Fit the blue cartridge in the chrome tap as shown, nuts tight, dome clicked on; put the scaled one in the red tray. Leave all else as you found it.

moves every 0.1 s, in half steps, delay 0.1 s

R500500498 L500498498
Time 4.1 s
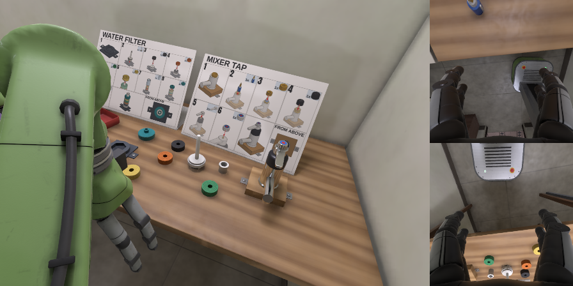C536 R468584297500600500410500544126t518426647i518574647m482574647r482426647e489549228 L390584347500600500590500456126t518574647i518426647m482426647r482574647e402539272

R500494498 L500492498
R500480498e500482500 L500480498e500482500
R500466498e500468500 L500466498e500468500
R500462496e500462498 L500462498e500462500
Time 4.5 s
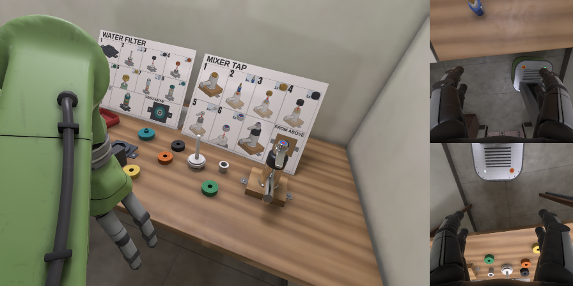C536 R468582297500600500410500544126t518426647i518574647m482574647r482426647e489548229 L390582347500600500590500456126t518574647i518426647m482426647r482574647e402537272

R500472496e500470498 L500472496e500470498
R500486498 L500486496
R500496498
hold
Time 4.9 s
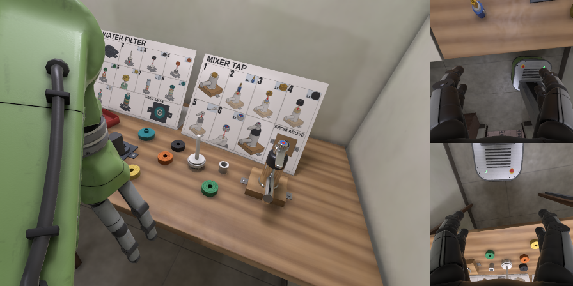C536 R468577297500600500410500544126t518426647i518574647m482574647r482426647e489542229 L390577347500600500590500456126t518574647i518426647m482426647r482574647e402531272

hold
hold
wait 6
B501501501
B506507504
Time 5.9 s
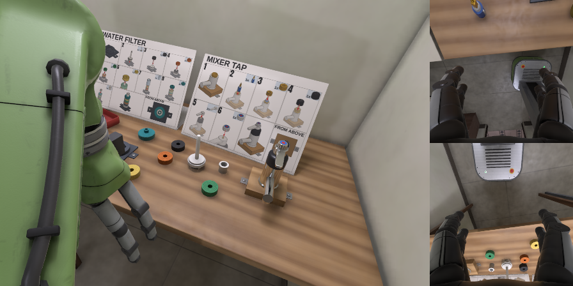C536 R468577297500600500410500544126t518426647i518574647m482574647r482426647e489542228 L390577347500600500590500456126t518574647i518426647m482426647r482574647e402531272

B515516509
B524527515
B532535520
L494508513 B537542524
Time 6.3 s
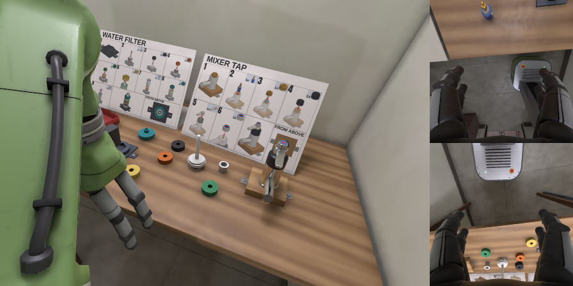C536 R464576303499600501409499542126t518426647i518574647m482574647r482426647e486542237 L385576351499600501591501458126t518574647i518426647m482426647r482574647e398532279

B542547527
B544550528
B544550528
B543549527
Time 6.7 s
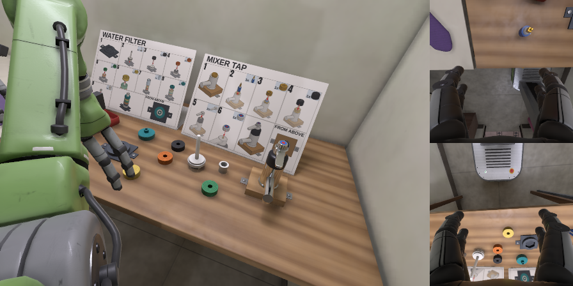C536 R448577330500600500406500535126t518426647i518574647m482574647r482426647e475542263 L365577372500600500594500465126t518574647i518426647m482426647r482574647e384531298

B540545526
B535539523
B528532518
B520522512
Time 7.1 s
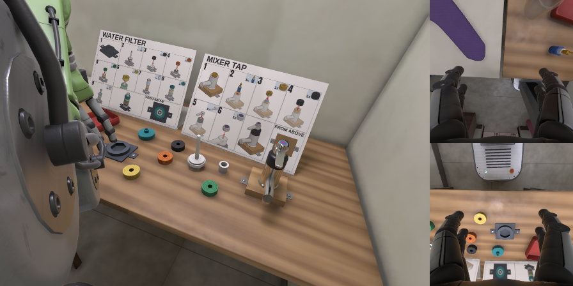C536 R428577355500600500404500527126t518426647i518574647m482574647r482426647e460542292 L342578390500600500596500473126t518574647i518426647m482426647r482574647e366531320

B511512507
hold
hold
hold
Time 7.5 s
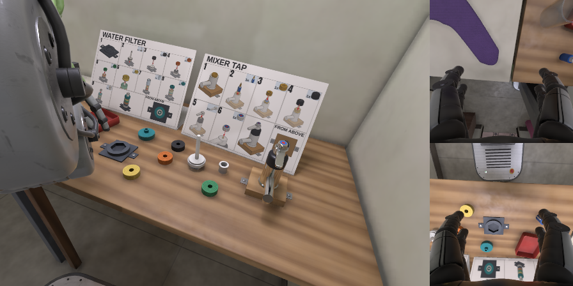C536 R424577360500600500403500525126t518426647i518574647m482574647r482426647e458542296 L337577394500600500597500474126t518574647i518426647m482426647r482574647e364531322

hold
hold
hold
hold
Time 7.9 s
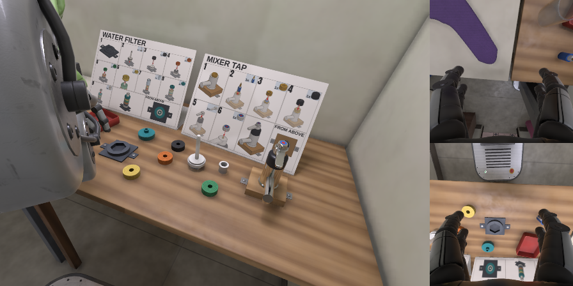C536 R424577360500600500403500526126t518426647i518574647m482574647r482426647e458542297 L338577393500600500597500474126t518574647i518426647m482426647r482574647e363531323

hold
hold
R516488500t500503500i500498500m500498500r500502500
R531476508t500508500i500492500m500492500r500508500
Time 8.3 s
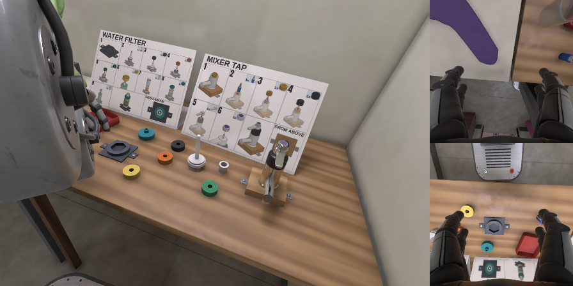C536 R424577360500600500403500526126t518426647i518574647m482574647r482426647e458542297 L338577394500600500597500474126t518574647i518426647m482426647r482574647e363531323

R556470517t500512500i500488500m500488500r500512500
R580470520t500510500i500489500m500489500r500511500
R598472520t500508500i500489500m500489500r500511500
R603476517t500505500i500489500m500489500r500511500
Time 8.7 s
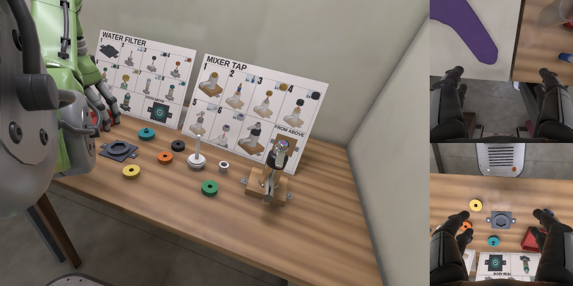C536 R434572363499600500403499526108t518438647i518562647m482562647r482438647e459537296 L338577394500600500597500474126t518574647i518426647m482426647r482574647e363531323

R603486515t500505500i500489500m500489500r500511500
R603492513t500506500i500489500m500489500r500511500
R606496509t500507500i500490500m500490500r500510500
R610496507t500508500i500496500m500496500r500504500e508480501 Le500502500
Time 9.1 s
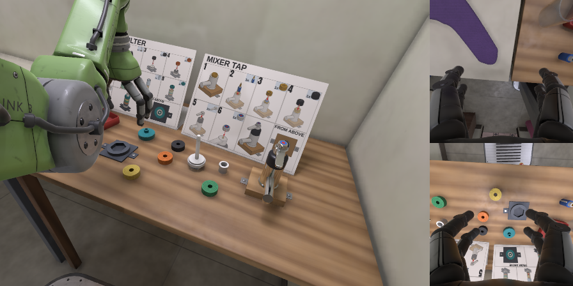C536 R458568367499600500403499526085t518446647i518547647m482547647r482453647e462533295 L338577393500600500597500474126t518574647i518426647m482426647r482574647e363531323

R615498502t500508500i500496500m500496500r500504500
R615496500t500498500i500498500m500498500r500501500
R615496496t500505500i500485498m500485498r500515498
R616494492t500500499i500499500m500499500r500501500e519502523
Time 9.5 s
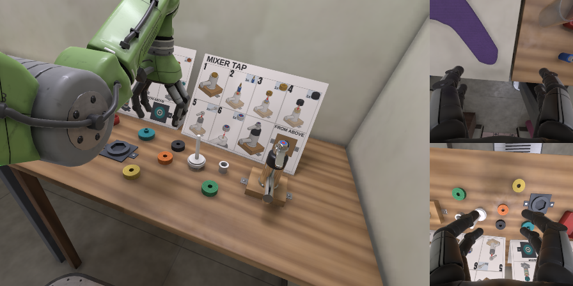C536 R478568368499600500403499526074t518453647i518543647m482543647r482457647e464530297 L338577394500600500597500474126t518574647i518426647m482426647r482574647e363532323

R616492488t500505500i500502500m500502500
R615490486t500503499
R613484482t500503500
R612482475e538488523
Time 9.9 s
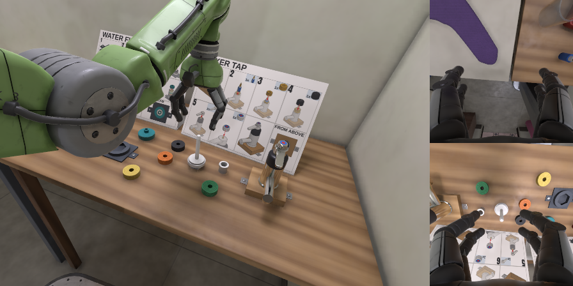C536 R501567366499600500403499526069t518456647i518541647m482541647r482459647e469529301 L338577393500600500597500474126t518574647i518426647m482426647r482574647e363532323

R610480471e540490521
R609480469
R603478466
R593478465
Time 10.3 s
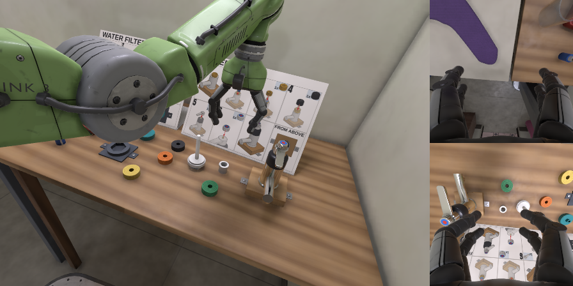C536 R524563361499600500403499525068t518458647i518542647m482542647r482458647e477526306 L338577393500600500597500474126t518574647i518426647m482426647r482574647e363532323

R583476464
R577474463
R574482459
R570492458
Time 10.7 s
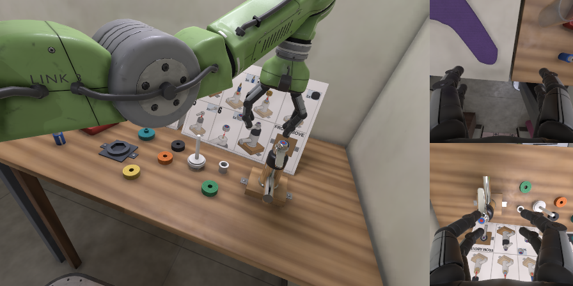C536 R544558353499600500403499525068t518458647i518542647m482542647r482458647e488520308 L338577393500600500597500474126t518574647i518426647m482426647r482574647e363532323

R553500464
R535504474
R518502484
hold
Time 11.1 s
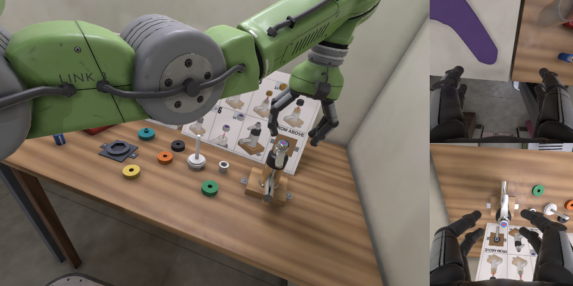C536 R554558347499600500403499525068t518458647i518542647m482542647r482458647e492520307 L338577393500600500597500474126t518574647i518426647m482426647r482574647e363532323

hold
R496498500
hold
hold
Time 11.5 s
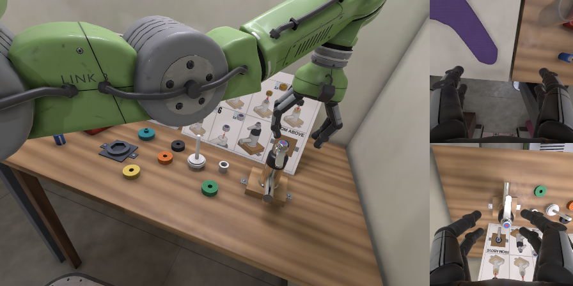C536 R554558346500600500403500526068t518458647i518542647m482542647r482458647e492520307 L338577393500600500597500474126t518574647i518426647m482426647r482574647e363532323

hold
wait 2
R498500500500528500500t500502500i500498500m500498500r500502500
R498502502500560500500t500508500i500492500m500492500r500507500
R500502504500586500500t500512500i500488500m500488500r500512500e503510504
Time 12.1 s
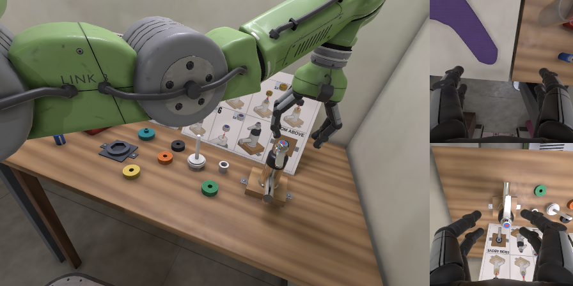C536 R554558346500600500405500532068t518458647i518541647m482541647r482458647e492520307 L338577393500600500597500474126t518574647i518426647m482426647r482574647e363532323

R499502506500598500500t500512500i500488500m500488500r500512500e502504504
R497502506500604500500t500511500i500489500m500489500r500512500e500502502
R498504504500606500500t500508498i500488497m500488497r500513497e500502502
R498502504500608498500t500501500i500498500m500498500r500502500e502500502
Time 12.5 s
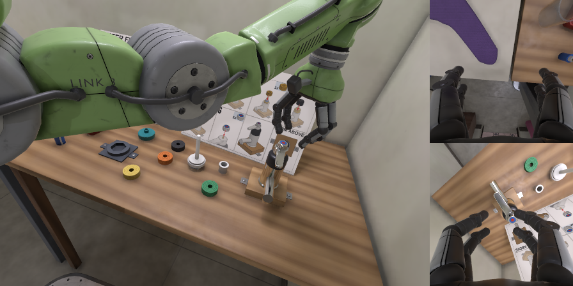C536 R554559348500600500444500583041t518472647i518529647m482529647r482471647e493522308 L338577393500600500597500474126t518574647i518426647m482426647r482574647e363532323

R499502506500606498500t500504499i500494499m500494499r500507498e500500502
R499502506500606500500t500514496i500481494m500481494r500519493e502500504
R497504506502608500500t500502500i500497500m500497500r500503500e502500502
R497502506502608500500t500496502i500506502m500506502r500493502e500502502
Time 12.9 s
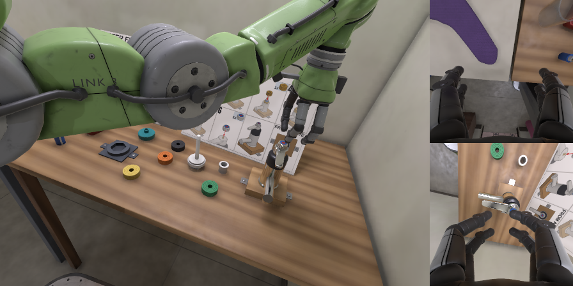C536 R554560349500600499517501599022t518480645i518518645m482518645r482483644e493522309 L338577393500600500597500474126t518574647i518426647m482426647r482574647e363532323

R497502506500606498500r500488504e500500502
R499502506500606498500e502498504
R500502504500602500500
R498502502500588500500e504504502
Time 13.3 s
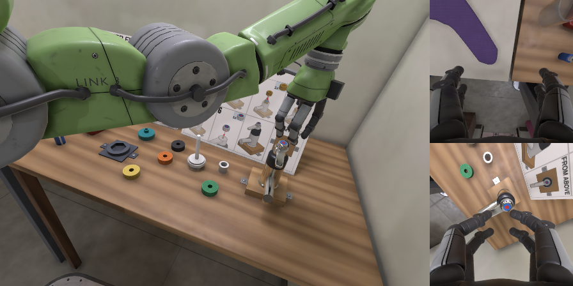C536 R554561351500600500585500553031t518476647i518523647m482523647r482477646e493522310 L338577393500600500597500474126t518574647i518426647m482426647r482574647e363532323

R498502502500568500500
R498502500500538500500
hold
R498496498502502498500
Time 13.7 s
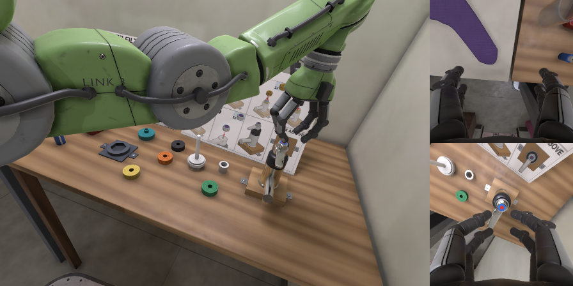C536 R554562351500600499599501516032t518476647i518524647m482524647r482476646e493523310 L338577394500600500597500474126t518574647i518426647m482426647r482574647e363532323

hold
R498498498500500500500
hold
hold
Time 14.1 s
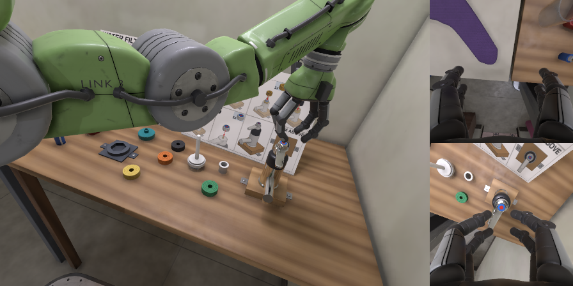C536 R554561351500600500599500515032t518476647i518524647m482524647r482476646e493523310 L338577393500600500597500474126t518574647i518426647m482426647r482574647e363532323

hold
hold
hold
hold
R498498498
hold
R498498498
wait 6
R500512498500498500500
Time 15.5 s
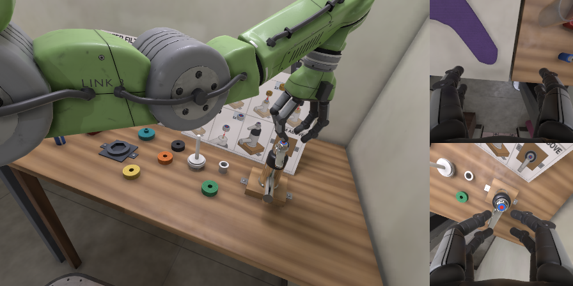C536 R554561351500600500599500515032t518476647i518524647m482524647r482476646e493523310 L338577393500600500597500474126t518574647i518426647m482426647r482574647e363532323

R500528500
R500536500500498500500
R500534500502498498500t500502500i500498500m500498500r500502500
R498530498t500506498i500493498m500493498r500507498
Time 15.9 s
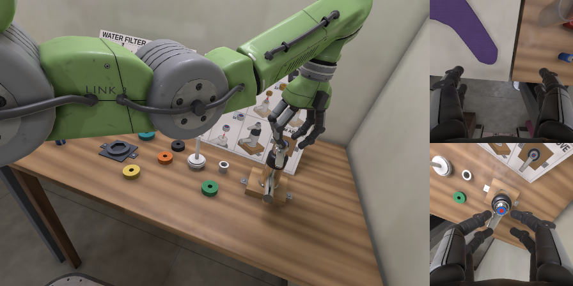C536 R554567352500600499599500516032t518476647i518524647m482524647r482476646e493526310 L338577393500600500597500474126t518574647i518426647m482426647r482574647e363532323

R496524498t500502500i500498500m500498500r500502500
R498514498
hold
hold
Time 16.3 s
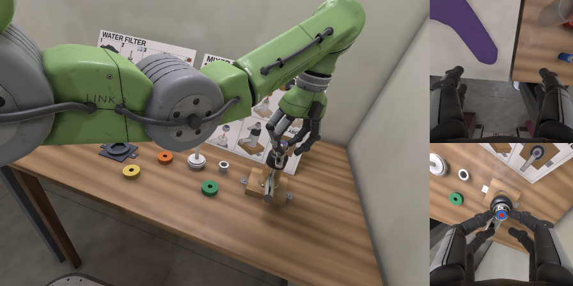C536 R554572352500600500599500516027t518479647i518521646m482521646r482479646e492530309 L338577393500600500597500474126t518574647i518426647m482426647r482574647e363532323

Rt500503500i500498500m500498500r500502500
Rt500505500i500495500m500495500r500504500
Rt500505500r500504500
Ri500498500m500495500r500504500
R498498498t500500499i500500499m500495500r500504500
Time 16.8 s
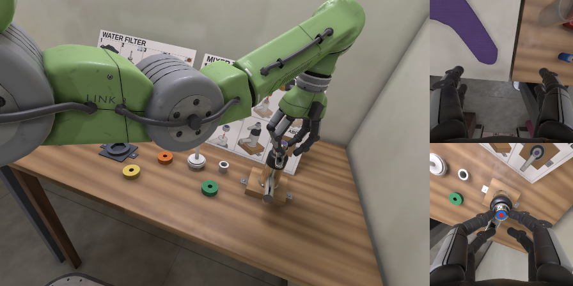C536 R554571352500600500599500516021t518482647i518519647m482517647r482482646e492530309 L338577393500600500597500474126t518574647i518426647m482426647r482574647e363532323

Rt500507498i500491497m500493498r500506498
Rt500518492i500474489m500478489r500522490
Rt500528485i500461478m500466478r500534479
Rt500531482i500457473m500468478r500532478
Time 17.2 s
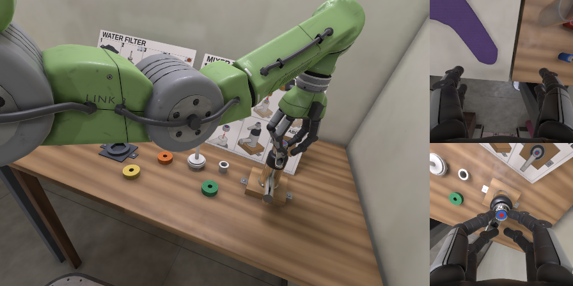C536 R554571352500600500599500516018t518484646i518518646m482505642r482494642e492530309 L338577393500600500597500474126t518574647i518426647m482426647r482574647e363532323

Rr500529480
Rt500530483m500472481r500529481
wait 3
R500498498500498500500
R502496498500492500500
R502496498500484500500
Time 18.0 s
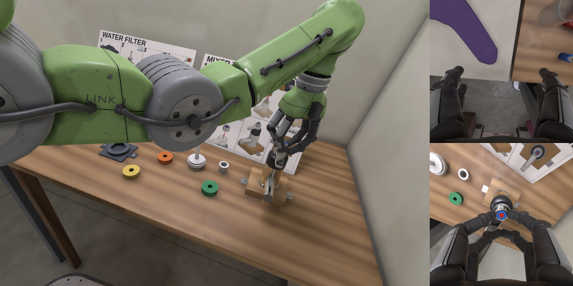C536 R554571352500600500598500519017t519484646i518517646m482504641r482494642e493530310 L338577393500600500597500474126t518574647i518426647m482426647r482574647e363532323

R504498498500476500500
R504498500500468500500
R506496501500458500500
R508496503500448500500
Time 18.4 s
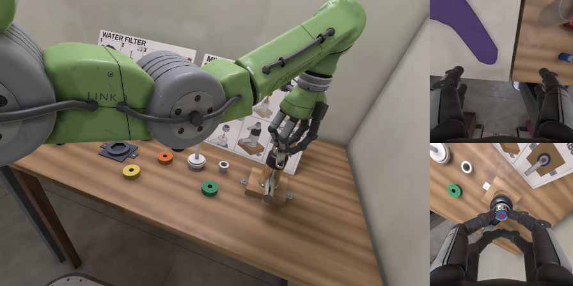C536 R555571352500600500593500536017t519484646i518517646m482504641r482494642e493529310 L338577393500600500597500474126t518574647i518426647m482426647r482574647e363532323

R508496503500438500500
R507496505502430500500
R507498507502426500500
R507496509500424500500
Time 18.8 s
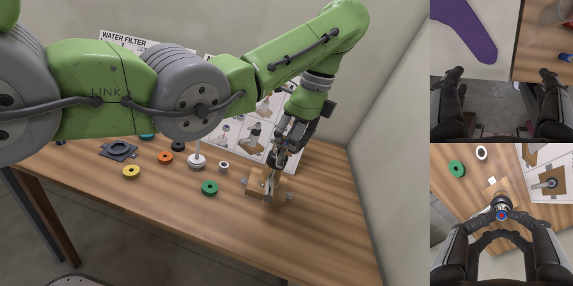C536 R557572353500600500563500578017t519484646i518517646m482504641r482494642e494526311 L338577393500600500597500474126t518574647i518426647m482426647r482574647e363532323

R505496509500424500500
R503496510500424500500
R501496510500424500500
R501496510500424500500
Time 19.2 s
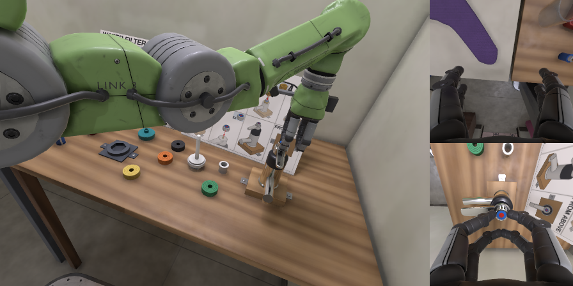C536 R558571355500600500520500598017t519484646i518517646m482504641r482494642e495524312 L338577393500600500597500474126t518574647i518426647m482426647r482574647e363532323

R499496512500424500500
R497496512500426500500
R495496509500426500500
R493496509500424500500
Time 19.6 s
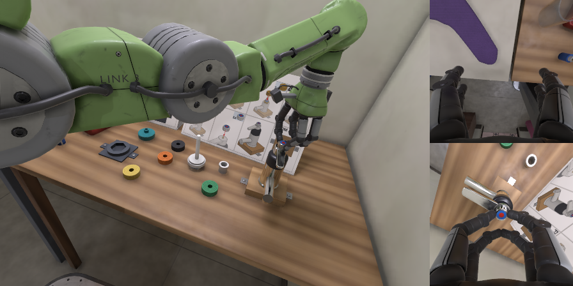C536 R558571357500600500467500595017t519484646i518517646m482504641r482494642e496522313 L338577393500600500597500474126t518574647i518426647m482426647r482574647e363532323

R491496509500424502500
R491496509500424502500
R489496507500424500500
R487496505502430500500
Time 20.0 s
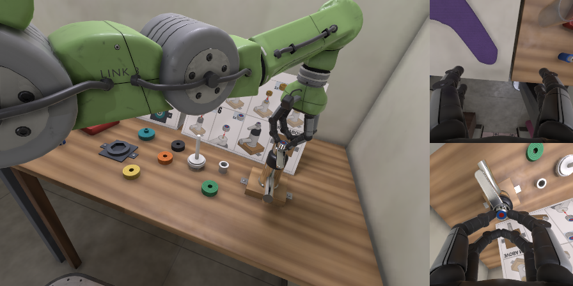C536 R556571359500600500423500564017t519484646i518517646m482504641r482494642e495519313 L338577393500600500597500474126t518574647i518426647m482426647r482574647e363532323

R492496503500454500500
hold
hold
Re498490498
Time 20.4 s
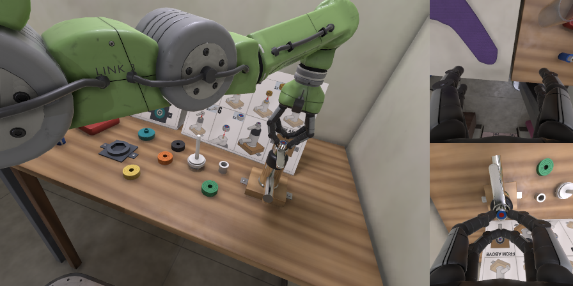C536 R555571360500600500409500541017t519484646i518517646m482504641r482494642e494518313 L338577393500600500597500474126t518574647i518426647m482426647r482574647e363532323

hold
hold
R490496501500456500500t500528486i500460477m500475484r500526484
R484496502500412500500t500523489i501466482m500480489r500520489e492504499
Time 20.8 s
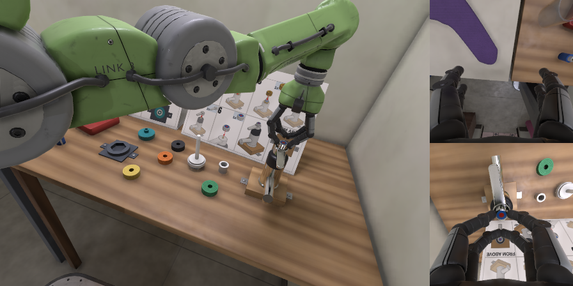C536 R555571360500600500405500532017t519484646i518517646m482504642r482494642e494517313 L338577393500600500597500474126t518574647i518426647m482426647r482574647e363532323

R480496500500390500500t500520492i501470486m500484492r500516492e490510497
R480496496500390500500t500518493i501473488m500487494r500513494e491510495
R481496492500388500500t499517493i501476489m500489494r500511494e489506495
R483498490500390500500t499516493i501477490m500491495r500510495e491510493 Le500490500
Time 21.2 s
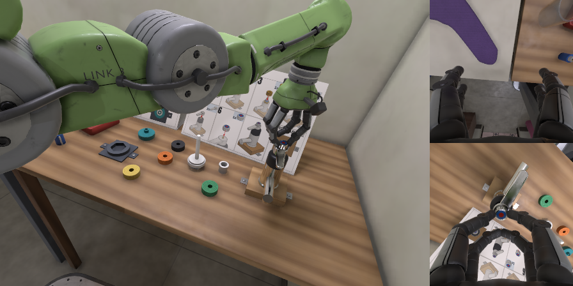C536 R551571360500600500410500456018t519483647i518517646m482505642r482494643e491519312 L338577394500600500597500474126t518574647i518426647m482426647r482574647e363532323

R485498488500388500500t500515494i501479491m500492496r500509496e491512493
R488498484500388500500r500508496e493512493
R490498483500388500500t500514495i501480492m500493497r500507497e493510493 Le500502502
R494498481498390500500i501481492e493504491
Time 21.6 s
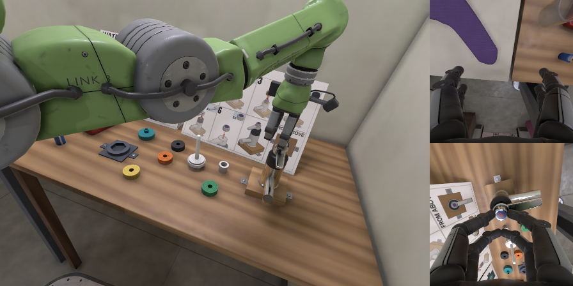C536 R549571358500600501459501409018t519483647i518517646m482505642r482494643e490521310 L338577393500600500597500474126t518574647i518426647m482426647r482574647e363531323

R498498482498390500500i501481492m500494497r500507497e497506494 Le500496500
R500498482500388500500
R504498482500388502500r500506497
R506498483500396500500t500510496i501486495m500495498r500505498
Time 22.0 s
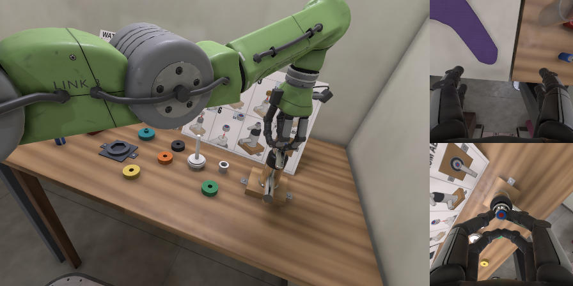C536 R549571354500600500535500406018t518483647i518517646m482505643r482493643e488522309 L338577393500600500597500474126t518574647i518426647m482426647r482574647e363531323

R503498488500434500500t500504499i500495499m500498500r500502500
R501498494t500499500i500501500m500501500r500499500
Rt500499500i500501500m500501500r500499500
R498498498500504500500t500498500i500502500m500502500r500498500
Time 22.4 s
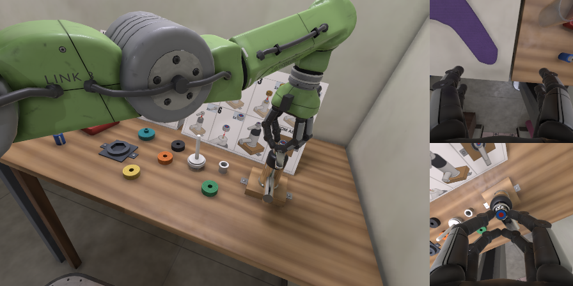C536 R550571353500600500568500427022t519481648i518519647m482507643r482492643e488519308 L338577393500600500597500474126t518574647i518426647m482426647r482574647e363531323

Rt500498500i500502500m500502500r500498500
R498500500500512500500t500495500i500505500m500508501r500492501
R495500505500550500500t500496499m500512502r500489502
R492498513500594500500i500502499m500512502r500489502
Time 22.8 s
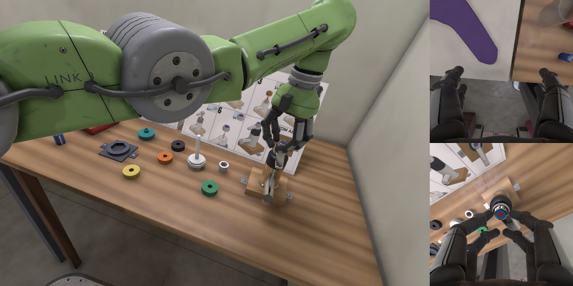C536 R550571353500600500556500417030t519477647i518523647m482513644r482485644e488520308 L338577393500600500597500474126t518574647i518426647m482426647r482574647e363531323

R494498515500618500500m500509502r500492502
R496498518500624500500
R500500516500624500500m500503501r500497501
R504498517500624500500
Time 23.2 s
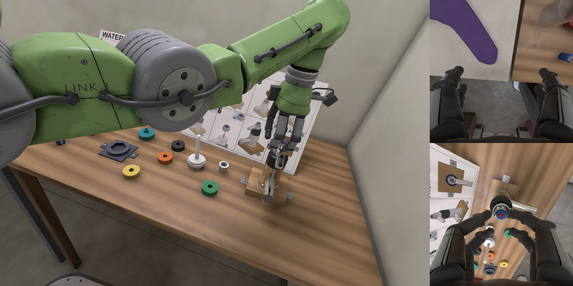C536 R549571357500600500486500401031t519476647i518523646m482522646r482478646e489523310 L338577393500600500597500474126t518574647i518426647m482426647r482574647e363531323

R508498515500624500500
R511498511500624500500m500501500
R513500508500624500500
R515500506500624500500
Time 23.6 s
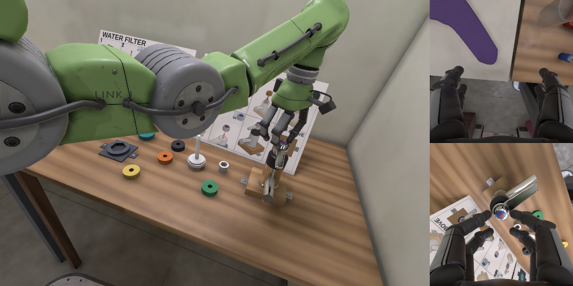C536 R551571360499600500415500448031t519476647i518523646m482523646r482477647e492528313 L338577393500600500597500474126t518574647i518426647m482426647r482574647e363531323

R518498502500624500500
R519498496500624500500e513506508
R517498492500624498500e512502503 Le500496500
R514500488500624500500e506498499
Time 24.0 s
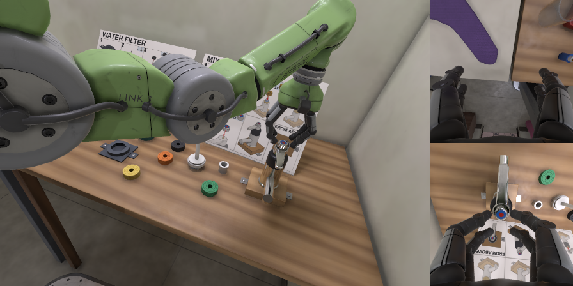C536 R555571360500600500405500533031t519476647i518523646m482523646r482477647e496531315 L338577394500600500597500474126t518574647i518426647m482426647r482574647e363531323

R512498485500624500500e504496498 Le500506502
R510496483500624500500
R506498483500624500500e501504494
R502498480500624500500e497500492
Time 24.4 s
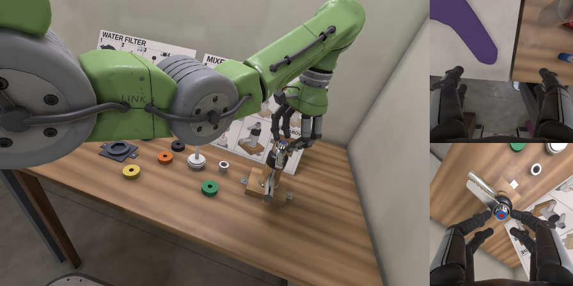C536 R557571357500600500476500597031t519476647i518523646m482523646r482477647e498531314 L338577393500600500597500474126t518574647i518426647m482426647r482574647e363531323

R498500480500622500500e493500489
R494500479500624500500e493504489
R490498483500624500500e491502491
R486498484500624500500e487502490
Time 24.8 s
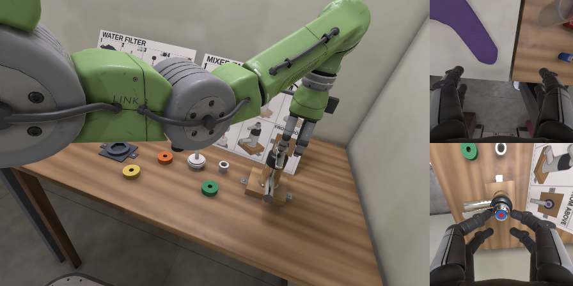C536 R557571353500600500559500581031t519476647i518523646m482523646r482477647e496531312 L338577393500600500597500474126t518574647i518426647m482426647r482574647e363531323

R484498486500624500500
R483500490500616500500t500503500i500498500m500498500r500503500
R489500495498576500500t500508500i500493500m500492500r500508500
R494498497498530500500t500501500i500499500m500498500r500502500
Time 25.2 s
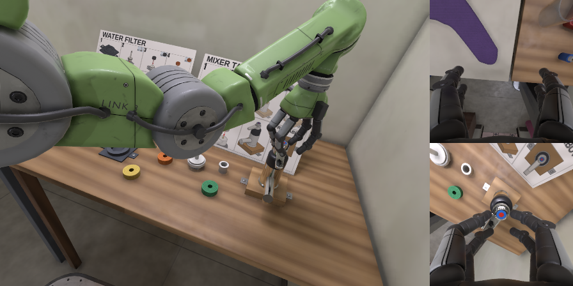C536 R554571351500600500598500519026t519479647i518521646m482521646r482479647e494534310 L338577393500600500597500474126t518574647i518426647m482426647r482574647e363531323

Rt500505498i500493498m500492498r500508497
Rt500501500i500497500m500497500r500504500
Rt500499501i500500501m500497501
Rt500498501i500502501m500498501r500502501
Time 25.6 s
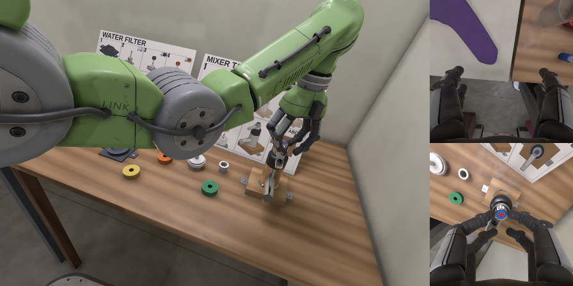C536 R554571351500600499599500517023t519480647i518519647m482516647r482485646e494534310 L338577393500600500597500474126t518574647i518426647m482426647r482574647e363531323

Rt500502499i500497499m500498499r500502499
Rt500509497i500489496m500491496r500509496
Rt500513496i500483494m500486494r500514494
Ri500483494m500487495r500513495
Rt500511496i500483494
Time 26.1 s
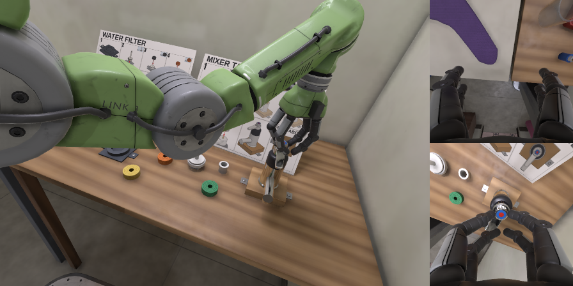C536 R554571351500600499599500517019t519483646i518518646m482507643r482494643e494534310 L338577393500600500597500474126t518574647i518426647m482426647r482574647e363531323

hold
hold
R506500501502450500500
R513500506502402500500
R515498510500378500500
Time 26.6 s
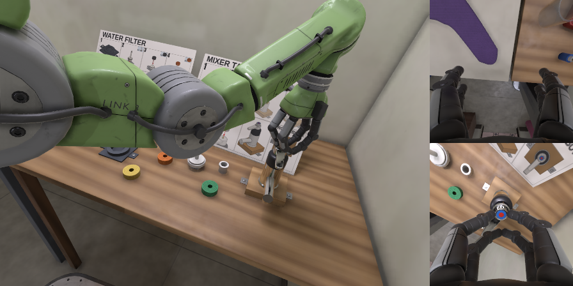C536 R555571352500600500593500538019t519483646i518518646m482506643r482494643e494534311 L338577393500600500597500474126t518574647i518426647m482426647r482574647e363531323

R513498512500376500500
R508498515500374500500
R506498517500374500500
R500498516500376500500
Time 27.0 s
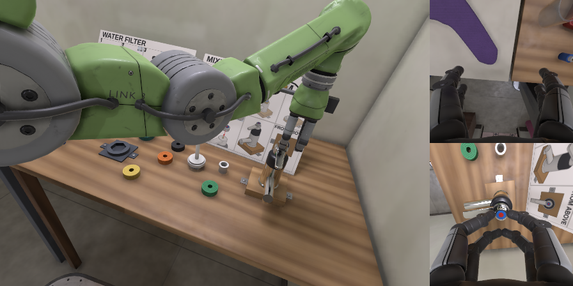C536 R558571355500600500519500598019t519483646i518517646m482506643r482494643e497528313 L338577393500600500597500474126t518574647i518426647m482426647r482574647e363531323

R496498518502376500500
R492498517502374500500
R488498515500374500500
R484500512500376500500
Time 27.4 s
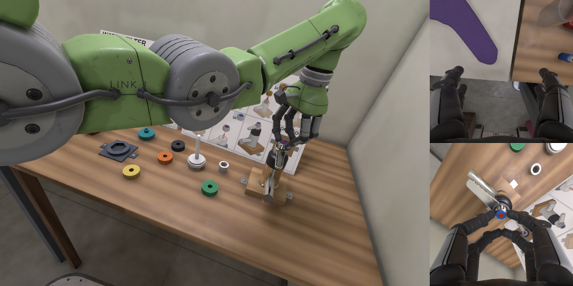C536 R557571358499600500445500583019t519483646i518517646m482506643r482494643e496525314 L338577393500600500597500474126t518574647i518426647m482426647r482574647e363531323

R483498508500376500500
R481498506502376500500
R480500502502376500500
R480498496500376500500
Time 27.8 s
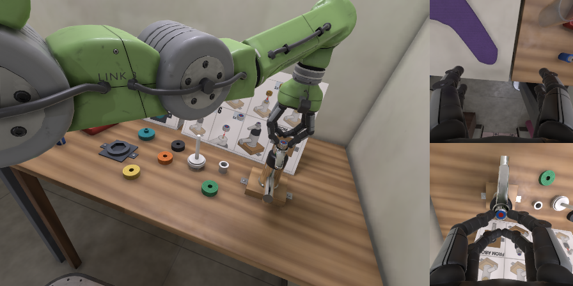C536 R554571360500600500401500511019t519483646i518517646m482506643r482494643e494521314 L338577393500600500597500474126t518574647i518426647m482426647r482574647e363531323

R481498492500374500500e485496492
R483500490500376500500e487508490
R484498486500376500500e487510490
R488498482500374500500e489508489
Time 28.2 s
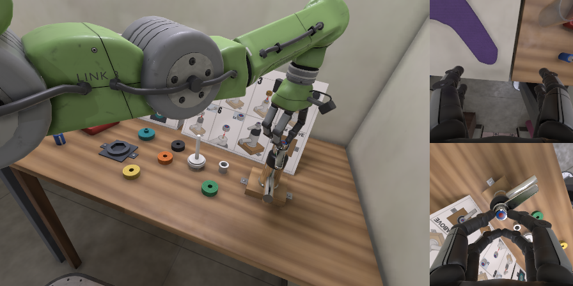C536 R550571359500600500428500430019t519483646i518517646m482506643r482494643e491520312 L338577393500600500597500474126t518574647i518426647m482426647r482574647e363531323

R492500481500374502500e491506489
R496500479500376500500e495506491
R498498480500374500500e497506492
R504498480500374500500e499504494
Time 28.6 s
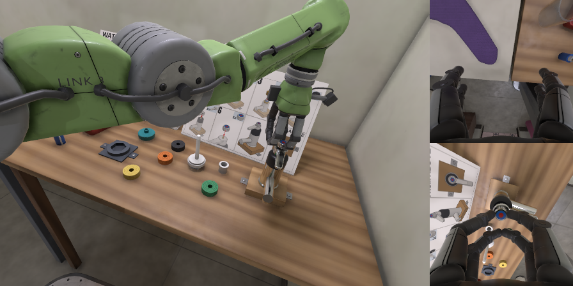C536 R549571355500600500520500402019t519483646i518517646m482506643r482494643e488522309 L338577393500600500597500474126t518574647i518426647m482426647r482574647e363531323

R506500483500382500500t500509497i500488496m500495498r500505498e502500496
R505500489500426500500t500503499i500496499m500498499r500502499e502498498
Rt500499500i500501500m500501500r500499500e502498500
R498500498t500499500i500501500m500501500r500499500
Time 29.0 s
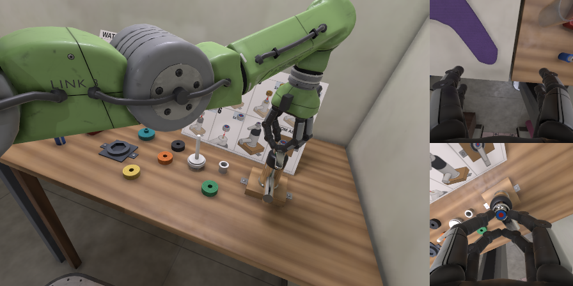C536 R550571353500600500568500427020t519482647i518518646m482507643r482494643e489522308 L338577393500600500597500474126t518574647i518426647m482426647r482574647e363531323

R498498500500504500500t500498500i500502500m500502500r500498500
Rt500498500i500502500m500502500r500498500
R498498500500512500500t500495500i500505500m500508501r500492501
R496500503500552500500t500497500m500511502r500488502
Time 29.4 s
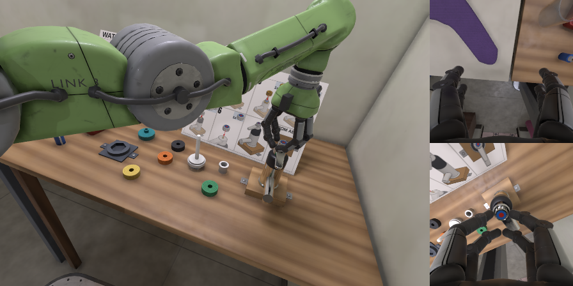C536 R550571353500600500567500426025t519479647i518521647m482509643r482492643e489522308 L338577393500600500597500474126t518574647i518426647m482426647r482574647e363531323

R493500511500596500500i500502500m500511502r500488502
R494498515500618500500m500508502r500491502
R496498518500622500500
R500498518500624500500m500503501r500497501
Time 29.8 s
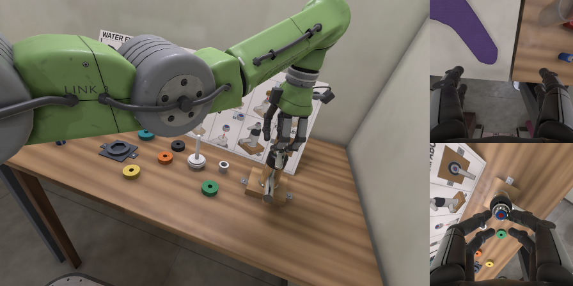C536 R549571356500600500507500400031t519477647i518524647m482521646r482479646e489525309 L338577393500600500597500474126t518574647i518426647m482426647r482574647e363531323

R504500517500624500500
R508498513500624500500
R511498511500624500500
R515498508500624498500e514510514
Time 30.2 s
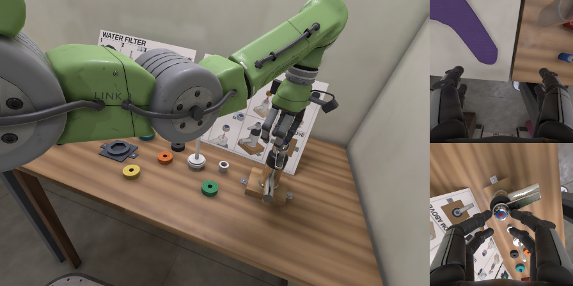C536 R550571359500600500428500431031t519477647i518524647m482523646r482477646e492529312 L338577393500600500597500474126t518574647i518426647m482426647r482574647e363531323

R515500506500622498500e513500510
R516500500500624500500
R519498496500624500500e513502506
R517498492500624500500e512500503
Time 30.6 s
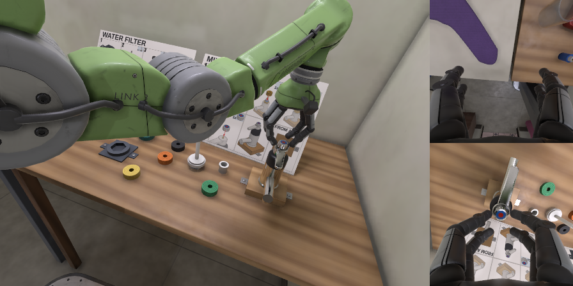C536 R554571360500600500401500511031t519477647i518524647m482523646r482477646e495530315 L338577393500600500597500474126t518574647i518426647m482426647r482574647e363531323

R515498490500624500500e508500499
R512498485500624498500e508504497 Le500500502
R510498483500624498500e503502494
R506498483500624500500e499498492
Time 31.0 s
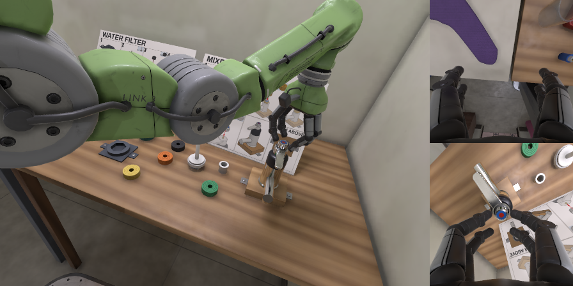C536 R557571358500600500455500589031t519477647i518524647m482523646r482477646e497531314 L338577393500600500597500474126t518574647i518426647m482426647r482574647e363531323

R502498480500624500500e497498492
R498500480500624500500e493502489
R494500479500624500500e491506489
R490498483500624500500e491504489
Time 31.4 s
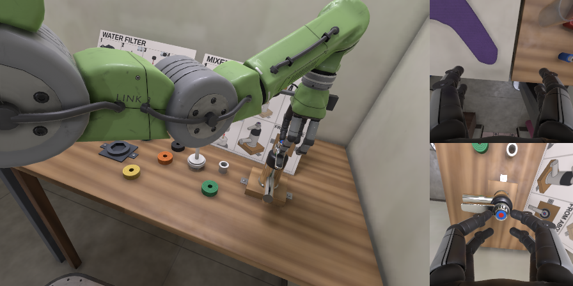C536 R557571355500600500530500596031t519477647i518524647m482523646r482477646e497531313 L338577393500600500597500474126t518574647i518426647m482426647r482574647e363531323

R486498484500624498500e487502488
R484498486500624500500e483500490 Le500508502
R483498490500616500500t500503500i500497500m500498500r500502500e485506492
R489498495500574500500t500508500i500492500m500492500r500508500e492508497
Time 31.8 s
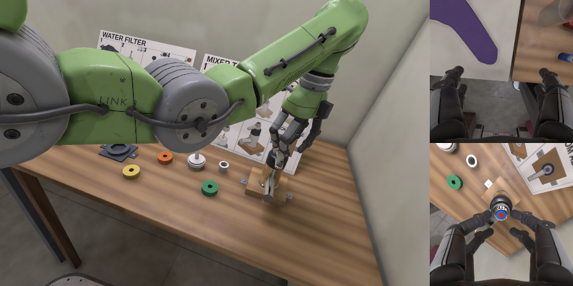C536 R555571352500600500592500538031t519477647i518523647m482523646r482477646e494531311 L338577393500600500597500474126t518574647i518426647m482426647r482574647e363531323

R494498497500530500500t500502500i500497500m500498500r500502500e496504500
Rt500505499i500492498m500492498r500508498
Rt500509496i500486495m500487495r500513495
Rt500511495i500483493m500485494r500515494
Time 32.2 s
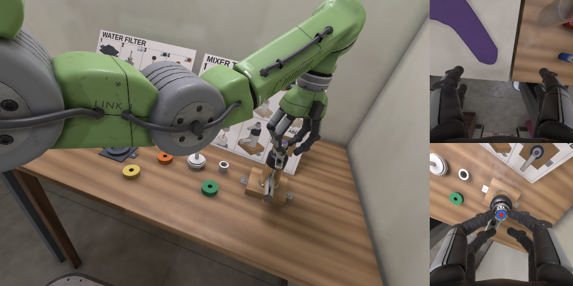C536 R554571352500600500599500516020t519482646i518518646m482514645r482486645e493532310 L338577393500600500597500474126t518574647i518426647m482426647r482574647e363532323

Rt500510496i500485494
Rt500511496i500484494m500494498r500506498
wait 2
R506498501500450500500
R513498506500402500500
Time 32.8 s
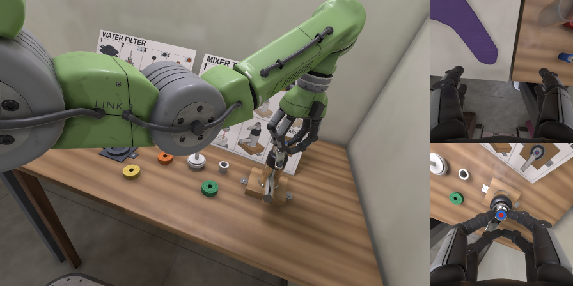C536 R554571352500600500599500517019t519483646i518517646m482506642r482494642e493532310 L338577393500600500597500474126t518574647i518426647m482426647r482574647e363532323

R515498510500378500500
R513498512500376500500
R508498515502374500500
R504498517502374500500
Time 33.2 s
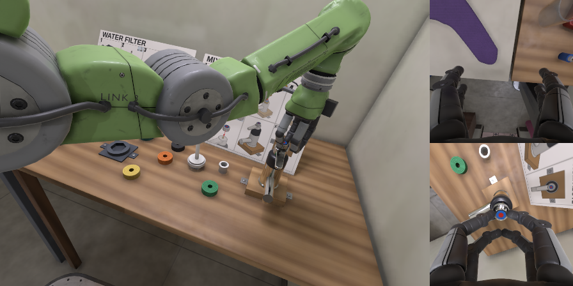C536 R557571353500600500559501580019t519483646i518517646m482506642r482494642e495528311 L338577393500600500597500474126t518574647i518426647m482426647r482574647e363532323

R500498516500376500500
R496498518500376500500e499472508 Le500502500
R492498517500376500500
R488498515502376500500
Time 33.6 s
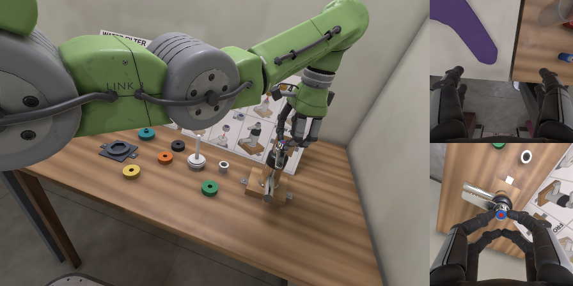C536 R558571357499600500475500597019t519483646i518517646m482506642r482494642e496523313 L338577393500600500597500474126t518574647i518426647m482426647r482574647e363532323

R485498510502376500500
R483498508502376500500
R481498506500374500500
R480498502500374500500e486494496
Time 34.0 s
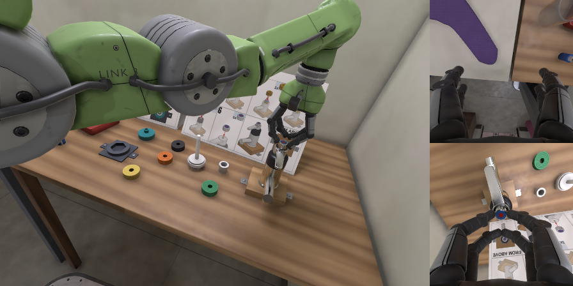C536 R555571360499600500410499543019t519483646i518517646m482506642r482494642e495519313 L338577394500600500597500474126t518574647i518426647m482426647r482574647e363532323

R480498496500376500500e485506494
R481498492500376500500e485510492
R483498490500374500500e487510490
R486498486500376500500e487512490 Le500494500
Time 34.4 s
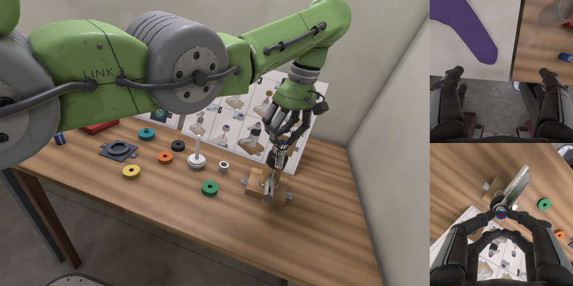C536 R551571360500600500415500447019t519483646i518517646m482506642r482494642e491520312 L338577394500600500597500474126t518574647i518426647m482426647r482574647e363532323

R488498482500376500500e489512491
R492498481500374500500e491510489
R496498479500374502500e495510491
R500498480500374502500e497504492
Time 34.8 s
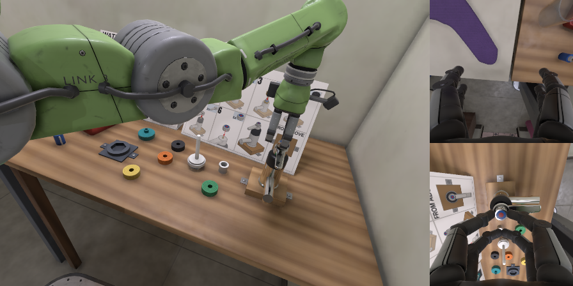C536 R549571357500600500487500401019t519483646i518517646m482506642r482494642e489522309 L338577393500600500597500474126t518574647i518426647m482426647r482574647e363532323

R504498480500376500500e499500492
R506498483500384500500t500509497i500488496m500497499r500503499e499496494
R505498489500424500500t500503499i500496499m500499500r500501500e502498498
Rt500499500i500501500m500501500r500499500e502500500
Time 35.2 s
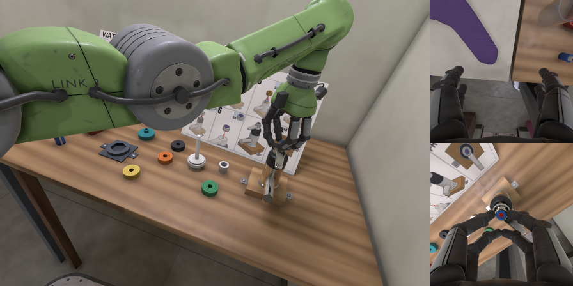C536 R550571353500600500564500423019t519483646i518518646m482507642r482494642e489522308 L338577393500600500597500474126t518574647i518426647m482426647r482574647e363532323

R498500498500498500500t500499500i500501500m500501500r500499500
R498498500500504500500t500498500i500502500m500502500r500498500
R498500500500504500500t500498500i500502500m500503500r500497500
R498500500500512500500t500496500i500504500m500507501r500493501
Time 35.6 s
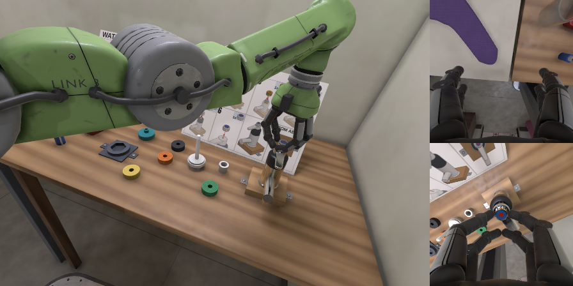C536 R550571353500600500567500426024t519480646i518520647m482508643r482492643e489522308 L338577393500600500597500474126t518574647i518426647m482426647r482574647e363532323

R496498503500552500500m500511503r500489503
R493498511500594500500m500511503r500489503
R492498515500618500500t499499500m500508502r500492502
R496500518500624500500m500505501r500495501
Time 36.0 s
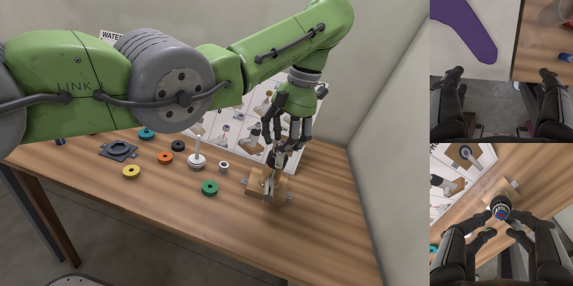C536 R549571354500600500539500408030t519477646i518523647m482518645r482482645e489524309 L338577393500600500597500474126t518574647i518426647m482426647r482574647e363532323

R502498518500624498500m500503501r500497501
R504500517500624500500r500498501
R508498513500624500500
R513498512500622500500
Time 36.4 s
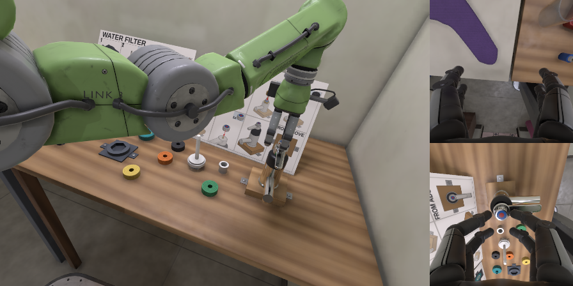C536 R549571359500600500444500417031t518477646i518523647m482523646r482477646e492529313 L338577394500600500597500474126t518574647i518426647m482426647r482574647e363532323

R515498508500624498500e515506512
R516500504500624500500e513500510
R516500500500624500500e515502508 Le500500502
R516498498500624500500
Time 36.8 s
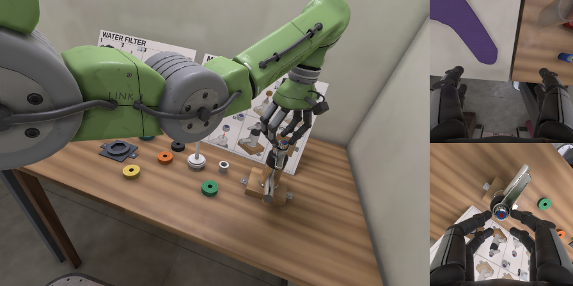C536 R553571360499600500401499489031t518477646i518523647m482523646r482477647e495530315 L338577394500600500597500474126t518574647i518426647m482426647r482574647e363532323

R517498492500624498500e512500503
R515498490500624498500e508496499
R512498485500624500500e504498497
R510498483500624500500e505502495
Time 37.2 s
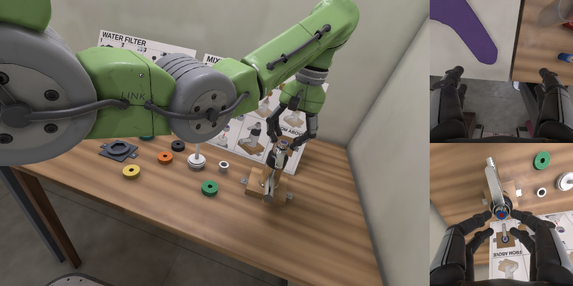C536 R556571359500600500421500562031t518477646i518523647m482523646r482477647e497530315 L338577394500600500597500474126t518574647i518426647m482426647r482574647e363531323

R506498481500624500500e501500492
R502500480500624500500e497502492
R496498479500624500500e493502489
R494498481500624498500e493504489
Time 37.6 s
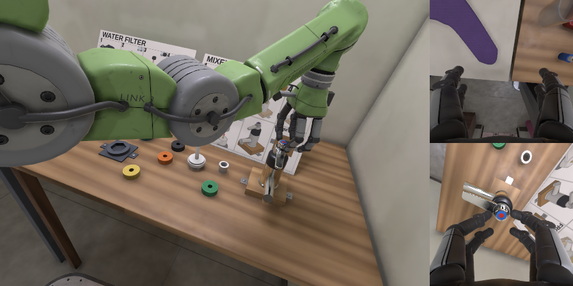C536 R558571356500600500508500600031t518477646i518523647m482523646r482477647e497531313 L338577393500600500597500474126t518574647i518426647m482426647r482574647e363531323

R490498483500624498500e491504489
R488498484500624500500e487498488 Le500502500
R484498486500624500500e487500490
R483500490500616500500t500502500i500497500m500498500r500503500e487508492
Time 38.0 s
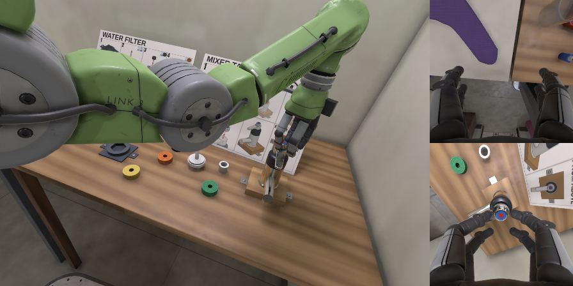C536 R556571353500600500575500566031t518477646i518523647m482523646r482477647e495531311 L338577393500600500597500474126t518574647i518426647m482426647r482574647e363531323

R489500495500574500500t500508500i500492500m500492500r500508500
R494498497500530500500t500501500i500498500m500498500r500502500
R498498498t500505499i500492498m500492498r500508498
Rt501500500i500499500m500497500r500504500
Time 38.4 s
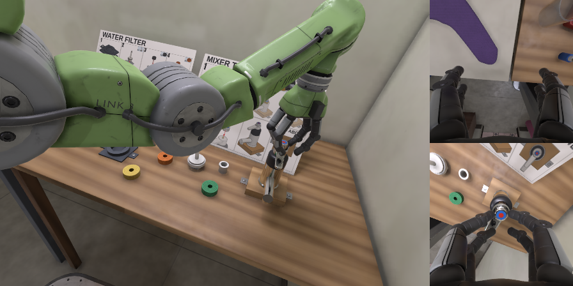C536 R554571352500600500599500516023t518480646i518520647m482519646r482482647e493532310 L338577393500600500597500474126t518574647i518426647m482426647r482574647e363532323

Rt500499500m500496500r500504500
Rt500499500m500500501r500500501
Rt500505498i500493497m500496498r500504498
Rt500510497i500486495m500490496r500510496
Rt500511496i500483493m500486494r500514494
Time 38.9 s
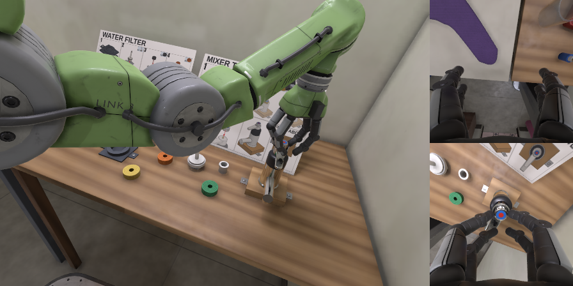C536 R554571352500600500599500517021t518482646i518518646m482513645r482487645e493532310 L338577393500600500597500474126t518574647i518426647m482426647r482574647e363532323

hold
Rt500511496i500483493r500507497
Ri500483494
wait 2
R506498501500452500500
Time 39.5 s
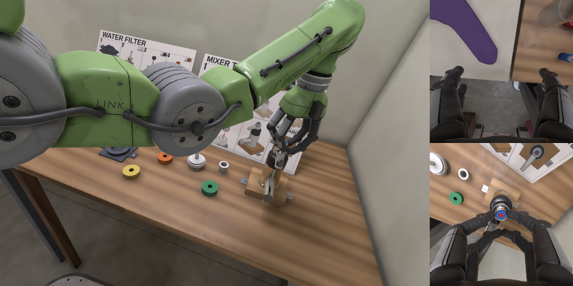C536 R554571352500600500599500517019t518483646i518517646m482506643r482494643e493532310 L338577393500600500597500474126t518574647i518426647m482426647r482574647e363532323

R511498505500402500500
R515498510500376500500
R513498512502376500500
R508498515502374500500
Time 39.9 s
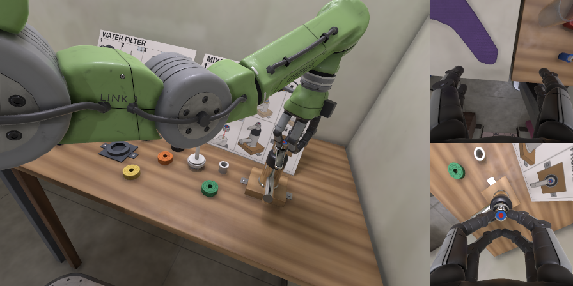C536 R557571353500600500568500573019t518483646i518517646m482506643r482494643e495530311 L338577393500600500597500474126t518574647i518426647m482426647r482574647e363532323

R504498517500374500500
R500498516500374500500
R496498516500376500500
R492498515500376500500
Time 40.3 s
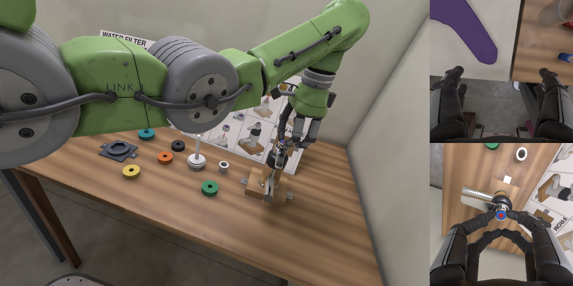C536 R558571357500600500475500597019t518483646i518517646m482506643r482494643e496524313 L338577394500600500597500474126t518574647i518426647m482426647r482574647e363532323

R488498515500376500500
R486498512500376500500
R483498510502374500500
R481498506502374500500
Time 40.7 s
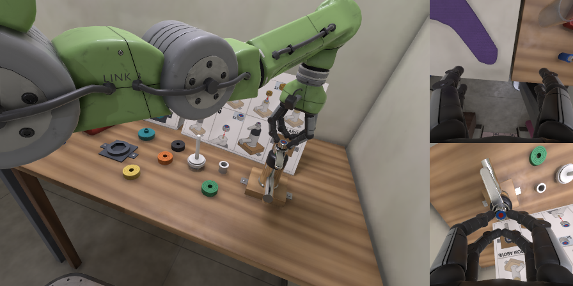C536 R555571360500600500410500543019t519483646i518517646m482506643r482494643e495520314 L338577393500600500597500474126t518574647i518426647m482426647r482574647e363532323

R480498502500374500500
R480498496500376500500e485494494
R481498492500376500500e485504492
R483498488500376500500e487512490
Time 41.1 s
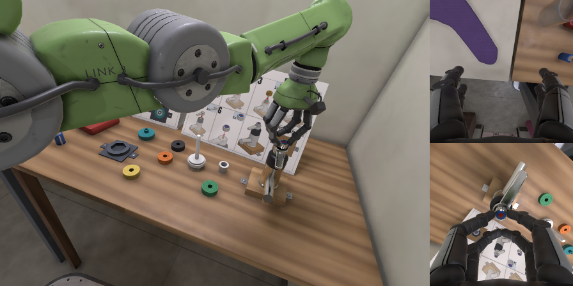C536 R552571360500600500406500467019t519483646i518517646m482506643r482494643e492518313 L338577393500600500597500474126t518574647i518426647m482426647r482574647e363532323

R486498486500376500500e487512490
R488498482500374500500
R492498481500374500500
R496498479500374500500
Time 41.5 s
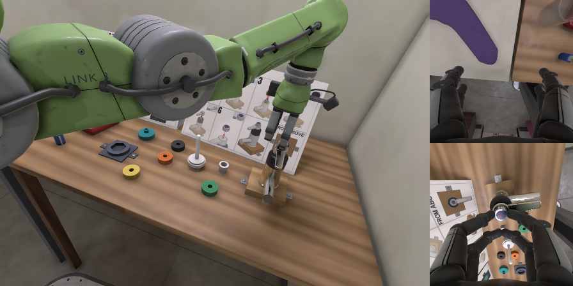C536 R549571357500600500466500406019t519483646i518517646m482506643r482494643e489520310 L338577393500600500597500474126t518574647i518426647m482426647r482574647e363532323

R500498480500376500500
R504498480500376500500
R506498483500384500500t500508497i500487495m500495498r500505498
R505498489500424500500t500503499i500496498m500498499r500502499
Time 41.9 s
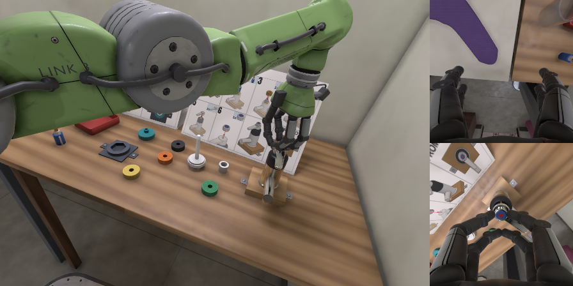C536 R549571354500600500550500414019t518483646i518517646m482506643r482494643e488517308 L338577393500600500597500474126t518574647i518426647m482426647r482574647e363532323

Rt500499500i500501500m500501500r500499500e509546507
R498498498500498500500t500499500i500501500r500499500
R498498500500504500500t500498500i500502500m500502500r500498500
R498500500500504500500t500498500i500502500m500503500r500498500
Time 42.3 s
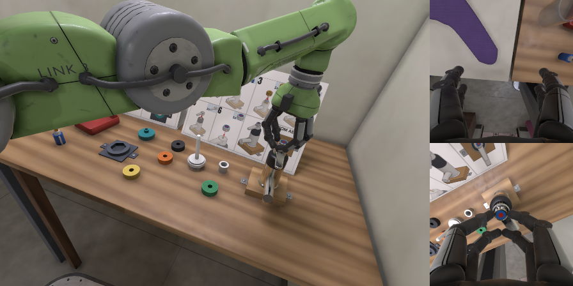C536 R550571353500600500568500427022t519481646i518519647m482508643r482493643e488517307 L338577393500600500597500474126t518574647i518426647m482426647r482574647e363532323

R498500500500512500500t500495500i500504500m500507501r500493501
R495498505500552500500t500497500m500511502r500488502
R493498511500594500500m500511503r500488503
R492500515500618500500m500508502r500491502
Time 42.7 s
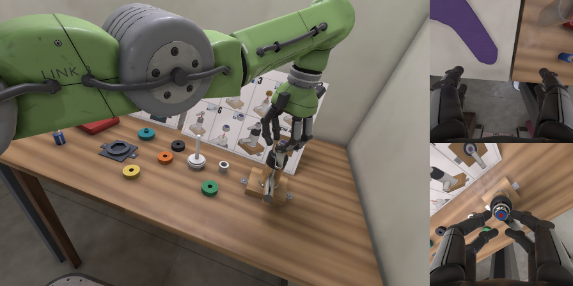C536 R549571354500600500539500408030t519477646i518523647m482518645r482482645e488518308 L338577393500600500597500474126t518574647i518426647m482426647r482574647e363532323

R496500518500624500500m500505502
R500498518500624500500m500503501r500497501
R504498515500624500500
R508498513500624500500
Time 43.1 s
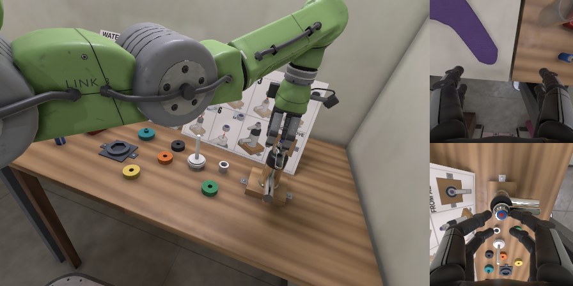C536 R549571358500600500464500407031t519477646i518523647m482522646r482478646e489522310 L338577393500600500597500474126t518574647i518426647m482426647r482574647e363532323

R513500512500624500500
R515500510500624500500
R515498506500624498500
R516498500500624498500
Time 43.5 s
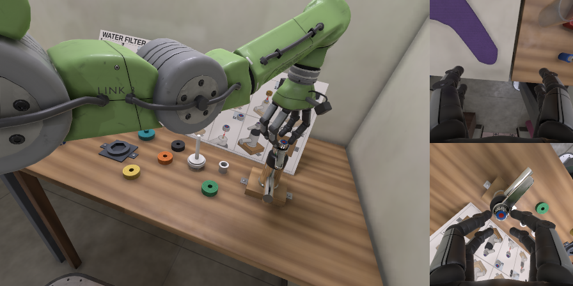C536 R552571360499600500405499468031t519477646i518523647m482523647r482477647e493526313 L338577393500600500597500474126t518574647i518426647m482426647r482574647e363532323

R517498496500622500500
R517498492500624500500
R515498490500624500500e512508501
R514500486500622498500e506504497
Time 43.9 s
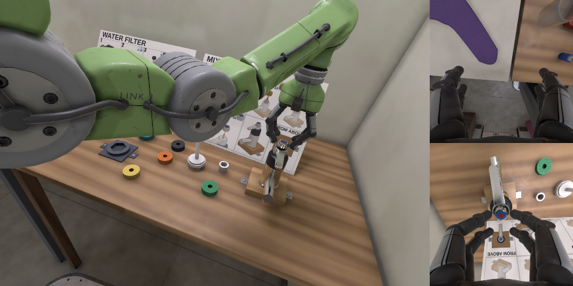C536 R556571359500600500421500562031t519477646i518523647m482523647r482477647e497530315 L338577393500600500597500474126t518574647i518426647m482426647r482574647e363532323

R510498483500622498500e503500494
R506498481500624500500e499502492
R502498480500626500500e497500492
R498498480500624500500e495500489
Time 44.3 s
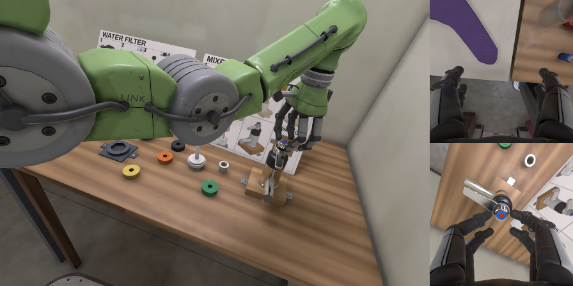C536 R558571356500600500497500600031t519477646i518523647m482523647r482477647e497531313 L338577393500600500597500474126t518574647i518426647m482426647r482574647e363532323

R494498481500622500500e491502489
R490500483500624500500e489504489
R486500484500624500500e487504488
R484498486500624500500e485502490
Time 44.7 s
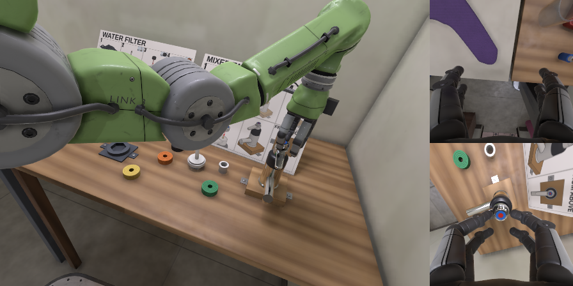C536 R556571353500600500575500566031t519477646i518523647m482523647r482477647e495531311 L338577393500600500597500474126t518574647i518426647m482426647r482574647e363532323

R483498490500616498500t500502501i500497500m500497500r500503500e487504492
R489498493500576500500t500507501i500492500m500492500r500505500e493506495
R494500497500530500500t500510500i500495500m500495500r500505500e498504500
Rt500506500i500495500m500495500r500505500
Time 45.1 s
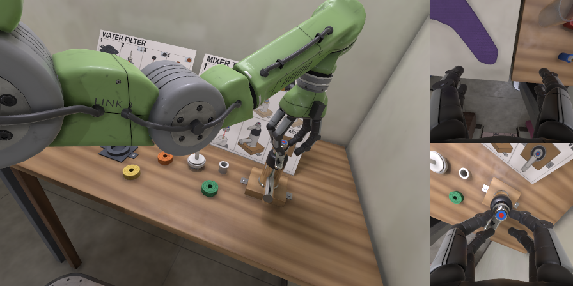C536 R554571351500600500599500517023t519481647i518519647m482519647r482480647e493532310 L338577393500600500597500474126t518574647i518426647m482426647r482574647e363532323

Rt500501499i500500499m500495500r500505500
R498498498500500500500t500503498i500497499m500499499r500502499
Rt500508497i500491497m500494497r500506497
Rt500512496i500485495m500489495r500511495
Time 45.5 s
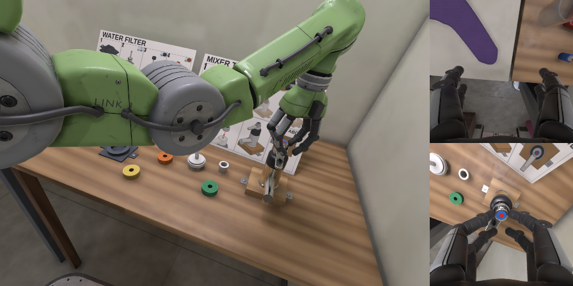C536 R554571352500600500599500516020t519483647i518519647m482514645r482486646e493532310 L338577393500600500597500474126t518574647i518426647m482426647r482574647e363532323

Rt500514495i500481493m500486494r500514494
R500498498i500482493m500490496r500510496
Rm500495498
Rr500505498
hold
R500498498500492500500
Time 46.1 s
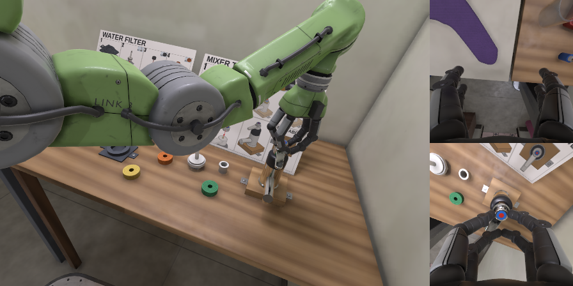C536 R554571352500600500599500517019t519483647i518518646m482506642r482494642e493532310 L338577393500600500597500474126t518574647i518426647m482426647r482574647e363532323

R506498501500450500500
R514498504500406500500
R515498508500382500500
R513498512500376500500
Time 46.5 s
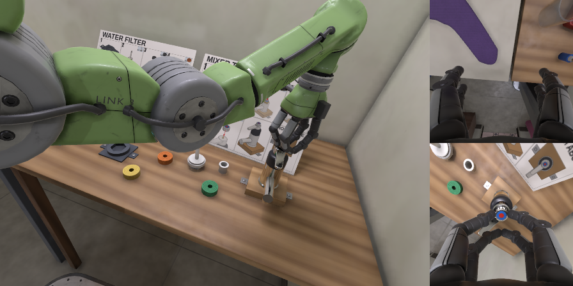C536 R556571352500600500582500557019t519483647i518518646m482506642r482494642e495529311 L338577393500600500597500474126t518574647i518426647m482426647r482574647e363532323

R510498515502374500500
R506496517502376500500
R502496516500378500500
R498496518500380500500
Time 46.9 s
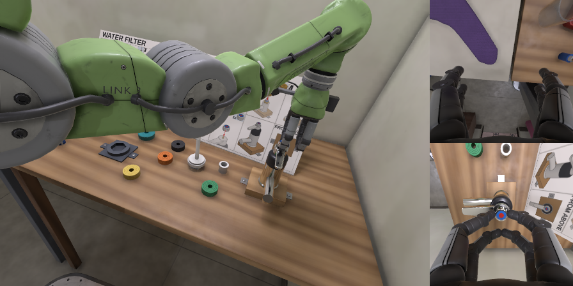C536 R558571355500600500509500600019t519483647i518518646m482506642r482494642e496525313 L338577393500600500597500474126t518574647i518426647m482426647r482574647e363532323

R494496517500382500500
R490496515502382500500
R486496512502382500500
R485496510500384500500
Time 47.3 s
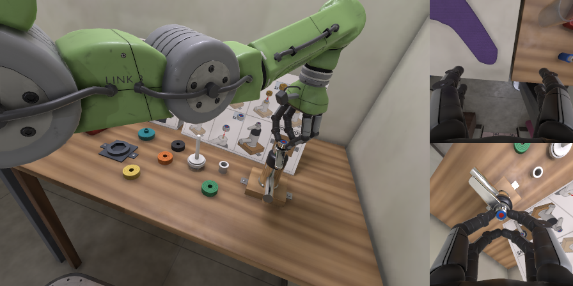C536 R557571359500600500431500573019t519483647i518518646m482506642r482494642e495521314 L338577393500600500597500474126t518574647i518426647m482426647r482574647e363532323

R483496506500384500500
R481496504500382500500
R480496500500382500500e487494494
R480498496500382500500e487504494
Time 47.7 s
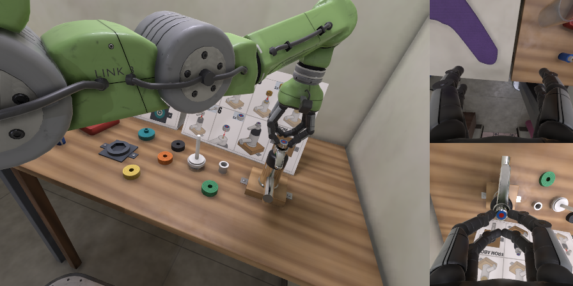C536 R553571360500600500400500498019t519483647i518518647m482506642r482494642e493518313 L338577393500600500597500474126t518574647i518426647m482426647r482574647e363532323

R481498492500382500500e487510492
R483496488500382500500e489510493
R486496486500382500500e491510491
R488496482500382500500
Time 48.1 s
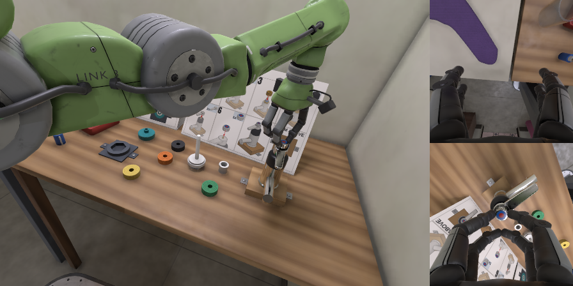C536 R550571359500600500426500432019t519483647i518518647m482506642r482494642e491520311 L338577393500600500597500474126t518574647i518426647m482426647r482574647e363532323

R492496481500382500500
R496496479498382500500
R498498480498382500500
R502500480500382500500
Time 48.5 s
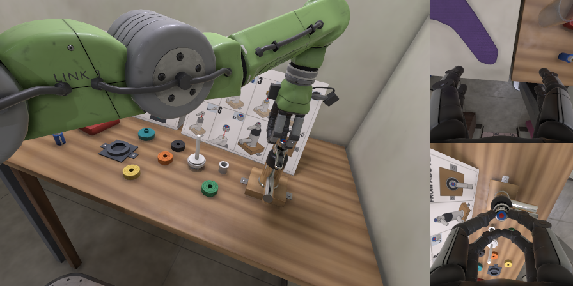C536 R549570356500600500501500400018t519484647i518518647m482506642r482494642e488518309 L338577393500600500597500474126t518574647i518426647m482426647r482574647e363532323

R506500483500382502500
R510496485500392502500
R509482489500434500500
R507472493500480500500
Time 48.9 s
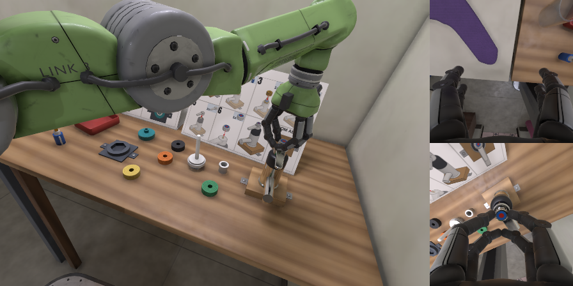C536 R550570352500600500578500437018t519484647i518518646m482506642r482494642e489516308 L338577393500600500597500474126t518574647i518426647m482426647r482574647e363532323

R517474492500514500500
R532488488500530500500
R551512482500542500500
R561534477500552500500
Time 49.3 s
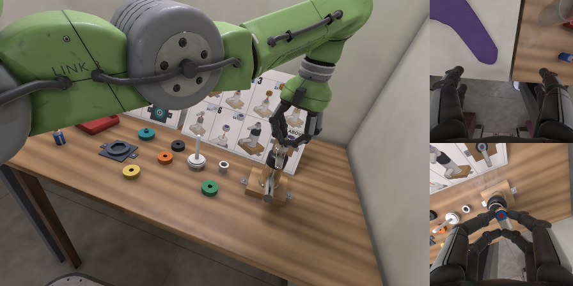C536 R554566351500600500573500432018t519484647i518518646m482506642r482494642e491515308 L338577393500600500597500474126t518574647i518426647m482426647r482574647e363532323

R563548477500558498500
R561556477500560498500
R555560479500558498500
R551562480500558498500
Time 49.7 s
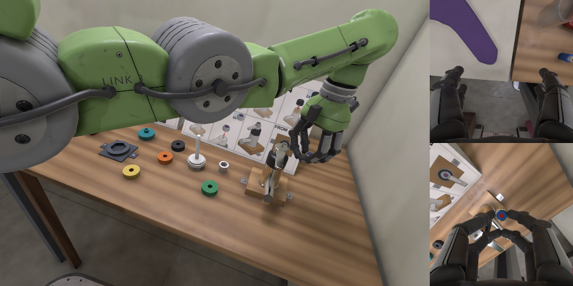C536 R568577346499600500538500407018t519484647i518518646m482506642r482494642e502521310 L338577393500600500597500474126t518574647i518426647m482426647r482574647e363532323

R546566483500560498500
R542570483500560496500
R538574486500560496500
R532578488500558496500
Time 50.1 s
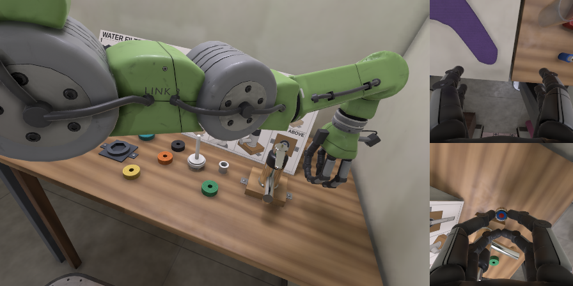C536 R577589344499600499502499400018t519484647i518518646m482506642r482494642e508525311 L338577393500600500597500474126t518574647i518426647m482426647r482574647e363532323

R523576491500556498500
R513570494502550498500
R506552497502536496500
R500536496500522496500
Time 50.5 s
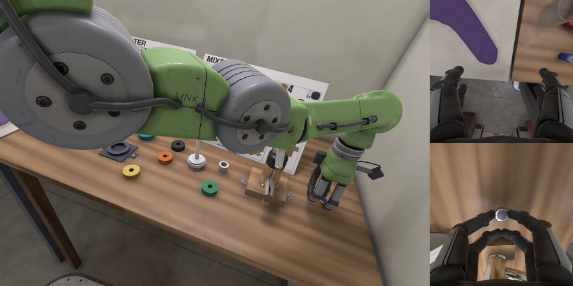C536 R583606342499600499461499408018t519484647i518518646m482506642r482494642e514531311 L338577393500600500597500474126t518574647i518426647m482426647r482574647e363532323

R498522498
R498516500500504498500
R498508500
hold
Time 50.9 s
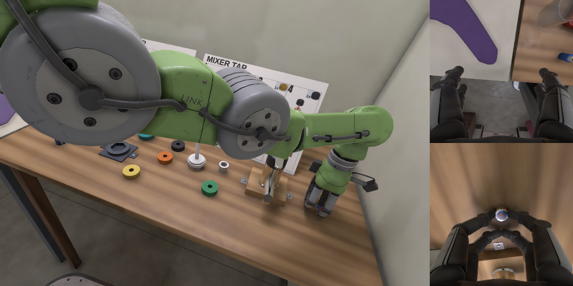C536 R583611342500600499454499411018t519484647i518518647m482506642r482494642e514532311 L338577393500600500597500474126t518574647i518426647m482426647r482574647e363532323

hold
Rt500506498i500491497m500497499r500503499
Rt500501500i500499500m500499500r500501500
Rt500499500i500501500m500501500r500499500
Rt500498500i500501500m500502500r500498500
Rt500498500i500502500m500502500r500498500
Rt500497500i500503500m500503500r500497500
Rt500496500i500504500m500503500r500497500
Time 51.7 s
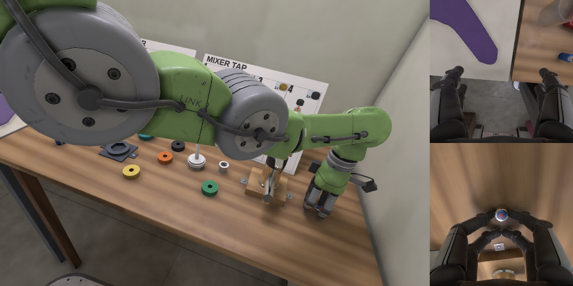C536 R583611342500600500454500411022t519482647i518520647m482508643r482492643e514532311 L338577393500600500597500474126t518574647i518426647m482426647r482574647e363532323

Rt500496500i500504500
Rt500496500i500504500
Ri500504500m500501500r500499500
R498490500t500494501i500506501m500508502r500493502
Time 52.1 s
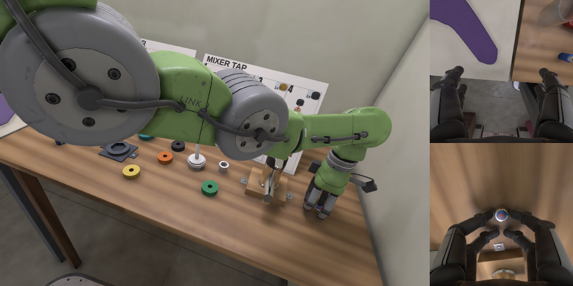C536 R583611341500600499454500411028t519479646i518523646m482511643r482489643e514532311 L338577393500600500597500474126t518574647i518426647m482426647r482574647e363532323

R498474500m500510503r500490503
R498450500502510500500t500497500i500503500m500512503r500489503
R492430499500530500500t500500499i500499500r500492502
R488418503500548500500t500501500i500498500m500505501r500495501
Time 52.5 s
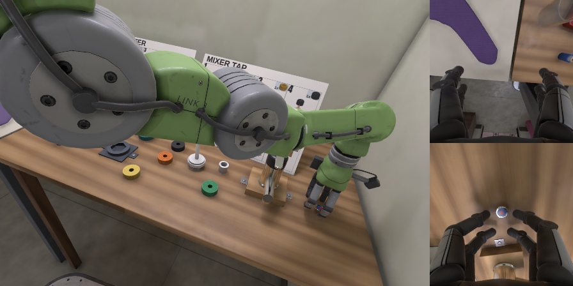C536 R583606342500600500452500412039t519473647i518528647m482520645r482480646e513532311 L338577393500600500597500474126t518574647i518426647m482426647r482574647e363532323

R479414508500556500500t500501500
R472416513500556502500m500502500r500498500
R466420516500556502500i500499500m500501500
R460422517500558502500
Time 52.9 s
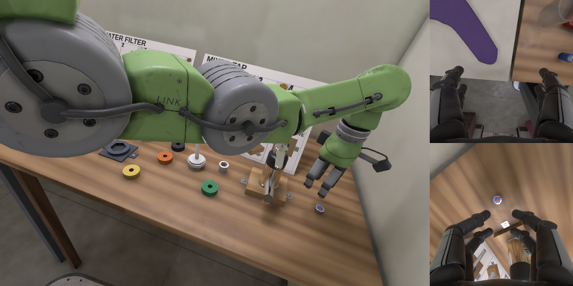C536 R579590343501600500424501434036t519474647i518526647m482525646r482475646e509529310 L338577393500600500597500474126t518574647i518426647m482426647r482574647e363532323

R453426518500558502500
R449428522500558502500
R443434525500558502500
R438442527500558502500
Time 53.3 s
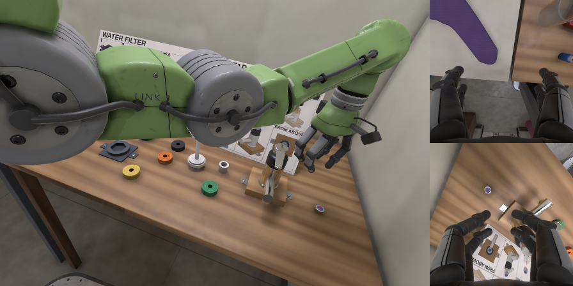C536 R569573348501600501403501475035t519474647i518526647m482525646r482475646e502527311 L338577393500600500597500474126t518574647i518426647m482426647r482574647e363532323

R434452530498558502500
R436468528500552502500e467484506 Le500502500
R445494523500544502500e471494503
R462522515500534502500e480508500
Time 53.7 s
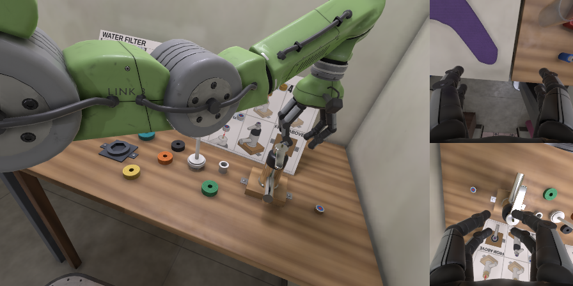C536 R557564354501600501401501513035t519474647i518526647m482525646r482475646e495525311 L338577393500600500597500474126t518574647i518426647m482426647r482574647e363532323

R479544508500526502500e486520498
R492548503500516502500t500502500i500497499m500498500r500502500
R498544500t500507498i500490497m500491498r500509498
R500530498t500505500i500495500m500496500r500504500
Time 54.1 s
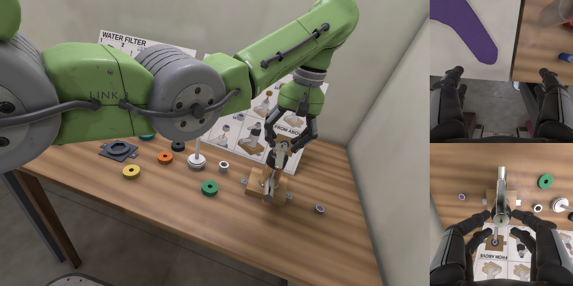C536 R553572355500600500404500528035t519475647i518525647m482525646r482475646e493528311 L338577393500600500597500474126t518574647i518426647m482426647r482574647e363533323

Rt500508501i500492501m500493501r500508501
Rt500510501i500491501m500491501r500510501
Rt500502499i500496499m500496499r500504499
Rt500506496i500489494m500490495r500509495
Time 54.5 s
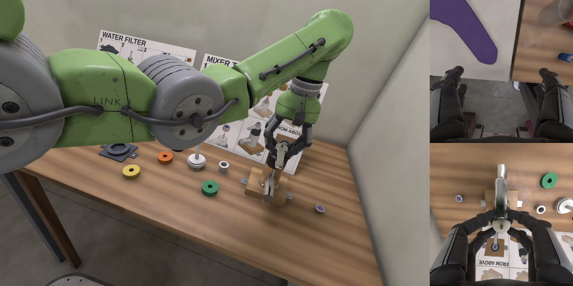C536 R553576356500600500404500529018t519483647i518518647m482517647r482483647e493530311 L338577393500600500597500474126t518574647i518426647m482426647r482574647e363533323

Rt500511494i500481491m500484492r500516492
Rt500510496i500486494m500489496r500512495
Rm500493498r500509497
hold
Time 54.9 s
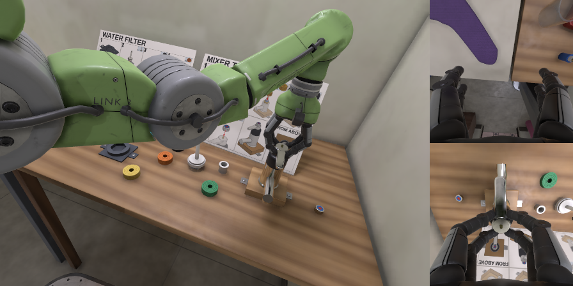C536 R553576356500600500404500529016t519484646i518516645m482512644r482487645e492531311 L338577394500600500597500474126t518574647i518426647m482426647r482574647e363533323

Rr500508497
Rt500511496i500484494m500491496r500510496
R498490498498500502500t500513494i500481491m500487494r500514494
R498474498492500503500t500514494i500480491
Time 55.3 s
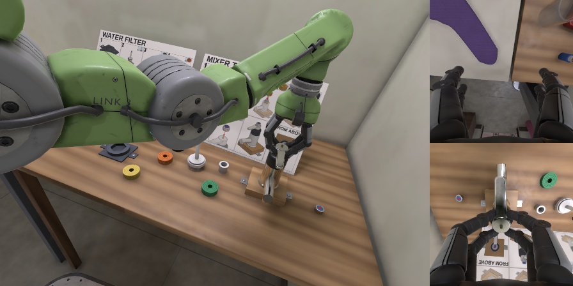C536 R553576356500600500404500529016t519484646i518516646m482512645r482487645e492531311 L338577394500600500597500474126t518574647i518426647m482426647r482574647e363533323

R498458498490500503500
R500450498t499512495i500482492m500490496r500512495
R505454491t499511496i500484493m500494498r500507497
R517466478t499509496i500486494m500497499r500503499
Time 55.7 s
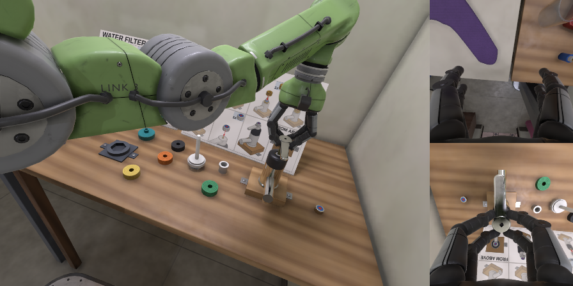C536 R553568355498600495404500529016t519484646i518516645m482510644r482490644e494525313 L338577394500600500597500474126t518574647i518426647m482426647r482574647e363533323

R533490462
R549518446500502500500m500497499
R556544436t499512495i500484493m500495498r500506497
R561562431500502500500t499513494i500482492m500493497r500508496
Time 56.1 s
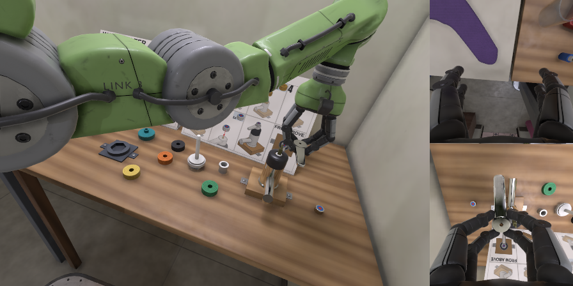C536 R562570345498600495404500529016t519483646i518516645m482510644r482489644e499524310 L338577393500600500597500474126t518574647i518426647m482426647r482574647e363533323

R559572433t500515494i500479491m500490496r500510496
R554580436
R549584444500502498500
R545592449m500492497
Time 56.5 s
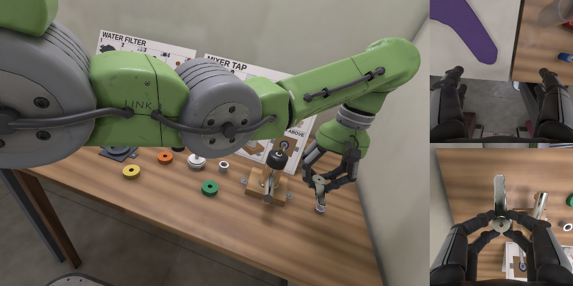C536 R573584334497600495405499530016t519484645i518516645m482510644r482490644e504529307 L338577393500600500597500474126t518574647i518426647m482426647r482574647e363533323

R535592458
R524590471500502496500
R512574481
R505552491
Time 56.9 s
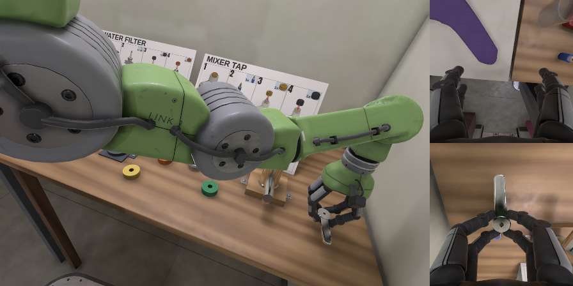C536 R580603326497600494405499531016t519484645i518516645m482510644r482490644e509535305 L338577393500600500597500474126t518574647i518426647m482426647r482574647e363533323

R500532496
R498522500
R498514500
Rt499515493i501478490r501508497
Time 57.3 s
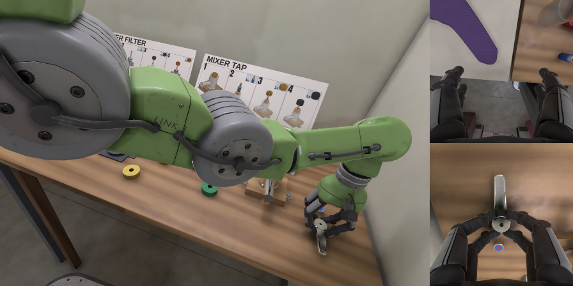C536 R580610326498600495405500532016t519484645i518516645m482510644r482490644e509538304 L338577393500600500597500474126t518574647i518426647m482426647r482574647e363533323

hold
hold
Rt499511495i500483493m500494498r500506497
Rt500504498i500494498m500498499r500502499
Rt500499500i500501500m500501500r500499500
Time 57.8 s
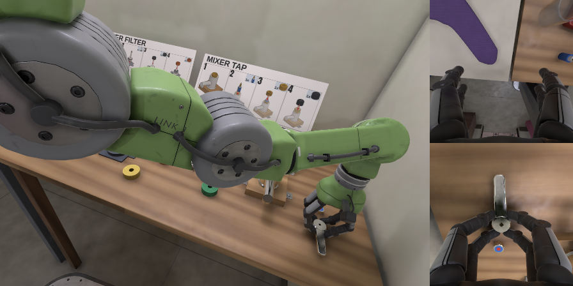C536 R580610326498600495405500532016t519484645i518516645m482510644r482490644e509538304 L338577393500600500597500474126t518574647i518426647m482426647r482574647e363533323

Rt500499500r500499500
Rt500499500i500502500m500502500r500498500
Rt500498500i500502500m500503500r500498500
Rt500497500i500503500m500504500r500496500
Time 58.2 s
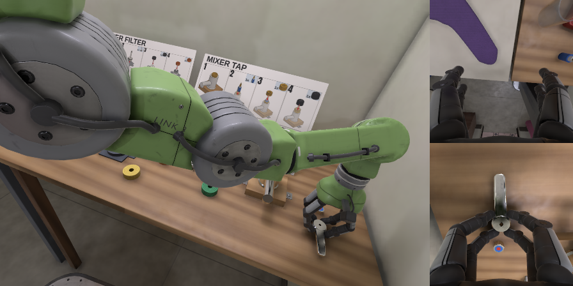C536 R580610326498600495405500532022t519481646i518519646m482512644r482487644e509538304 L338577393500600500597500474126t518574647i518426647m482426647r482574647e363533323

Rr500497500
Rm500506501r500494501
Ri500502501m500506502r500494502
R498496500t500497501i500504501m500508502r500492502
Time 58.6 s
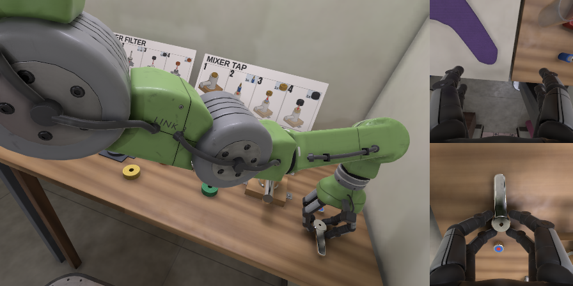C536 R580610326498600495405500532026t519479646i518521646m482517644r482483645e509538304 L338577393500600500597500474126t518574647i518426647m482426647r482574647e363533323

R496480498506500499500t500496501i500504501m500507502r500493502
R496462498511500495500m500505501r500495501
R494442499508502497500t500493500i500508500m500509500r500492500
R494426503t499491500i500510500m500510500r500490500
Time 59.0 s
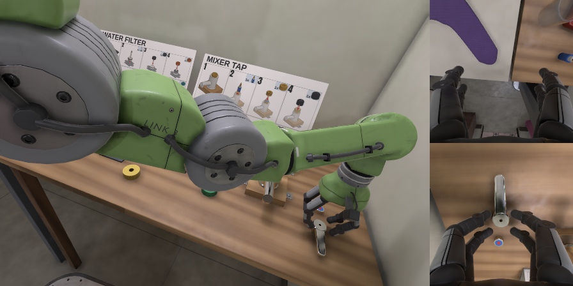C536 R580605326500600499405500532034t519475647i518525647m482525647r482475647e507538303 L338577393500600500597500474126t518574647i518426647m482426647r482574647e363533323

R486410514
R475404525t500496500
R465404538
R456408547
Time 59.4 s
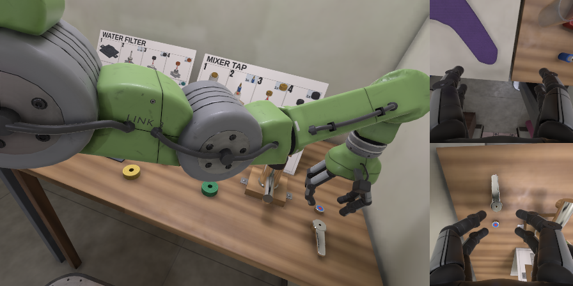C536 R577587329501600500405501532051t518467647i518534647m482533647r482467647e505535303 L338577393500600500597500474126t518574647i518426647m482426647r482574647e363533323

R449414554
R445422558
R440432565
R437442569
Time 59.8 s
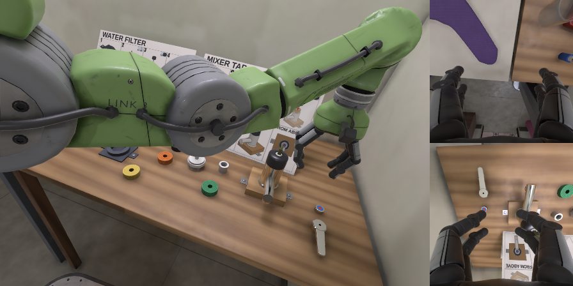C536 R567570341501600500405501532052t519466647i518534647m482534646r482466647e500529307 L338577393500600500597500474126t518574647i518426647m482426647r482574647e363533323

R437462567e475472521 Le500502500
R444484560e476480517 Le500504500
R458516543e481498510
R475538523e485518504 Le500494500
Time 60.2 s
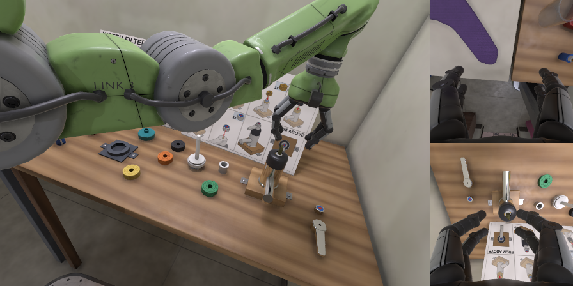C536 R555565355501600499405501532052t519466647i518534647m482534646r482466647e494524312 L338577394500600500597500474126t518574647i518426647m482426647r482574647e363533323

R487550508
R496552502
R500556498
R500552498t500502500i500498500m500498500r500502500
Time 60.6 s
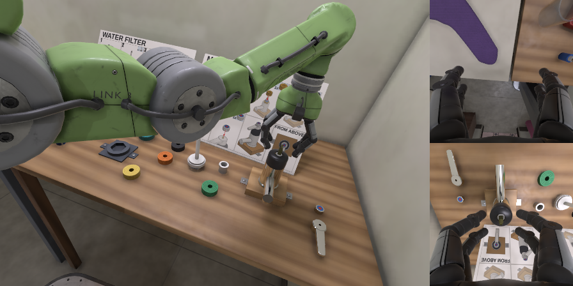C536 R553576356500600499405500532052t519466647i518534647m482534646r482466647e493530311 L338577393500600500597500474126t518574647i518426647m482426647r482574647e363532323

R498544500t500506499i500491498m500491499r500509498
R498534500t500502500i500498500m500498500r500502500
R498520498
hold
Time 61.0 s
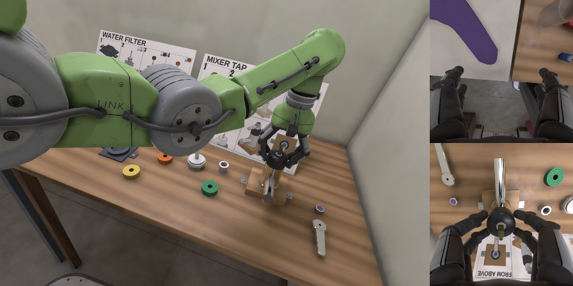C536 R553584356500600500405500532044t519470646i518530646m482529646r482471646e492533311 L338577393500600500597500474126t518574647i518426647m482426647r482574647e363532323

hold
Rt500503500i500497500m500497500r500503500
Rt500505500i500495500m500495500r500505500
Ri500495500r500505500
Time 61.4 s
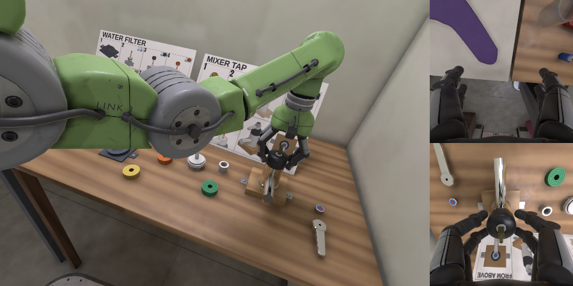C536 R553584356500600500405500532042t519472647i518529647m482529646r482471647e492534311 L338577393500600500597500474126t518574647i518426647m482426647r482574647e363532323

Rt500505500i500495500m500495500r500505500
Rt499500500i500495500m500500501r500501500
Rt500508498i500488497m500488497r500512497
Rt500517494i500476491m500476491r500524491
Rt500518494i500476491m500475491r500526491
Rt500516495i500478492m500478492r500524492
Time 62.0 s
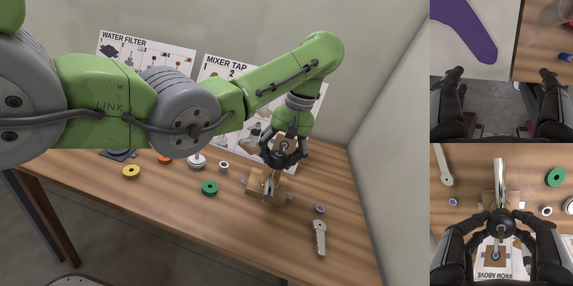C536 R553584356500600500405500532033t519475646i518524646m482525646r482474646e492534311 L338577393500600500597500474126t518574647i518426647m482426647r482574647e363532323

Rt499516494i500476491m500476491r500525491
Rt499518493i500473489m500473489r500528489
Rt499521492i500470487m500470487r500531487
Ri500469487m500469487
Rr500531487
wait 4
R498490500
R498486500
R498484498
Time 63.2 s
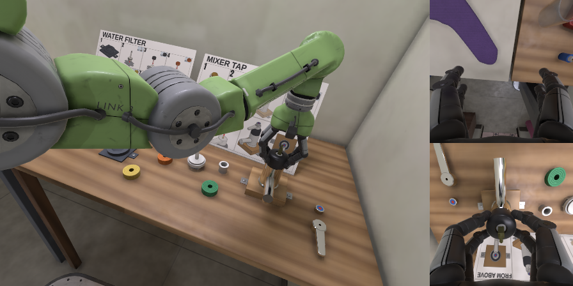C536 R553583356500600500405500532032t519476646i518524646m482524646r482475646e492534311 L338577393500600500597500474126t518574647i518426647m482426647r482574647e363532323

R498486498
R498474498
R500460500
R498448498
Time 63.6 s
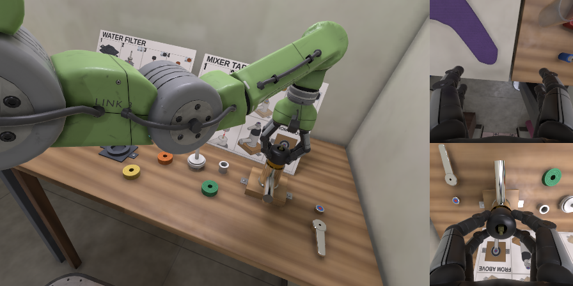C536 R553578356500600500405500532032t519476646i518524646m482524646r482475646e492531311 L338577393500600500597500474126t518574647i518426647m482426647r482574647e363532323

R498438498
R497438496500504500500
R493444493500510500500
R480466479500522500500
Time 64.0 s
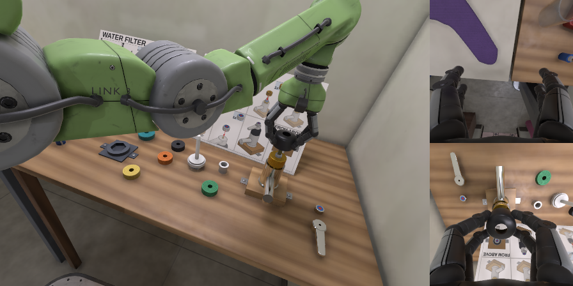C536 R553567356500600500406500534032t519476646i518524646m482524646r482475646e493526312 L338577393500600500597500474126t518574647i518426647m482426647r482574647e363532323

R468488466500534500500
R455514452500544500500
R448532445500552502500
R446548445500556502500e443534455 Le500502500
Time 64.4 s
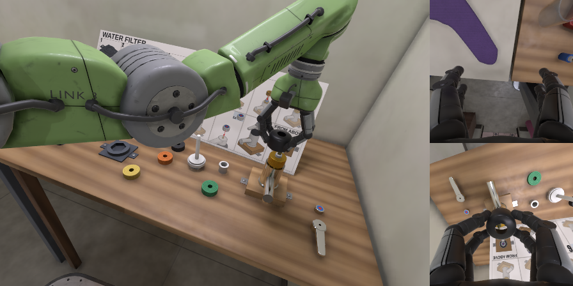C536 R545567347501600501420500561032t519476646i518524646m482524646r482475646e485529305 L338577393500600500597500474126t518574647i518426647m482426647r482574647e363532323

R448556447498558502500e443534457
R451560452498558502500
R455564454500556502500
R459566457500556500500
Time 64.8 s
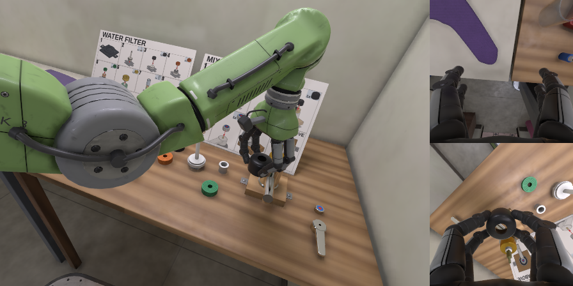C536 R536578339500600500447500585032t519476646i518524646m482524646r482475646e476535298 L338577393500600500597500474126t518574647i518426647m482426647r482574647e363533323

R463570459500556500500
R464574463500556500500
R470576468500556502500
R477576475500554502500
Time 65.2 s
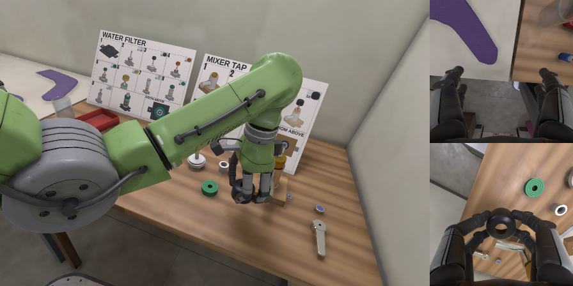C536 R528595330500600500489500599032t519476646i518524646m482524646r482475646e464548290 L338577393500600500597500474126t518574647i518426647m482426647r482574647e363533323

R484572482500550500500
R491556489500536498500
R495540495500522500500
R498524498500510500500
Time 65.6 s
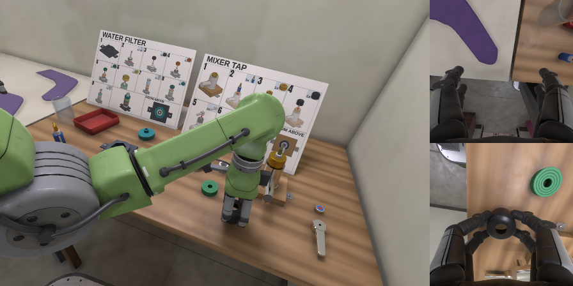C536 R526606328500600500514500599032t519476646i518524646m482524646r482475646e461553288 L338577393500600500597500474126t518574647i518426647m482426647r482574647e363533323

R500518498
hold
R500502500
hold
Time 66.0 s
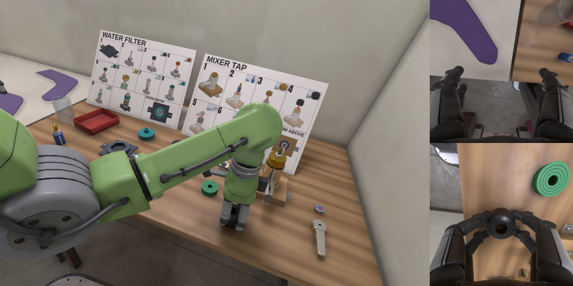C536 R525609328500600500517500599032t519476646i518524646m482524646r482475646e461554288 L338577393500600500597500474126t518574647i518426647m482426647r482574647e363533323

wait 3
R500500498
R500502498
hold
hold
Rt499516494i500476491m500477491r500524491
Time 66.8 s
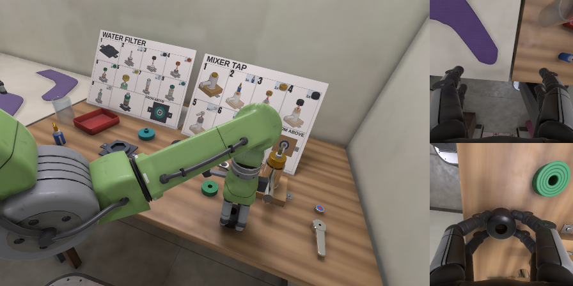C536 R526609328500600500517500599033t519475646i518525646m482525646r482475646e460554288 L338577393500600500597500474126t518574647i518426647m482426647r482574647e363533323

R500500498t500505499i500492498m500492498r500509498
Rt500499500i500501500m500501500r500499500
Rt500499500i500501500m500501500r500499500
Rt500498500i500501500m500501500r500499500
Rt500498500i500501500m500501500r500499500
Rt500496500i500503500m500503500r500497500
Ri500503500m500503500r500496500
Ri500503500
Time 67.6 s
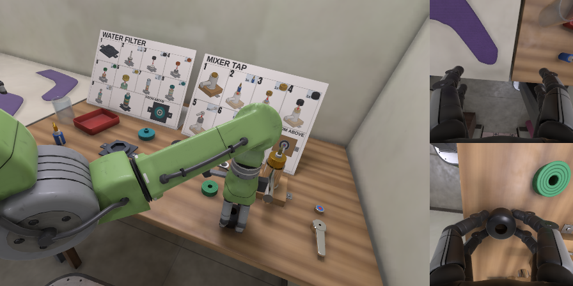C536 R526610328500600500517500599042t519471646i518528646m482529646r482471646e460554288 L338577393500600500597500474126t518574647i518426647m482426647r482574647e363533323

hold
R500496498t499497500i500504500m500503500r500498500
R500482498m500504500r500497500
R500464498t499502500i500498500m500498500r500503500
R500446500500504498500t500504499i500493499m500494499r500506499
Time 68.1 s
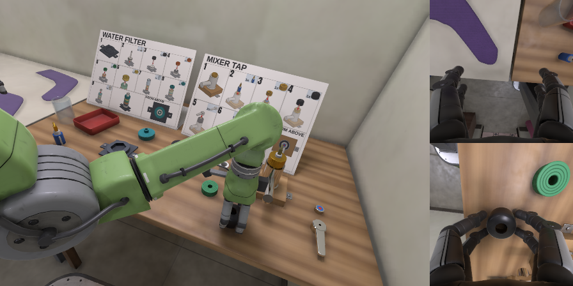C536 R526608328500600500517500599049t519468646i518532646m482532646r482468646e461554288 L338577393500600500597500474126t518574647i518426647m482426647r482574647e363533323

R500434500500510500500t500501500i500498500m500499500r500502500
R505424507500522500500t500502500i500496500m500497500r500504500
R514418514500536500500t500508499i500489498m500489498r500512498
R522420521500542502500t500501500i500497500m500497500r500503500
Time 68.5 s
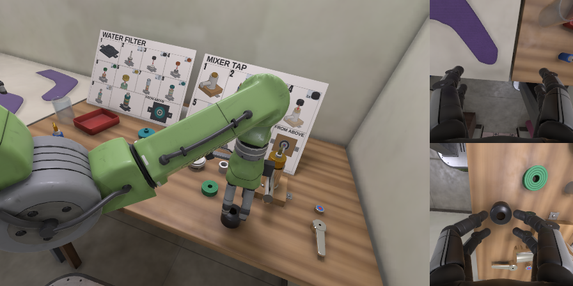C536 R526595328501600500524500597042t518470646i518528646m482529646r482471646e462550289 L338577393500600500597500474126t518574647i518426647m482426647r482574647e363533323

R531422528500542502500t500498501i500504501m500503501r500497501
R536428535500542500500r500493501
R540432539500542500500
R543438544500542500500
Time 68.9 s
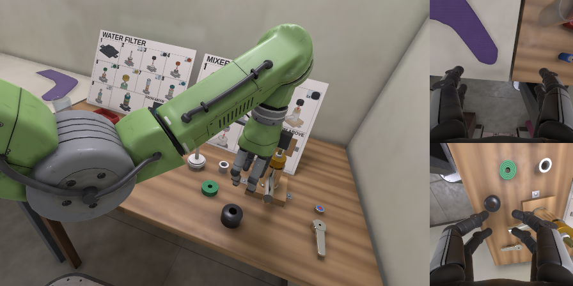C536 R532580334500600500552500585040t518471646i518527647m482527646r482473647e471543294 L338577393500600500597500474126t518574647i518426647m482426647r482574647e363533323

R547442546500542500500
R550448550502542500500
R552454553502542498500
R554468555502542498500
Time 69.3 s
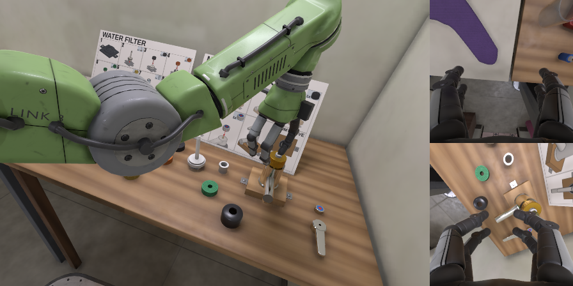C536 R543567345499600499578501563042t518471647i518529647m482529647r482471646e486531305 L338577393500600500597500474126t518574647i518426647m482426647r482574647e363533323

R552486551500540498500
R542514539500536498500
R527536525502528498500
R511552511502516498500
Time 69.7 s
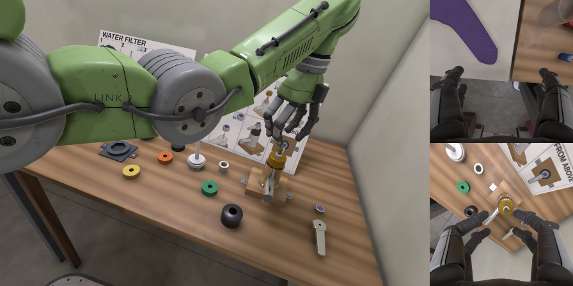C536 R552565354500600499591501542042t518471647i518529647m482529647r482471646e494530312 L338577394500600500597500474126t518574647i518426647m482426647r482574647e363533323

R502554500502506498500
R497556496
R496554498t500503500i500497500m500498500r500502500
R498548498t500504499i500494499m500494499r500505499
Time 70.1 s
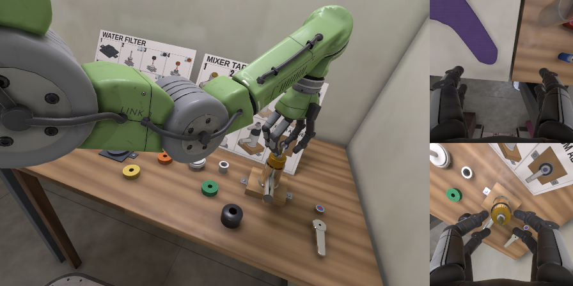C536 R553576356500600499594501535042t518471647i518529647m482529647r482471646e495539313 L338577393500600500597500474126t518574647i518426647m482426647r482574647e363533323

R498538498t500502500i500498500m500498500r500502500
R500520498t500505500i500495500m500495500r500504500
Ri500496500r500504500
R498500498t500505500i500495500m500496500r500504500
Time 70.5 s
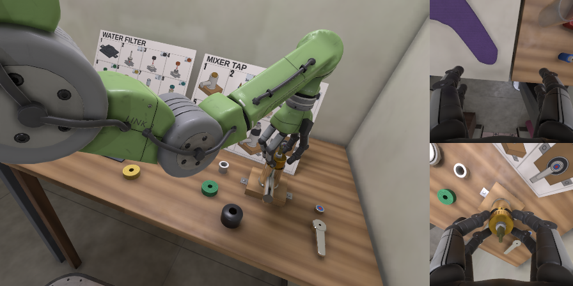C536 R553584356500600500594500535035t518475646i518525647m482525646r482474646e494544312 L338577394500600500597500474126t518574647i518426647m482426647r482574647e363533323

Rt500499500i500496500m500496500r500499500
Rt500506498i500492498m500492498r500507498
Rt500512496i500483494m500484494r500516495
Rt500517494i500477491m500479491r500523492
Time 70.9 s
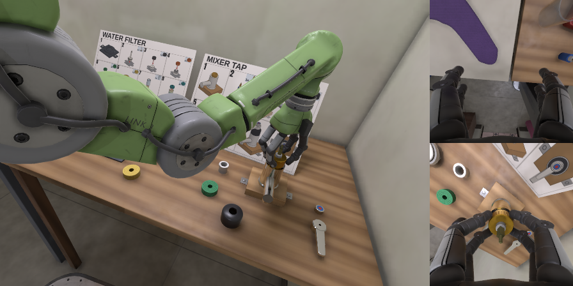C536 R553584356500600500594500535027t518478646i518521647m482521646r482477646e494544312 L338577393500600500597500474126t518574647i518426647m482426647r482574647e363533323

Rt500513496i500482493m500483494r500518494
Rt500514495i500481492m500482493r500519493
Ri500479491m500480492r500520492
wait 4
R498496498
hold
hold
R496496498500486500500
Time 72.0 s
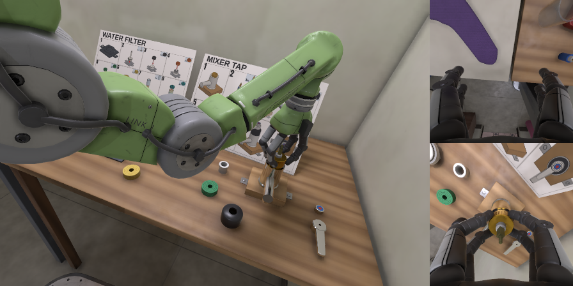C536 R553584356500600500594500535024t519480646i518520646m482519645r482479645e494544312 L338577394500600500597500474126t518574647i518426647m482426647r482574647e363533323

R496496498500464500500
R496496498500428500500
R496496498500396500500
R498496498500378500500
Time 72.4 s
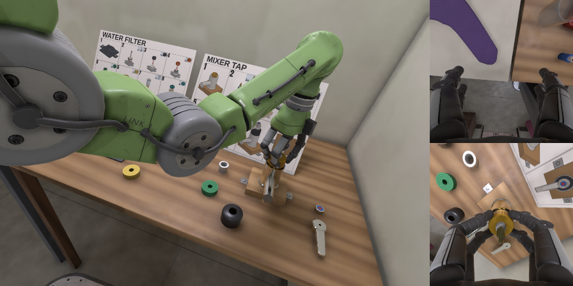C536 R553584356500600500568500573024t519480646i518520646m482519645r482479645e494543312 L338577394500600500597500474126t518574647i518426647m482426647r482574647e363533323

R496496498500374500500
R498496498500374500500
R498496498500374500500
R498496498500374500500
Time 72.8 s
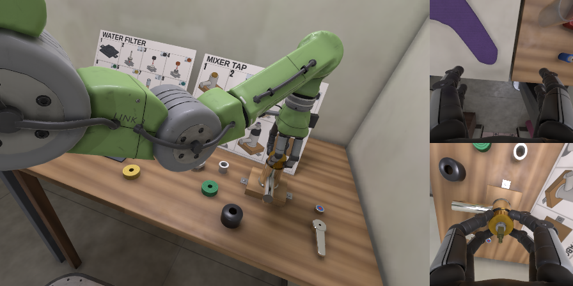C536 R553584356500600500498500600024t519480646i518520646m482519645r482479645e493540312 L338577393500600500597500474126t518574647i518426647m482426647r482574647e363533323

R498496498500374500500
R498496498500374500500
R498496498500374500500
R498496498500376500500
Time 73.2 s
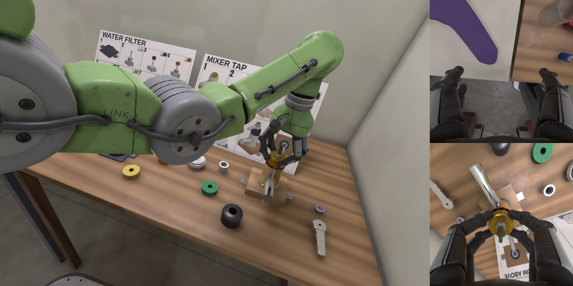C536 R553584356500600500421500561024t519480646i518520646m482519645r482479645e492537311 L338577393500600500597500474126t518574647i518426647m482426647r482574647e363533323

R498496498500376500500i501479491m501481492r501519493
R498496498500374500500
R500496498500374500500i501479491m501481492r501519493
R500496498502376500500t499514494i501479491m501481493r501519493
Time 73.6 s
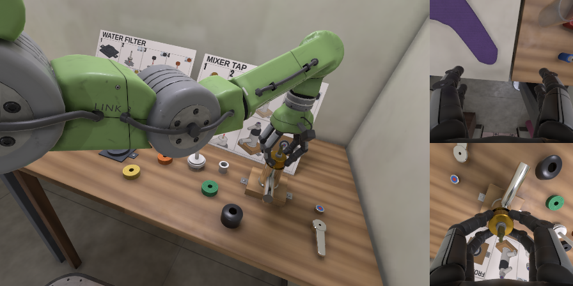C536 R553584356500600500406500467024t519480646i518520646m482519645r482479645e492533311 L338577393500600500597500474126t518574647i518426647m482426647r482574647e363533323

R500496498502374500500
R500496498500374500500
R498496498500376500500i501479491m501481493r501519493
R498496500500376500500i501479491m501481492r501519493
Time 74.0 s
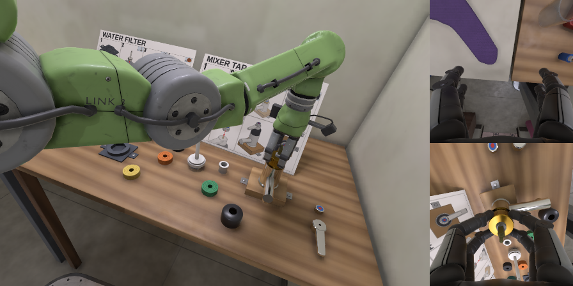C536 R553584356500600500456500410024t519480646i518520646m482519646r482479645e492530310 L338577393500600500597500474126t518574647i518426647m482426647r482574647e363533323

R498496500500374500500i501479491m501481492r501519493
R498496500500374500500i501479491m501481492r501519493
R498496500500384500500t499510497i501483494m501485495r501514496
R498496500500426500500t500503499i500494499m500495499r500505499
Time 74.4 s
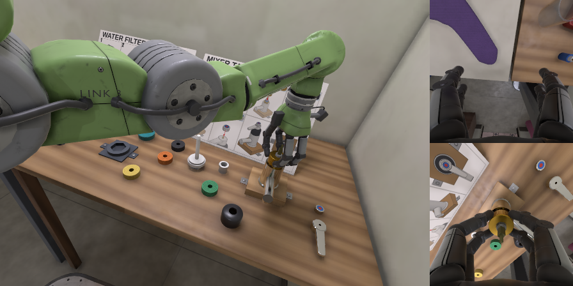C536 R553584356500600499550500413024t519480646i518520646m482520646r482479645e491525310 L338577393500600500597500474126t518574647i518426647m482426647r482574647e363533323

Rt500499500i500501500m500501500r500499500e500480500 Le500502500
Rt500499500m500501500
R498498498502504500500t500498500i500501500m500501500r500499500
Rt500498500i500501500m500501500r500498500
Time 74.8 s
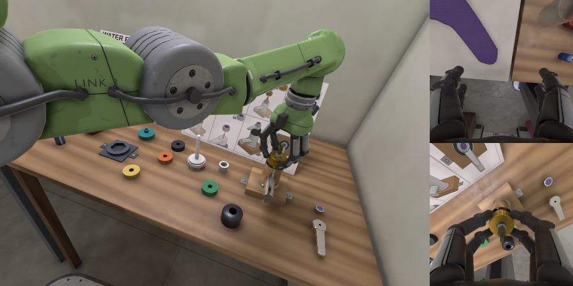C536 R553584356500600500560500420029t519478646i518523647m482522646r482477646e491523310 L338577393500600500597500474126t518574647i518426647m482426647r482574647e363533323

R498498498500512500500t500496500i500502500m500503500r500496500
R498498498500550500500i500503499m500503499
R498498498500590500500t500499500r500499500
R498500498500612500500
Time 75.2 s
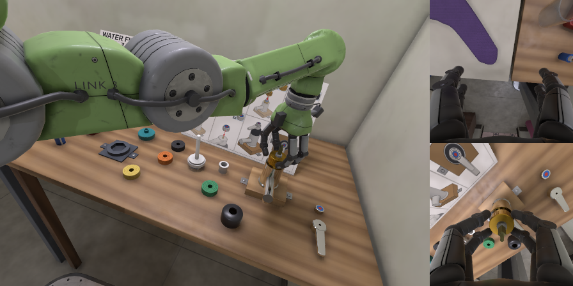C536 R553583356500600500540500408035t519475646i518525646m482525646r482474646e491524310 L338577393500600500597500474126t518574647i518426647m482426647r482574647e363533323

R498498500500616500500t499499500i500501500m500502500r500499500
R500498498500616500500i500501501m500502501
R500498498500616500500t499498501i500501501r500499501
R498500498500618500500r500499501
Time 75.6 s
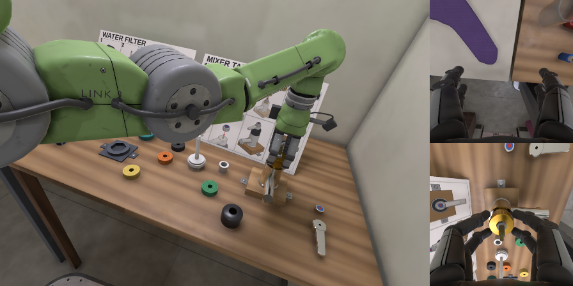C536 R553583356500600500451500413038t518474646i518527647m482527646r482473646e492529310 L338577393500600500597500474126t518574647i518426647m482426647r482574647e363533323

R498500498500616500500
R498498498500616500500
R500498498500616500500
R500498500500618500500
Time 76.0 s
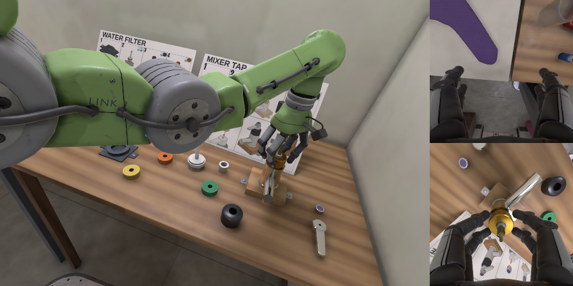C536 R553583356500600500406500467038t518473647i518527647m482527646r482473647e492532310 L338577393500600500597500474126t518574647i518426647m482426647r482574647e363533323

R498500498500618500500
R498498500500616500500
R498498498500616500500
R498498498500618500500
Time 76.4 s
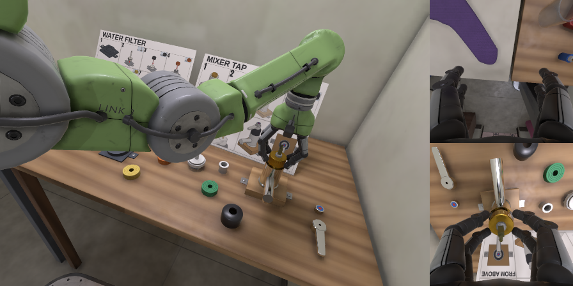C536 R553583356500600500417500556038t518473647i518527647m482527646r482473647e492536311 L338577393500600500597500474126t518574647i518426647m482426647r482574647e363533323

R500500498500618500500
R500498500500616500500
R498498500500616500500e504508502 Le500502500
R498498498500616500500
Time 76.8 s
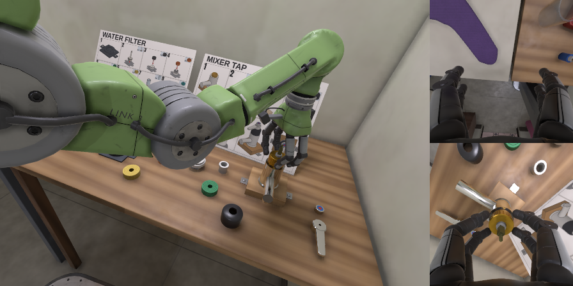C536 R553583356500600500476500597038t518473647i518527647m482527646r482473647e493539311 L338577393500600500597500474126t518574647i518426647m482426647r482574647e363533323

R498500498500616500500
R500498498500616500500
R498498498500616500500
R498498498500616500500
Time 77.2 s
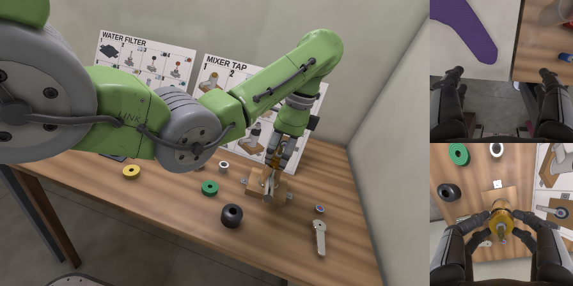C536 R553583356500600499555500583038t518473647i518527647m482527646r482473647e493541312 L338577393500600500597500474126t518574647i518426647m482426647r482574647e363533323

R498500498502610498500t500504500i500497500m500498500r500503500
R500498500502572498500t500506500i500495500m500495500r500505500
R498498498500528500500t500506500i500495500r500505500
R498498498t500505500i500495500m500496500r500505500
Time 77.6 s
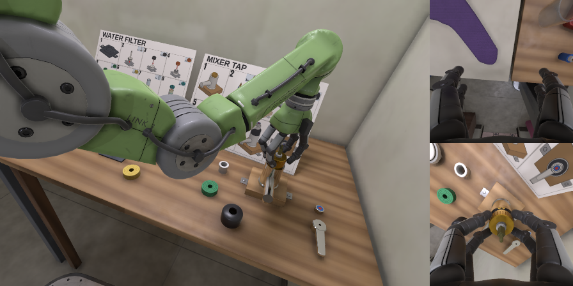C536 R553583356500600500594500535031t518477647i518524647m482524646r482476647e494544312 L338577393500600500597500474126t518574647i518426647m482426647r482574647e363533323

Rt500501499i500496500m500495500r500505500
Rt500507498i500491498m500492498r500508498
Rt500513495i500483494m500483494r500516494
hold
Ri500484494r500515494
hold
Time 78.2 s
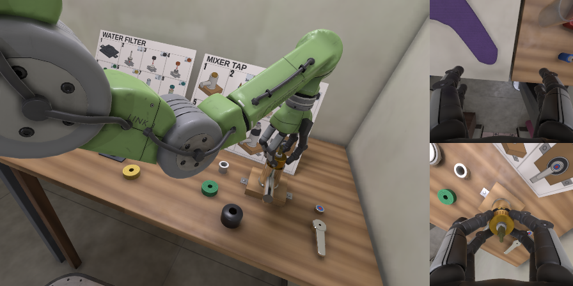C536 R553584356500600500594500535025t519480646i518521646m482521646r482480646e494544312 L338577393500600500597500474126t518574647i518426647m482426647r482574647e363533323

hold
R498498498500452500500
R500498498500402500500
R500496498500376500500i500483494m500484495r500515495
R498496498500376500500t500513495i500481492m500482493r500518493
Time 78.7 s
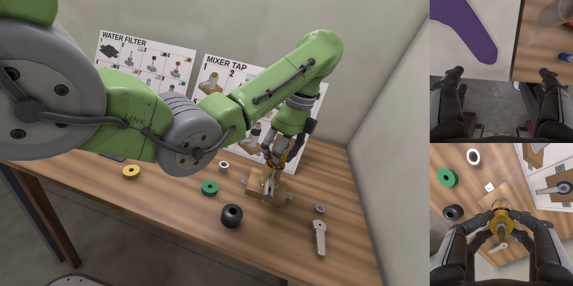C536 R553584356500600500570500571024t519480646i518521646m482521646r482480646e494543312 L338577393500600500597500474126t518574647i518426647m482426647r482574647e363533323

R498496500500374500500t499515494i500479491m500480492r500520492
R498498500500374500500i500478491m500479492r500521491
R498496498500374500500
R498496498500376500500
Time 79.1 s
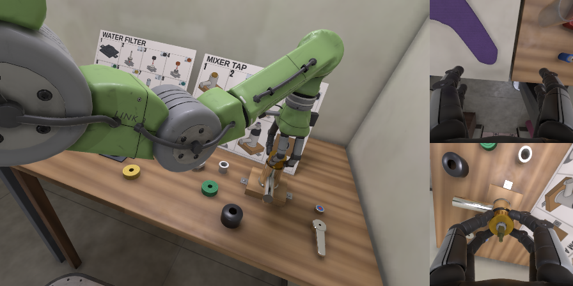C536 R553584356500600500489500599024t519481646i518520646m482520646r482480646e493540312 L338577393500600500597500474126t518574647i518426647m482426647r482574647e363533323

R498496500500376500500
R498496498500374500500
R498496498500374500500
R498496498500374500500
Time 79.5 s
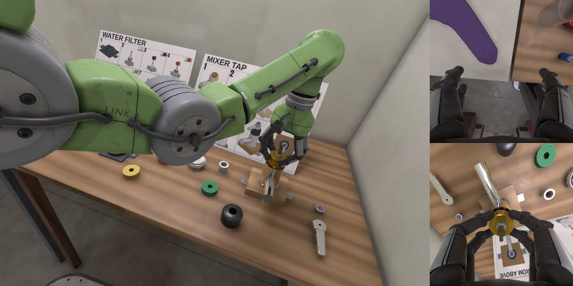C536 R553583356500600500416500554024t519481646i518520646m482520646r482480646e493537311 L338577393500600500597500474126t518574647i518426647m482426647r482574647e363533323

R498496500500376500500
R498496500500376500500
R498496498500374500500
R498496498500374500500
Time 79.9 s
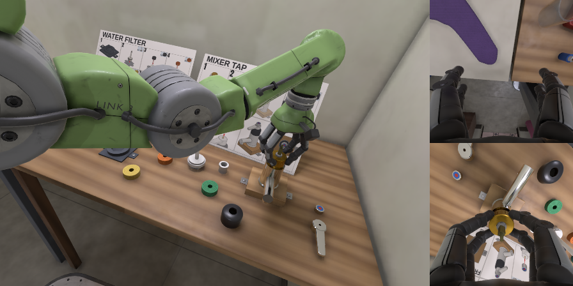C536 R553583356500600500405500470024t519481646i518520646m482520646r482480646e492534311 L338577393500600500597500474126t518574647i518426647m482426647r482574647e363533323

R498496498500374500500
R498496498500374500500
R498496498500376500500
R498496498500376500500
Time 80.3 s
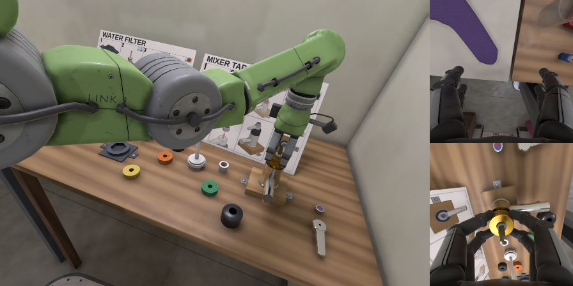C536 R553583356500600500474500403024t519481646i518520646m482520646r482480646e492529310 L338577394500600500597500474126t518574647i518426647m482426647r482574647e363533323

R498496498500376500500
R498496498500384500500t500511496i500484494m500484494r500516494
R498496498500424500500t500504499i500494499m500495499r500506499
Rt500499500i500501500m500501500r500499500
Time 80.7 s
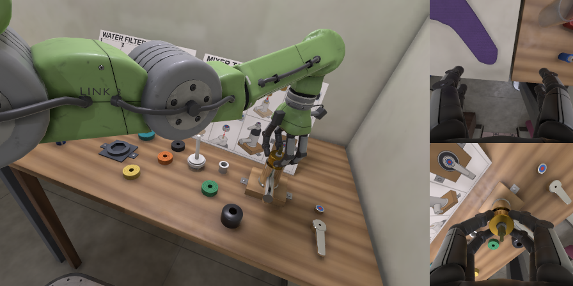C536 R553583356500600499547499412025t519480646i518521646m482521646r482479646e491526310 L338577393500600500597500474126t518574647i518426647m482426647r482574647e363533323

R498498498500498500500i500501500m500501500r500499500
R498498498500504500500t500498500i500501500m500501500r500499500
R498498498500504500500t500498500i500502500m500502500r500498500
R498498498500512500500t499495500i500504500m500505500r500496500
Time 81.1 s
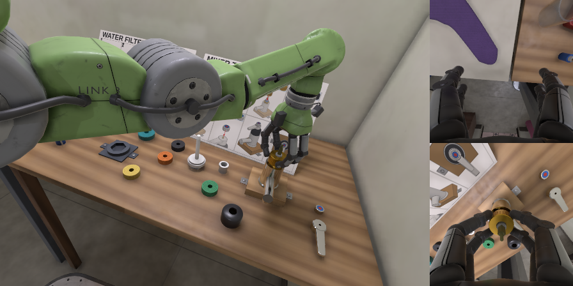C536 R553583356500600499547499412029t519478647i518523647m482523646r482478646e491526310 L338577393500600500597500474126t518574647i518426647m482426647r482574647e363533323

R498498500500552500500t499495500i500505500m500506500r500495500
R498498500502594500500m500504500
R500498498502618500500i500502500m500501500r500498500
R500500498500624500500
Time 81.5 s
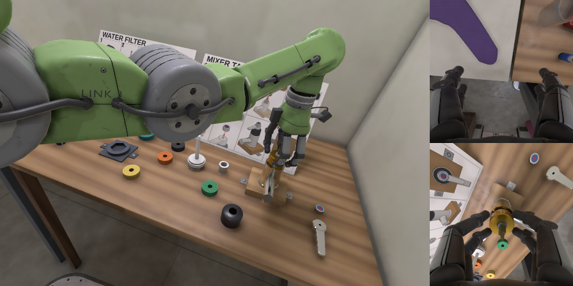C536 R553583356500600500505500400039t518472647i518527647m482528646r482473646e491528310 L338577393500600500597500474126t518574647i518426647m482426647r482574647e363533323

R498500498500624500500
R498500498500624500500
R500498498500624500500
R500498498500624500500
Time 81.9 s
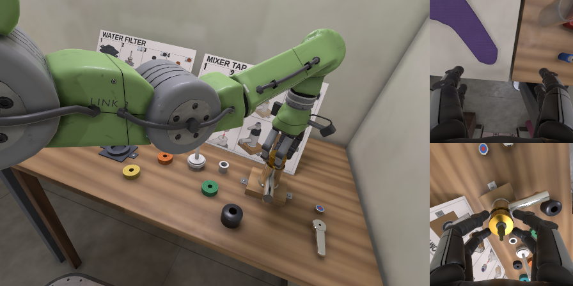C536 R553583356500600500426500433039t518472647i518527647m482528646r482473646e492532310 L338577393500600500597500474126t518574647i518426647m482426647r482574647e363533323

R498498498500624500500
R498498498500624500500
R498500500500624500500
R498500500500624500500
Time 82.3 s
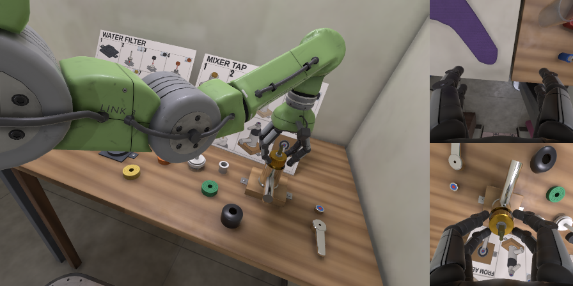C536 R553583356500600500401500514039t518472647i518527647m482528646r482473646e492536311 L338577393500600500597500474126t518574647i518426647m482426647r482574647e363533323

R498498500500624500500
R500498498500622500500
R500498498500624500500
R498500498500624500500
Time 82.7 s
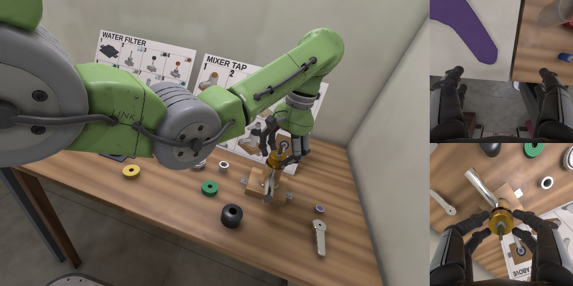C536 R553583356500600500447500585039t518472647i518527647m482528646r482473646e493540311 L338577393500600500597500474126t518574647i518426647m482426647r482574647e363533323

R498498498500624500500
R498498498500624500500
R498498498500624500500
R498498498500624500500
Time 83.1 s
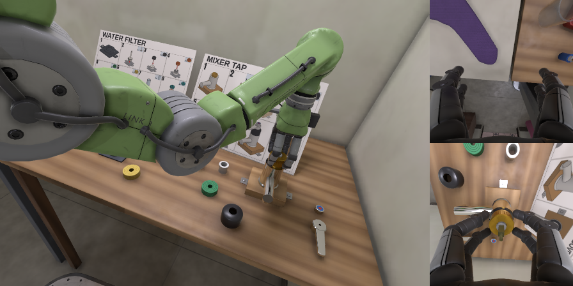C536 R553583356500600500543500590039t518472647i518527647m482528646r482473646e494544312 L338577393500600500597500474126t518574647i518426647m482426647r482574647e363533323

R500498500500624500500
R500498498500614498500t500503500i500497500m500498500r500503500
R498498498500574498500t500505500i500495500m500496500r500505500
R498500498502530500500t500505500i500495500m500496500
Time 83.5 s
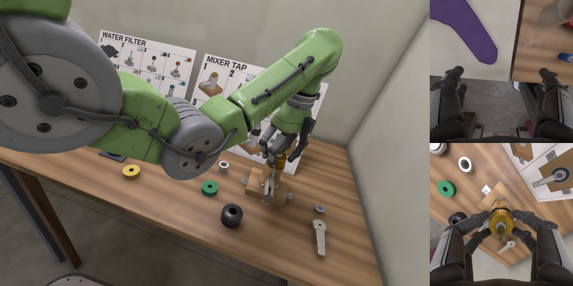C536 R553583356500600499593500537035t518475647i518525647m482526646r482475646e495546313 L338577393500600500597500474126t518574647i518426647m482426647r482574647e363533323

Rt500505500i500495500m500496500r500505500
R498498498500500500500t500504500i500495500m500496500r500505500
Rt501500500i500499500m500496501r500499500
Rt500503499i500495498m500497499r500504499
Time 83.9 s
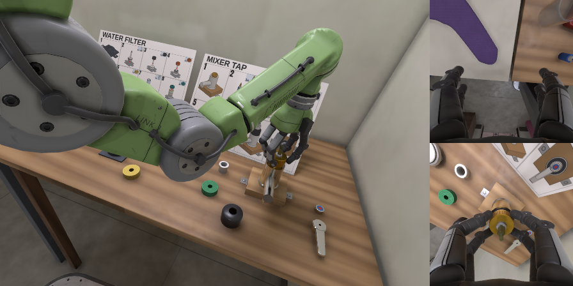C536 R553583356500600500594500535029t519478647i518523647m482522647r482477647e495546313 L338577393500600500597500474126t518574647i518426647m482426647r482574647e363533323

Rt500509497i500485495m500488496r500513496
Rt500513496i500481494m500484494r500518494
Ri500483494
hold
Rt499512495i500481493m500483494r500518493
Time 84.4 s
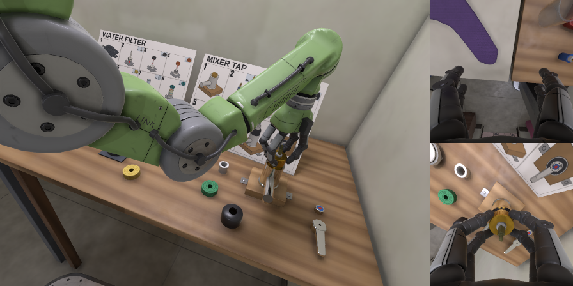C536 R553583356500600500594500535024t519481646i518521646m482521646r482480646e495546313 L338577393500600500597500474126t518574647i518426647m482426647r482574647e363533323

Rt499513495i500479492m500481493r500520492
Rt499515494i500477491m500479492r500522491
Rt499512495i500480492m500482493r500518493
R498498498500492500500t499510496i500484494m500486495r500515495
R500498498500450500500
R500498498500406500500
R498496498500382500500i500483494m500485495r500516494
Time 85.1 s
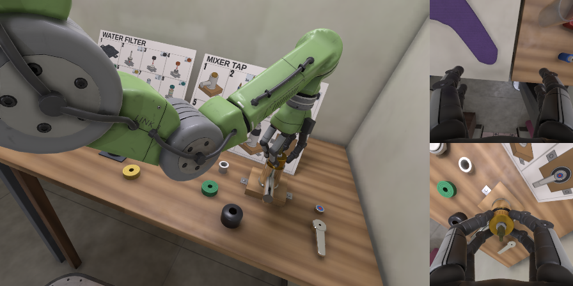C536 R553583356500600500583500555025t519480646i518521646m482520646r482479646e495546313 L338577393500600500597500474126t518574647i518426647m482426647r482574647e363533323

R498496498500376500500t500513496i500480493m500483494r500519493
R500498500500374500500t500514494i500478491m500480492r500521491
R500498498500374500500t499515494i500477491m500479492r500522491
R498496498500376500500
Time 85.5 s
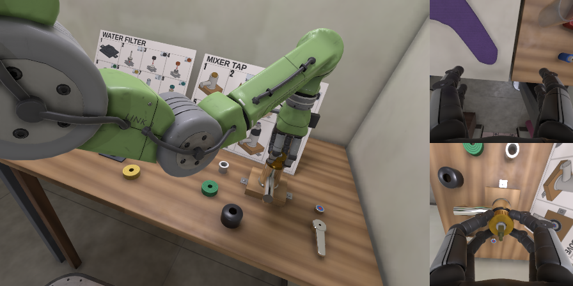C536 R553583356500600500511500599024t519481646i518520646m482520646r482480646e494543312 L338577393500600500597500474126t518574647i518426647m482426647r482574647e363533323

R498496498500376500500
R498496498500376500500
R498496498500374500500
R498496498500374500500
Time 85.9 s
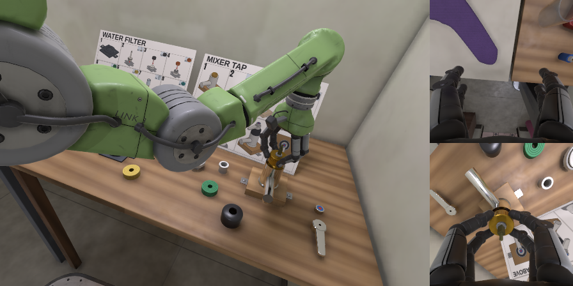C536 R553583356500600500430500572024t519481646i518520646m482520646r482480646e493540312 L338577394500600500597500474126t518574647i518426647m482426647r482574647e363533323

R498496498500374500500
R498496498500376500500
R498496498500376500500
R498496498500376500500
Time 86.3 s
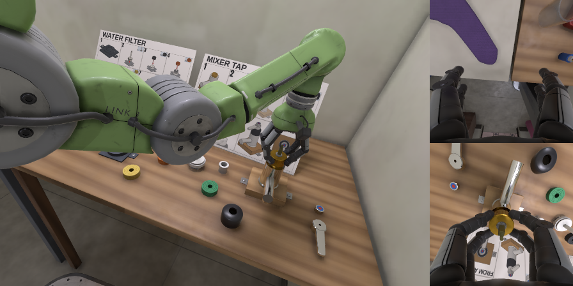C536 R553583356500600500402500480024t519481646i518520646m482520646r482480646e493536311 L338577393500600500597500474126t518574647i518426647m482426647r482574647e363533323

R498496498500374500500
R498496498500374500500
R498496498500374500500
R498496498500376500500
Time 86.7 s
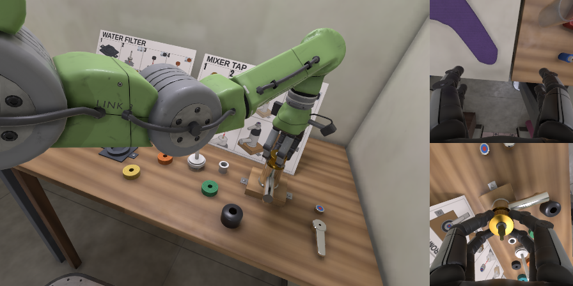C536 R553583356500600499454499411024t519481646i518520646m482520646r482480646e492532311 L338577393500600500597500474126t518574647i518426647m482426647r482574647e363533323

R498496498500376500500
R498496498500376500500
R498496498502384500500t499511496i501483494m501484494r501516494
R498496498502424500500t500504499i500494498m500495498r500506498e498476498 Le500502502
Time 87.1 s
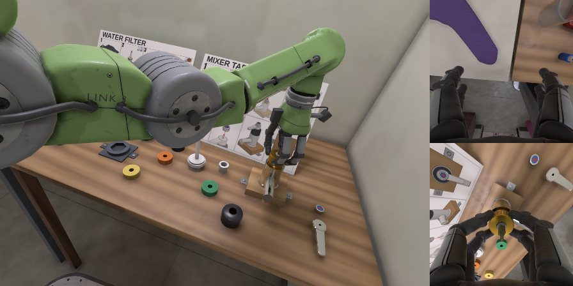C536 R553583356500600499528499404024t519481646i518520646m482520646r482480646e492530311 L338577393500600500597500474126t518574647i518426647m482426647r482574647e363533323

Rt500499500i500501500m500501500r500499500
R500498498500498500500t500499500i500501500m500501500r500499500
R498498500500504500500t500498500i500501500m500502500r500499500
R498498498500504500500t500498500i500502500m500502500r500498500
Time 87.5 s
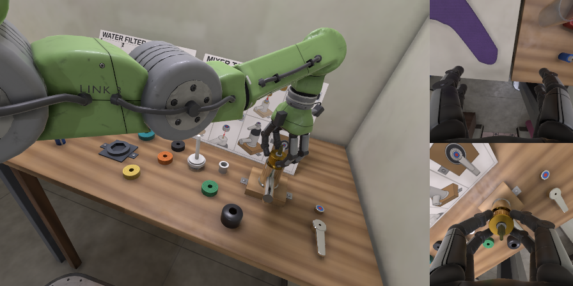C536 R553583356500600500548500412029t519478646i518523647m482522646r482477646e491527310 L338577393500600500597500474126t518574647i518426647m482426647r482574647e363534323

R498498498500512500500t500495500i500505500m500505500r500496500
R500498498500552500500t499495500i500505500m500505500r500495500
R500498500500594500500i500503500m500503500
R498500498500618500500r500498500
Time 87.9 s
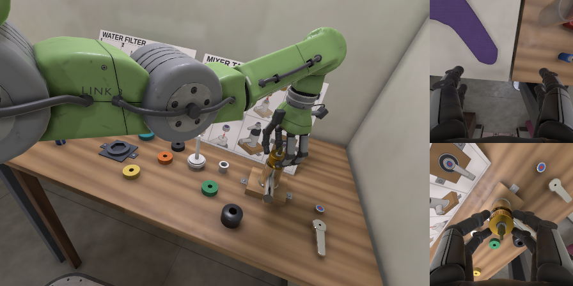C536 R553583356500600500516500401039t519473647i518528647m482527646r482473646e492528310 L338577393500600500597500474126t518574647i518426647m482426647r482574647e363534323

R498500498500624500500
R498498498500624500500
R500498500500624500500
R498500498500624500500
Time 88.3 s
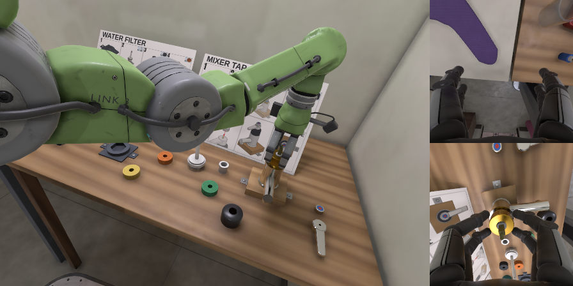C536 R553583356500600500434500425039t518473646i518528647m482527646r482472646e492532311 L338577393500600500597500474126t518574647i518426647m482426647r482574647e363534323

R498498498500624500500
R498498498500624500500
R498498498500624500500
R500500498500624500500
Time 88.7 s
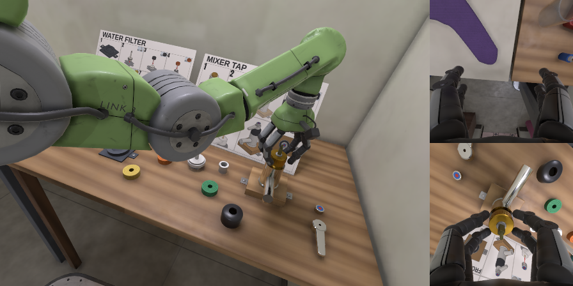C536 R553583356500600500400500492039t518473646i518528647m482527646r482472646e492535311 L338577393500600500597500474126t518574647i518426647m482426647r482574647e363534323

R500498500500624500500
R500498498500624500500
R498498500500624500500
R498500498500624500500
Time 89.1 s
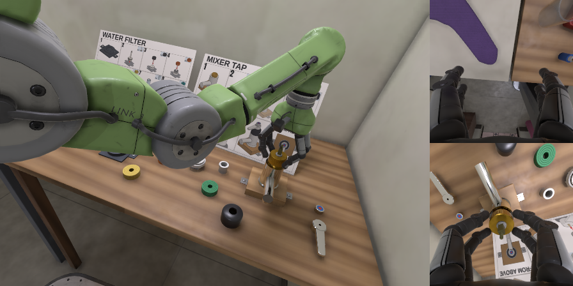C536 R553583356500600500430500572039t518473646i518528647m482527646r482472646e493539311 L338577393500600500597500474126t518574647i518426647m482426647r482574647e363534323

R498498498500624500500
R498498498500624500500
R498498498500624500500
R500498500500624500500
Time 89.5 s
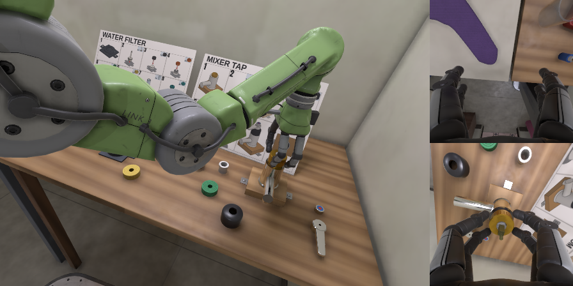C536 R553583356500600500511500599039t518473646i518528647m482527646r482472646e494542312 L338577393500600500597500474126t518574647i518426647m482426647r482574647e363534323

R500500498500624500500
R498500498502622500500
R498498498502616498500t500503500i500497500m500498500r500502500
R498498498500576500500t500505500i500495500m500496500r500505500
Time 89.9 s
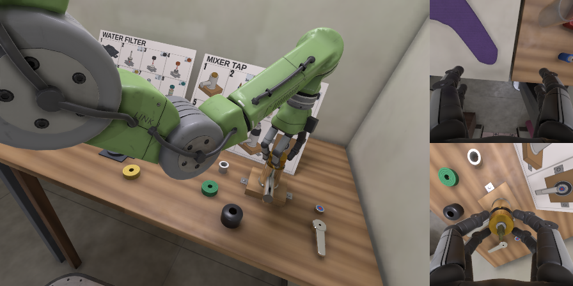C536 R553583356500600500583500556039t518473646i518528647m482527646r482472646e495545313 L338577393500600500597500474126t518574647i518426647m482426647r482574647e363534323

R498498500500530500500i500495500
Rt500505500i500495500m500496500r500505500
Rt500504500i500495500m500496500r500504500
Rt500499500r500500501
Rt500505498i500492497m500493498r500508498
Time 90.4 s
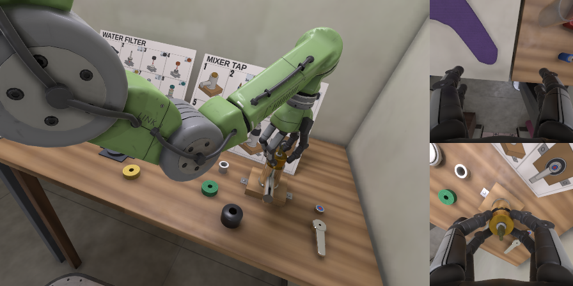C536 R553583356500600500594500535029t518477647i518522647m482523647r482477647e495546313 L338577393500600500597500474126t518574647i518426647m482426647r482574647e363534323

Rt500512496i500483494m500485495r500517494
Rt500517493i500477490m500478491r500524490
Rt500516494m500479492
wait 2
R498496498500452500500
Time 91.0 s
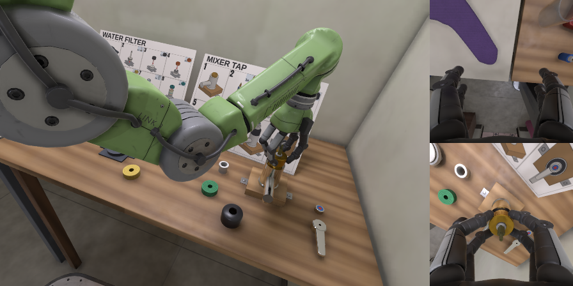C536 R553583356500600500594500535024t519480646i518520646m482521646r482479646e495546313 L338577393500600500597500474126t518574647i518426647m482426647r482574647e363534323

R500496498500402500500
R500496498500376500500
R498496498500376500500
R500496498500376500500
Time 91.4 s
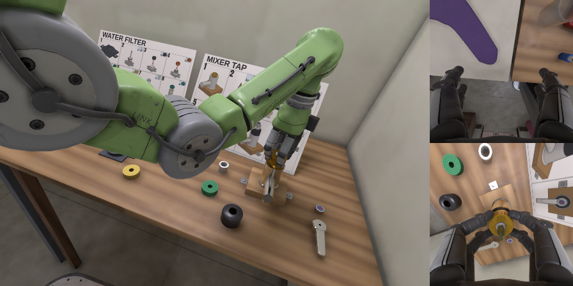C536 R553583356500600500543500590024t519480646i518520646m482521646r482479646e494544312 L338577393500600500597500474126t518574647i518426647m482426647r482574647e363534323

R500494498500374500500
R500494498500374500500
R500496498500378500500
R500494498500378500500
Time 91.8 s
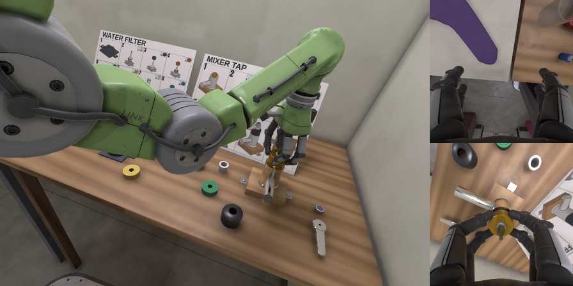C536 R553583356500600500468500595024t519480646i518520646m482521646r482479646e494542312 L338577393500600500597500474126t518574647i518426647m482426647r482574647e363534323

R500494498500378500500
R500494498500378500500
R500494498500378500500
R500494500500378500500
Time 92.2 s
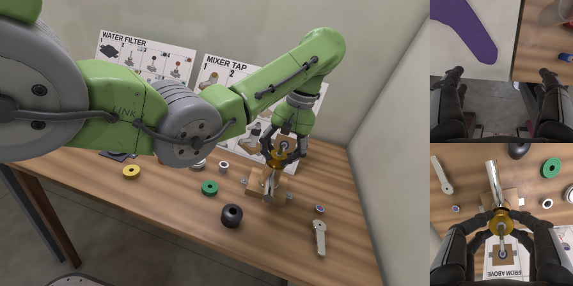C536 R553583356499600500407500537024t519480646i518520646m482521646r482479646e493539311 L338577393500600500597500474126t518574647i518426647m482426647r482574647e363534323

R500494500500376500500
R498494500502376500500
R498494500502378500500
R498494500500378500500
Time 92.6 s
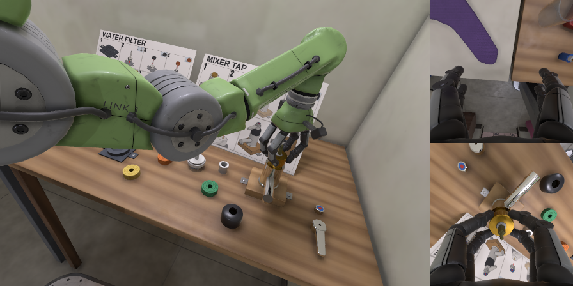C536 R553583356499600500417499444024t519480646i518520646m482521646r482479646e493534311 L338577393500600500597500474126t518574647i518426647m482426647r482574647e363534323

R498494500500376498500
R498494498500376500500
R498494498500378500500
R498494498500378500500
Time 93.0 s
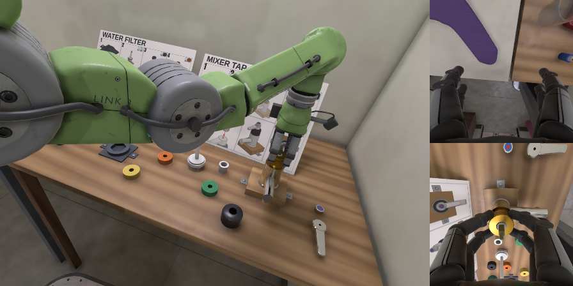C536 R553583356500600499480499402024t519480646i518520646m482521646r482479646e492532311 L338577393500600500597500474126t518574647i518426647m482426647r482574647e363534323

R498494498502378500500
R498498498500378500500
R498496498500386500500
R498482498500426500500
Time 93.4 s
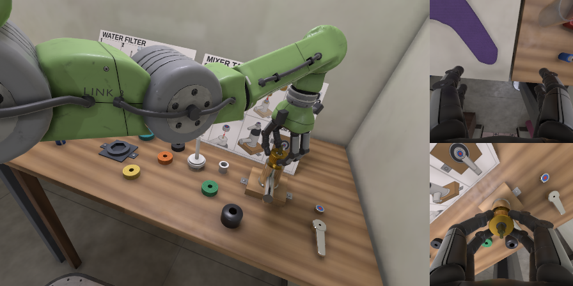C536 R553582356500600500568499427023t519480646i518520646m482521646r482479646e491527310 L338577393500600500597500474126t518574647i518426647m482426647r482574647e363534323

R498462498t499514495i501479491m501479492r501522491
R498444498500494500500
R498434498500500500500i501479492m501479492r501522491
R498432496500508500500i501479492m501479492r501522491
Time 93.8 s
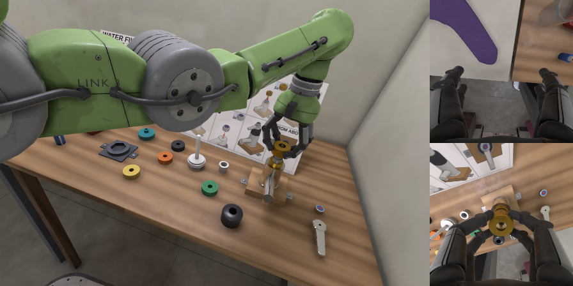C536 R553574356501600500578500437024t519480646i518520646m482521646r482479646e491524310 L338577393500600500597500474126t518574647i518426647m482426647r482574647e363534323

R499436490500518502500i501479492m501479492r501522491
R502454470500528502500i501479492m501479492r501522491
R504478450500534500500i501479492m501479492r501522491
R506510432500542500500i501479492m501479492r501522491
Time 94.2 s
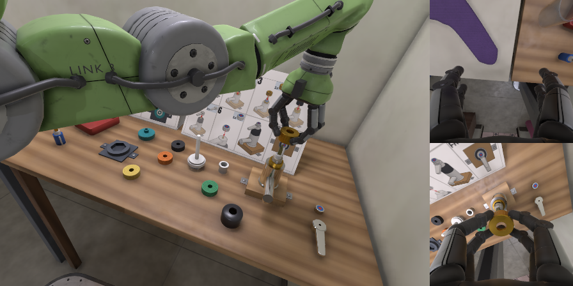C536 R554563352500600500568500426024t519480646i518520646m482521646r482479646e492518310 L338577394500600500597500474126t518574647i518426647m482426647r482574647e363534323

R505530424500548500500i501479492m501479492r501522491
R505546422498552502500i501479492m501479492r501522491
R505556428498552502500i501479492m501479492r501522491
R506562434498552500500i502479492m502479492r502522491
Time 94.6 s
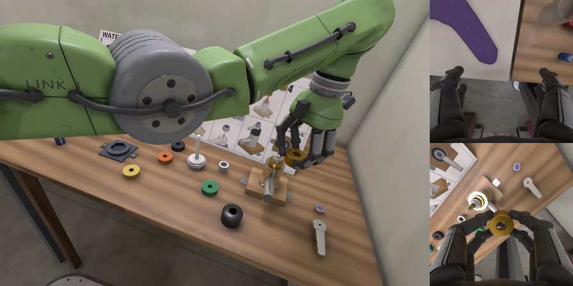C536 R555571336500600500535500406024t519480646i518520646m482521646r482479646e488525302 L338577393500600500597500474126t518574647i518426647m482426647r482574647e363534323

R505566440500552500500i502479492m502479492r502522491
R505570444500552498500i502479492m502479492r502522491
R502574450500552498500i502479492m502479492r502522491
R501578456498552500500i502479492m502479492r502522491
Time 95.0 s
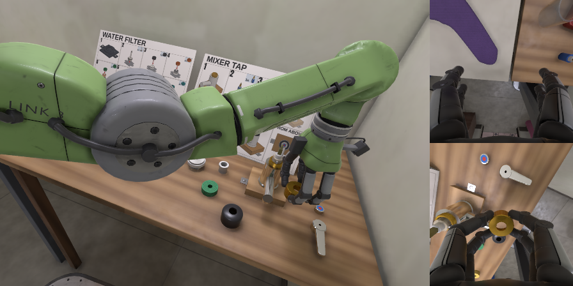C536 R556586324500600500498500400024t519480646i518520646m482521646r482479646e485534297 L338577393500600500597500474126t518574647i518426647m482426647r482574647e363534323

R502580464500552500500i502479492m502479492r502522491
R501578472500550498500i502479492m502479492r502522491
R500574480500546498500i502479492m502479492r502522491
R499558488500534498500i502479492m502479492r502522491
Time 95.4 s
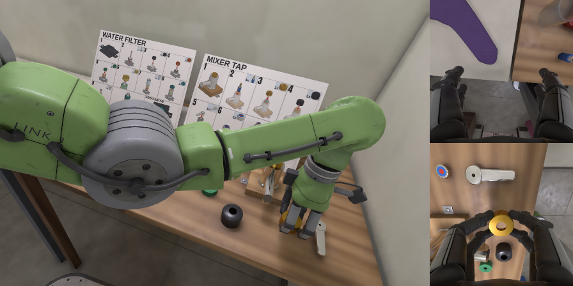C536 R557601319500600500467500406024t519480646i518520646m482521646r482479646e484540296 L338577393500600500597500474126t518574647i518426647m482426647r482574647e363534323

R498538496500520498500i502479492m502479492r502522491
R498524498i502479492m502479492r502522491
R498518500500502500500i502479492m502479492r502522491
Ri502479492m502479492r502522491
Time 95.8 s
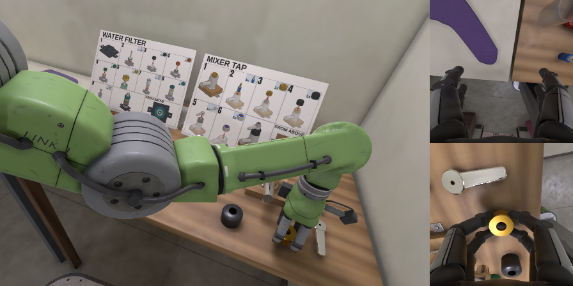C536 R557609318500600500455500411024t519480646i518520646m482521646r482479646e483544295 L338577393500600500597500474126t518574647i518426647m482426647r482574647e363534323

Ri502479492m502479492r502522491
Ri502479492m502479492r502522491
Ri502479492m502479492r502522491
R498500498t499510496i502484494m502484494r502517494
Rt500503499i501494498m501494498r501506498
Rt500499500i500501500m500501500r500499500
Rt500499500i500501500m500501500r500499500
Rt500499500i500502500m500502500r500499500
Rt500498500i500502500m500502500r500498500
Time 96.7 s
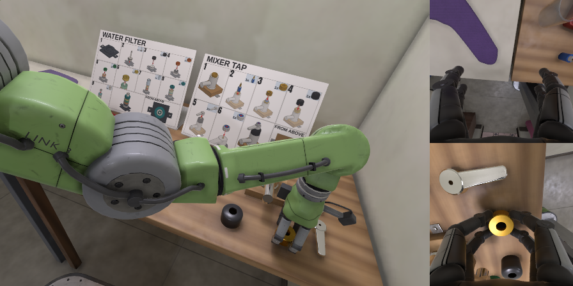C536 R557610318500600500455500411028t519478646i518522646m482523646r482477646e484544295 L338577393500600500597500474126t518574647i518426647m482426647r482574647e363534323

Rt500498500i500503500m500503500r500498500
Rt500498500i500502500m500502500r500498500
R500496498t500498500i500502500r500498500
R500478498t500496500i500504500m500503500r500497500
R500458500500504498500t499502500i500498500m500498500r500502500
R500438502500514498500t499502500i500496500m500497500r500504500
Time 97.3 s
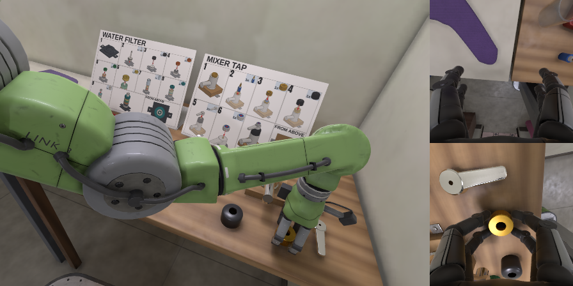C536 R557607318500600500455500411037t519473646i518526646m482526646r482473646e483543295 L338577393500600500597500474126t518574647i518426647m482426647r482574647e363534323

R497428506500528500500t499507499i500490498m500491498r500509498
R498418516500542502500t500502500i500498500m500498500r500502500
R497414528500552502500t500503499i500496499m500496499r500504499
R497418540500558502500t500499501i500503501m500502501r500498501
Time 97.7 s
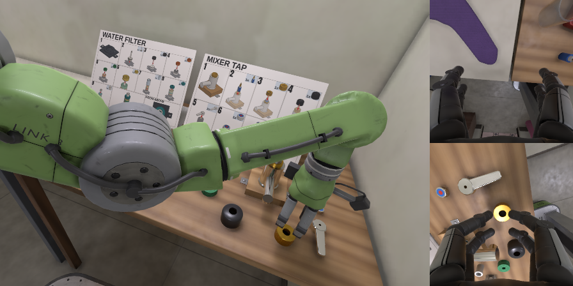C536 R557595320500600500440500420025t518479646i518520645m482520645r482480645e484540296 L338577393500600500597500474126t518574647i518426647m482426647r482574647e363534323

R498422550500558500500m500502501
R497426556500558500500
R496430562500558502500
R494438568500558502500
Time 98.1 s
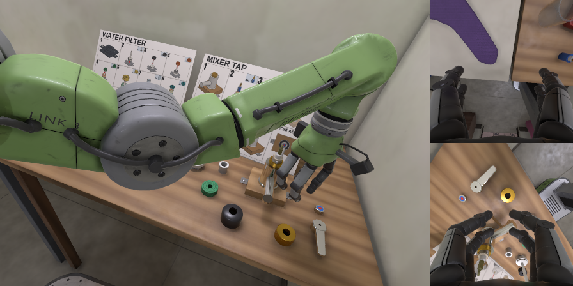C536 R556579329501600500413501451028t518478647i518522646m482522646r482478646e487535300 L338577393500600500597500474126t518574647i518426647m482426647r482574647e363534323

R495442572500556500500
R495450576502556500500
R494458580502556500500
R494476580502554500500
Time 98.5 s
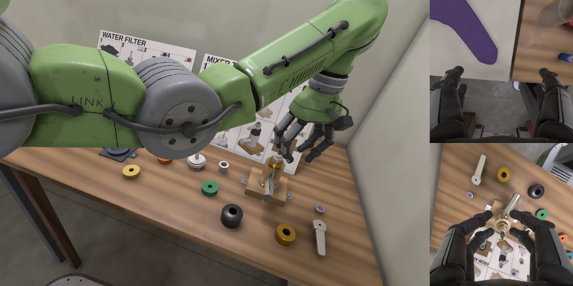C536 R556567344500600500401500489029t518478647i518522646m482522646r482478646e493529307 L338577393500600500597500474126t518574647i518426647m482426647r482574647e363534323

R495496572500550500500
R496522550500542500500
R497544528502532500500
R497556510502518500500
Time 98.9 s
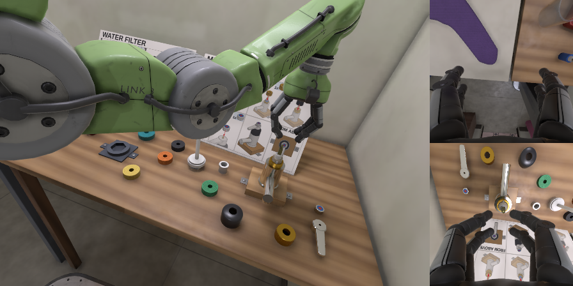C536 R555566359500600499403500525029t518478647i518522646m482523646r482478646e497530315 L338577394500600500597500474126t518574647i518426647m482426647r482574647e363534323

R498554500t500502500i500498500m500498500r500502500
R498548496t500503499i500496499m500497499r500503499
R498538496t500507498i500491498m500491498r500509498
R498522498t500504500i500497500m500497500r500503500
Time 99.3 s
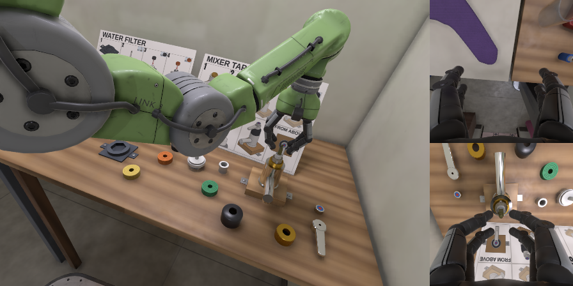C536 R555578360499600499405500532024t518480646i518520646m482520646r482480646e497539315 L338577393500600500597500474126t518574647i518426647m482426647r482574647e363534323

Rt500503501i500497501m500493501r500502501
Rt500502501i500498501m500498501r500502501
Rt500504501i500497501m500497501r500503501
Rt500504500i500496500m500497500r500504500
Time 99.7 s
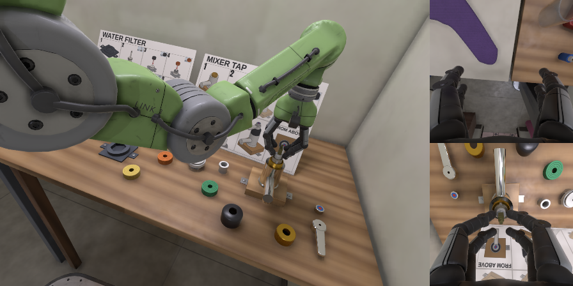C536 R555580360500600500405500532016t518484647i518516646m482515646r482483646e496539315 L338577393500600500597500474126t518574647i518426647m482426647r482574647e363534323

Rt500502499i500498499m500498499r500502499
Rt500505497i500491496m500492497r500507497
Rt500510495i500485493m500487494r500512494
Rt500511495i500484493m500487494r500513494
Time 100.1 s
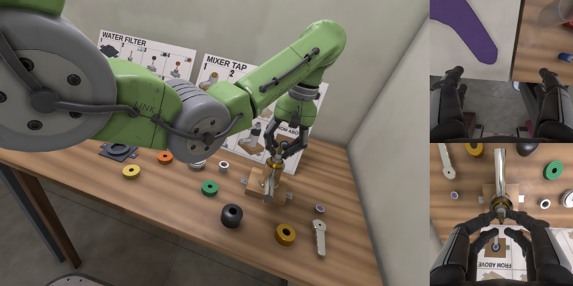C536 R555580360500600500405500532013t518486646i518514646m482509645r482490645e496539315 L338577393500600500597500474126t518574647i518426647m482426647r482574647e363534323

Rt500512495i500484493m500491496r500509496
Rt500511496i500484494
hold
hold
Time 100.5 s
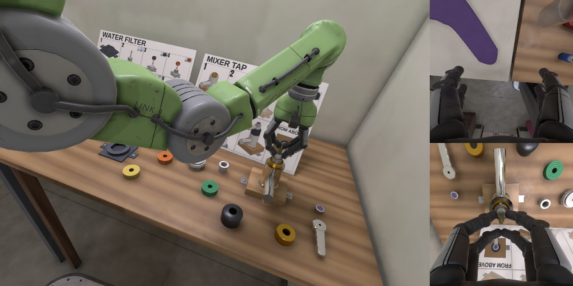C536 R555580360500600500405500532012t518487646i518514646m482505643r482493643e496539315 L338577393500600500597500474126t518574647i518426647m482426647r482574647e363534323

R498482500
R498466500
R498456498
R496454498
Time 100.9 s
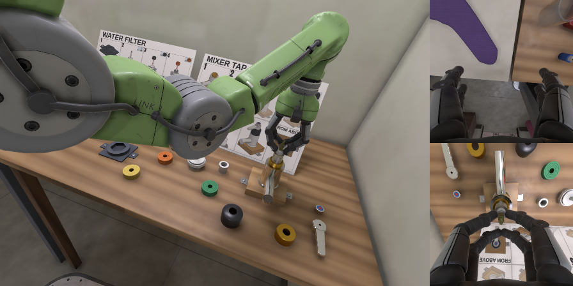C536 R555575360500600500405500532012t518486646i518514646m482505643r482493643e497537315 L338577393500600500597500474126t518574647i518426647m482426647r482574647e363534323

R485448504
R466446512
R437454523
R414462532
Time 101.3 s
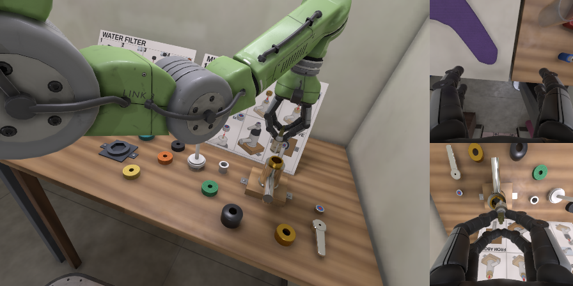C536 R550566362500600500405500532011t518486646i518514646m482505643r482493643e496532316 L338577393500600500597500474126t518574647i518426647m482426647r482574647e363534323

R399474538
R394482541
R392492541
R394496541
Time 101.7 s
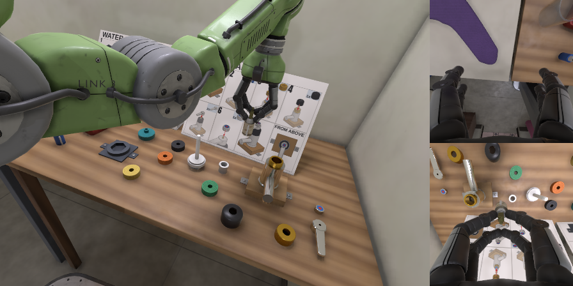C536 R530561370501600500405501532011t518486646i518514646m482505643r482493643e485527315 L338577393500600500597500474126t518574647i518426647m482426647r482574647e363534323

R394500541
R394502541e460488497 Le500502500
R392506539e464494502
R392506539e467500506
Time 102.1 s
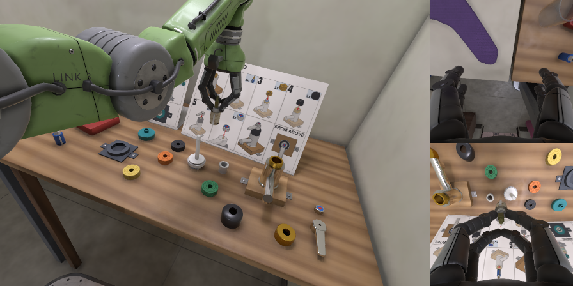C536 R506561380500600500405501532011t518486646i518514646m482505643r482493643e474525315 L338577394500600500597500474126t518574647i518426647m482426647r482574647e363534323

R394510539e470506512
R396508540e472502515
R396512540e472504519
R396512540e471500521
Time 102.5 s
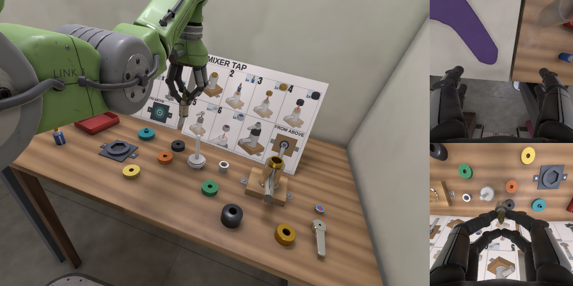C536 R484563388500600499405501532011t518486646i518514646m482505643r482493643e468526317 L338577394500600500597500474126t518574647i518426647m482426647r482574647e363534323

R396514540e471496525
R394516539e471498527
R396518540e470504531
R396518540
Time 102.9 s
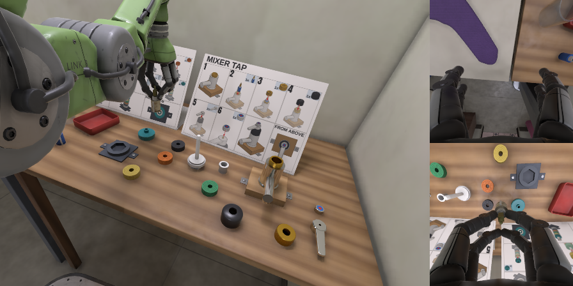C536 R465566396500600499405501532011t518487646i518514646m482505643r482493643e464525321 L338577394500600500597500474126t518574647i518426647m482426647r482574647e363534323

R398520540
R398522540
R398524540
R398526540
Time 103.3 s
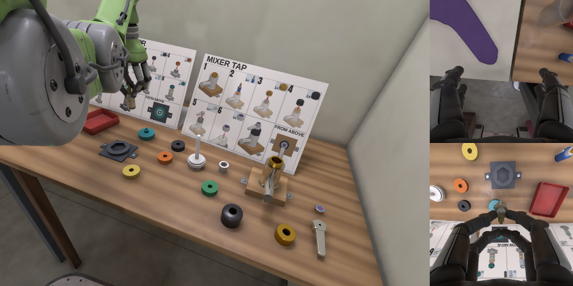C536 R444571404500600499405501532011t518487646i518514646m482505643r482493643e457527330 L338577394500600500597500474126t518574647i518426647m482426647r482574647e363534323

R401530538
R403534538
R405538537
R409544535
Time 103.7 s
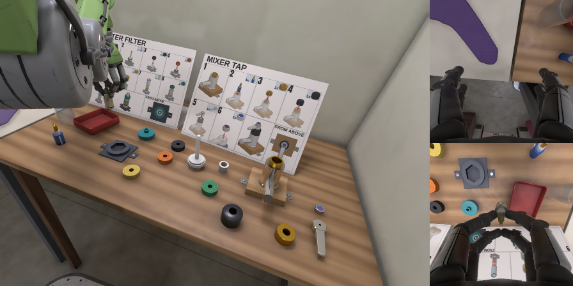C536 R423578413501600498405501532011t518487646i518514646m482505643r482493643e447527339 L338577394500600500597500474126t518574647i518426647m482426647r482574647e363534323

R422552531
R437556524
R462552514
R487544506
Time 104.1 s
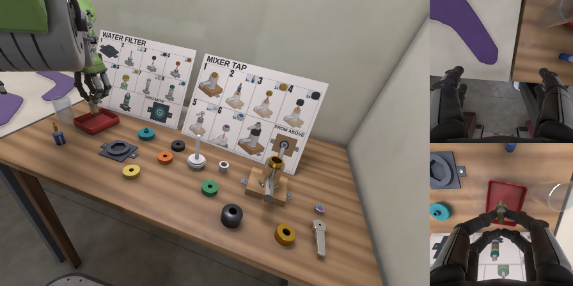C536 R408589419501600498405501532011t518487646i518514646m482505643r482493643e438525347 L338577394500600500597500474126t518574647i518426647m482426647r482574647e363534323

R500540500
R504538498
R502534498
R502526500
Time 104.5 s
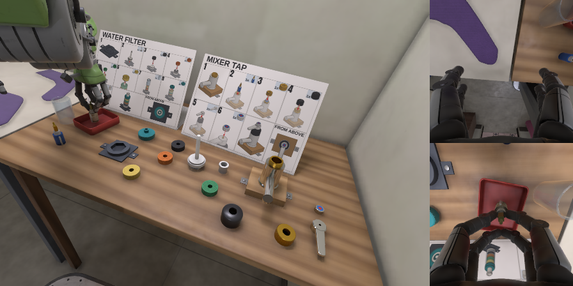C536 R407598419500600499405500532011t518487646i518514646m482505643r482493643e437526349 L338577393500600500597500474126t518574647i518426647m482426647r482574647e363534323

R502514498
R502506496502500500500
hold
hold
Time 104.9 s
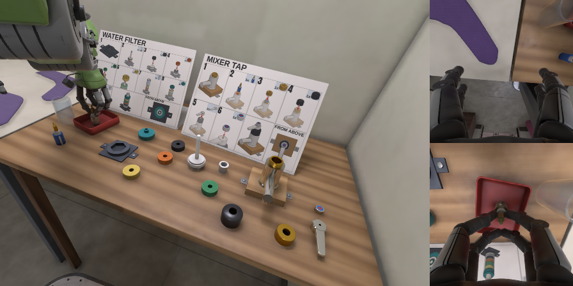C536 R407601419500600500405500532011t518487646i518514646m482505643r482493643e437527349 L338577394500600500597500474126t518574647i518426647m482426647r482574647e363534323

Rt500506498i500492497m500496499r500504499
Rt500499500i500499500m500499500r500501500
Ri500501500m500501500r500499500
Rt500498500i500501500m500502500r500498500
Rt500498500i500502500m500502500r500498500
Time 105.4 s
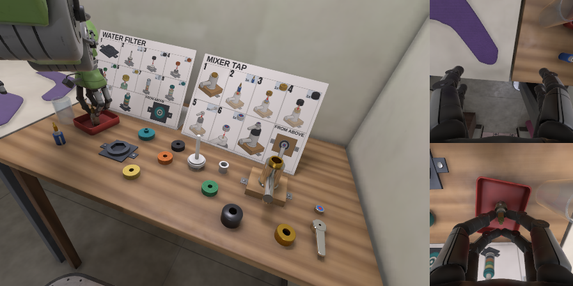C536 R407600419500600500405500532015t518485647i518515646m482507644r482492644e437527349 L338577394500600500597500474126t518574647i518426647m482426647r482574647e363534323

Rt500497500i500503500m500503500r500497500
Rt500494500i500507500m500510501r500491501
Ri500505500m500512502r500490502
Ri500504500m500511502r500490502
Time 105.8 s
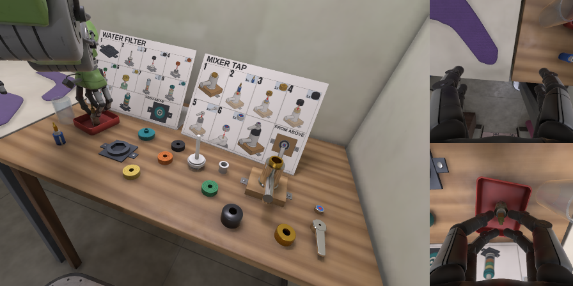C536 R407601419500600500405500532026t518479647i518521646m482515645r482485644e437527348 L338577394500600500597500474126t518574647i518426647m482426647r482574647e363534323

Rm500507502r500494502
R502488498r500496501
R502472498r500498501
R502454498
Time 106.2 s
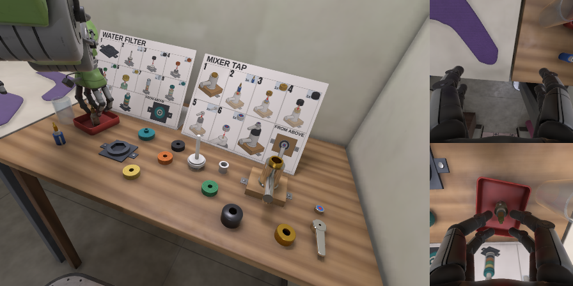C536 R407598419500600500405500532029t518478647i518522646m482522646r482478646e437527348 L338577394500600500597500474126t518574647i518426647m482426647r482574647e363534323

R500442498m500501500
R497438492500492500500
R490438483500476500500
R482448466500462498500
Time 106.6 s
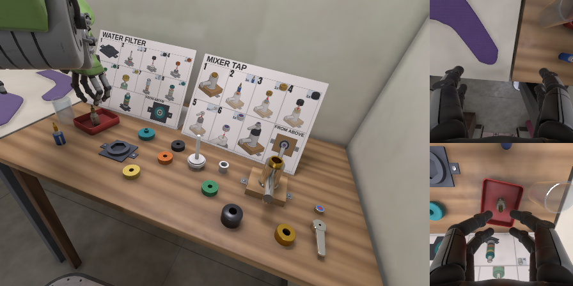C536 R406588419499600500404499529029t518478647i518522646m482522647r482478647e437526347 L338577394500600500597500474126t518574647i518426647m482426647r482574647e363534323

R468458446498452498500
R460472431498446500500
R455482426498444500500
R455496424498444500500
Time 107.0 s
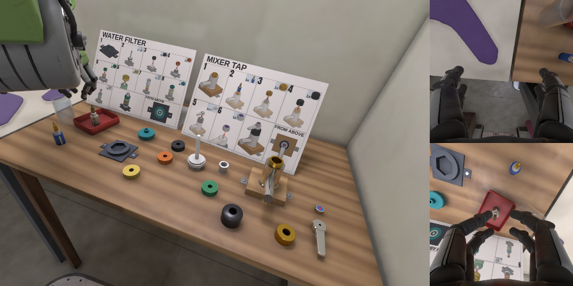C536 R400580408499600501400500495029t518478647i518522646m482522647r482478647e436527341 L338577394500600500597500474126t518574647i518426647m482426647r482574647e363534323

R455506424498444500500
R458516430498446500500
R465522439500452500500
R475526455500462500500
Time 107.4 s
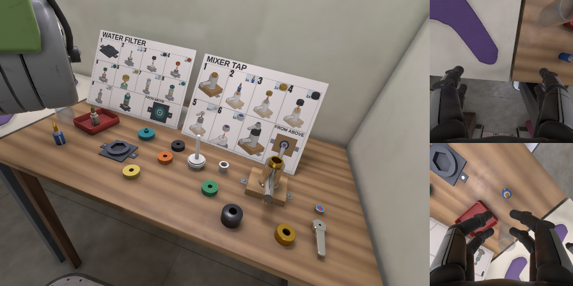C536 R390582394500600500410500457029t518478647i518522646m482522647r482478647e434530331 L338577393500600500597500474126t518574647i518426647m482426647r482574647e363534323

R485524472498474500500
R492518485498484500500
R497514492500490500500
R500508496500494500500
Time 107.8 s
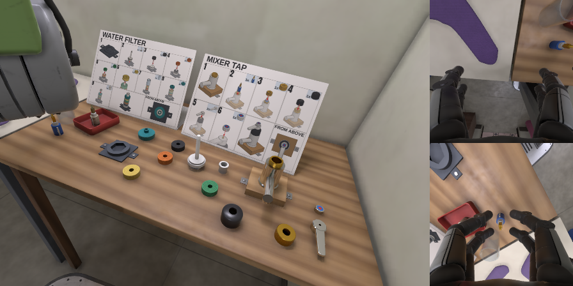C536 R387587389500600500419500442029t518478647i518522646m482522647r482478647e433533327 L338577394500600500597500474126t518574647i518426647m482426647r482574647e363534323

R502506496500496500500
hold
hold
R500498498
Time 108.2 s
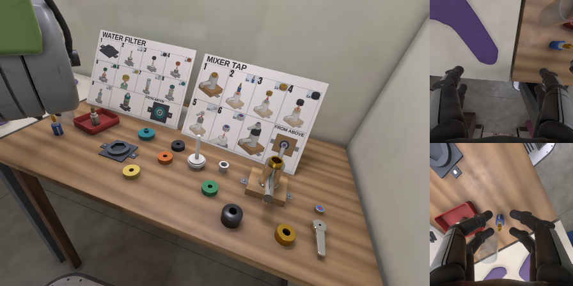C536 R387588388500600500420500440029t518478647i518522646m482522647r482478647e433533327 L338577394500600500597500474126t518574647i518426647m482426647r482574647e363534323

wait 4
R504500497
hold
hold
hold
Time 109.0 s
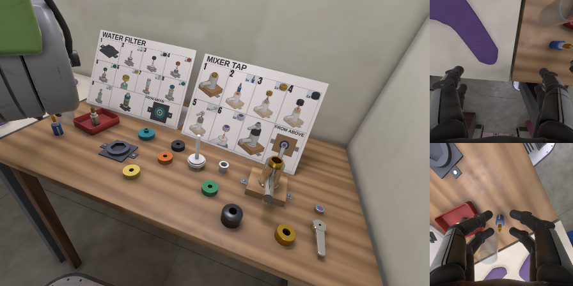C536 R388588388500600500420500440029t518478647i518522646m482522647r482478647e434533327 L338577394500600500597500474126t518574647i518426647m482426647r482574647e363534323

R492498513500504500500
R484498528500510500500
R481496540502516500500
R481498542502516500500
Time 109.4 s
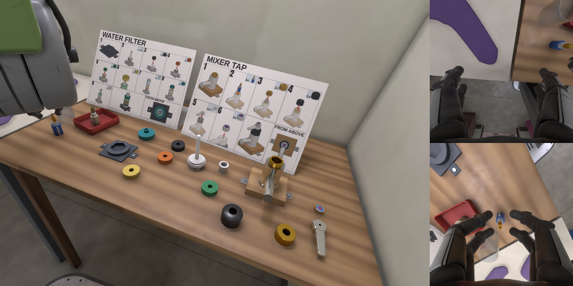C536 R386588391500600500418500443029t518478647i518522646m482522647r482478647e432532330 L338577393500600500597500474126t518574647i518426647m482426647r482574647e363534323

R484498534502514502500
R489496523502510502500
R495498511
R497498506500502500500
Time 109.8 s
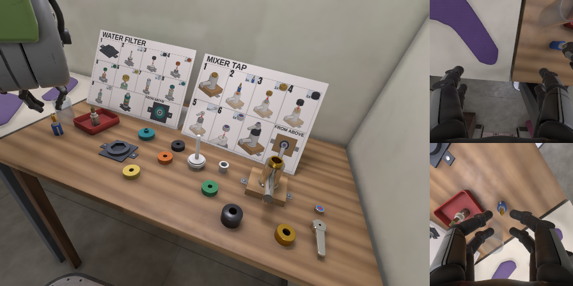C536 R382588399500600500413500451029t518478647i518522646m482522647r482478647e428528336 L338577394500600500597500474126t518574647i518426647m482426647r482574647e363534323

R498500502500502500500
R498498504
R500500500
hold
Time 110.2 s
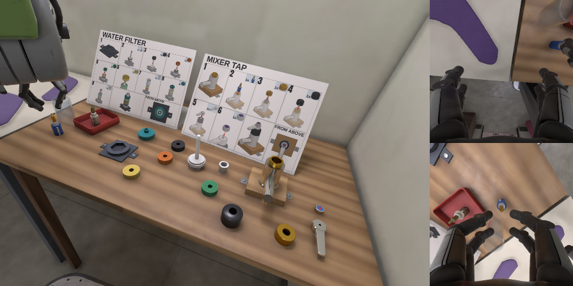C536 R381588400500600500412500453029t518478647i518522646m482522647r482478647e427527338 L338577394500600500597500474126t518574647i518426647m482426647r482574647e363534323

hold
R502516500500514500500
R502534502500528500500
R500546502500524500500
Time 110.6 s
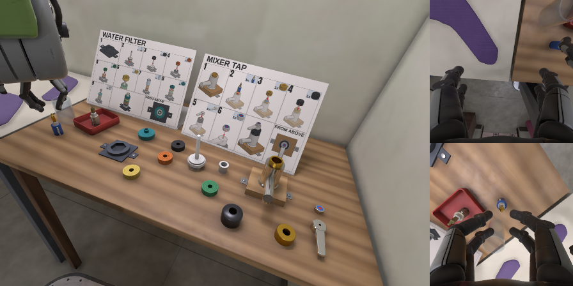C536 R382590400500600500409500458029t518478647i518522646m482522647r482478647e427527338 L338577393500600500597500474126t518574647i518426647m482426647r482574647e363534323

R500546500502512500500t500502500i500498500m500498500r500502500
R500542498t500504499i500496499m500495499r500505499
R502536496t500502500i500498500m500498500r500502500
R502518496t500503499i500496499m500496499r500505499
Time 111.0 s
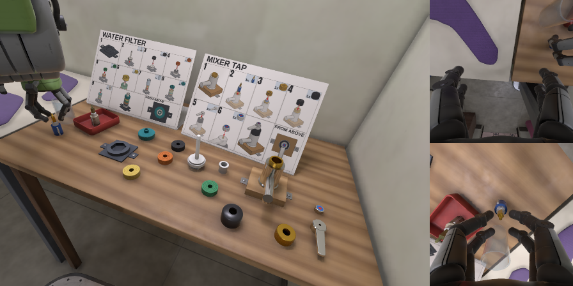C536 R381600401500600500406500466024t518480646i518520646m482520646r482480646e426529338 L338577394500600500597500474126t518574647i518426647m482426647r482574647e363534323

R502506496t500499500i500500501m500501500r500499500
hold
Rt500501501i500499501m500499501r500501501
Rt500504501i500495500m500497501r500504501
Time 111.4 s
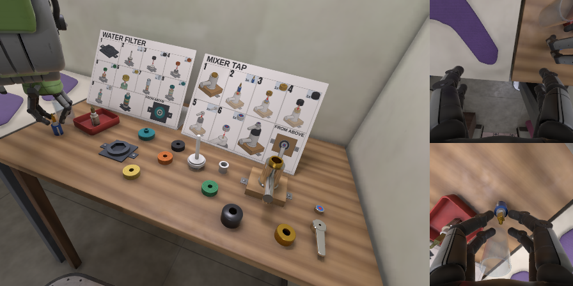C536 R381602401500600500406500466024t518480646i518520647m482520646r482481646e426530338 L338577394500600500597500474126t518574647i518426647m482426647r482574647e363534323

Rm500496500
Rt500505500i500494500m500495500r500506500
Rt500505500m500495500
Rt500503499i500497499m500497499r500504499
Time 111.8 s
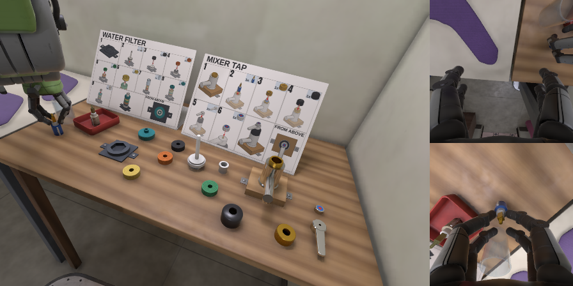C536 R381601401500600500406500466014t518485647i518515647m482515647r482486647e426530338 L338577394500600500597500474126t518574647i518426647m482426647r482574647e363534323

Rt500507497i500490496m500493497r500508496
Rt500510495i500484493m500488494r500513494
Rt500511495i500483492m500488494r500513494
Rt500512495i500481492m500490496r500510496
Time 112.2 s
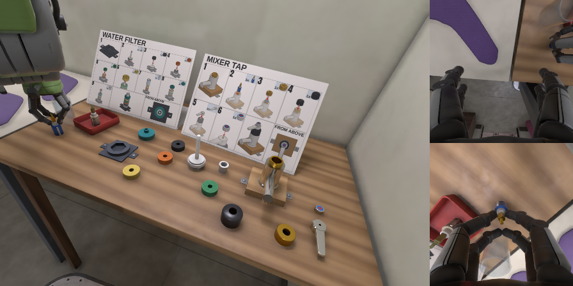C536 R381602401500600500406500466012t518487646i518514647m482507643r482495643e426530338 L338577394500600500597500474126t518574647i518426647m482426647r482574647e363534323

hold
hold
R502480496i500482492e502492500
R509460495500504500500
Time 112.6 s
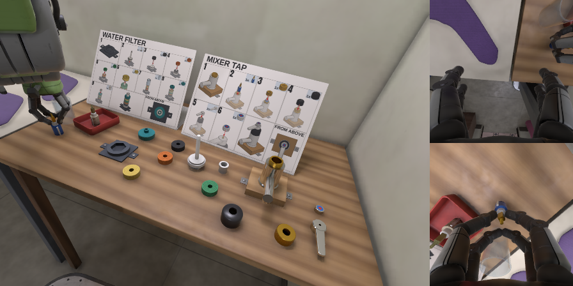C536 R381600401500600500406500466011t518487646i518514646m482507644r482495644e426530338 L338577394500600500597500474126t518574647i518426647m482426647r482574647e363534323

R531440492500508500500
R556436485500514500500
R579436479500518500500
R594444475498518500500
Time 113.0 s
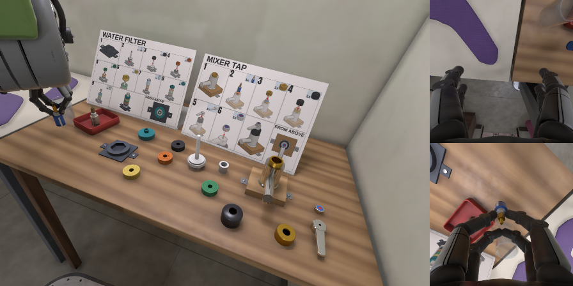C536 R389589399499600501404500473011t518487646i518514646m482507644r482495644e431531335 L338577394500600500597500474126t518574647i518426647m482426647r482574647e363534323

R602450474498518500500
R604456474498520498500
R606462473498520498500
R608464473498520498500
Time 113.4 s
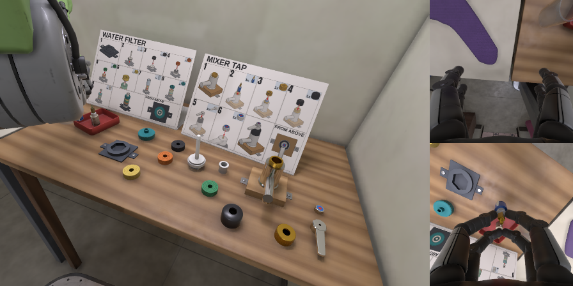C536 R409580394499600501401499486011t518487646i518514646m482507644r482495644e442534327 L338577394500600500597500474126t518574647i518426647m482426647r482574647e363534323

R608466473498518498500
R608468473496518498500
R610472473496520498500
R612474473498520498500
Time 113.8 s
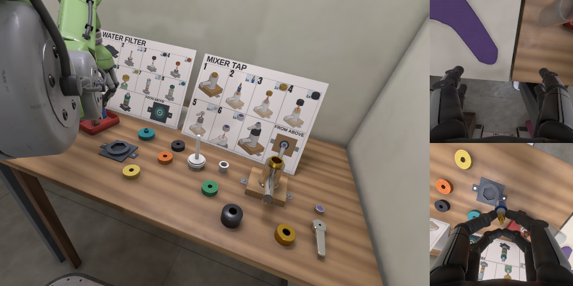C536 R434572389499600501400499501011t518487646i518514646m482507644r482495644e454533317 L338577393500600500597500474126t518574647i518426647m482426647r482574647e363534323

R610476473498520498500
R610476471498520498500
R610478471498520498500
R612478471498518498500
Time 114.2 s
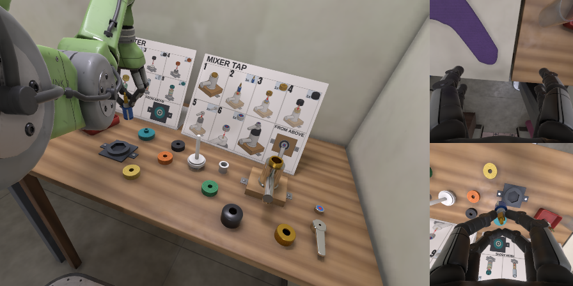C536 R453568384499600501401499513011t518487646i518514646m482507644r482495644e459532312 L338577394500600500597500474126t518574647i518426647m482426647r482574647e363534323

R612480471498518498500
R612482471498518498500
R612484471498520498500
R612484471498520498500
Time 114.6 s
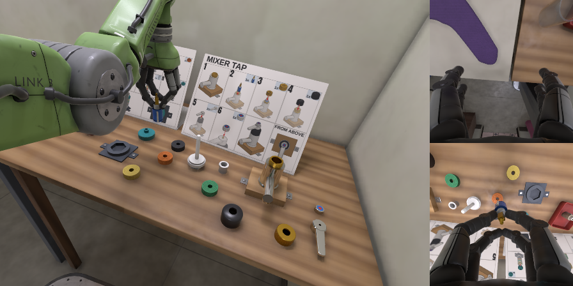C536 R475564379499600501403499525011t518487646i518514646m482507644r482495644e464528307 L338577393500600500597500474126t518574647i518426647m482426647r482574647e363534323

R612486471498520498500
R612486471500518498500
R612488471500518498500
R612490471498520498500
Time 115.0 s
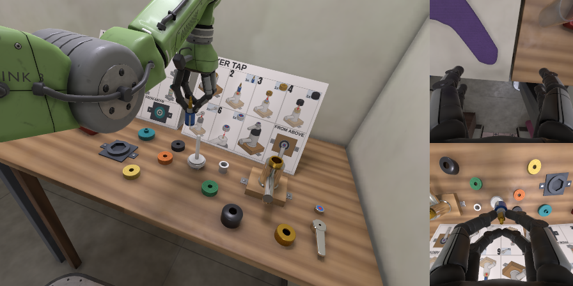C536 R498561373499600501408499538011t518487646i518514646m482507644r482495644e469525306 L338577394500600500597500474126t518574647i518426647m482426647r482574647e363534323

R612494471498520498500
R612494471500520498500
R612496471500518498500
R612500471500518498500
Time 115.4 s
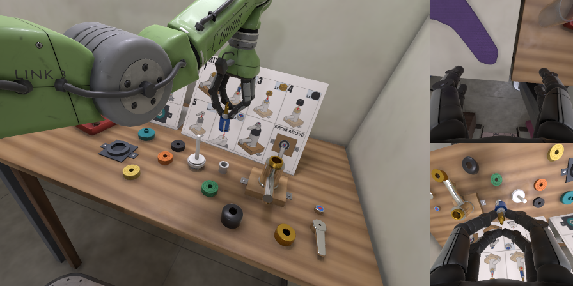C536 R521560368499600501414499551011t518487646i518514646m482507644r482495644e477523309 L338577394500600500597500474126t518574647i518426647m482426647r482574647e363534323

R610504471500520498500
R610510471500520498500e557492515 Le500502500
R606520471498518498500e559494513
R596528473500518498500e551500510
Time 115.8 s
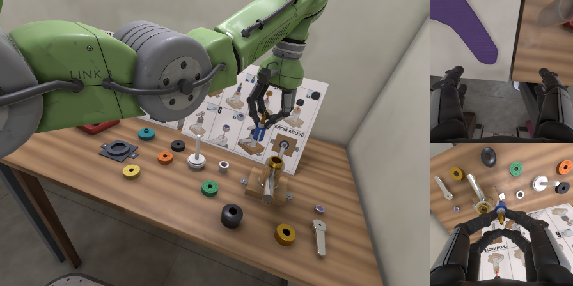C536 R543561363499600500421499562011t518487646i518514646m482507644r482495644e488522313 L338577393500600500597500474126t518574647i518426647m482426647r482574647e363534323

R569538480500514498500e539516507 Le500500502
R544540489500510498500
R519538494500506496500
R504526497
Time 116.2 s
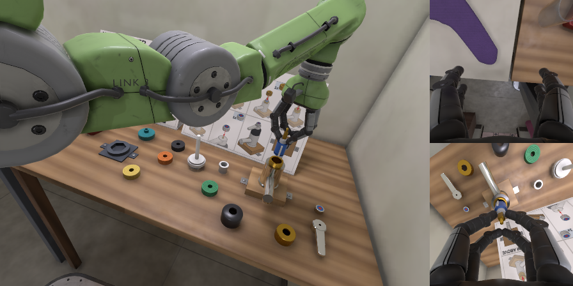C536 R557570359499600500427500569011t518487646i518514646m482507644r482495644e497525314 L338577393500600500597500474126t518574647i518426647m482426647r482574647e363534323

R496514498
hold
hold
R500500498
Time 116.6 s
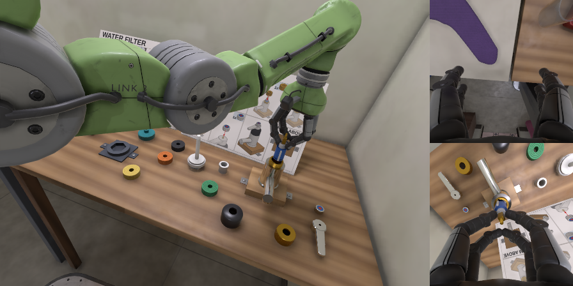C536 R557572359500600500428500569011t518487646i518514646m482507644r482495644e496526314 L338577393500600500597500474126t518574647i518426647m482426647r482574647e363534323

hold
R500504498500502500500
R498508500500504500500
R498510500
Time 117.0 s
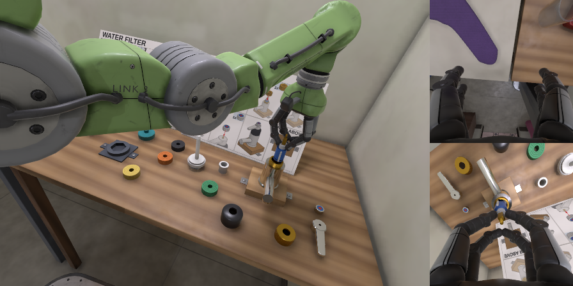C536 R557573359500600500428500570011t518487646i518514646m482507644r482495644e496527314 L338577393500600500597500474126t518574647i518426647m482426647r482574647e363534323

R498508500500502500500
R498510498
R498512498
R500512498
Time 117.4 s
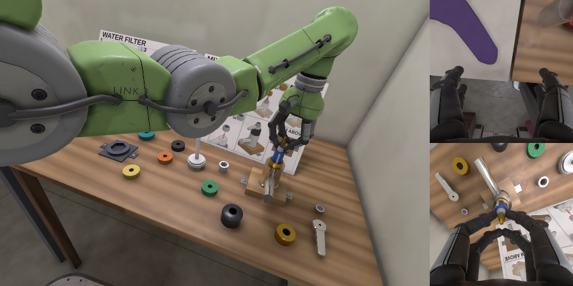C536 R557576359500600500429500570011t518487646i518514646m482507644r482495644e496528314 L338577393500600500597500474126t518574647i518426647m482426647r482574647e363534323

R500508498
R498508498
R498510498
R498510498
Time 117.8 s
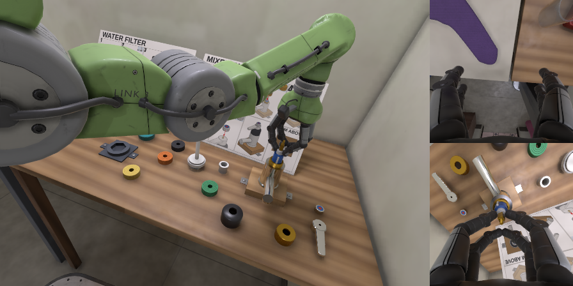C536 R557578359500600500429500571011t518487646i518514646m482507644r482495644e496530314 L338577393500600500597500474126t518574647i518426647m482426647r482574647e363534323

R500510498
R498510498
R498510498
R498506498
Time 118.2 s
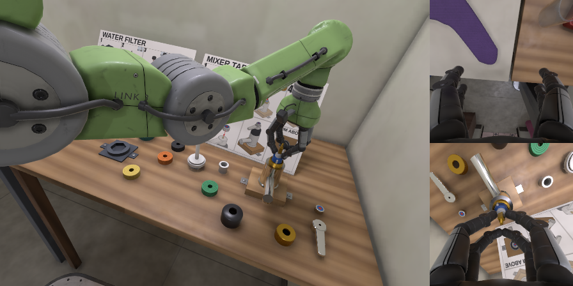C536 R557580359500600500429500570011t518487646i518514646m482507644r482495644e496530314 L338577393500600500597500474126t518574647i518426647m482426647r482574647e363534323

hold
hold
Rt500507498i500489496m500495498r500505498
Rt500501500i500498500m500499500r500501500
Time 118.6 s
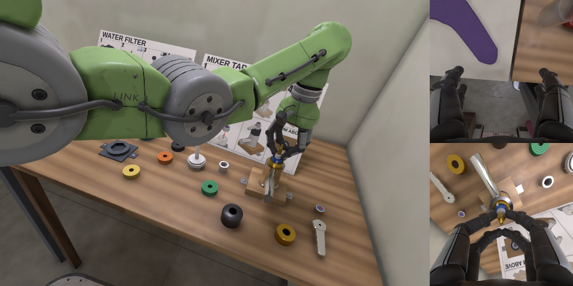C536 R557580359500600500429500571011t518486647i518514646m482507644r482495644e496531314 L338577393500600500597500474126t518574647i518426647m482426647r482574647e363534323

Rt500499500i500501500m500501500r500499500
Rt500499499i500502500m500501500r500499500
Rt500498499i500502499m500502499r500498499
Rt500498500i500502500m500503500r500497500
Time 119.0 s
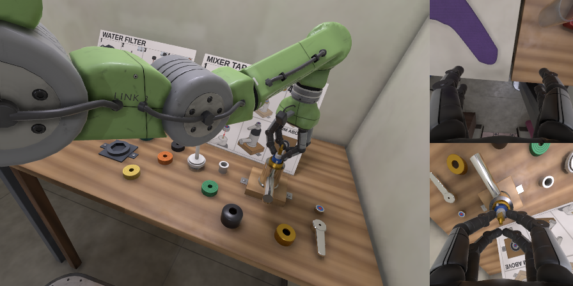C536 R557581359500600500429500570015t518484647i518515647m482509644r482494644e496531314 L338577393500600500597500474126t518574647i518426647m482426647r482574647e363534323

Rt500495500i500505500m500507501r500491501
Rt500497500i500504500m500508502r500490502
Rm500507502r500491502
Ri500501500m500505501r500494501
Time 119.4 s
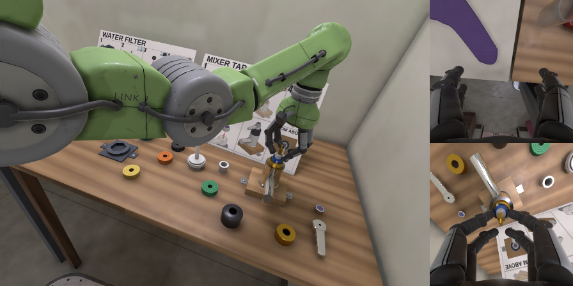C536 R557581359500600500429500570024t518480646i518520646m482516645r482484645e496531314 L338577393500600500597500474126t518574647i518426647m482426647r482574647e363534323

R500492500t500497500i500503500m500506501r500494501
R500476500
R498456498500498500500t500496500i500504500m500505500r500495500
R498436498500496500500t500493500i500507500m500508500r500492500
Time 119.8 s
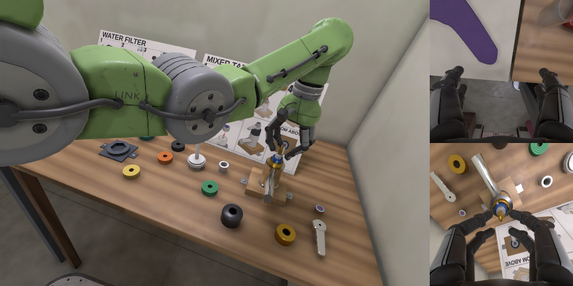C536 R557578360500600500429500570029t518478646i518522646m482521646r482479646e496530314 L338577393500600500597500474126t518574647i518426647m482426647r482574647e363534323

R499428492500486500500
R499436478500470500500
R499460458500452502500
R500486437500438502500
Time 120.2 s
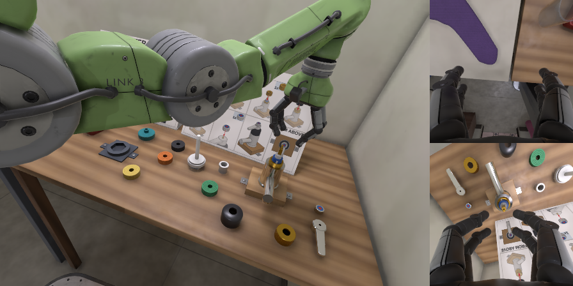C536 R557565357501600500419500559041t518471647i518528646m482528646r482472646e496523313 L338577394500600500597500474126t518574647i518426647m482426647r482574647e363534323

R499508423500430502500
R500528419498428500500
R500538421498426500500
R499548425498426500500
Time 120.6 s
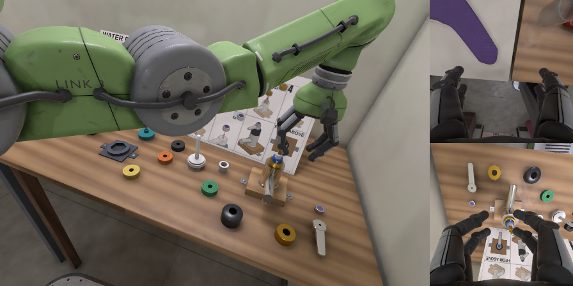C536 R557568342500600500401500514042t518471647i518529646m482529646r482471646e492522306 L338577393500600500597500474126t518574647i518426647m482426647r482574647e363534323

R501552430500426500500
R500558436500426500500
R499562439500426500500
R499568443500426500500
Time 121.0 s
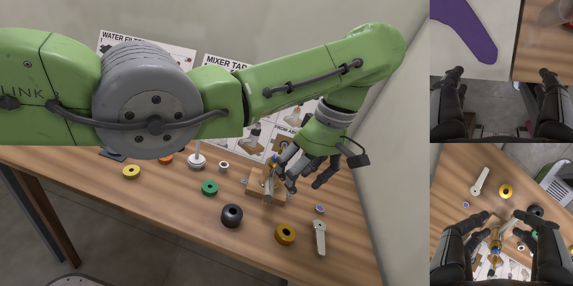C536 R557581327499600500410500456042t518471647i518529646m482529646r482471646e486526298 L338577393500600500597500474126t518574647i518426647m482426647r482574647e363534324

R500570452500428500500
R498568464500434498500
R497562475500442498500
R498546486500458498500
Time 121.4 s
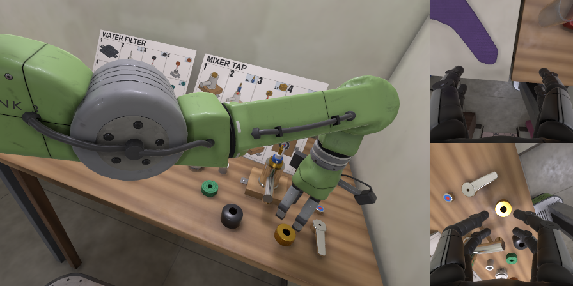C536 R557593319499600500437500423042t518471646i518529646m482529646r482471646e484529296 L338577393500600500597500474126t518574647i518426647m482426647r482574647e363534323

R499530492500472498500
R500518496500484498500
R500510498500490500500
R500506498500494500500
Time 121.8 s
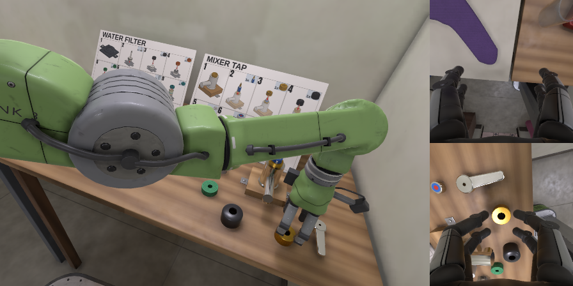C536 R557599318500600500452500412042t518471646i518529646m482529646r482471646e484531295 L338577393500600500597500474126t518574647i518426647m482426647r482574647e363534323

R498504498500496500500
hold
hold
hold
hold
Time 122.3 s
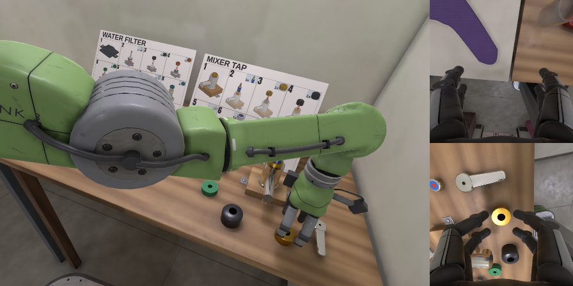C536 R557600318499600500454500411042t518471646i518529646m482529646r482471646e484532295 L338577393500600500597500474126t518574647i518426647m482426647r482574647e363534323

hold
R498498500
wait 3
R496512500
R496524502
R496532502
R498532500500498498500t500502500i500498500m500498500r500502500
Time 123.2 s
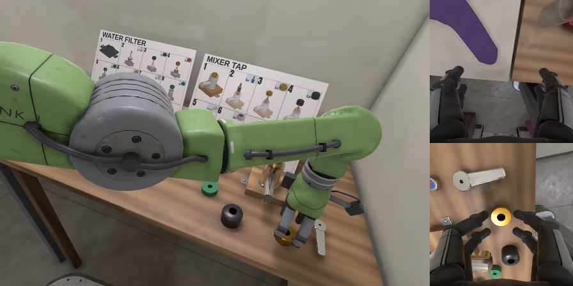C536 R557603318499600500454500411042t518471647i518529646m482529646r482471646e484533295 L338577393500600500597500474126t518574647i518426647m482426647r482574647e363534323

R498532498t500503500i500496500m500496500r500504500
R498526498t500508498i500488497m500489497r500511497
Rt500502500i500498500m500498500r500502500
Rt500499501i500502501m500502501r500498501
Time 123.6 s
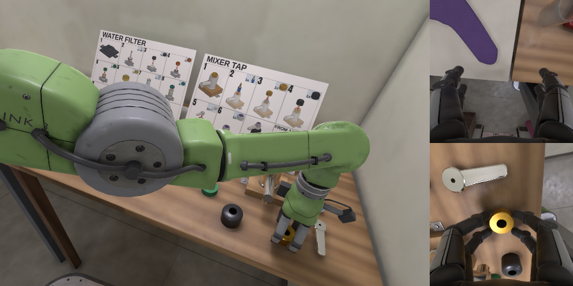C536 R556609318500600500455500411034t518475646i518524646m482524646r482476646e484535295 L338577393500600500597500474126t518574647i518426647m482426647r482574647e363534323

Rt501497501i500504501m500505502r500495502
Rt500502501i500502501m500499501r500501501
R500500498t500505500m500495500r500505500
Rt500506500
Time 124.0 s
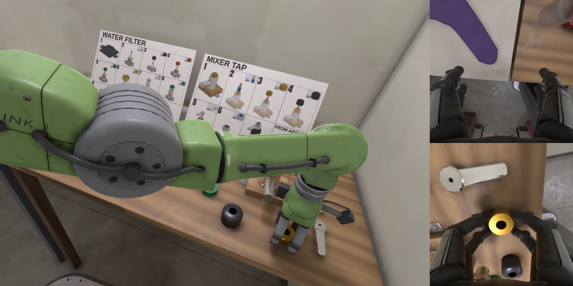C536 R556610319500600500455500411036t519474647i518526647m482526647r482474647e484535295 L338577393500600500597500474126t518574647i518426647m482426647r482574647e363534323

Rt500502500i500498500m500499500r500501500
Rt500507497i500489497m500491497r500508497
Rt500512495i500481494m500482494r500516494
Rt500516493i500477491m500477490r500522491
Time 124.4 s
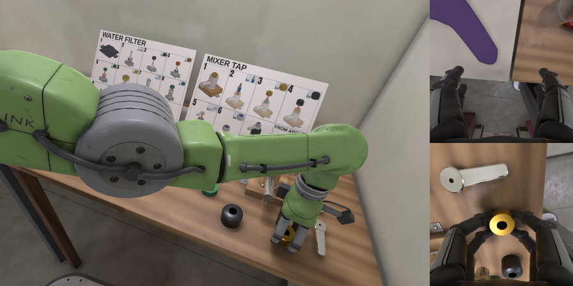C536 R557610318500600500455500411030t518478647i518524647m482522647r482479646e484535295 L338577393500600500597500474126t518574647i518426647m482426647r482574647e363534323

Rt500515494m500478491r500520492
Ri500479492m500480492r500518493
hold
hold
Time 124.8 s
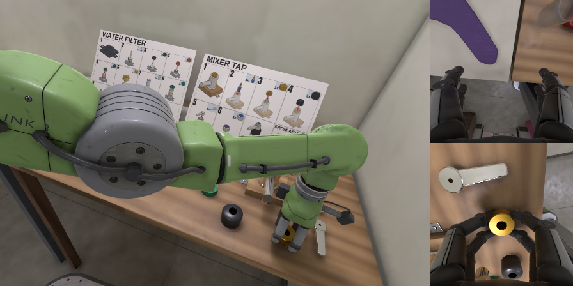C536 R557610318500600500455500411027t519480646i518522646m482519645r482482645e484535295 L338577393500600500597500474126t518574647i518426647m482426647r482574647e363534323

R498480500500496500500
R498462500500490500500
R500440504500474500500
R497426510500458500500
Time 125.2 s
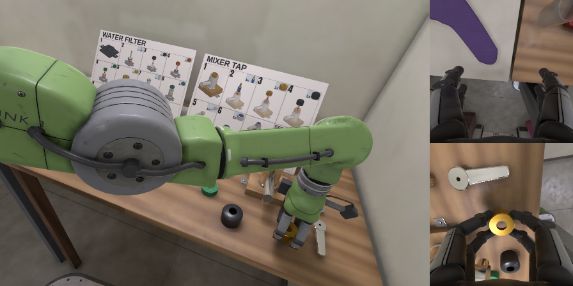C536 R556605319500600500460500409027t519480646i518522646m482519645r482482645e483534295 L338577393500600500597500474126t518574647i518426647m482426647r482574647e363534323

R498416520500450500500
R497418526500448502500e505476509 Le500498500
R496422534500448502500e511486511 Le500496500
R495424540500446502500e512488516 Le500496500
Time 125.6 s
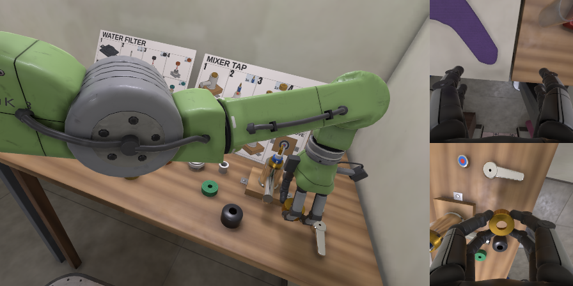C536 R556589323500600500493500400027t519480646i518522646m482519645r482482645e483528296 L338577393500600500597500474126t518574647i518426647m482426647r482574647e363534323

R494426546500446500500e516486518 Le500496500
R494430552500448500500e519482523
R493434556500448500500e521476525
R493438560500448502500e523474529
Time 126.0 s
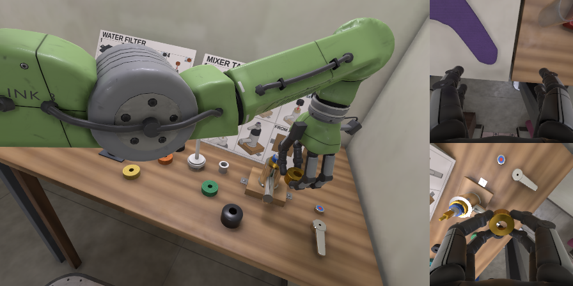C536 R555573335501600500535500406027t519480646i518522646m482519645r482482645e487525301 L338577393500600500597500474126t518574647i518426647m482426647r482574647e363533323

R492444564500446502500e522474531
R492454567500448500500e520472533
R492468567500452500500
R492484564502456500500
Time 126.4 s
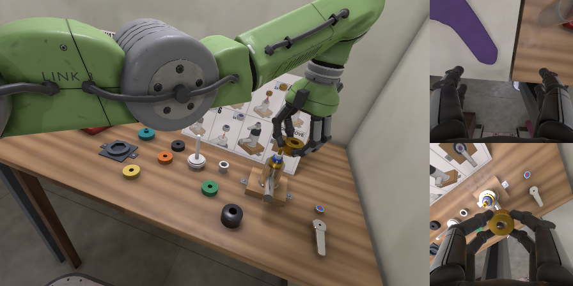C536 R553564349500600499566499425027t519480646i518522646m482519645r482482645e491519308 L338577394500600500597500474126t518574647i518426647m482426647r482574647e363533323

R494510548502462500500
R497530528502468500500
R497544510500480500500e498514504
R498544502
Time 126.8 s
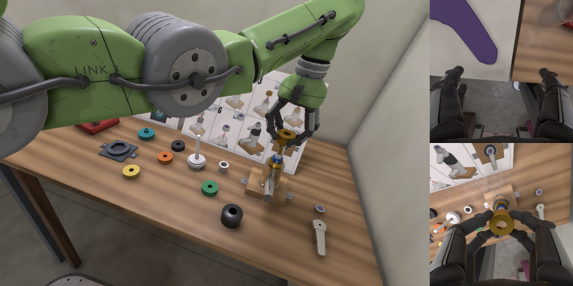C536 R553568356500600499581500441027t519480646i518522646m482519645r482482645e492519311 L338577394500600500597500474126t518574647i518426647m482426647r482574647e363533323

R498544498
R498542498i501479492m501481492r501517493
R498536498t499515494i501479492m501481492r501517493
R498530498i501479492m501481492r501517493
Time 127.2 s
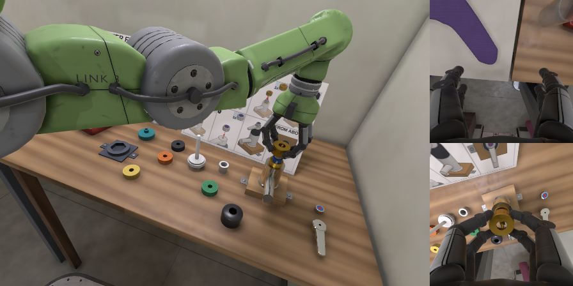C536 R553578356500600499582500442027t519480646i518522646m482519645r482482645e491524310 L338577393500600500597500474126t518574647i518426647m482426647r482574647e363533323

R500516498i501479492m501481492r501517493
Ri501479492m501481492r501517493
Ri502479492m502481492r502517493
R498498498i502479492m502481492r502517493
R498500498i502479492m502481492r502517493
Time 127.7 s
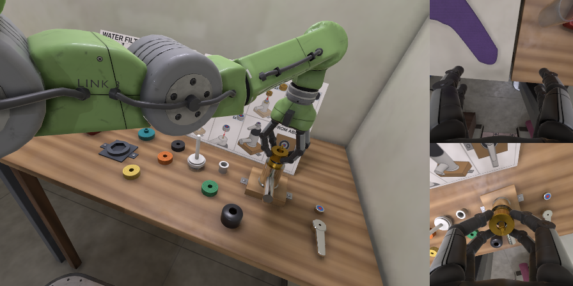C536 R553580356500600500582500442027t519480646i518522646m482519645r482482645e491525310 L338577393500600500597500474126t518574647i518426647m482426647r482574647e363533323

R498504498i502479492m502481492r502517493
R498510498i502479492m502481492r502517493
R498512498i502479492m502481493r502517493
R498512498502500500500i502479492m502481493r502517493
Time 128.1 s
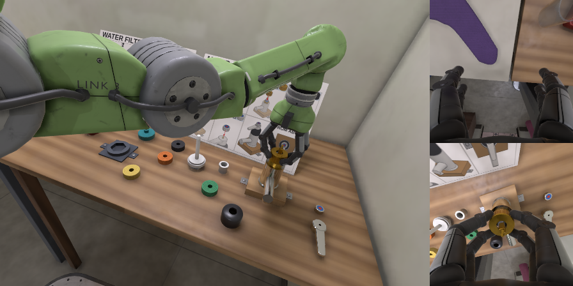C536 R553582356500600500582500442027t519480646i518522646m482519645r482482645e491526310 L338577393500600500597500474126t518574647i518426647m482426647r482574647e363533323

Ri502479493m502481493r502517494
Ri502479493m502481493r502517494
Ri502479493m502481493r502517494
Ri502479492m502481492r502517493
R498500500500508500500i502479492m502481492r502517493
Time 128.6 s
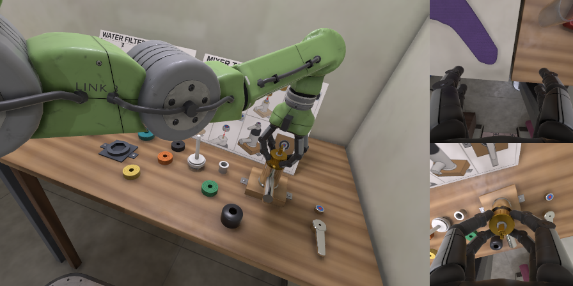C536 R553583356500600500582500442027t519480646i518523646m482519645r482482645e491526310 L338577393500600500597500474126t518574647i518426647m482426647r482574647e363533323

R498500500500548500500i502479492m502481492r502517493
R498500500500594500500i502479492m502481493r502516494
R500500502500618500500i502479492m502481493r502516494
R500500502500624500500t498514495i502479492m502481493r502516494
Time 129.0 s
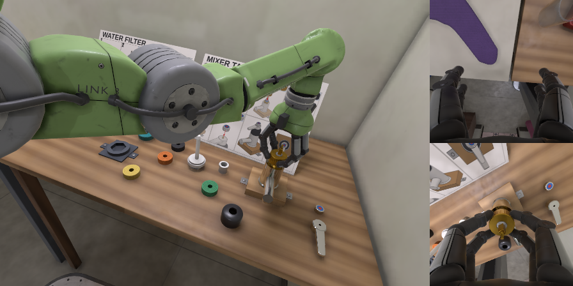C536 R553583356500600500559500419027t519480646i518523646m482519645r482482645e491528310 L338577393500600500597500474126t518574647i518426647m482426647r482574647e363533323

R500500502500624500500i502479492m502480492r502517493
R500500500500624500500i502479492m502480492r502516493
R500500500500624500500i502479492m502480492r502516493
R500500500500624500500i502479492m502481492r502516494
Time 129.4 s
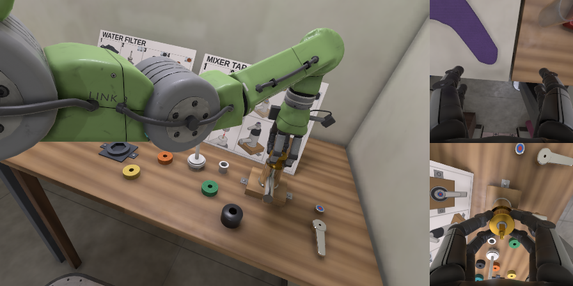C536 R553583356500600500465500406027t518479646i518522646m482519645r482482645e492533311 L338577393500600500597500474126t518574647i518426647m482426647r482574647e363533323

R500500500500622500500i502479492m502481492r502516494
R502500498500624500500i502479492m502481492r502516494
R502500498500624500500i502479492m502481493r502516494
R500500498500624500500i502479492m502481493r502516494
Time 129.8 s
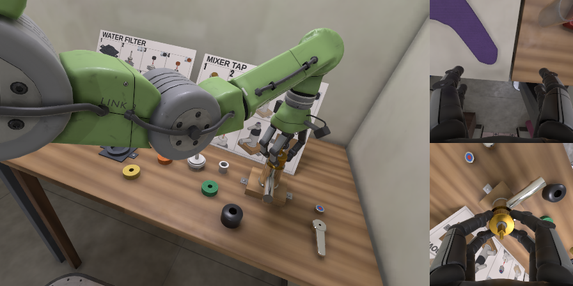C536 R553583356500600500410500456027t518479646i518522646m482519645r482482645e492535311 L338577393500600500597500474126t518574647i518426647m482426647r482574647e363533323

R500500498500624500500t499515494i502479492m502481492r502516493
R500498496502624500500i502479492m502481492r502516493
R500498496502624500500i502479493m502481493r502516494
R500498496500624500500i502479493m502481493r502516494
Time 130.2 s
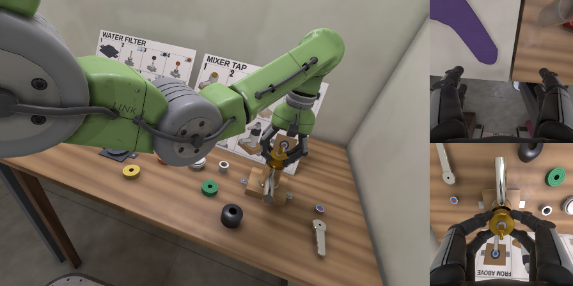C536 R554583356500600500414500551027t518479646i518522646m482519645r482482645e493540312 L338577393500600500597500474126t518574647i518426647m482426647r482574647e363533323

R498498496500624500500i502479493m502481493r502516494
R498498496500624500500i502479492m502481492r502516493
R498498496500624500500i502479492m502481492r502516493
R497498496500622500500i502479492m503481492r502516493
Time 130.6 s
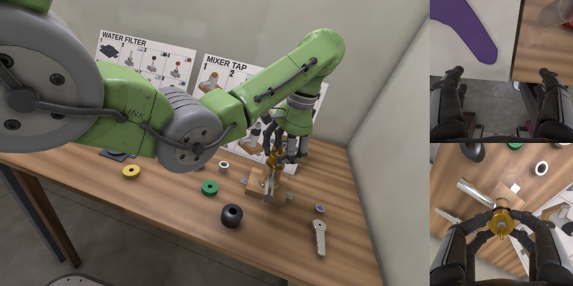C536 R554583356500600500484500599027t518479646i518522646m482519645r482482645e494542312 L338577393500600500597500474126t518574647i518426647m482426647r482574647e363533323

R496498498500622498500i502479492m503481492r502516494
R496498498500624498500i502479492m503481492r503516494
R496498498500624500500i503479492m503481493r503516494
R496498498502622500500i503479492m503481493r503516494
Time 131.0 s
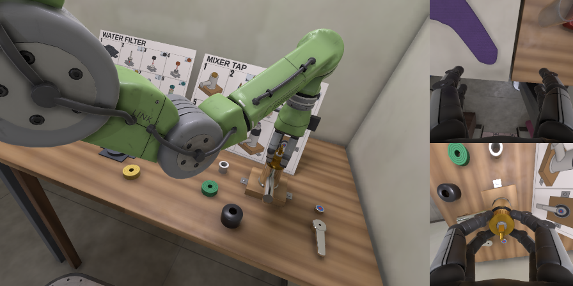C536 R553583356500600500557500582027t518479646i518522646m482519645r482482645e494545312 L338577393500600500597500474126t518574647i518426647m482426647r482574647e363533323

R496498498500624500500i503479492m503481493r503516494
R496498500500616500500t499511496i502484495m502485495r502512496
R498498502500574500500t500504499i501494499m501495499r501504499
Rt500499500i500501500m500501500r500499500
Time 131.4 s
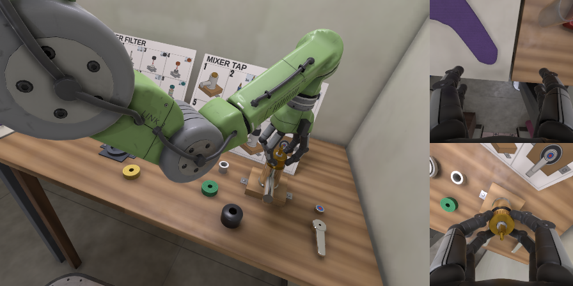C536 R553583356500600500599500511027t518479646i518522646m482520646r482482645e495547313 L338577393500600500597500474126t518574647i518426647m482426647r482574647e363533323

R500498502t500499500i500501500m500501500
R500498502500496498500t500498500i500502500m500501500r500499500
R500498502500494498500t500498500i500502500m500502500r500498500
R498498502500486500500t500497500i500503500m500503500r500497500
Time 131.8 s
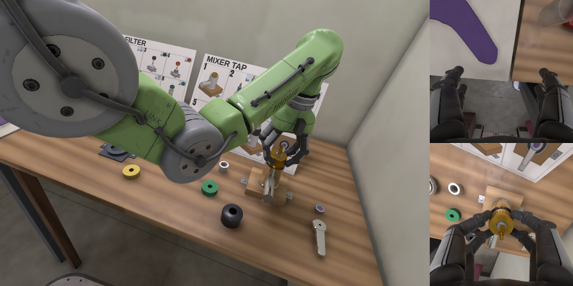C536 R553583356500600500600500499032t519477646i518524646m482522646r482479646e495547313 L338577393500600500597500474126t518574647i518426647m482426647r482574647e363533323

R498498500500448500500i500502500
R498498500500406500500i500500499r500499499
R498500498500382500500i500499500
R500498498500378500500
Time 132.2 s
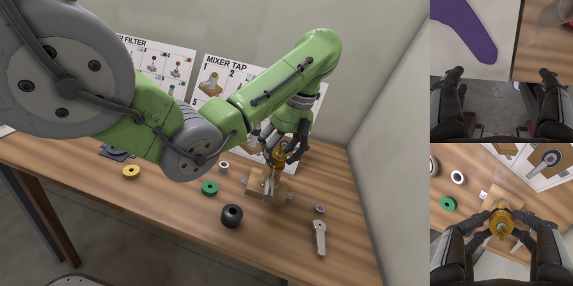C536 R553583356500600500594500533037t519474646i518526646m482524646r482476646e495546313 L338577394500600500597500474126t518574647i518426647m482426647r482574647e363533323

R500498498500376500500r500501500
R498498498500378500500r500501500
R498500498500378500500
R498498498500378500500
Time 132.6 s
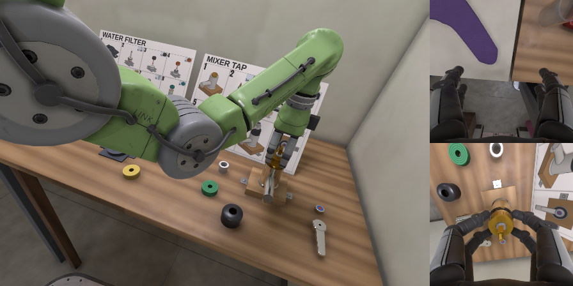C536 R553583356500600500536500593036t519474646i518526646m482525646r482476645e494544312 L338577393500600500597500474126t518574647i518426647m482426647r482574647e363533323

R498498498500378500500
R498498498500376500500
R500498498500378500500
R498498500500378500500
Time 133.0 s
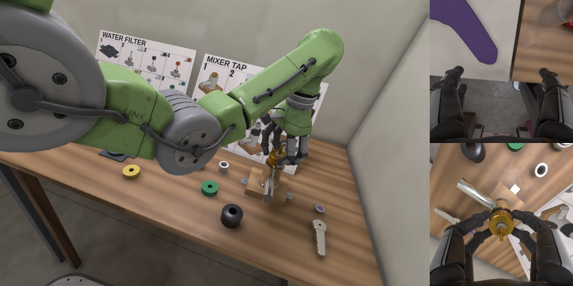C536 R553583356500600500452500588036t519474646i518526646m482525646r482476645e494542312 L338577393500600500597500474126t518574647i518426647m482426647r482574647e363533323

R498498500500378500500
R498498498500378500500
R498498498500378500500
R498498498500378500500
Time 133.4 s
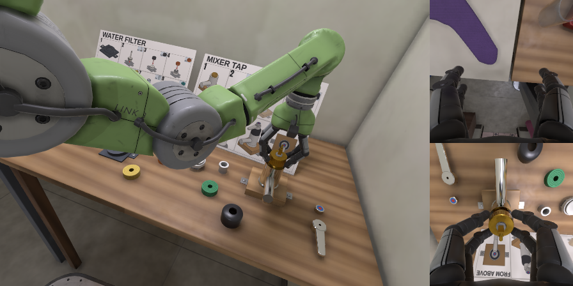C536 R553583356500600500400500509036t519474646i518526646m482525646r482477645e493538311 L338577393500600500597500474126t518574647i518426647m482426647r482574647e363533323

R498498500500376500500m500501500r500499501
R498498498500376500500
R500498498500378500500r500499500
R500498498502378500500i500501500m500501500r500498500
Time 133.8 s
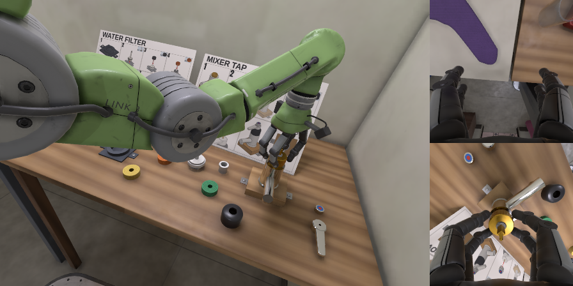C536 R553583356500600499429499429036t519474646i518526646m482525646r482476646e493535311 L338577393500600500597500474126t518574647i518426647m482426647r482574647e363533323

R498498498502378500500t500499500m500502500
R498498498502378500500i500502500
R498498498500378500500r500498500
R498498498500378500500
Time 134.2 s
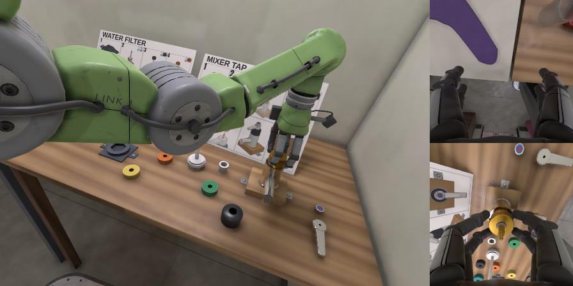C536 R553583356499600500508500400038t519473646i518527646m482527646r482474646e492531311 L338577393500600500597500474126t518574647i518426647m482426647r482574647e363533323

R500498500500378500500
R498500500500384500500t500502500i500498500m500498500r500502500
R498500498502426500500t500505500i500496500m500496500r500504500
R498498498502470500500
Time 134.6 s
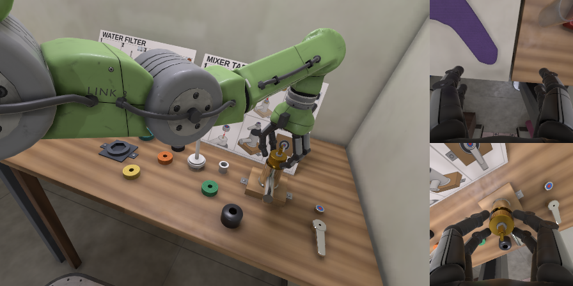C536 R553583356500600499578500438037t519474646i518527646m482526646r482474646e491528310 L338577393500600500597500474126t518574647i518426647m482426647r482574647e363533323

Rt500505500i500496500m500496500r500503500
Rt500504500i500496500m500496500r500503500
Rt499500500i500496500m500501500r500503501
Rt500499500i500501500m500501500r500503501
Rt500504499i500496499m500495499r500503499
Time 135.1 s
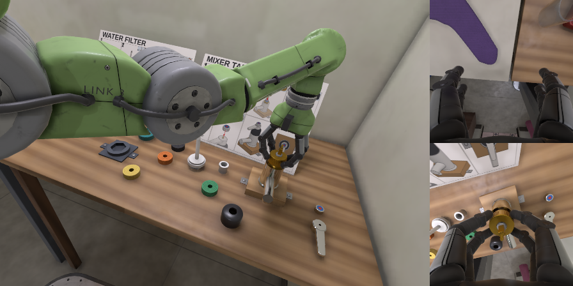C536 R553583356500600500582500442029t518478647i518523647m482524647r482478647e491528310 L338577393500600500597500474126t518574647i518426647m482426647r482574647e363533323

Rt500511497i500487496m500485496r500511496
Rt500515495i500479493m500479493r500519493
Rt500511496i500484495m500484495r500515495
hold
hold
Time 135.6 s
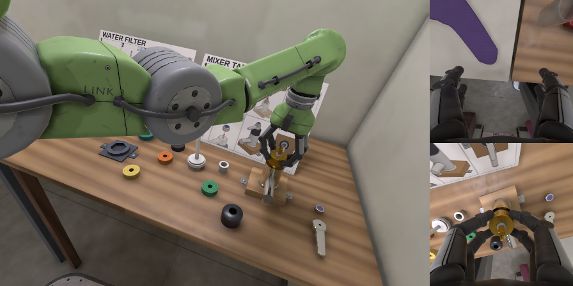C536 R553583356500600500582500442024t519480646i518521646m482521646r482480646e491528310 L338577393500600500597500474126t518574647i518426647m482426647r482574647e363533323

R498498498500548500500
R500498498500598498500
R500498498500622498500t499511496i500484494m500484494r500515495
R498498498500624500500t499513495i500482493m500482493r500517493
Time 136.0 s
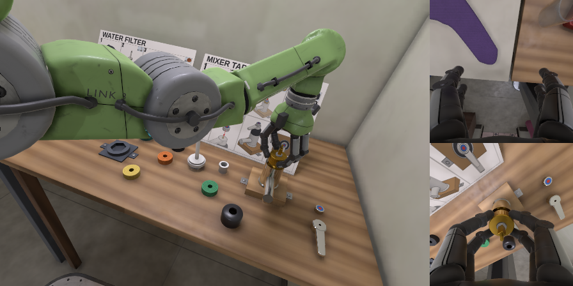C536 R553583356500600500550500413024t519481646i518521646m482521646r482480646e492530310 L338577394500600500597500474126t518574647i518426647m482426647r482574647e363533323

R498500498500624500500t499515494i500480492m500480492r500519492
R498500498500624500500i500479492m500479492r500520492
R498498498500624500500
R498498498500624500500
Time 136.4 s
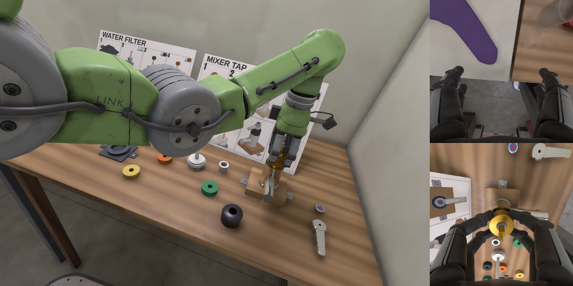C536 R553583356500600500455500411024t519481646i518520646m482521646r482480645e492534311 L338577393500600500597500474126t518574647i518426647m482426647r482574647e363533323

R498498498500624500500
R498498498500622500500
R498498498500624500500
R498498500500624500500
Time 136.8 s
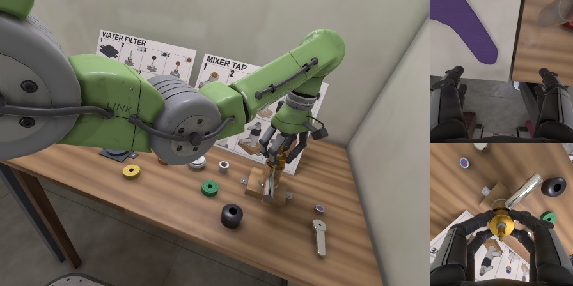C536 R553583356500600500403500477023t519481646i518520646m482521646r482480646e493538311 L338577393500600500597500474126t518574647i518426647m482426647r482574647e363533323

R498498500500624500500
R498498500500622500500
R498498500500622500500
R498498500500624500500
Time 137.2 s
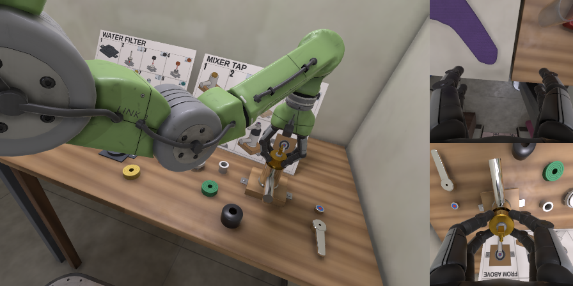C536 R553583356500600500414500551024t519481646i518520646m482521646r482480646e493540312 L338577393500600500597500474126t518574647i518426647m482426647r482574647e363533323

R498498500500624500500
R498498498500624500500
R498498498500622500500
R498500500500624500500
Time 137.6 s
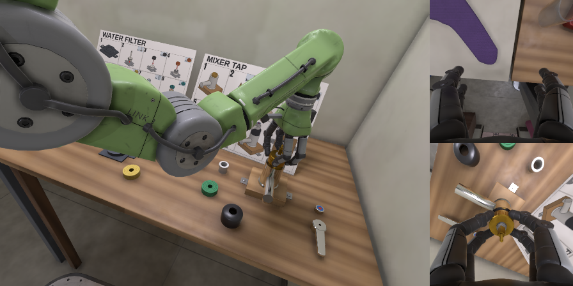C536 R553583356500600500484500599023t519481646i518520646m482521646r482480646e494543312 L338577393500600500597500474126t518574647i518426647m482426647r482574647e363533323

R498498500500624500500
R498498498500624498500
R500500498500622498500
R500500500500622500500
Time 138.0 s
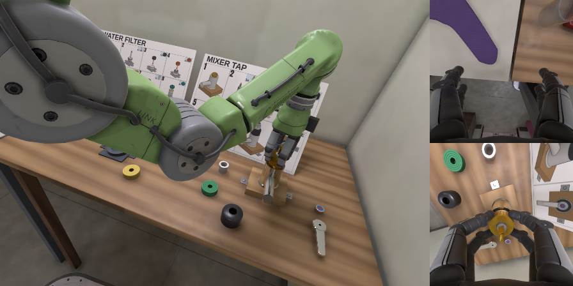C536 R553584356500600500565500576023t519481646i518520646m482521646r482480646e494546313 L338577393500600500597500474126t518574647i518426647m482426647r482574647e363533323

R498500498500624500500
R498500498500616500500t500512496i500484494m500484494r500515495
R500500498500574500500t500504499i500494499m500494499r500505499
Rt500499500i500501500m500501500r500499500
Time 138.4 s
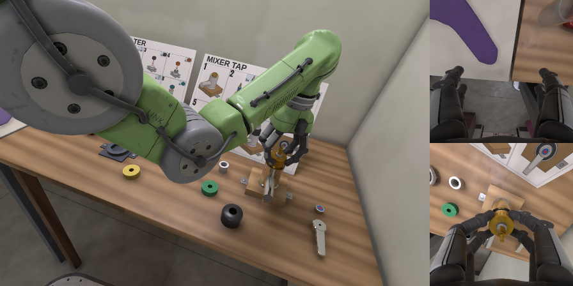C536 R553584356500600500600500500024t519480646i518520646m482521646r482479646e495548313 L338577393500600500597500474126t518574647i518426647m482426647r482574647e363533323

Rt500499500r500499500
R498500498500496498500t500499500i500502500m500502500r500499500
Rt500498500i500502500m500502500r500498500
R498500498500488500500t499495500i500505500m500505500r500496500
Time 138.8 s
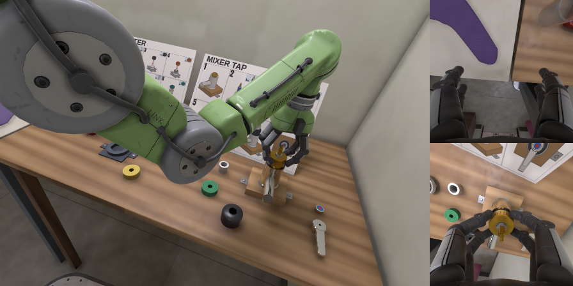C536 R553584356501600500600499500029t519478647i518523646m482523646r482477646e495548313 L338577393500600500597500474126t518574647i518426647m482426647r482574647e363533323

R498498498500448500500t499494500i500505500m500505500r500494500
R500498498500406500500r500496500
R498498500500382500500t500498500m500501500r500498500
R498498500500378500500
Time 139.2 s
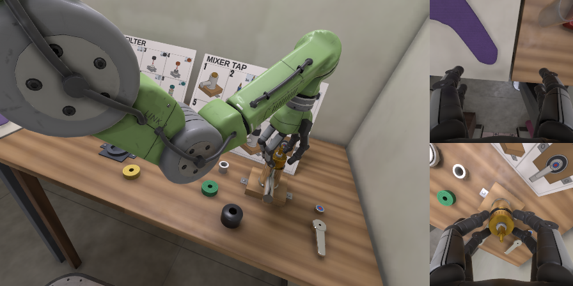C536 R553584356500600500590500543039t518472647i518527646m482528646r482472646e495547313 L338577393500600500597500474126t518574647i518426647m482426647r482574647e363533323

R498498498500378500500
R500498498500378500500
R498498498500378502500
R498498498500378500500
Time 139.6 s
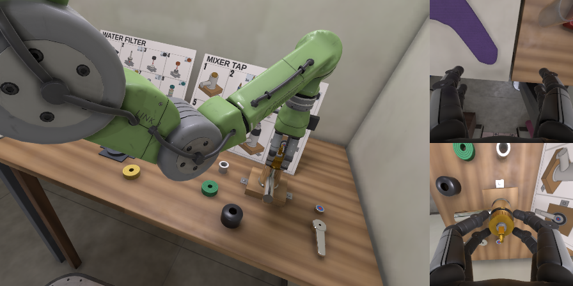C536 R553584356500600500525500597040t518472647i518528646m482528646r482472646e494546312 L338577393500600500597500474126t518574647i518426647m482426647r482574647e363533323

R498498498500378500500
R498498500500378500500
R500498500500378500500
R498498498500376500500
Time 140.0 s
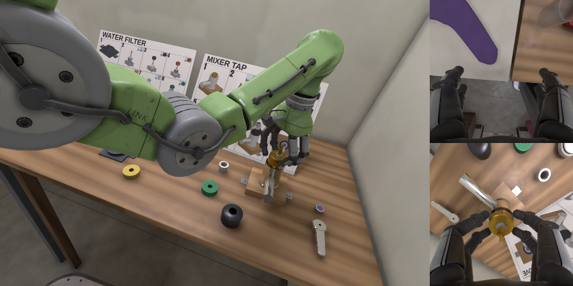C536 R553584356500600500434500575040t518472647i518528646m482528646r482472646e494543312 L338577393500600500597500474126t518574647i518426647m482426647r482574647e363533323

R498498498500378500500
R498498498500378500500
R498498500500378500500
R500498498500376500500
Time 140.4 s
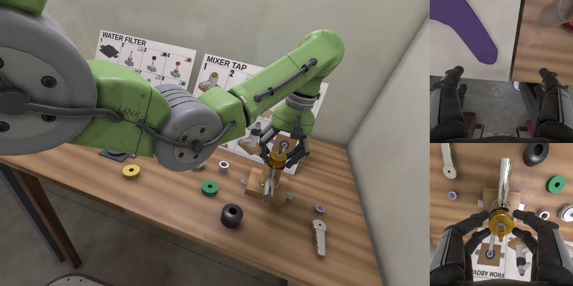C536 R553584356500600500400500510040t518472647i518528646m482528646r482472646e493540312 L338577393500600500597500474126t518574647i518426647m482426647r482574647e363533323

R500498498500376500500
R498498498500378500500
R498498498500378500500
R498498498500378500500
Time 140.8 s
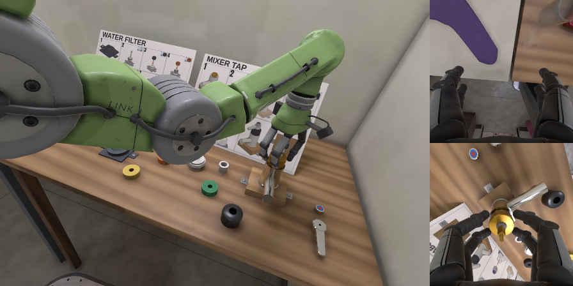C536 R553583356500600499437499422040t518472647i518528646m482528646r482472646e493536311 L338577393500600500597500474126t518574647i518426647m482426647r482574647e363533323

R498498498502378500500
R498498498502378500500
R498500498500376500500
R500498498500378500500
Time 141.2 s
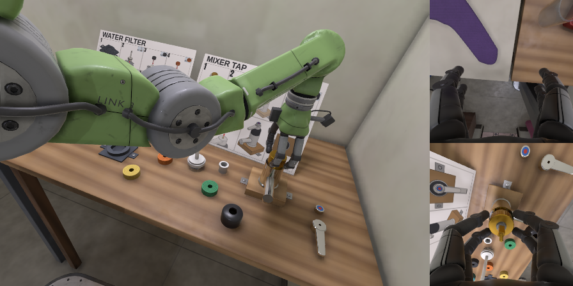C536 R553583356500600500519500402040t518472647i518528646m482528646r482472646e492533311 L338577393500600500597500474126t518574647i518426647m482426647r482574647e363533323

R498498500500378500500
R500498498500386500500t500503500i500498500m500498500r500502500
R498498498500426500500t500505500i500496500m500496500r500504500e496480498 Le500502500
R498498498502470500500t500505500i500496500m500496500
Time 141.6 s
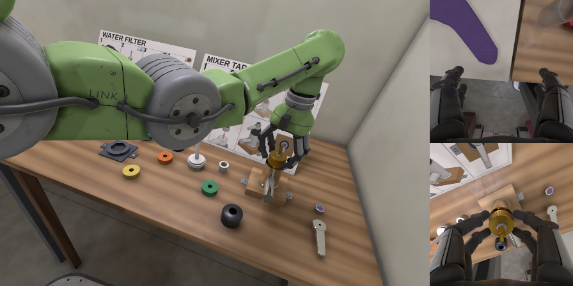C536 R553584356500600499580500440036t518475647i518526646m482526646r482474646e492529310 L338577393500600500597500474126t518574647i518426647m482426647r482574647e363533323

Rt500505500i500496500m500496500r500504500
R498500498500500500500t500504500i500496500m500496500r500504500
Rt500501500i500496500m500496500r500504500
Rt500502499i500499500m500499500r500501500
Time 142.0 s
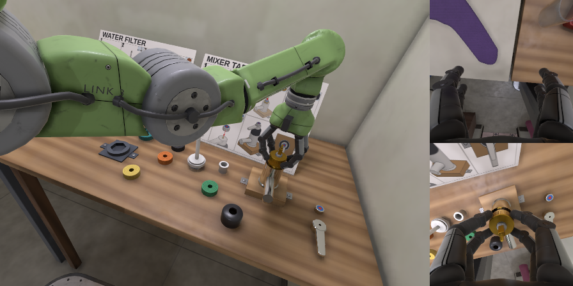C536 R553583356500600500582500442028t519479646i518522646m482522646r482478646e491529310 L338577393500600500597500474126t518574647i518426647m482426647r482574647e363533323

Rt500508497i500491497m500491497r500508497
Rt500513496i500484495m500484495r500515495
Ri500484495m500484495r500515495
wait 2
R500498498500548500500t500513496i500483494m500483494r500516495
R500498498500598500500t500513495r500517494
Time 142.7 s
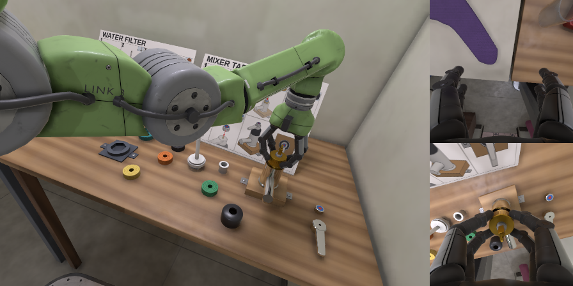C536 R553584356500600500580500441026t519480646i518521646m482521646r482480646e491529310 L338577393500600500597500474126t518574647i518426647m482426647r482574647e363533323

R500498498500624500500t500514495i500481493m500481493r500518494
R500498498500624498500t499516493i500478491m500478491r500521491
R500498498500624498500t499518493i500475490m500476490r500523491
R498498498500624500500t499519492i500474489m500475489r500525489
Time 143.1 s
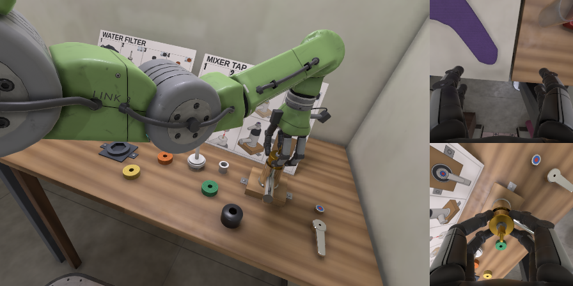C536 R553584356500600500508500400025t519480646i518521646m482521646r482480646e492532311 L338577394500600500597500474126t518574647i518426647m482426647r482574647e363533323

R498498498500624500500r500524490
R498498498500624500500i500475489
R498498498500622500500
R498498498500622500500
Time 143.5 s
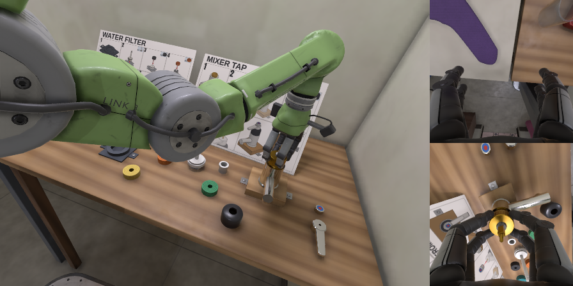C536 R553584356500600500429500430024t519480646i518521646m482520646r482480645e492535311 L338577394500600500597500474126t518574647i518426647m482426647r482574647e363533323

R498498498500624500500
R498500498500624500500
R498500498500624500500
R498498498500624500500
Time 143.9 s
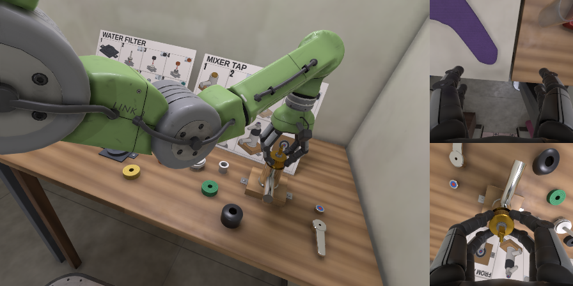C536 R553584356500600500400500509024t519480646i518521646m482520646r482480645e493539311 L338577393500600500597500474126t518574647i518426647m482426647r482574647e363533323

R498498498500624500500
R498500498500624500500
R498500498500624500500
R498498500500624500500
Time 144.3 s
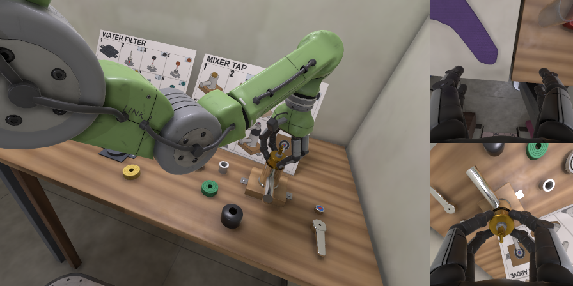C536 R553584356500600500444500583024t519480646i518521646m482520646r482480645e493542312 L338577393500600500597500474126t518574647i518426647m482426647r482574647e363533323

R498500500500622500500
R498500500500624500500
R498500498500624500500
R498500498500624500500
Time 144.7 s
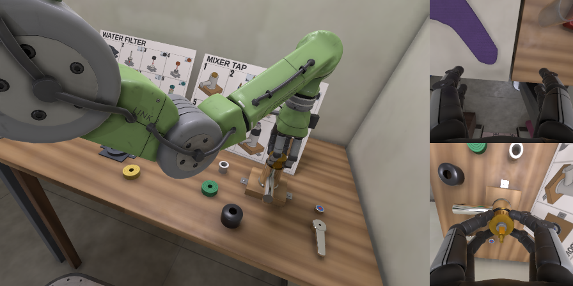C536 R553584356500600500527500596024t519480646i518521646m482520646r482480645e494544312 L338577393500600500597500474126t518574647i518426647m482426647r482574647e363533323

R498500498500624500500
R498500498500624498500
R500500500500624498500
R500500498500616500500t500514495i500481493m500481493r500519493
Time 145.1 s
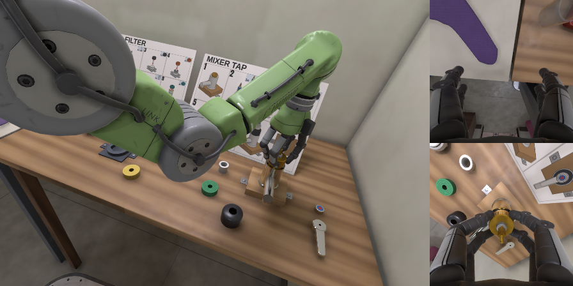C536 R553584356500600500591500541024t519480646i518521646m482520646r482480645e495546313 L338577393500600500597500474126t518574647i518426647m482426647r482574647e363533323

R500500498502574500500t500505498i500493498m500493498r500507498
Rt500499500i500501500m500501500r500499500
R498500500500502500500t500499500i500501500m500501500r500499500
R498500500500496500500t500499500i500502500m500502500r500499500
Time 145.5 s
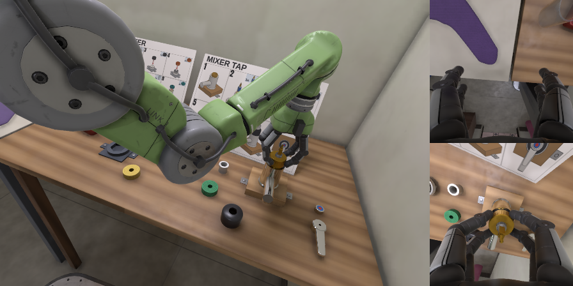C536 R553584356500600500600500498028t519478646i518522646m482522646r482478646e495547313 L338577393500600500597500474126t518574647i518426647m482426647r482574647e363533323

R500500498500494500500t500498500i500502500m500502500r500498500
R500498498500486500500t500496500i500504500m500504500r500496500
R498498498500448500500t500496500
R498498498500406500500t500498500i500501500m500501500
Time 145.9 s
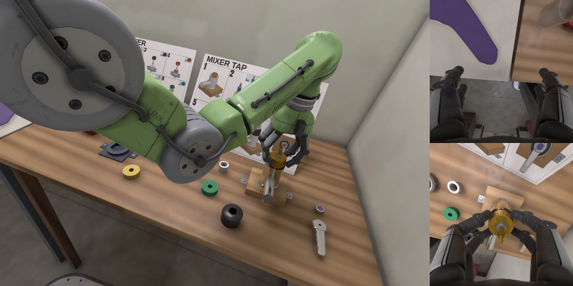C536 R553584356500600500600500506034t519475646i518525646m482525646r482475646e495547313 L338577394500600500597500474126t518574647i518426647m482426647r482574647e363533323

R498498498500382500500t500499500i500501500m500501500
R498498498500376500500t499499500
R498498500500374500500r500499500
R500498500500374500500
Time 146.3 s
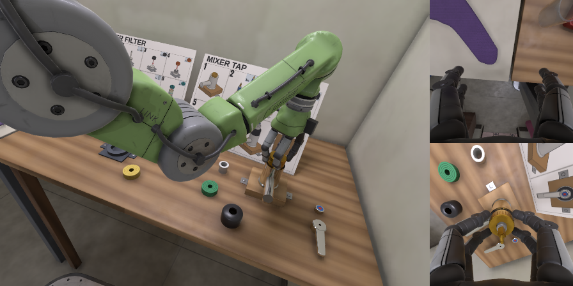C536 R553584356500600500564500577037t519473646i518527646m482526646r482474646e494546312 L338577393500600500597500474126t518574647i518426647m482426647r482574647e363533323

R500498498500376500500
R498498498502376500500
R498498498500376500500
R498498498500376500500
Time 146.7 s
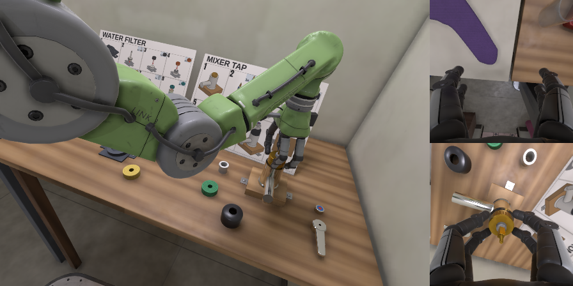C536 R553584356500600500480500598038t518473646i518527646m482527646r482473646e494544312 L338577393500600500597500474126t518574647i518426647m482426647r482574647e363533323

R498498498500376500500
R498498500500376500500
R500498498500376500500
R498498498500376500500
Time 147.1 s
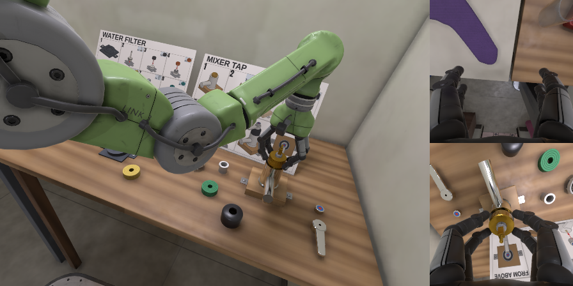C536 R553584356500600500407500537038t518473646i518527646m482527646r482473646e493541312 L338577393500600500597500474126t518574647i518426647m482426647r482574647e363533323

R498498498500376500500
R498498500500384500500t500502500i500498500m500498500r500502500
R498498500500424500500t500505500i500496500m500496500r500504500
hold
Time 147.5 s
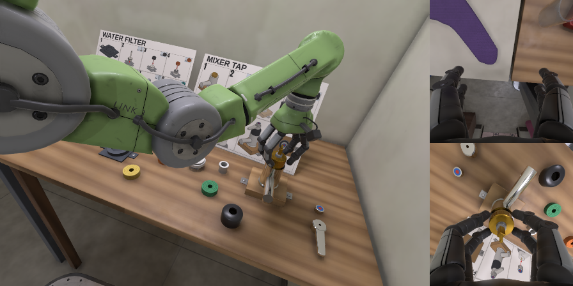C536 R553584356500600499407500463034t518475646i518525646m482525646r482475646e493538311 L338577393500600500597500474126t518574647i518426647m482426647r482574647e363533323

Rt500505500i500496500m500496500r500504500
Rt500499500i500496501m500496501r500504501
Rt500499500i500501501
Rt500504499i500496499m500496499r500503499
Rt500512497i500486495m500486495r500514495
R500500498t500516495i500480492m500481492r500520492
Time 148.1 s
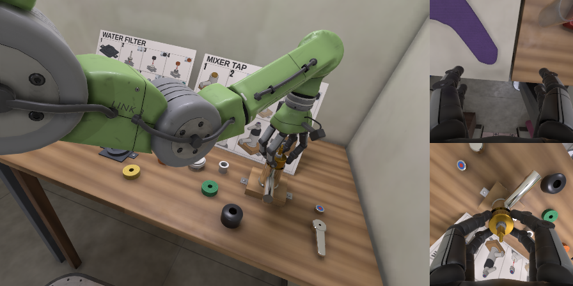C536 R553584356500600500408500462028t518478647i518522646m482521646r482478646e493538311 L338577393500600500597500474126t518574647i518426647m482426647r482574647e363533323

Rr500519493
hold
Rt500514495i500480493m500481492r500518493
Rt500516494i500478492m500478491r500521492
R498498498500506500500t500519492i500474489m500474489r500525489
R498498498500544500500
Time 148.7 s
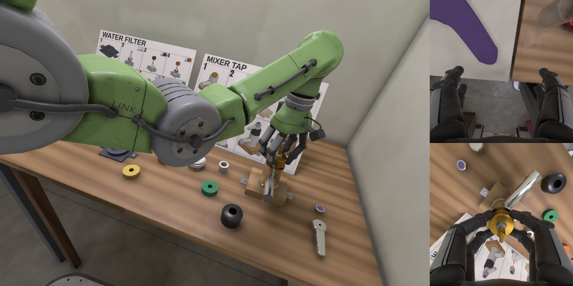C536 R553584356500600499407500462026t519480646i518521646m482520646r482480646e493538311 L338577393500600500597500474126t518574647i518426647m482426647r482574647e363533323

R500498498502586500500t499516493i500478491m500479491r500521491
R500498496502608500500t499513495i500481493m500482493r500518493
R498496496500612500500t499515494i500478491m500479491r500520492
R498498498498614500500t499517493i500475490m500476490r500523490
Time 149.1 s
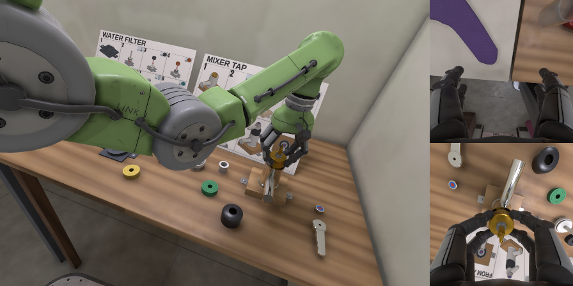C536 R553584356500600500402500519026t519480646i518521646m482520646r482480646e493541312 L338577393500600500597500474126t518574647i518426647m482426647r482574647e363533323

R498498498500612500500t499518493i500474489m500475489r500525490
R498496498500604498500
R498496498500594500500
R498496498500578500500
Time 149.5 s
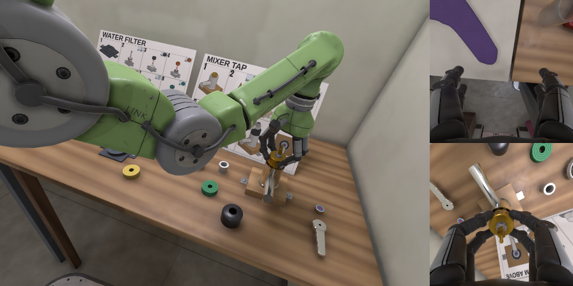C536 R553584356500600500436500577025t519480646i518521646m482520646r482480646e494543312 L338577393500600500597500474126t518574647i518426647m482426647r482574647e363533323

R498496498500564500500
R498496498500552498500t499516494i501478491m501479491r501520492
R498496498500544500500t499513495i501482493m501483493r501516494
R498496498500540500500
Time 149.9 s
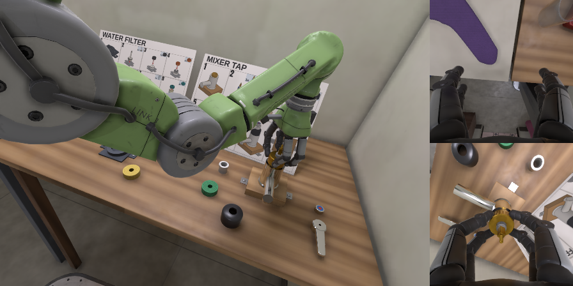C536 R553584356500600500483500599026t519480646i518521646m482520646r482480646e494544312 L338577393500600500597500474126t518574647i518426647m482426647r482574647e363533323

R498496498500540500500m501483494r501516494
R498496498500540498500r501516494
R498496500500538500500
R498496500500538500500
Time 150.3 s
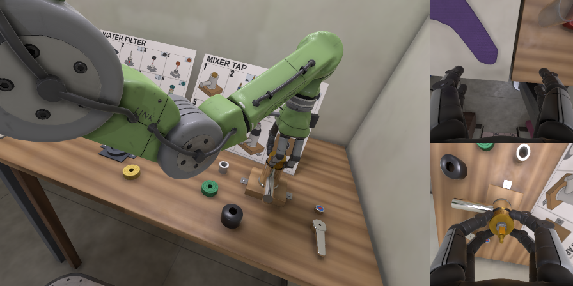C536 R553584356500600500508500600026t519480646i518521646m482520646r482480646e494545312 L338577393500600500597500474126t518574647i518426647m482426647r482574647e363533323

R498498500500540500500t500515494i501479492m501479492r501519492
R498496498500540498500t500517493i501477491m501477490r501522491
R498496498500540500500t500519492i501474489m501474489r501524489
R498498500500540500500i501474489m501474489r501524490
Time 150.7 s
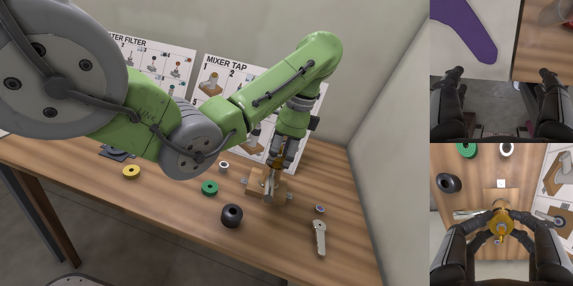C536 R553584356500600500538500593026t519479646i518521646m482520646r482481646e494546312 L338577393500600500597500474126t518574647i518426647m482426647r482574647e363533323

R498496500500538500500i501475490m501474489r501523490
R498496500500530500500i501475490m501475489r501523490
R498496500500522500500
R498498498500500500500
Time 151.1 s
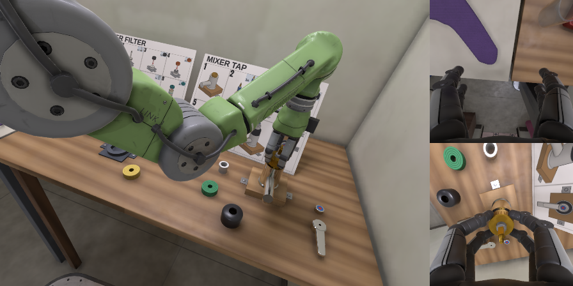C536 R553584356500600500556500583024t519480646i518520646m482520646r482481646e495546313 L338577393500600500597500474126t518574647i518426647m482426647r482574647e363533323

hold
hold
hold
hold
Ri501477490m501477490r501522490
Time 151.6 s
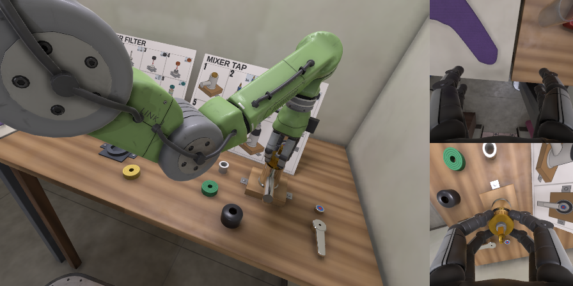C536 R553584356500600500556500583026t520479646i518520646m482520646r482480646e495546313 L338577393500600500597500474126t518574647i518426647m482426647r482574647e363533323

Rt499509497i501488496m501488496r501511496
Rt500499500i500500501m500500501r500500501
Ri500501500m500501500r500499500
Rt500499500i500501500m500501500r500499500
Rt500499499i500501499m500501499r500499499
Rt500497500i500502500m500502500r500497500
Rt500496500i500503500m500503500r500496500
Ri500503500m500503500
Rt500499500r500499500
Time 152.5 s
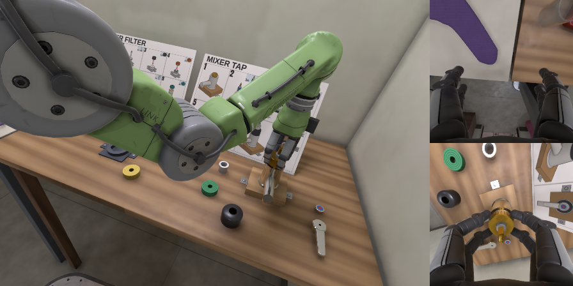C536 R553584356500600500556501583036t520474646i518525646m482525646r482475646e495546313 L338577393500600500597500474126t518574647i518426647m482426647r482574647e363533323

Rt499500500m500502500r500499500
R498486500t499497500i500504500m500504500r500496500
R498468500m500504500
R498446500
R498430498
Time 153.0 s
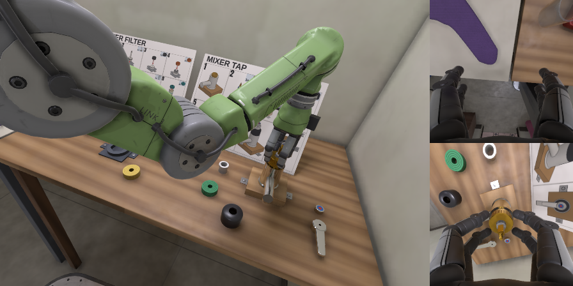C536 R553581356500600500556500583041t519472646i518528646m482528646r482472646e495545313 L338577393500600500597500474126t518574647i518426647m482426647r482574647e363533323

R497422494500498500500t500495500i500505500m500505500r500495500
R489426489500494500500
R477444477500490500500
R461472459500486500500
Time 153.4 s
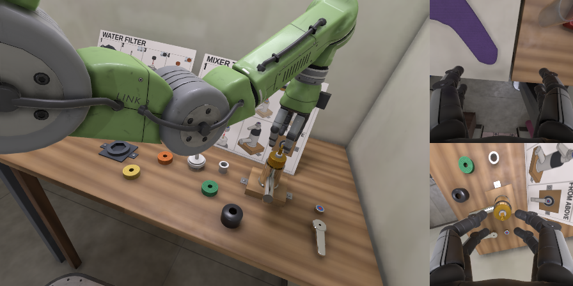C536 R552566355500600500554500584050t519467646i518533646m482533646r482467646e493530311 L338577393500600500597500474126t518574647i518426647m482426647r482574647e363533323

R445504443500484500500
R434528431500480500500
R432550429500478500500
R436564434500478502500
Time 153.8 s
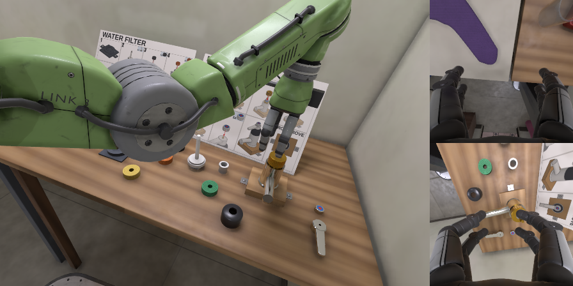C536 R542567345501600500545499589052t519466646i518534646m482534646r482467646e483532303 L338577393500600500597500474126t518574647i518426647m482426647r482574647e363533323

R441576440498478502500
R446586445498478502500
R459584457500480500500
R470578468500482500500
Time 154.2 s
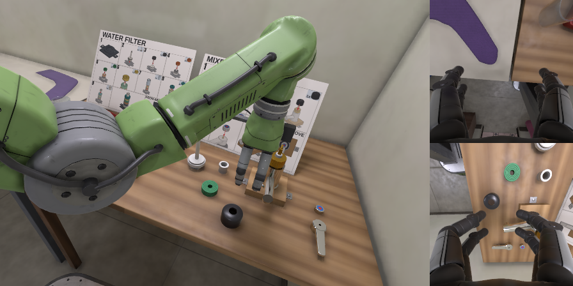C536 R530581333500600500530500595052t519466646i518534646m482534646r482467646e469543293 L338577393500600500597500474126t518574647i518426647m482426647r482574647e363533323

R480562479500486500500
R489544489500492500500
R497528496500494500500
R498518498
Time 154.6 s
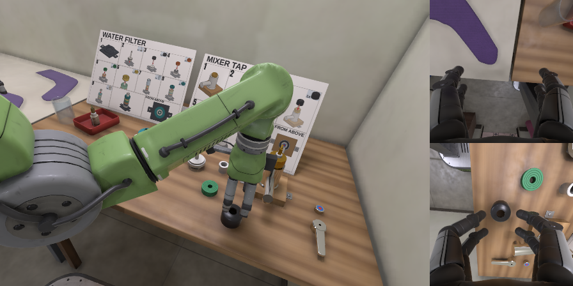C536 R525595328500600500520500598052t519466646i518534646m482534646r482466646e461549288 L338577393500600500597500474126t518574647i518426647m482426647r482574647e363533323

R500510498500498500500
R500506498
hold
R498500498
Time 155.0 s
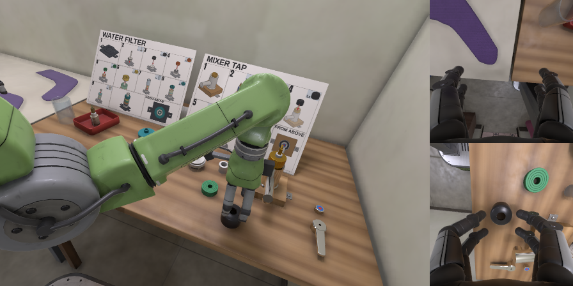C536 R525598328500600500518500598052t519466646i518534646m482534646r482466646e461550288 L338577393500600500597500474126t518574647i518426647m482426647r482574647e363533323

hold
hold
R500502498
R502514498500498500500
R502528498
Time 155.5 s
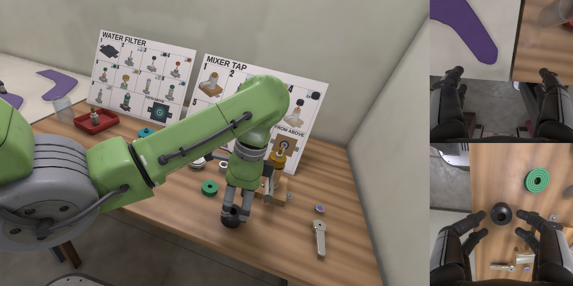C536 R525598328500600500518500598052t519466646i518534646m482534646r482466646e461550288 L338577393500600500597500474126t518574647i518426647m482426647r482574647e363533323

R502538496
R500542498t500502500i500498500m500498500r500502500
R500538498t500503500i500494499m500494499r500506499
R500530498t500512498i500481496m500481496r500519496
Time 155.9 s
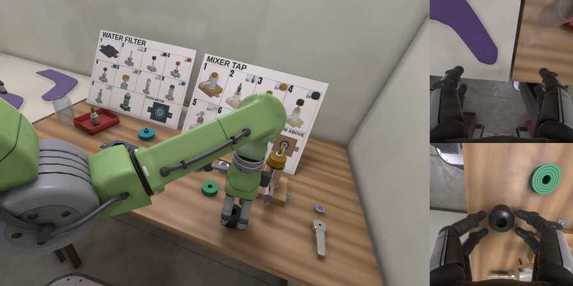C536 R526606328500600500518500598050t519467646i518533646m482533646r482467646e461552288 L338577393500600500597500474126t518574647i518426647m482426647r482574647e363533323

R500516498t500502500i500496500m500496500r500504500
Rt500498501i500504502m500505502r500495502
Rt500496501i500506502m500509502r500493502
Rt500503500i500496500m500496500r500505500
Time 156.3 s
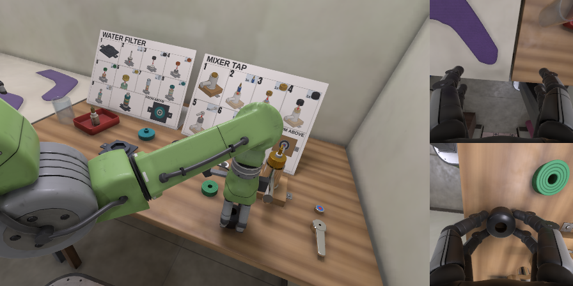C536 R526609328500600500518500598045t519469646i518530647m482530647r482470647e460553288 L338577393500600500597500474126t518574647i518426647m482426647r482574647e363533323

Rt500516496i500477493m500476493r500524493
Rt500501500i500498500m500498500r500502500
Rt500502500i500496500m500498500r500503500
Rt499513497i500480494m500483495r500519494
Rt499525491i500465485m500467486r500534485
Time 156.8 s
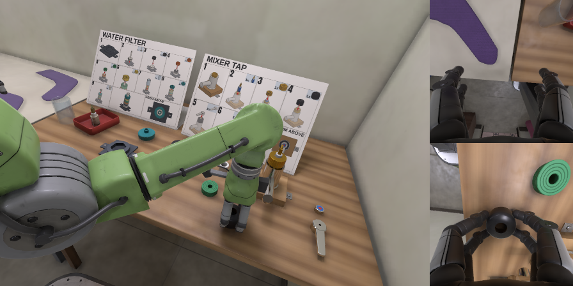C536 R526609328500600500518500598039t519472646i518527647m482525646r482474646e460553288 L338577393500600500597500474126t518574647i518426647m482426647r482574647e363533323

Rt500528488i500460480m500463481r500539480
Rm500464482r500537481
Rt499526489
Rr500536482
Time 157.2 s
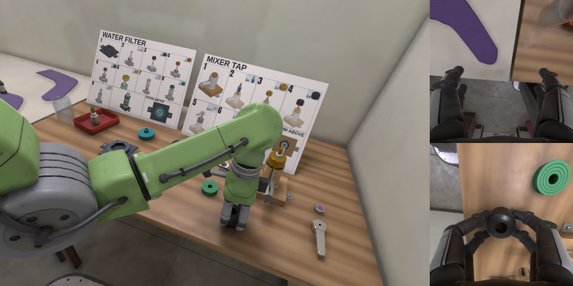C536 R526609328500600500518500598035t520475645i518525646m482522645r482477645e460553287 L338577393500600500597500474126t518574647i518426647m482426647r482574647e363533323

hold
R500496498
R500482498500494500500
R500464500500488500500
R505444505500472500500
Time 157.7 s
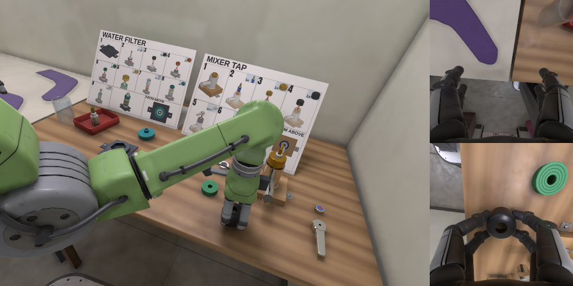C536 R526607328500600500515500599035t520475645i518525646m482522645r482477645e460552288 L338577393500600500597500474126t518574647i518426647m482426647r482574647e363533323

R511428511500456500500
R518422518500448500500
R525422525500446500500
R530426532500446502500
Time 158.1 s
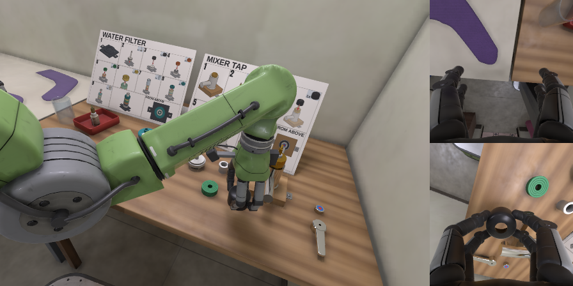C536 R529591331501600501480500598035t520475645i518525646m482522645r482477645e466547291 L338577393500600500597500474126t518574647i518426647m482426647r482574647e363533323

R534430534498444502500
R540434539498444500500
R541436541500446500500
R543440544502446500500
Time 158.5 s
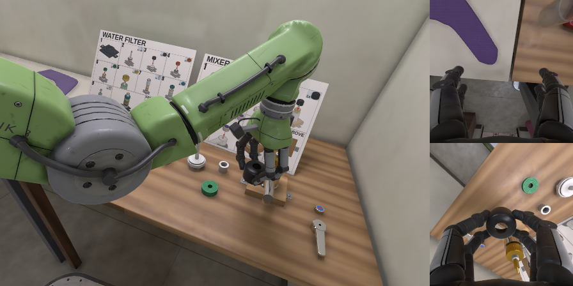C536 R536579338500600500448500585035t520475645i518525646m482522645r482477645e474540296 L338577393500600500597500474126t518574647i518426647m482426647r482574647e363533323

R545442546502444500500
R547448548500444500500
R548454550500446500500
R547470548500452498500e546452538 Le500502500
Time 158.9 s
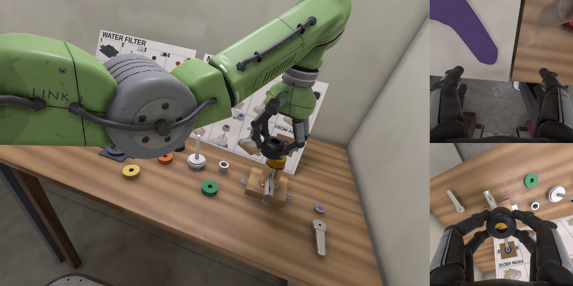C536 R545568348499600499419500559035t520475645i518525646m482522645r482477645e485530305 L338577393500600500597500474126t518574647i518426647m482426647r482574647e363533323

R541484543502458498500
R527508527502468498500
R514528514502478498500
R504542502
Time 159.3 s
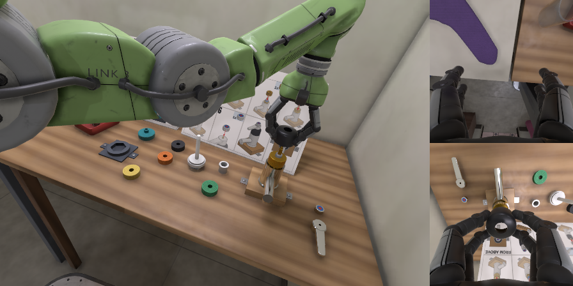C536 R553566356499600499406500535035t520475645i518525646m482522645r482477645e493523312 L338577394500600500597500474126t518574647i518426647m482426647r482574647e363533323

R500542498502496498500
R498540496
R498532498
R498518500
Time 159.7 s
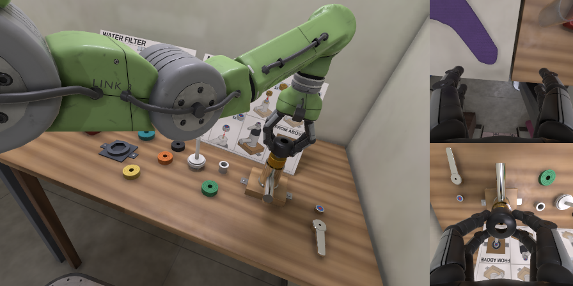C536 R553576356500600500405500532035t520475645i518525646m482522645r482477645e493528311 L338577393500600500597500474126t518574647i518426647m482426647r482574647e363533323

hold
Ri501460480m501465483r501536483
hold
R498500496
R498508496i501461480m501465483r501536482
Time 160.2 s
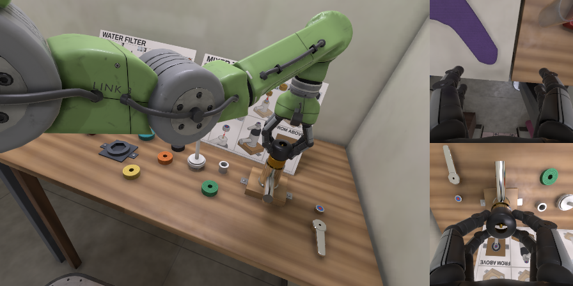C536 R553576357500600500405500532035t520475645i518525646m482522645r482477645e492529311 L338577393500600500597500474126t518574647i518426647m482426647r482574647e363533323

R497518496i501461480m501465483r501536482
R498524498i501461481m501465483r501536483
R498524498i501461481m501465483r501536483
R498524498i501461481m501465483r501536483
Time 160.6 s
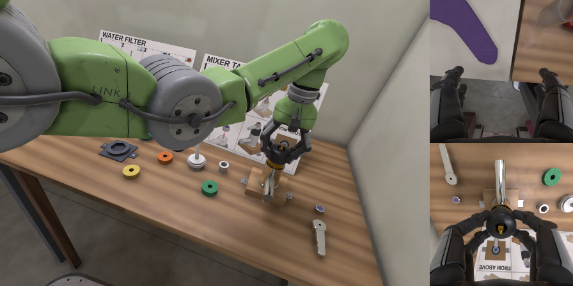C536 R553581356500600500405500532035t520475645i518525646m482522645r482477645e492531311 L338577393500600500597500474126t518574647i518426647m482426647r482574647e363533323

R498522498i501461481m501465483r501536483
R498516498i501461480m501465483r501536483
R498512498i501461481m501465483r501536483
R498510498i501461481m501465483r501536483
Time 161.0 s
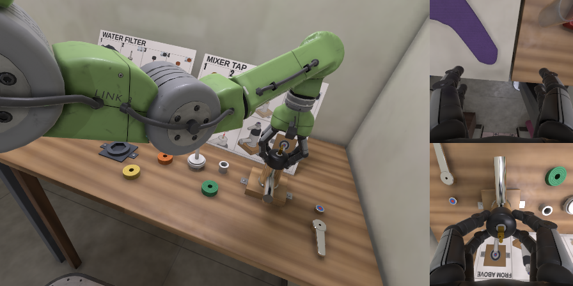C536 R553584356500600500405500532034t520475645i518525646m482522645r482477645e492533311 L338577393500600500597500474126t518574647i518426647m482426647r482574647e363533323

R498514498i501461481m501465483r501536483
R498518498i501461481m502465483r502536483
R498520498i502461481m502465483r502536483
R498522498i502461481m502465483r502536483
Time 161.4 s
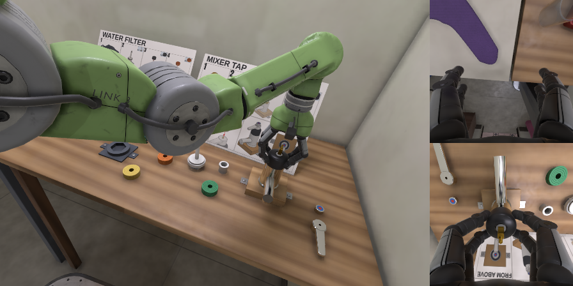C536 R553584356501600501405501532034t520475645i518525646m482522645r482477645e492533311 L338577393500600500597500474126t518574647i518426647m482426647r482574647e363533323

hold
hold
R498514496
R498508496
R498504496
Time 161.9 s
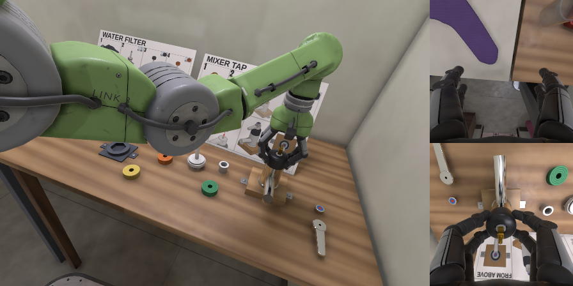C536 R553585356501600501405501532034t520475645i518525645m482522645r482477645e492533311 L338577393500600500597500474126t518574647i518426647m482426647r482574647e363533323

R498500496t499520493i500470488m500472488r500529488
Rt500507498i500489497m500490497r500510497
Rt500499500i500500501m500500501r500499500
Rt500499500i500501500m500501500
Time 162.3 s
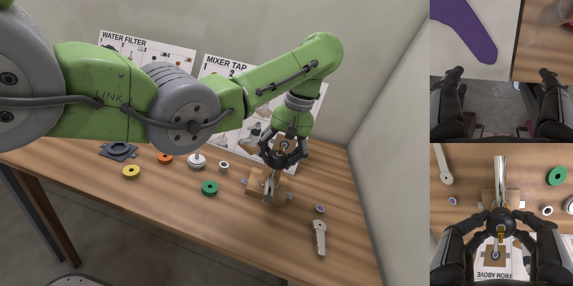C536 R553584356500600500405500532037t520473646i518526646m482523646r482476646e492533311 L338577394500600500597500474126t518574647i518426647m482426647r482574647e363533323

Rt500499500i500501500m500501500r500499500
Rt500499500i500501500m500501500r500499500
Rt499495500i500505500m500507500r500493500
Rt499492500i500507500m500510500r500491500
Ri500506500m500511500r500490500
Rt499498501i500503501m500505501r500496501
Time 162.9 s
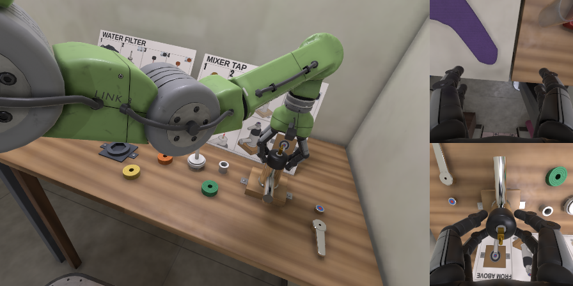C536 R553585356500600500405500532048t519468646i518531646m482530646r482469646e492533310 L338577393500600500597500474126t518574647i518426647m482426647r482574647e363533323

R498494500t499498501i500503501m500503501r500497501
R498478500i500502500
R498460500t500499500m500501500r500499500
R500438498
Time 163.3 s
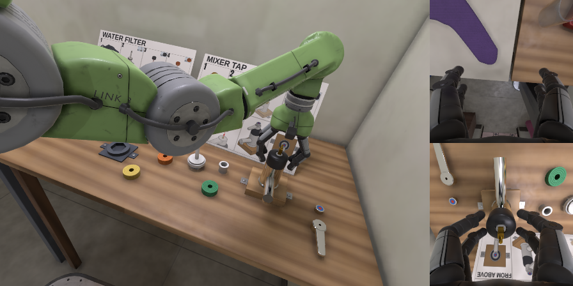C536 R553583356500600500405500532056t518464647i518536647m482536647r482464647e492532310 L338577393500600500597500474126t518574647i518426647m482426647r482574647e363533323

R500422498t500503500i500497500m500497500r500503500
R505420493t500508500i500491500m500491500r500509500
R512432483t500503499i500496499m500495499r500505499
R528460465t500512497i500482496m500482496r500518496
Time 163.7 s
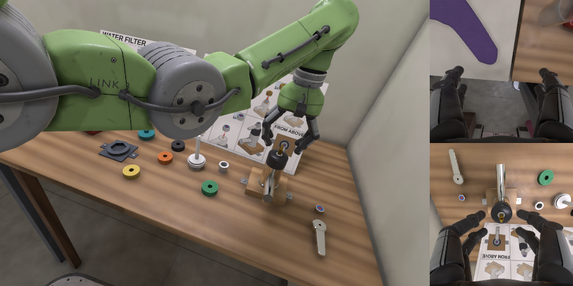C536 R554568355501600501405500532047t518469647i518531647m482532647r482468647e494524311 L338577393500600500597500474126t518574647i518426647m482426647r482574647e363533323

R545490447t500504500i500497500m500497500r500503500
R559520433i500498501m500498501r500502501
R564544425t500503501i500495500m500494500r500506500
R561562427t500514496i500479493m500478493r500522493
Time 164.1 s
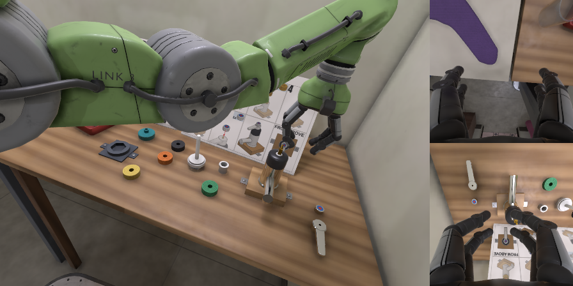C536 R562566346500600501405500532035t518474646i518525646m482525646r482475646e497523309 L338577393500600500597500474126t518574647i518426647m482426647r482574647e363533323

R557572430t500500501i500501500m500502500r500498500
R552582438i500508502
R545588445t500492502
R533586460
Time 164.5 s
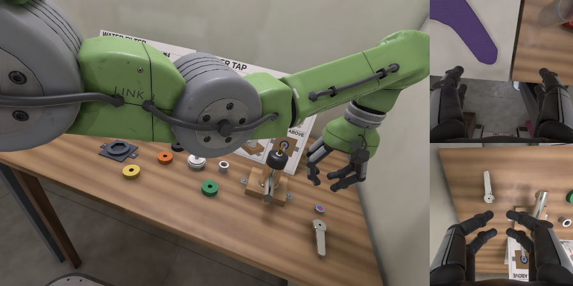C536 R574580332499600500405499532027t518477646i518520645m482520645r482480645e503528305 L338577393500600500597500474126t518574647i518426647m482426647r482574647e363533323

R524578471
R512562483
R503544490
R500526496
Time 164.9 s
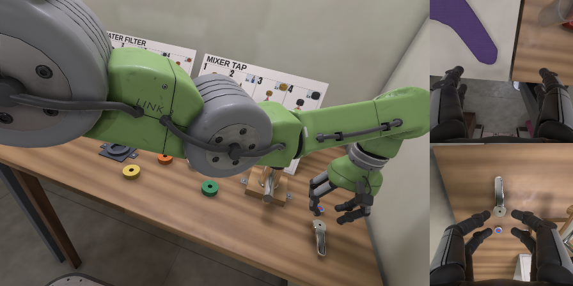C536 R580597326499600500405499532035t518474646i518525646m482526646r482474646e507533303 L338577393500600500597500474126t518574647i518426647m482426647r482574647e363533323

R498516498
R498508500
R498504500
R498502500
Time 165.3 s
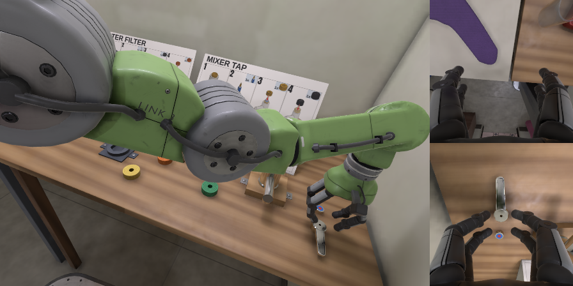C536 R580601325500600500405500532035t518474646i518525646m482526646r482474646e507534302 L338577393500600500597500474126t518574647i518426647m482426647r482574647e363533323

hold
hold
hold
R498508498
R498520496
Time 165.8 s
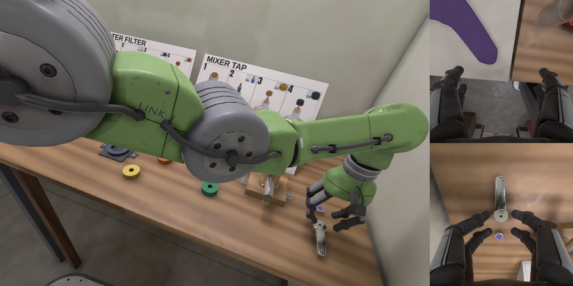C536 R580601326500600500405500532035t518474646i518525646m482526646r482474646e507534302 L338577393500600500597500474126t518574647i518426647m482426647r482574647e363533323

R498528496
R498530498t500502500i500498500m500498500r500502500
R498526500500500500500i500497500m500497500r500503500
R498522500t500507498i500489497m500490497r500510497
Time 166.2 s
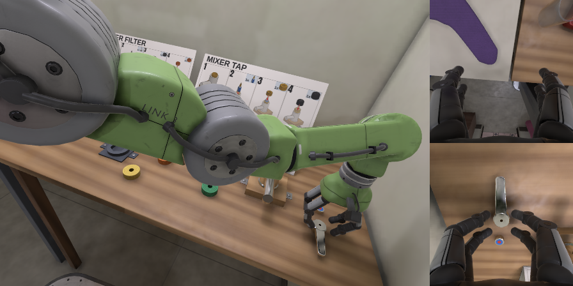C536 R580606325500600500405500532034t518475646i518525646m482525646r482475646e507535302 L338577393500600500597500474126t518574647i518426647m482426647r482574647e363533323

R498510498t500501500i500499500m500499500r500501500
R498502498t500506498i500492498m500492498r500508498
Rt500498501i500504502m500504502r500496502
Rt500500501i500501501m500501501r500499501
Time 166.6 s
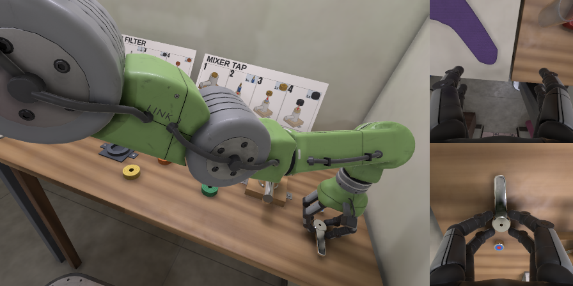C536 R580610325500600500405500532022t518480645i518518645m482518645r482482645e507536303 L338577393500600500597500474126t518574647i518426647m482426647r482574647e363533323

Rt500504502i500496502m500497502r500503502
Rt500511501i500491501m500490501r500510501
Rt500502499i500496499m500496499r500504499
Rt500506497i500489495m500490496r500510496
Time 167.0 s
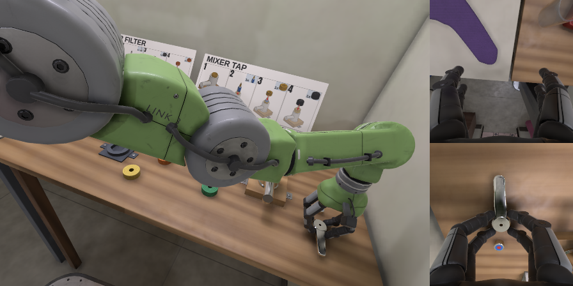C536 R580610325500600500405500532019t518483647i518517647m482517647r482483647e507536303 L338577393500600500597500474126t518574647i518426647m482426647r482574647e363533323

Rt500512494i500480490m500484492r500516492
Rt500516493i500478489m500482491r500518491
Rt500511495i500486494m500494497r500507497
Ri500485494m500497499r500504499
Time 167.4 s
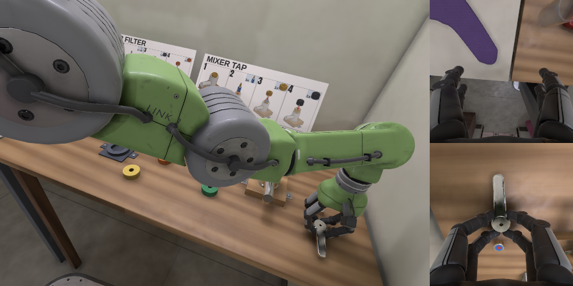C536 R580610325500600500405500532016t519483646i518515646m482508643r482491643e507536303 L338577393500600500597500474126t518574647i518426647m482426647r482574647e363533323

hold
hold
R498482500494500501500
R498462502487500505500
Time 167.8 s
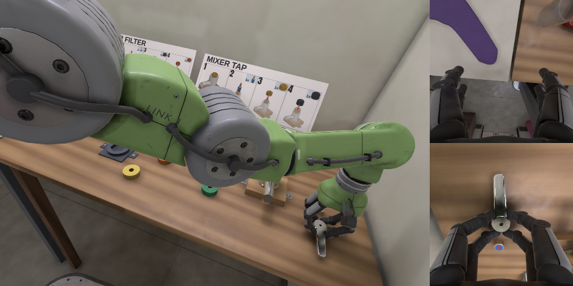C536 R580610325500600500405500532017t519483646i518516646m482509644r482490644e507536303 L338577393500600500597500474126t518574647i518426647m482426647r482574647e363533323

R495438507t500511496i500483493m500495498r500506498
R486422514496502502500t500513495i500481492m500493497r500508497
R475412523t500515494i500479491m500491496r500510496
R466408534500502500500t499515493i500478490m500490495r500510495
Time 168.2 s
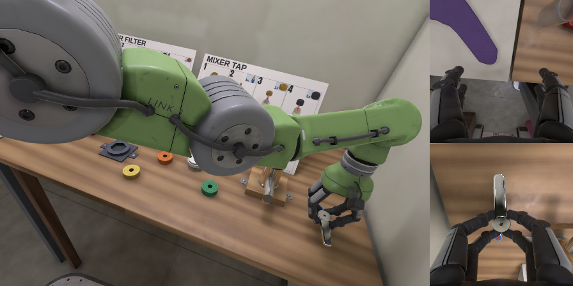C536 R579599327498600495405500532016t519483646i518516646m482509644r482491644e507533304 L338577394500600500597500474126t518574647i518426647m482426647r482574647e363533323

R458412543500504502500
R455416551m500491496
R451422554500502502500
R449428558500502502500
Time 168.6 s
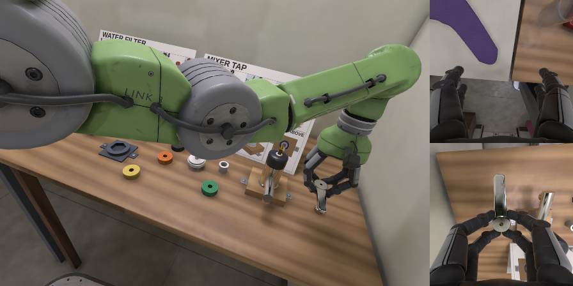C536 R572581335498600495406500534016t519484646i518516646m482508643r482491644e503528307 L338577393500600500597500474126t518574647i518426647m482426647r482574647e363533323

R444434562
R442442563500504502500
R444458560
R451474552i500477489r500509496
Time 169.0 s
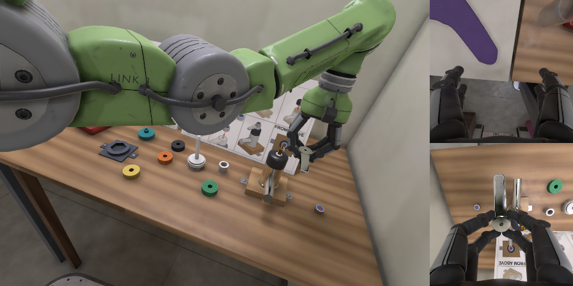C536 R561568348498600495407500536016t519484646i518516646m482508643r482491644e498523311 L338577393500600500597500474126t518574647i518426647m482426647r482574647e363533323

R465498538500502500500
R477516523
R489524509
R496520502
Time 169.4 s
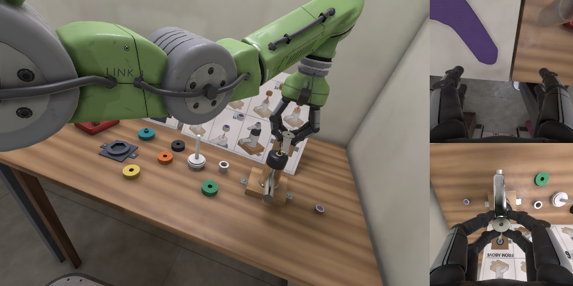C536 R554567356499600494407501538016t519484646i518515646m482508643r482491644e495523314 L338577394500600500597500474126t518574647i518426647m482426647r482574647e363533323

R500512498
Rt500515493r500508497
R498498498
hold
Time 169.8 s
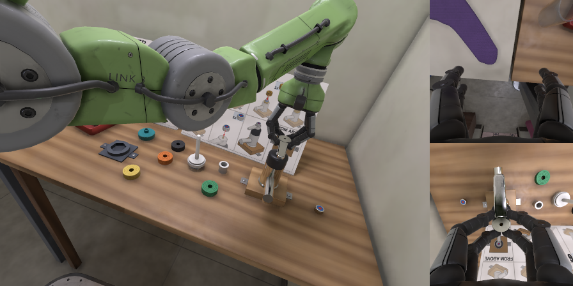C536 R553570357498600495407500538016t519484646i518515646m482508643r482491644e495525314 L338577393500600500597500474126t518574647i518426647m482426647r482574647e363533323

hold
hold
R498502498
R500506498i501477489m501492497r501508497
R500508498
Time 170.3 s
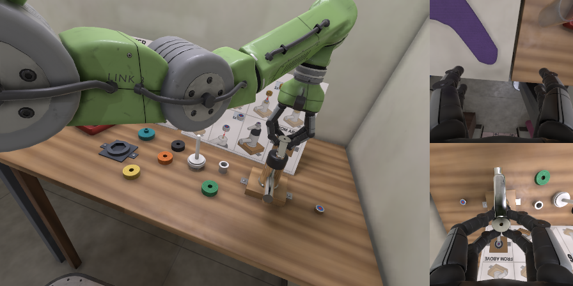C536 R553571357498600495407500538016t519484645i518515646m482508643r482491644e495525314 L338577393500600500597500474126t518574647i518426647m482426647r482574647e363533323

R500508498
R498510498
R498508498
R498508498
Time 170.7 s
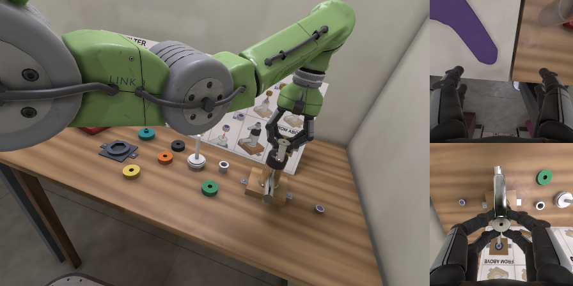C536 R554573357498600495407500538016t519484645i518515646m482508644r482491644e495527314 L338577393500600500597500474126t518574647i518426647m482426647r482574647e363533323

R498508498t499516493i501476488m501492497r501508497
R498508498
R498508498
R498508498i501477489m501492497r501508497
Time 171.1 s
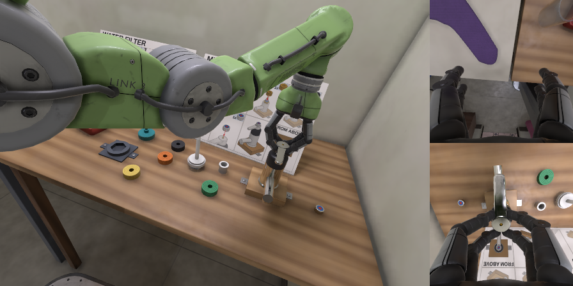C536 R554575357498600495407500538016t519484646i518515646m482508644r482491644e495528314 L338577393500600500597500474126t518574647i518426647m482426647r482574647e363533323

R498508498
R498506500
hold
hold
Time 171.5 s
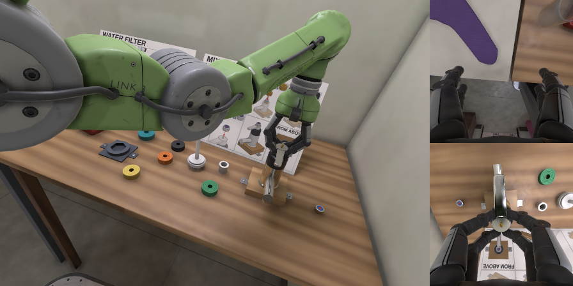C536 R553576357498600495407500538016t519484646i518515646m482508644r482491644e495529314 L338577393500600500597500474126t518574647i518426647m482426647r482574647e363533323

Rt500512495i501482492m501494497r501506498
Rt500504499i500494498m500498499r500502499
Rt500499500i500501500m500501500r500499500
Rt500499500i500501500m500501500r500499500
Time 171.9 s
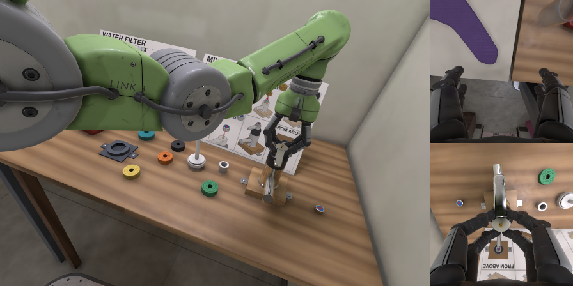C536 R553576357498600495407500538017t519483646i518516646m482509644r482490644e495529314 L338577393500600500597500474126t518574647i518426647m482426647r482574647e363533323

Rt500499500i500501500m500502500r500498500
Rt500498500i500502500m500503500r500498500
Rt500496500i500504500m500508501r500493501
Rt500494500i500506500m500511502r500489501
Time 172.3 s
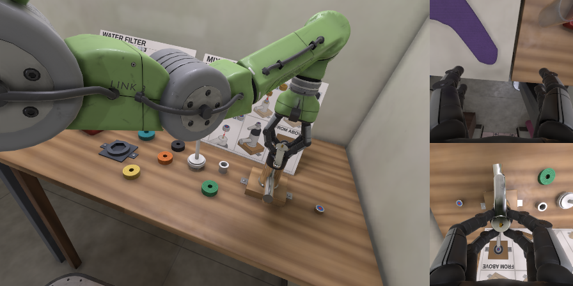C536 R553577357498600495407500538024t519479646i518519646m482513644r482487645e495529314 L338577393500600500597500474126t518574647i518426647m482426647r482574647e363533323

Rt500497500i500504500r500490501
Rt499500500m500506501r500494501
R500496498t500499501i500503501m500506501r500495501
R498480498506500499500
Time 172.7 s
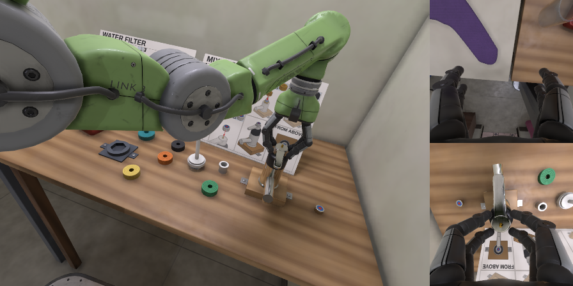C536 R553576357498600495407500538030t518477646i518523646m482521646r482478646e495529314 L338577393500600500597500474126t518574647i518426647m482426647r482574647e363533323

R498462496510498497500t500499500i500501500m500502500r500499500
R503446494508488497500
R509440491504478498500t500501500i500499500m500499500
R526456485500466500500
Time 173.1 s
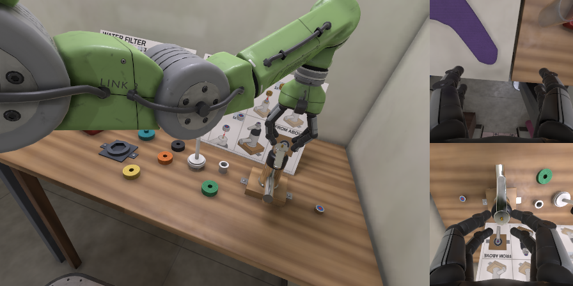C536 R554568356500600500405500532033t518476647i518524646m482524646r482476646e494527312 L338577393500600500597500474126t518574647i518426647m482426647r482574647e363533323

R543482477500456500500
R558512471500446502500
R565534466500440500500
R563548465500438500500
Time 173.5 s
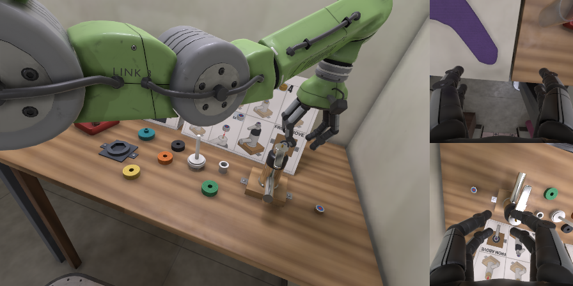C536 R563567352499600500400499500032t519476647i518524647m482524646r482476646e499522312 L338577394500600500597500474126t518574647i518426647m482426647r482574647e363533323

R556558467500438498500
R550564470500436498500
R546568473500436498500
R539572479502436498500
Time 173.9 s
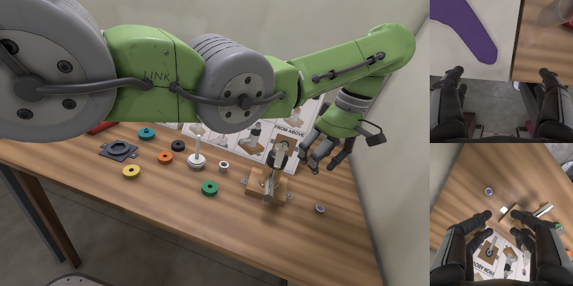C536 R576581345499600499413498451032t519476647i518524647m482524646r482476646e508523311 L338577393500600500597500474126t518574647i518426647m482426647r482574647e363533323

R532576482502438496500
R524574485502442496500
R518568488500446496500
R511552493500458498500
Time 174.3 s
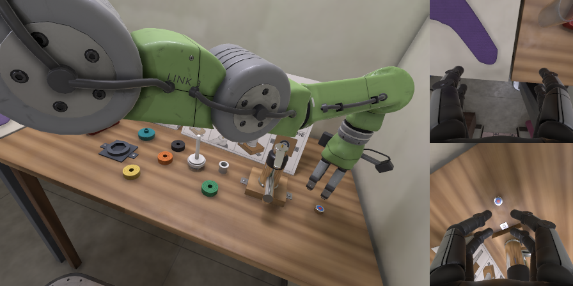C536 R582594342499600499436499423032t519476647i518524647m482524646r482476646e511525311 L338577393500600500597500474126t518574647i518426647m482426647r482574647e363533323

R502538496500472498500
R498524498502482498500
R498514498502488498500
R498506498500494498500
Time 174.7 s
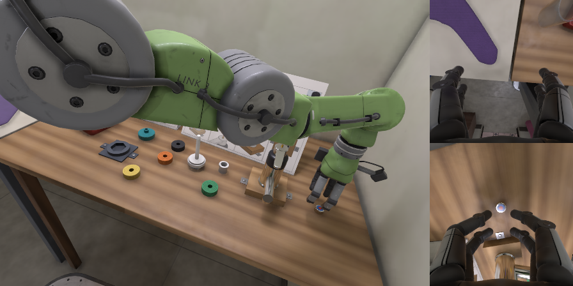C536 R583602342499600500452499412032t519476647i518524647m482524646r482476646e513526311 L338577393500600500597500474126t518574647i518426647m482426647r482574647e363533323

R498504498500496498500
hold
hold
hold
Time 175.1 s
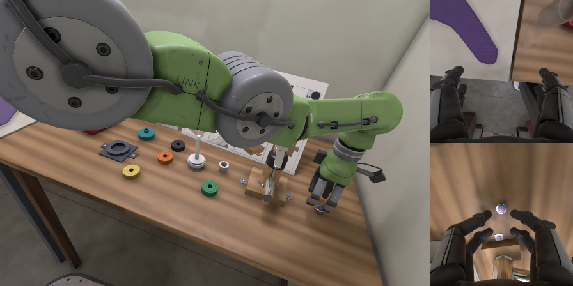C536 R583603341500600500455500411032t519476647i518524647m482524646r482476646e513527311 L338577393500600500597500474126t518574647i518426647m482426647r482574647e363533323

R498514498
R498532498t500502500i500498500m500498500r500502500
R498538498t500504499i500496499m500496499r500503499
R498532500t500507498i500490497m500491498r500509498
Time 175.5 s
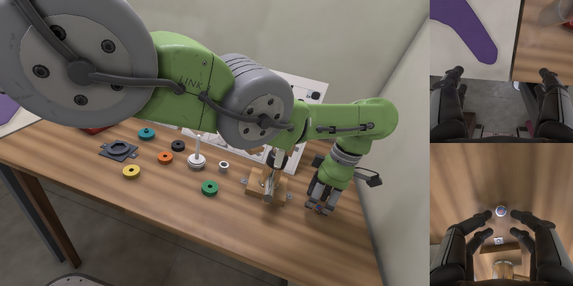C536 R583608341500600500455500411028t519478647i518522647m482522646r482477646e514528311 L338577393500600500597500474126t518574647i518426647m482426647r482574647e363533323

R498518498t500502500i500498500m500499500r500501500
R498506498t500498501i500502501m500502501r500499501
Rt500497501
Rt500502500i500499501m500499501r500501501
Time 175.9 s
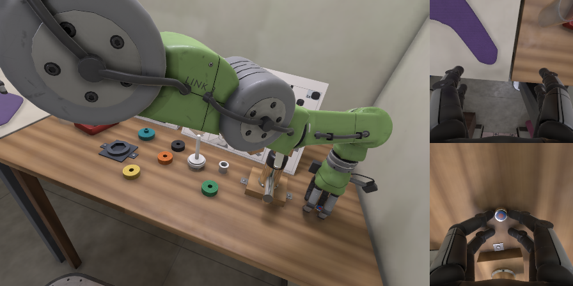C536 R583611341500600500455500411026t519479647i518521646m482521646r482479646e514528311 L338577393500600500597500474126t518574647i518426647m482426647r482574647e363533323

Rt500505500i500495500m500496500r500504500
R498498500t500505500m500495500
Rt500501500i500497500m500495500r500505500
Ri500499499m500495500r500504500
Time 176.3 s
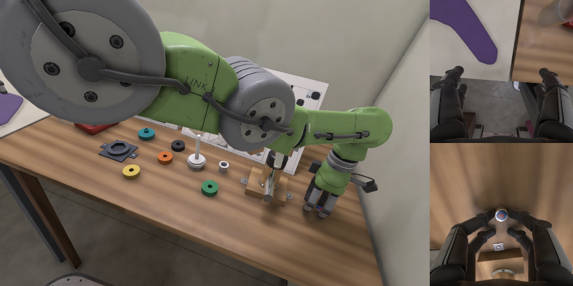C536 R583611341500600500455500411021t519482647i518519647m482516647r482483646e514528311 L338577393500600500597500474126t518574647i518426647m482426647r482574647e363533323

Rt500503499i500497499m500499500r500501500
Rt500508498i500491497m500494498r500505498
Rt500512496i500485495m500489495r500511495
Rt500513495i500481493m500486494r500514494
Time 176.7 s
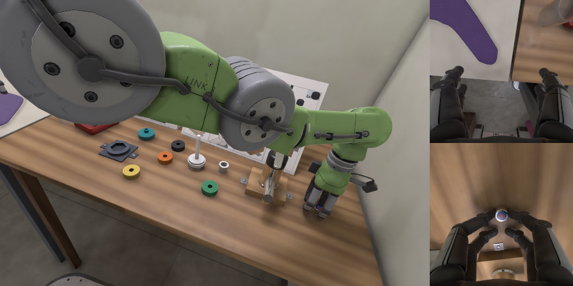C536 R583611341500600500455500411019t519484647i518519647m482510645r482489644e514529311 L338577393500600500597500474126t518574647i518426647m482426647r482574647e363533323

Rr500510496
Rt500513495i500480492m500493497
Ri500481493r500506498
hold
R498494498
R498480498500496500500
R498464500500490500500
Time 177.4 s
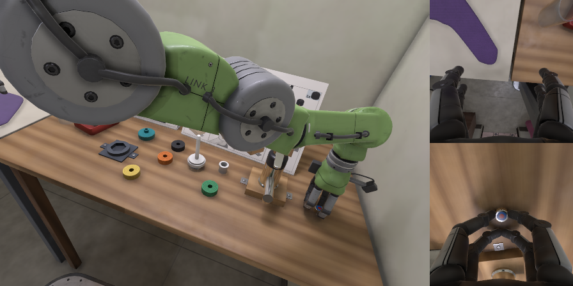C536 R583611341500600500455500411018t519484647i518518647m482506643r482493643e514529311 L338577393500600500597500474126t518574647i518426647m482426647r482574647e363533323

R494442501500474500500
R488426503500458500500
R481418504500450500500
R475420505500448502500
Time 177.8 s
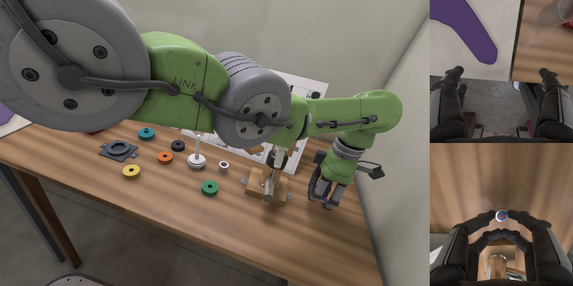C536 R582600342501600500470500404018t519484647i518518647m482506643r482493643e512527311 L338577393500600500597500474126t518574647i518426647m482426647r482574647e363533323

R469420508500446502500
R464422512500446502500
R458426515498446502500
R454428515498448502500
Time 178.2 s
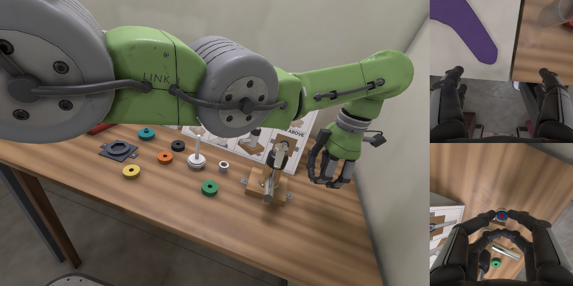C536 R577584344501600501507501400018t519484647i518518647m482506643r482493643e506522310 L338577393500600500597500474126t518574647i518426647m482426647r482574647e363533323

R450432516500448502500
R445436518500446502500
R439442519498446502500
R435448520498446502500
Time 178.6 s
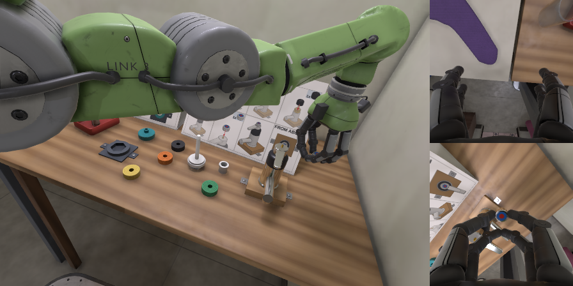C536 R565569348501600500547500412018t519484647i518518647m482506643r482493643e497516309 L338577393500600500597500474126t518574647i518426647m482426647r482574647e363533323

R435462520500450502500e464492498
R439480521500454502500e468508498
R454506515500462502500e476518499
R471524509500470502500e484520498 Le500500502
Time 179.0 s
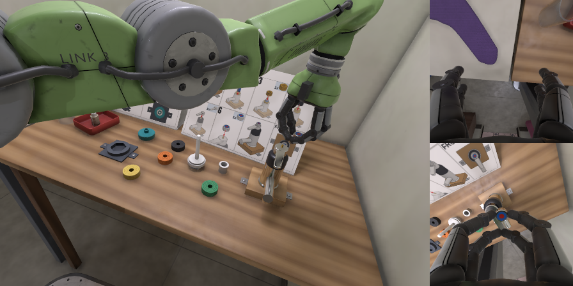C536 R553563352501600500574499433018t519484647i518518647m482506643r482493643e490516308 L338577393500600500597500474126t518574647i518426647m482426647r482574647e363534323

R486532502500482502500
R494526501500490502500
R498514500
hold
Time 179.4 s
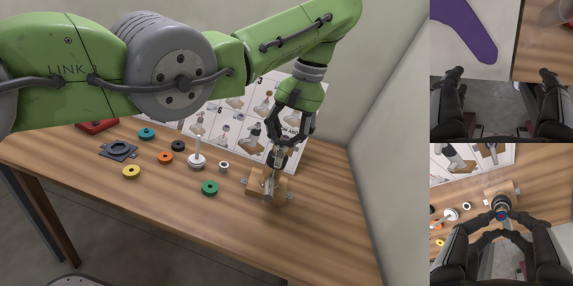C536 R551568353500600500582500442018t519484647i518518647m482506643r482493643e489519308 L338577394500600500597500474126t518574647i518426647m482426647r482574647e363533323

hold
hold
R500504498
R500508496
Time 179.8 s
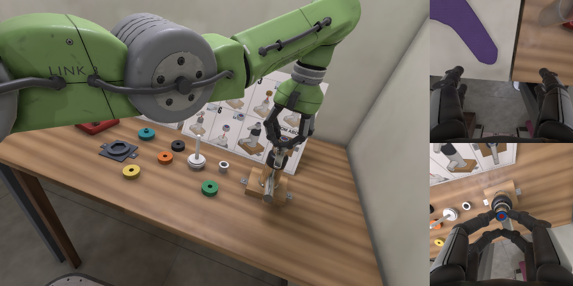C536 R550569353500600500582500442018t519484647i518518647m482506643r482493643e489520308 L338577393500600500597500474126t518574647i518426647m482426647r482574647e363533323

R500512496
R498510498
R498506500
R498502498
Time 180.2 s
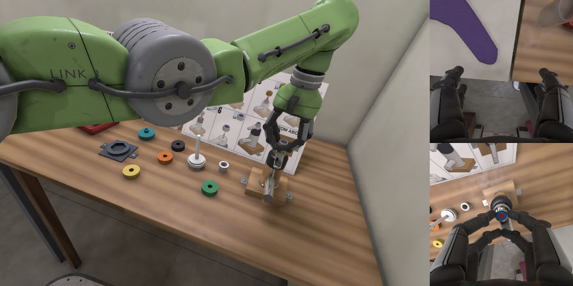C536 R551571353500600500582500442018t519484647i518518647m482506643r482493643e489521308 L338577393500600500597500474126t518574647i518426647m482426647r482574647e363534323

hold
hold
R496500503500550500500
R491500509500598500500
R490498513500622500500
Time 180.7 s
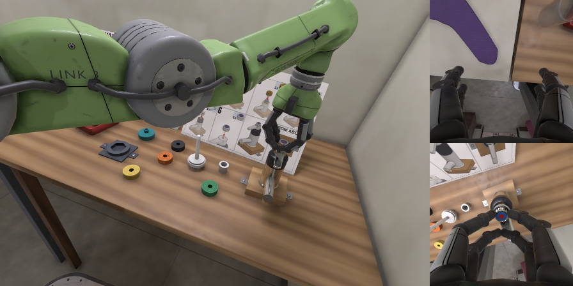C536 R550571353500600500575500433018t519484647i518518647m482506643r482493643e489521308 L338577393500600500597500474126t518574647i518426647m482426647r482574647e363534323

R494500515500622500500
R498500516500624500500
R500500516500624500500
R506498515500624500500
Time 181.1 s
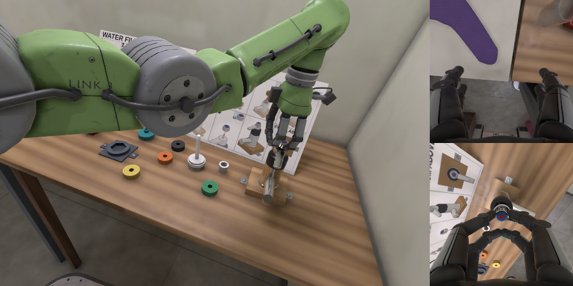C536 R549571356500600500498500400018t519484647i518518647m482506643r482493643e490526310 L338577393500600500597500474126t518574647i518426647m482426647r482574647e363534323

R508498513500624500500
R511498509500624500500
R513500508500622500500
R516500504500622500500e515506510
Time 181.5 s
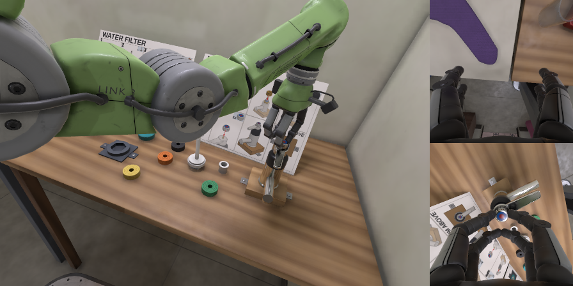C536 R551571359500600500415500447018t519484647i518518647m482506643r482493643e494530314 L338577393500600500597500474126t518574647i518426647m482426647r482574647e363534323

R516498500500624500500
R517498496500624500500e511500505
R517498494500624498500e512504503 Le500498500
R515498490500624498500e508502499
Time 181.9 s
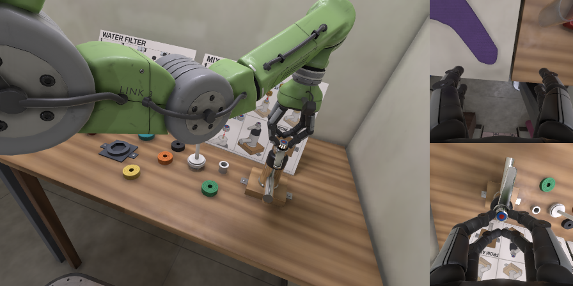C536 R554571360499600500402499520018t519484647i518518647m482506643r482493643e496531315 L338577393500600500597500474126t518574647i518426647m482426647r482574647e363533323

R512498487500624498500e504502497
R510498485500624500500e503498494
R506498483500624500500e501502494
R502498480500622500500e495500491
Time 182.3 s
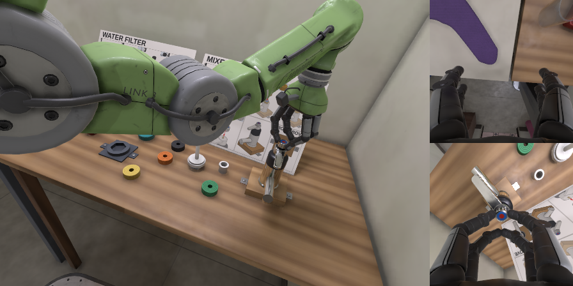C536 R557571358500600500453500588018t519484647i518518647m482506643r482493643e497531314 L338577393500600500597500474126t518574647i518426647m482426647r482574647e363533323

R498498482500624500500e493502489
R494498481500624500500e491502489
R492498483500624498500e491504489
R488498484500622498500e489502491
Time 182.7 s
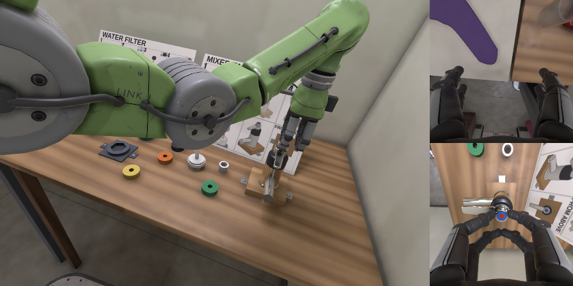C536 R557571354500600500538500593018t519484647i518518647m482506643r482493643e496531312 L338577393500600500597500474126t518574647i518426647m482426647r482574647e363533323

R485498488500624500500e485498490 Le500500500
R483498490500624500500e491506493
R485498494500616500500t500510497i500486495m500495498r500505498e488512497
R491500495500576500500t500503499i500495499m500498500r500502500e494510499
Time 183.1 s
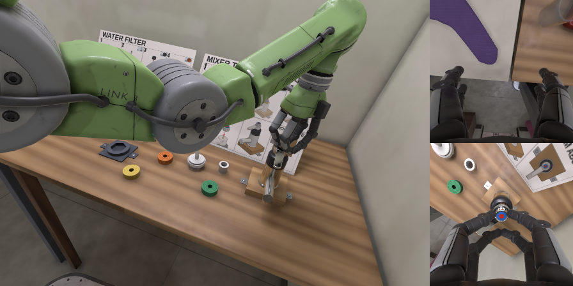C536 R554571352500600500598500521018t519484647i518518647m482506643r482493643e493533310 L338577393500600500597500474126t518574647i518426647m482426647r482574647e363533323

R497498496t500499500i500501500m500501500r500499500e498502500
R500498496500502500500i500502500m500501500r500499500e500500500
R500500496500496500500t500499500i500502500m500502500r500498500e500500500
R500500496500496500500t500499500i500502500m500502500r500497500e500500500
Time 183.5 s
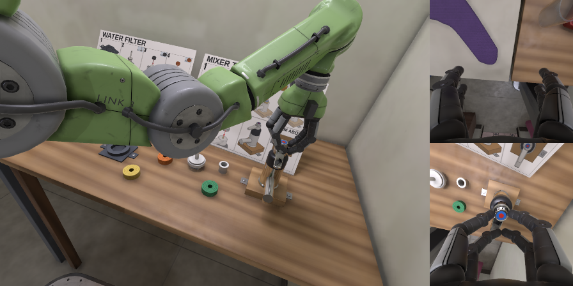C536 R553571352500600500600500498022t519481647i518519647m482507644r482492644e493533310 L338577393500600500597500474126t518574647i518426647m482426647r482574647e363533323

R502500498500488500500t500495499i500505500m500508501r500492501e500498500
R508498501500448500500t500494499m500512502r500489502
R512498503500406500500i500502499m500512502r500489502
R513498506500384500500t500499500m500509502r500492502
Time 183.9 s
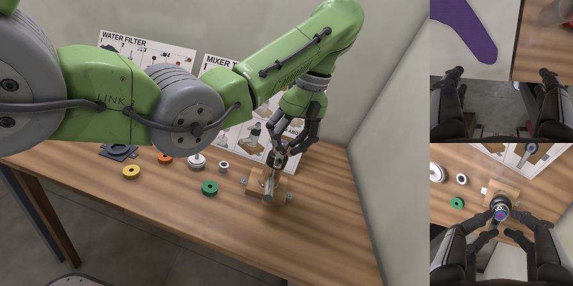C536 R554571352500600500597500523032t519476647i518524647m482516645r482484645e494531310 L338577393500600500597500474126t518574647i518426647m482426647r482574647e363533323

R515498508500378500500t500501500
R513498512500376500500m500503501r500497501
R508498513500378500500
R504498517500378500500
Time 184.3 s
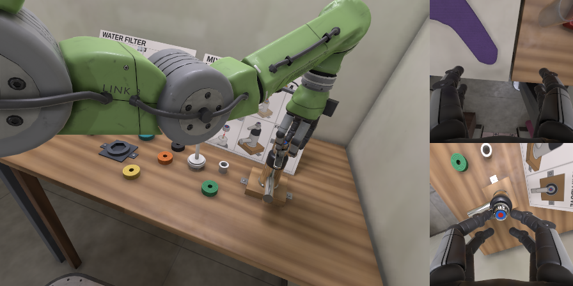C536 R557571353500600500555500583031t519476647i518523646m482522646r482478646e496528311 L338577393500600500597500474126t518574647i518426647m482426647r482574647e363533323

R500496516502378500500
R496498518502376500500
R492498515500376500500
R488498515500378500500
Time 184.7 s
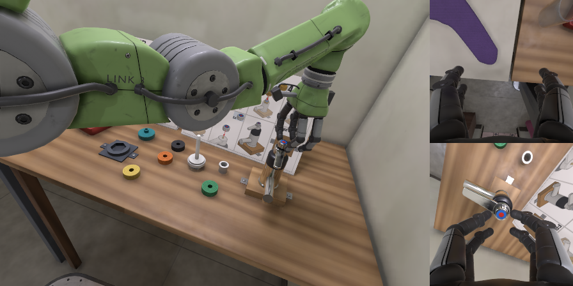C536 R558571358500600500462500592031t519476647i518523646m482523647r482477647e496523313 L338577393500600500597500474126t518574647i518426647m482426647r482574647e363533323

R484498512500378500500
R483498508500378500500
R481498504500378500500
R480498500500378500500
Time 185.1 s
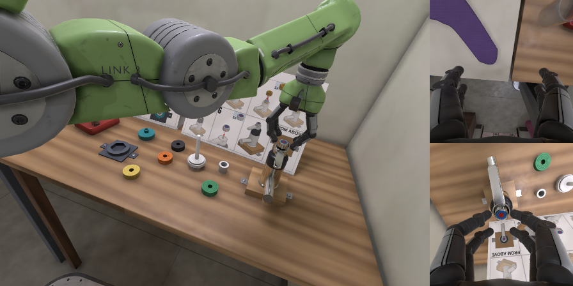C536 R555571360500600500409500540031t519476647i518523646m482523647r482477647e495520314 L338577393500600500597500474126t518574647i518426647m482426647r482574647e363533323

R480498498500378500500
R481498494500378500500
R483498490500378500500e485498490
R486498486500376500500e487508488
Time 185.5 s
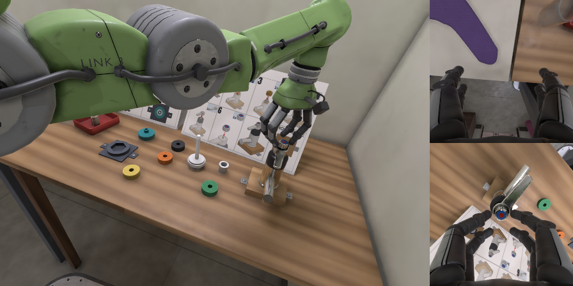C536 R551571360500600500415500447031t519476647i518523646m482523647r482477647e491517312 L338577393500600500597500474126t518574647i518426647m482426647r482574647e363533323

R488500482500376500500e489514489 Le500500502
R492500481500378502500e491514489 Le500496500
R494498479500378502500
R500498480500378500500
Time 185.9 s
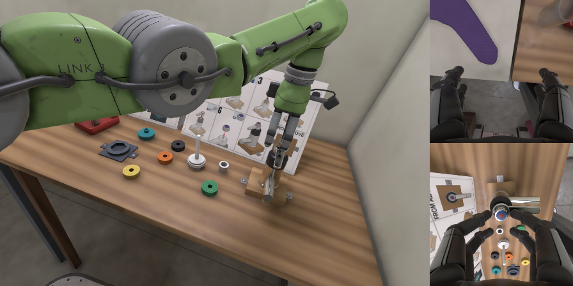C536 R549571357500600500475500403031t519476647i518523646m482523647r482477647e489519310 L338577393500600500597500474126t518574647i518426647m482426647r482574647e363533323

R502498480500378500500
R506498483500376500500
R510498485500384500500t500503500i500498500m500497500r500503500
R507500489500426500500t500509500i500492500m500495500r500508500
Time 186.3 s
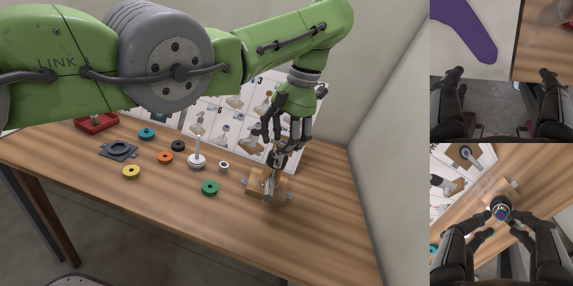C536 R550571353500600500558500418031t519476647i518523646m482523647r482477647e488516308 L338577393500600500597500474126t518574647i518426647m482426647r482574647e363533323

R503498494500470500500t500510500i500490500m500495500r500505500
Rt500505500i500496500m500495500r500505500
Rt500499499i500501500m500495500r500505500
Rt500502499i500498499m500498500r500502500
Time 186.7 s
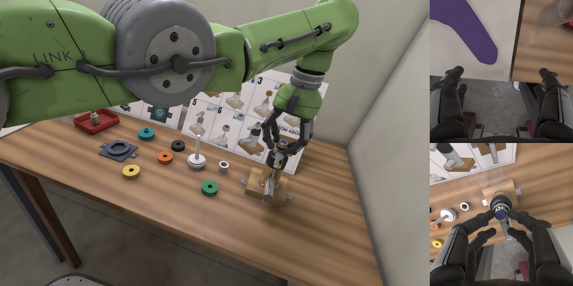C536 R551571352500600500582500442021t519482648i518519647m482518647r482483647e488514307 L338577394500600500597500474126t518574647i518426647m482426647r482574647e363533323

Rt500508498i500491498m500495498r500506498
Rt500513496i500485495m500489495r500510495
Rt500515495i500481493m500486494r500514494
hold
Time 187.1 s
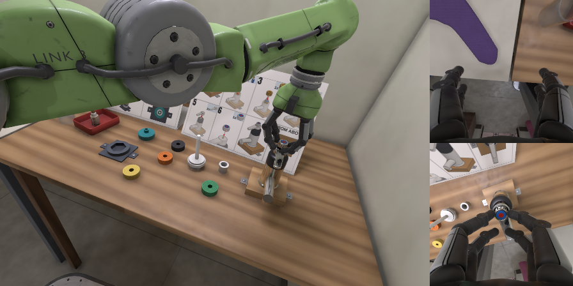C536 R551571352500600500581500442019t519483647i518518647m482509644r482492644e488514307 L338577393500600500597500474126t518574647i518426647m482426647r482574647e363533323

Rr500506498
Rm500495498
hold
R498498498500508500500
R496500503500548500500e502518504 Le500498500
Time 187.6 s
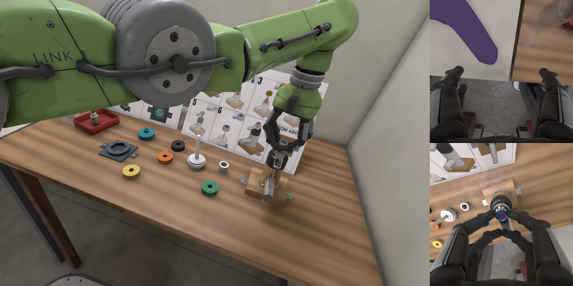C536 R551571352500600500581500442018t519483647i518518647m482507643r482494643e488514307 L338577393500600500597500474126t518574647i518426647m482426647r482574647e363533323

R491500509500594500500
R490498513500618500500
R492498515500624500500
R498500516500624500500
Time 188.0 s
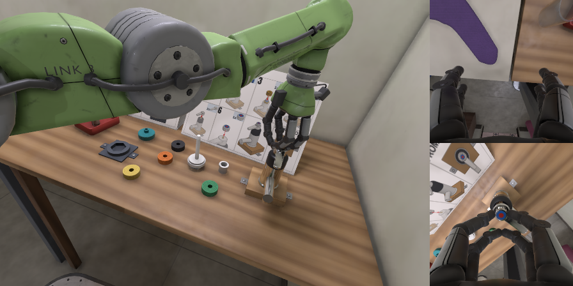C536 R549571355500600500530500405018t519483647i518517647m482507643r482494643e488518308 L338577393500600500597500474126t518574647i518426647m482426647r482574647e363533323

R500500516500624500500
R504500515500624500500
R508500513500624500500
R511498511500624498500
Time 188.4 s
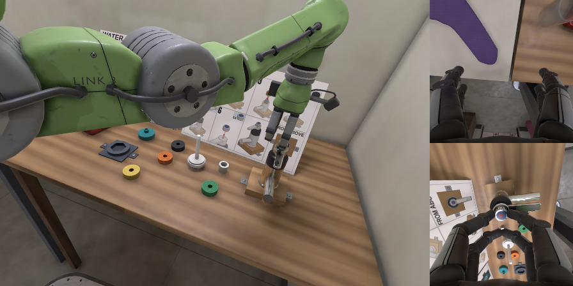C536 R550571359500600500437500422018t519483647i518517647m482507643r482494643e491524312 L338577393500600500597500474126t518574647i518426647m482426647r482574647e363533323

R513498510500624498500
R515500506500624500500
R518498502500624500500
R519498496500624500500
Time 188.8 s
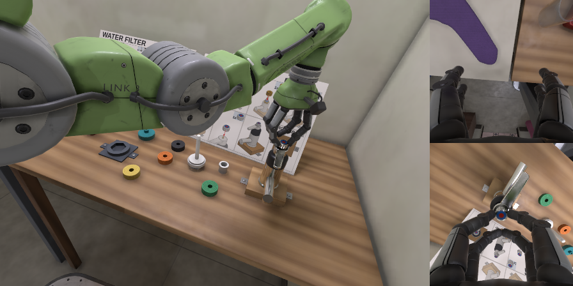C536 R553571360500600500401500488018t519483647i518518647m482507643r482494643e494527314 L338577393500600500597500474126t518574647i518426647m482426647r482574647e363533323

R517498494500624498500e514512504 Le500498502
R515498490500622498500
R514498486500622500500
R510500483502624500500e505506495
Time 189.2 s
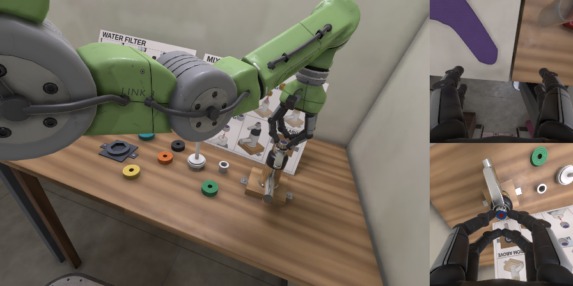C536 R557571359500600500435500576018t519484647i518518647m482507643r482494643e498531315 L338577393500600500597500474126t518574647i518426647m482426647r482574647e363532323

R506500481500624498500e499502492
R502498480500624498500e495500491
R498500480500624500500e495504491
R494500481500624500500e493502489
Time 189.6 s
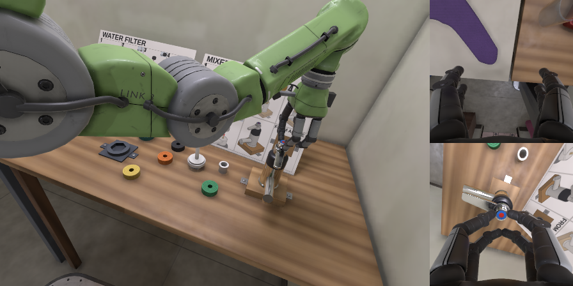C536 R558571355500600500517500599018t519484647i518518647m482507643r482494643e497531313 L338577393500600500597500474126t518574647i518426647m482426647r482574647e363532323

R492500483500624500500e491502489 Le500508502
R488500484500622500500e489502489
R486500486500622500500e487504490
R483498490500624500500e487506492
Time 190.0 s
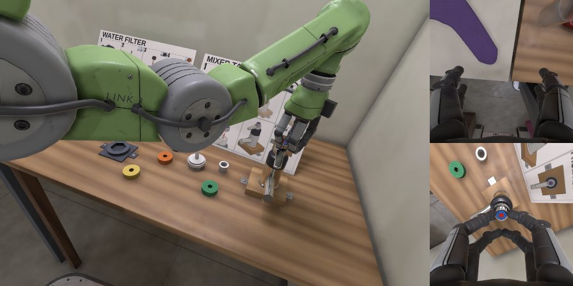C536 R556571352500600500580500560018t519483647i518518647m482507643r482494643e495531311 L338577393500600500597500474126t518574647i518426647m482426647r482574647e363533323

R483500494500616500500t500510496i500486495m500496498r500504498e487512494
R488500497500574500500t500503499i500495499m500499500r500501500e492510499
Rt500499500i500501500m500501500r500499500e496504500
R500500498500502500500t500499500i500501500m500501500r500499500
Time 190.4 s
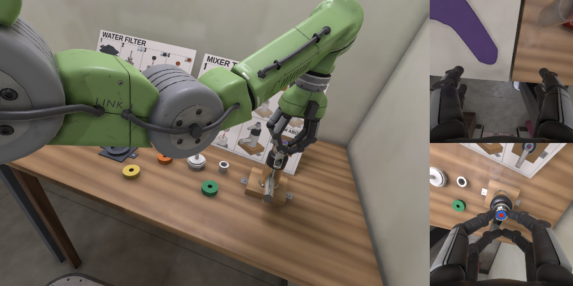C536 R553571352500600500600500498021t519482648i518518647m482508643r482494643e493533310 L338577393500600500597500474126t518574647i518426647m482426647r482574647e363533323

Rt500499500i500502500m500502500r500498500
R500498498500496500500t500498500i500502500m500502500r500497500
R500498498500488500500t500495500i500505500m500507501r500492501
R506498499500450500500t500494499m500511502r500488502
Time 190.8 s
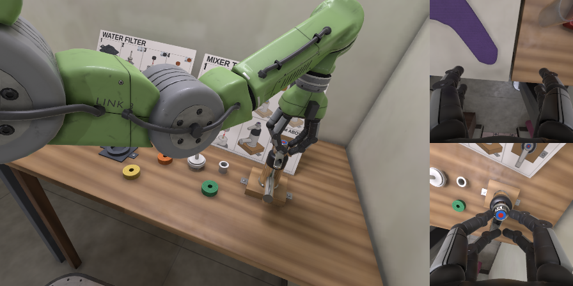C536 R553571351500600500600500501025t519480648i518520647m482509643r482491643e493533310 L338577393500600500597500474126t518574647i518426647m482426647r482574647e363533323

R514498502500406500500t500497499i500503499m500511502r500488502
R515498506500382500500m500508502r500491502
R515498510500378500500t500501500m500505502
R511498511500378500500m500503501
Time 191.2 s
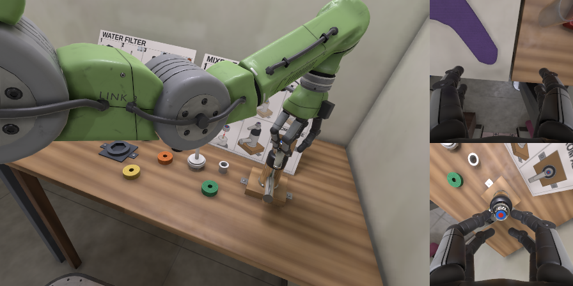C536 R556571352500600500579500561032t519476647i518524646m482521646r482479646e495530311 L338577393500600500597500474126t518574647i518426647m482426647r482574647e363533323

R508498513502378500500
R504500515502378500500
R500498516500378498500i500499500
R496496518500378498500e497472508 Le500502500
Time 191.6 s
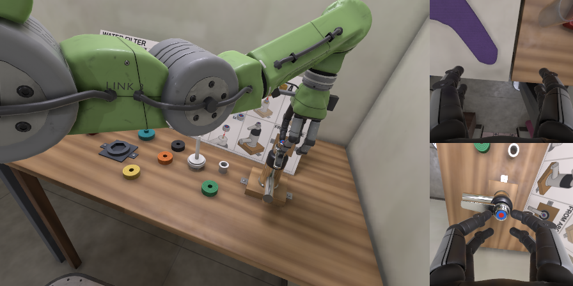C536 R558571356500600500494500600032t519476647i518524646m482523646r482477646e496525313 L338577393500600500597500474126t518574647i518426647m482426647r482574647e363533323

R492498517500378500500
R488498515500378500500
R487500510500376500500
R483498508502378500500
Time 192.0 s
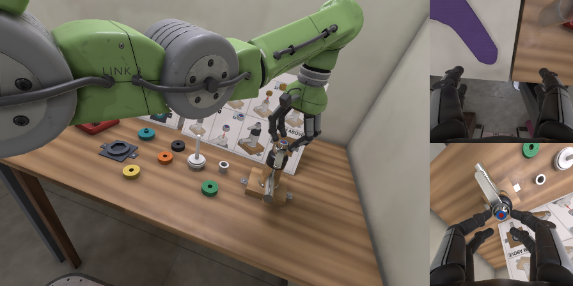C536 R556571359500600500427500568031t519476647i518523646m482523646r482477646e496521314 L338577393500600500597500474126t518574647i518426647m482426647r482574647e363533323

R481498504500378500500
R480498502500378500500
R480498498500376500500
R481498494500376500500e487500492
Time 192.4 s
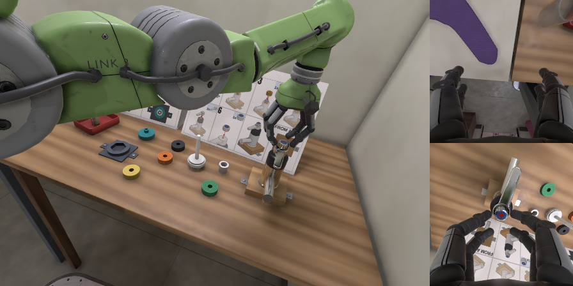C536 R553571360500600500401500488031t519476647i518523646m482523646r482477646e493518313 L338577393500600500597500474126t518574647i518426647m482426647r482574647e363533323

R481498490500378500500e487512490
R486498486500378500500e489516491
R490498483500378500500e491512491 Le500492500
R492500481500378500500e493510491
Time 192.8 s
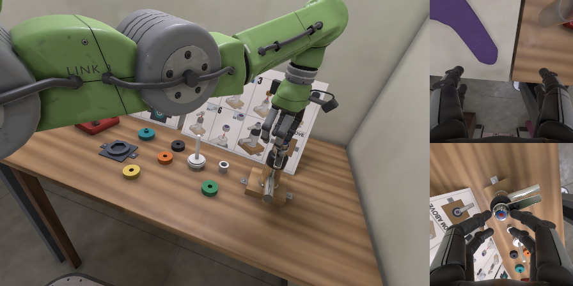C536 R549571358500600500455500411031t519476647i518523646m482523646r482477646e489519310 L338577393500600500597500474126t518574647i518426647m482426647r482574647e363533323

R494500479500378500500e493508491
R498500480500378500500e497506492
R502498480498376500500e499504492
R508496483500376500500e502498496
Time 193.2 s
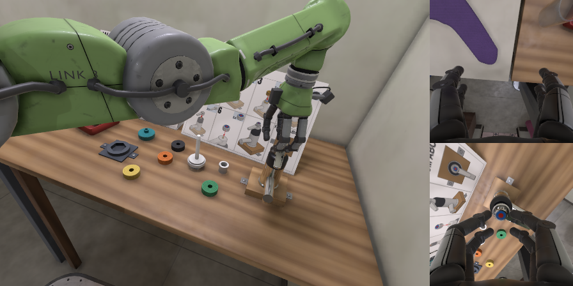C536 R549571355500600500528500404031t519476647i518523646m482523646r482477646e488521309 L338577393500600500597500474126t518574647i518426647m482426647r482574647e363533323

R510498483500384500500t500503499i500498500m500498500r500502500e506500497
R507500489500426500500t500509499i500492500m500492500r500507500e504502498
R503500494500470500500t500502500i500499500m500498500r500501500e504502500
Rt500504499i500494498m500493498r500506498
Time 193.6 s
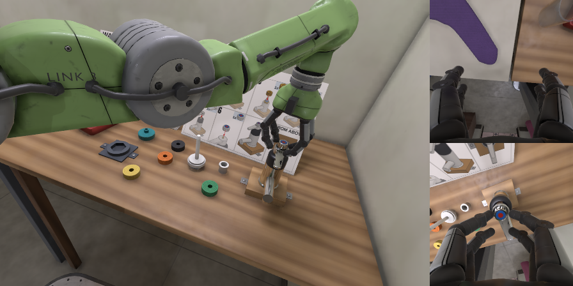C536 R551571352500600500582500442022t519481647i518519646m482519646r482481646e489521308 L338577393500600500597500474126t518574647i518426647m482426647r482574647e363533323

Rt500507497i500490496m500490496r500510496
Rt500511496i500486495m500486495r500514495
hold
Rt500511496i500486495m500493497r500508498
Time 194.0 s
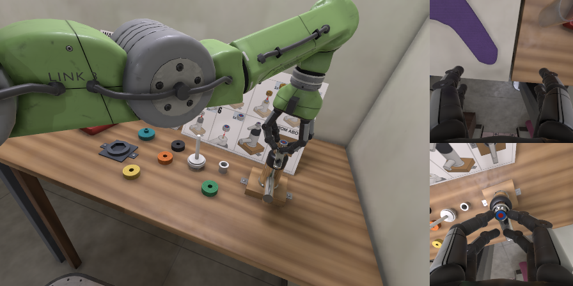C536 R551571352500600500581500442019t519482646i518517645m482507642r482493642e489521308 L338577393500600500597500474126t518574647i518426647m482426647r482574647e363533323

R498498498t500512496i500485495m500496499
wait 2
R494498503500548500500
R489498509500598500500
R490498515500622500500
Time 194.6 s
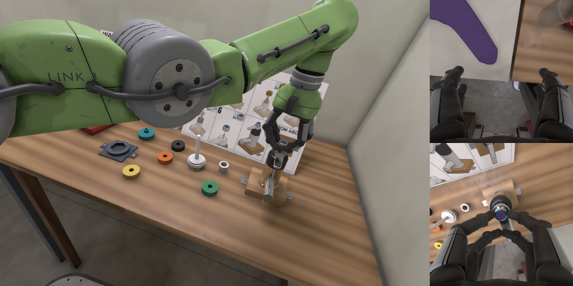C536 R550571353500600500574500433019t519482646i518517646m482507642r482494642e489521308 L338577393500600500597500474126t518574647i518426647m482426647r482574647e363533323

R492498515500624500500
R496498516500624500500
R500500516500622500500
R504500517500622500500
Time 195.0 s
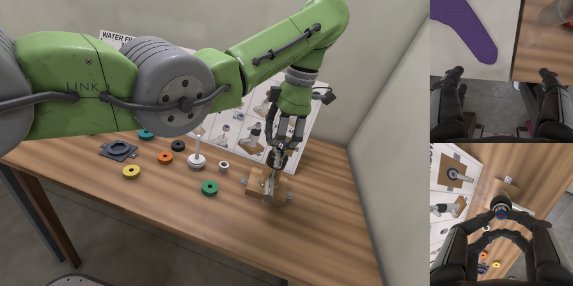C536 R549571357500600500486500401019t518483646i518517646m482507642r482494642e490527311 L338577394500600500597500474126t518574647i518426647m482426647r482574647e363533323

R508498515500624500500
R513498512500624500500
R515500508500624500500
R515500506500624498500e515508510
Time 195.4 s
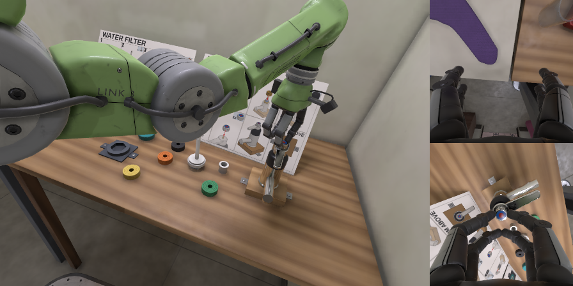C536 R551571359500600500422499438019t518483646i518517646m482507642r482494642e493530313 L338577393500600500597500474126t518574647i518426647m482426647r482574647e363533323

R518498502500624498500e513500508
R517498496500624500500
R517498492502624500500e512502503
R515500490500622498500e510502499 Le500496500
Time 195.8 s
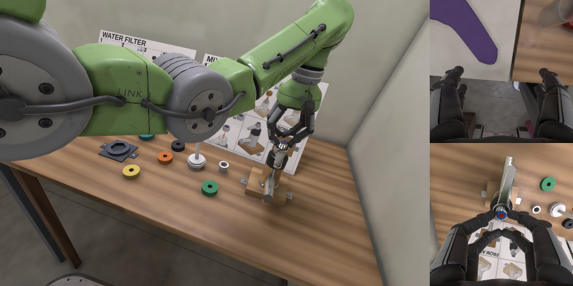C536 R555571360499600500405500532019t518483646i518517646m482507642r482494642e497531315 L338577393500600500597500474126t518574647i518426647m482426647r482574647e363533323

R514500486500622498500e508504499 Le500494500
R510498483500624500500e504502497
R506498481500624500500e501498492
R504500480500624500500e497498492
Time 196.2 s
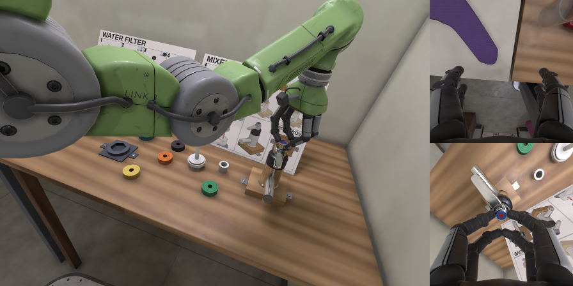C536 R557571358500600500463500593019t518483646i518518646m482507642r482494642e498531314 L338577393500600500597500474126t518574647i518426647m482426647r482574647e363532323

R500500480500624498500e493500489 Le500506502
R494498481500624500500e491502489
R490498481500624500500e489502489
R488500484500624500500e489502489
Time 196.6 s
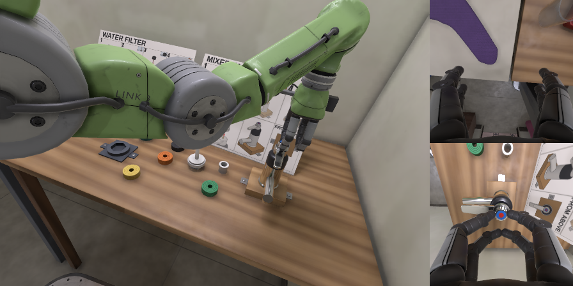C536 R557571354500600500538500593019t519483646i518517646m482507642r482494642e497531312 L338577393500600500597500474126t518574647i518426647m482426647r482574647e363533323

R486500486500624500500e487502490
R483498490500624500500e489504493
R483498492500616500500t500508498i500488496m500497499r500503499e489510495
R488500497500574500500t500503499i500496499m500499500r500501500e492508497
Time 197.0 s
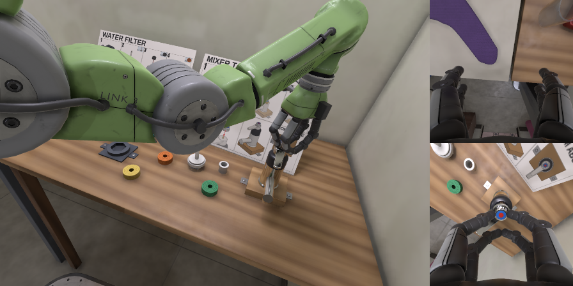C536 R554571352500600500598500520019t518483646i518517646m482507642r482494642e493532310 L338577393500600500597500474126t518574647i518426647m482426647r482574647e363532323

Rt500499500i500501500m500501500r500499500
R498500498500502500500m500501500r500499500
R500500498500496500500t500499500i500502500m500502500r500498500
R500498498500496500500t500498500i500502500m500503500r500497500
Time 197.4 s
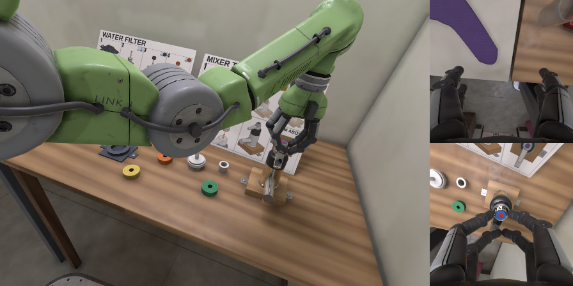C536 R553571351500600500600500499022t518481647i518519646m482508643r482493643e493533310 L338577393500600500597500474126t518574647i518426647m482426647r482574647e363533323

R500498498500488500500t500495500i500505500m500508501r500492501
R506498499500448500500i500504500m500511502r500489502
R512500501500406500500t500498500i500502500m500510503r500489503
R515498506500384500500m500508503r500492503
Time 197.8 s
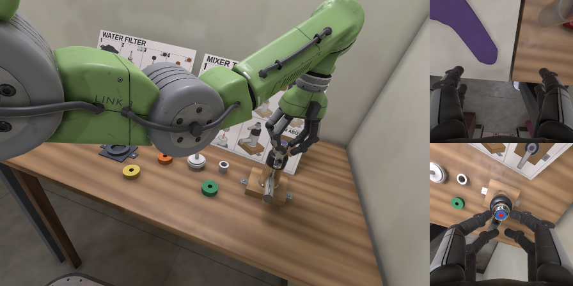C536 R554571351500600500599500514030t518477647i518523646m482515644r482486644e493532310 L338577393500600500597500474126t518574647i518426647m482426647r482574647e363533323

R515498510500378500500r500495502
R512496514500376500500m500503501r500497501
R508498515500376500500
R504498515500378500500
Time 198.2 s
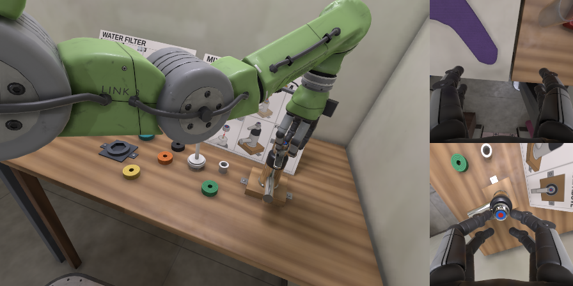C536 R557571354500600500555500583031t518476647i518523646m482522647r482478646e496527311 L338577393500600500597500474126t518574647i518426647m482426647r482574647e363533323

R500498516502378500500
R496498518502378500500i500501500
R492498517500378500500
R488498513500378500500
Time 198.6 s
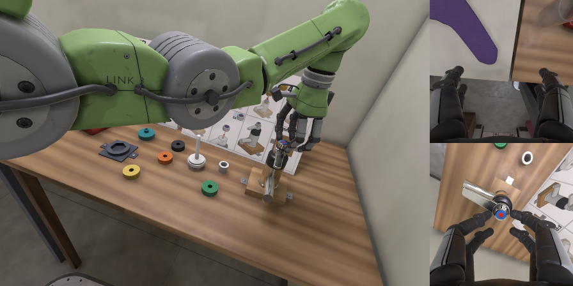C536 R558571357499600500472500596031t518476647i518523646m482523647r482477647e496523313 L338577393500600500597500474126t518574647i518426647m482426647r482574647e363533323

R485498510500378500500
R483498508502378500500
R481498506502376500500
R480498500500378500500
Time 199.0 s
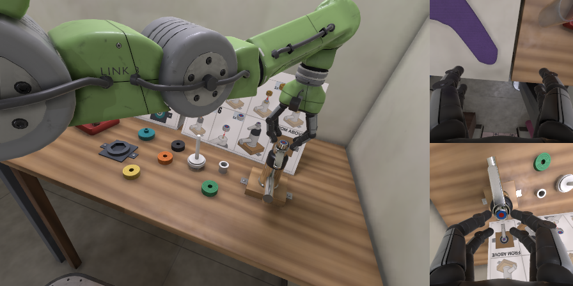C536 R555571360499600500409500541032t518476647i518524646m482523647r482477647e495520314 L338577393500600500597500474126t518574647i518426647m482426647r482574647e363533323

R480498498500378500500
R481498494500378500500e485498492
R483500490500378500500e485508490
R486498486500376500500e487512490
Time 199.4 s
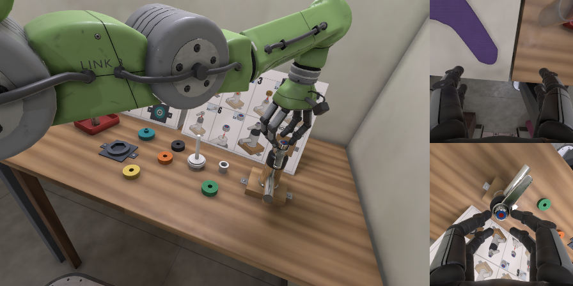C536 R551571360500600500415500447032t518476647i518524646m482523647r482477647e491518312 L338577393500600500597500474126t518574647i518426647m482426647r482574647e363533323

R488498482500376500500e489512489 Le500498502
R490500481500378500500e491514489 Le500496500
R494498479500378500500e493508491
R500498480500376500500e497508492 Le500496500
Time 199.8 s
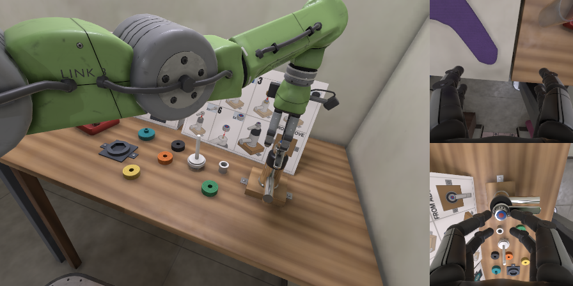C536 R549571357500600500475500403032t518476647i518524646m482523647r482477647e489520310 L338577393500600500597500474126t518574647i518426647m482426647r482574647e363532323

R504500480500376500500e501500494
R508500483500378500500e502502496 Le500506502
R508498485500386500500t500503500i500498500m500497500r500503500e504494497
R505498489500426500500t500509500i500492500m500495500r500508500e504496498
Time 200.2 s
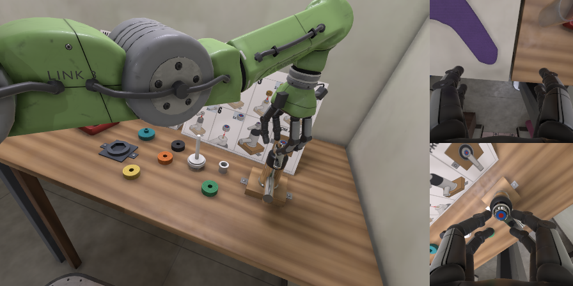C536 R550571354500600500558500419032t518476647i518524646m482523647r482477647e488521308 L338577393500600500597500474126t518574647i518426647m482426647r482574647e363532323

R503496494500470500500t500505500i500489500m500495500r500505500e502494500
Rt500505500i500496500m500495500r500505500
Rt500500499i500501500m500495500r500505500
Rt500503499i500496499m500497499r500502499
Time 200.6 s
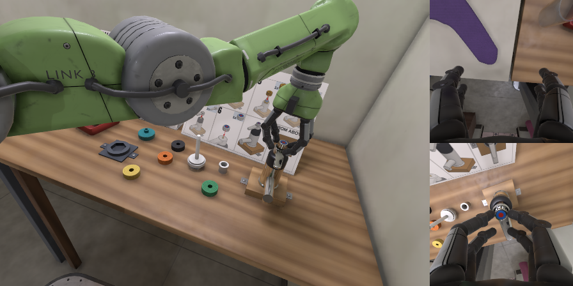C536 R551571352500600500581500442021t518481647i518519647m482517647r482483647e489520308 L338577393500600500597500474126t518574647i518426647m482426647r482574647e363533323

Rt500507498i500489497m500492497r500507497
Rt500512496i500483494m500488494r500512494
Rt500513495i500482493m500487494r500513494
Rt500513495i500482493
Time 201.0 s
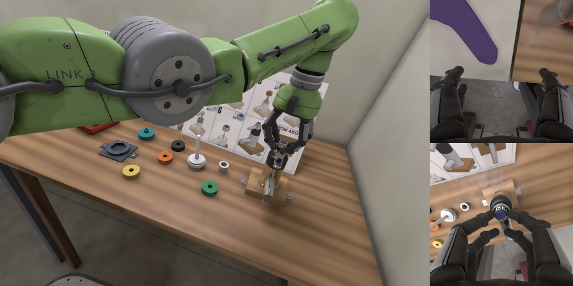C536 R551571352500600500581500442019t518482647i518517647m482507643r482493643e489520308 L338577393500600500597500474126t518574647i518426647m482426647r482574647e363533323

Rt500513495m500494498r500506498
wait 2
R494500503500548500500
R489500509500596500500
R490500515500622500500
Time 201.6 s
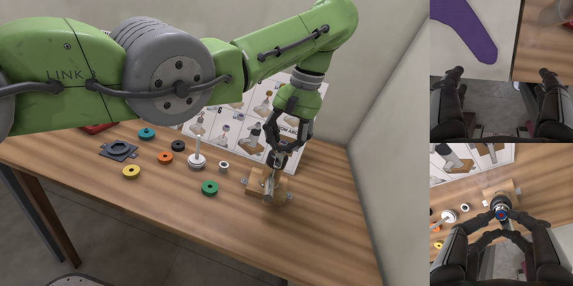C536 R550571353500600500574500433018t518483647i518517646m482506643r482494643e489521308 L338577393500600500597500474126t518574647i518426647m482426647r482574647e363533323

R494500515500624500500
R496500518500624500500
R500500516500622500500
R506500515500624500500
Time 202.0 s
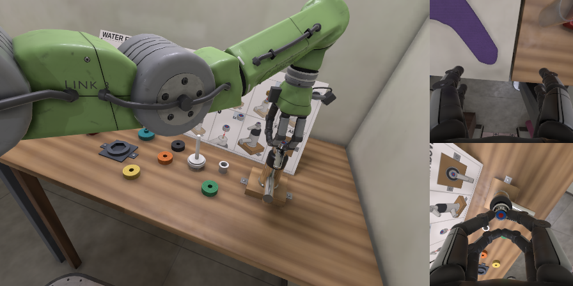C536 R549571356500600500497500400018t518483647i518517647m482506643r482494643e489525310 L338577393500600500597500474126t518574647i518426647m482426647r482574647e363533323

R508500515500624500500
R513500512500624500500
R515500508500622500500
R518498504500622500500
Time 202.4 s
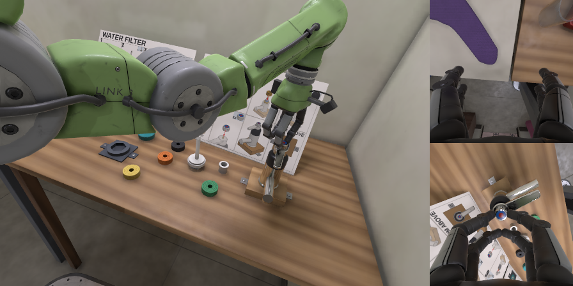C536 R551571360500600500415499447018t518483647i518517647m482506643r482494643e494530314 L338577393500600500597500474126t518574647i518426647m482426647r482574647e363533323

R518500502500622498500e513506508
R518500498500624498500e510500503
R517500492500624500500e512502501 Le500498502
R515500490502624500500e512506499 Le500496500
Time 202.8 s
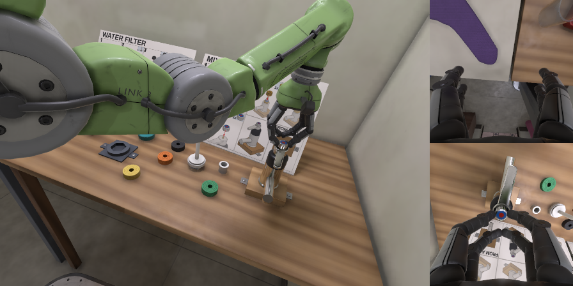C536 R554571360500600500402500520018t518483647i518517647m482506643r482494643e496531315 L338577393500600500597500474126t518574647i518426647m482426647r482574647e363532323

R514498488500624498500e506504497
R510498483500624498500e501500494
R506500481500624500500e501502492
R502500480500624500500e499502492
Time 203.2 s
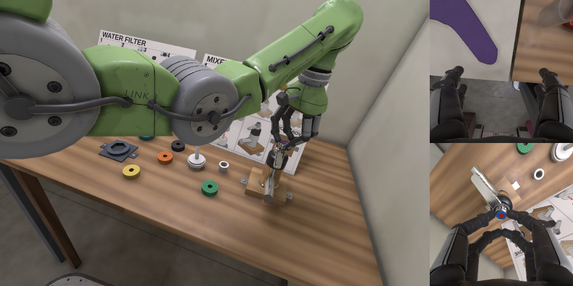C536 R557571358500600500453500588018t518483647i518517647m482506643r482494643e498531314 L338577393500600500597500474126t518574647i518426647m482426647r482574647e363532323

R498500480500622500500e495502489
R494500481500622500500e489500489 Le500506502
R492500481500624500500e487500488
R488500484500624500500e487502488
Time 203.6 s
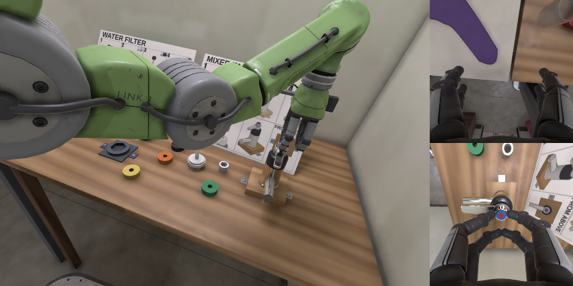C536 R557571354500600500547500588018t518483647i518517647m482506643r482494643e496531312 L338577393500600500597500474126t518574647i518426647m482426647r482574647e363533323

R486500486500624498500e487504490
R483500490500624498500e487508492
R483500494500616500500t500509497i500486495m500496498r500504498
R488500497500574500500t500503499i500495498m500498499r500502499
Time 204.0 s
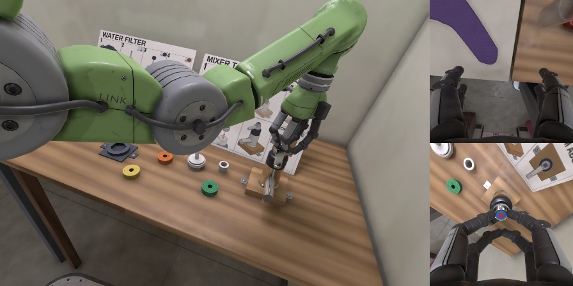C536 R554571352501600500598499520018t518483647i518517647m482506643r482494643e493533310 L338577393500600500597500474126t518574647i518426647m482426647r482574647e363532323

R496500498t500499500i500501500m500501500r500499500
R500500498500502500500t500499500i500501500m500501500r500499500
R500500498500496502500t500499500i500502500m500502500r500498500
R500498498500496500500t500498500i500502500m500502500r500498500
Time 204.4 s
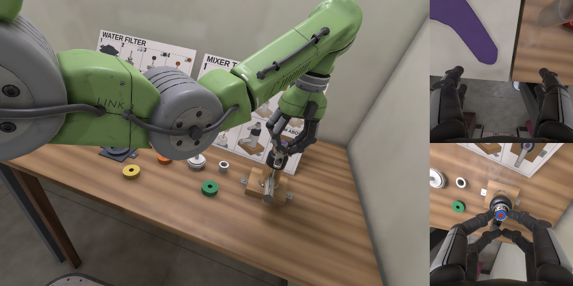C536 R553571352500600500600500498022t518481647i518519647m482508643r482493643e493534310 L338577393500600500597500474126t518574647i518426647m482426647r482574647e363532323

R500498498500488500500t500495500i500506500m500508501r500492501
R506498499500448500500t500494499i500504500m500511502r500488502
R514498502500406500500t500497500m500511503r500488503
R515498506500384500500t500500499m500508503
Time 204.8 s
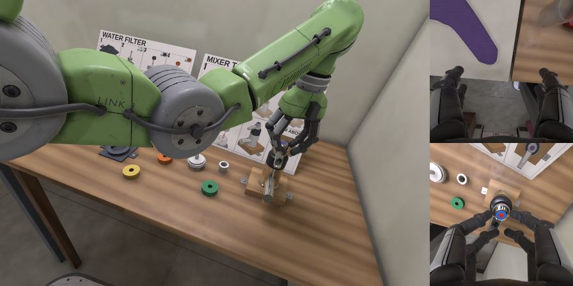C536 R554572351500600500599500514031t518476647i518523647m482514644r482486644e493533310 L338577393500600500597500474126t518574647i518426647m482426647r482574647e363532323

R513498510500378500500t500501500m500505502r500495502
R511498511500378500500
R508498513500378500500m500502500e505472507 Le500502500
R504498517500378500500r500499500
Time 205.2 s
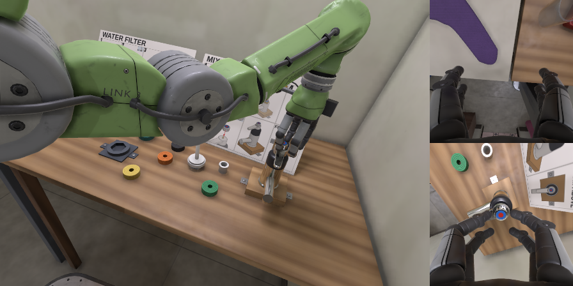C536 R557571354500600500555500583032t518476646i518524647m482522647r482478646e496528311 L338577393500600500597500474126t518574647i518426647m482426647r482574647e363532323

R500498518502378500500
R496498518502378500500
R492498515502378500500
R488498513500378500500
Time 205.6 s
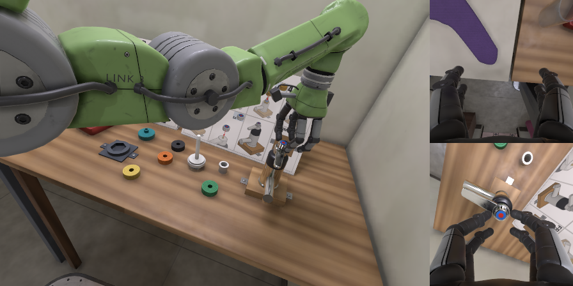C536 R557571358500600500462500592032t518476646i518524647m482523647r482477647e496522313 L338577394500600500597500474126t518574647i518426647m482426647r482574647e363533323

R487498510500376500500
R483498508500378500500
R481498506500378500500
R480500502500378500500
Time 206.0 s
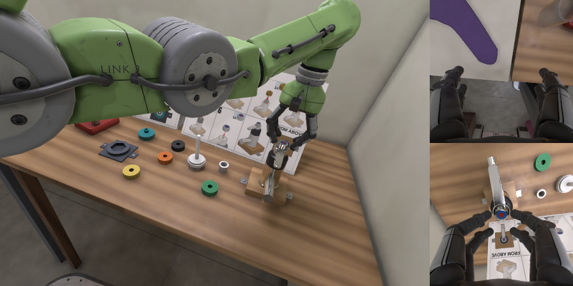C536 R555571360499600500409500540032t518476646i518524647m482523647r482477647e495520314 L338577393500600500597500474126t518574647i518426647m482426647r482574647e363533323

R480498498502376500500
R481498492502378500500e485500490
R483498488500378500500e485510490
R486498486500376500500e487514490
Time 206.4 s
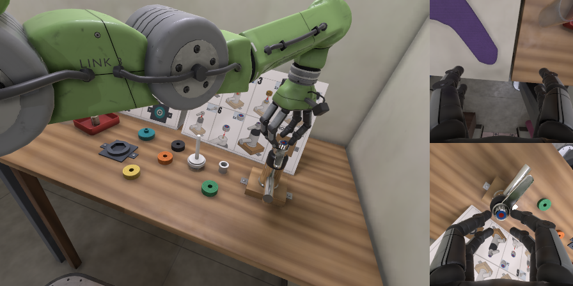C536 R551571360500600500410500457032t518476646i518524647m482523647r482477647e492518312 L338577394500600500597500474126t518574647i518426647m482426647r482574647e363533323

R488498484500378500500e489508491
R492500481500378500500e491508491
R494500479500378500500e493504491
R498498480500378500500e497506492
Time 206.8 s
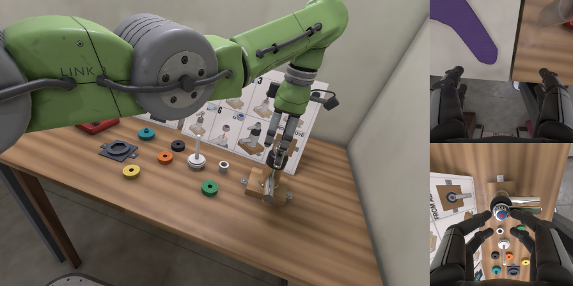C536 R549571357500600500475500403032t518476646i518524647m482523647r482477647e489520310 L338577393500600500597500474126t518574647i518426647m482426647r482574647e363533323

R502498480500376500500e501508494 Le500498502
R508498481500376500500e502500496
R510498485500384500500e504490497
R507500491500426500500e502490498
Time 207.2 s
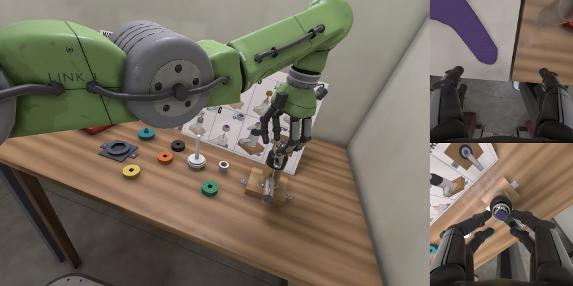C536 R550571353500600500558500419032t518476646i518524647m482523647r482477647e488521308 L338577393500600500597500474126t518574647i518426647m482426647r482574647e363533323

R503500494500470500500
hold
hold
Rt500502500i500497500m500497500r500503500
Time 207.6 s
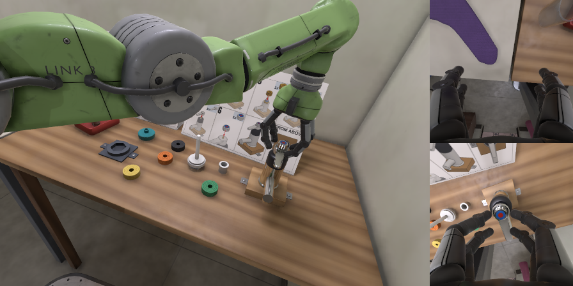C536 R551571352500600500581500442032t518476646i518524647m482523647r482477647e489520308 L338577393500600500597500474126t518574647i518426647m482426647r482574647e363532323

Rt500508500i500491500m500492500r500508500
Rt500503499i500496499m500496499r500504499
Rt500512496i500483494m500483494r500517494
Rt500499500i500499500m500496500r500503500
Ri500501501r500501502
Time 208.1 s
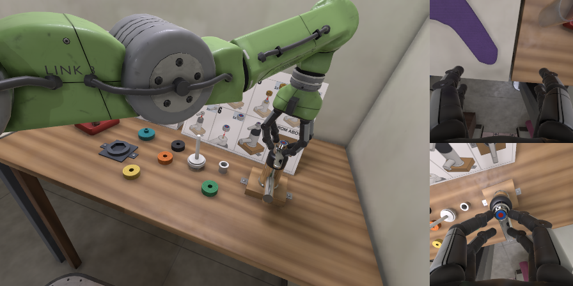C536 R551571352500600500581500442020t518481646i518518646m482515645r482485645e489520308 L338577393500600500597500474126t518574647i518426647m482426647r482574647e363532323

Rt500505499i500492498m500498500r500502500
Rt500517493i500475489m500481490r500520490
Rt500526487i500463478m500468480r500533479
Rt500527486i500462476m500472481r500528481
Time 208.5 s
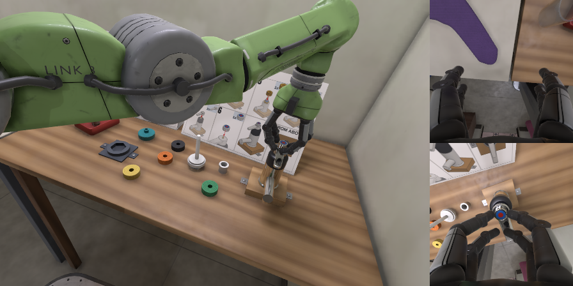C536 R551571352500600500581500442019t518482646i518517646m482507643r482493643e489520308 L338577393500600500597500474126t518574647i518426647m482426647r482574647e363532323

R498498500500508500500t500528486i500461477m500473483r500527483
R493498505500548500500
R489498511500592500500
R490498513500616498500
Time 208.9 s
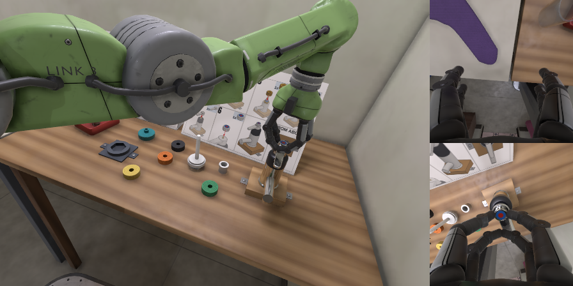C536 R550572353500600500567500426017t518483645i518516646m482505642r482495642e489521308 L338577393500600500597500474126t518574647i518426647m482426647r482574647e363532323

R492498515500622500500
R496498518500624500500
R500498518500624500500
R504498517500624500500
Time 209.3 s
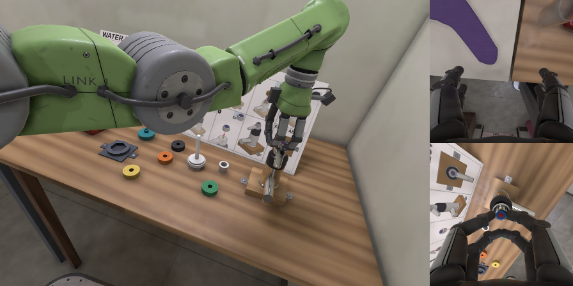C536 R549572356500600500498500400017t518484645i518516646m482505642r482495642e489525310 L338577394500600500597500474126t518574647i518426647m482426647r482574647e363532323

R508498513500622500500
R513498512500622500500
R515498510500622498500
R516496504500624498500
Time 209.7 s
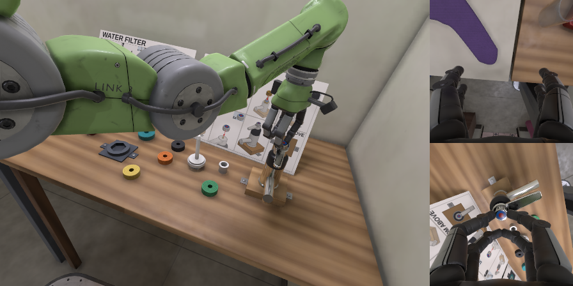C536 R550572359499600500422499437017t518484645i518517646m482505642r482495642e493528313 L338577393500600500597500474126t518574647i518426647m482426647r482574647e363532323

R516496502500616498500t501526487i500460476
R510498499500576500500
R504496498500530500500
hold
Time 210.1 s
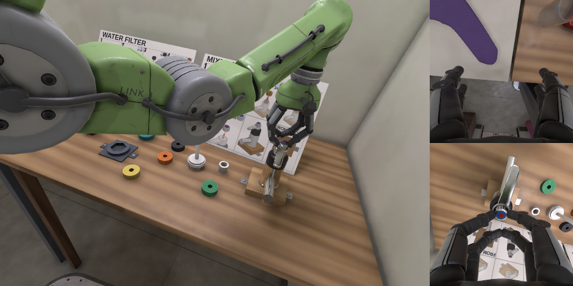C536 R554572361500600500400500508017t519483646i518516646m482505642r482495642e496532315 L338577394500600500597500474126t518574647i518426647m482426647r482574647e363532323

hold
R500498498500502500500
R502498496500524500500
R506496497500548498500e504496500 Le500502502
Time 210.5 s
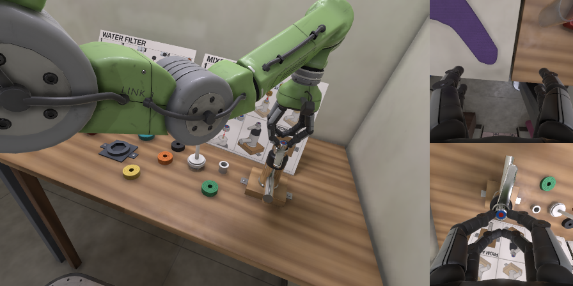C536 R554572361499600500401499511017t519484645i518516646m482505642r482495642e496532315 L338577393500600500597500474126t518574647i518426647m482426647r482574647e363532323

R509498495500560498500
R507498493500562500500
R507496493500562500500
R507498493500562500500
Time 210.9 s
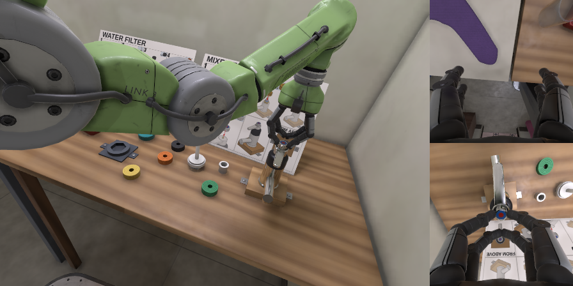C536 R555571360500600500412500547017t519483646i518516646m482505642r482495642e497532315 L338577394500600500597500474126t518574647i518426647m482426647r482574647e363533323

R507496491500564500500
R505496491500564500500
R503498490500562500500
R503496488500562500500
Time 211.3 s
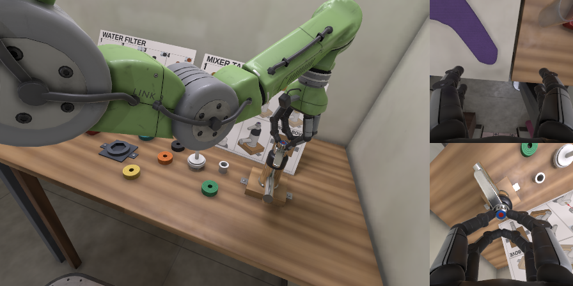C536 R557571359500600500441500581017t519483646i518516646m482505642r482495642e498534315 L338577393500600500597500474126t518574647i518426647m482426647r482574647e363533323

R501496488500562500500
R501498488500564500500
R499496488500564500500
R499496488498562500500
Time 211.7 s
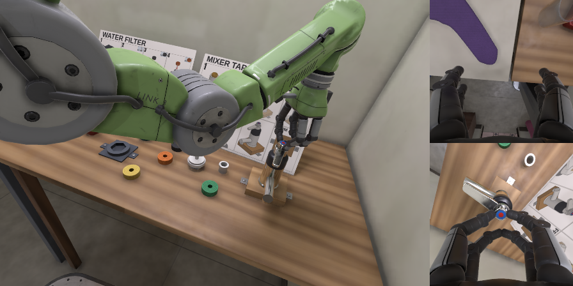C536 R558572357500600501487499599017t519483646i518516646m482505642r482495642e499536314 L338577394500600500597500474126t518574647i518426647m482426647r482574647e363533323

R497498488498562500500
R497496490500558500500
R497496492500538500500
R498496496500516500500
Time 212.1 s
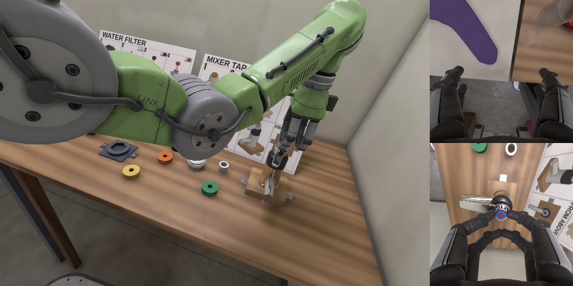C536 R558571355500600500529500596017t519483646i518516646m482505642r482495642e498537314 L338577393500600500597500474126t518574647i518426647m482426647r482574647e363533323

R498498498
hold
R498496498500502500500
R498496496500518500500
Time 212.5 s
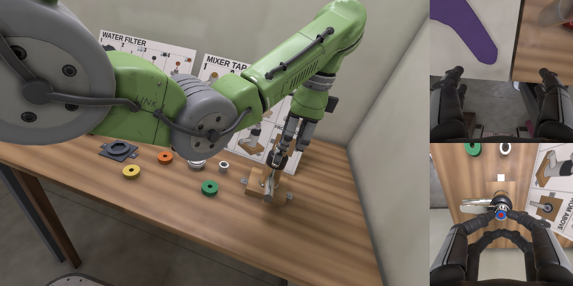C536 R558571355500600500531500595017t518483646i518516646m482505642r482495642e498537314 L338577393500600500597500474126t518574647i518426647m482426647r482574647e363533323

R497496494500534500500
R495496491502544500500
R495496491502542500500
R499496492500528500500
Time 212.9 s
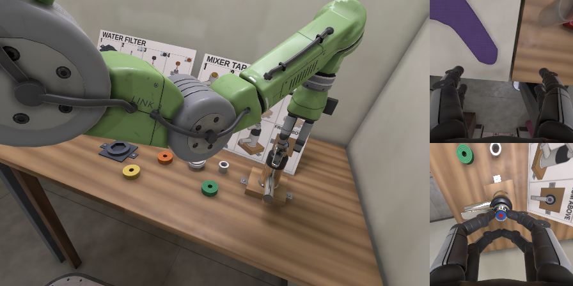C536 R557571354500600500552500585017t519483646i518516646m482505642r482495642e498537313 L338577394500600500597500474126t518574647i518426647m482426647r482574647e363533323

hold
hold
hold
R498498498
hold
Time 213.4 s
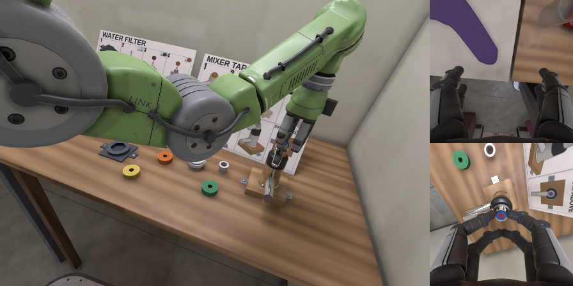C536 R557571354500600500559500581017t519483646i518516646m482505642r482495642e497537313 L338577394500600500597500474126t518574647i518426647m482426647r482574647e363533323

Ri501460476
R503498494t499526487i501461476
Ri501461476
Rt499519491i501471485m500480489r500520489
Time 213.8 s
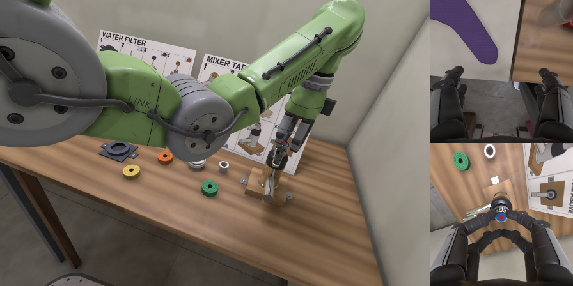C536 R556572354500600500559500581016t519484646i518516646m482505642r482495642e497537313 L338577394500600500597500474126t518574647i518426647m482426647r482574647e363533323

Rt500506498i500491497m500494497r500505497
Rt501499500i500501500m500502500r500498500
Rt501499500m500503500r500497500
Rt500499500i500501500m500503500r500497500
Rt500498500i500501500m500503500r500497500
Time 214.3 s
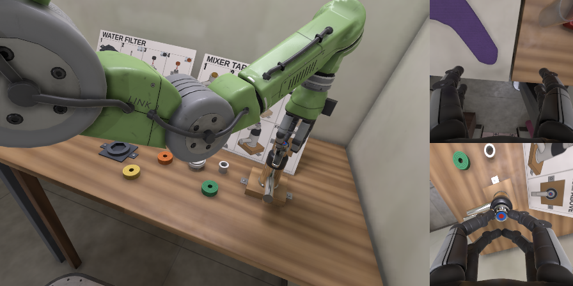C536 R557571353500600500559500581021t519482646i518519647m482508642r482492643e497537313 L338577393500600500597500474126t518574647i518426647m482426647r482574647e363533323

Rt500494499i500504499m500509501r500491501
Rt500493500i500505499m500512503r500488503
Rt499496501i500504500m500512503r500488503
Rt499500501m500508503r500491503
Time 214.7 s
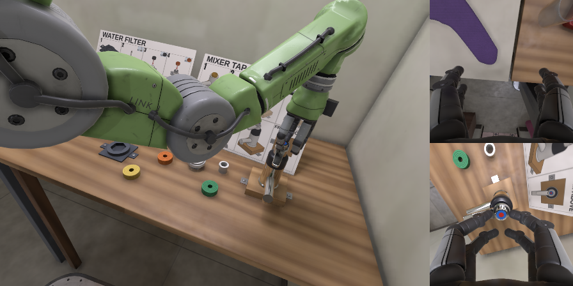C536 R557571353500600500559500581030t519476646i518522646m482515644r482485644e497537313 L338577393500600500597500474126t518574647i518426647m482426647r482574647e363533323

R498494498t499497501i500505501m500509502r500491502
R500480498t500492500i500509500m500511501r500489501
R501462494r500491500
R501446478m500506500
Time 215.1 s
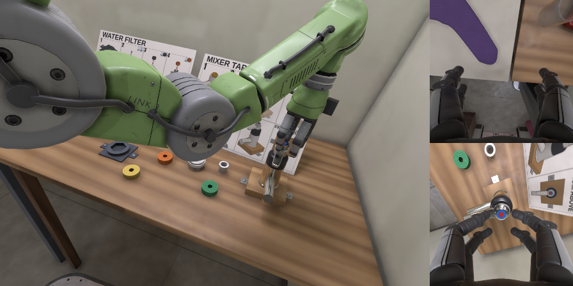C536 R557570353500600500559500581040t518472647i518528647m482527647r482473647e497535313 L338577393500600500597500474126t518574647i518426647m482426647r482574647e363533323

R501438458
R502438434
R504444416
R505456406
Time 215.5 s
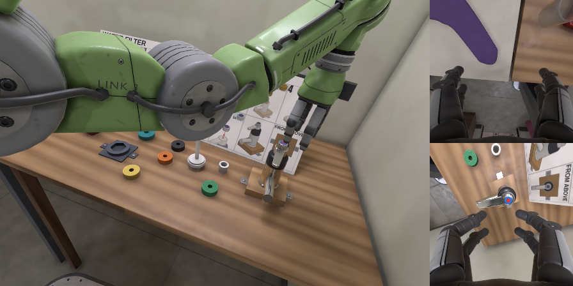C536 R557559346500600500559500581049t518467647i518533646m482533647r482468646e496524309 L338577394500600500597500474126t518574647i518426647m482426647r482574647e363533323

R506470404
R505490412e482476466 Le500502500
R505506426
R502520452
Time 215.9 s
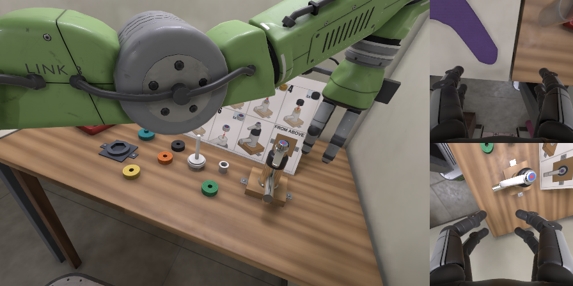C536 R559552325500600501559499581050t518467647i518533646m482533647r482467646e491517299 L338577393500600500597500474126t518574647i518426647m482426647r482574647e363533323

R501524474
R499514492
hold
hold
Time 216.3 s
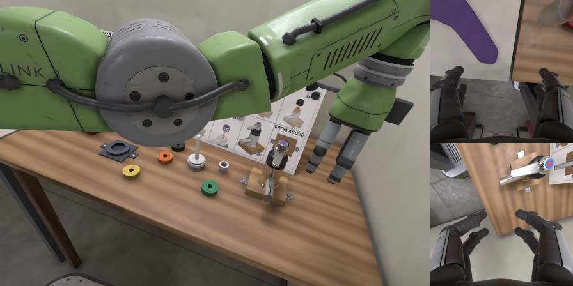C536 R559556321500600500559500581050t518467647i518533646m482533647r482467646e490519298 L338577393500600500597500474126t518574647i518426647m482426647r482574647e363533323

hold
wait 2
R500500498
hold
hold
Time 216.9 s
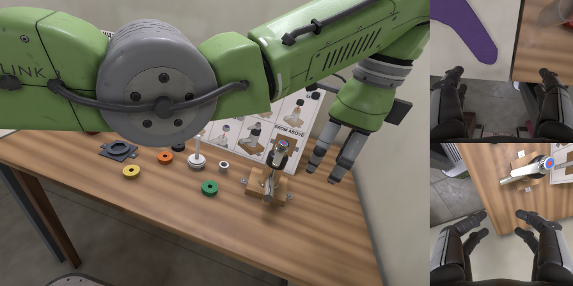C536 R559556321500600500559500581050t518467647i518533646m482533647r482467646e490520298 L338577393500600500597500474126t518574647i518426647m482426647r482574647e363533323

R498498498
hold
hold
hold
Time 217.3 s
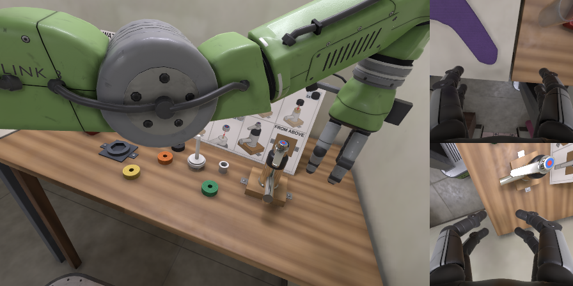C536 R559556321500600500559500581050t518467647i518533646m482533647r482467646e490520298 L338577393500600500597500474126t518574647i518426647m482426647r482574647e363533323

hold
hold
hold
hold
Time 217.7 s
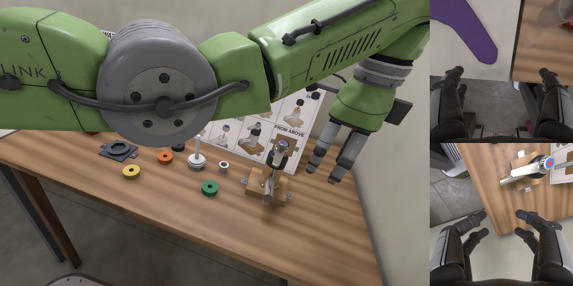C536 R559556321500600500559500581050t518467647i518533646m482533647r482467646e490520298 L338577393500600500597500474126t518574647i518426647m482426647r482574647e363533323

done
